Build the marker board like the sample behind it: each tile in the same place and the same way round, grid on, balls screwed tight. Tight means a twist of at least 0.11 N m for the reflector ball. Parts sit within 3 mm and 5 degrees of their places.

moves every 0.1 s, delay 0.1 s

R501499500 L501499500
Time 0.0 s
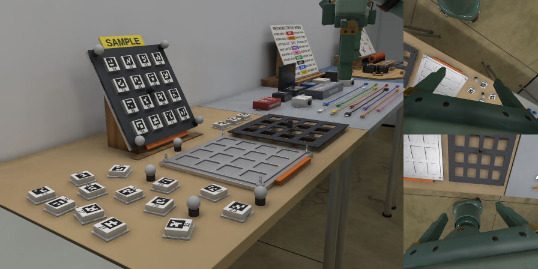C516 R605525520500600500531500595110e652483575 L568525434500600499468499405110e591487367

hold
B502501499
B505503498
B507505496
B509506495
B511507494
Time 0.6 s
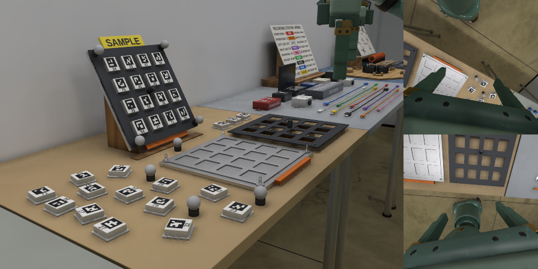C516 R603525520500600500532500595110e650483575 L565525434500600499467499405110e588487367

B513508494
B515509493
B517510492
R500500500 L500500500 B518511490
B520512490
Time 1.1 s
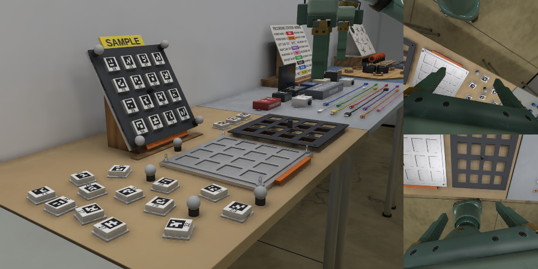C516 R596525521500600500534500594110e645483574 L556525436500600499465499406110e578487368

B521513489
B522513489
B523514489
B523514489
B523514488
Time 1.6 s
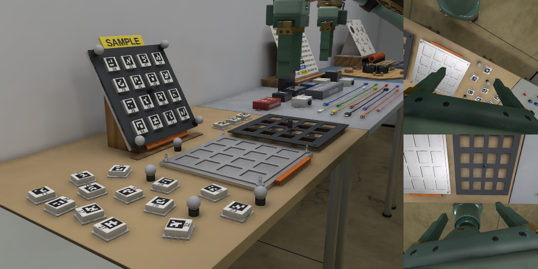C516 R586525522500600500538500593110e637483574 L542525439500600499461499408110e562487371

B523514488
B523514488
B523514489
B522514489
B521513489
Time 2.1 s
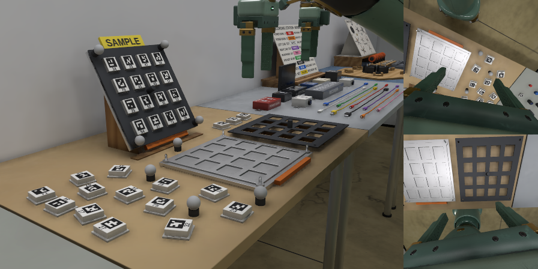C516 R575525524500600500542500591110e629483573 L528525442500600499457499410110e545487374

B520512490
B518511491
B517510491
B515509492
B513509493
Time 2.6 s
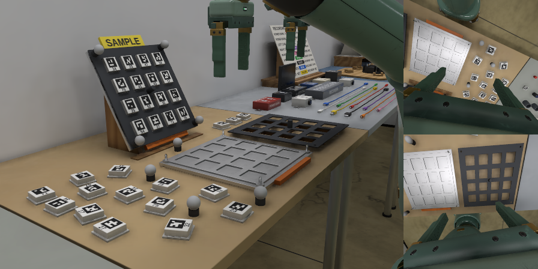C516 R566525526500600500545500589110e621483573 L516525446500600499454499411110e528487377

B512507494
B510506496
B507504497
B504503497
B502502499
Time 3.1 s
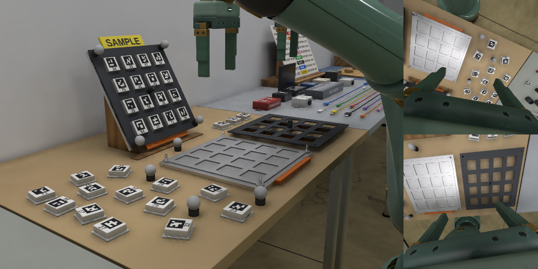C516 R562525527500600500546500589110e618483573 L511525448500600499453499412110e523487379

hold
hold
hold
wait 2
L500500501501500500500
L499500503502500501500
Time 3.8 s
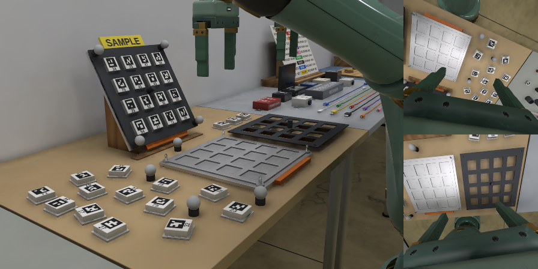C516 R562525527500600500547500589110e617483573 L510525448500600499452499412110e522487379

L498501505503500502500
L498502507504500502500e501500497
L497502509506500502500e502499496
L495501511507500504500e501500497
L493501513508501505500e500502497
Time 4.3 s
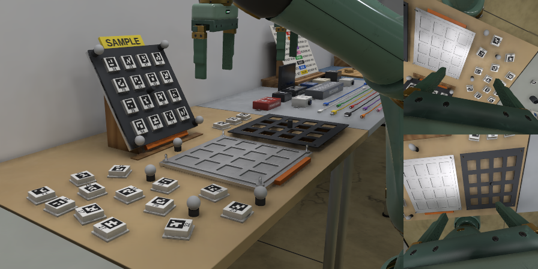C516 R562525527500600500547500589110e617483573 L509526451497600506452503412110e522487378

L491501516510502506500e500502498
L489500519512503507500e500503497
L488498521513503508500e501503494
L486495523515504510500e501503494
L484492525516506513500e501504493
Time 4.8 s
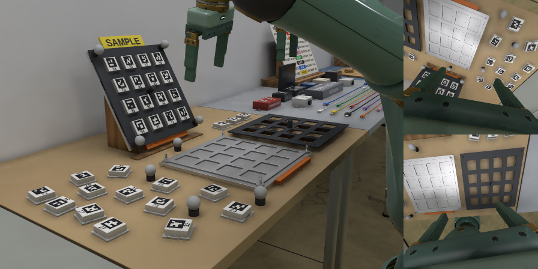C516 R562525527500600500547500589110e617483573 L503526461486595526447515416110e522489376

L483489527517508515500e500505495
L482485529518510517500e500505495
L482479529519512521500e501505493
L483473528519513525500e502504492
L485467527519515528500e502505491
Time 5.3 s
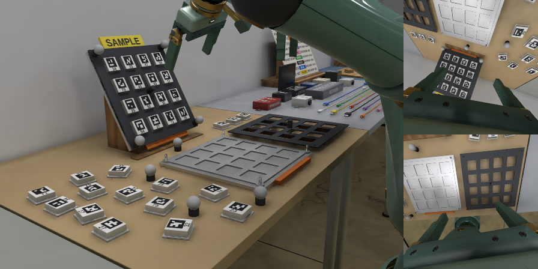C516 R562525527500600500547500589110e617483573 L495520475469578555430521431110e522490374

L488461526518518533500e501507492
L493457522516519537500e501508491
L499455518514519540500e502506491
L507456514512519543500e502506491
L515459510509519545500e503504491
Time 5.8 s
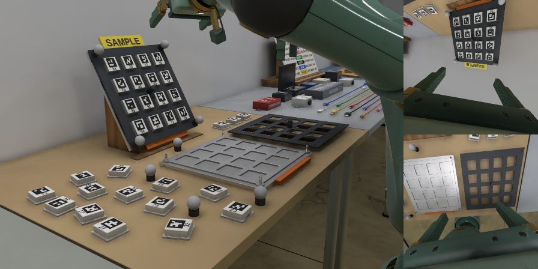C516 R562525527500600500547500589110e617483573 L490500488459534584409488461110e523493370

L523463507507520547500e502506492
L530469504506520549500e502507491
L537478501504520550500
L544487498502521550500
L548498495501521550500
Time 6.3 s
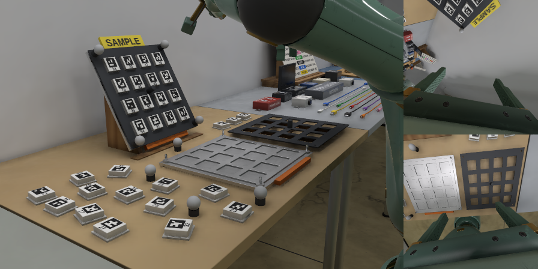C516 R562525527500600500547500589110e617483573 L505483491486494599446417487110e524495365

L549510492499522549500
L548522489498522549500e502507492
L545531485496522548500e501509494
L540541481494523546500
L533548477493523544500
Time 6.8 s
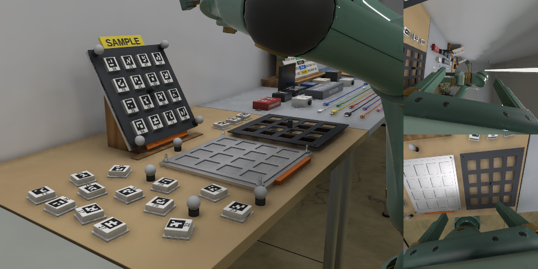C516 R562525527500600500547500588110e617483573 L527491487526501597520402495110e525498362

L526552474492523542500
L518555470490523540500
L510556467488522538500e502505495
L502555465486521535500e501505497
L495552463485520532500e502502497
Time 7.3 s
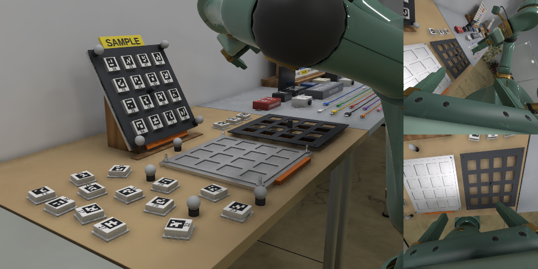C516 R562525527500600500547500589110e617483573 L539518472547543577579440485110e527501358

L490548462485519530500e502502497
L486543462484518527500e501503497
L483537462484516524500
L480532463484514522500
L479527464484512520500e502503496
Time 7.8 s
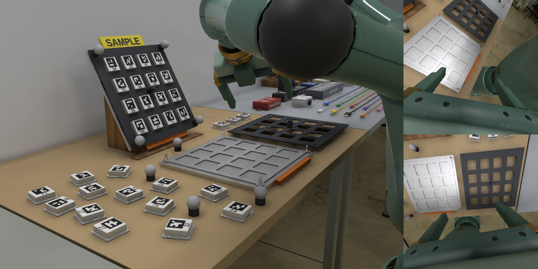C516 R562525527500600500547500588110e617483573 L533542452536581547592479466110e528503356

L480521466485510517500
L481517468485509515500
L482513471486508513500
L484510474488506511500e501502498
L486508477489505509500e500504498
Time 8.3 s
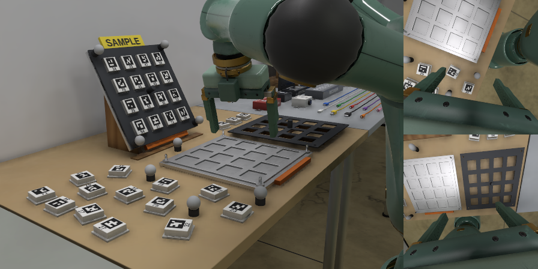C516 R562525527500600500547500589110e617483573 L522553435515597520587496452110e530504354

L487506479490504508500e500503499
L489503483492503507500
L492502486493502506500
L495501490495502504500
L497501493496501503500
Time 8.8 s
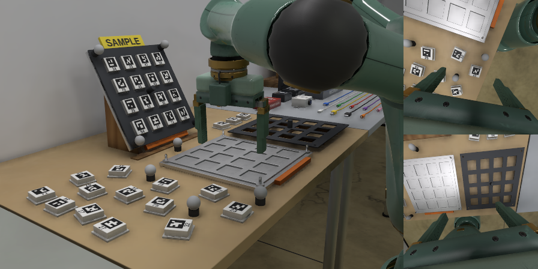C516 R562525527500600500547500589110e617483573 L515556425503600504584500446110e530505353

L498500496
hold
hold
hold
R507500512500510500500 L503511495
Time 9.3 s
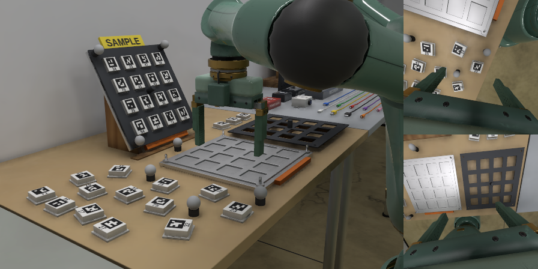C516 R562525527500600500547500589110e617483573 L514556423500600500584500446110e531505353

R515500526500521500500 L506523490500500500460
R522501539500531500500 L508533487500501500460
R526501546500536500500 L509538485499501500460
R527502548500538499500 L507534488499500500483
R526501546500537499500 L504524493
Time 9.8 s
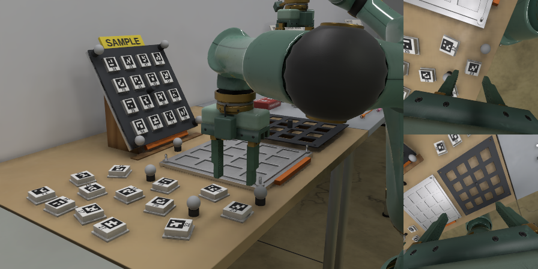C516 R571526544499600500582500557110e631487579 L517571418500600499583499445053e534512348

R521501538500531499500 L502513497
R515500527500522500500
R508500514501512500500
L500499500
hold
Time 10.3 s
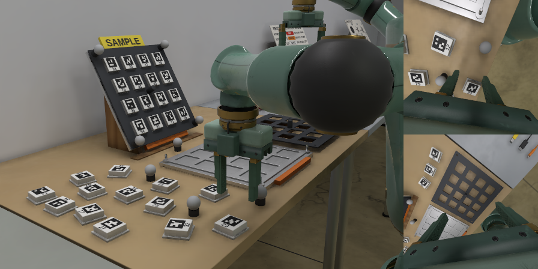C516 R579526559499600500598501519110e645493583 L518576417500600499584500445053e535515347

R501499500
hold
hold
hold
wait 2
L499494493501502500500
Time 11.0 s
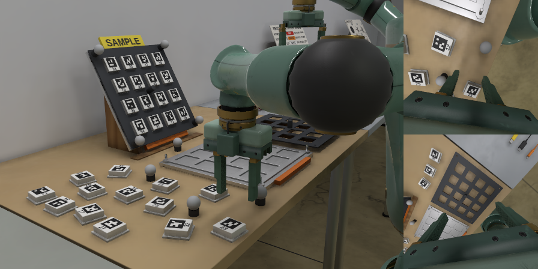C516 R579526559500600500598500520110e645492583 L518576417500600499584499445053e535514347

L496489484501505500500
L492492472500509500500
L490499466500511500500
L492505471500509500500
L495509481500506501500
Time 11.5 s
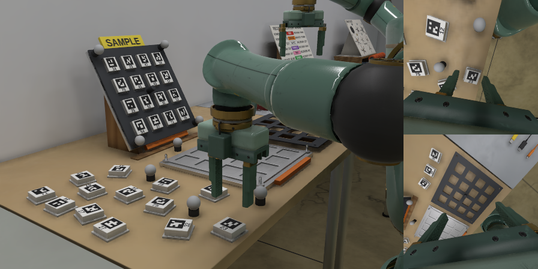C516 R579526559500600500598500520110e645492583 L514574405501600501576500435053e543519340

R500500500 L498507492
hold
hold
hold
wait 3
L501508499
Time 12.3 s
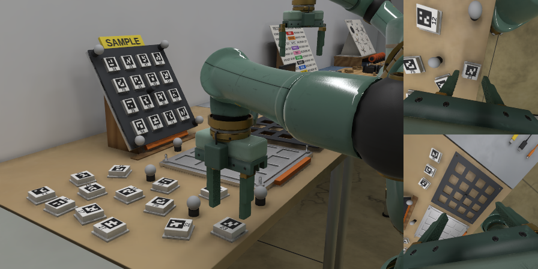C516 R579526559500600500598500520110e645492583 L514576402500600500573501432053e547522337

L501516499499500499500
L501518499
L500515500
L501509500
L501504499
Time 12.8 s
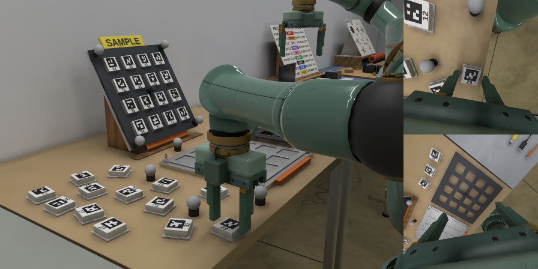C516 R579526559500600500598500520110e645492583 L514583402501600499573499432053e546522337

hold
L500500500
L500500500500500501460
L500500500500500501460
L500499500500499500461
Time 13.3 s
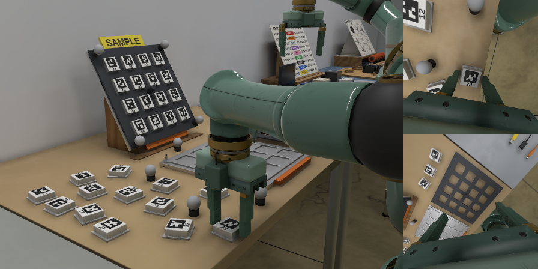C516 R579526559500600500598500520110e645492583 L514584402500600500573499432040e546523337

hold
L501499500500500500500
hold
hold
L500500500
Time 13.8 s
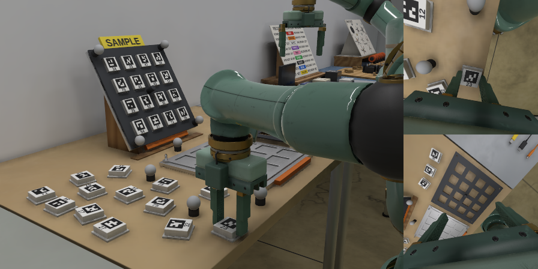C516 R579526559500600500598500520110e645492583 L514584402500600500574500432039e546523337

hold
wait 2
L500484502500499500500
L500470507500496500500
L498469526500487500500
L495476546500477499500e459470531
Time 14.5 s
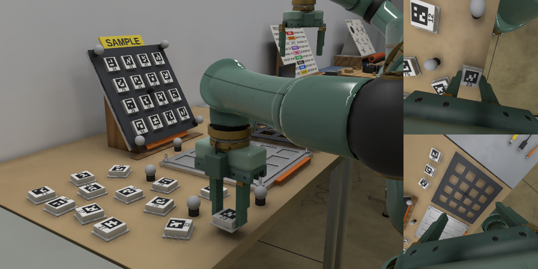C516 R579526559500600500598500520110e645492583 L514578403500600500575500434039e545521338

L492485559500471500500e453466544
L492493562501469500500
L493498563501468500500
L493500563501468500500
L493500563501468500500
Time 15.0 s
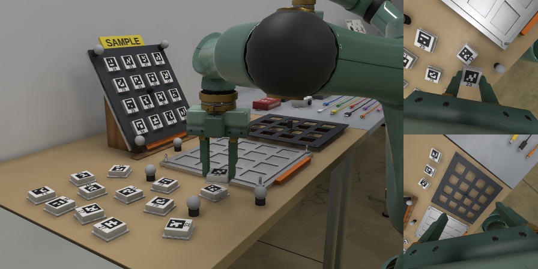C516 R579526559500600500598500520110e645492583 L510571431501600499598499478039e523508361

L492500563501468501500
L492500563501468501500
L493499564501468501500
L493499563501468500500
L492500563501469500500
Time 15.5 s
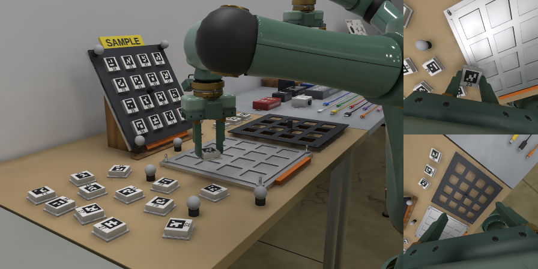C516 R579526559500600500598500520110e645492583 L507571464501600499593500536039e511507393

L492502562501469501500
L493505558501470501500
L495511543501478501500
L496515526501486501500
L497511511501493501500
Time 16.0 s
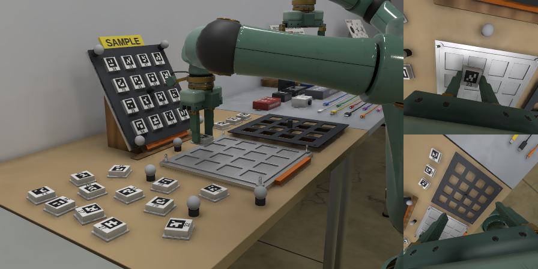C516 R579526559500600500598500520110e645492583 L503574494501600499564500577039e512511423

L499505503
hold
hold
hold
hold
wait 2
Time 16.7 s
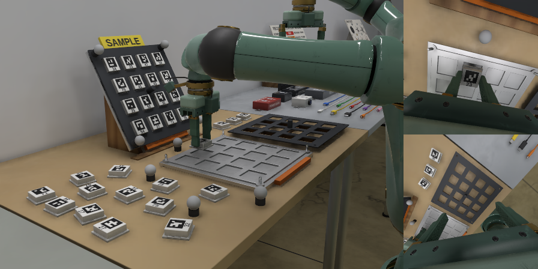C516 R579526559500600500598500520110e645492583 L503577497500600500559500581039e513513426

hold
hold
hold
L500498500
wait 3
L501506500500501500500
L502512500
L501512500500501500500
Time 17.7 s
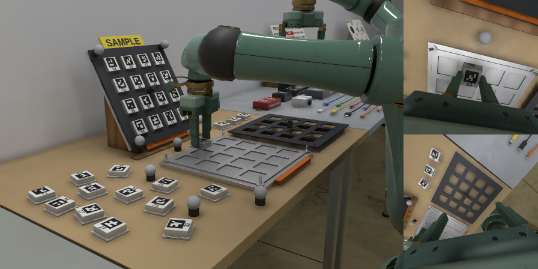C516 R579526559500600500598500520110e645492583 L503578497500600500560500580039e513515426

L501508500
L500505500
L501503500500500500515
L501501500500500500514
hold
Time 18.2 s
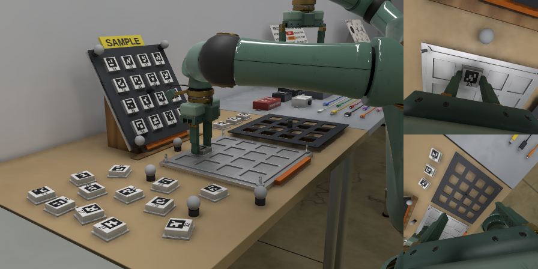C516 R579526559500600500598500520110e645492583 L503582498500600500560500580053e513516426

hold
L500499499
hold
hold
hold
L498485496
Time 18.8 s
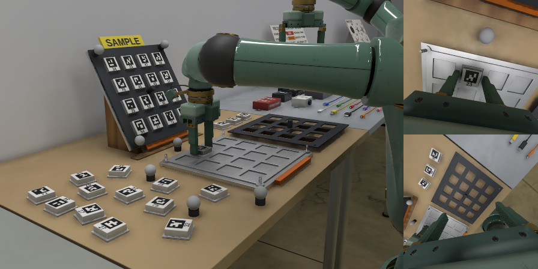C516 R579526559500600500598500520110e645492583 L503582497500600500560500580053e513516426

L494471489
L484471473500502500500
L476481457500503500500
L469491448500502500500
L467496446500502500500
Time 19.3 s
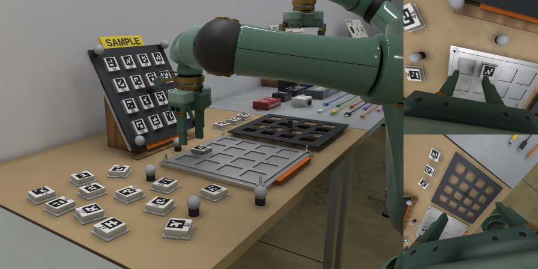C516 R579526559500600500598500520110e645492583 L493571481500600501562500578053e511509411

L468499446500503500500
L468499445499503500500
L468499445499503500500
L468500446
L468501446500502501500
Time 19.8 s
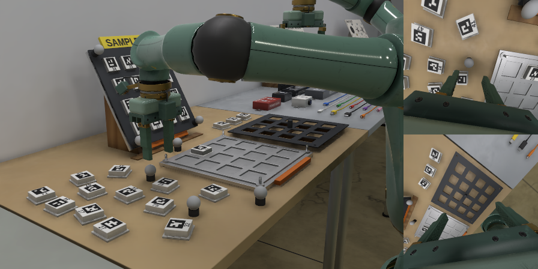C516 R579526559500600500598500520110e645492583 L475571453501600500566499575053e511509390

L470502449500503501500
L477506461
L485510476
L493508489
L498502496
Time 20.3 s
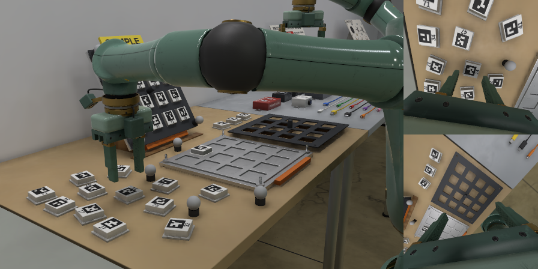C516 R579526559500600500598500520110e645492583 L465575436500600500568500573053e513511382

hold
hold
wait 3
L501499501
hold
hold
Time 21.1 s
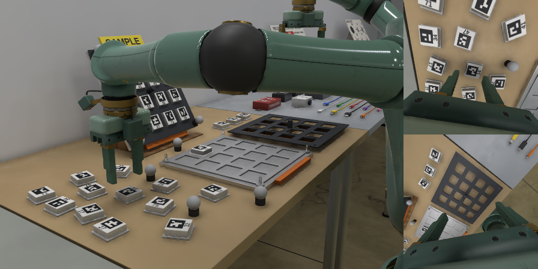C516 R579526559500600500598500520110e645492583 L465575436500600500568500573053e513511382

hold
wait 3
L502507502500501500500
L503514504500502500500
L503517504
L501514502500501500500
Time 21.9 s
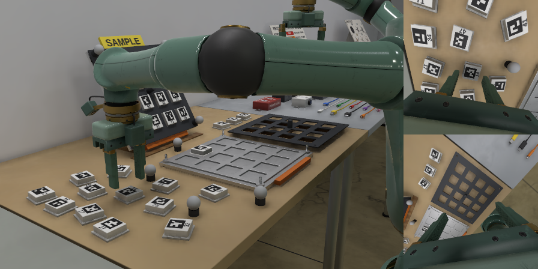C516 R579526559500600500598500520110e645492583 L465579437500600500569500572053e513513382

L501513500
L501511500
L501507500
L500503500
hold
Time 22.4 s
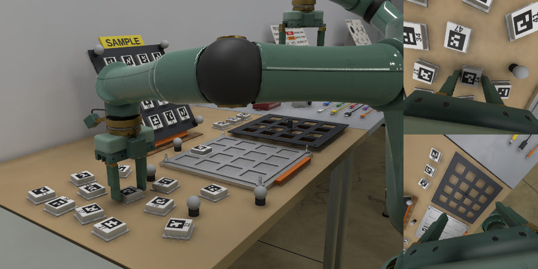C516 R579526559500600500598500520110e645492583 L466584437500600500570500572053e512516383

hold
L501499500500500500460
L501499499500500500460
L500500499500500500460
hold
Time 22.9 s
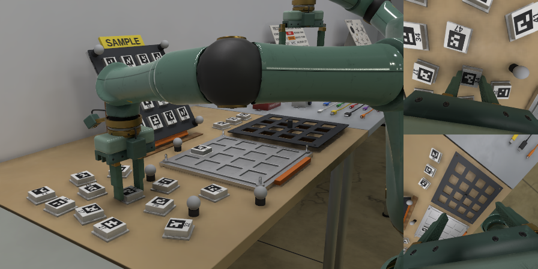C516 R579526559500600500598500520110e645492583 L466585437500600500570500572039e512516383

hold
hold
L502484502500501500500
L506469508500504500500
L517466525500512500500e500479510
L528475542500520500500
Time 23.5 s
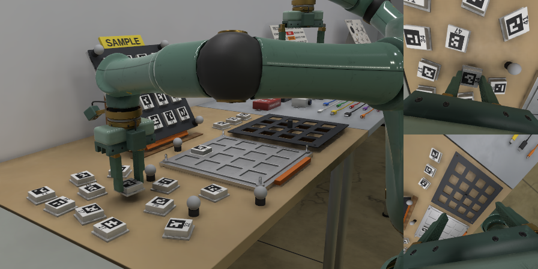C516 R579526559500600500598500520110e645492583 L467577440500600500573500569039e512511385

L534486552500525500500
L536495555500526500500
L537499556500527500500
L537500556500527500500
L536499556500527500500
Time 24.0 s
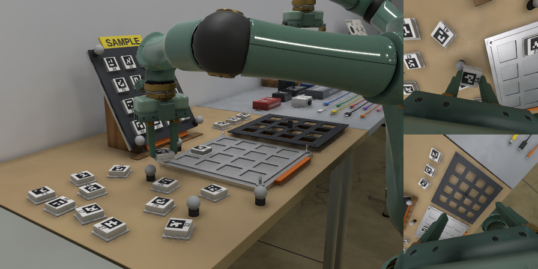C516 R579526559500600500598500520110e645492583 L483572464500600499594500534039e511507398

L536499556501527500500
L536499556501527500500
L537499555501527500500
L537499556501527500500
L536500556501527500500
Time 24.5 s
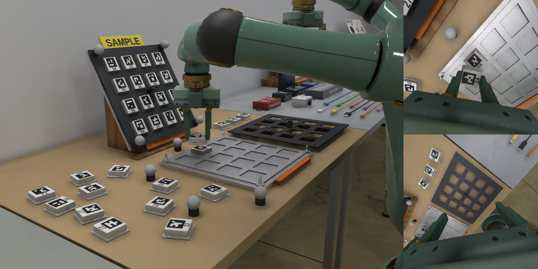C516 R579526559500600500598500520110e645492583 L504572497500600499598500479039e515507428

L536502555500527500500
L533506551501525500500
L524513538501518500500
L514518522501510500500
L505514508501504501500
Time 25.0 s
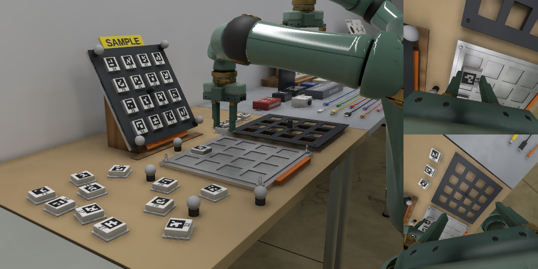C516 R579526559500600500598500520110e645492583 L521576521500600499581499442039e526511451

hold
L500500499500500500500
hold
L500500500500500500500
hold
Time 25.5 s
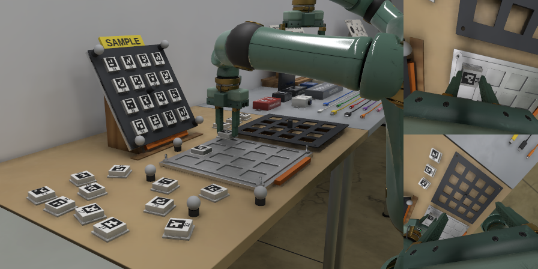C516 R579526559500600500598500520110e645492583 L521579523500600500580500440039e526512451

L500499499
hold
hold
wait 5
L500503499
L500507498
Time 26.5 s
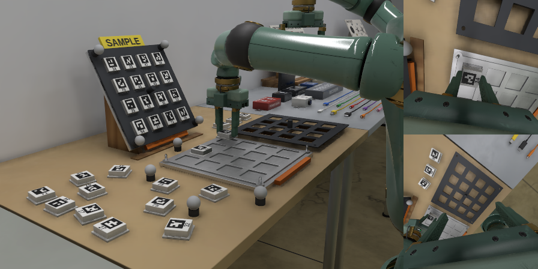C516 R579526559500600500598500520110e645492583 L521579522500600500580500440039e526512451

L500508499
L500507500
L501505500
L500504499500500500514
hold
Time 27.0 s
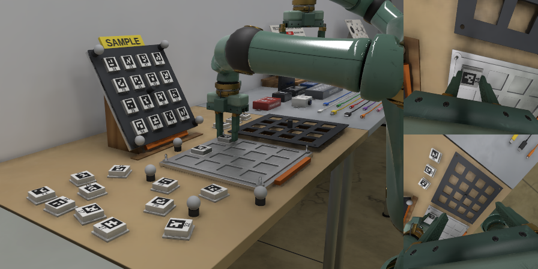C516 R579526559500600500598500520110e645492583 L521582522500600500580500440039e526514451

hold
hold
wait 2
L499484495
L496470486500499500500
L488470468500498500500
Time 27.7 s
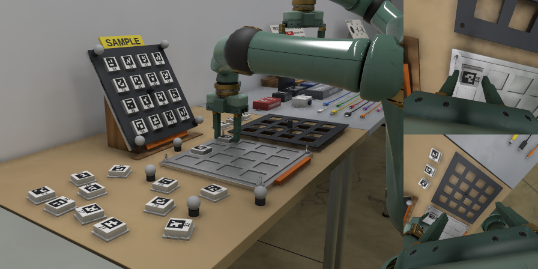C516 R579526559500600500598500520110e645492583 L521578521500600500580500440053e524510448

L481481450500497500500
L476491439500496500500
L476497436500496500500
L477499436499496499500
L476500436499496499500
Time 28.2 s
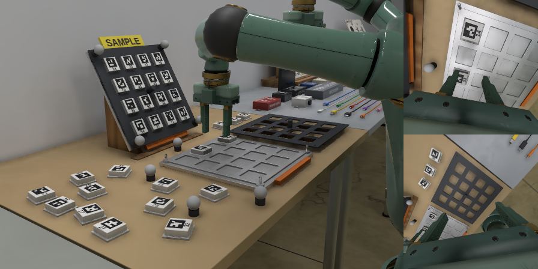C516 R579526559500600500598500520110e645492583 L510571494499600501583501445053e513504418

L475500436499496500500
L475500436499497500500
L476500437499497499500
L476500437499496499500
L476500436499496500500
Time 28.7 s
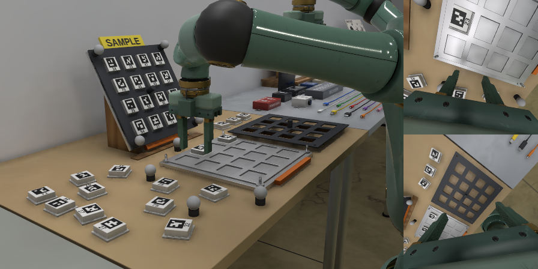C516 R579526559500600500598500520110e645492583 L497571461500600501587500450053e513504388

L476500436499496500500
L477501437499496500500
L477503440500496500500
L482508453
L489511468499498500500
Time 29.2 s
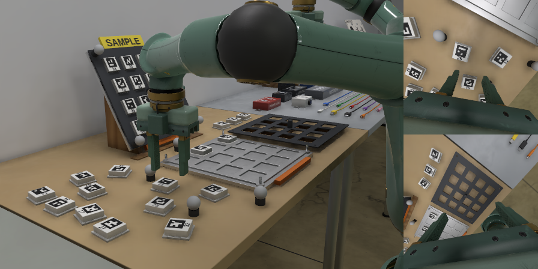C516 R579526559500600500598500520110e645492583 L485572432500600501590500456053e519507368

L495508484
L498503494
hold
hold
hold
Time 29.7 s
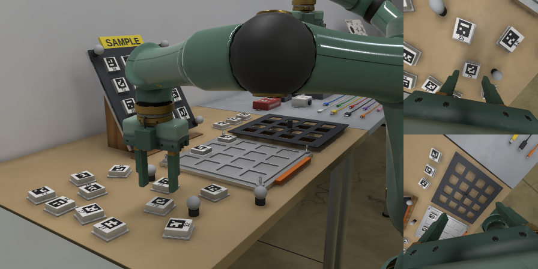C516 R579526559500600500598500520110e645492583 L482575424500600500591500458053e522509364

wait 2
L501510501500501500500
L501520501
L501522500500501500500
L500516500
L501509500
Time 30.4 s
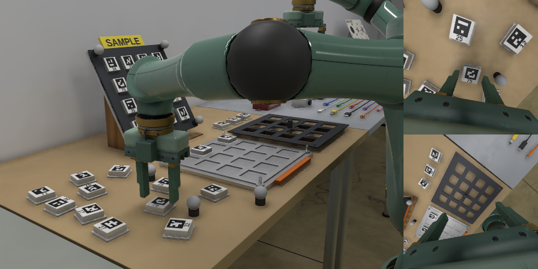C516 R579526559500600500598500520110e645492583 L482582424500600500590500456053e521511364

L501504500
hold
hold
L500499499500500500460
L500499499500500500460
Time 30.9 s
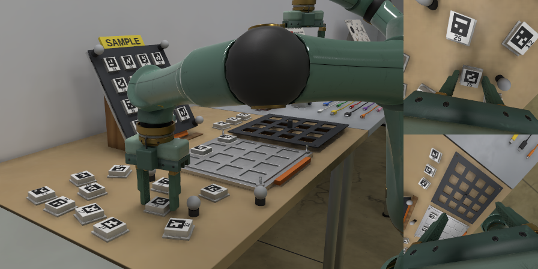C516 R579526559500600500598500520110e645492583 L482584424500600500590500456053e521512365

L501500500500500500460
L501500500500500500490
L501499500500500500490
L500499500500500500490
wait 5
L501487500500499500500
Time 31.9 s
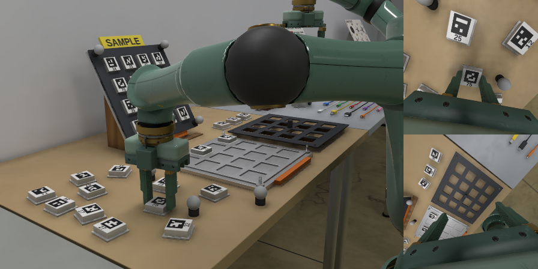C516 R579526559500600500598500520110e645492583 L482584424500600500590500456039e520512365

L503474504500496500500
L509469519500486500500
L516473534500475500500
L520483544499467500500e488489527
L522493547500464499500e486493533
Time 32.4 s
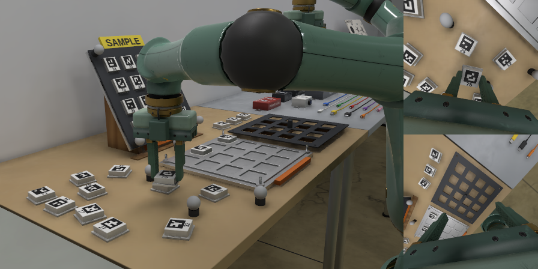C516 R579526559500600500598500520110e645492583 L488572436500600499599500488039e518507371

L522498549500463500500
L522500549501463500500
L522500548501463500500
L522500548501463500500
L521503547500464500500
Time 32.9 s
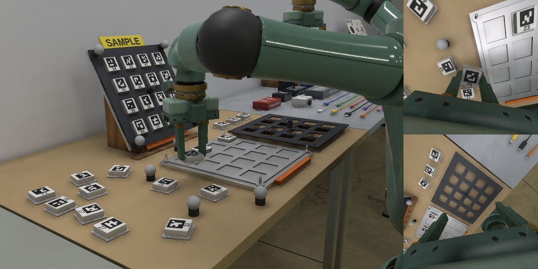C516 R579526559500600500598500520110e645492583 L500572462500600499585500552039e512507391

L520507544500466500500
L515513531501475500500
L508517517501486500500
L503513505
hold
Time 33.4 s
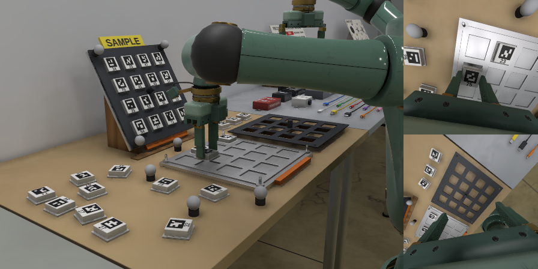C516 R579526559500600500598500520110e645492583 L506578476500600500560500580039e510512404

hold
L500499500
hold
hold
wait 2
L501503500
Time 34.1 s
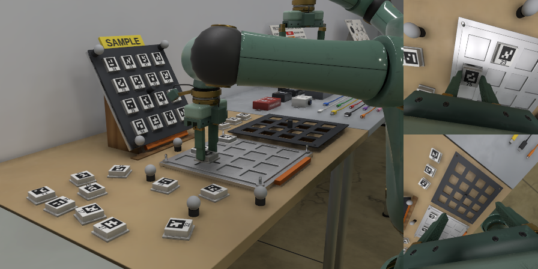C516 R579526559500600500598500520110e645492583 L506578476500600500560500580039e510513404

L501507500
L501509500500499500500
L501507499
L501505499
L501503500500500500514
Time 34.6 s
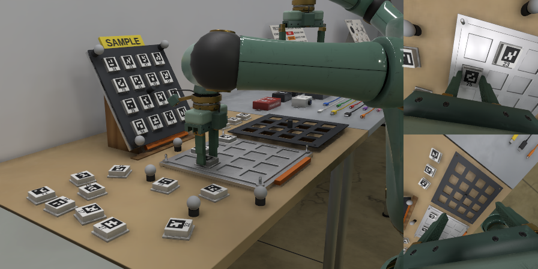C516 R579526559500600500598500520110e645492583 L506582476500600500560500580039e510515404

L500502500
hold
hold
hold
hold
hold
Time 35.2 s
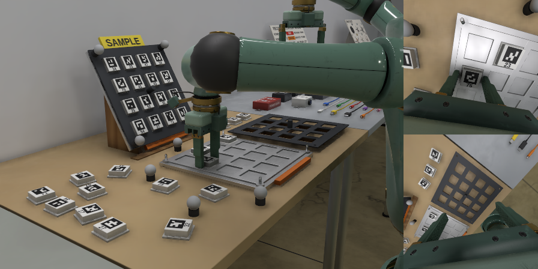C516 R579526559500600500598500520110e645492583 L506582476500600500560500580053e510515404

L499485497500501500500
L494472492
L482471479500503500500
L469480466500505500500
L461489458500506500500
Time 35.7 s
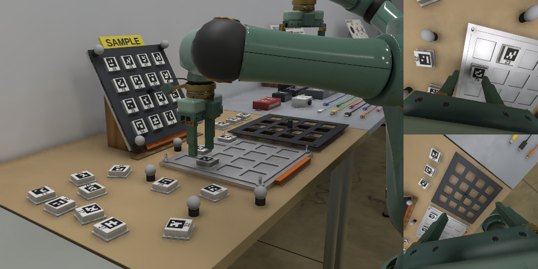C516 R579526559500600500598500520110e645492583 L501573470500600500562500578053e510510400

L459496456500506500500
L460499456500506500500
L460499455500506501500
L459499455500506501500
L459500455500506501500
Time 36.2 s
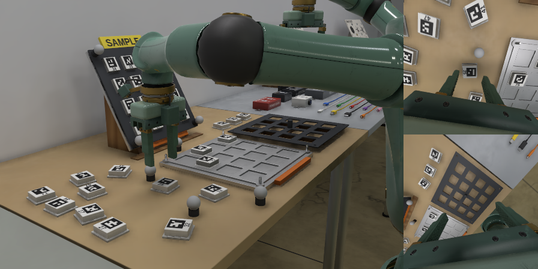C516 R579526559500600500598500520110e645492583 L479571447500600500571500571053e513509384

L460499456500506501500
L460499456500506501500
L460500457500506501500
L463503459499506501500
L472507469499504501500
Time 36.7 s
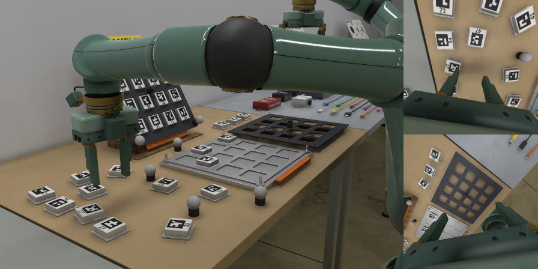C516 R579526559500600500598500520110e645492583 L458572424500600501578499562053e514510379

L482510480499502501500
L491507491
L497502498500501500500
hold
L501500500
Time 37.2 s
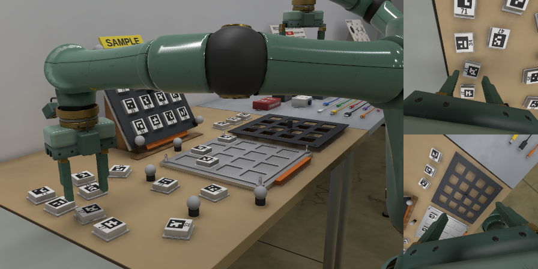C516 R579526559500600500598500520110e645492583 L451575417501600500580499559053e513512381

hold
hold
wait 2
L500510501500500501500
L500520501500501501500
L501522501
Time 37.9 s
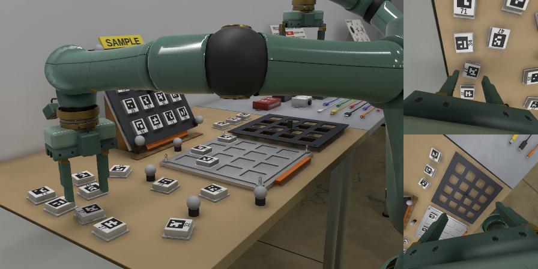C516 R579526559500600500598500520110e645492583 L451578417500600500581500559053e513515381

L501516500
L501510500
L500504499
hold
hold
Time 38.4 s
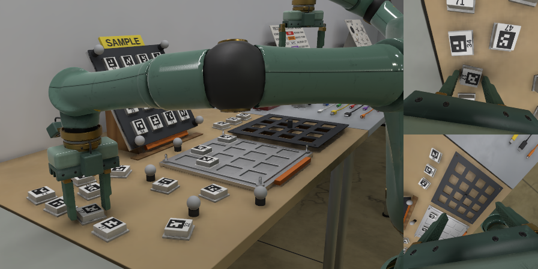C516 R579526559500600500598500520110e645492583 L451584417500600500581500559053e513517381

L501500500500500500460
L501500500500500500460
L500499500500500500461
hold
hold
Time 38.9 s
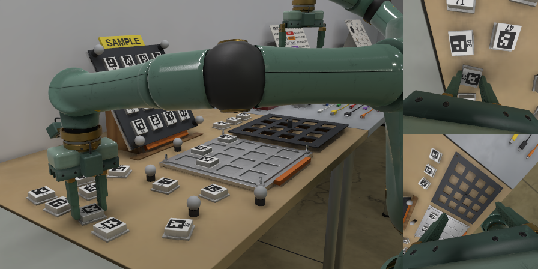C516 R579526559500600500598500520110e645492583 L451584417500600500581500559039e513517381

hold
L502484501500499500500
L506470506500496500500
L519467521500488500500
L533475537500480499500e503484497
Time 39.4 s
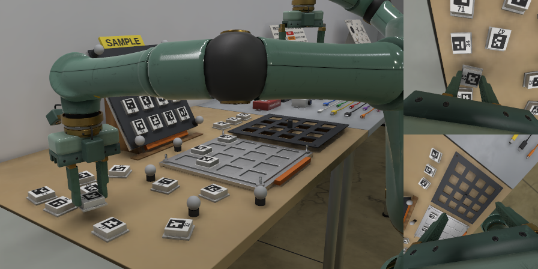C516 R579526559500600500598500520110e645492583 L454575421499600500576500565039e514512380

L540485546500475499500e501487502
L543494549500473499500e498494508
L544499551500472499500
L544500550500472499500
L544500551500472499500
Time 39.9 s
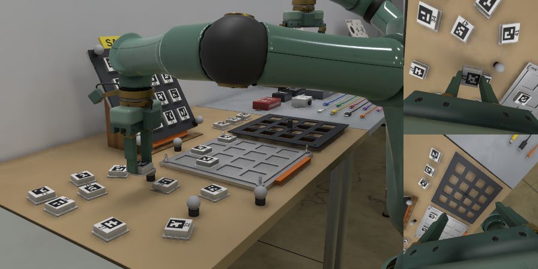C516 R579526559500600500598500520110e645492583 L476572446499600499537501593039e513509384

L543500550500472499500
L543500550501472499500
L544500550501472499500
L544500551500472500500
L543500550500473500500
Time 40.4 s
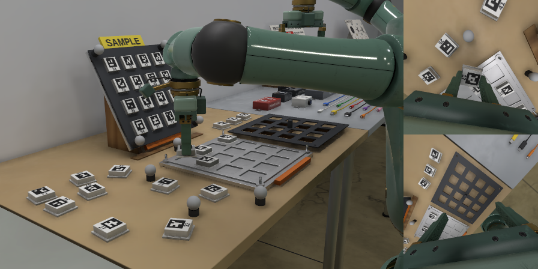C516 R579526559500600500598500520110e645492583 L498572472499600499486501599039e510511401

L543500550500473499500
L543499550501472499500
L543499549501472500500
L543500549500472500500
L543503549500473500500
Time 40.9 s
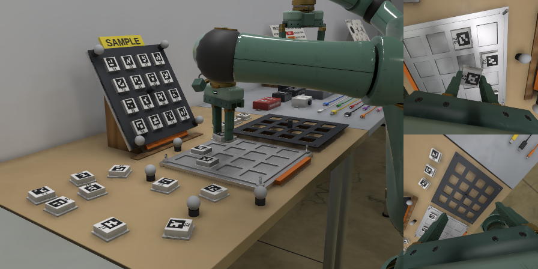C516 R579526559500600500598500520110e645492583 L519572496500600499444500583039e512514421

L540507546500475500500
L528514532501481500500
L516519518501489500500
L506515506
hold
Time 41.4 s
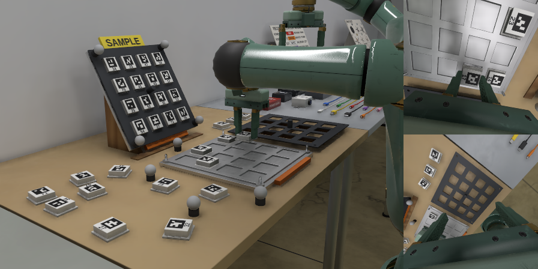C516 R579526559500600500598500520110e645492583 L534578513500600499420501560039e520520442

L500500500
hold
hold
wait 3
L499502500500499500500
L499505500
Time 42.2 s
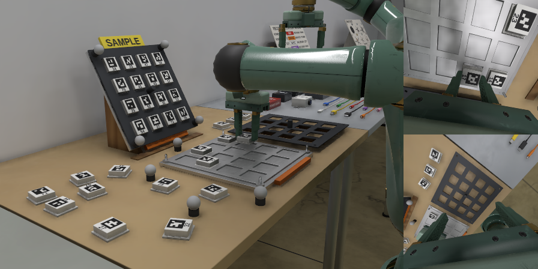C516 R579526559500600500598500520110e645492583 L534579513500600499420500560039e520521442

L500506500
L500506500
L500505500
L500504500500500500514
hold
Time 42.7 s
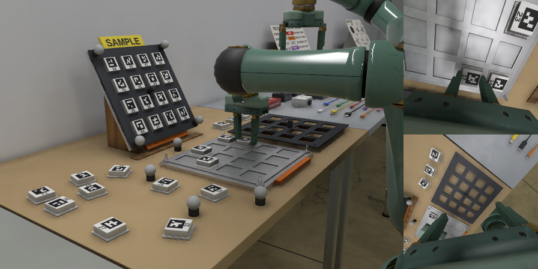C516 R579526559500600500598500520110e645492583 L534582513500600499420501559041e520523443

hold
hold
hold
hold
hold
L498485496500502500500
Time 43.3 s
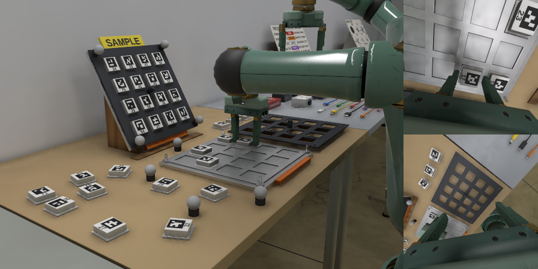C516 R579526559500600500598500520110e645492583 L534582514500600499420501559053e520523443

L494471490501506500500
L483471475501515500500
L471481461500524500500
L464490453500530500500
L463496451500531500500
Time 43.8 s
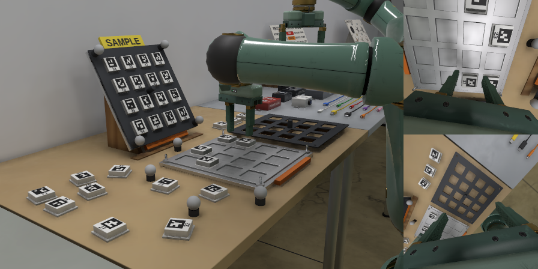C516 R579526559500600500598500520110e645492583 L527572504500600500433500575053e515516432

L463499450500531500500
L464500450500531500500
L464500451500531500500
L464499451499531501500
L463499451499531501500
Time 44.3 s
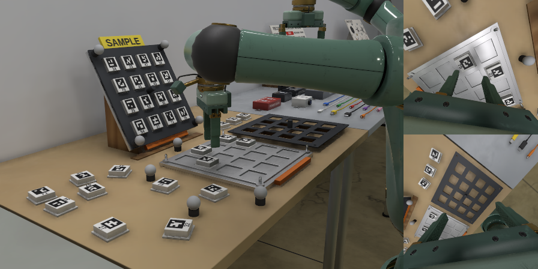C516 R579526559500600500598500520110e645492583 L505571476500600501490499599053e510511401

L464499452500530501500
L464501452500530500500
L466502455500529500500
L474507465500522501500
L484510477500514501500
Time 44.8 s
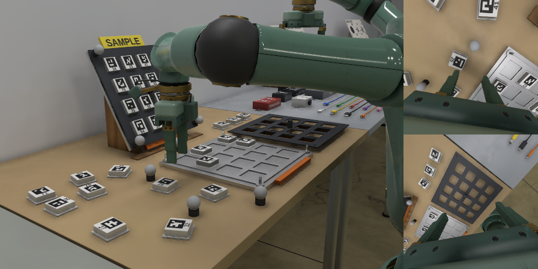C516 R579526559500600500598500520110e645492583 L486572452501600501542499591053e513510384

L493507489499507501500
hold
L500500500
L500500500500500500500
hold
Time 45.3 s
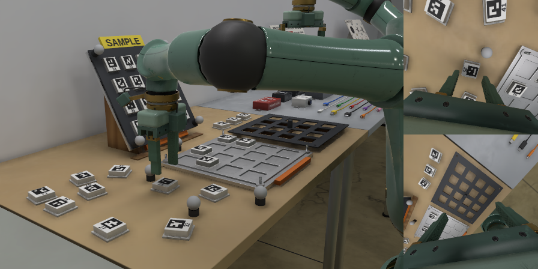C516 R579526559500600500598500520110e645492583 L483575448500600500550500587053e513511382

hold
L501499500
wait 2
L500510500
L500521500
L500523500
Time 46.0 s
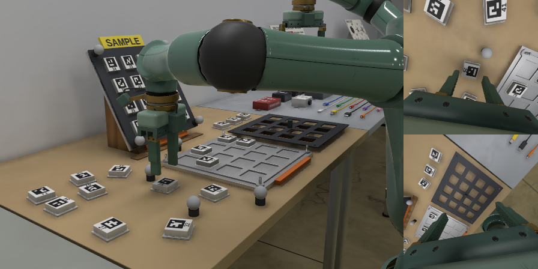C516 R579526559500600500598500520110e645492583 L483576448500600500550500587053e513511382

L500516500
L501509500
L501504500
hold
hold
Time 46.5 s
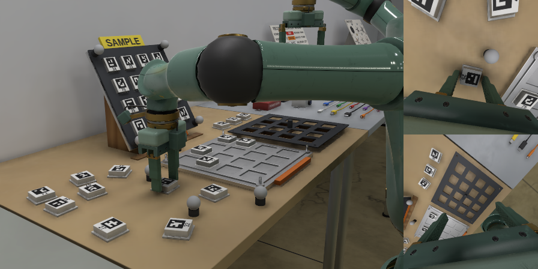C516 R579526559500600500598500520110e645492583 L483584448500600500550500587053e512515383

L501500499500501500460
L501500499500501500460
L500499500500500500461
L500499500
hold
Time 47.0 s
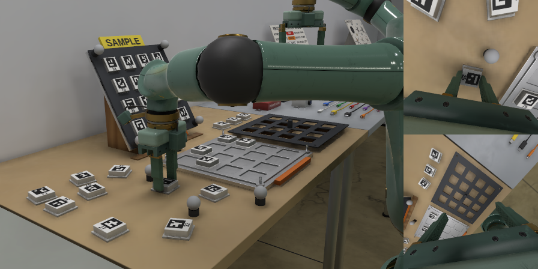C516 R579526559500600500598500520110e645492583 L483584448500600500551500586039e512515383

hold
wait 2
L502485500500498500500
L506471502500494500500
L518468509500480500500
L530475516500465499500
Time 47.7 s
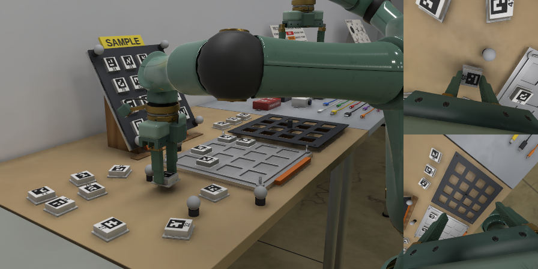C516 R579526559500600500598500520110e645492583 L484579448500600500547500588039e513513382

L537486520500457499500
L539494522500454499500e497500511
L540499522499453499500
L539500521499454499500
L539503521500454499500
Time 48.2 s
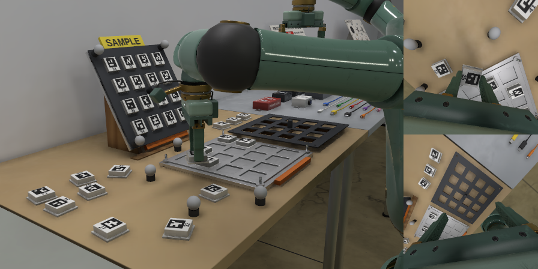C516 R579526559500600500598500520110e645492583 L502572458500600500474500597039e512511387

L537506519500456500500
L527513514500468500500
L516518508500481499500
L507513503501491499500
hold
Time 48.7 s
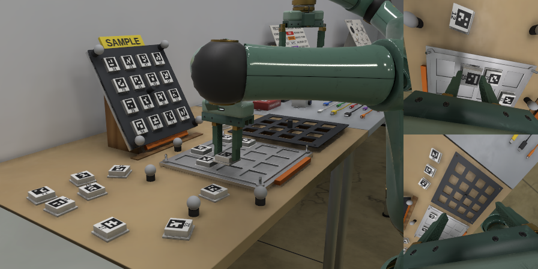C516 R579526559500600500598500520110e645492583 L518578467500600500420500561039e510519395

hold
hold
L500500500
hold
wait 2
L501503500
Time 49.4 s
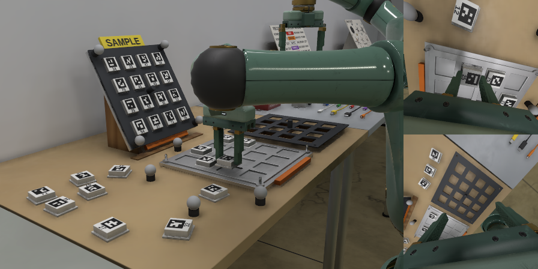C516 R579526559500600500598500520110e645492583 L518578467500600500420500560039e510519395

L502507500
L502509500
L501507500
L501505499
L500504500500500500514
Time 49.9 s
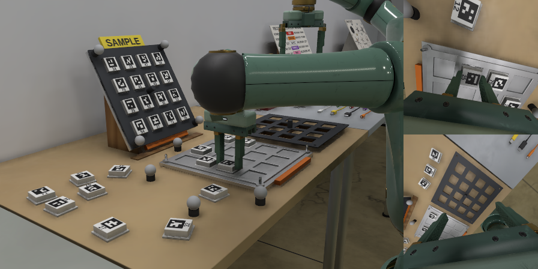C516 R579526559500600500598500520110e645492583 L519581467500600500420500560039e510521395

R500500500 L500504500
hold
hold
hold
hold
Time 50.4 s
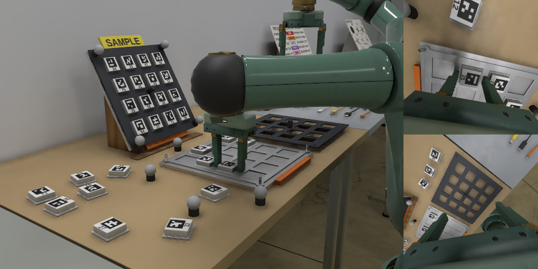C516 R579526559500600500598500520110e645492583 L519582467500600500420500560053e510522395

L499485496500502500500
L496472489500506500500
L490472472500514500500
L483481455500522500500
L478490445500526500500
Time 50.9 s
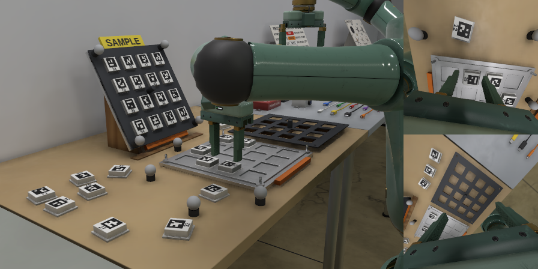C516 R579526559500600500598500520110e645492583 L515573459500600500429500571053e511516389

L478496443500528500500
L478499443499528501500
L478500443499528501500
L478500443499528500500
L478501443500528500500
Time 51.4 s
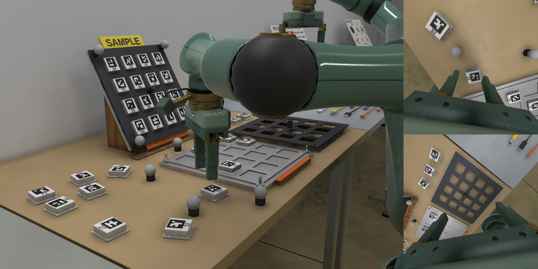C516 R579526559500600500598500520110e645492583 L502571427500600500477500597053e525515358

L478502444500528501500
L479503447499526501500
L484507459499520501500
L489510473499513500500
L495508487499507500500
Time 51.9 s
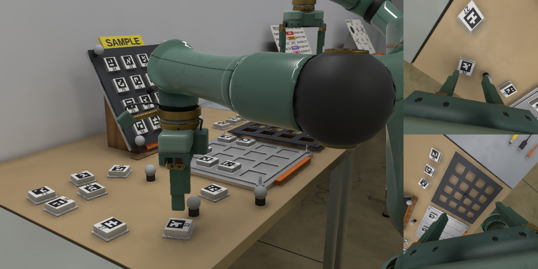C516 R579526559500600500598500520110e645492583 L493574404500600501517499598053e536518345

L498503495
hold
hold
hold
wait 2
L501510500
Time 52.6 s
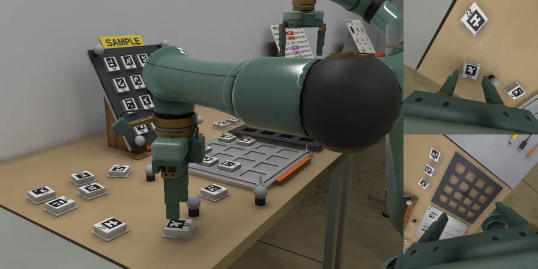C516 R579526559500600500598500520110e645492583 L492575403500600500520500598053e536518345

L501519500
L501521500
L500516500
L500509500
L500504499
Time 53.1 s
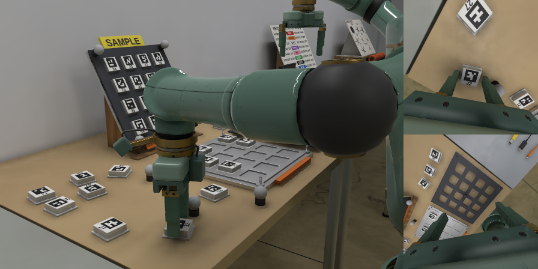C516 R579526559500600500598500520110e645492583 L492584403500600500520500598053e536520345

L500501500
hold
hold
L501499500500500500460
L501499499500500500460
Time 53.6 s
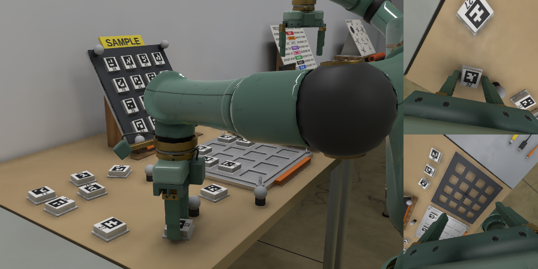C516 R579526559500600500598500520110e645492583 L492584403500600500520500598053e536520345

L500499499500500500460
hold
hold
hold
L502485502
L505471508500501500500e499491500
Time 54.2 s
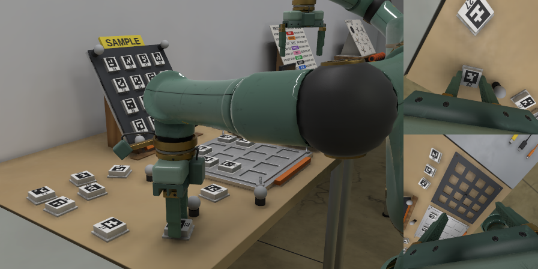C516 R579526559500600500598500520110e645492583 L492584403500600500520500598039e536520345

L513468525500504500500e491487509
L521475543500506500500
L527486555500508500500
L530495559500508500500
L530499559500509499500
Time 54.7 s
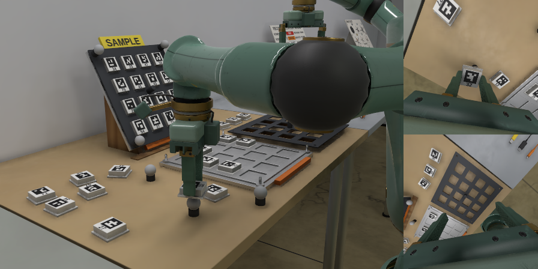C516 R579526559500600500598500520110e645492583 L502572422499600500529501596039e526514356

L530500559500509499500e471489546
L530500560501508500500
L530500560501508500500
L530500560501509499500
L530500559501509499500
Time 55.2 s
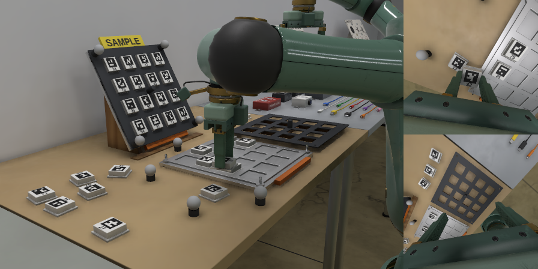C516 R579526559500600500598500520110e645492583 L517572453499600499543501590039e513510384

L530499559501508500500
L530500560501508500500
L529503559501508500500
L528507555501508500500
L521515540501506500500
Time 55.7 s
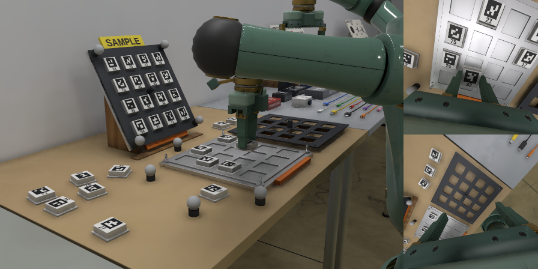C516 R579526559500600500598500520110e645492583 L533573483499600499556501583039e511510418

L512520523
L504515509
hold
hold
hold
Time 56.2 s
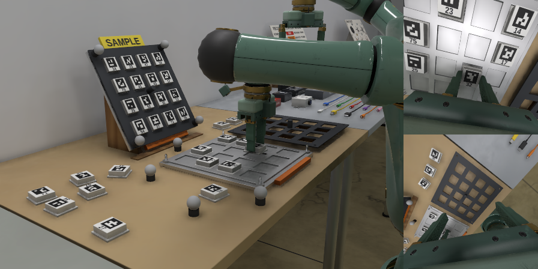C516 R579526559500600500598500520110e645492583 L537579492499600500559500580039e513514424

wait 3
L500502500
L500505499
L500507499
L500507500
L500505500
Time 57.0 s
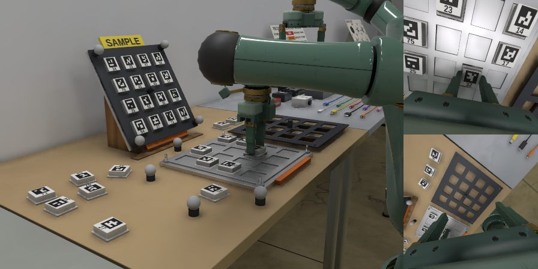C516 R579526559500600500598500520110e645492583 L537581492500600500559500580039e512515424

L500503500500500500514
hold
hold
hold
hold
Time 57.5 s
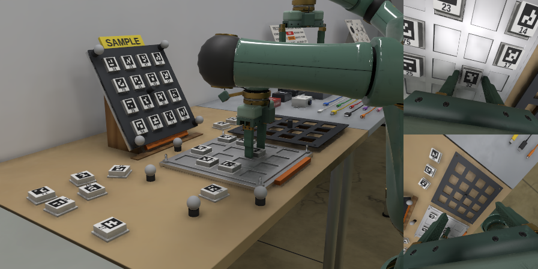C516 R579526559500600500598500520110e645492583 L537582492500600500559500580053e512516424

hold
L499485496
L495471489500501500500
L486471471501503500500
L478481455500503500500
L472491446500503499500
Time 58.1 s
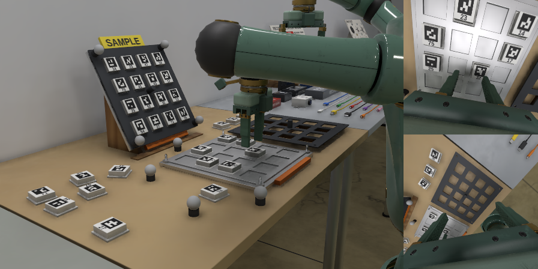C516 R579526559500600500598500520110e645492583 L533573484499600501561500579053e511511417

L471496443499504499500
L471499442499504500500
L471500443500504500500
L471502444500504500500
L473503447499504500500
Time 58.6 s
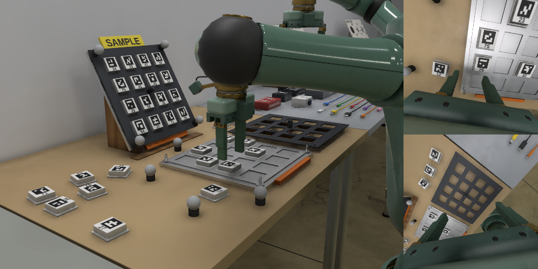C516 R579526559500600500598500520110e645492583 L516572452500600501567499574053e514510379

L480507459499503500500
L487511473
L494508487
L498503495
hold
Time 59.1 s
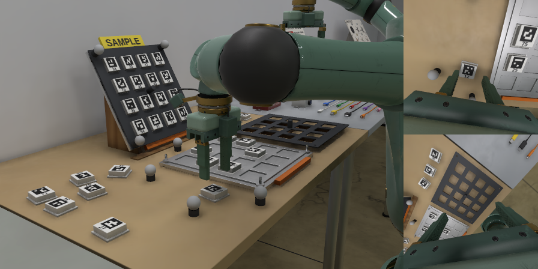C516 R579526559500600500598500520110e645492583 L509575439501600501569499572053e519512368

hold
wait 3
L499510497500501501500e500501501
L498521495499502501500
L499522496
L500516498
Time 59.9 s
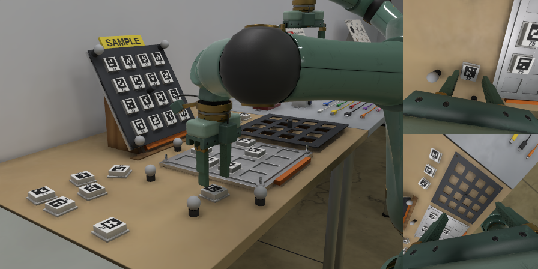C516 R579526559500600500598500520110e645492583 L509581438500600499570500571053e519514368

L500509499
L500504500
L500501500
hold
L501500500500500500460
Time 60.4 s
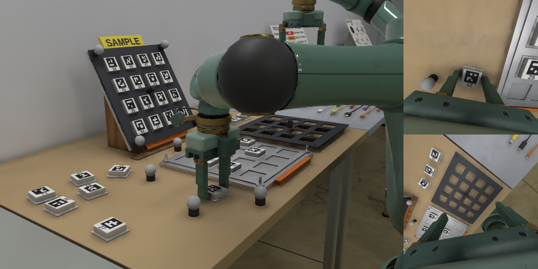C516 R579526559500600500598500520110e645492583 L509584438500600499570501571053e518515368

L500499500500500500460
L500499500500500500460
L500499500501500500490
L501500500501500500490
L501500499500500500490
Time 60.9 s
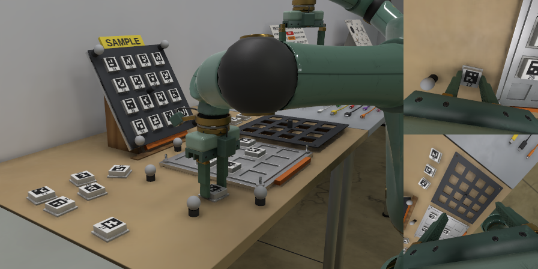C516 R579526559500600500598500520110e645492583 L508584438500600500570500571039e519515367

hold
L500499500
hold
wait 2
L502484502
L506469508
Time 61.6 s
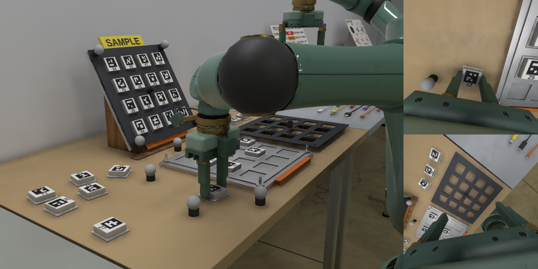C516 R579526559500600500598500520110e645492583 L508584438500600500570500571039e518515368

L516467526500499500500
L526476545500497500500
L532488557499497500500
L533496559500497499500e484495562
L535499560501496499500e489497565
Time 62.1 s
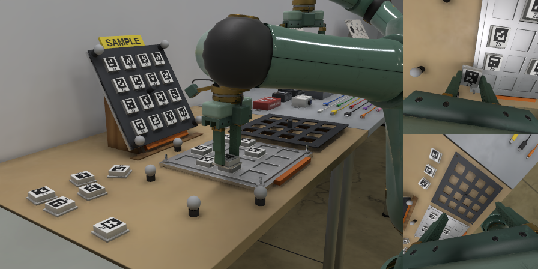C516 R579526559500600500598500520110e645492583 L520572458499600499568501573039e512509390

L534499560501496500500
L535500561501497500500
L535500561501497500500
L534503559501496500500
L532506556501496500500
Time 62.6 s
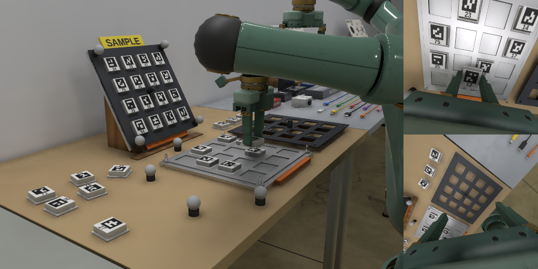C516 R579526559500600500598500520110e645492583 L538572489500600499563501578039e513509425

L523514541
L513519524501499500500
L505515510
hold
hold
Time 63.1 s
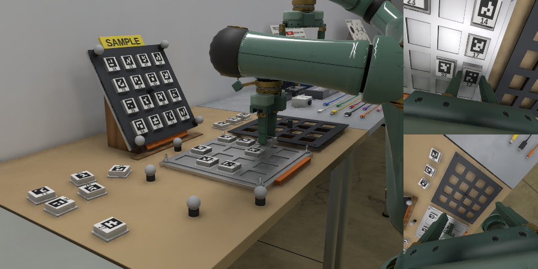C516 R579526559500600500598500520110e645492583 L547578504500600499561501580039e518514438

hold
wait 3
L500503499500499500500
L499507498
L499508499
L500507500
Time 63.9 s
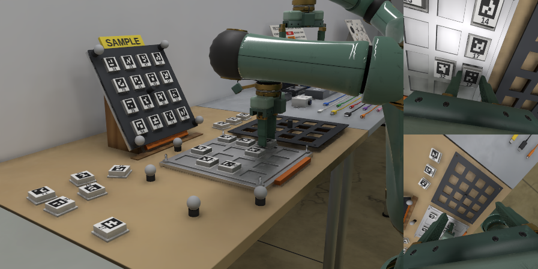C516 R579526559500600500598500520110e645493583 L546581504500600499560500580039e518516438

L501505500
L500504499500500500514
hold
hold
hold
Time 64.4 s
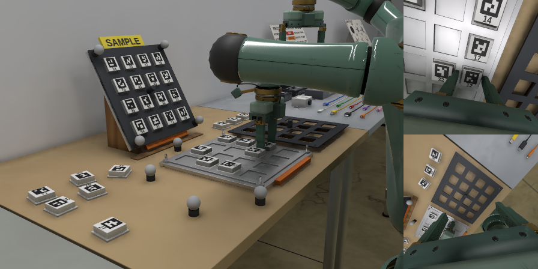C516 R579526559500600500598500520110e645493583 L546583504500600500560500580053e518517438

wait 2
L498484496500502500500
L492470489500505500500
L479470473501512500500
L468481458500519500500
L460491450500523500500
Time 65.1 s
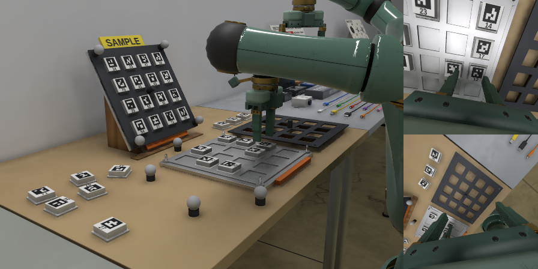C516 R579526559500600500598500520110e645492583 L542574499500600500567500575053e515510431

L459497449500524500500
L459499448500524500500
L459500448499524500500
L459500448499524500500
L458500448499524500500
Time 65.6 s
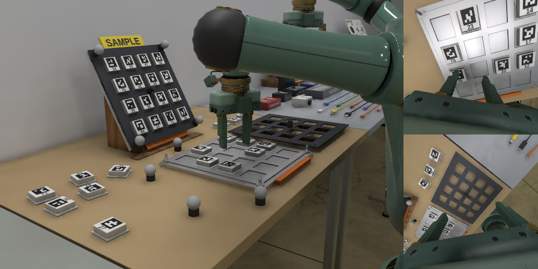C516 R579526559500600500598500520110e645493583 L520571473500600501592500540053e511506401

L458500447500524501500
L458500447500524501500
L459500448499524501500
L458500448499524500500
L458500447499524500500
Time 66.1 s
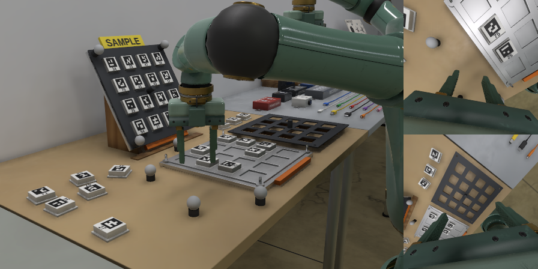C516 R579526559500600500598500520110e645493583 L498571446500600501600500498053e516506376

L458500447500524501500
L458500448500524501500
L458500448499524501500e508498487
L458501448499524501500
L461502450499522501500
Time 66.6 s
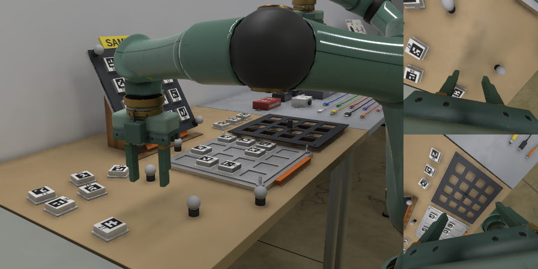C516 R579526559500600500598500520110e645492583 L474572417501600501587500451053e522507363

L470508460499517501500
L480511474499512501500
L490508487499506501500
hold
L500500499
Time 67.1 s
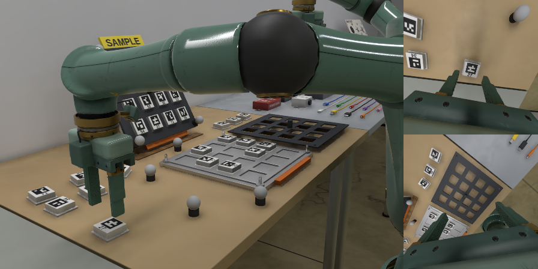C516 R579526559500600500598500520110e645492583 L462575402501600500574500433053e522509363

hold
hold
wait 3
L502510502
L504520504
L503522503
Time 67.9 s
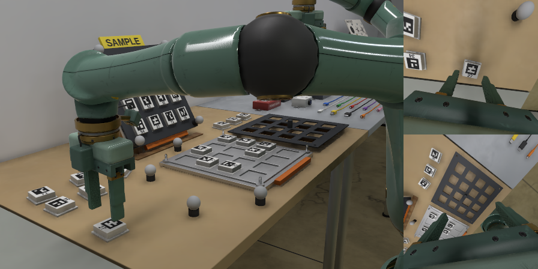C516 R579526559500600500598500520110e645492583 L463578403500600500574500433053e522509363

L501516501
L500509500
L500504500
hold
hold
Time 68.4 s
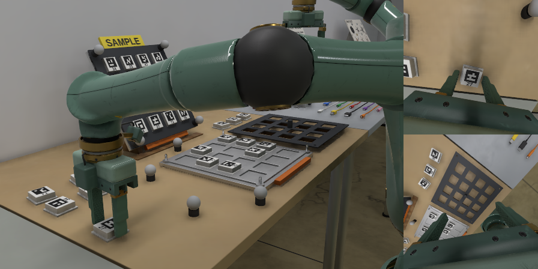C516 R579526559500600500598500520110e645492583 L463584403500600500574500433053e521512363

L501499499500501500460
L501499499500501500460
L501499500500500500460
L500499500500500500490
L500499500500500500490
L501500500500500500490
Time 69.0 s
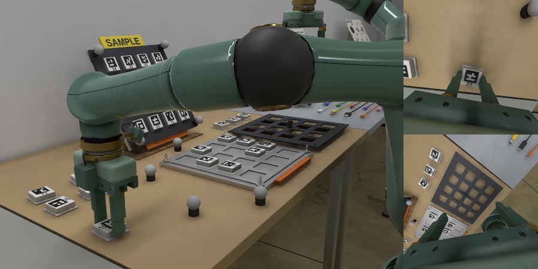C516 R579526559500600500598500520110e645492583 L463584403500600500574500432039e521512363

L501500500
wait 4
L501486500500499500500
L505473504500497500500
L519469516500489500500
L533475528500480500500
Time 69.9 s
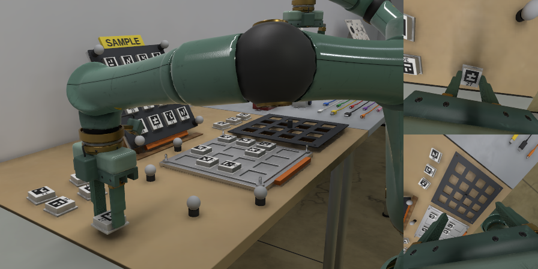C516 R579526559500600500598500520110e645492583 L464579404500600500575500434039e522511362

L541485536500475499500
L544494538500473499500
L545499539500472499500e498495504
L546499540501471499500e495496509
L546499540501471499500
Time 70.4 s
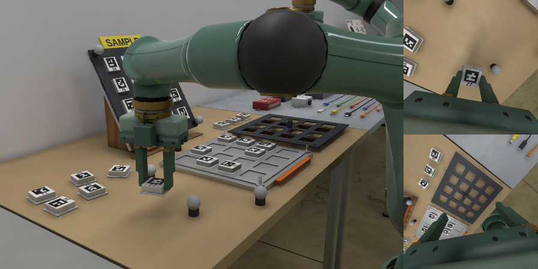C516 R579526559500600500598500520110e645492583 L486572423499600499597501477039e523507362

L546500540500472499500
L546500540500472499500
L546500540501472499500
L546500540501472499500
L546500540500472499500
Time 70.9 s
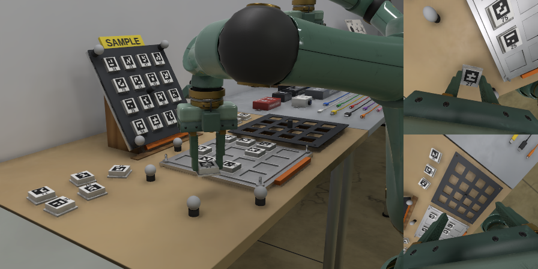C516 R579526559500600500598500520110e645492583 L508572442499600499597501523039e518507371

L546501540500472500500
L546501540501472500500
L545503539501472499500e490504549
L542507536501474499500
L531513527500482499500
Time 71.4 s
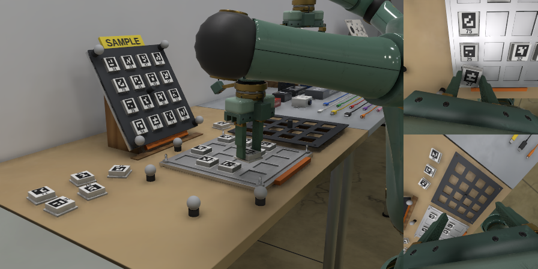C516 R579526559500600500598500520110e645492583 L531573462499600500574501567039e511508393

L518518515500490499500
L507513506501495499500
L503505502501498500500
hold
hold
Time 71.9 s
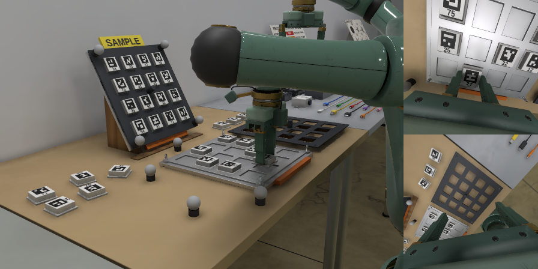C516 R579526559500600500598500520110e645492583 L540578470500600500560500580039e510513405

hold
hold
hold
L502502500
L503506499500501500500
L502507499
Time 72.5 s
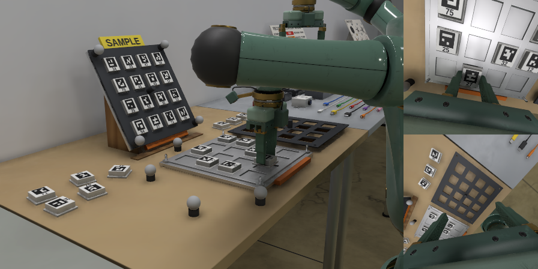C516 R579526559500600500598500520110e645492583 L541580470500600500560500580039e510513405

L501507499
L500505500
L500503500500500500514
hold
hold
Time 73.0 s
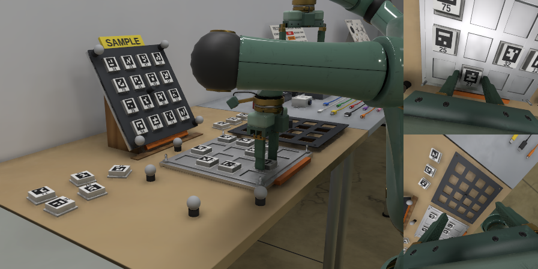C516 R579526559500600500598500520110e645492583 L541582470500600500561500580053e510515405

hold
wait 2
R491506501500511500500 L496484497
R481514503500524499460 L489469492
R473520504500535499460 L473466481
R468524505500541500460 L457472471
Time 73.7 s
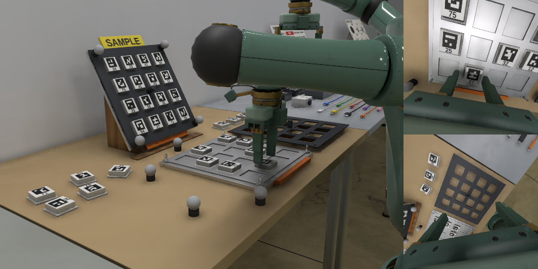C516 R574530560501600500600499497092e639494584 L537574468500600500561500579053e511509398

R465526505501544500476 L448479465
R464527505501545500500 L446484463500500500500
R464527506501545501500 L446486463
R464526506501545501500 L445487463
R465526506501546501500 L444486463
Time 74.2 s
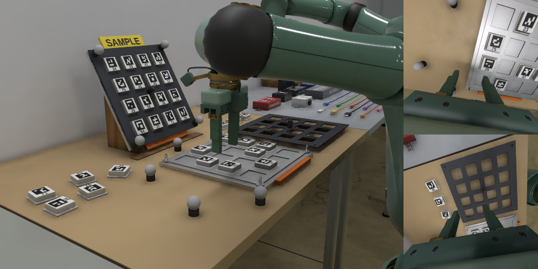C516 R557543562501600500573499432053e626499583 L512565452500600500561499580053e515506379

R465527505501545501500 L445487463
R464527506501545501500 L445487463
R464527506501546500500 L447487465500500501500
R464526506501545501500 L457489471
R465526506501545501500 L469492478
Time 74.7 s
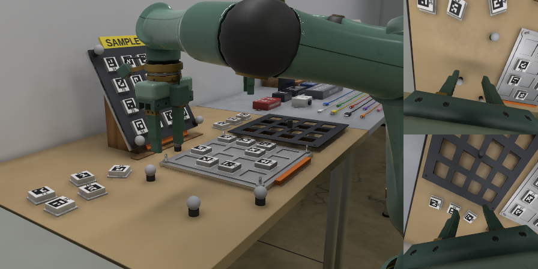C516 R537558566501600499491500400053e606510578 L481558432501600501560499580053e519504369

R465527506501545501500 L483496488
R467528505501542501500
R475526503501531501500
R485522502501520501500
R493513502501510501500
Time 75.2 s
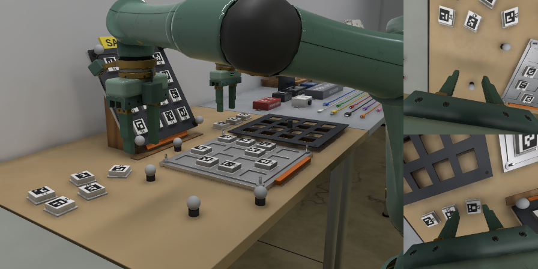C516 R521571568501600499432500427053e594518570 L475556427500600500560500580053e519504370

hold
hold
R500498499500500500500
hold
hold
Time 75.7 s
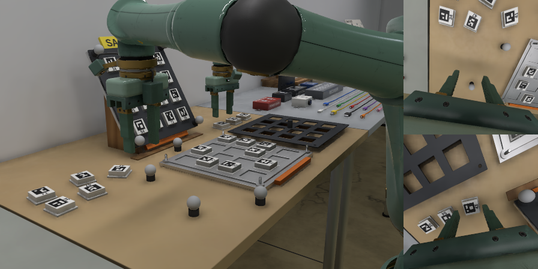C516 R519575568500600500426500433053e593520568 L475556427500600500560500580053e519504370

hold
hold
R501499500
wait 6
R499509501
R498519503500499501500
R498521502
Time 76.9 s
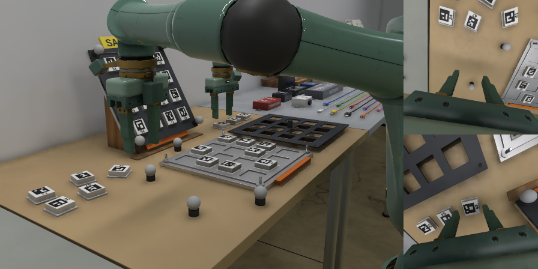C516 R519579569500600500426500433053e592523568 L475556427500600500560500580053e519504370

R499516501
R500509500
R501504500
R501501500
hold
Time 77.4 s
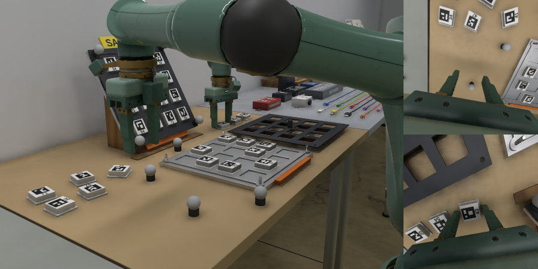C516 R519584569499600500426499432053e592525568 L475556427500600500560500580053e519504370

hold
R501499500500500500460
R501499500500500500460
R500499500500500500460
R500499500500500500490
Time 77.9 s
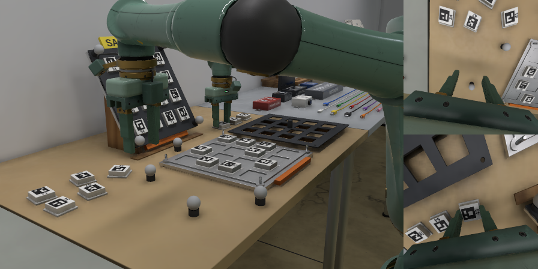C516 R519584569499600500426499432039e592525568 L475556427500600500560500580053e519504370

R500499499500500500490
R501499500501500500490
hold
R501499500500500500500
hold
hold
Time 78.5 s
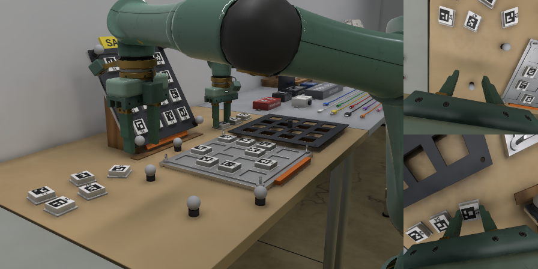C516 R519584569500600500426500432039e592525568 L475556427500600500560500580053e519504370

hold
R500486498500499500500
R500473494500496500500
R502468479500484500500
R503473462500472500500
R504484452500465500500
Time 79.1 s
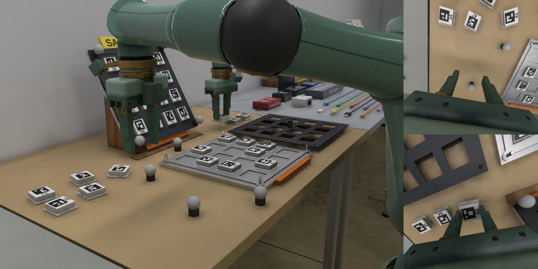C516 R519574563499600500438500422039e592519568 L475556427500600500560500580053e519504370

R504493448499462499500
R504499447499461499500
R503499448499461500500
R504499447499461500500
R504499447499461500500
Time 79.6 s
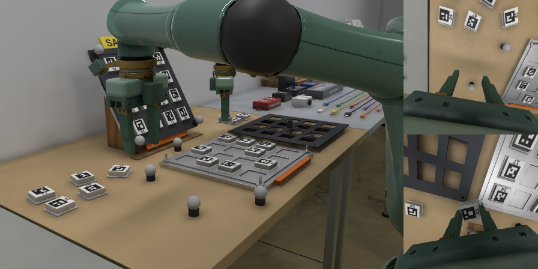C516 R520571539500600500495500400039e589516565 L475556427500600500560500580053e519504370

R504500447500461500500
R503500448500461500500
R504501449499462500500
R504504452499465500500
R503510465499474500500
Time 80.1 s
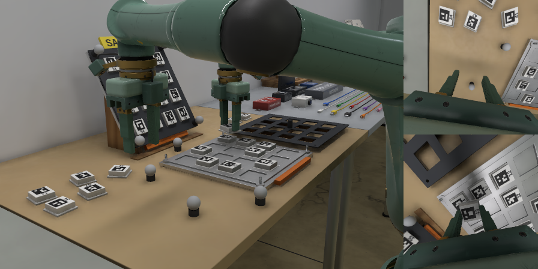C516 R523572509500600500567500426039e579514553 L475556427500600500560500580053e519504370

R502514479500485500500
R501511491500494500500
hold
R500500499499500500500
hold
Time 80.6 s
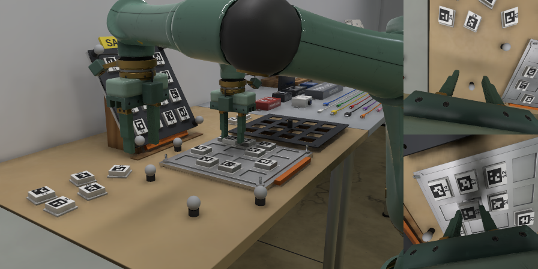C516 R523576501500600500580500441039e577516549 L475556427500600500560500580053e519504370

hold
hold
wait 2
R503505498
R505511496500499500500
R504512497
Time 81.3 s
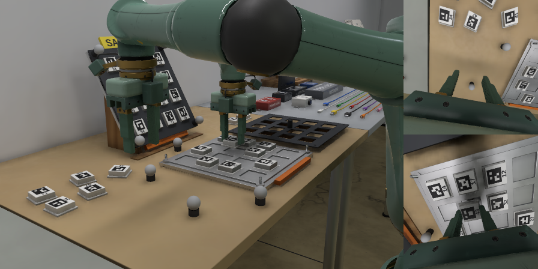C516 R524578500500600499581499441039e577516550 L475556427500600500560500580053e519504370

R502508498
R501505499
R501503500500500500514
hold
hold
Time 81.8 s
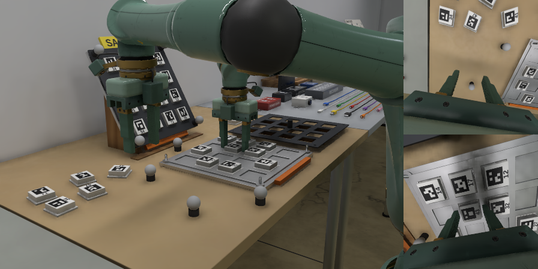C516 R524582500501600499581499441053e577519550 L475556427500600500560500580053e519504370

hold
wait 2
R501485504e502495503
R501472511
R503472530
R504481549
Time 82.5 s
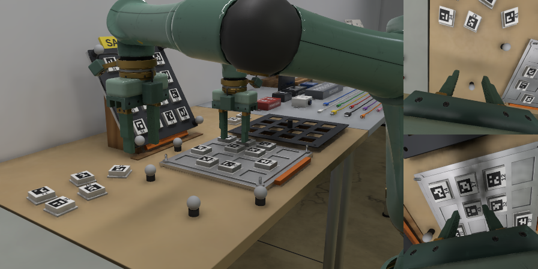C516 R525573505500600499581499441053e580515553 L475556427500600500560500580053e519504370

R505491560500501500500
R505496561
R505499562
R505499562
R505499562501501500500
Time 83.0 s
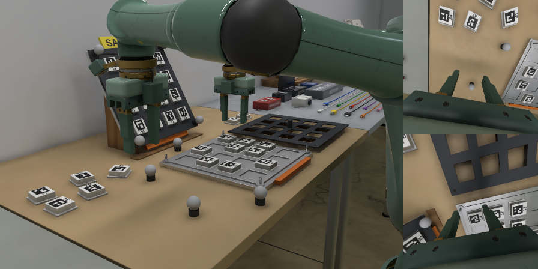C516 R526571535500600499581500441053e591512566 L475556427500600500560500580053e519504370

R505500561
R505500561
R505500562
R505500560
R505502557
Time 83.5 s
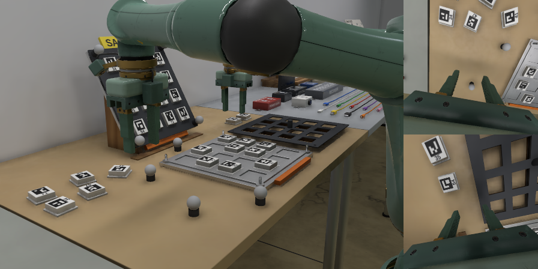C516 R529571567500600500580500440053e601511574 L475556427500600500560500580053e519504370

R503506543
R502510528501501500500
R501508513
hold
hold
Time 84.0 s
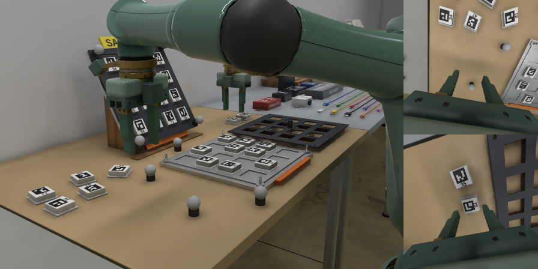C516 R530575584500600500580500439053e602514575 L475556427500600500560500580053e519504370

R500498499500500501500
hold
hold
R501500499
hold
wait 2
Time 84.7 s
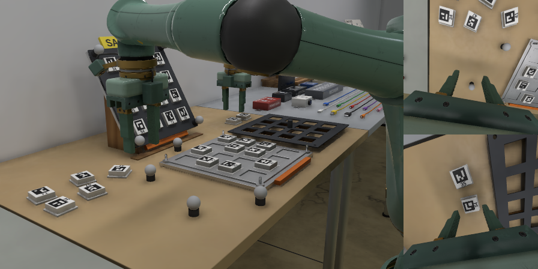C516 R530575584499600500580500439053e603514576 L475556427500600500560500580053e519504370

R501510500500499500500
R501520500
R501522500500499499500
R500516499
R500509499
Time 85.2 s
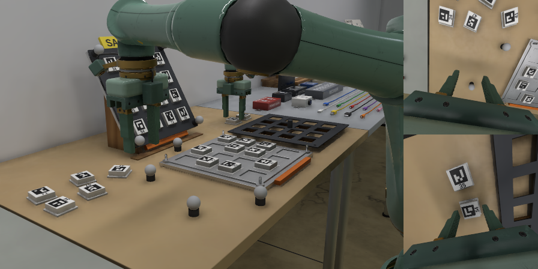C516 R530582584500600500580500441053e602517576 L475556428500600500560500580053e519504370

R501504500
hold
hold
hold
R500499500500500501460
R500499500500500501460
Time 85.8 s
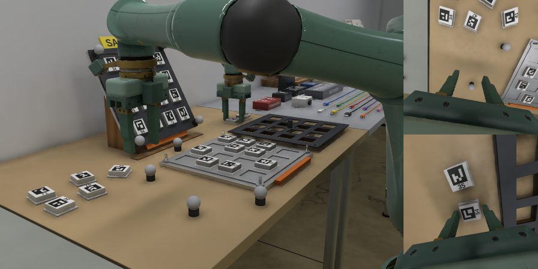C516 R530584584500600500580500441053e602519575 L475556427500600500560500580053e519504370

R501500500500500500460
R501500499500500500490
R501499499500500500490
R500499500500500500490
hold
hold
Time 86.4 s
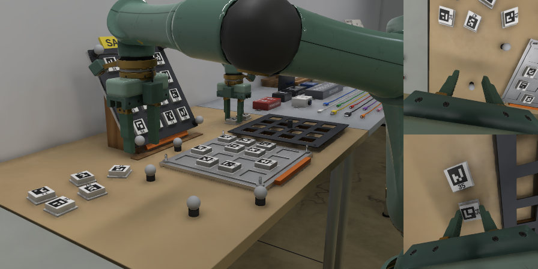C516 R530584584500600500580500440039e602519576 L475556427500600500560500580053e519504370

hold
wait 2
R501485498
R501471492
R501467471
R501475451
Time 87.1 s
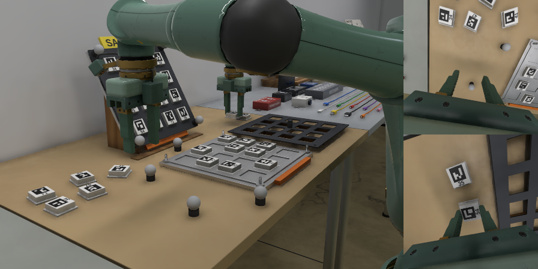C516 R530576582499600500580501440039e603515576 L475556427500600500560500580053e519504370

R500486439
R501494435
R501498433e487503492
R501499433 Le500496501
R501500433
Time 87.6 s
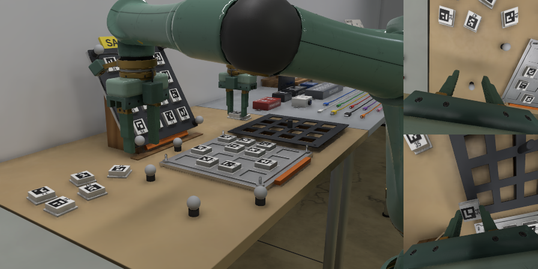C516 R530571549500600500580501440039e600511574 L475556427500600500560500580053e519504370

R501499433500499500500
R501500433
R500500434
R501499434
R501499434
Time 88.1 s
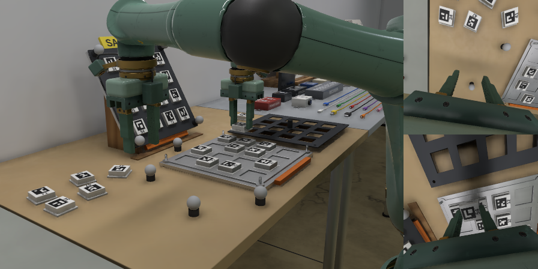C516 R530571514500600501581500441039e588512563 L475556427500600500560500580053e519503370

R501499434
R501500434e475506459
R501500434e476507455
R501500435
R501501435
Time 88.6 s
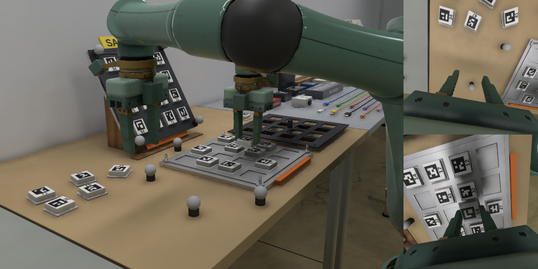C516 R531571476501600500581500441039e571514536 L475556427500600500560500580053e519503370

R501505440
R501513456
R500518475
R500513491
R500504498
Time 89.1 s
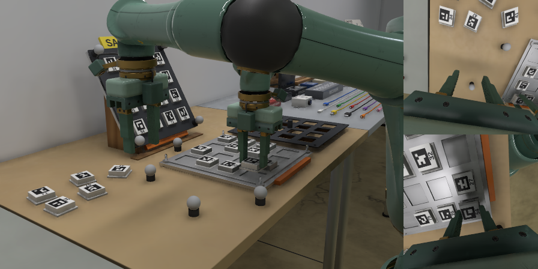C516 R531577456500600500581500441039e567518520 L475556427500600500560500580053e519503370

hold
hold
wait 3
R500504500500499500500
R500508500
R501509500
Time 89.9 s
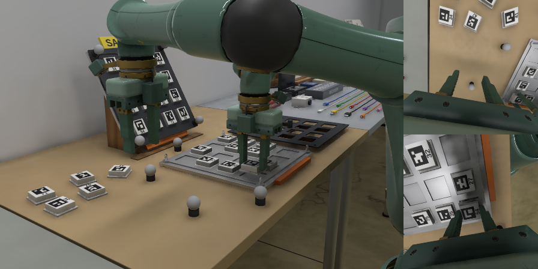C516 R531578456500600500581500441039e567519519 L475556427500600500560500580053e519503370

R501507501
R501505501
R500504500500500500514
L500499500
hold
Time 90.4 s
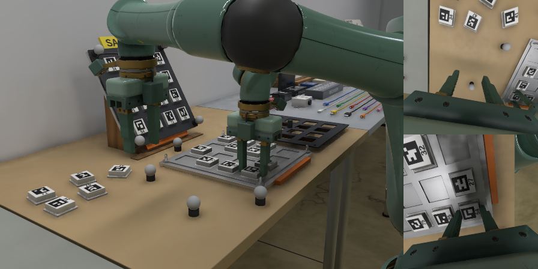C516 R531582456500600500581500442053e567521519 L475556427500600500560500580053e519503370

R501499500
hold
hold
hold
R501484505
R501471513
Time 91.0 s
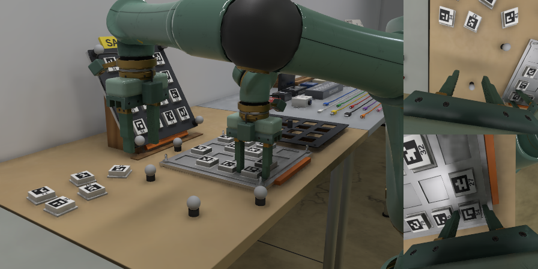C516 R531580457500600500581500442053e567520520 L475556427500600500560500580053e519503370

R503472533
R504482551500499500500e511490546
R504491562e516495553
R505497565e520499553
R505499566500499499500
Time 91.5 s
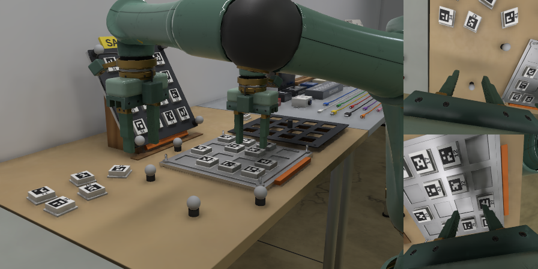C516 R532571479499600500582500443053e572514537 L475556427500600500560500580053e519503370

R505500566
R505500566501499500500
R506500565501499500500
R505500565
R505500565500499499500
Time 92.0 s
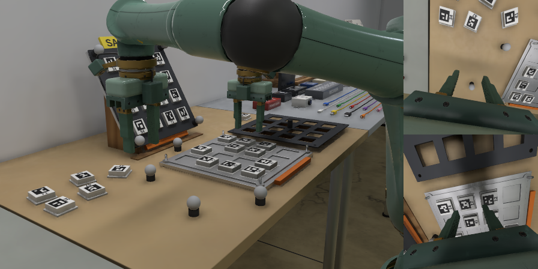C516 R535571513499600500583500444053e586513562 L475556427500600500560500580053e519503370

R505500565
R505500565501499500500
R505500565501499500500
R505500564
R505499564500499500500
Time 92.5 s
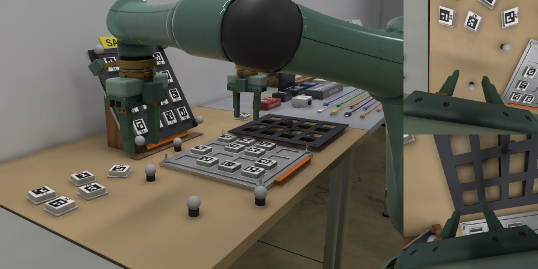C516 R537571551500600500584500446053e605511577 L475556427500600500560500580053e519503370

R505499564500498500500
R504499565
R504500563
R504501563501499500500
R504502560
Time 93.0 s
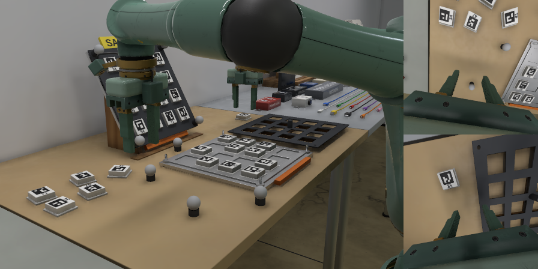C516 R539571585500600499585500448053e612511581 L475556427500600500560500580053e519503370

R504506546
R502510529
R501508514
hold
hold
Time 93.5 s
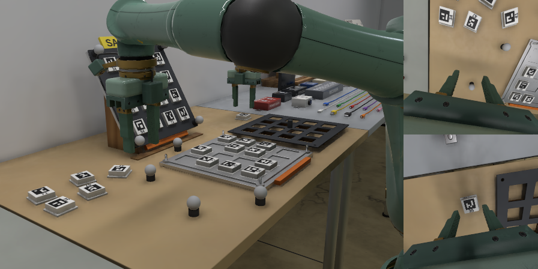C516 R540575599500600500586500448053e610514580 L475556427500600500560500580053e519503370

hold
hold
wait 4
R500510500
R499519501500499500500
R499521501
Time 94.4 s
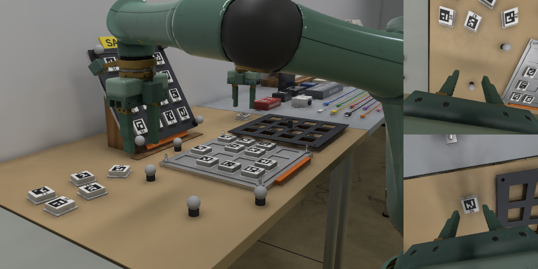C516 R540576599500600500586500448053e610514580 L475556427500600500560500580053e519503370

R500516500
R501509500
R501504500
hold
hold
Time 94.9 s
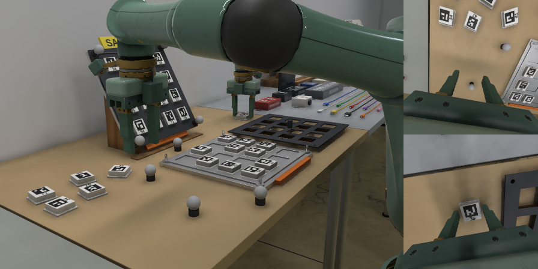C516 R540584599500600500586500449053e609518580 L475556427500600500560500580053e519503370

R501499499500500500460
R501499500500500500460
R501499500500500500461
hold
hold
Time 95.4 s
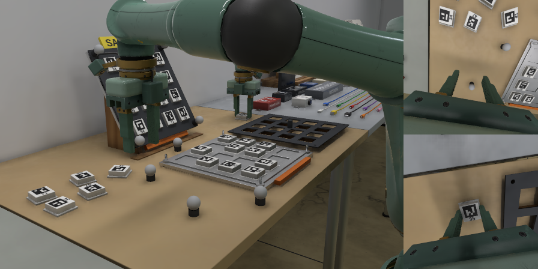C516 R540584599500600500586500449039e610518580 L475556427500600500560500580053e519503370

R500499500
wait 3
R501485498
R502472493500497500500
R505468474500490500500
R508475455500482500500
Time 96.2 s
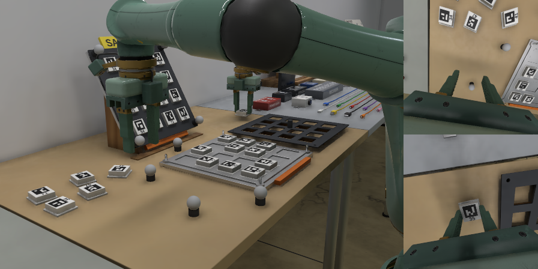C516 R540578598500600500587500450039e611515580 L475556427500600500560500580053e519503370

R510485443499477500500
R511494439499476499500
R512498438499475499500
R511499437499475500500
R511499436499475500500
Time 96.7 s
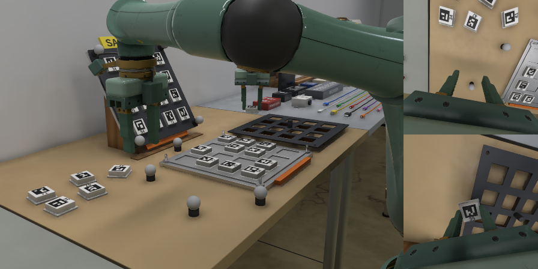C516 R545571567500600501600500492039e617509582 L475556427500600500560500580053e519503370

R511500437499475499500
R511500437499474499500
R511500437499474500500
R511499437499475500500
R512499437499475500500
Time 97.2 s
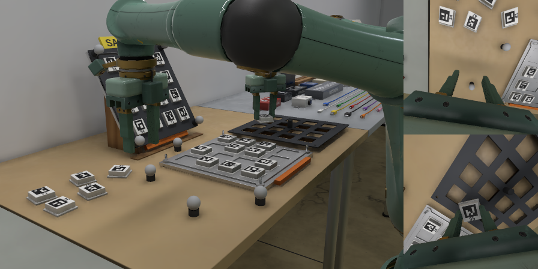C516 R550571538500600501595500532039e610508579 L475556427500600500560500580053e519503370

R511500437499475500500
R511501437499475499500
R511503437499475499500
R510507442499476500500
R508515459499483500500
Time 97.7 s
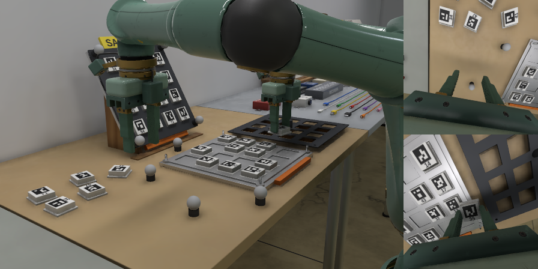C516 R557572502500600501568499573039e590507564 L475556427500600500560500580053e519503370

R505519477499491500500
R502514490
hold
hold
hold
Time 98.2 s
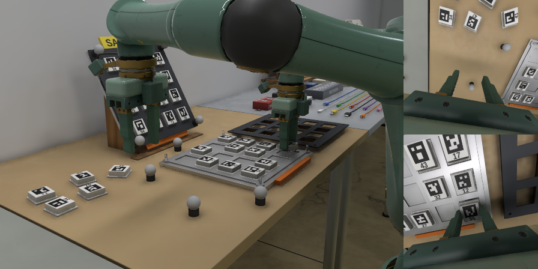C516 R558578494500600500559500581039e586510560 L475556427500600500561500580053e519503370

R501500500500499500500
hold
hold
R500499500
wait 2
R501502500
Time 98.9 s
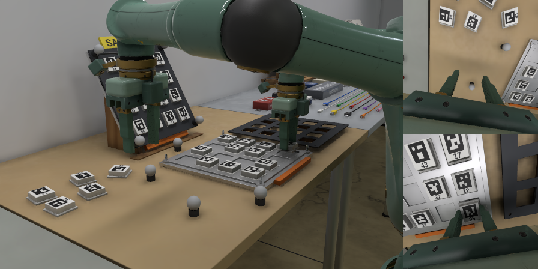C516 R558578494500600500558500581039e586510560 L475556427500600500560500580053e519503370

R501504500
R501506500500501500500
R500507500
R500506500
R500503500500500501514
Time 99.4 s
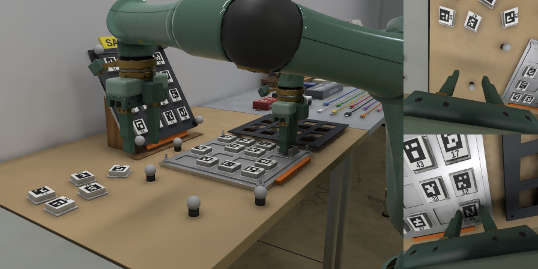C516 R558581494501600500559500581039e585512560 L475556427500600500560500580053e519503370

R500503501
hold
hold
R501499499
hold
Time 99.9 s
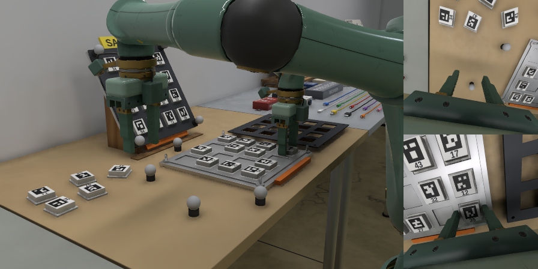C516 R558582494500600500559501581053e585512560 L475556427500600500560500580053e519503370

hold
hold
R501485502e503495502
R502471508
R505464523500502500500
R508466537500504499500
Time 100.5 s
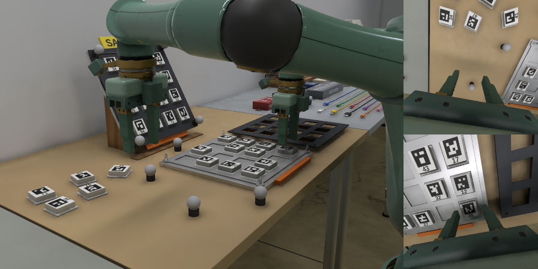C516 R559572498499600500560501580053e590507564 L475556427500600500560500580053e519503370

R509470548500505499500
R510475552500506500500
R510479553501506500500
R510481551501505499500
R508485541500504499500
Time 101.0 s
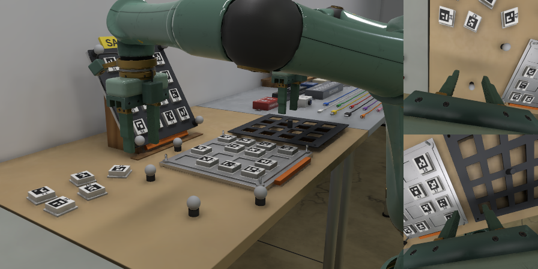C516 R564559525500600500567501574053e613500579 L475556427500600500560500580053e519503370

R506489529500504500500
R503494515
hold
hold
R501500500
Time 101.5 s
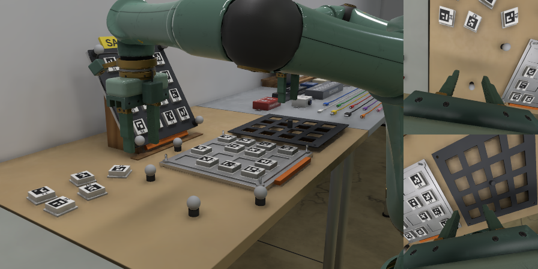C516 R565556532500600499570501572053e620499581 L475556427500600500560500580053e519503370

B500501499
B502505490
R500499500 B505512475
B509519458
B512525444
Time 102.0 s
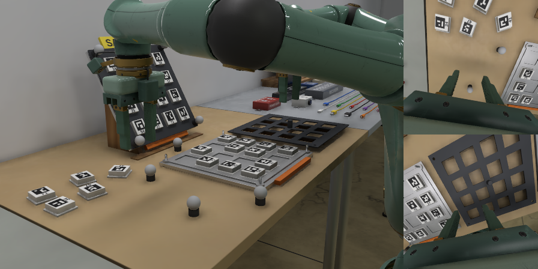C516 R567556535500600500574500567053e625499580 L470556436500600500566500575053e511503375

B514529436
B514531434
B513529438
B511524448
B508518462
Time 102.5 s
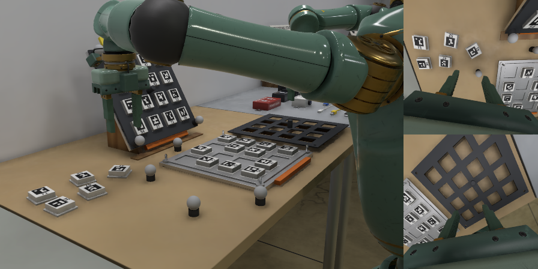C516 R576556540500600500587500549053e643499571 L460556465500600500581500559053e486503398

B504509480
hold
hold
hold
hold
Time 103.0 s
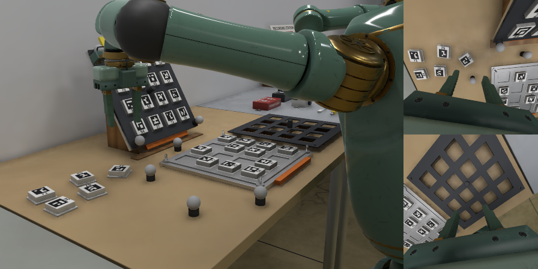C516 R578556541500600500589500546053e645499570 L459556470500600500583500556053e483503402

L493504485500497500500
L485509470500494500500
L478515455500491500500
L474518448500489500500
L472519445500488500500
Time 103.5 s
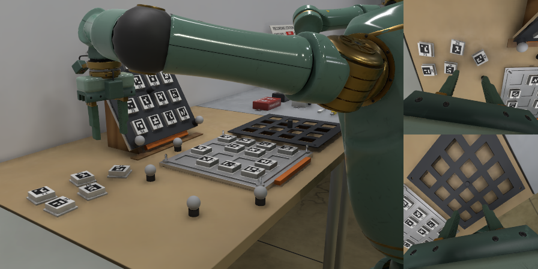C516 R578556541500600500589500546053e645499570 L450562454500600500575500566053e484508389

L472519444500489500500
L472519445500489500500
L474520448499489500500
L481520461499491501500
L488518475499495501500
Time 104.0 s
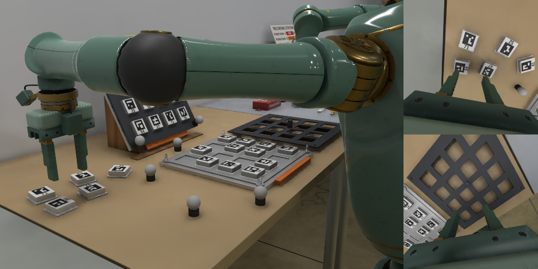C516 R578556541500600500589500546053e645499570 L436573427500600500561499579053e489515377

L494511488
hold
hold
hold
hold
hold
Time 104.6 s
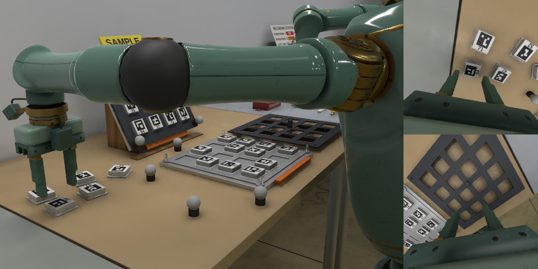C516 R578556541500600500589500546053e645499570 L435576424500600500560500580053e489516376

L501499501
L501499502
hold
L500500500
hold
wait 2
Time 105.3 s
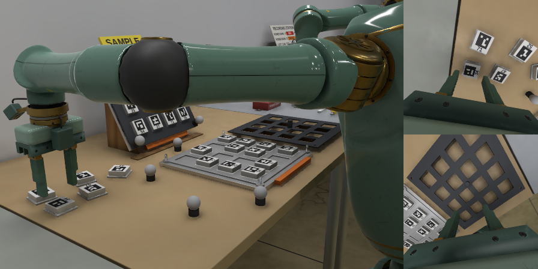C516 R578556541500600500589500546053e645499570 L435576425500600500560500580053e489516377

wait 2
L500509501501500500500
L500518502501501500500
L500520501
L500516500
L500509500
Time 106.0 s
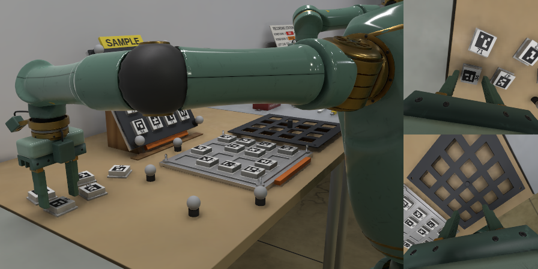C516 R578556541500600500589500546053e645499570 L435583425500600500561500579053e488517377

L500504500
hold
hold
L501499499500500500460
L501499499500500500460
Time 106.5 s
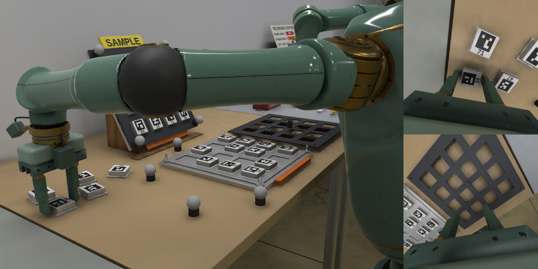C516 R578556541500600500589500546053e645499570 L435584426500600500561500579052e488518378

L500499500500500500461
L500499500
hold
hold
hold
L502484502500502500500
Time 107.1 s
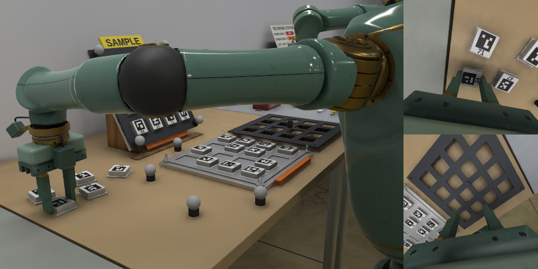C516 R578556541500600500589500546053e645499570 L435584425500600500561500579039e488518378

L507470506500505500500
L521468520500514500500e501488498
L535476535500525500500
L542486544500531500500
L545495546500533500500
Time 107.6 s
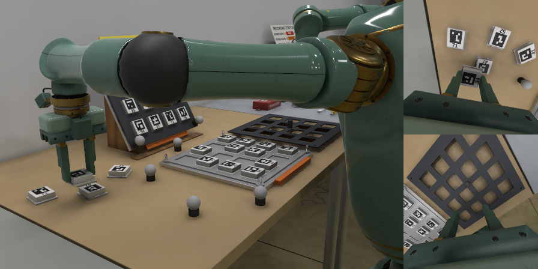C516 R578556541500600500589500546053e645499570 L445572436499600500579500561039e489514377

L546499546500534499500
L546500547500534499500
L546500547500534499500
L546500547500533500500e491488533
L546500547501533500500
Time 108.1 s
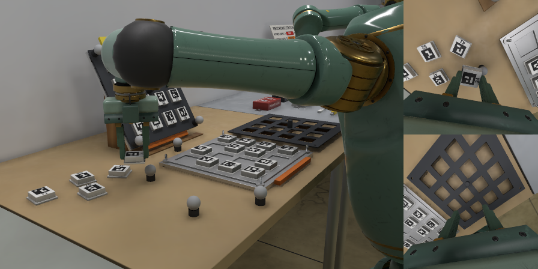C516 R578556541500600500589500546053e645499570 L468572460500600499600500505039e485510388

L546500547501534499500
L546502546500534499500
L543505544500532499500
L533511533501524499500
L521515521501514499500
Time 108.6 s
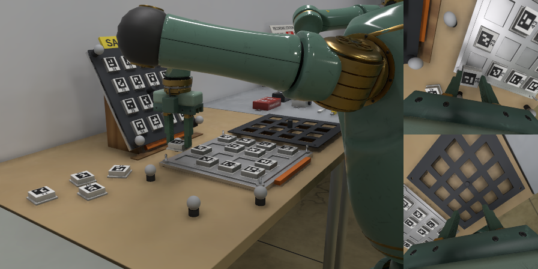C516 R578556541500600500589500546053e645499570 L491573483500600499586500448039e482505411

L510512509501507499500
hold
L501500501
hold
hold
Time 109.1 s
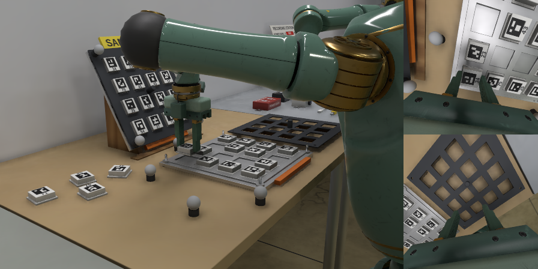C516 R578556541500600500589500546053e645499570 L495577487501600500581499441039e481507417

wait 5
L500499499
hold
L501500499
L501500499
hold
L500500499
L499505496
L497511493500501501500
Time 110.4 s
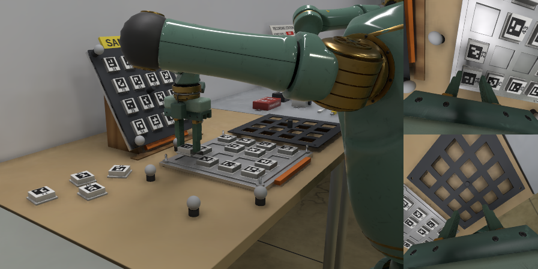C516 R578556541500600500589500546053e645499570 L495578486501600500581499441039e481508416

L498512494
L500509497500500500500
L501505499
L501504499500500500514
hold
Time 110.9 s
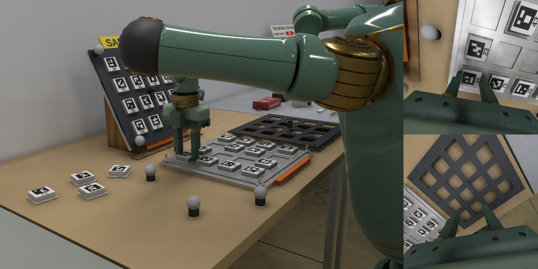C516 R578556541500600500589500546053e645499570 L494582485500600500580500440039e481510415

hold
hold
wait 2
L496484496
L490470490500501500500
L475470476500503500500
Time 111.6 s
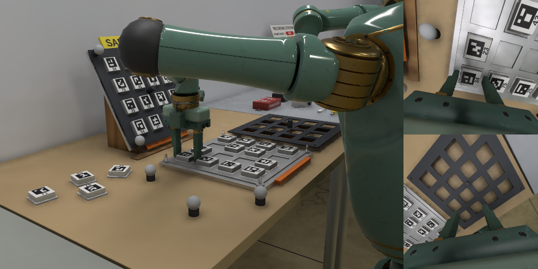C516 R578556541500600500589500546053e645499570 L493579484500600500580500440053e481507412

L460481463500504500500
L452491456500505500500e506497456
L450497455500505500500e507501459
L449499455500505501500
L449501454499505501500
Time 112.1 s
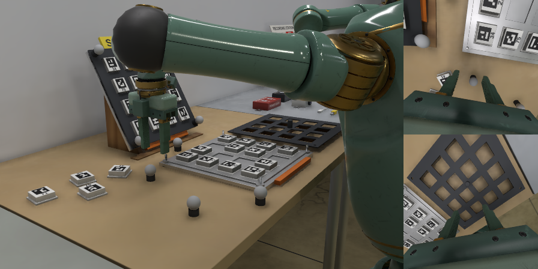C516 R578556541499600500589501546053e645499570 L473571466500600501576500435053e483506395

L450500454499505501500
L453502456500504501500
L463507466500503501500
L475511478499502501500
L487508489
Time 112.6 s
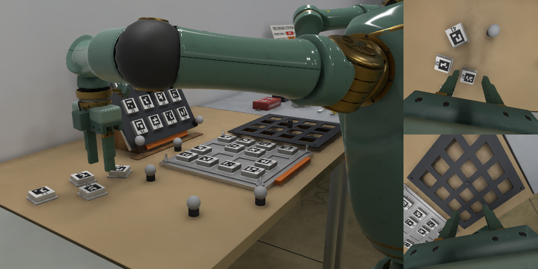C516 R578556541499600500589500546053e645499570 L448574444500600501570500429053e486511382

hold
hold
L500500499
hold
hold
hold
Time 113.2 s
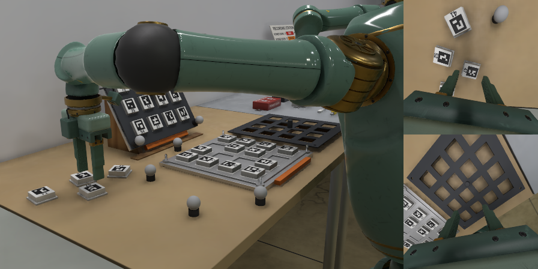C516 R578556541500600500589500546053e645499570 L446575442500600500570500428053e486511382

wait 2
L500509500500502500500
L500519501500503499500
L500521500
L501516500
L501509500
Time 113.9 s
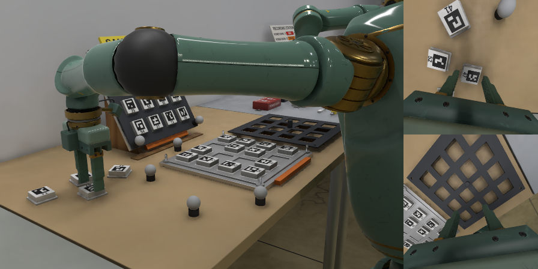C516 R578556541500600500589500546053e645499570 L445582442501600500568499426053e486513384

L501504500
L500501500
hold
L500499500500500501460
L501499500500500501460
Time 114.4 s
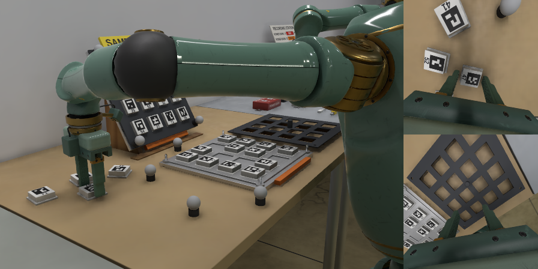C516 R578556541500600500589500546053e645499570 L446584442500600500568500426052e486514384

L501499499500500500461
hold
hold
L500500500
hold
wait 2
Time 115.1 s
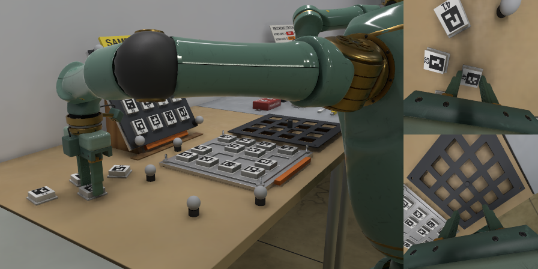C516 R578556541500600500589500546053e645499570 L446584442500600500568500426039e486514384

L501485501500499500500
L504472503500495500500
L514468513500481500500e501487501
L524474523500467500500
L529485530500459499500
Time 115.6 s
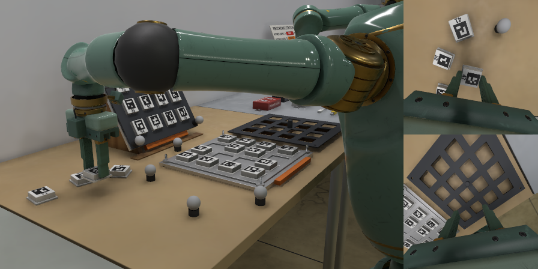C516 R578556541500600500589500546053e645499570 L451573447499600500584501446039e486510384

L531495531500456499500
L531499531500456499500
L532499531500456499500
L532499532500455499500
L531500532500454500500
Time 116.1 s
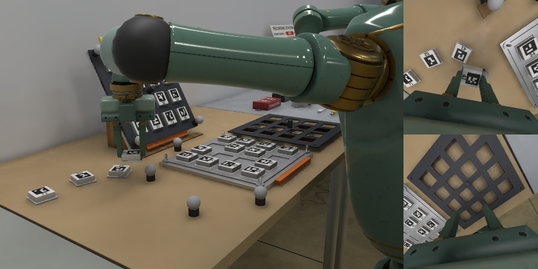C516 R578556541500600500589500546053e645499570 L467572464500600500597500524039e483509394

L531500531500455500500e495498526
L532499531501455500500e496498525
L531499531501455500500e497498528
L531499531500455499500e497502529
L532499532500455499500e498504533
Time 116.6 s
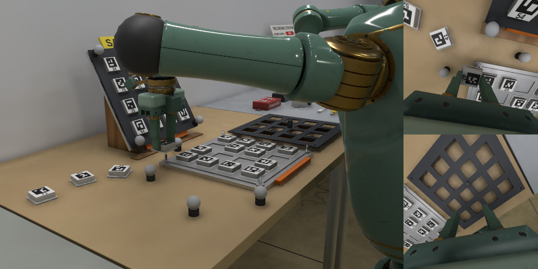C516 R578556541500600500589500546053e645499570 L482572479499600500556500583039e481508405

L531500532500456500500e499506532
L531499531500455500500e501505533
L531500531500455500500e503505535
L531499531500455499500
L531500531500455500500
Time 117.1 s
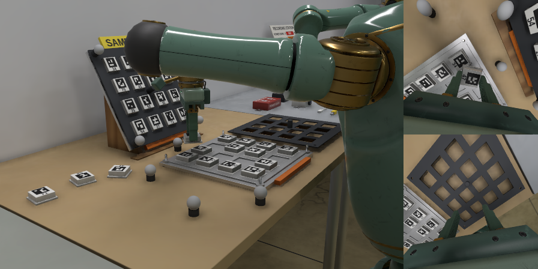C516 R578556541500600500589500546053e645499570 L500572497500600499470501595039e482511427

L530503530501456500500
L529508528501459500500
L520515520501471500500
L511519511500484500500
L504513504
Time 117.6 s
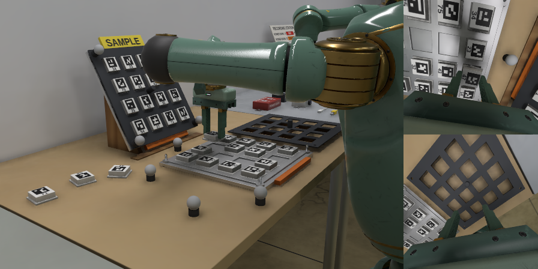C516 R578556541500600500589500546053e645499570 L512577509500600500422500563039e486516441

hold
L501500499
hold
L500500499500499500500
hold
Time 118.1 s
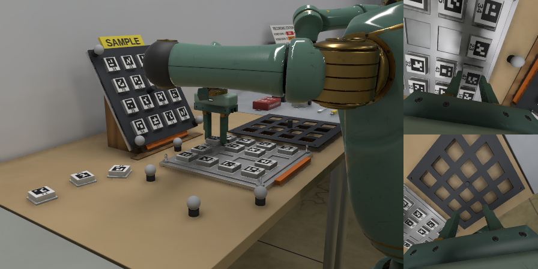C516 R578556541500600500589500546053e645499570 L513579510500600500420500560039e486519442

L500499500500500500500
hold
hold
L501499499
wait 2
L500502500
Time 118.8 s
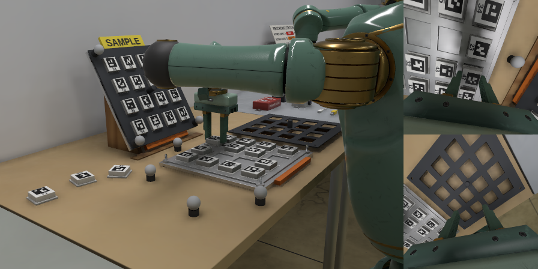C516 R578556541500600500589500546053e645499570 L513579510500600500420500560039e486519442

L499504501
L499506501
L500507500
L500505500
L500503500500500500514
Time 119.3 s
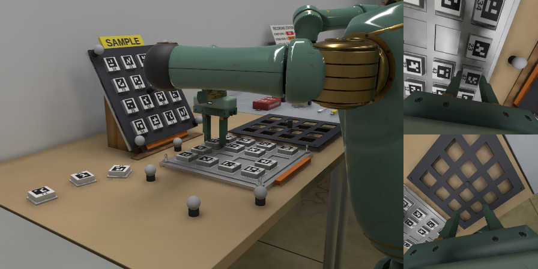C516 R578556541500600500589500546053e645499570 L512581510500600500420500560039e487520442

hold
hold
hold
hold
hold
L498485497501499500500
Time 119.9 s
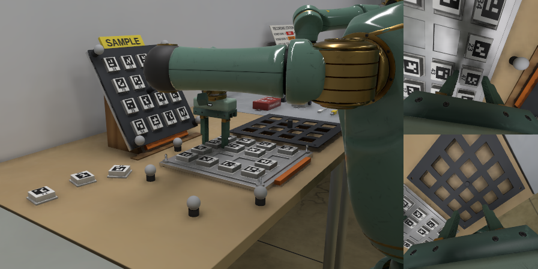C516 R578556541500600500589500546053e645499570 L512582510500600500420500560053e487521443

L492472493501497500500
L477472482500494500500
L462481472499490500500
L452490465500488500500
L450496464500487500500
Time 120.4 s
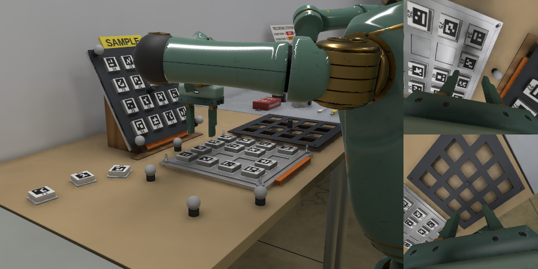C516 R578556541500600500589501546053e645499570 L498572500500600500413500549053e482515429

L450499463500487500500
L450500464500487500500
L450500464500488500500
L451500464499488500500
L452500464499487500500
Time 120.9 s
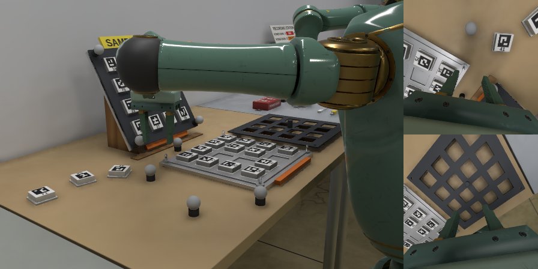C516 R578556541499600500589501546053e645499570 L471572481501600500404500528053e480516409

L454502467500488501500
L465506475500491501500e501500486
L478510484500494501500
L490507493
L497503497
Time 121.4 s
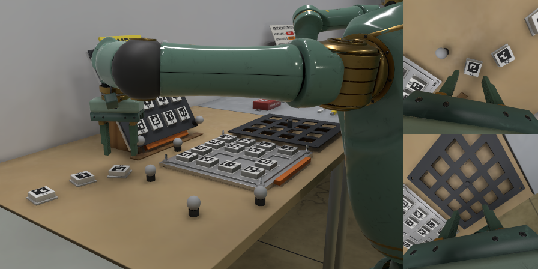C516 R578556541500600500589500546053e645499570 L455575470500600501401500514053e481517402

hold
hold
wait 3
L500499501
hold
L501499500
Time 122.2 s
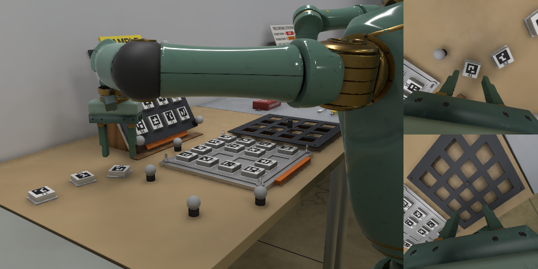C516 R578556541500600500589500546053e645499570 L455575470500600500401500514053e481517402

hold
hold
hold
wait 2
L499510498
L499520496499501500500
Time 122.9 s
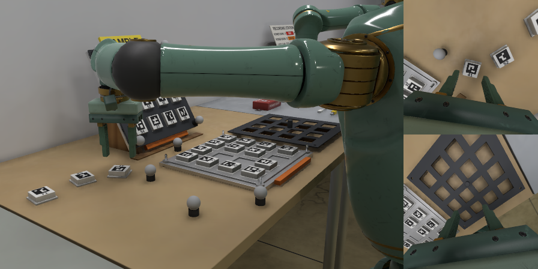C516 R578556541500600500589500546053e645499570 L455577470500600501401500514053e481518402

L499522496
L500516499
L501509500
L500504500
hold
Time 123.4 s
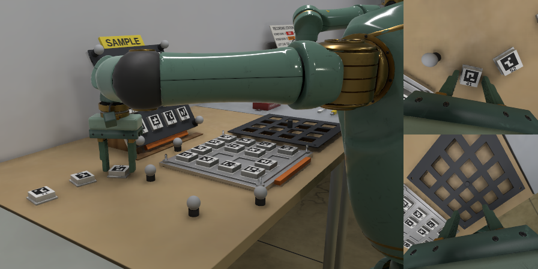C516 R578556541500600500589500546053e645499570 L455584469500600500401500515053e481521402

hold
L501499499500500500460
L501499499500500500460
L501499500500500500460
L500499500500500500490
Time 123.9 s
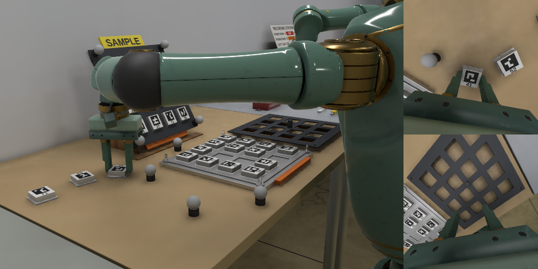C516 R578556541500600500589500546053e645499570 L455584469500600500401500515039e481521402

L500499500500500500490
L501499500500500500490
hold
hold
L500500499
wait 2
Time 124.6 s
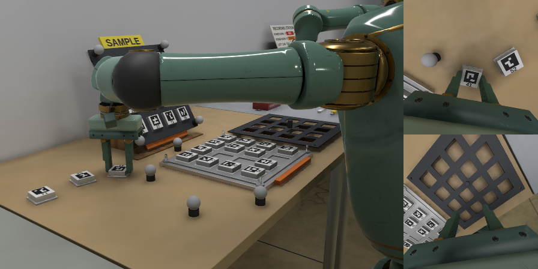C516 R578556541500600500589500546053e645499570 L455584469500600500401500515039e481521402

hold
hold
hold
L500499499
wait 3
L502485500500502500500
L507471501500506500500
L521467506501519500500
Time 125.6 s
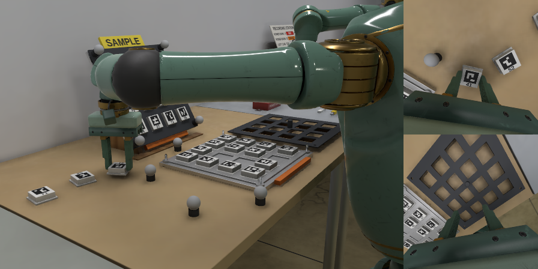C516 R578556541500600500589500546053e645499570 L455579469500600500402500519039e481518401

L535474511500533500500
L543486514500542500500
L546495515500545500500
L547499515500546499500e499493512
L547499515500545499500e499492514
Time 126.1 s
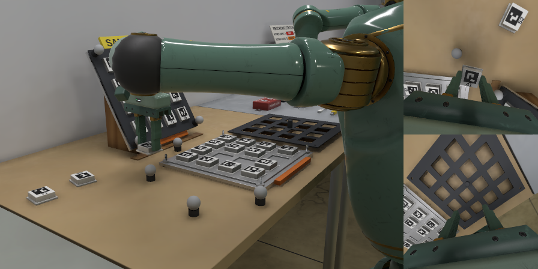C516 R578556541500600500589500546053e645500570 L477572476500600500439500579039e481514404

L547499515500545500500e499494516
L546499515500545500500e500493520
L547500515500545500500
L547500515500545500500
L546503514500544499500
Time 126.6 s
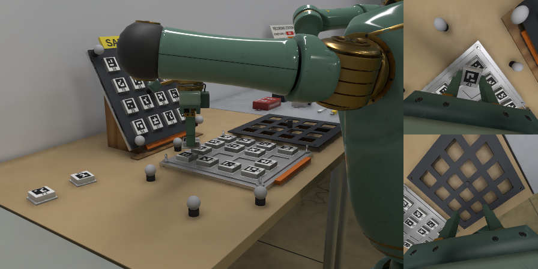C516 R578556541500600500589500546053e645499570 L499572483499600500509501600039e481511412

L543506513500541499500
L531514510501530499500
L518518505501517500500
L508513502501507500500
L502505500500502500500
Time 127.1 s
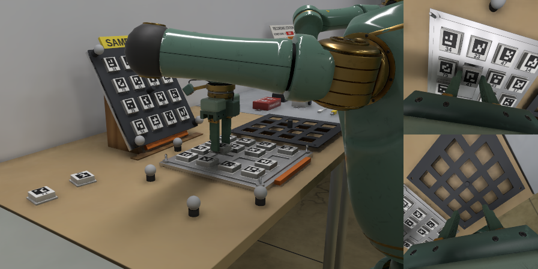C516 R578556541500600500589500546053e645499570 L515578488500600500560500580039e482512425

L500500500
hold
hold
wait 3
L500502500
L500506501
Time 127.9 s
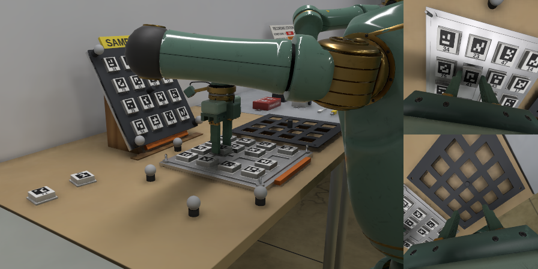C516 R578556541500600500589500546053e645499570 L515579488500600500560500580039e482512425

L501508500
L501507500
L500505499
L500503500500500500515
L500501499500500500514
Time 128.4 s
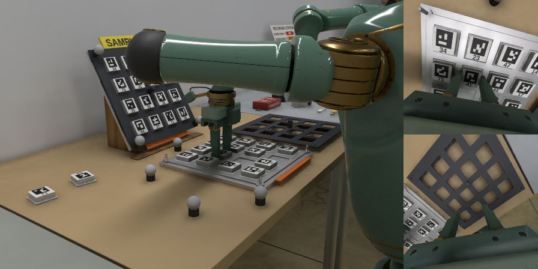C516 R578556541500600500589500546053e645499570 L515582488500600500560501580047e482514425

hold
hold
L501499500
hold
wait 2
L496485498500498500500
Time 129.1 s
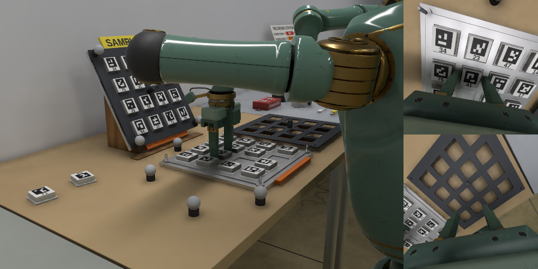C516 R578556541500600500589500546053e645499570 L515582488500600500560501580053e482514425

L489471495500494500500
L472471488501486500500
L455481482500478500500
L444491478500473500500
L442497478500472500500
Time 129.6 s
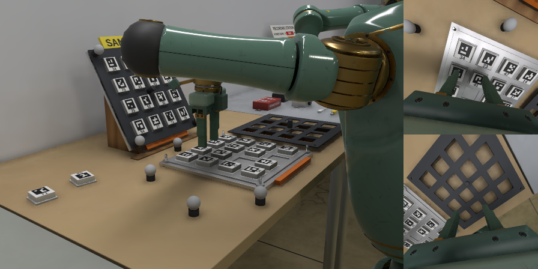C516 R578556541499600500589501546053e645499570 L504572484500600500543500590053e481510415

L442499477500472500500
L441500477499472500500e502501477
L441500477499472501500e502501483
L441500478500472501500e502501486
L442500477500472501500
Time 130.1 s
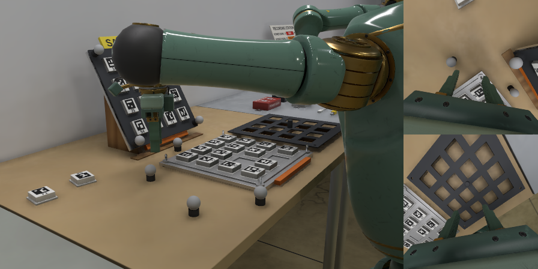C516 R578556541499600500589501546053e645499570 L473571473501600500494500600053e481512401

L441500477500472501500
L442501478500472501500
L445503479500473501500
L458507484499479501500
L473510489499487501500
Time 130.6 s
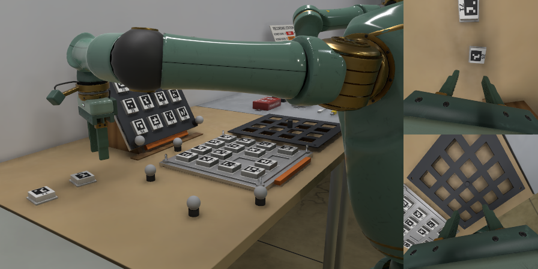C516 R578556541499600500589500546053e645499570 L440572461501600501443500582053e481514401

L487508495500494501500
L496503498500498501500
hold
hold
hold
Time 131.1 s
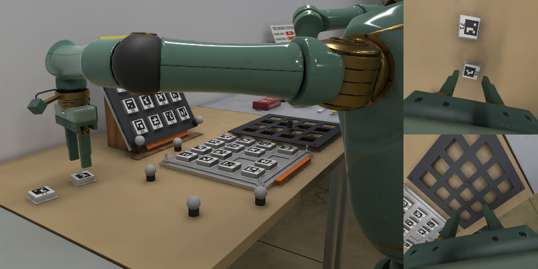C516 R578556541500600500589500546053e645499570 L436575459500600500436500577053e481515402

hold
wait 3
L500511501500501500500
L500521502
L500522501500501500500
L500516500
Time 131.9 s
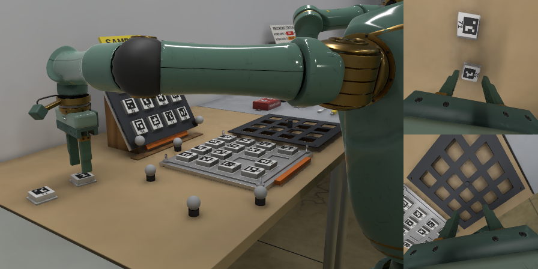C516 R578556541500600500589500546053e645499570 L435581459500600500437500578053e481518403

L501509500
L501504500
hold
hold
L500499500500500500460
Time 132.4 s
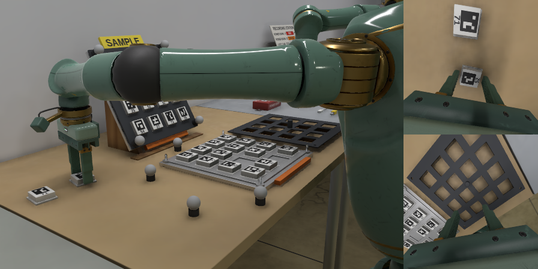C516 R578556541500600500589500546053e645499570 L436584459500600500438500578053e481519403

L500500500500500500460
L501500500500500500461
hold
hold
hold
L502485500500501500500
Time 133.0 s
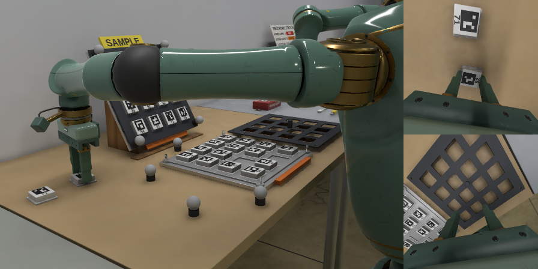C516 R578556541500600500589500546053e645499570 L436584459500600500438500578039e481519403

L506472500500505500500
L520468504500518500500
L535475507500531500500
L544485510500539500500
L547494510500542499500
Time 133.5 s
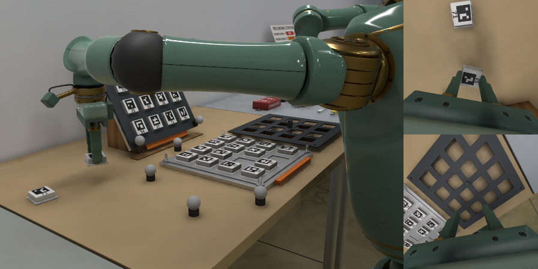C516 R578556541500600500589500546053e645499570 L446573462499600500465499594039e481514399

L549499510500543499500e502494493
L549500510500543499500
L549499511500544500500
L549500511500544500500
L549500511500544499500
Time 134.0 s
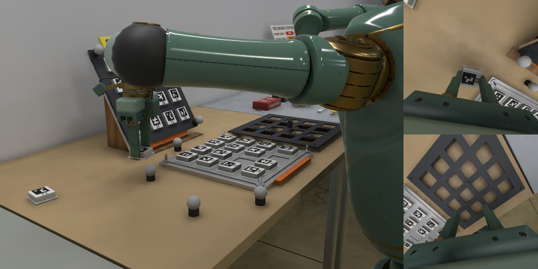C516 R578556541500600500589500546053e645499570 L471572467499600500541500591039e482511395

L548500511500543499500
L549499511500543500500
L549499511500543500500e498493516
L548500511500544499500e498492519
L548500511500543499500e499490524
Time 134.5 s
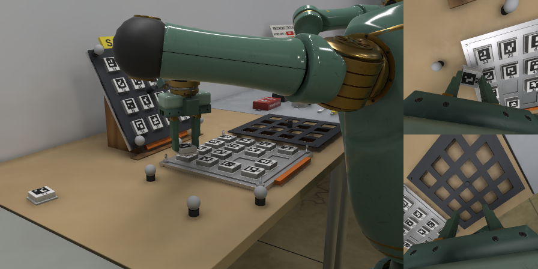C516 R578556541500600500589500546053e645499570 L498572473499600500596501528039e482508403

L549500511500544499500
L549500510500543499500
L548503510500543499500
L545507510500540499500
L533513508500529499500
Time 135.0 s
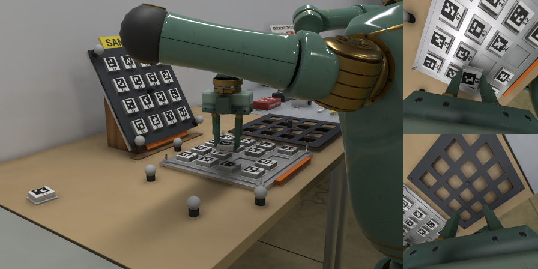C516 R578556541500600500589500546053e645499570 L520573477500600500591500459039e482505416

L519518504501516499500
L509514501501507500500
hold
hold
L500499500
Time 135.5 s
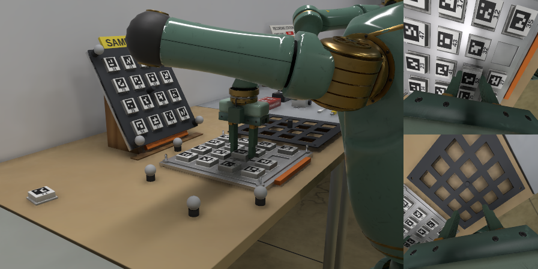C516 R578556541500600500589500546053e645499570 L528578479500600500580500440039e482507425

hold
hold
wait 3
L501502500
L501505500
L501507500
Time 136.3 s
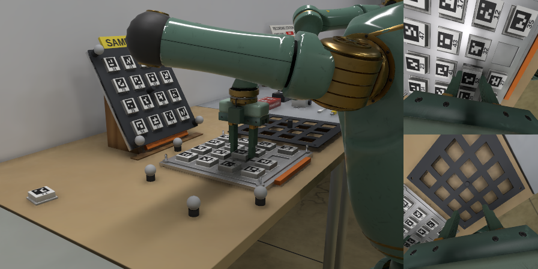C516 R578556541500600500589500546053e645499570 L528579479500600500580500440039e482507425

L501507499
L501505499
L500503500500500500514
hold
hold
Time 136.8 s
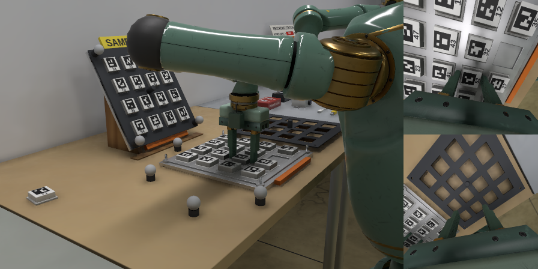C516 R578556541500600500589500546053e645499570 L528582479500600500580500440053e482509426

hold
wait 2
L496485497500499500500
L488471494500495500500
L470473487500488500500
L453483480500482499500
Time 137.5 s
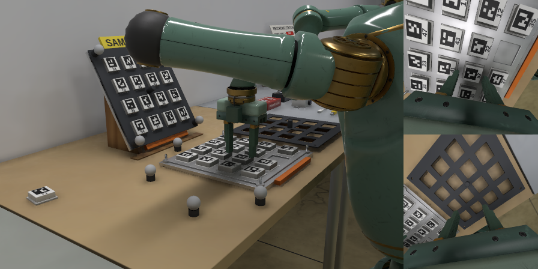C516 R578556541500600500589500546053e645499570 L525576478500600500582500443053e482506422

L443492476500478499500
L441497475500477500500
L441499476499477501500
L440500475499477501500e507504466
L440501475499477501500
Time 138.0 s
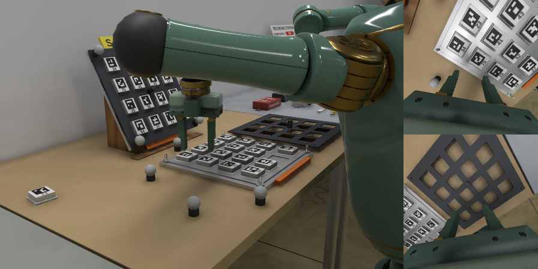C516 R578556541499600500589501546053e645499570 L497571467501600501597499477053e483508396

L440500475500477501500
L440501475500477500500
L439500475499476500500
L440500475499476501500
L440500475499477501500
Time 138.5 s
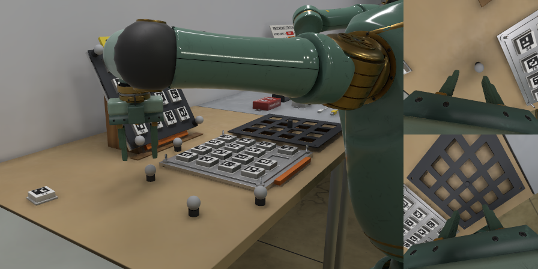C516 R578556541500600500589500546053e645499570 L463572454502600501597498523053e486511385

L440500475499477501500
L440500475499477501500
L441501476500477502500
L444503477500478502500
L456507482499483501500
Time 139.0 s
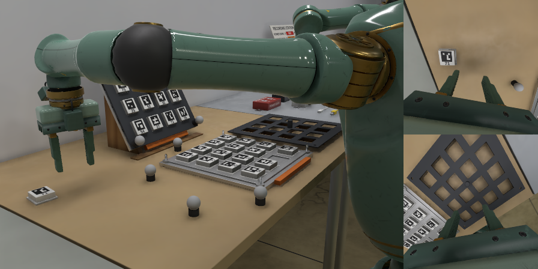C516 R578556541499600500589500546053e645499570 L432572441501600501580498561053e483512392

L471510488499489501500
L486508494
L495503498
hold
hold
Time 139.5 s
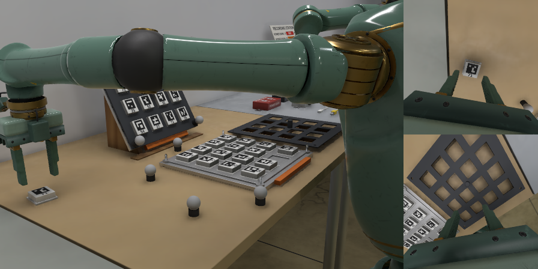C516 R578556541500600500589500546053e645499570 L421575437501600500571499571053e482513398

hold
hold
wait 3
L500510501
L500520503
L500522503
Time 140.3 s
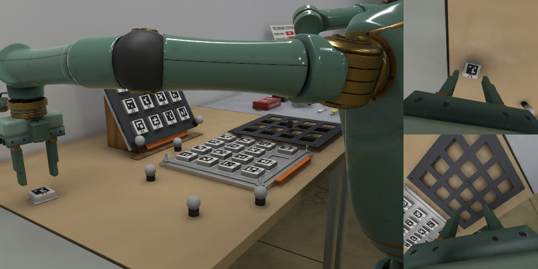C516 R578556541500600500589500546053e645499570 L421578437501600500571500571053e481515399

L500516501
L500509499
L500504499500501501500
hold
hold
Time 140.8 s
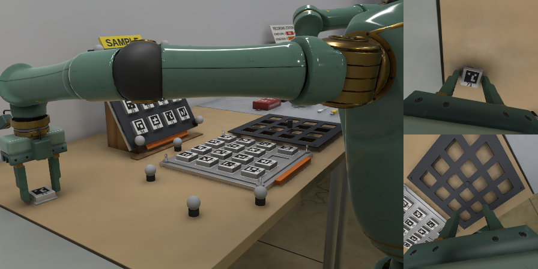C516 R578556541500600500589500546053e645499570 L421584438500600500571500570053e481518399

hold
L501499500500500500460
L501499500500500500460
L500499499500500500460
L500499499
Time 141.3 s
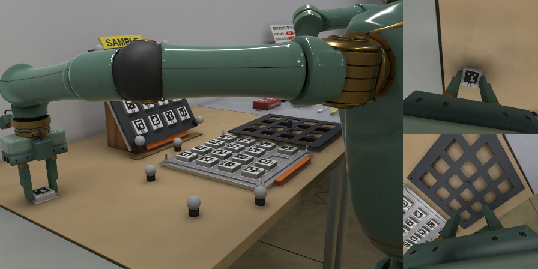C516 R578556541500600500589500546053e645499570 L421584438500600500572500570039e481518399

hold
hold
L502485500
L507472502e502484492
L525469509500499500500
L544475515500498499500
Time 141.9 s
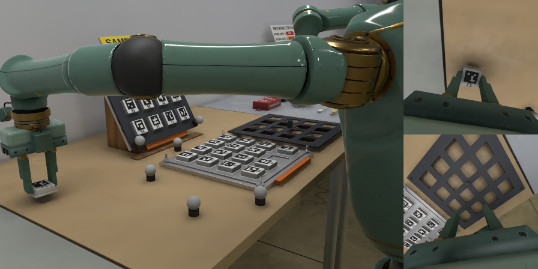C516 R578556541500600500589500546053e645499570 L422579438499600500571500570039e482514398

L556484519500498499500
L561493520500498499500
L561499521500498499500
L561500521500498498500
L561500521500498498500
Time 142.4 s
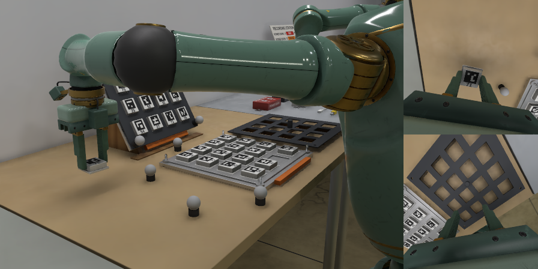C516 R578556541500600500589500546053e645499570 L452572449499600500569501573039e486512384

L562500521500498499500
L562500522500498499500e497496508
L561500522500498499500e496493513
L561500522500498499500
L562499521500498499500
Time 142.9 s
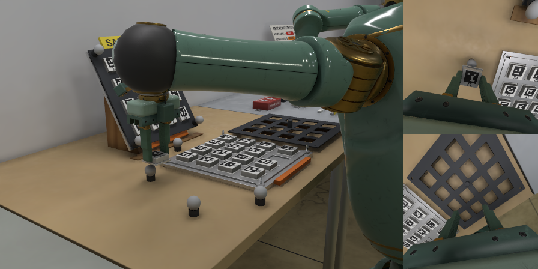C516 R578556541500600500589500546053e645499570 L481572459499600500566501575039e485511386

L562500521500498499500
L562500522500498499500
L562500522500498499500
L562500522500498499500e496496554
L562500522e500495559
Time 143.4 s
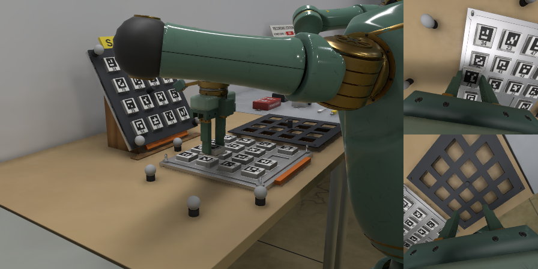C516 R578556541500600500589500546053e645499570 L516572470499600500563501578039e481508411

L561501521501498498500e506499562
L561503521501498498500
L557507519500498499500
L542513514
L525518508
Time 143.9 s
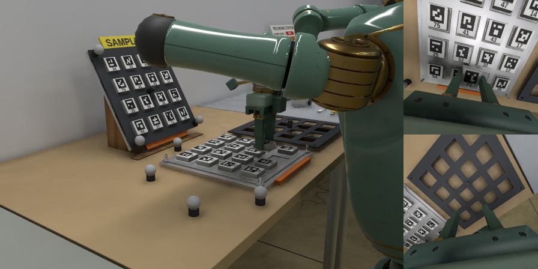C516 R578556541500600500589500546053e645499570 L543573480499600500560501580039e486508438

L511513503
hold
hold
hold
L500500500
hold
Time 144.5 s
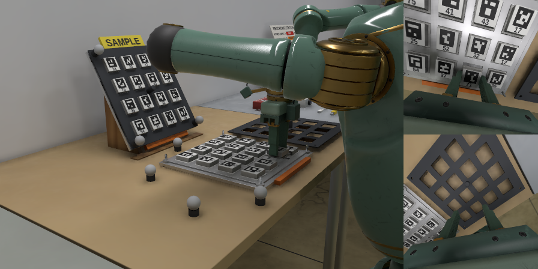C516 R578556541500600500589500546053e645499570 L549578482500600500560500580039e488512445

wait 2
L500503500
L500507501
L500508501
L500507500
L501505499
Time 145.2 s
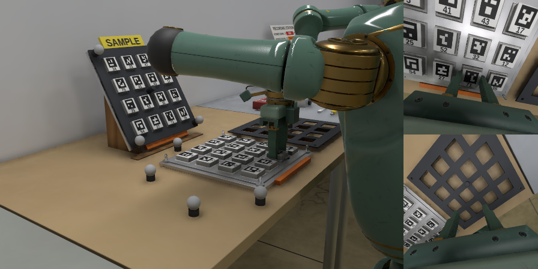C516 R578556541500600500589500546053e645499570 L549581482500600500560500580039e488514446

L501505499500500500515
L500502500500500500514
hold
hold
hold
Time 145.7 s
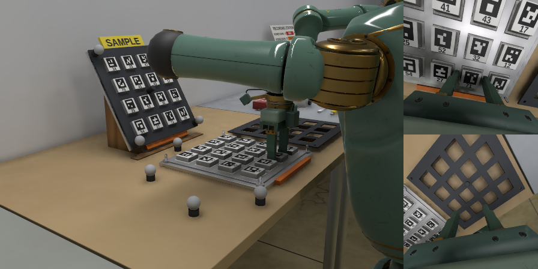C516 R578556541500600500589500546053e645499570 L549582482500600500560500580053e488515446

hold
R497508507 L496483497
R492517516500500500487 L488468494
R488526524 L471466485
R487530526 L454472477
R489527521 L444479472
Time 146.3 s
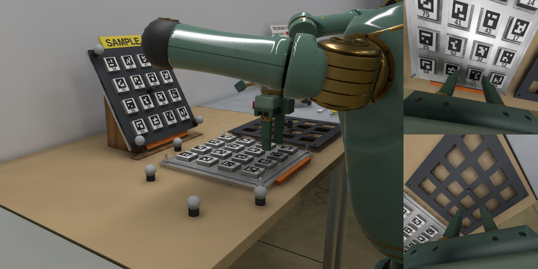C516 R575563547500600499589501546040e644503571 L543573480500600500560500580053e485509437

R493520514501500500500 L442484470
R497510507 L441486470
R500503502 L440486470500500500500
L440486470
L440487470e512503451
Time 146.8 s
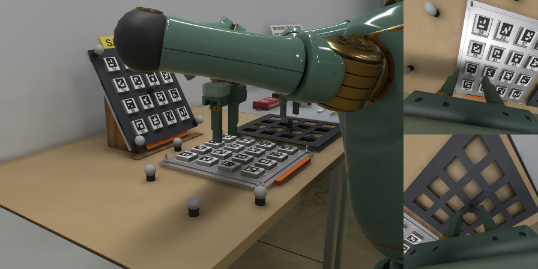C516 R572572554500600500589500546040e642507572 L510563464501600501560499580053e484507393

L441487471e512504460
L443488471e510506469
L453490476e508505479
L466493483e505503489
L482496491e503501495
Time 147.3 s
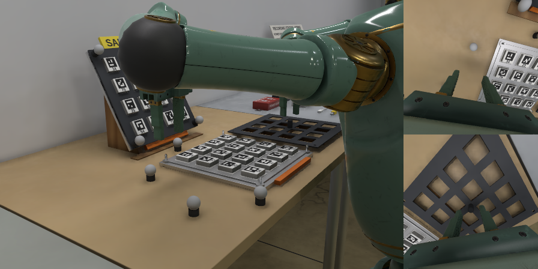C516 R571572554500600500589500546040e642507571 L484557451501600501560499580053e488510379

Le502500499
L499499499
hold
hold
hold
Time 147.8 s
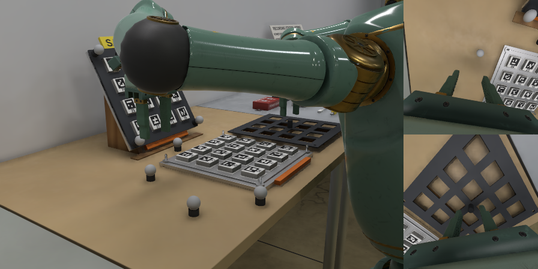C516 R571572554500600500589500546040e642507571 L479556449500600500560500580053e489510377

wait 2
R501505497
R502509495
R502513496
R501514498
R500511499
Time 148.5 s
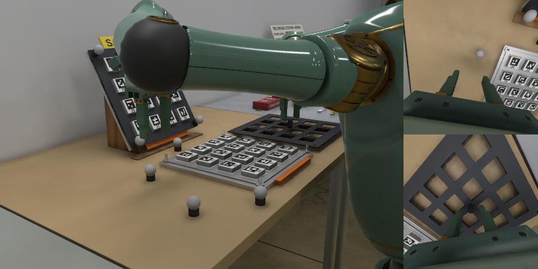C516 R572576553500600500589500546040e642510572 L479556449500600500560500580053e489510377

R500506500
R501503500
R501502500
hold
hold
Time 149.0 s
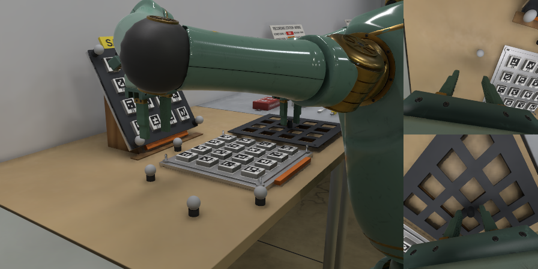C516 R572579553500600500589500546040e641511572 L479556449500600500560500580053e489510377

R500499499500500500460
hold
hold
hold
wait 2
R500485499
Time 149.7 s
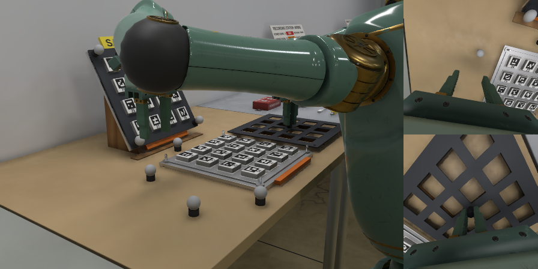C516 R572579552500600500589500546015e641511572 L479556449500600500560500580053e489510377

R498473496
R488474483
R478485469
R471493462
R470497460
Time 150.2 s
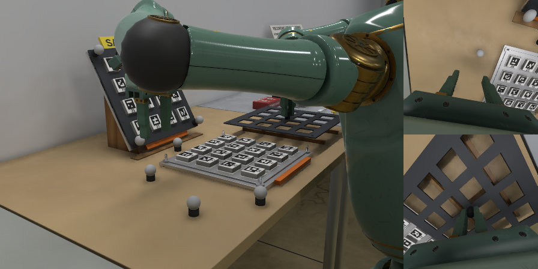C516 R567570546500600500589500545015e635506571 L479556449500600500560500580053e489510377

R471498459
R471499459
R471499460
R471499460
R471499460
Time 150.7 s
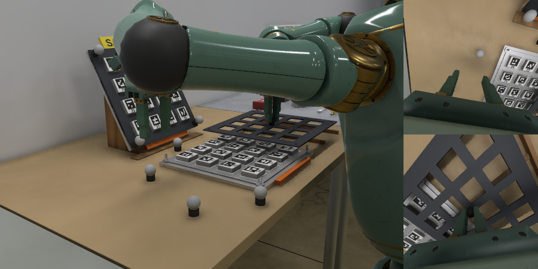C516 R551570525500600500589500545015e613506564 L479556449500600500560500580053e489510378

R470499460
R470498460
R470498460
R471499460500500501500
R472500461
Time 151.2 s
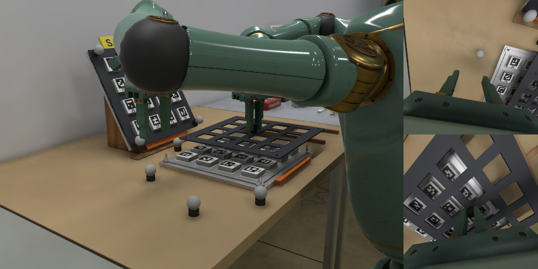C516 R534570502501600500589499546015e589507546 L479556449500600500560500580053e489510378

R476502467
R482504475
R490504487
hold
R500499500
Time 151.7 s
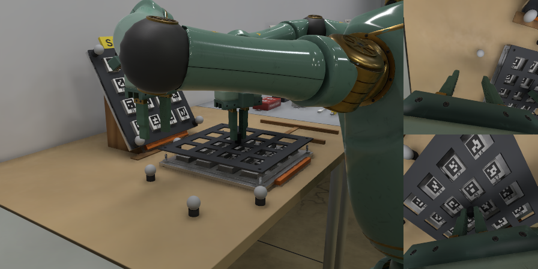C516 R525572489500600500589500545015e581509536 L479556449500600500560500580053e489510377

hold
hold
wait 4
R502502498500501499500
R503505497
R502506498
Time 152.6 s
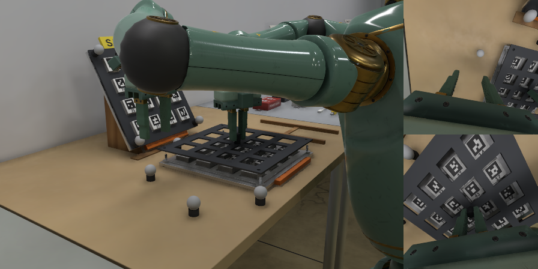C516 R525572489500600500589500545015e581509535 L479556449500600500560500580053e489510377

R501505499
R501504500
R501505500
R501506500
R501507500
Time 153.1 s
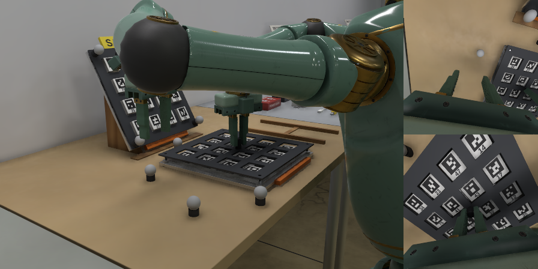C516 R526576488501600499589499545015e580511535 L479556449500600500560500580053e489510377

R500506500
R500504500
R501502500e499506500
R501501499
hold
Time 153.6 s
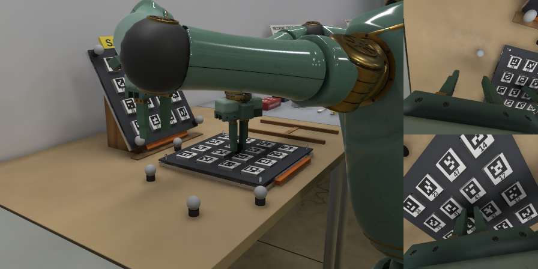C516 R525578488500600500589500545015e580513536 L479556449500600500560500580053e489510377

hold
hold
R501500500500499499521
hold
hold
hold
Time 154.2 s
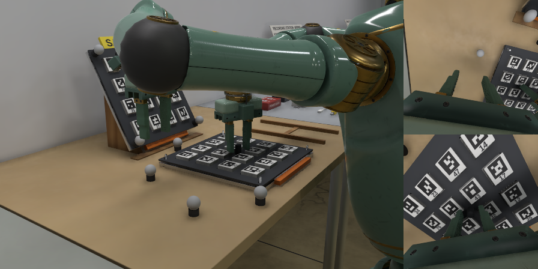C516 R526579488501600500589500545036e580514536 L479556449500600500560500580053e489510377

R502497500
R506486503
R514475509
R529473519
R543478529
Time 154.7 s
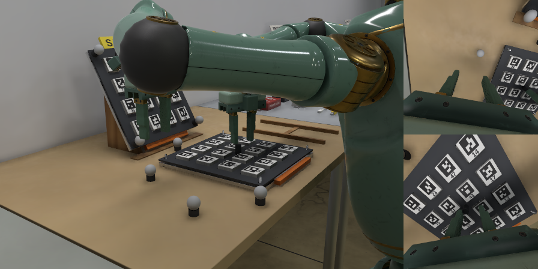C516 R532571492501600500589499545036e585508542 L479556449500600500560500580053e489510377

R550483534
R553486535 L501500501500502500500
R553487534 L501501508500512500500
R553487535 L502503517500523500491
R553487535e557495529 L503505526500535501500
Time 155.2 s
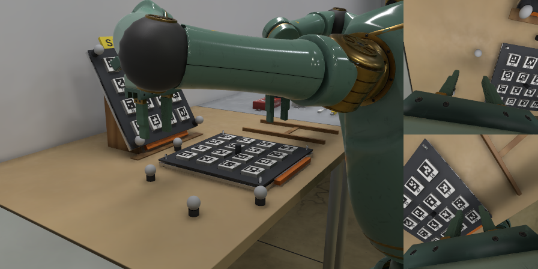C516 R558563511500600500589500545036e611502562 L479557452500600500573500569053e488509381

R553487535 L504507531501542501500
R552488534 L504507533501546501500e491489531
R550488533500500500500 L504507534501546500500e492488532
R541491526 L504507533501546500500
R530494519 L503508533501546500500
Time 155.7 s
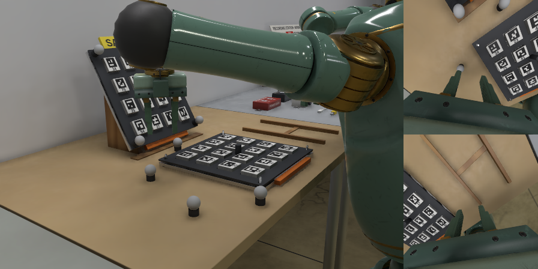C516 R584557528499600500589501545036e643501570 L481561470500600500600500494044e483504397

R515496510 L503507533501547501500
R506498503 L504507533501546501500
L504507533501546500500
L503508533501546500500
L503507534501546501500
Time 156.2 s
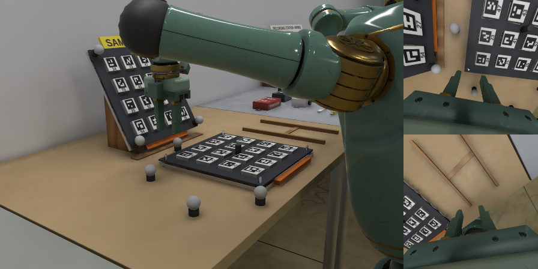C516 R588556530500600500589500545036e649501570 L483565486501600500568499426044e482502412

L504507533501546501500
L504507533501547500500
L504508533501546500500
L504508533501545501500
L504508531501543501500
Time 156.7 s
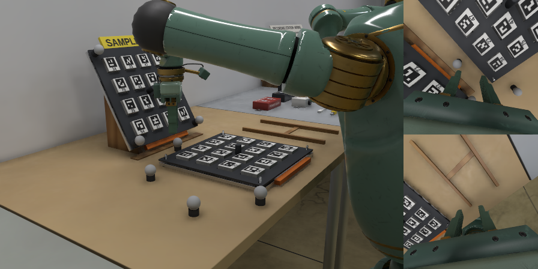C516 R587556530500600500589500545036e649501570 L485570505500600500482500402044e485503434

L502509524501534501500
L502510516500523500500
L501506508500512500500
hold
hold
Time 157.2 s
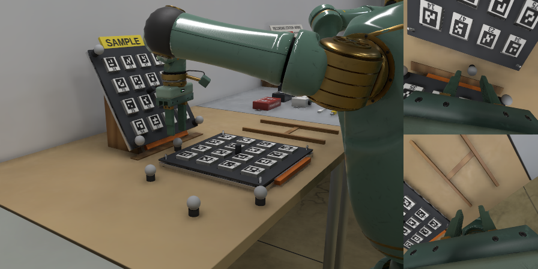C516 R587556530500600500589500545036e649501570 L486574513501600499447500415044e488505442

hold
hold
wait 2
L501507497
L501515496501500501500
L501519496
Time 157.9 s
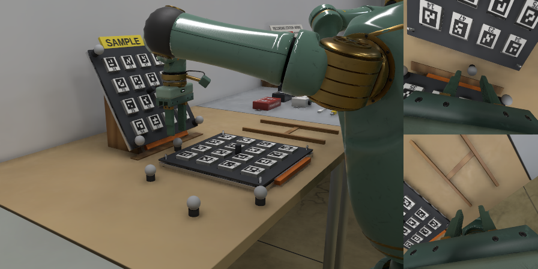C516 R588556530500600500589500545036e649501570 L486575513500600500447500415044e488505441

L500516498
L501512499
L500507500
L501504500
hold
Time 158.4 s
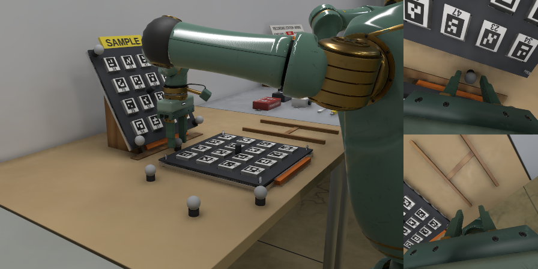C516 R587556530500600500589500545036e649501570 L486583512500600501447500415044e487509441

hold
L500499499500500500460
L500500499500500500460
L500500500500500500465
hold
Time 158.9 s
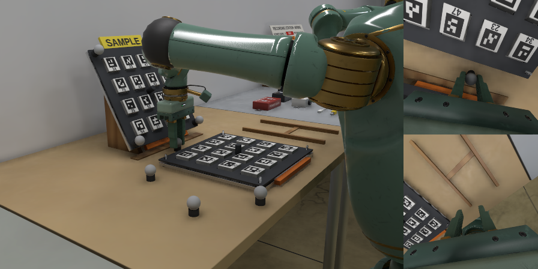C516 R588556530500600500589500545036e649501570 L486583512500600501447500415024e487509441

hold
hold
L501485499
L504471502
L517464512
L533468523
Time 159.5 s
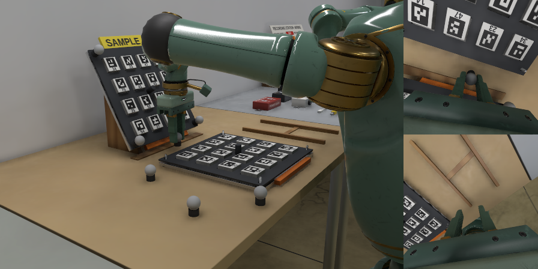C516 R587556530500600500589500545036e649501570 L487577512500600501447500415024e487506441

L544479532
L550491535
L551499536
L547503534
L536509526
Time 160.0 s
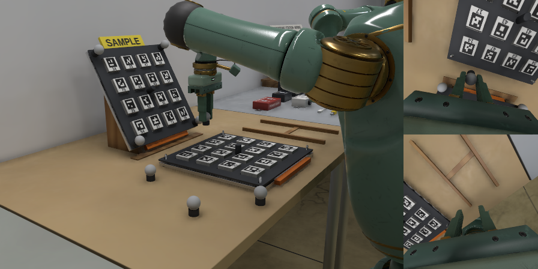C516 R587556530500600500589500545036e649501570 L511569530499600500447500415024e500502461

L523513515
L510509507
hold
hold
hold
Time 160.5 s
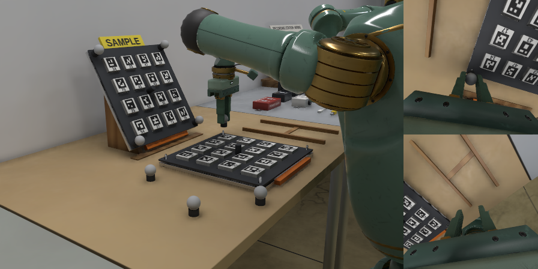C516 R588556530500600500589500545036e649501570 L520573536500600501447500415024e504505465

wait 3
L500503498
L500507498
L499506498
L499503499
L499502500
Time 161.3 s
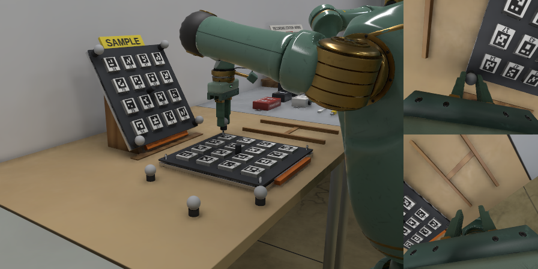C516 R587556530500600500589500545036e649501570 L519575535500600501447500415024e503506465

L499503500
L500503500
L501503500
hold
L500500499
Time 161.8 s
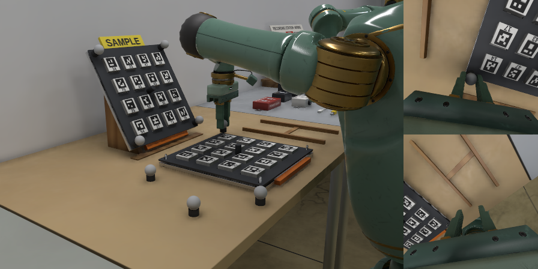C516 R588556530500600500589500545036e649501570 L519577535500600501447500415024e503507466

L500499499
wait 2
L501501499
L500503499
L500503500
L500502499499500500520
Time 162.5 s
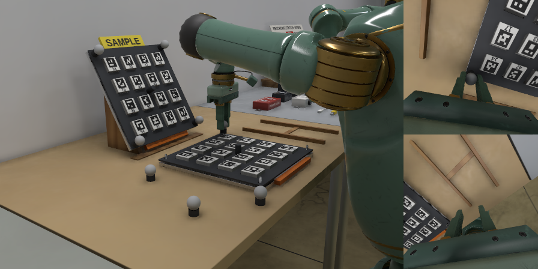C516 R588556530500600500589500545036e649501570 L519578535500600501447501415024e503508466

hold
hold
hold
L500497500500499500500
L499485498500496500500
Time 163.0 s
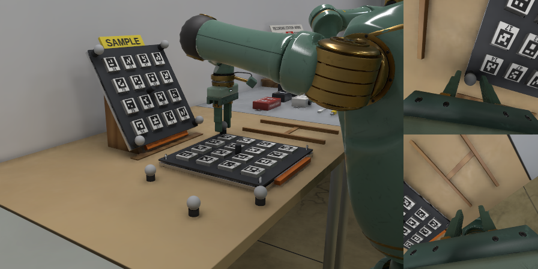C516 R587556530500600500589500545036e649501570 L519578535500600500447500415044e503508466

L497472493500490500500
L492473484500475500500
L487482476500461499500
L484492472500455499500
L483497471500454500500
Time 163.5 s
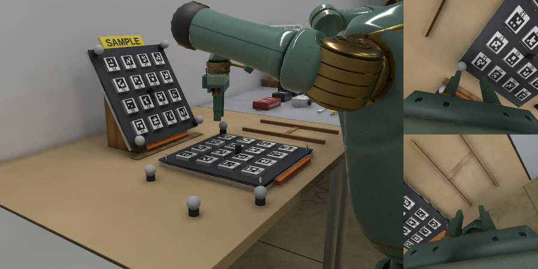C516 R588556530500600500589500545036e649501570 L515568528500600500487500401044e499502459

L483499471500453500500
L483499471499452499500
L483500471499452499500
L484500471499453499500
L484500471500453500500
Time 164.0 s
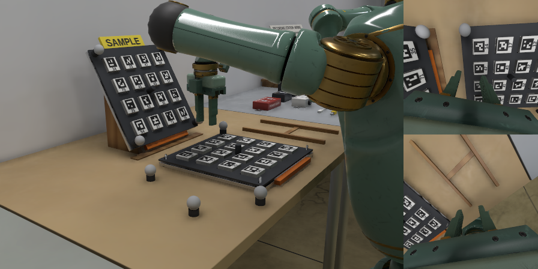C516 R587556530500600500589500545036e649501570 L505568513500600500567500426044e490502444

L483499472500453500500
L483499472499453500500
L484500471499453499500e493500472
L484500471499453499500e493503470
L484499471500453500500e494505470
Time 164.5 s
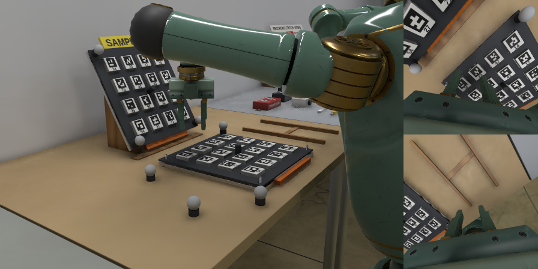C516 R587556530500600500589500545036e649501570 L496568498500600501600500503044e484504428

L483500471499453500500
L483499472499453500500
L484500471499453500500
L484500471500453500500
L483499471500453500500
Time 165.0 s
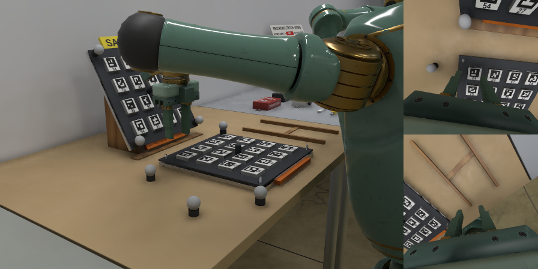C516 R587556530500600500589500545036e649501570 L486568481500600501555500583044e481508409

L484499472499454499500
L484500472499454499500
L484501471499453500500
L483502471499453500500
L485505474500457500500e505506477
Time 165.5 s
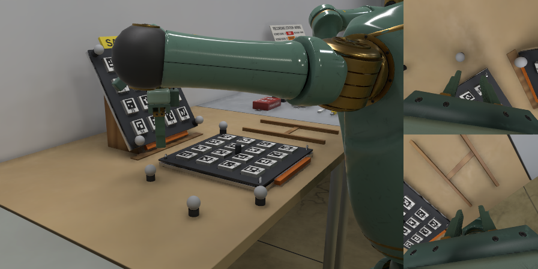C516 R587556530500600500589500545036e649501570 L478568468500600500482500598044e482512397

L489513481500469500500e504506484
L494518489499482500500
L498513495499492500500
hold
hold
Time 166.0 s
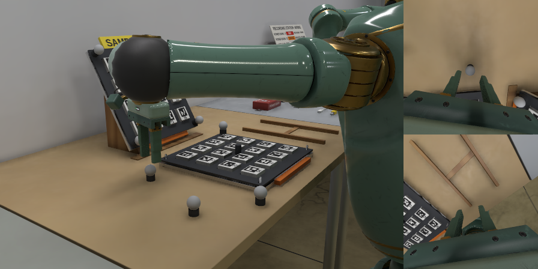C516 R587556530500600500589500545036e649501570 L474574461500600500444500583044e484515389

hold
L500499500
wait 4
L500506498
L499513496
L499517496
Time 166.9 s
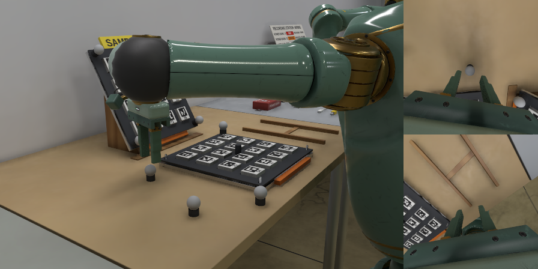C516 R588556530500600500589500545036e649501570 L474575461500600500444500583044e484515389

L500516498
L500512499
L500508500
L501504500
hold
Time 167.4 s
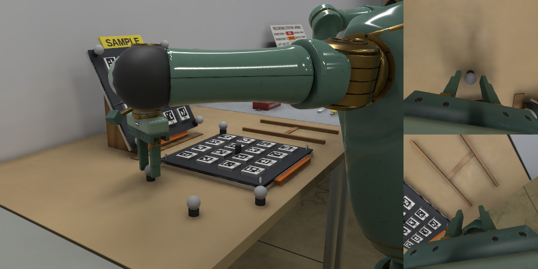C516 R587556530500600500589500545036e649501570 L474582460500600500444500583044e484518389

hold
L500499499501500500460
L500500499501500500460
L500500500500500500475
hold
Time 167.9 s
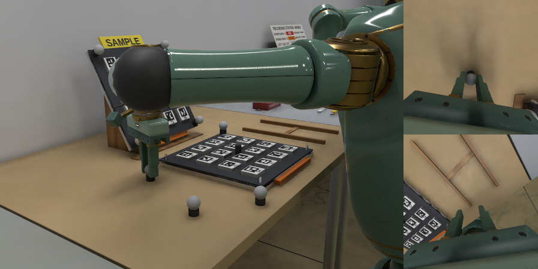C516 R587556530500600500589500545036e649501570 L474583460500600501445500583024e484518388

hold
hold
R483502501500496500500 L501485500
R464504502500492500504 L501471502500497500500
R448506502500488500500 L503465511500483500500
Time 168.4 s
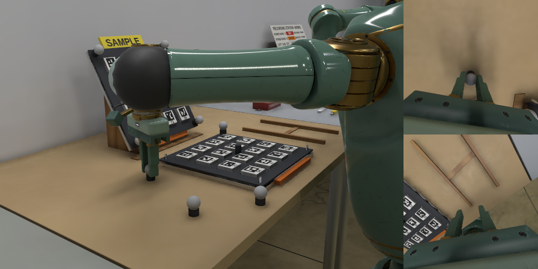C516 R583557531500600500587500549036e642500570 L474579460500600500444500583024e484517389

R440507503500486500500 L507468522500468500500
R436508504500485500500 L509479530500459500500e494491528
R434508503500485501500 L510492533500455499500
R434508503500485501500 L510500533500454499500
R434509503500484501500 L509504532500457500500
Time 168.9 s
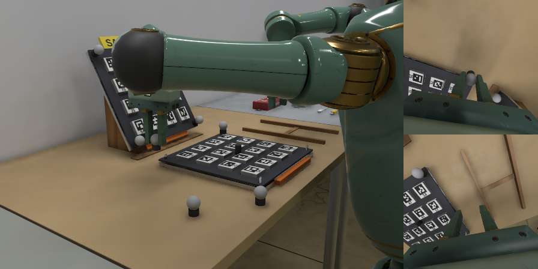C516 R551561532501600499572500569040e613501562 L478568474500600500405500532024e481514403

R435509504501484501500 L507508524500467500500
R438509503501485502500 L505512515501478500500
R453511501501489502500 L502509506501489500500
R469512501500493502500 L501503502
R485508501
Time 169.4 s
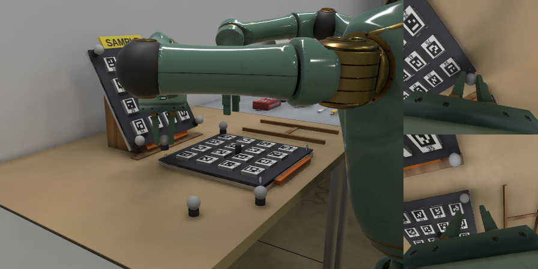C516 R522566533501600500555499584040e593504549 L480572483500600500401500489024e480517410

R495503501501499501500
hold
R500499500
hold
hold
hold
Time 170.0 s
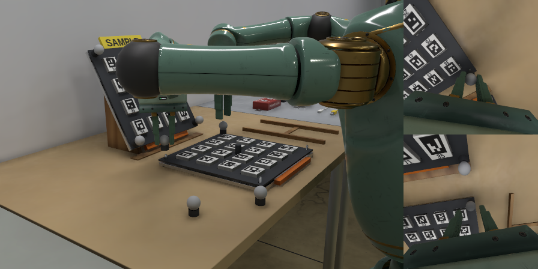C516 R518568534500600500552500585040e590506546 L480572483500600500401500489024e480517410

hold
R500505500 L502503499
R499510501 L503507499
R500513500 L502507499
R500512500 L501504500
R501511500 L500502500
R501509500 L500502501
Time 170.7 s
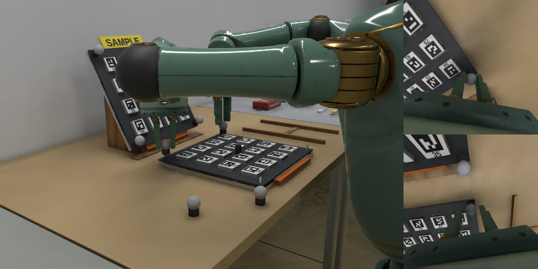C516 R518573534500600500552500585040e589509547 L481575483500600500401500489024e480519410

L500503500
R500501500 L501503500
hold
hold
L500499499
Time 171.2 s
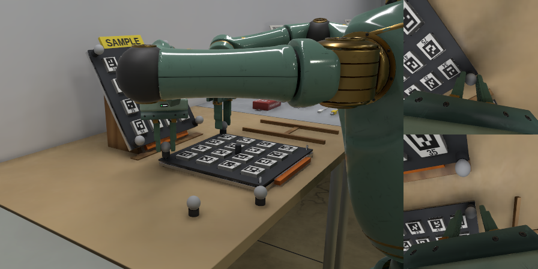C516 R518576534500600500552500585040e589510547 L481577483500600500401500489024e480520411

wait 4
R501500500
hold
hold
hold
R501501500 L501501500500500500504
R501503500 L501503500
R501504499 L501504500
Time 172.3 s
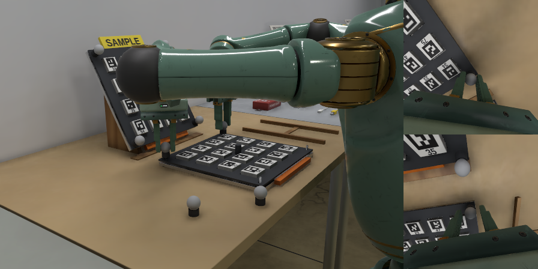C516 R518576534500600500552500585040e589511547 L481577483500600500401500489024e480520410

R500502499500500500494
hold
hold
R501499500500500500494
hold
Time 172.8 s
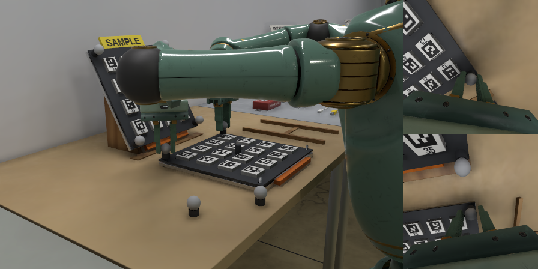C516 R518577534500600500552500585028e589511547 L481577483500600500401500489024e480520411

R500499500500500501494
hold
R500500500500500500494
hold
R500500500500500500494
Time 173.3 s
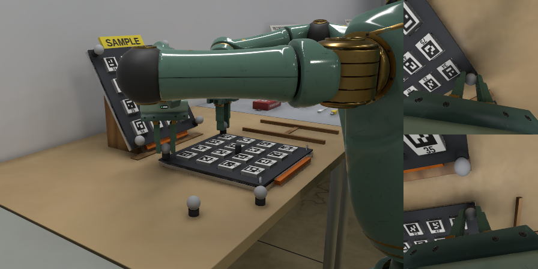C516 R518577534500600500552500585024e589511547 L481577483500600500401500489024e480520411

R500500500500504500500 L500502500500504500500
R500500500500524500500 L500502500500525500500
R500500500500546500500 L500502500500547500500
R500500500500558500500e501507504 L500502500500558500500e501490500
R500500500501561500500 L500502500501560500500
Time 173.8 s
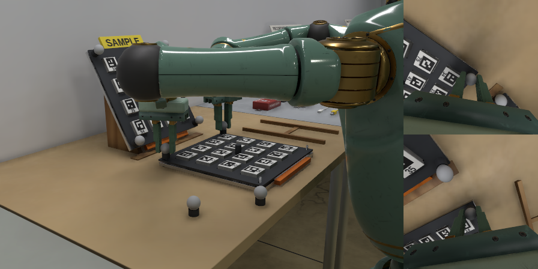C516 R518577534500600500584500554024e589512547 L481577483500600500406500533024e480519411

R500500500501561500500 L500502500501560501500
R500500500501561500500 L500502500500561501500
R501500500500560500500 L501502500500561501500
R501500500500560500500 L501502500501561500500
R500500500501561500500e500510501 L501502500501561500500
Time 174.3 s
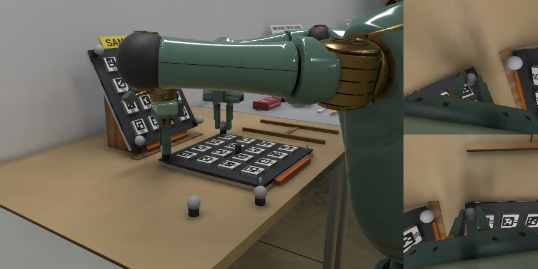C516 R518577534500600500580500440024e590516548 L481577483500600500497500600024e480514411

R500501500501561500500 L501502500501560501500e501491501
R500501500501561500500 L501502500501561501500
R500501500501560500500 L501502500500561500500
R500501500501560500500 L501502499500560500500
R500501501501560500500 L501502499500560500500
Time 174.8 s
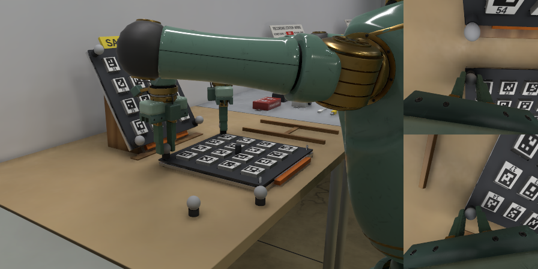C516 R518577534501600500493500400024e590519548 L481578483500600500582500558024e481510412

R500501501501561500500 L500502499500561500500
R501501501501561500500 L500502499500561500500
R501501501502560500500e500512500 L500502499500560500500
R501502501501561499500 L500502499500560501500
R501502501501561499500 L500502499500560501500
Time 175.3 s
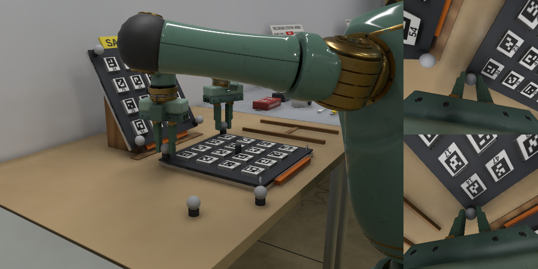C516 R518577534499600500408499462024e590524549 L481578483500600500589500454024e481508412

R501502501501560499500 L500502499500560501500e501493502
R501502500501561499500 L500502499500561501500
R501502500500561499500e499507498 L500502500500561501500
R501502500500561500500e500501499 L500502500500560500500
R501502500500561500500 L500502500500561500500
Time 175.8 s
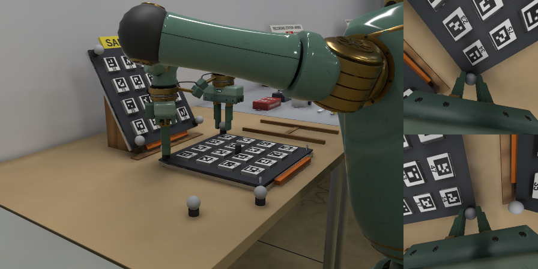C516 R518577534499600500425500566024e590529548 L481578483500600500500500400024e482505413

R501502500500560499500 L500502500500561500500
R501502500500556499500 L500502500500557501500
R501502500500536500500 L500502500501536501500
R501502500500514500500 L500502500500514500500
hold
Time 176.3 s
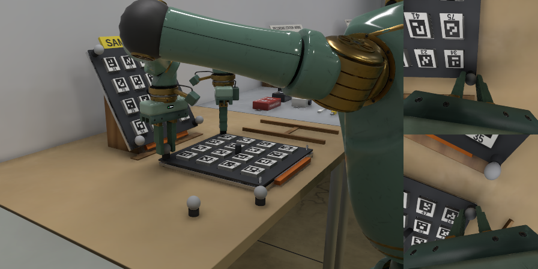C516 R518577534499600500502500600024e590531547 L481578483499600500424500435024e482503413

hold
R501502500500499499514 L500502500500500500515
R501502500500499499511 L500502500500500500511
hold
hold
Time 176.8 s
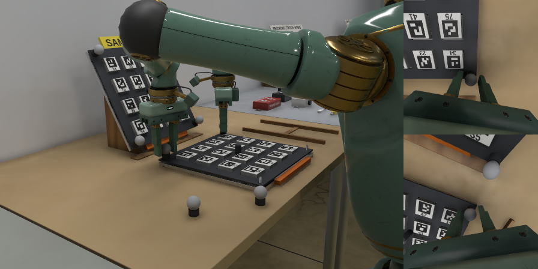C516 R518578534500600500502500600035e590532547 L481579483500600500423500436035e482503413

R501499499500496500500 L501498500500496500500
R500500500500475500500 L500499500500475500500
R500499500500453501500 L500500500500453500500
R500499500500441500500 L500500500500441500500
R501499500499439500500 L501499499500439500500e500501500
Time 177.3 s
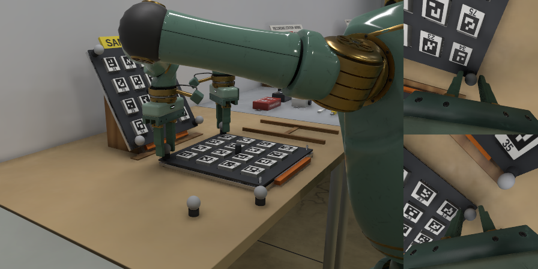C516 R518578534500600500458500591035e590530548 L481578483500600499459499409035e482504413

R501499500499439500500 L501499499500438500500
R501499499499439500500 L501499500500438500500
R500499499500438500500 L500500500500439500500
R500499500500439500500 L500500500501439500500
R501499500499439500500 L501499499500439500500
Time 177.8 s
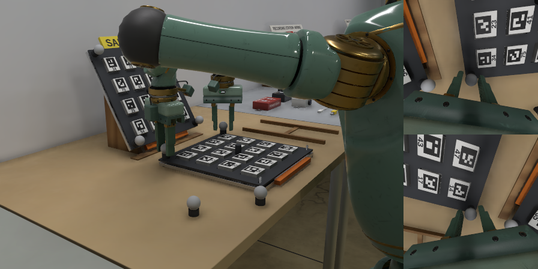C516 R518578534500600500400500502035e590523548 L481578483500600499564499423035e482506413

R501499500499439500500 L501499499500439500500
R500499500499439501500e500495502 L500499500500439500500
R500499500500439501500 L501500500500439500500
R500499500500439500500 L501500499500438500500e499505499
R501498499500440500500 L500499500500439500500
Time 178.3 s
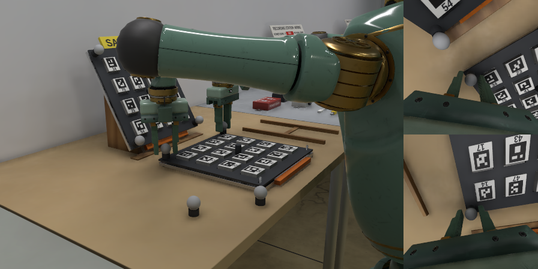C516 R518578534500600500464500407035e590518549 L481578483500600500594500535035e481510412

R500499499499439500500 L500499499500439500500
R500500500499439500500 L500499499500439500500
R500499500499438500500 L501500500500439500500
R501499499500439500500 L501500500500439500500
R501499500500439500500 L501499500500439500500e500503499
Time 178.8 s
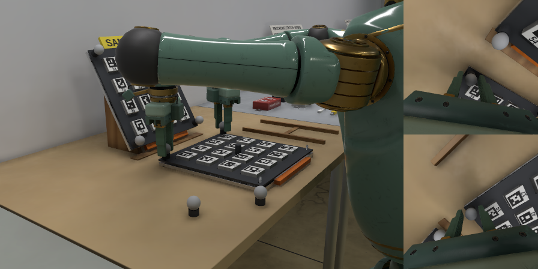C516 R518578534500600500568500427035e590514548 L481578483500600500510500600035e480514411

R500499500499439500500 L500499499500439500500
R500499499499439500500 L500499500500439500500
R501500500500439500500 L501500500500439499500
R500499500500439500500 L501500499500439499500
R501499500499443500494e500499500 L501500499500443500494
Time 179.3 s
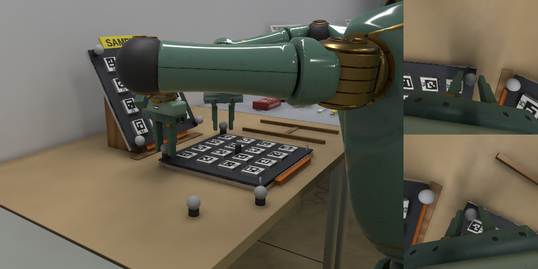C516 R518577534500600500596500529035e589511547 L481578483500600500415500552035e480517410

R501499499499463500500 L500499499500463500500
R501499500500486500494 L500499500500486500494
hold
R500499500500501500494 L500500500500501500494
R500499500500501500500
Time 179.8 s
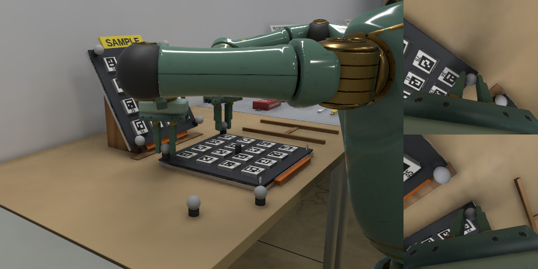C516 R518577534500600500581500559024e589511547 L481578483500600500402500522025e480518410

R500499500500504500494 L500500500500504500494
R500499500501525500500 L500500500500525500500
R500500500501548500500 L500500500500547500500
R500500500501559500500 L500500500500558500500
R500500500500561500500 L501500500500561501500
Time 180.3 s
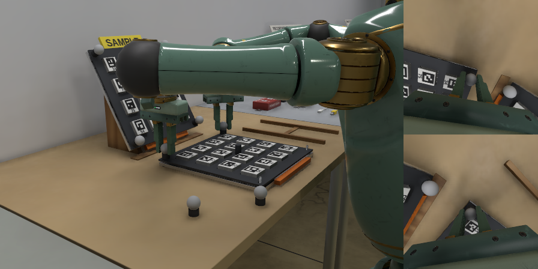C516 R518577534500600500599500516024e589512547 L481578483500600500422500563024e480517410

R500500500500561500500 L501500500500561501500e500490501
R500500500500561500500 L501500500500561500500
R500500500501560500500 L501500500500561500500
R500500500501561500500 L501500500501562500500
R500500500501561500500 L501500499501561500500
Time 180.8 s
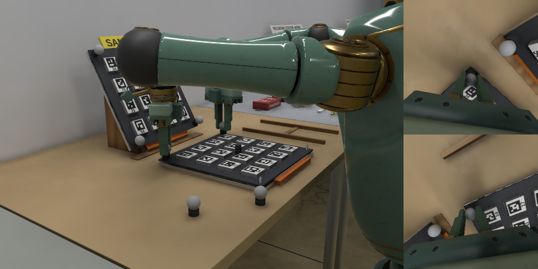C516 R518577534500600500549500413024e590515548 L481578483500600500533500594024e480513411

R500500500501561500500e501510500 L501500499501561500500
R500500500501561500500 L501500499501561500500
R500500501501562500500 L501500499500561500500
R500500501501561500500 L501500499500561500500
R500500501501561500500 L500500499500561500500e501492501
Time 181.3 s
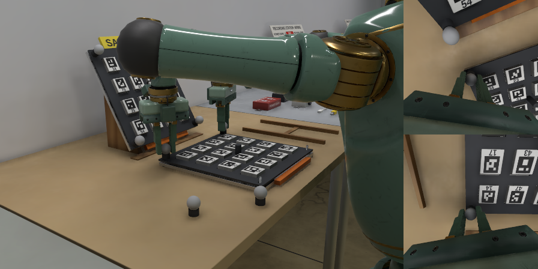C516 R518577534500600499452500412024e590518548 L481578483500600500597500523024e481510412

R500500501501561500500 L500500499500561500500
R500500501501561500500 L500500499500561501500
R500500501501561499500 L500500499500561501500
R500500501501561499500 L500500499500561501500
R501501501501562499500 L500500499501561500500
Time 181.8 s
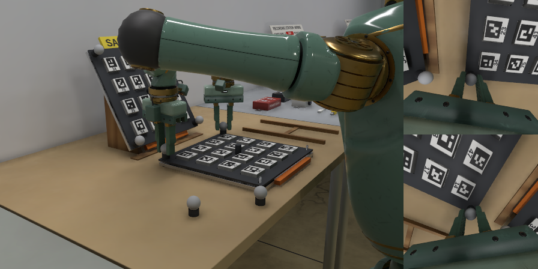C516 R518577534500600499401500515024e590523549 L481578483500600499554499416024e481506413

R501501501501562499500e499512498 L500500500501562500500e502492501
R501501501501561499500 L500500500501561501500
R501501501501561500500 L500500500500561501500
R501501500501561500500 L500500500500561501500
R501501500500557500500 L500500500500557501500
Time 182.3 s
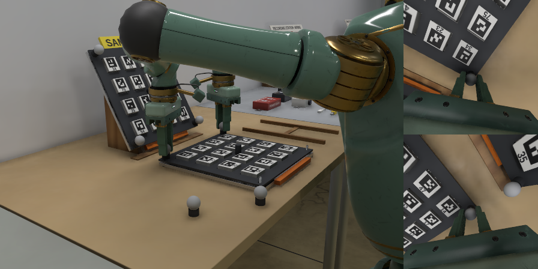C516 R518577534500600500470500595024e590529548 L481578483500600500448500415024e482503413

R501501500500536500500 L500500500500536500500
R501501500500514500500 L500500500500514500500
hold
hold
R501501500500500500515 L500500500500500500515
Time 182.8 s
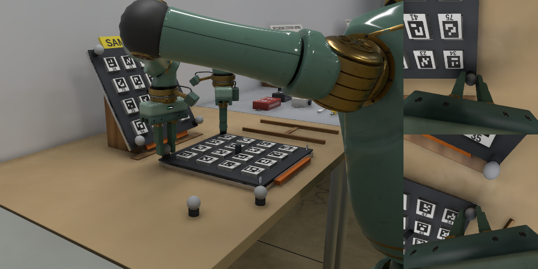C516 R518577534499600500502500600024e590530548 L481578483500600500424500436024e482502414

R501501500500500500511 L500500500500500500511
hold
hold
R501499499500495500500 L501499500500496500500
R500499500500475500500 L500499500500475500500
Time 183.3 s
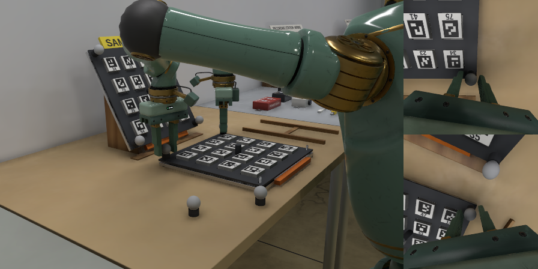C516 R518578534500600500500500600035e590531548 L481578483500600499425500434035e482503414

R500499500500453500500 L500499500500453500500
R500499499500441500500 L500499499500442500500
R501499499500439500500 L501499499500439500500
R501499500500439500500e500492501 L501500500500438500500
R501499500499439500500 L501500500500439500500
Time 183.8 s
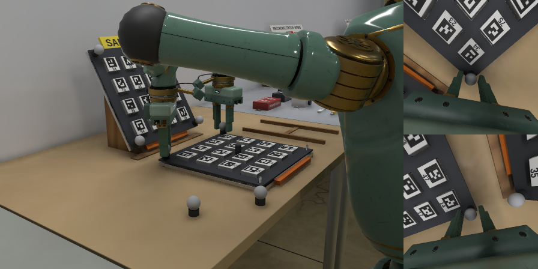C516 R518578534500600500416500555035e590525548 L481578483500600499514499401035e482505413

R500499500499439500500 L500499500500439500500e500501499
R500499500500439500500 L500499499500439500500
R501499499500439500500 L501499499500438500500
R501499500500439500500 L501500499500439500500
R500499500499439500500 L501500500500439500500
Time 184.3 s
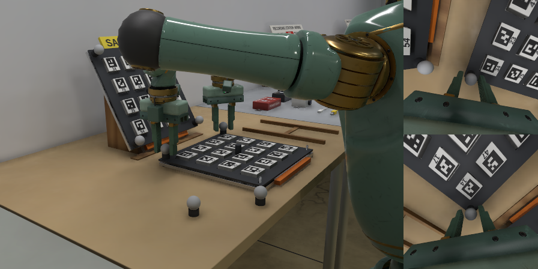C516 R518578534500600500409500459035e590521548 L481578483500600500591500459035e481507412

R500499500499439500500 L500499500500439500500
R500499499499439500500e499496500 L501499500500439500500
R500499500500439501500 L500500499500439500500
R501499500500439500500 L501500499500439500500
R501499500500439500500 L500499500500439500500e500502499
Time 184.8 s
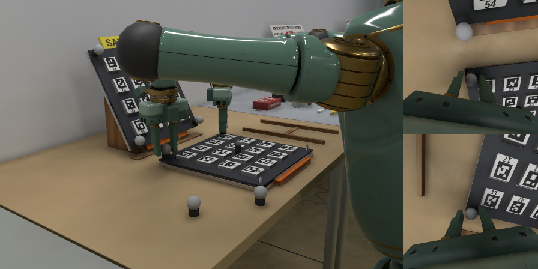C516 R518578534500600500508500400035e590517548 L481578483500600500569500572035e481512411

R500499499499440500500 L501499500500439500500
R500499499499440500500 L501499500500439500500
R501499500499439500500 L500500499500438500500
R501499500500439500500 L500500499500439500500
R501499500500439500500 L501499500500440499500
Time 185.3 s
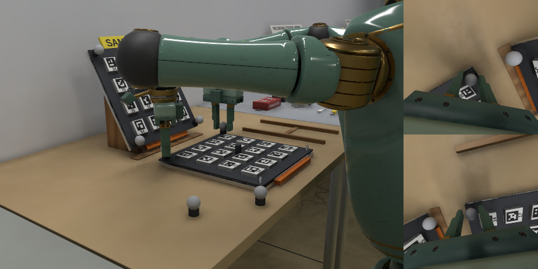C516 R518578534500600500588500453035e589514548 L481578483499600500476500597035e480514411

R500500499499443500494 L501499500500443499494
R500499499499464500500 L500500499499463500500
R500499500500486500494
L501499500500498500494
R500499500500500500494
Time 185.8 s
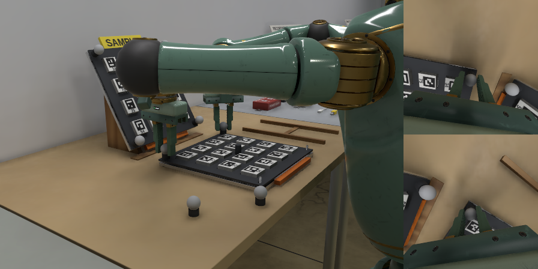C516 R518578534500600500598500517025e589512547 L481578483500600500421500562025e480517411

R500499500500501500500 L501499500500500500494
R500499500500501500494
L501499500500501500494
R500499500500504500500 L501499500500505500500
R500499500500525500500 L501499500500525500500
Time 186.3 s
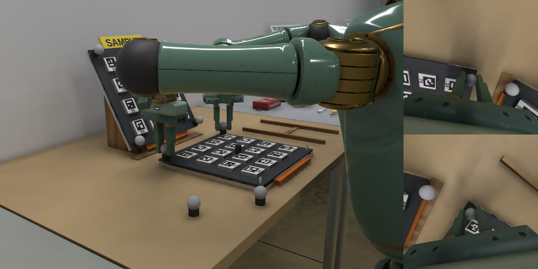C516 R518578534500600500599500517024e589512547 L481578483500600500422500563024e480517411

R500499500501548500500e501507502 L501499500500547500500
R500499500501559500500 L501499500500559500500e500491501
R500499500501562500500 L501499500501561500500
R500500500500562500504 L501499500501561500500
R500500500501562500500 L501499500500561500500
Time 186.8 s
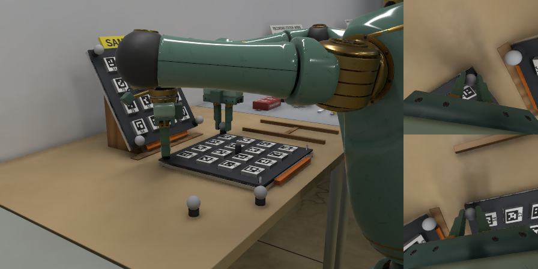C516 R518578534500600500567500426023e589515548 L481578483500600500511500599024e480513411

R500500500501562500500 L501499500501561500500
R500500500501562500500 L501499499501561500500e501492500
R500500500501561501500 L501499499501561500500
R500500501501561500500 L501499499501562500500
R500500501501562500500 L501499499500561500500
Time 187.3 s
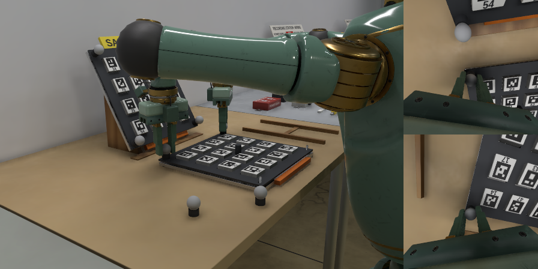C516 R518578534500600499463499407023e590518549 L481578483500600500594500533024e481510412

R500500501502562500500 L501499499500561500500
R500500501502561500500 L500499499500561500500e502490501
R501500501501561499500e500511499 L500499499500561500500
R501500501501562499500 L500499499500561501500
R501500501501562499500 L500499499500562501500
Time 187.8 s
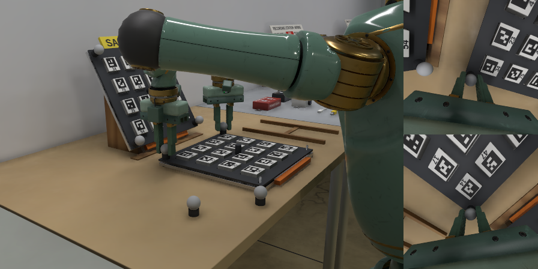C516 R518578534500600499402500482024e590521549 L481579483500600500579499438024e481507413

R501500500501561499500 L500499499500561501500
R501500500501561500500 L499499499501561501500
R501500500501561500500 L499499499501561500500
R501500500500561500500 L499499500501561501500
R501501500500561500500 L499499500501561501500
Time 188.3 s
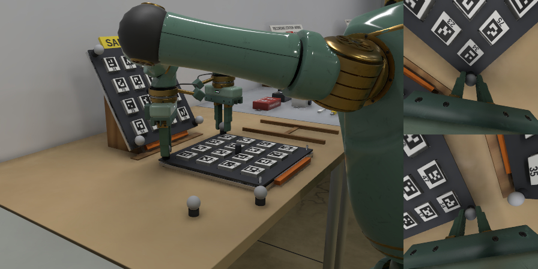C516 R518578534500600500450500587024e590527548 L481579483500600499468499405024e482504413

R501501500500557500500 L499499500501557501500e502492503
R501501500500537500500e499510498 L499499500500537501500
L499499500500514500500
hold
hold
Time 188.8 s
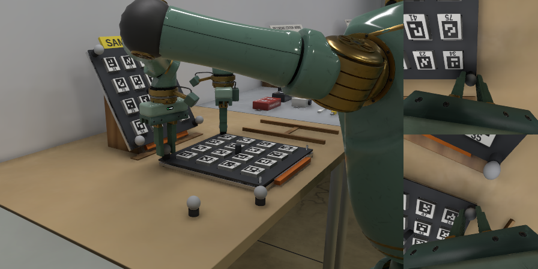C516 R518578534500600500502500600024e590531548 L481579483500600499423500436024e482502414

R501501500500500500515 L500499501501499501514
R501501500500500500511 L500499501501499501511
hold
L500499499500500500500
R500498499501496500500 L500499499500496500500
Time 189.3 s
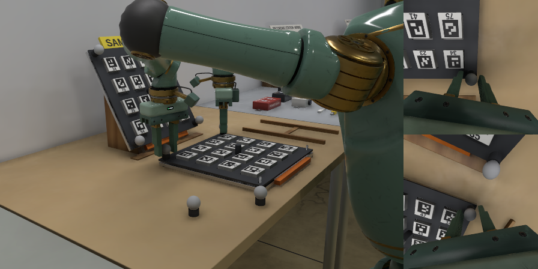C516 R518578534500600499503501600035e590531548 L481578483500600500423500436035e482502414

R500499500500477500500 L500500500500477500500
R500499500500456500500 L501500500500456500500
R501499500500446500500 L501500499500446500500
R501499499500444500500 L501499499500444499500
R501499499499444500500 L500499500500443499500
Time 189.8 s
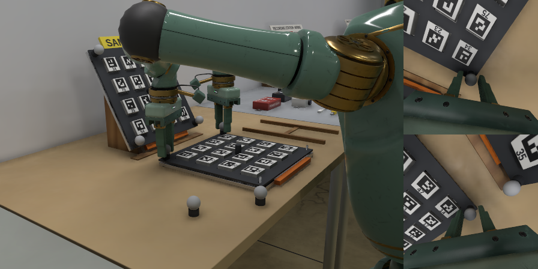C516 R518578534500600500443500582035e590528548 L481579483500600500476500403035e482504413

R500499500499444500500 L500499500500443500500
R500499500500444500500 L500499499500443500500
R500499500500444500500 L501499499500443500500
R501499500500444500500 L501500499500444500500e499504499
R501499500499444500500 L501500500500444500500
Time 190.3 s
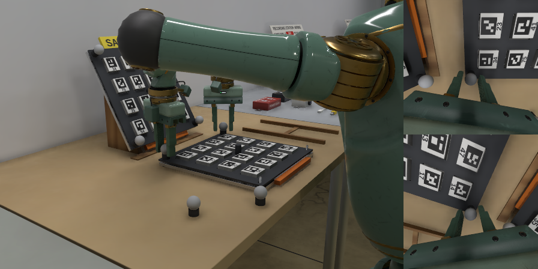C516 R518578534500600500400500494035e590522548 L481578483500600500572500430035e481507412

R501499500499444500500 L500499500500443500500
R500498500500444500500 L500499500500443500500
R500499499500444501500 L501499500500444500500
R500499499499445500500 L501500500500444500500e500503499
R501499500499444500500e500497499 L500500499500443500500
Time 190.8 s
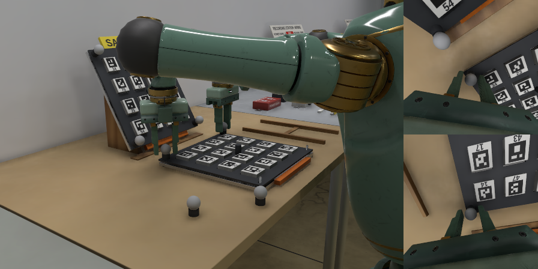C516 R518578534501600500462500407035e590517548 L481579483500600500594500535035e481510412

R500498500500443500500 L500499499500443500500
R501501500500444500500 L501500499500444500500
R500499500499444500500 L501499500500443500500
R501499499499444500500 L501499500500443500500
R500499499499444501500 L500499500500443500500
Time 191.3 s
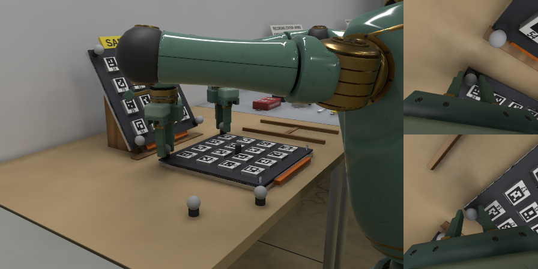C516 R518578534500600500560500420035e589515548 L481578483500600500517500599035e480513411

R500499500499444500500 L500500500500444500500
R500499500500447500494 L500500499500447500494e500503500
R501499499500467500500 L501500499500467500500
R501499500500487500494 L501499500500487500500
L501499500500498500494
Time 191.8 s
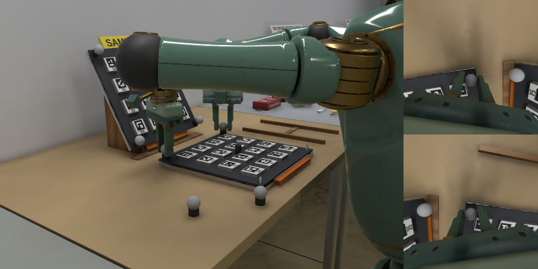C516 R518578534500600500598500478025e589513547 L481579483500600500448500586029e480515411

R500500500500501500494
L501499500500501500494
R500500500500500500494
L501499500500500500494
R500500500500504500500 L501499500500504500500
R500500500500523500500 L501499500500523500500
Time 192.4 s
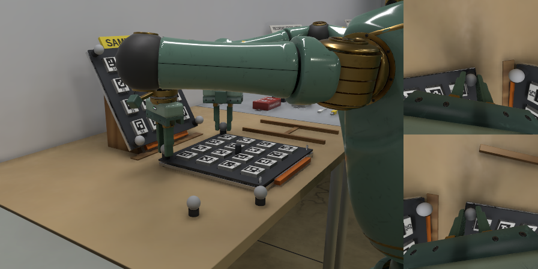C516 R518578534500600500598500478024e589513547 L481579483500600500449500586024e480515411

R500500500501544500500 L501499500500544500500
R500500500501555500500 L501499500500554500500
R500500500501557500500e501510502 L501499500500556500500
R500500500501557501500 L501499500500557500500
R500500501501557501500 L501499500500557500500
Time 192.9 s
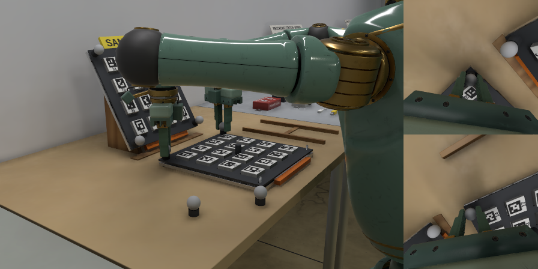C516 R518578534501600500550500414024e589516548 L481579483500600500529500596024e481512411

R500500500501557501500 L501499499500556500500
R500500501501556500500 L501499499500556500500e501491501
R500500501501556500500 L501499499501557500500
R500500501501556500500 L500499500501557500500
R500500501502556500500 L500499499500556500500
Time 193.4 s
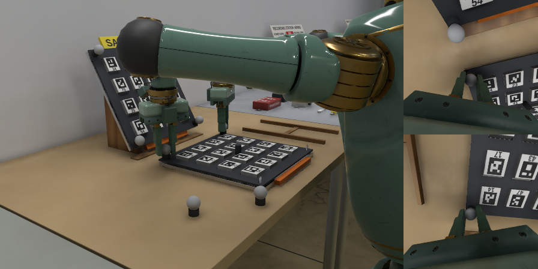C516 R518578534500600499452499412024e590519549 L481579483500600500597500523024e481509412

R501500501502556500500 L500499499500556500500
R501500501501557499500 L500499500500557501500
R501500501501557499500 L500499500500557501500
R501500501501556499500 L500499500500557501500e502491502
R501500500501556500500 L500499500501557501500
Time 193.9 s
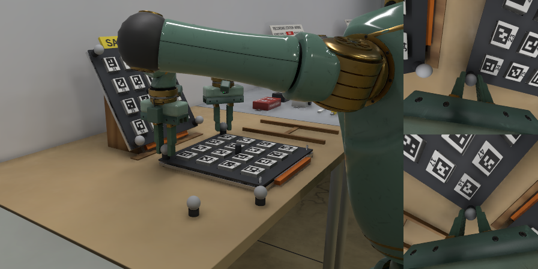C516 R518578534500600500400500496024e590523549 L481579483500600499570499429024e481506413

R500501500501557500500e500512499 L500499500501557501500
R500501500500557500500 L500499500500557501500
R501501500500557500500 L500499500500557500500
R501501500500557500500 L500499500500558500504
R500501500500557500504 L500499500500558500500
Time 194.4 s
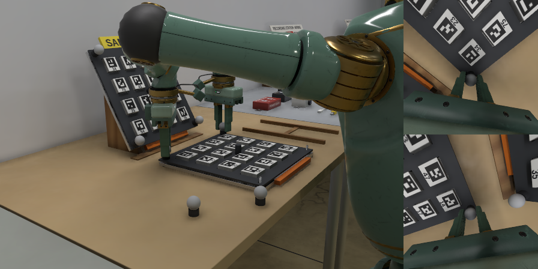C516 R518578534500600500444500583025e590528548 L481579483500600500476500403025e482504413

R500501500500554500500 L500499500500554501500
R500500500500535500500 L500499500500535501500
L501500500500514500500
R500500500500503500500
hold
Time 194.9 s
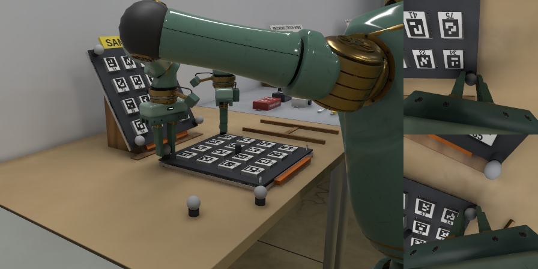C516 R518578534500600500501500600024e590530548 L481579483499600500424500435025e482503413

R500500500500501500504
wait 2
R500500500500500500520 L501500500500501500520
hold
L500499500
hold
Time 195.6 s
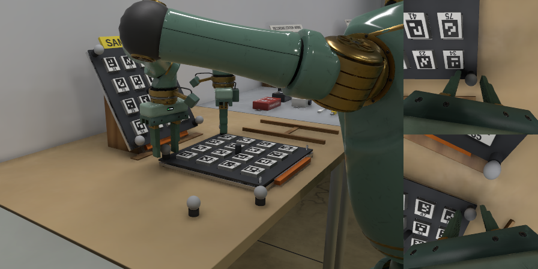C516 R518578534500600500502500600044e590530548 L481579483500600500423500436044e482503414

R503491500 L500488499e502491498
R508476501 L501470499
R523468505 L501457499
R543472511 L501456500
R558482515500499500500 L501469500
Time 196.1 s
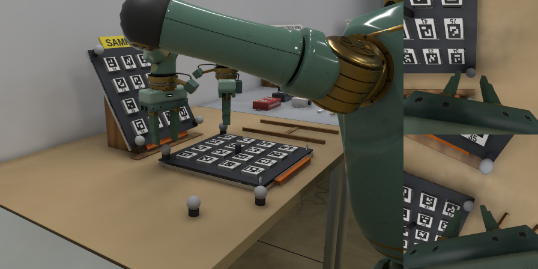C516 R525569536499600500502500600044e598525556 L481566483499600500423500436044e484496411

R564490517500498499500 L501486500
R565494516
R566495515499498498500
R567495516 L501499500
R567494516500499499500
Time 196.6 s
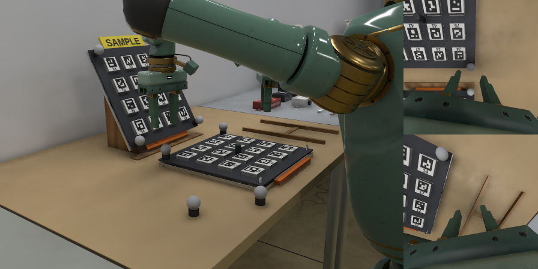C516 R554564544499600500499500600044e622526569 L481561483500600500423500436044e485494411

R566494516500499499500
R566494515499498499500
R566495516499498499500
R565495516
R566494516500498499500
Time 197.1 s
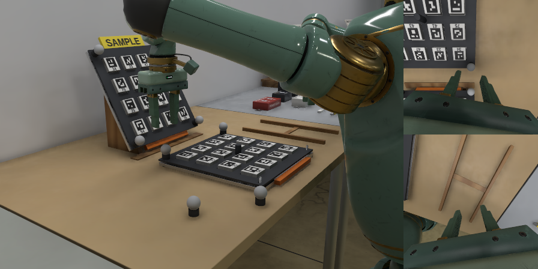C516 R588562552499600500497500600044e657524572 L481561483500600500423500436044e485494411

R566494515
R566494515
R566494516500498499500
R565495516
R564495515499498499500
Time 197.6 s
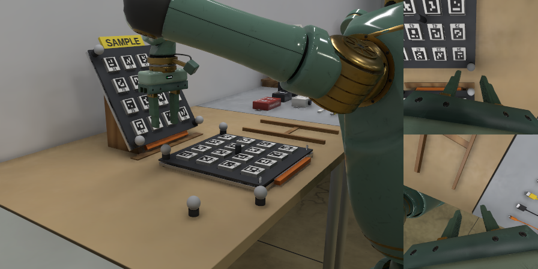C516 R622559561499600500494500600044e694520556 L481561483500600500423500436044e485494411

R557495513
R545496511500499499500
R529497507
R514498503
hold
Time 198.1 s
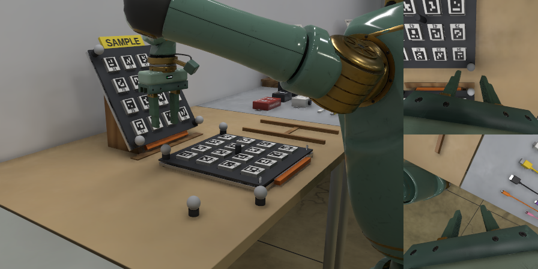C516 R649557567499600500492500600044e713515535 L481560483500600500423499436044e485494411

hold
R500500500
hold
hold
R500500499
hold
hold
R500500500
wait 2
B496500509
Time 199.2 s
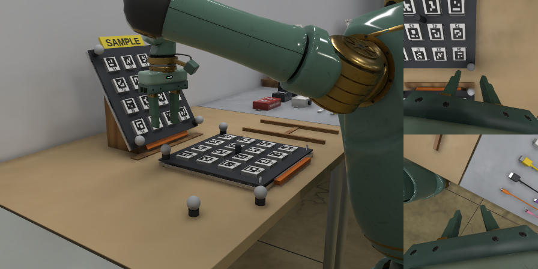C516 R649557567500600500492500600044e713515535 L481560483499600500423499436044e485494411

B489500525
B481499542
B475498556
B471497564
B470497566
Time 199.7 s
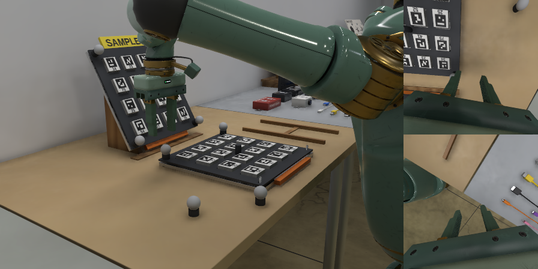C516 R636557564500600500478500598044e703515541 L481560457500600500433499426044e497494383

B472497562
B477498553
B483498538
B491499520
hold
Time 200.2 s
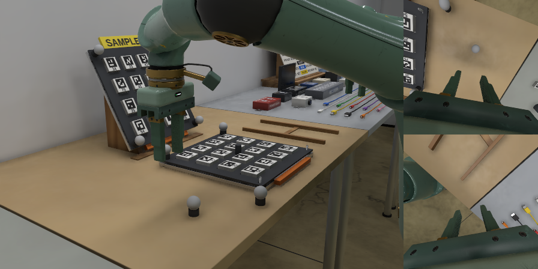C516 R622557556500600500461500592044e693515546 L488560424500600500447500415044e514494358

hold
hold
hold
L514502502500493500500
L529505506500484500500
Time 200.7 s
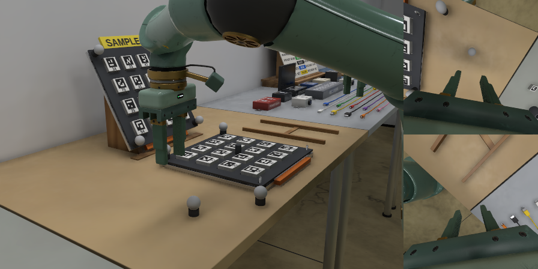C516 R621557556500600500460500592044e692515546 L488560422500600500448499415044e515494356

L543506508500477500500
L552507510500472500500
L556509511500470499500
L556510511501470499500
L555512510501471499500
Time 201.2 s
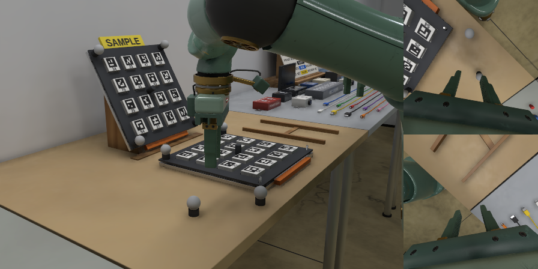C516 R621557556500600500460500592044e692515546 L513565427499600499492499400044e514496357

L550515509500473499500
L536519507500481499500
L520520504501490499500
L508513501501496499500
hold
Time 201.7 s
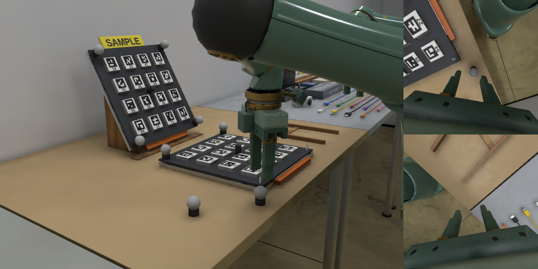C516 R621557556500600500460500592044e692515546 L532573431500600500527500404044e511500364

L501500500
hold
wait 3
L500500499
hold
hold
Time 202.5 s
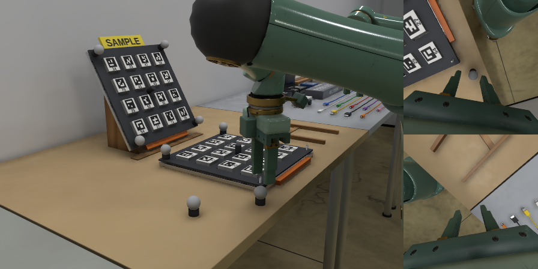C516 R621557556500600500460500592044e692515546 L532574431500600500527500404044e511500364

hold
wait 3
L498506495
L496513491499500500500
L496517492
L498517497
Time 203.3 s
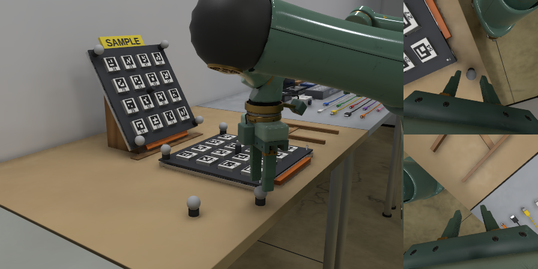C516 R621557556500600500460500592044e692515546 L531578428500600499527499404044e510503362

L500512500
L501507500
L501504499
hold
L500500500
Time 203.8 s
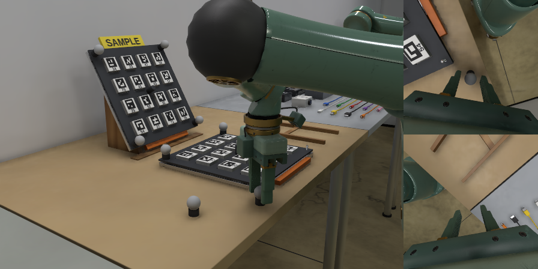C516 R621557556500600500460500592044e692515546 L531583428500600499527499404044e510505363

L500499500500500500494
hold
L500500500500500500494
hold
L500500500500500500494
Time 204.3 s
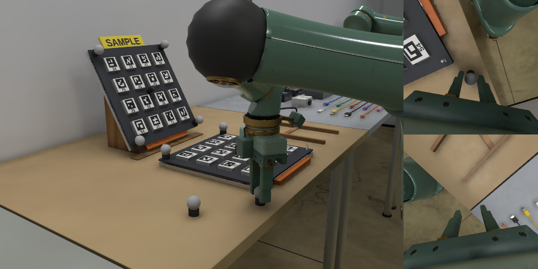C516 R621557556500600500460500592044e692515546 L531583428500600499527499404032e510505363

hold
L501499500500500500494
hold
hold
hold
L500484500501499500494
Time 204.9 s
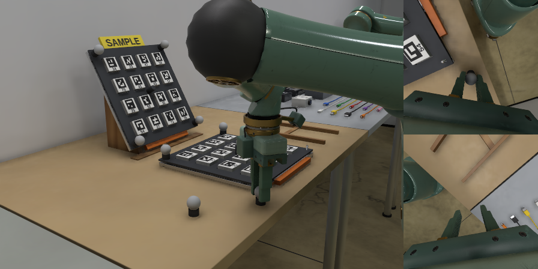C516 R621557556500600500460500592044e692515546 L531583428500600499527499404025e510505363

L503469504501497500500e505482498
L512464519500488500500e502478519
L522470537499478500500
L528482549499471500500
L531493553500467500500
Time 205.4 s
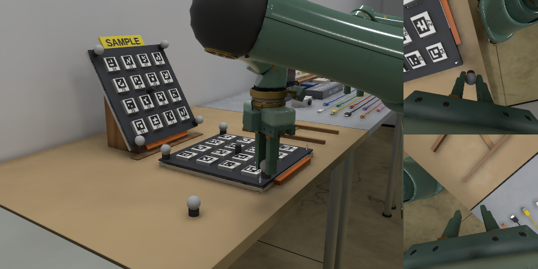C516 R621557556500600500460500592044e692515546 L535570436500600500543500410024e510497371

L532498553501466499500
L532499554501466499500
L532500555501466500500
L532501555501466500500
L532500555501466500500
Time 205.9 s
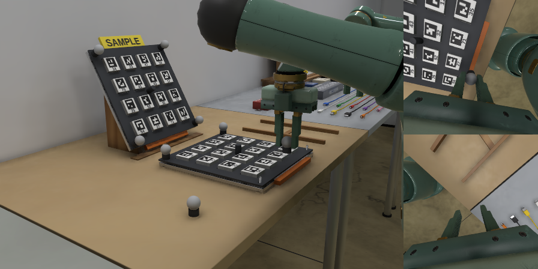C516 R621557556500600500460500592044e692515546 L552568464500600498587499451024e514499405

L532500554501466500500
L531501554501467501500
L529503552501468501500
L523507540502475500500
L515511526502483500500
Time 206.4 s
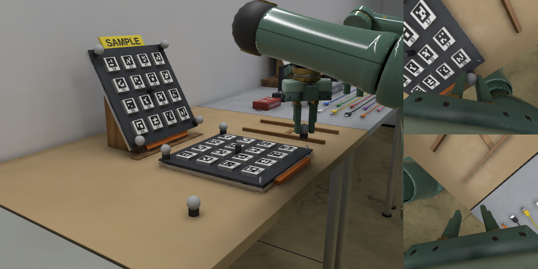C516 R621557556500600500460500592044e692515546 L568568492500600498600500509024e529503433

L506509513
hold
L500500500
L500499499500499500500
hold
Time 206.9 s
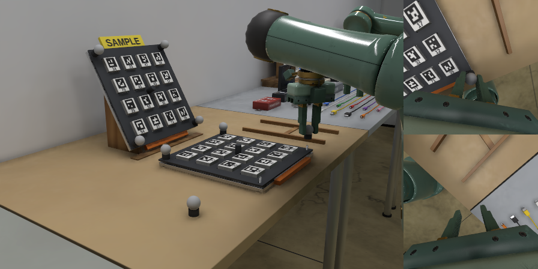C516 R621557556500600500460500592044e692515546 L573572499500600500597500524024e534507438

L500500500500500500500
hold
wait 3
L498502494
L497505489
L497504491
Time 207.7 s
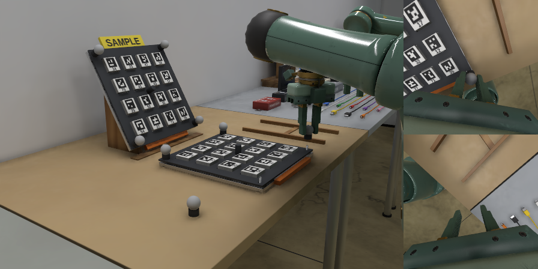C516 R621557556500600500460500592044e692515546 L572572498500600500597500524024e533507437

hold
hold
hold
hold
hold
hold
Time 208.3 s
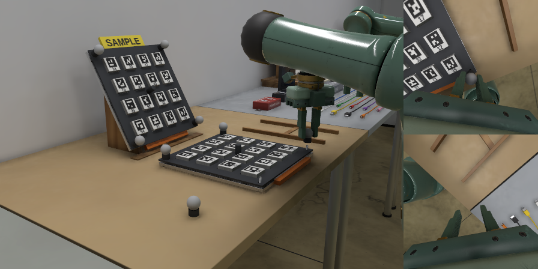C516 R621557556500600500460500592044e692515546 L572573496500600500597500524024e532507436

L500502500
L500505500
L500505500
L500503500
L501502499
L501503498
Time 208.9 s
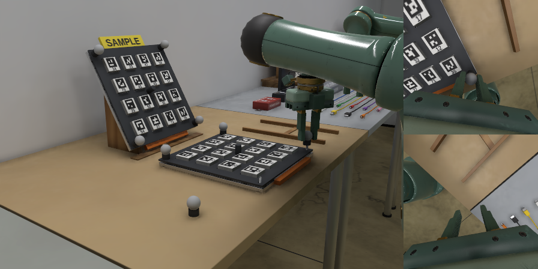C516 R621557556500600500460500592044e692515546 L571575497500600500597500524024e532508437

L501503498
L500502500
L500501500
hold
hold
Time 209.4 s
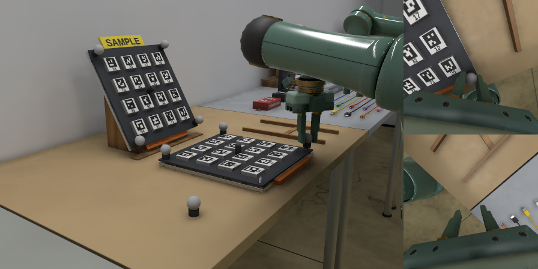C516 R621557556500600500460500592044e692515546 L572577496501600500597500524024e532509437

hold
L500502499
L500504499
L500504500
L500502500500500500520
hold
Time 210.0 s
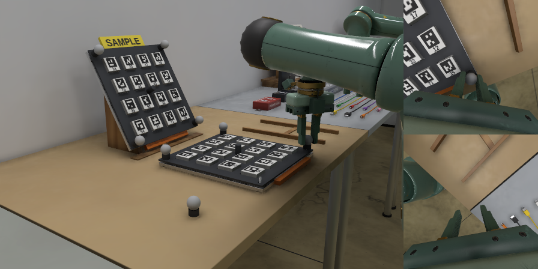C516 R621557556500600500460500592044e692515546 L572578496501600500597499524024e532510437

hold
hold
hold
hold
L500497499
L496484495500498501500
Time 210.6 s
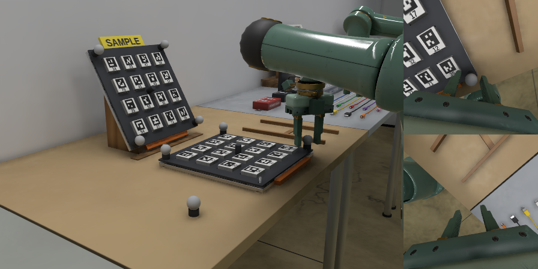C516 R621557556500600500460500592044e692515546 L572578496501600500597499524044e532510437

L490472489500496501500
L476473474500490500500
L463483460500485500500
L455492452500482500500
L454497450499482500500
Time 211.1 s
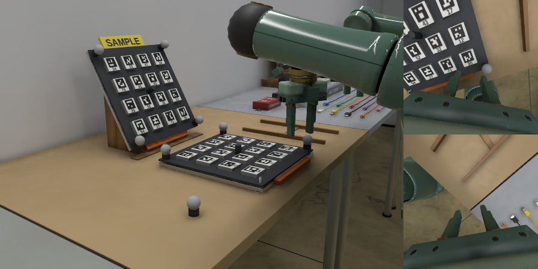C516 R621557556500600500460500592044e692515546 L562568487500600501593500537044e523504426

L454499450499482500500
L454500450499481500500
L454501450499481500500
L454500450499481500500
L454500450499481500500
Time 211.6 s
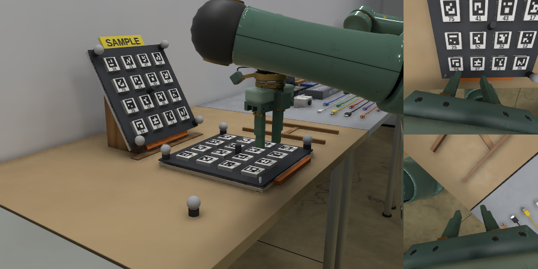C516 R621557556500600500460500592044e692515546 L535568459500600501573499568044e509504388

L454500450499481500500
L453500450499481500500
L454501450499482500500
L454503451499482500500
L457506454499483501500
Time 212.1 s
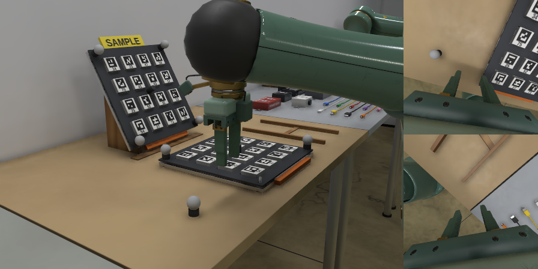C516 R621557556500600500460500592044e692515546 L511568433501600501546499589044e511506358

L468513466499487501500
L481519479499492501500
L492514491
L497505497
hold
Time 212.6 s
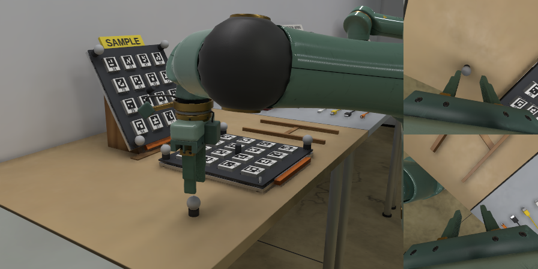C516 R621557556500600500460500592044e692515546 L499574421500600500531500595044e513510350

hold
hold
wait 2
L500507495
L499514490
L499518492500499499500
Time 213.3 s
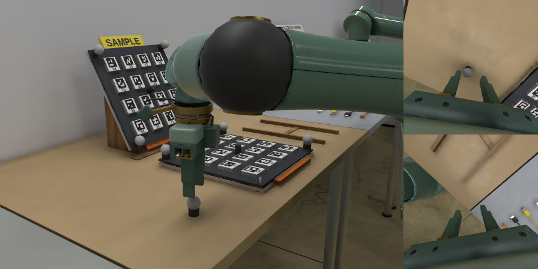C516 R621557556500600500460500592044e692515546 L499577419500600500531500595044e513511349

L500517497
L500512500
L500507500
L500503500
L501502499
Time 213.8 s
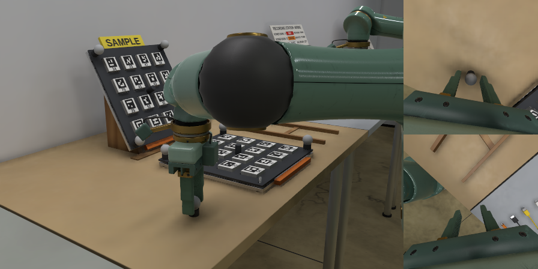C516 R621557556500600500460500592044e692515546 L498583418500600500531500595044e513514349

hold
hold
L500499500500500500494
hold
L500499500500500500494
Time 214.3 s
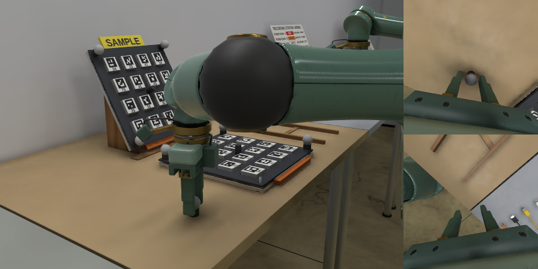C516 R621557556500600500460500592044e692515546 L498583418500600500531500595038e513514349

hold
L501500500500500500494
hold
L501500500500500500494
L500499500
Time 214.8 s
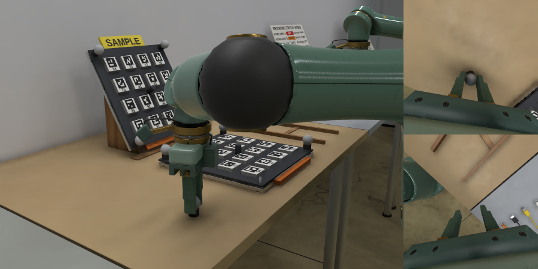C516 R621557556500600500460500592044e692515546 L499583418500600500531500595025e513514349

hold
hold
L501499499501500500494
hold
L500500500
R500500499500498500500 L500498500
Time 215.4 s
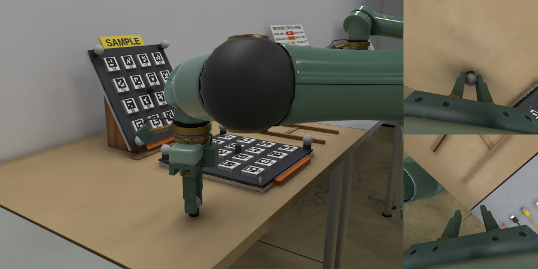C516 R621557556500600500460500592044e692515546 L499583418501600500531499595024e513514348

R496500497500487500500 L501485500
R491501493500474500496 L504470502500499500500
R486501490500462500500 L518465514500495500500
R483502488500454500500 L534469526499490500500
R482502487500451501500 L545480535499486500500e490488531
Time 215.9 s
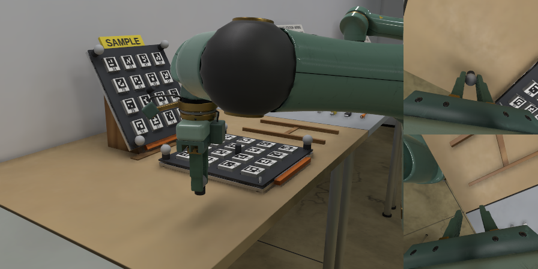C516 R615558552500600500420500560040e687514550 L506570424500600500523500597024e512509352

R482502487499451501500 L549492539500484500500e488494538
R482502487499451500500 L551500540500483499500e488500545
R482502487500451500500 L548504538500484499500
R483501487500450501500 L537509529500488499500
R483502486499450501500 L525513518501492499500
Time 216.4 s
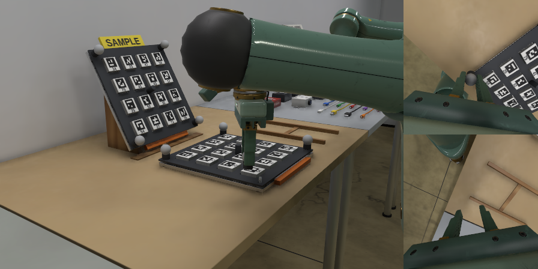C516 R606559546500600500401500483040e678516555 L528569441500600499498501600024e508508370

R481502486499450500500 L512510508
R482502486500450500500
R482501487500450501500
R482501487499451501500e477505508
R482502487499450500500
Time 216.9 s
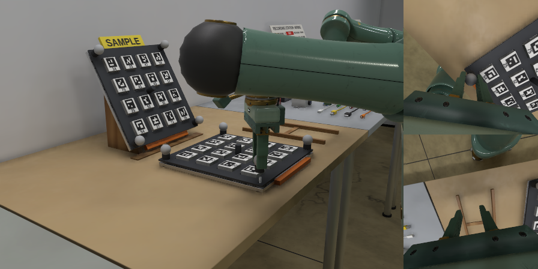C516 R596560538500600499461500408040e663522562 L533572444500600500493500600024e507511377

R482502487500450500500
R484502485500451500500
R485501484499451501500
R487501483499451501500 L501500500
R488502482499450500500
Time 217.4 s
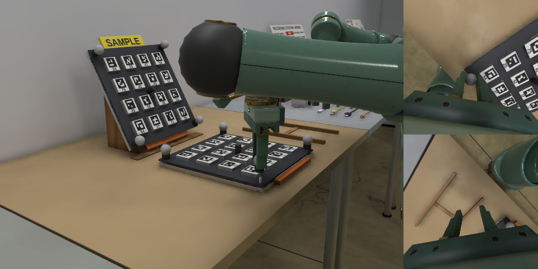C516 R587561530500600500549500413040e650523564 L533572444500600500493500600024e507511377

R489502481499450500500
R490502480499450500500
R491502479500450500500
R491501480500451501500 L500499500
R491501480499451501500
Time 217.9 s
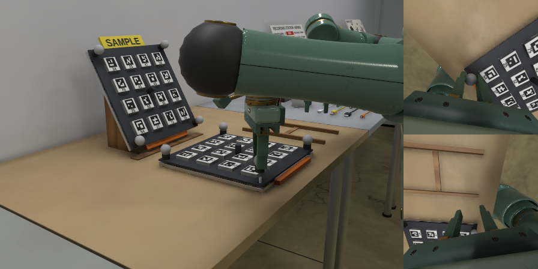C516 R582562520500600500599500486040e637522565 L533572445501600500493500600024e507511377

R491502480499450500500
R491502479499450500500
R491502479499451500500
R491501480500451500500
R491501480500450500500
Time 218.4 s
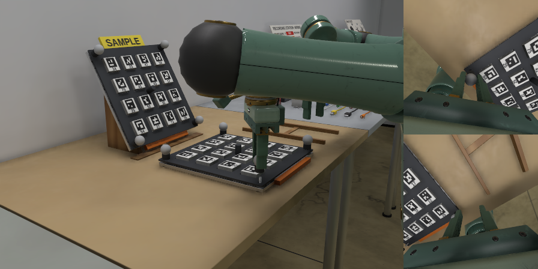C516 R577563510500600500578500563040e628520563 L532572445500600500493500600024e507511377

R490501480499450500500
R490502480499450500500
R491503480499451500500
R492504481500454500500
R493507485500464500500
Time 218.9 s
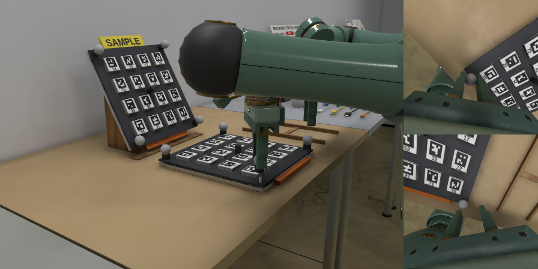C516 R572565499500600500491500600040e613515559 L532572445500600500493500600024e507511377

R495509489500475500500
R498507495499487501500
hold
hold
hold
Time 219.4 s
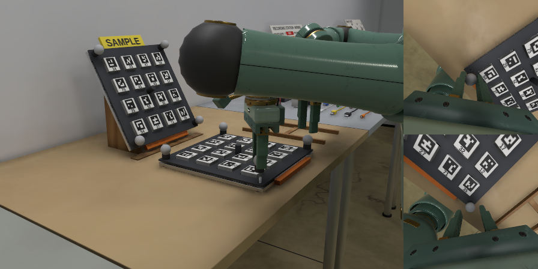C516 R571568496500600500467500595040e610516558 L533572445501600500493500600024e507511377

hold
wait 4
R502504499 L501503499
R503509499 L501507499
R503512499 L501506499
R502512499 L501503499
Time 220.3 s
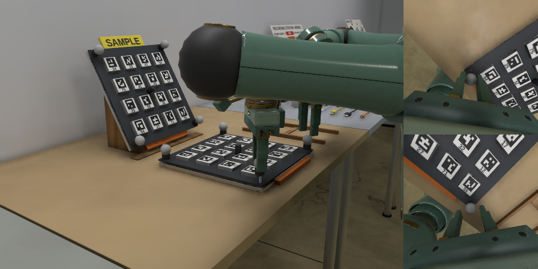C516 R571571496500600500468500595040e610517558 L533574444501600500493500600024e507512377

R501510500501500500500 L502503499
R500509500 L502504500
R500505500 L501503500
L500502500
hold
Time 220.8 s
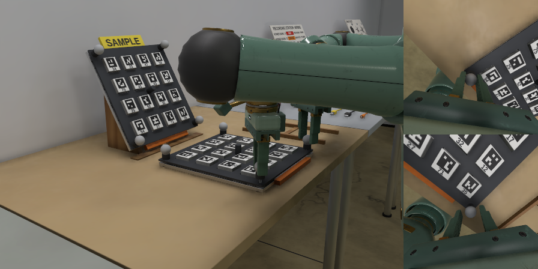C516 R571575496500600500468500595040e610519558 L533576444501600500493500600024e507513377

hold
L500500500
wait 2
R500502499 L500501500
R500505499 L500503500
R501504500 L500504499
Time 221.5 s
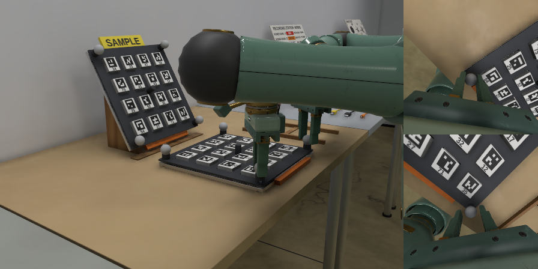C516 R571576496500600500468500595040e609519558 L533577444501600500493500600024e507514377

R501502500500500500494
hold
hold
R500499500500500500494
hold
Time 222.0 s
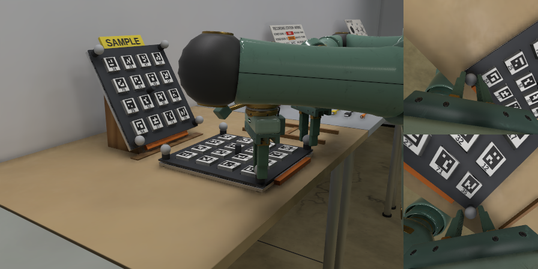C516 R571577496500600500468500595028e610520558 L533578444501600500493500600024e506514377

R500499500500500500494
hold
R500500499500500500494
hold
R500500499500500500494
R500500499500504500500 L500500500500503501500
R500500499500524500500 L500500500500519501500
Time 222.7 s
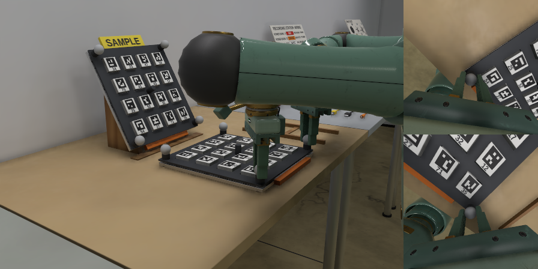C516 R571577496500600500469500595024e610520558 L533578444501600500493500600024e506514377

R500500499500546500500e501515501 L500500500500536500500
R500500500500559501500 L500500500500545500500
R500500500501561501500 L500500500501547501500
R500500500501561500500 L500500500501548501500
R500500501500561500500 L500500500500548500500
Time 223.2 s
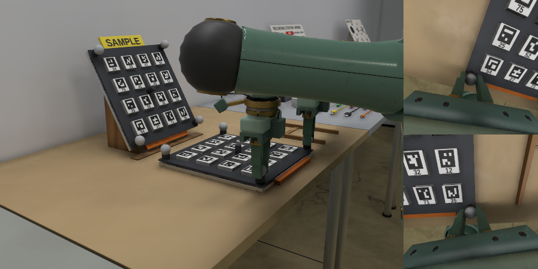C516 R571577496500600500553500585024e610526558 L533578444500600500559500581024e507511378

R500500501501561500500e501520498 L500500500500547500500e502488502
R501501501501561500500 L500500500500547500500
R501501501501562500500 L500501500500547500500
R501501501501561500500 L501501500501547500500
R502501501501561500500 L501501500501547500500
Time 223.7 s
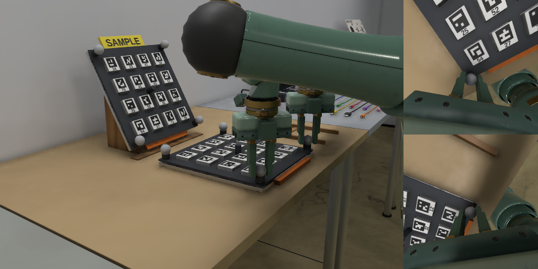C516 R571577495500600500598500479024e609537556 L533578444500600500600500499024e508504379

R502501501501561500500e502506501 L501501500500547500500
R503501501501561501500e502499502 L501501500500548501500
R503501501501561500500e502498502 L501501500501548501500
R503501501501561500500e501500501 L501501500500548500500
R503501501501561499500e500500500 L501501500500547500500
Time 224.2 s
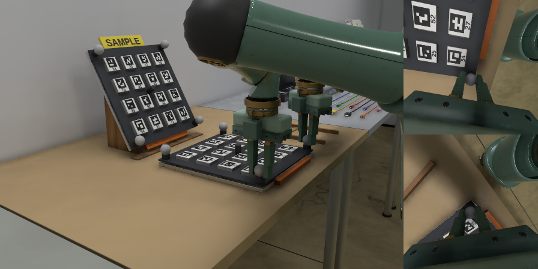C516 R570577496499600499535500406024e610538556 L533578444501600500570500429024e509501379

R504501500501560499500e500500500 L501501500501547501500
R504501500501560499500e500500500 L501501500501547501500
R504501500501561499500e500501500 L501501500501548500500
R504501499501561499500e499501500 L501501500500548500500
R504501499501560499500e499500500 L501501500501547500500
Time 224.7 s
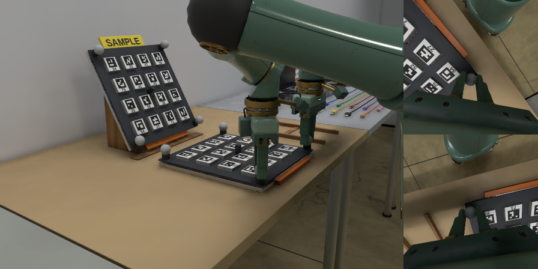C516 R571577496499600500424499435024e610538556 L533578444501600500483500401024e510497381

R503501499500561499500e500501500 L501501500501547500500
R503502498500561499500e499501499 L501501500501548501500
R503502498500561499500e499501499 L501501500501548500500
R502502498500560500500e499501499 L501501500500547500500
R502502498500556500500 L501501500500544500500
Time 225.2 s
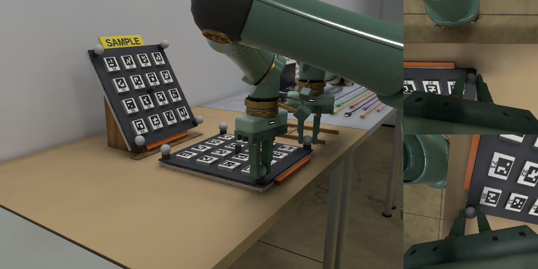C516 R571577496499600500404499528024e610538556 L533578444500600500419500442024e511495381

R502502498500536500500 L501501500500529500500
hold
R501502499500502500500
hold
R501502499500500500515 L501501500500500500514
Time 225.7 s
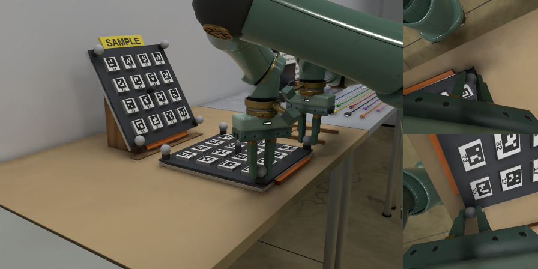C516 R571577496500600501425499566024e610540555 L533578444500600500404500472024e511493382

R501502499500500500511 L501501500500500500511
hold
R501499499500499500500
R501499499500496500500 L501499500500496500500
R500499500500480500500 L500499500500475500500
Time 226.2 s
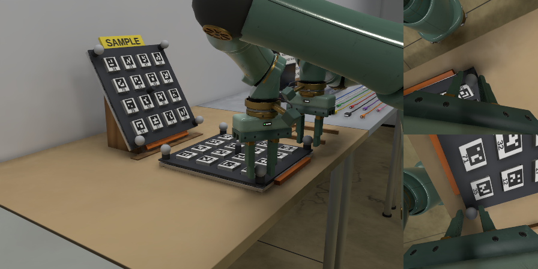C516 R571577496500600500424500565035e610541555 L533578444500600500404500472035e511493382

R500499500499463500500 L500499500500452500500
R500500500499454499500 L500499500500441500500
R501500500500452500500 L500499500500439500500e498506498
R500499500500452500500 L501500499500439500500
R500499500500452500500 L501500500500439500500
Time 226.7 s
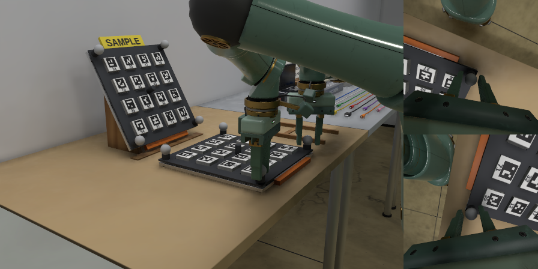C516 R571577496500600500400500500035e610535556 L533578444500600500463500407035e510496381

R500499500499452500500 L500500500500439500500
R501499500499452500500 L500500499500439499500
R501499499500452500500 L501499500500439500500e498506497
R500499499500451500500 L501499500500439500500
R500499500499452500500 L501499500500439500500
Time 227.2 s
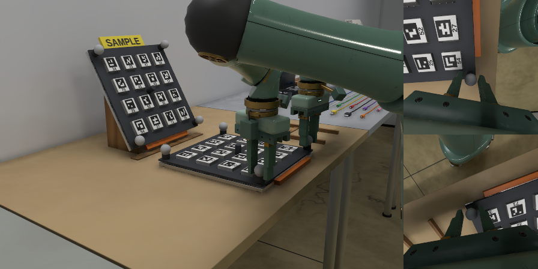C516 R571577496500600500437500423035e610528558 L533578444500600500567500426035e509500380

R500500500499452500500 L500500499500439500500
R500500499500452500500 L500499500500439500500
R500499499500452500500 L501500500500439500500
R501499500500452500500 L500500499500439500500
R501499500500451500500 L500499499500439500500e498510497
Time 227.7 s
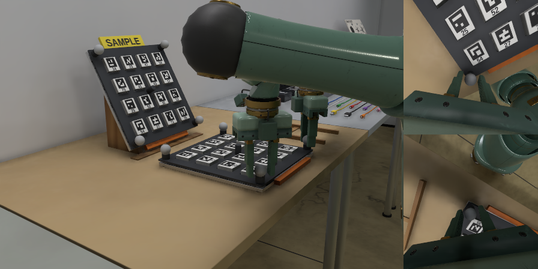C516 R571577496500600500528500404035e610520558 L533578444500600500593500538035e507507378

R501499500500451500500 L501499500500439500500
R500499500499452499500 L501500500499438500500
R500499500499452499500 L501500500499439499500
R500499499500452500500 L500499500500439500500e499510499
R500499499500452500500 L500499499500439500500
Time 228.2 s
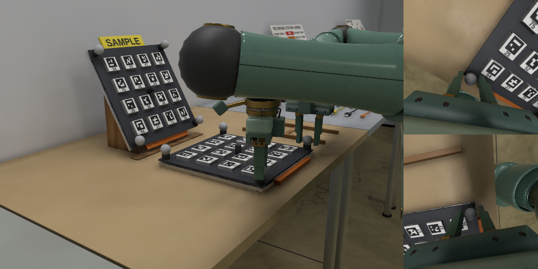C516 R571577496500600500588500453035e610515558 L533578444501600500518500598035e507512378

R500499500500455500494 L501500499500443500494
R501500500500471500500 L501500500500464500500
L500500500500486500494
R501499500500499500494
L501500499500500500494
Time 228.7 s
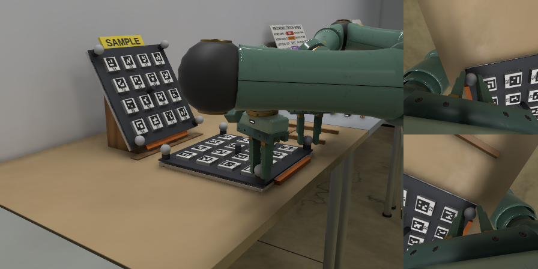C516 R571577496500600500600500504025e609511557 L533578444500600500453500588025e506516377

R501499500500501499494
L500500499499501500494
R501499500500500500494
R501499500500503500500 L501500499500504500500
R501499500500520500500 L501500499500525500500
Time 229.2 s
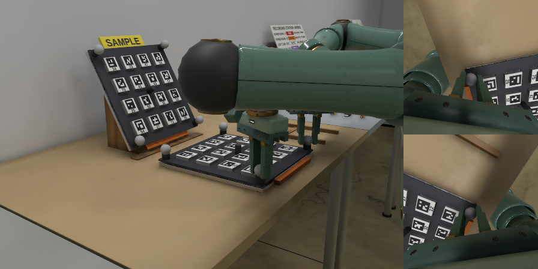C516 R571577496500600500600500503024e609511557 L533578444500600500454500589024e506516377

R501499500500538500500 L501500499500547500500
R501499500500547500500 L501500500500559500500
R501499500500548500500 L500500500500561501500
R501499500500548500500 L500500500501561501500e502484502
R502499500500549500500 L500500500501561500500
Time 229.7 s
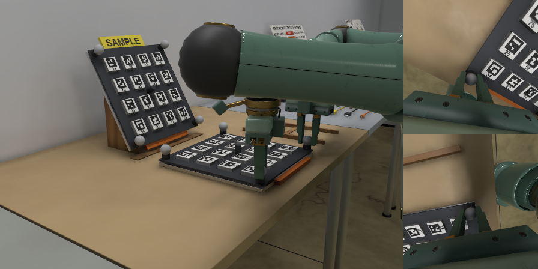C516 R571577496500600500572500431024e610517558 L533578444500600500550500586024e507510378

R502500500501549500500 L501500500501562500500
R502500500501549500500 L501500500501562501500
R502500500501548500500 L501500500501561501500
R502500500501548500500 L501500500500561500500
R502500500501548500500 L501500500500561500500
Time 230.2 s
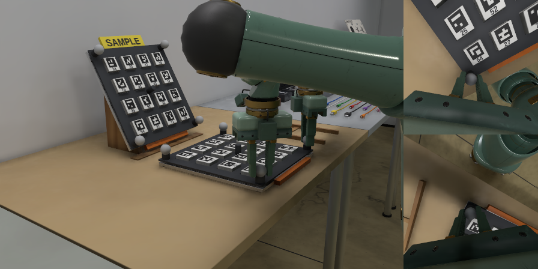C516 R571577496500600499501499400024e610522558 L533578444500600500600500503024e508505378

R502500500501549500500 L501500500501561500500
R502500500501549500500 L501500500501561500500
R502500500501549500500 L501500500501561501500e503488502
R502500500501548500500 L501500500500562501500
R502500500501548499500 L501500500500561501500
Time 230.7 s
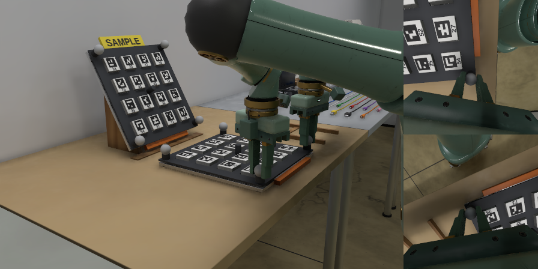C516 R571577496499600500418499443024e610530558 L533578444501600500536500407024e509498380

R502500500500548499500 L501499500501561500500
R502500500500549499500 L501500500501562500500
R502500500501549500500 L501500500501561500500
R502500500501548500500 L501500500501561501500
R502500499500548500500 L501500500501561501500
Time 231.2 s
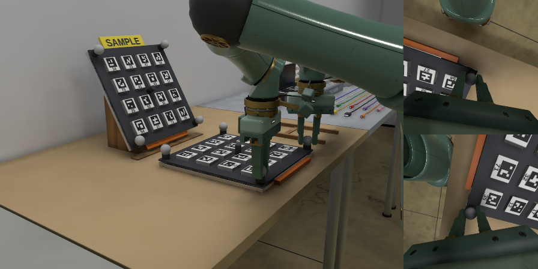C516 R571577496499600500404499528024e610537556 L533578444500600500433500426024e511495381

R502500499500545500500 L501499500500557500500e503491503
R502500499500529500500 L501499500500536500500
L501499500500514500500
hold
hold
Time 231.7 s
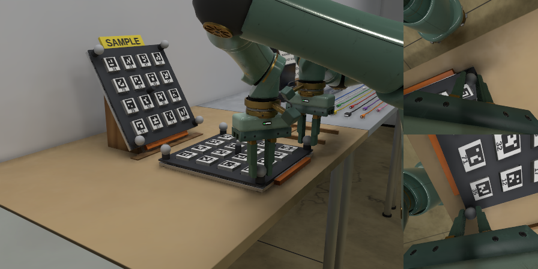C516 R571577496500600500425500566024e610540555 L533578444500600500404500473024e511493382

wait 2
R502500500500499500514 L501499500500500500515
R502500500500499500511 L501499500500500500511
hold
L500500500
R500500499500489500500 L500500500500486500500
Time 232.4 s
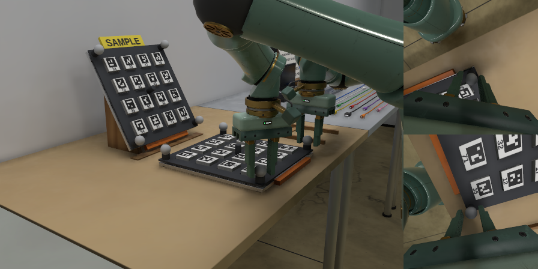C516 R571577496500600500425500566035e610540555 L533578444500600500404500473035e511493382

R500500499500471500500 L500500500500463500500
R500499500500457500500 L500499500500446500500
R500499500500452500500 L500499499500440500500
R500499500499451499500 L501500499500438500500
R501499500499452499500 L501500499500438500500
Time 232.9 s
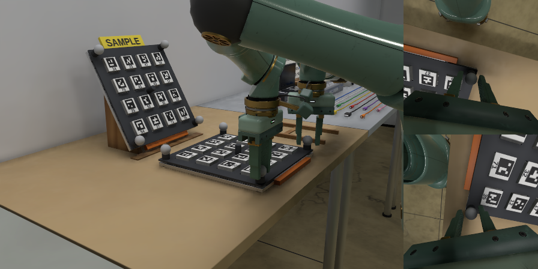C516 R571577496500600500400500509035e610536556 L533578444500600500452500412035e511495381

R501499500499452500500 L500499500500439500500
R500499499500452500500 L501500500500440499500
R500499499500452500500 L501500500500439500500e498506498
R500500500499452500500 L500500499500438500500
R501500500499452500500 L500499500500439500500
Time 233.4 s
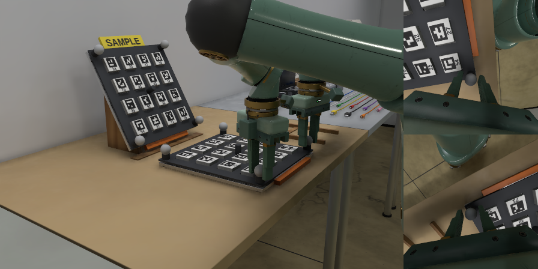C516 R571577496500600500430500428035e609528557 L533578444500600500558500419035e509500380

R501499500500452500500 L500499500500439500500
R500499499500452500500 L501500499500439500500
R500499500499452500500 L501500499500439500500
R500499500499452500500 L501500500500439499500
R500499500500452500500 L500500500500439500500e498508498
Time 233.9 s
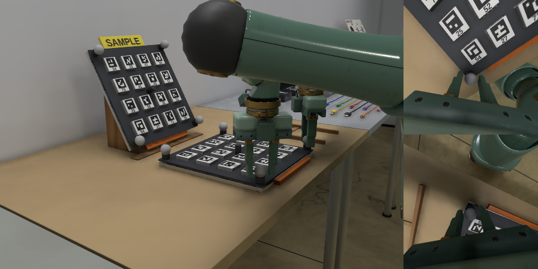C516 R571577496500600500520500402035e610520558 L533578444501600501596499528035e508506378

R500499499500452500500 L500499500499439500500
R501499499499451500500 L501499500499439500500
R501499500499452500500 L501500500500439500500
R501500500500452500500 L501500499500439500500
R500499500500452500500 L500500499500439500500
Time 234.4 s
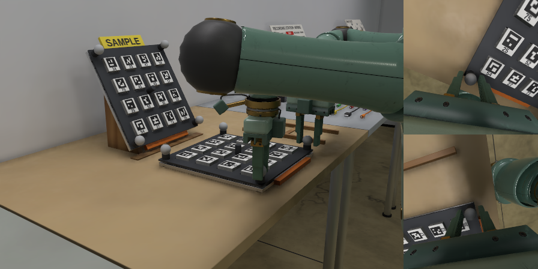C516 R571577496500600500588500453035e610515558 L533578444500600500517500599035e507512377

R500499500500452499500 L500500499499439500500
R500499500500462500494 L500500500499452500494
R500500499500481500500 L501499500500476500500
R501500500500495500494 L501499500500494500494
hold
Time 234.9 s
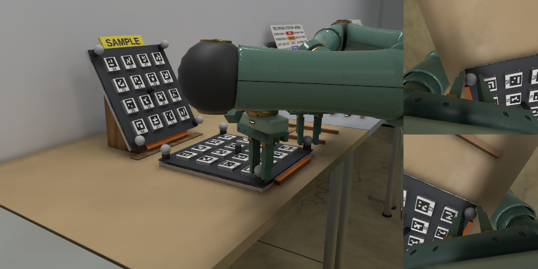C516 R571577496500600500600500504025e609512557 L533578444500600500453500588025e506516377

R501499500500501500494 L500500499500501500494
hold
R501499500500511500494 L500500499500513500494
R501499500500530500500 L500500499500537500500
R501499500500544500500 L500500500500555500500e501485501
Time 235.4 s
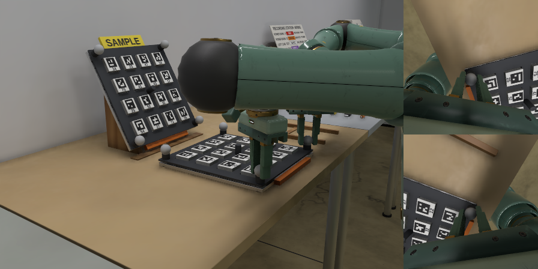C516 R571577496500600500599500485024e609513557 L533578444500600500475500597024e506515377

R501499500500549500500 L500500500501561500500
R501499500500549500500 L500500500501562501500
R501500500500549500500 L500500500501562501500
R502500500501549500500 L500500500501561501500
R502500500501549500500 L500500500501561500500
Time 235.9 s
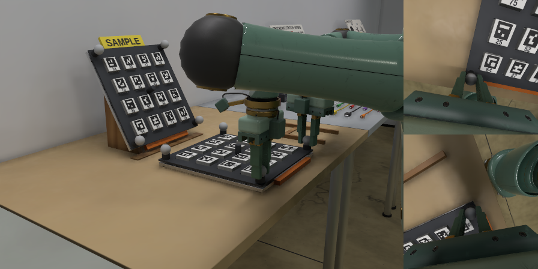C516 R571577496500600499559500419024e610518558 L533578444500600500568500573024e507509378

R502500500501549500500 L500500500501562500500
R502500500501549500500 L501500500501561500500e503486502
R502500500501549500500 L501500500501561500500
R502500500501548500500 L501500500500561500500
R502500500501548500500 L501500500500562501500
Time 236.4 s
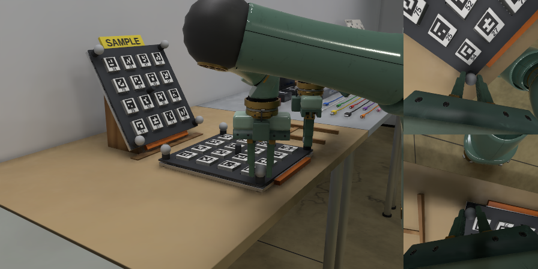C516 R571577496500600499466499406024e610525558 L533578444501600500592499460024e509502379

R502500500501549500500 L501500500501561501500
R502500500501549500500 L501500500501561500500
R502500500500549499500 L501500500501561500500
R502500500500548499500 L501500500501561501500
R502500500501548500500 L501500500501561501500
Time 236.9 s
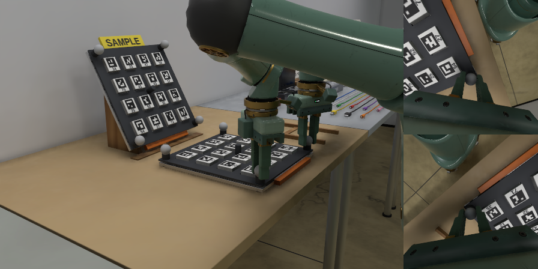C516 R571577496499600499409499459024e610531557 L533578444501600500515500401024e509498380

R502500500501549500500 L501500500501561500500
R502500500500549500500 L501500500500562500500e503490503
R502500499500549500500 L501500500501562500500
R502500500500549500500 L501500500501561501500
R502500499500538500500 L501500500500547501500
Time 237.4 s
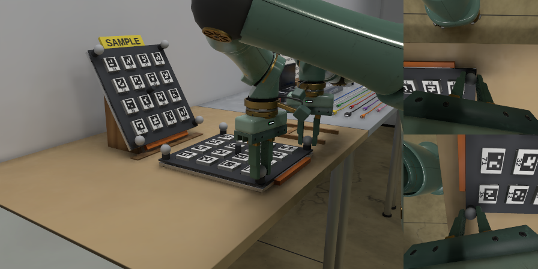C516 R571577496500600500415500552024e610539555 L533578444500600500412500453024e511493382

R502500500500519500500 L501500500500524500500
hold
hold
hold
R502500500500500500514 L501500500500500500514
R502500500500500500511 L501500500500500500511
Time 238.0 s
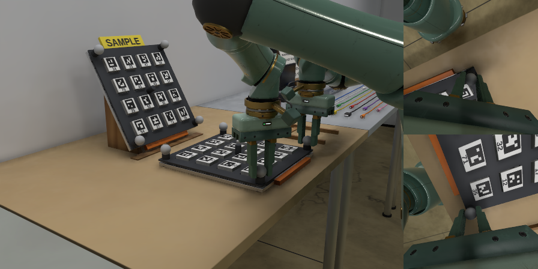C516 R571577496500600500425500566024e610541555 L533578444500600500404500472024e511493382

hold
L500499500
R500500499500489500500 L500499500500487500500
R500500499500470500500 L500499500500463500500
R500499500500457500500 L500500500500445500500
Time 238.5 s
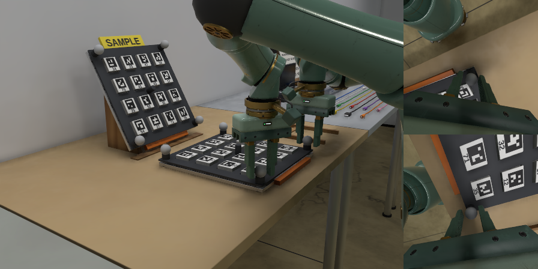C516 R571578496500600500418500557035e610539556 L533578444501600500409500459035e511494382

R500499500500452500500 L500500499500439500500
R500499500500452500500 L501499499500439500500
R501499500500452499500 L501499500500439500500e498505498
R501499500499452499500 L500500500500439500500
R500499500499452500500 L500500500500439499500
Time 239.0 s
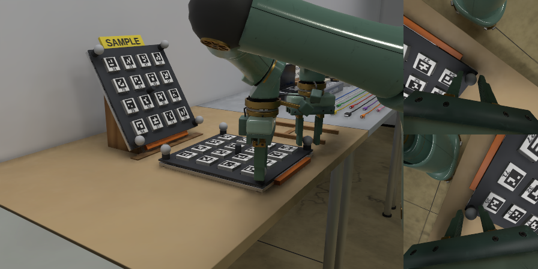C516 R571578496500600500404500473035e610532557 L533578444500600500495500400035e510497380

R500499500499452500500 L501499499500439499500
R501499499500451500500 L501499500500439500500
R500500499500452500500 L501500500499439500500
R500500499499452500500 L500500500500439500500
R500499500499452500500 L500500499500439500500e498508496
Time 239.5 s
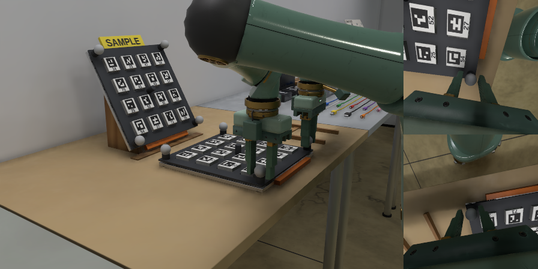C516 R571578496500600500452500413035e609526558 L533578444501600500581500442035e509502380

R501499500500452500500 L500500499500439500500
R501499500500451500500 L501499500500439500500
R500500500499451500500 L501500500500439500500
R500499500499452500500 L501500500499438500500
R500499499500452500500 L500500500499439500500
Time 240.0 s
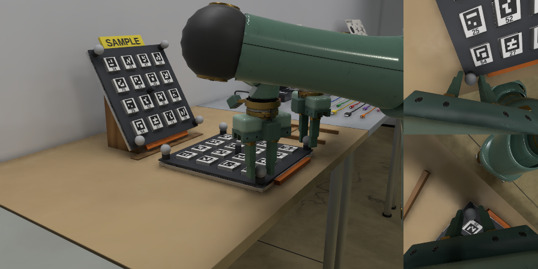C516 R571578496500600500546500411035e610518558 L533578444500600500582500557035e507508378

R500499499500452500500 L500499500500439500500
R501499500500452500500 L500500499500439500500e499510498
R501499500500462500494 L501500499500453500494
R501500500500481500500 L501499500500476500500
R500500500500495500494 L501499500500493500494
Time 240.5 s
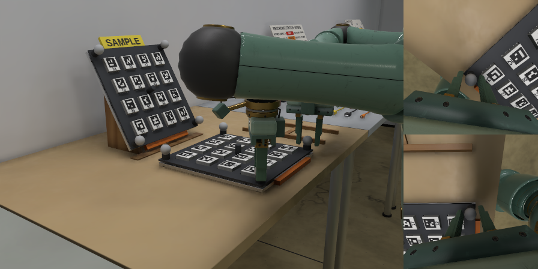C516 R571577496500600500595500468029e609514557 L533578444500600500498500600029e507513377

L500500500
R501499500500501499494 L500500500500501500494
hold
R501499500500511500494 L500500500500514500494
R501500500500529500500 L500500500500537500500
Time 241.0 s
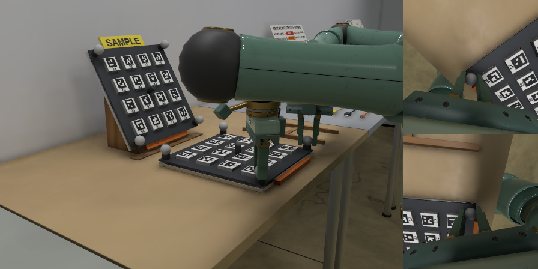C516 R571578496500600500595500469024e609514557 L533578444500600500496500600024e507513377

R501500500500543500500 L500500500500554501500
R501500500500549500500 L500500500501561501500
R501500500500549500500 L500500500501561500500
R501500500500549500500 L500500500500562500500
R501500500501549500500e500508500 L500500500501561500500e502486502
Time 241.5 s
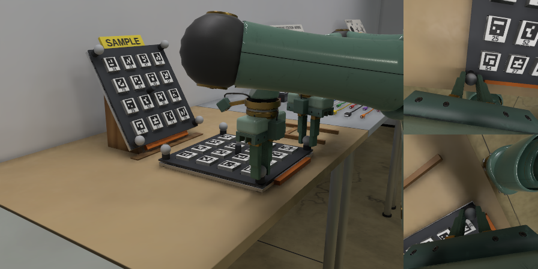C516 R571578496500600499544499410024e610520558 L533578444500600500583500556024e507507378

R501500500501549500500 L500500500501561500500
R501500500501549500500 L500500500501561500500
R501500500501549500500 L501500500501561501500
R501500500501549500500 L501500500501561501500
R502500500501549500500 L501500500500562501500
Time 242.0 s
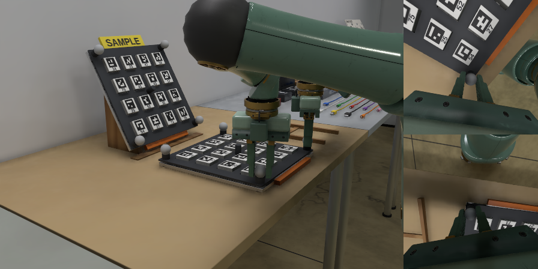C516 R571578496500600499458499409024e610526558 L533578444501600500587500450024e509501379

R502500500501548500500 L501500500500562501500
R502500500501548500500 L501500500501561500500
R502500500501549500500 L501500500501561500500
R502500500501548499500 L501500500501561501500e503491503
R502500500500548499500 L501500500501561501500
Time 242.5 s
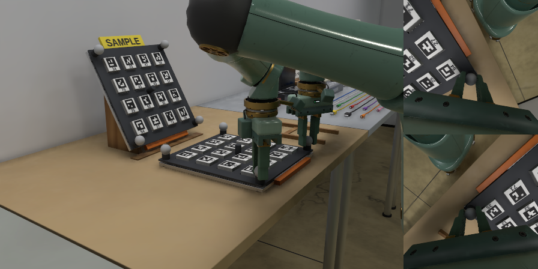C516 R571578496499600500403499476024e610532557 L533578444501600500493500400024e510497381

R502500500500549500500 L501500500501561500500
R502500500501549500500 L501500500500561500500
R502500500501548500500 L501500500500561500500
R502500500500537500500 L501500500500547500500
R502500500500519500500 L501500500500524500500
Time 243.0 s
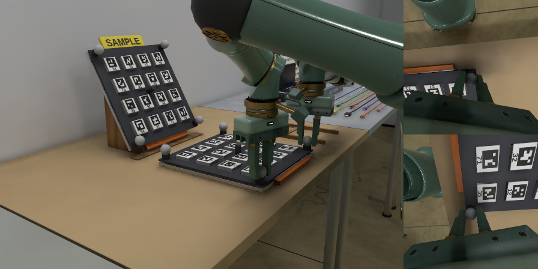C516 R571578496500600500419499558024e610539555 L533578444501600500408500461024e511493382

hold
hold
hold
R502500500500499500515 L501500500501500500515
R502500500500499500511 L501500500501500500511
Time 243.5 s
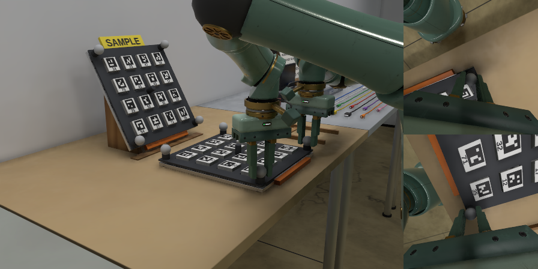C516 R571578496500600500425500566033e610540555 L533578444501600500404500473036e511493382

hold
L500499500
R500500500500489500500 L500499500500486500500
R500500500500470500500 L500499500499463500500e500501502
R500499500500457500500 L500499499499446500500
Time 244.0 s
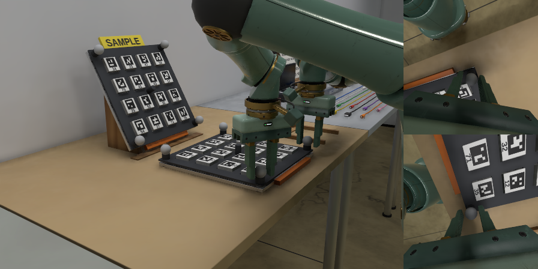C516 R571578496500600500418500557035e610539556 L533578444501600500409501459035e511494382

R500499500500452500500 L500500499500439500500
R500499499500451499500 L501500499500438500500
R501499499499452499500 L501500500500439500500
R501499500499452500500 L500499500500439500500
R501500500499452500500 L501499500500439500500
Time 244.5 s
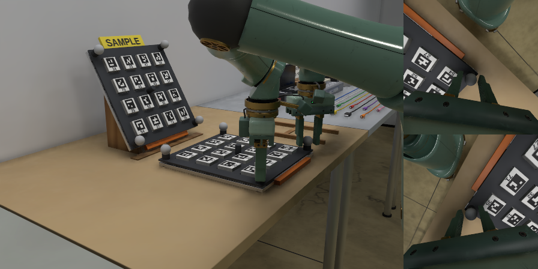C516 R571578496500600500406500465035e610531557 L533578444500600500506500400035e510498381

R500500500500451500500 L501500500500439500500e498507499
R500499500500451500500 L500500500500439500500
R500499500500452500500 L500500499500439499500
R500499499499452500500 L500499500500440500500
R501499499499452500500 L501500500500440500500
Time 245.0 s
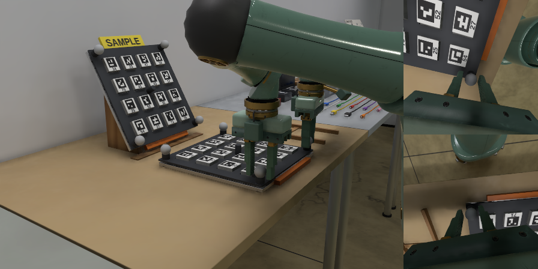C516 R571578496500600500468500405035e610524558 L533578444501600500592499461035e508502379

R501499500500452500500 L501499500500439500500
R500499500500452500500 L501500499500439500500e498509497
R500499499499451500500 L500500499500439500500
R500500500499451500500 L500500500499439500500
R501500500500451500500 L500500500499439500500
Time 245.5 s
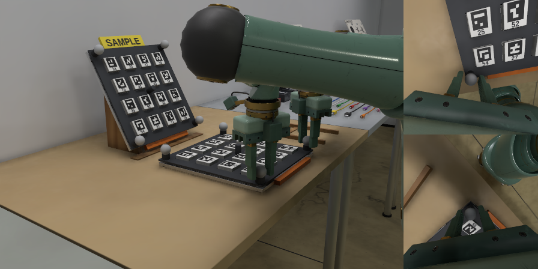C516 R571578496500600499554500416035e610518558 L533578444500600500575500566035e507508378

R500499500500452500500 L501499500500439500500
R501499499500452500500 L501499499500439500500
R501499500500462500494 L501500499500452500494e499507499
R501499500500481500500 L500500500500476500500
R500499500500495500494 L500500500500494500494
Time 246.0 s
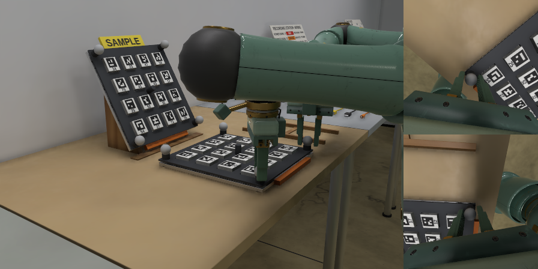C516 R571578496500600500595500469029e609513557 L533579444500600500498500600029e507513377

hold
R501499499500501499494 L501499500500500500494
hold
R501499499500511500494 L501499500500514500494
R501500499500529500500 L501499500500538500500
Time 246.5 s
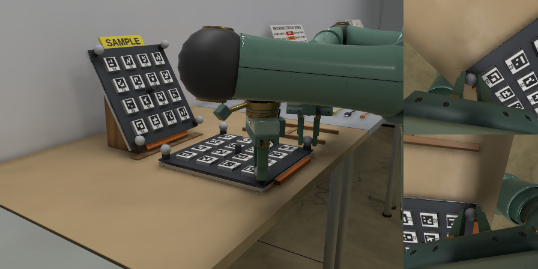C516 R571578496500600500595500469024e609513557 L533578444500600500498500600024e507513377

R501500499500544500500 L501499500500555500500
R501500500500549500500 L501499500500560501500
R501500500500549501500 L500499500501561501500
R501500500500549501500 L500499500501563500500
R501500500501549500500 L501499500500563500504
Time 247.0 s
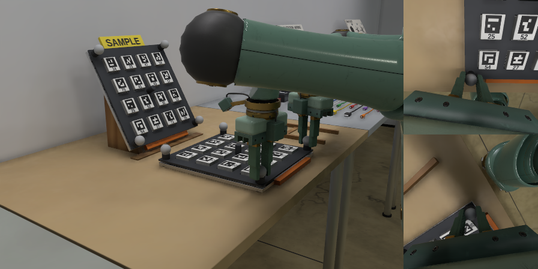C516 R571578496500600499537499407024e610520558 L533579445500600501589499546025e507507378

R501500500501549500500 L501499499500562500500e503486503
R501500500501549500500 L501499500500563500500
R501500500501549500500 L500499500501562500500
R501500500501549500500 L501500500501562501500
R501500500501549500500 L500500500501562501500
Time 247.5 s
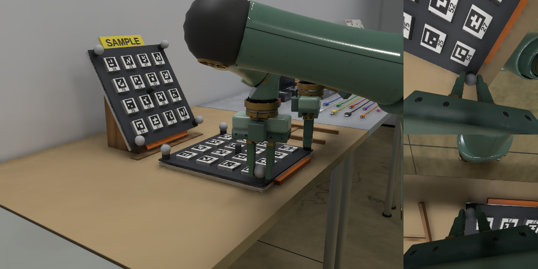C516 R571578496500600499458499409024e610525558 L533579444501600500587499451026e508502379

R501500500501549500500 L500499499500563501500
R501500500501549500500 L500499500500562500500
R501500500501549500500 L501499500500562500500e503490503
R501500501500550500500 L501499500500563500500
R501500501500550500500 L500499500500562501500
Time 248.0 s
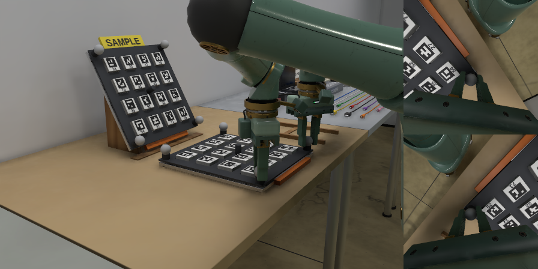C516 R571578496499600500402499482025e610533557 L533579444501600500483500402025e510497381

R502501501501550500500 L501500500500562501500
R502501500501550500500 L501500500500563501500
R502501499500550500500 L501500500500563500500
R502501500500539500504 L501499500500549500500
R502501500500520499500 L500499500500525500500
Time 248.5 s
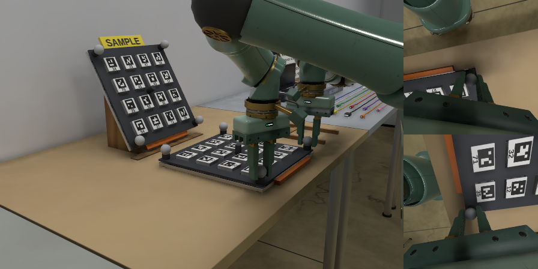C516 R571578496499600500418499558025e610539556 L533579444501600500408500460026e511494382

L501499500
hold
R501501500500501500504 L501499500500501500504
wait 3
R501501500500500500514
R501501499500500500511
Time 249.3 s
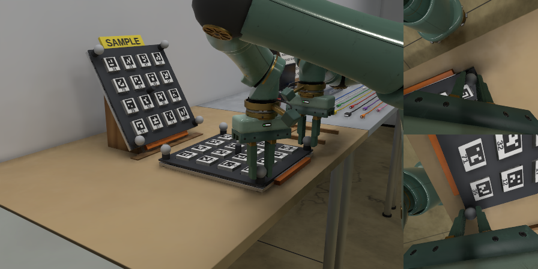C516 R571578496500600500425500566025e610540555 L533579444501600500404500472024e511493382

R501500499
hold
R501499500500496500500
R500499500500475500500
R500499500500453500500
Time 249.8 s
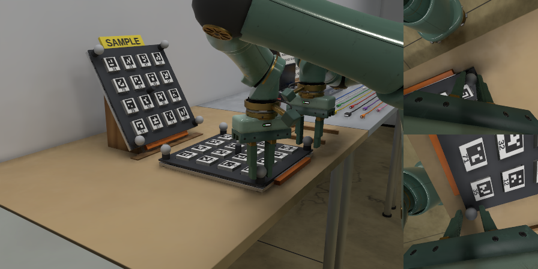C516 R571578496500600500424500564035e610540555 L533579444501600500404500472024e511493382

R501499500500441499500
R501499500499439499500
R500499500499439500500
R500499500499439500500
R501499500499439500500
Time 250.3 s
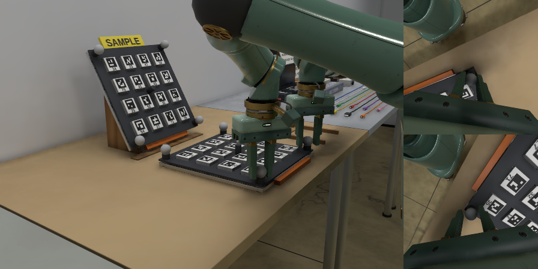C516 R571578496500600500404500471035e610531557 L533579444500600500404500472024e511493382

R501499500499444500494
R500499500500464500500
R500499499500486500494
hold
R501500500500501500494
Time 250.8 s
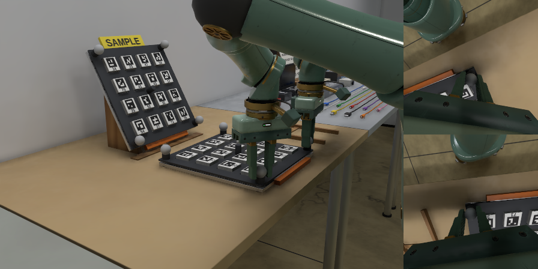C516 R571578496500600500452500412025e610525558 L533579444500600500404500472024e511493382

hold
R501500500500505500494
R501500500500525500500
R501500500501548500500
R501500500501559501500
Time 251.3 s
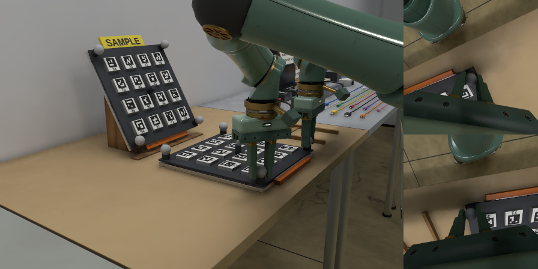C516 R571578496500600500440500420025e610526558 L533579444500600500404500472024e511493382

R501500501501563501500
R501500501501563500504
R501500501501563500500
R502500500501563500500
R502500500500558500500
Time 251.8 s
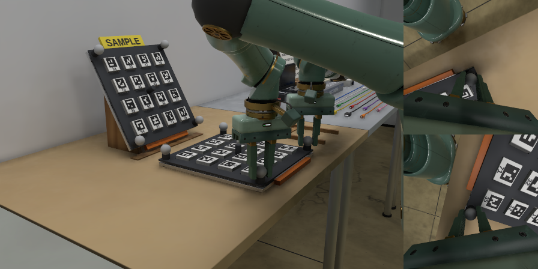C516 R571578496499600500404499527025e610537556 L533579444501600500404500472024e511493382

R502500500500537500500
R502500500500515500500
hold
R501500499500501500504
R501500499500501500520 L501499500500500500515
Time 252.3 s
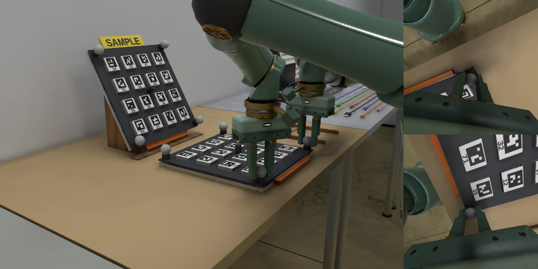C516 R571578496500600500424500565024e610540555 L533579444501600500404500472024e511493382

L501499500500500500511
R501500500500500500500
hold
L500500499500496500500e500496500
L500500499500475500500
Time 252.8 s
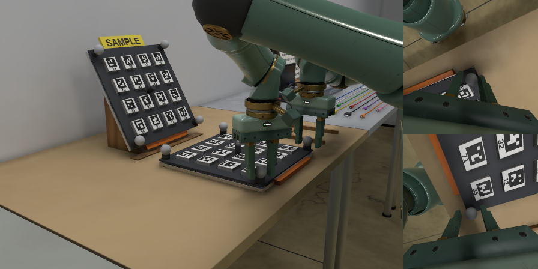C516 R571578496500600500425500566044e610540555 L533579444501600500404500472035e511493382

L500499500500453500500
L501499500500442500500
L501499500500439500500
L500500499500439500500
L500500499500439500500
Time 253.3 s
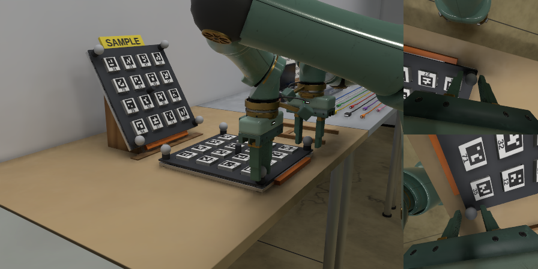C516 R571578496500600500425500566044e610540555 L533578444500600500462500407035e510496381

L501500499500439500500
L501499500500444500494
L500499500500464500500
L500499500500486500494
hold
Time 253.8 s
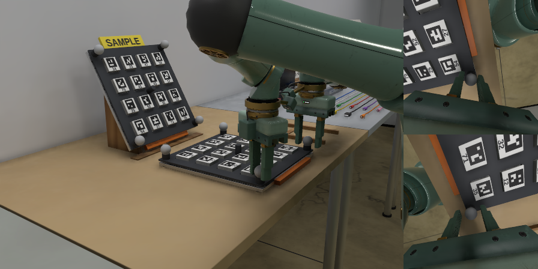C516 R571578496500600500425500566044e610540555 L533578444500600500547500412025e509499380

L501500500500500500494
hold
L501500500500504500494
L501500500500525500500
L501500500500548500500
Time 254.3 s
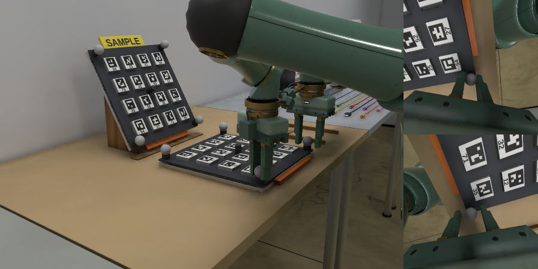C516 R571578496500600500425500566044e610540555 L533578444500600500546500411024e509499380

L500500500501560500504e503491502
L500500500501562500500
L500500500500562500500
L500500500500562501500
L500500500500562501500
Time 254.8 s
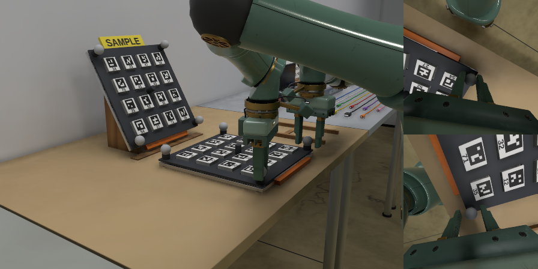C516 R571578496500600500425500566044e610540555 L533579444501600500442500419025e511495381

L501499500500558500500
L501499500500538500500
hold
hold
L501499500500501500500
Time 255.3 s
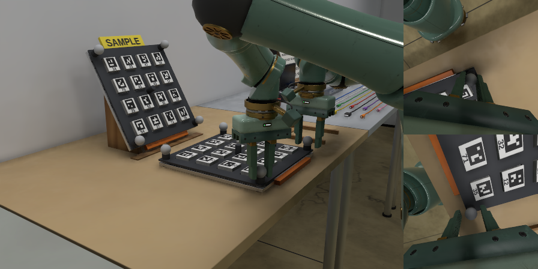C516 R571578496500600500425500566044e610540555 L533579444501600500404500471024e511493382

hold
L500499500500501500520
hold
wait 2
R500497500 L501497499
R501486502 L501484497500497500500
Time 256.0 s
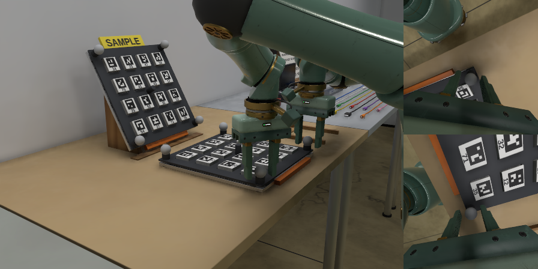C516 R571578496500600500425500566044e610540555 L533579444501600500404500472044e511493382

R501474507500499500500 L502469493500491500500e508481486
R504469522500498500500 L503462484500477500500
R506470538500497500540 L505465474500463500540
R508475549500496499540 L505472469500455500540
R508480553500496499540 L505478469499455500540
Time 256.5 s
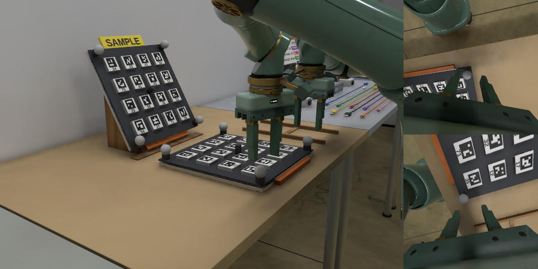C516 R572566505499600500423500564064e617531560 L534565438500600500417500444046e515486372

R508484554500496500526 L504483474499462499533
R507486551500496500500 L503488481499473499500
R506489541501497500500 L502494489499485500500
R504492529501498500500
R502496516
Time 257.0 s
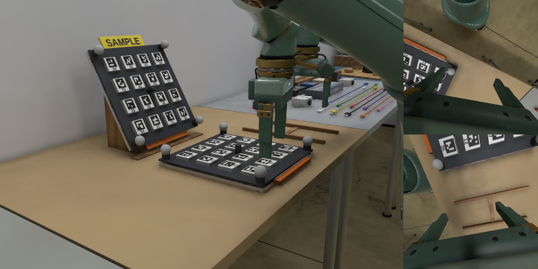C516 R576558531500600499419500558110e638523565 L535557427500600500462500408110e519485358

hold
hold
hold
R501499500
hold
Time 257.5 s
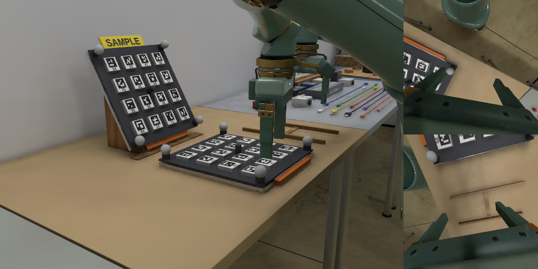C516 R576557535500600500418500557110e640522565 L535557426500600500462500407110e519484358

hold
hold
hold
hold
hold
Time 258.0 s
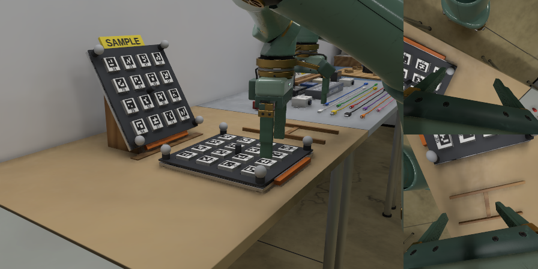C516 R576557535500600500418500557110e640522565 L535557426500600500462500407110e519484358

hold
hold
hold
hold
hold
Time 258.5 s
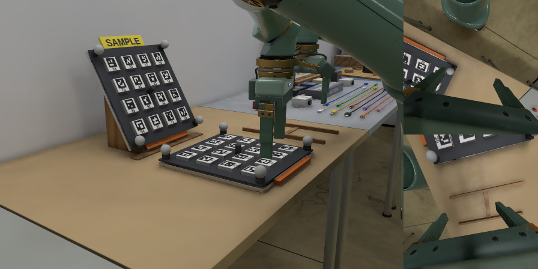C516 R576557535500600500418500557110e640522565 L535557426500600500462500407110e519484358

done
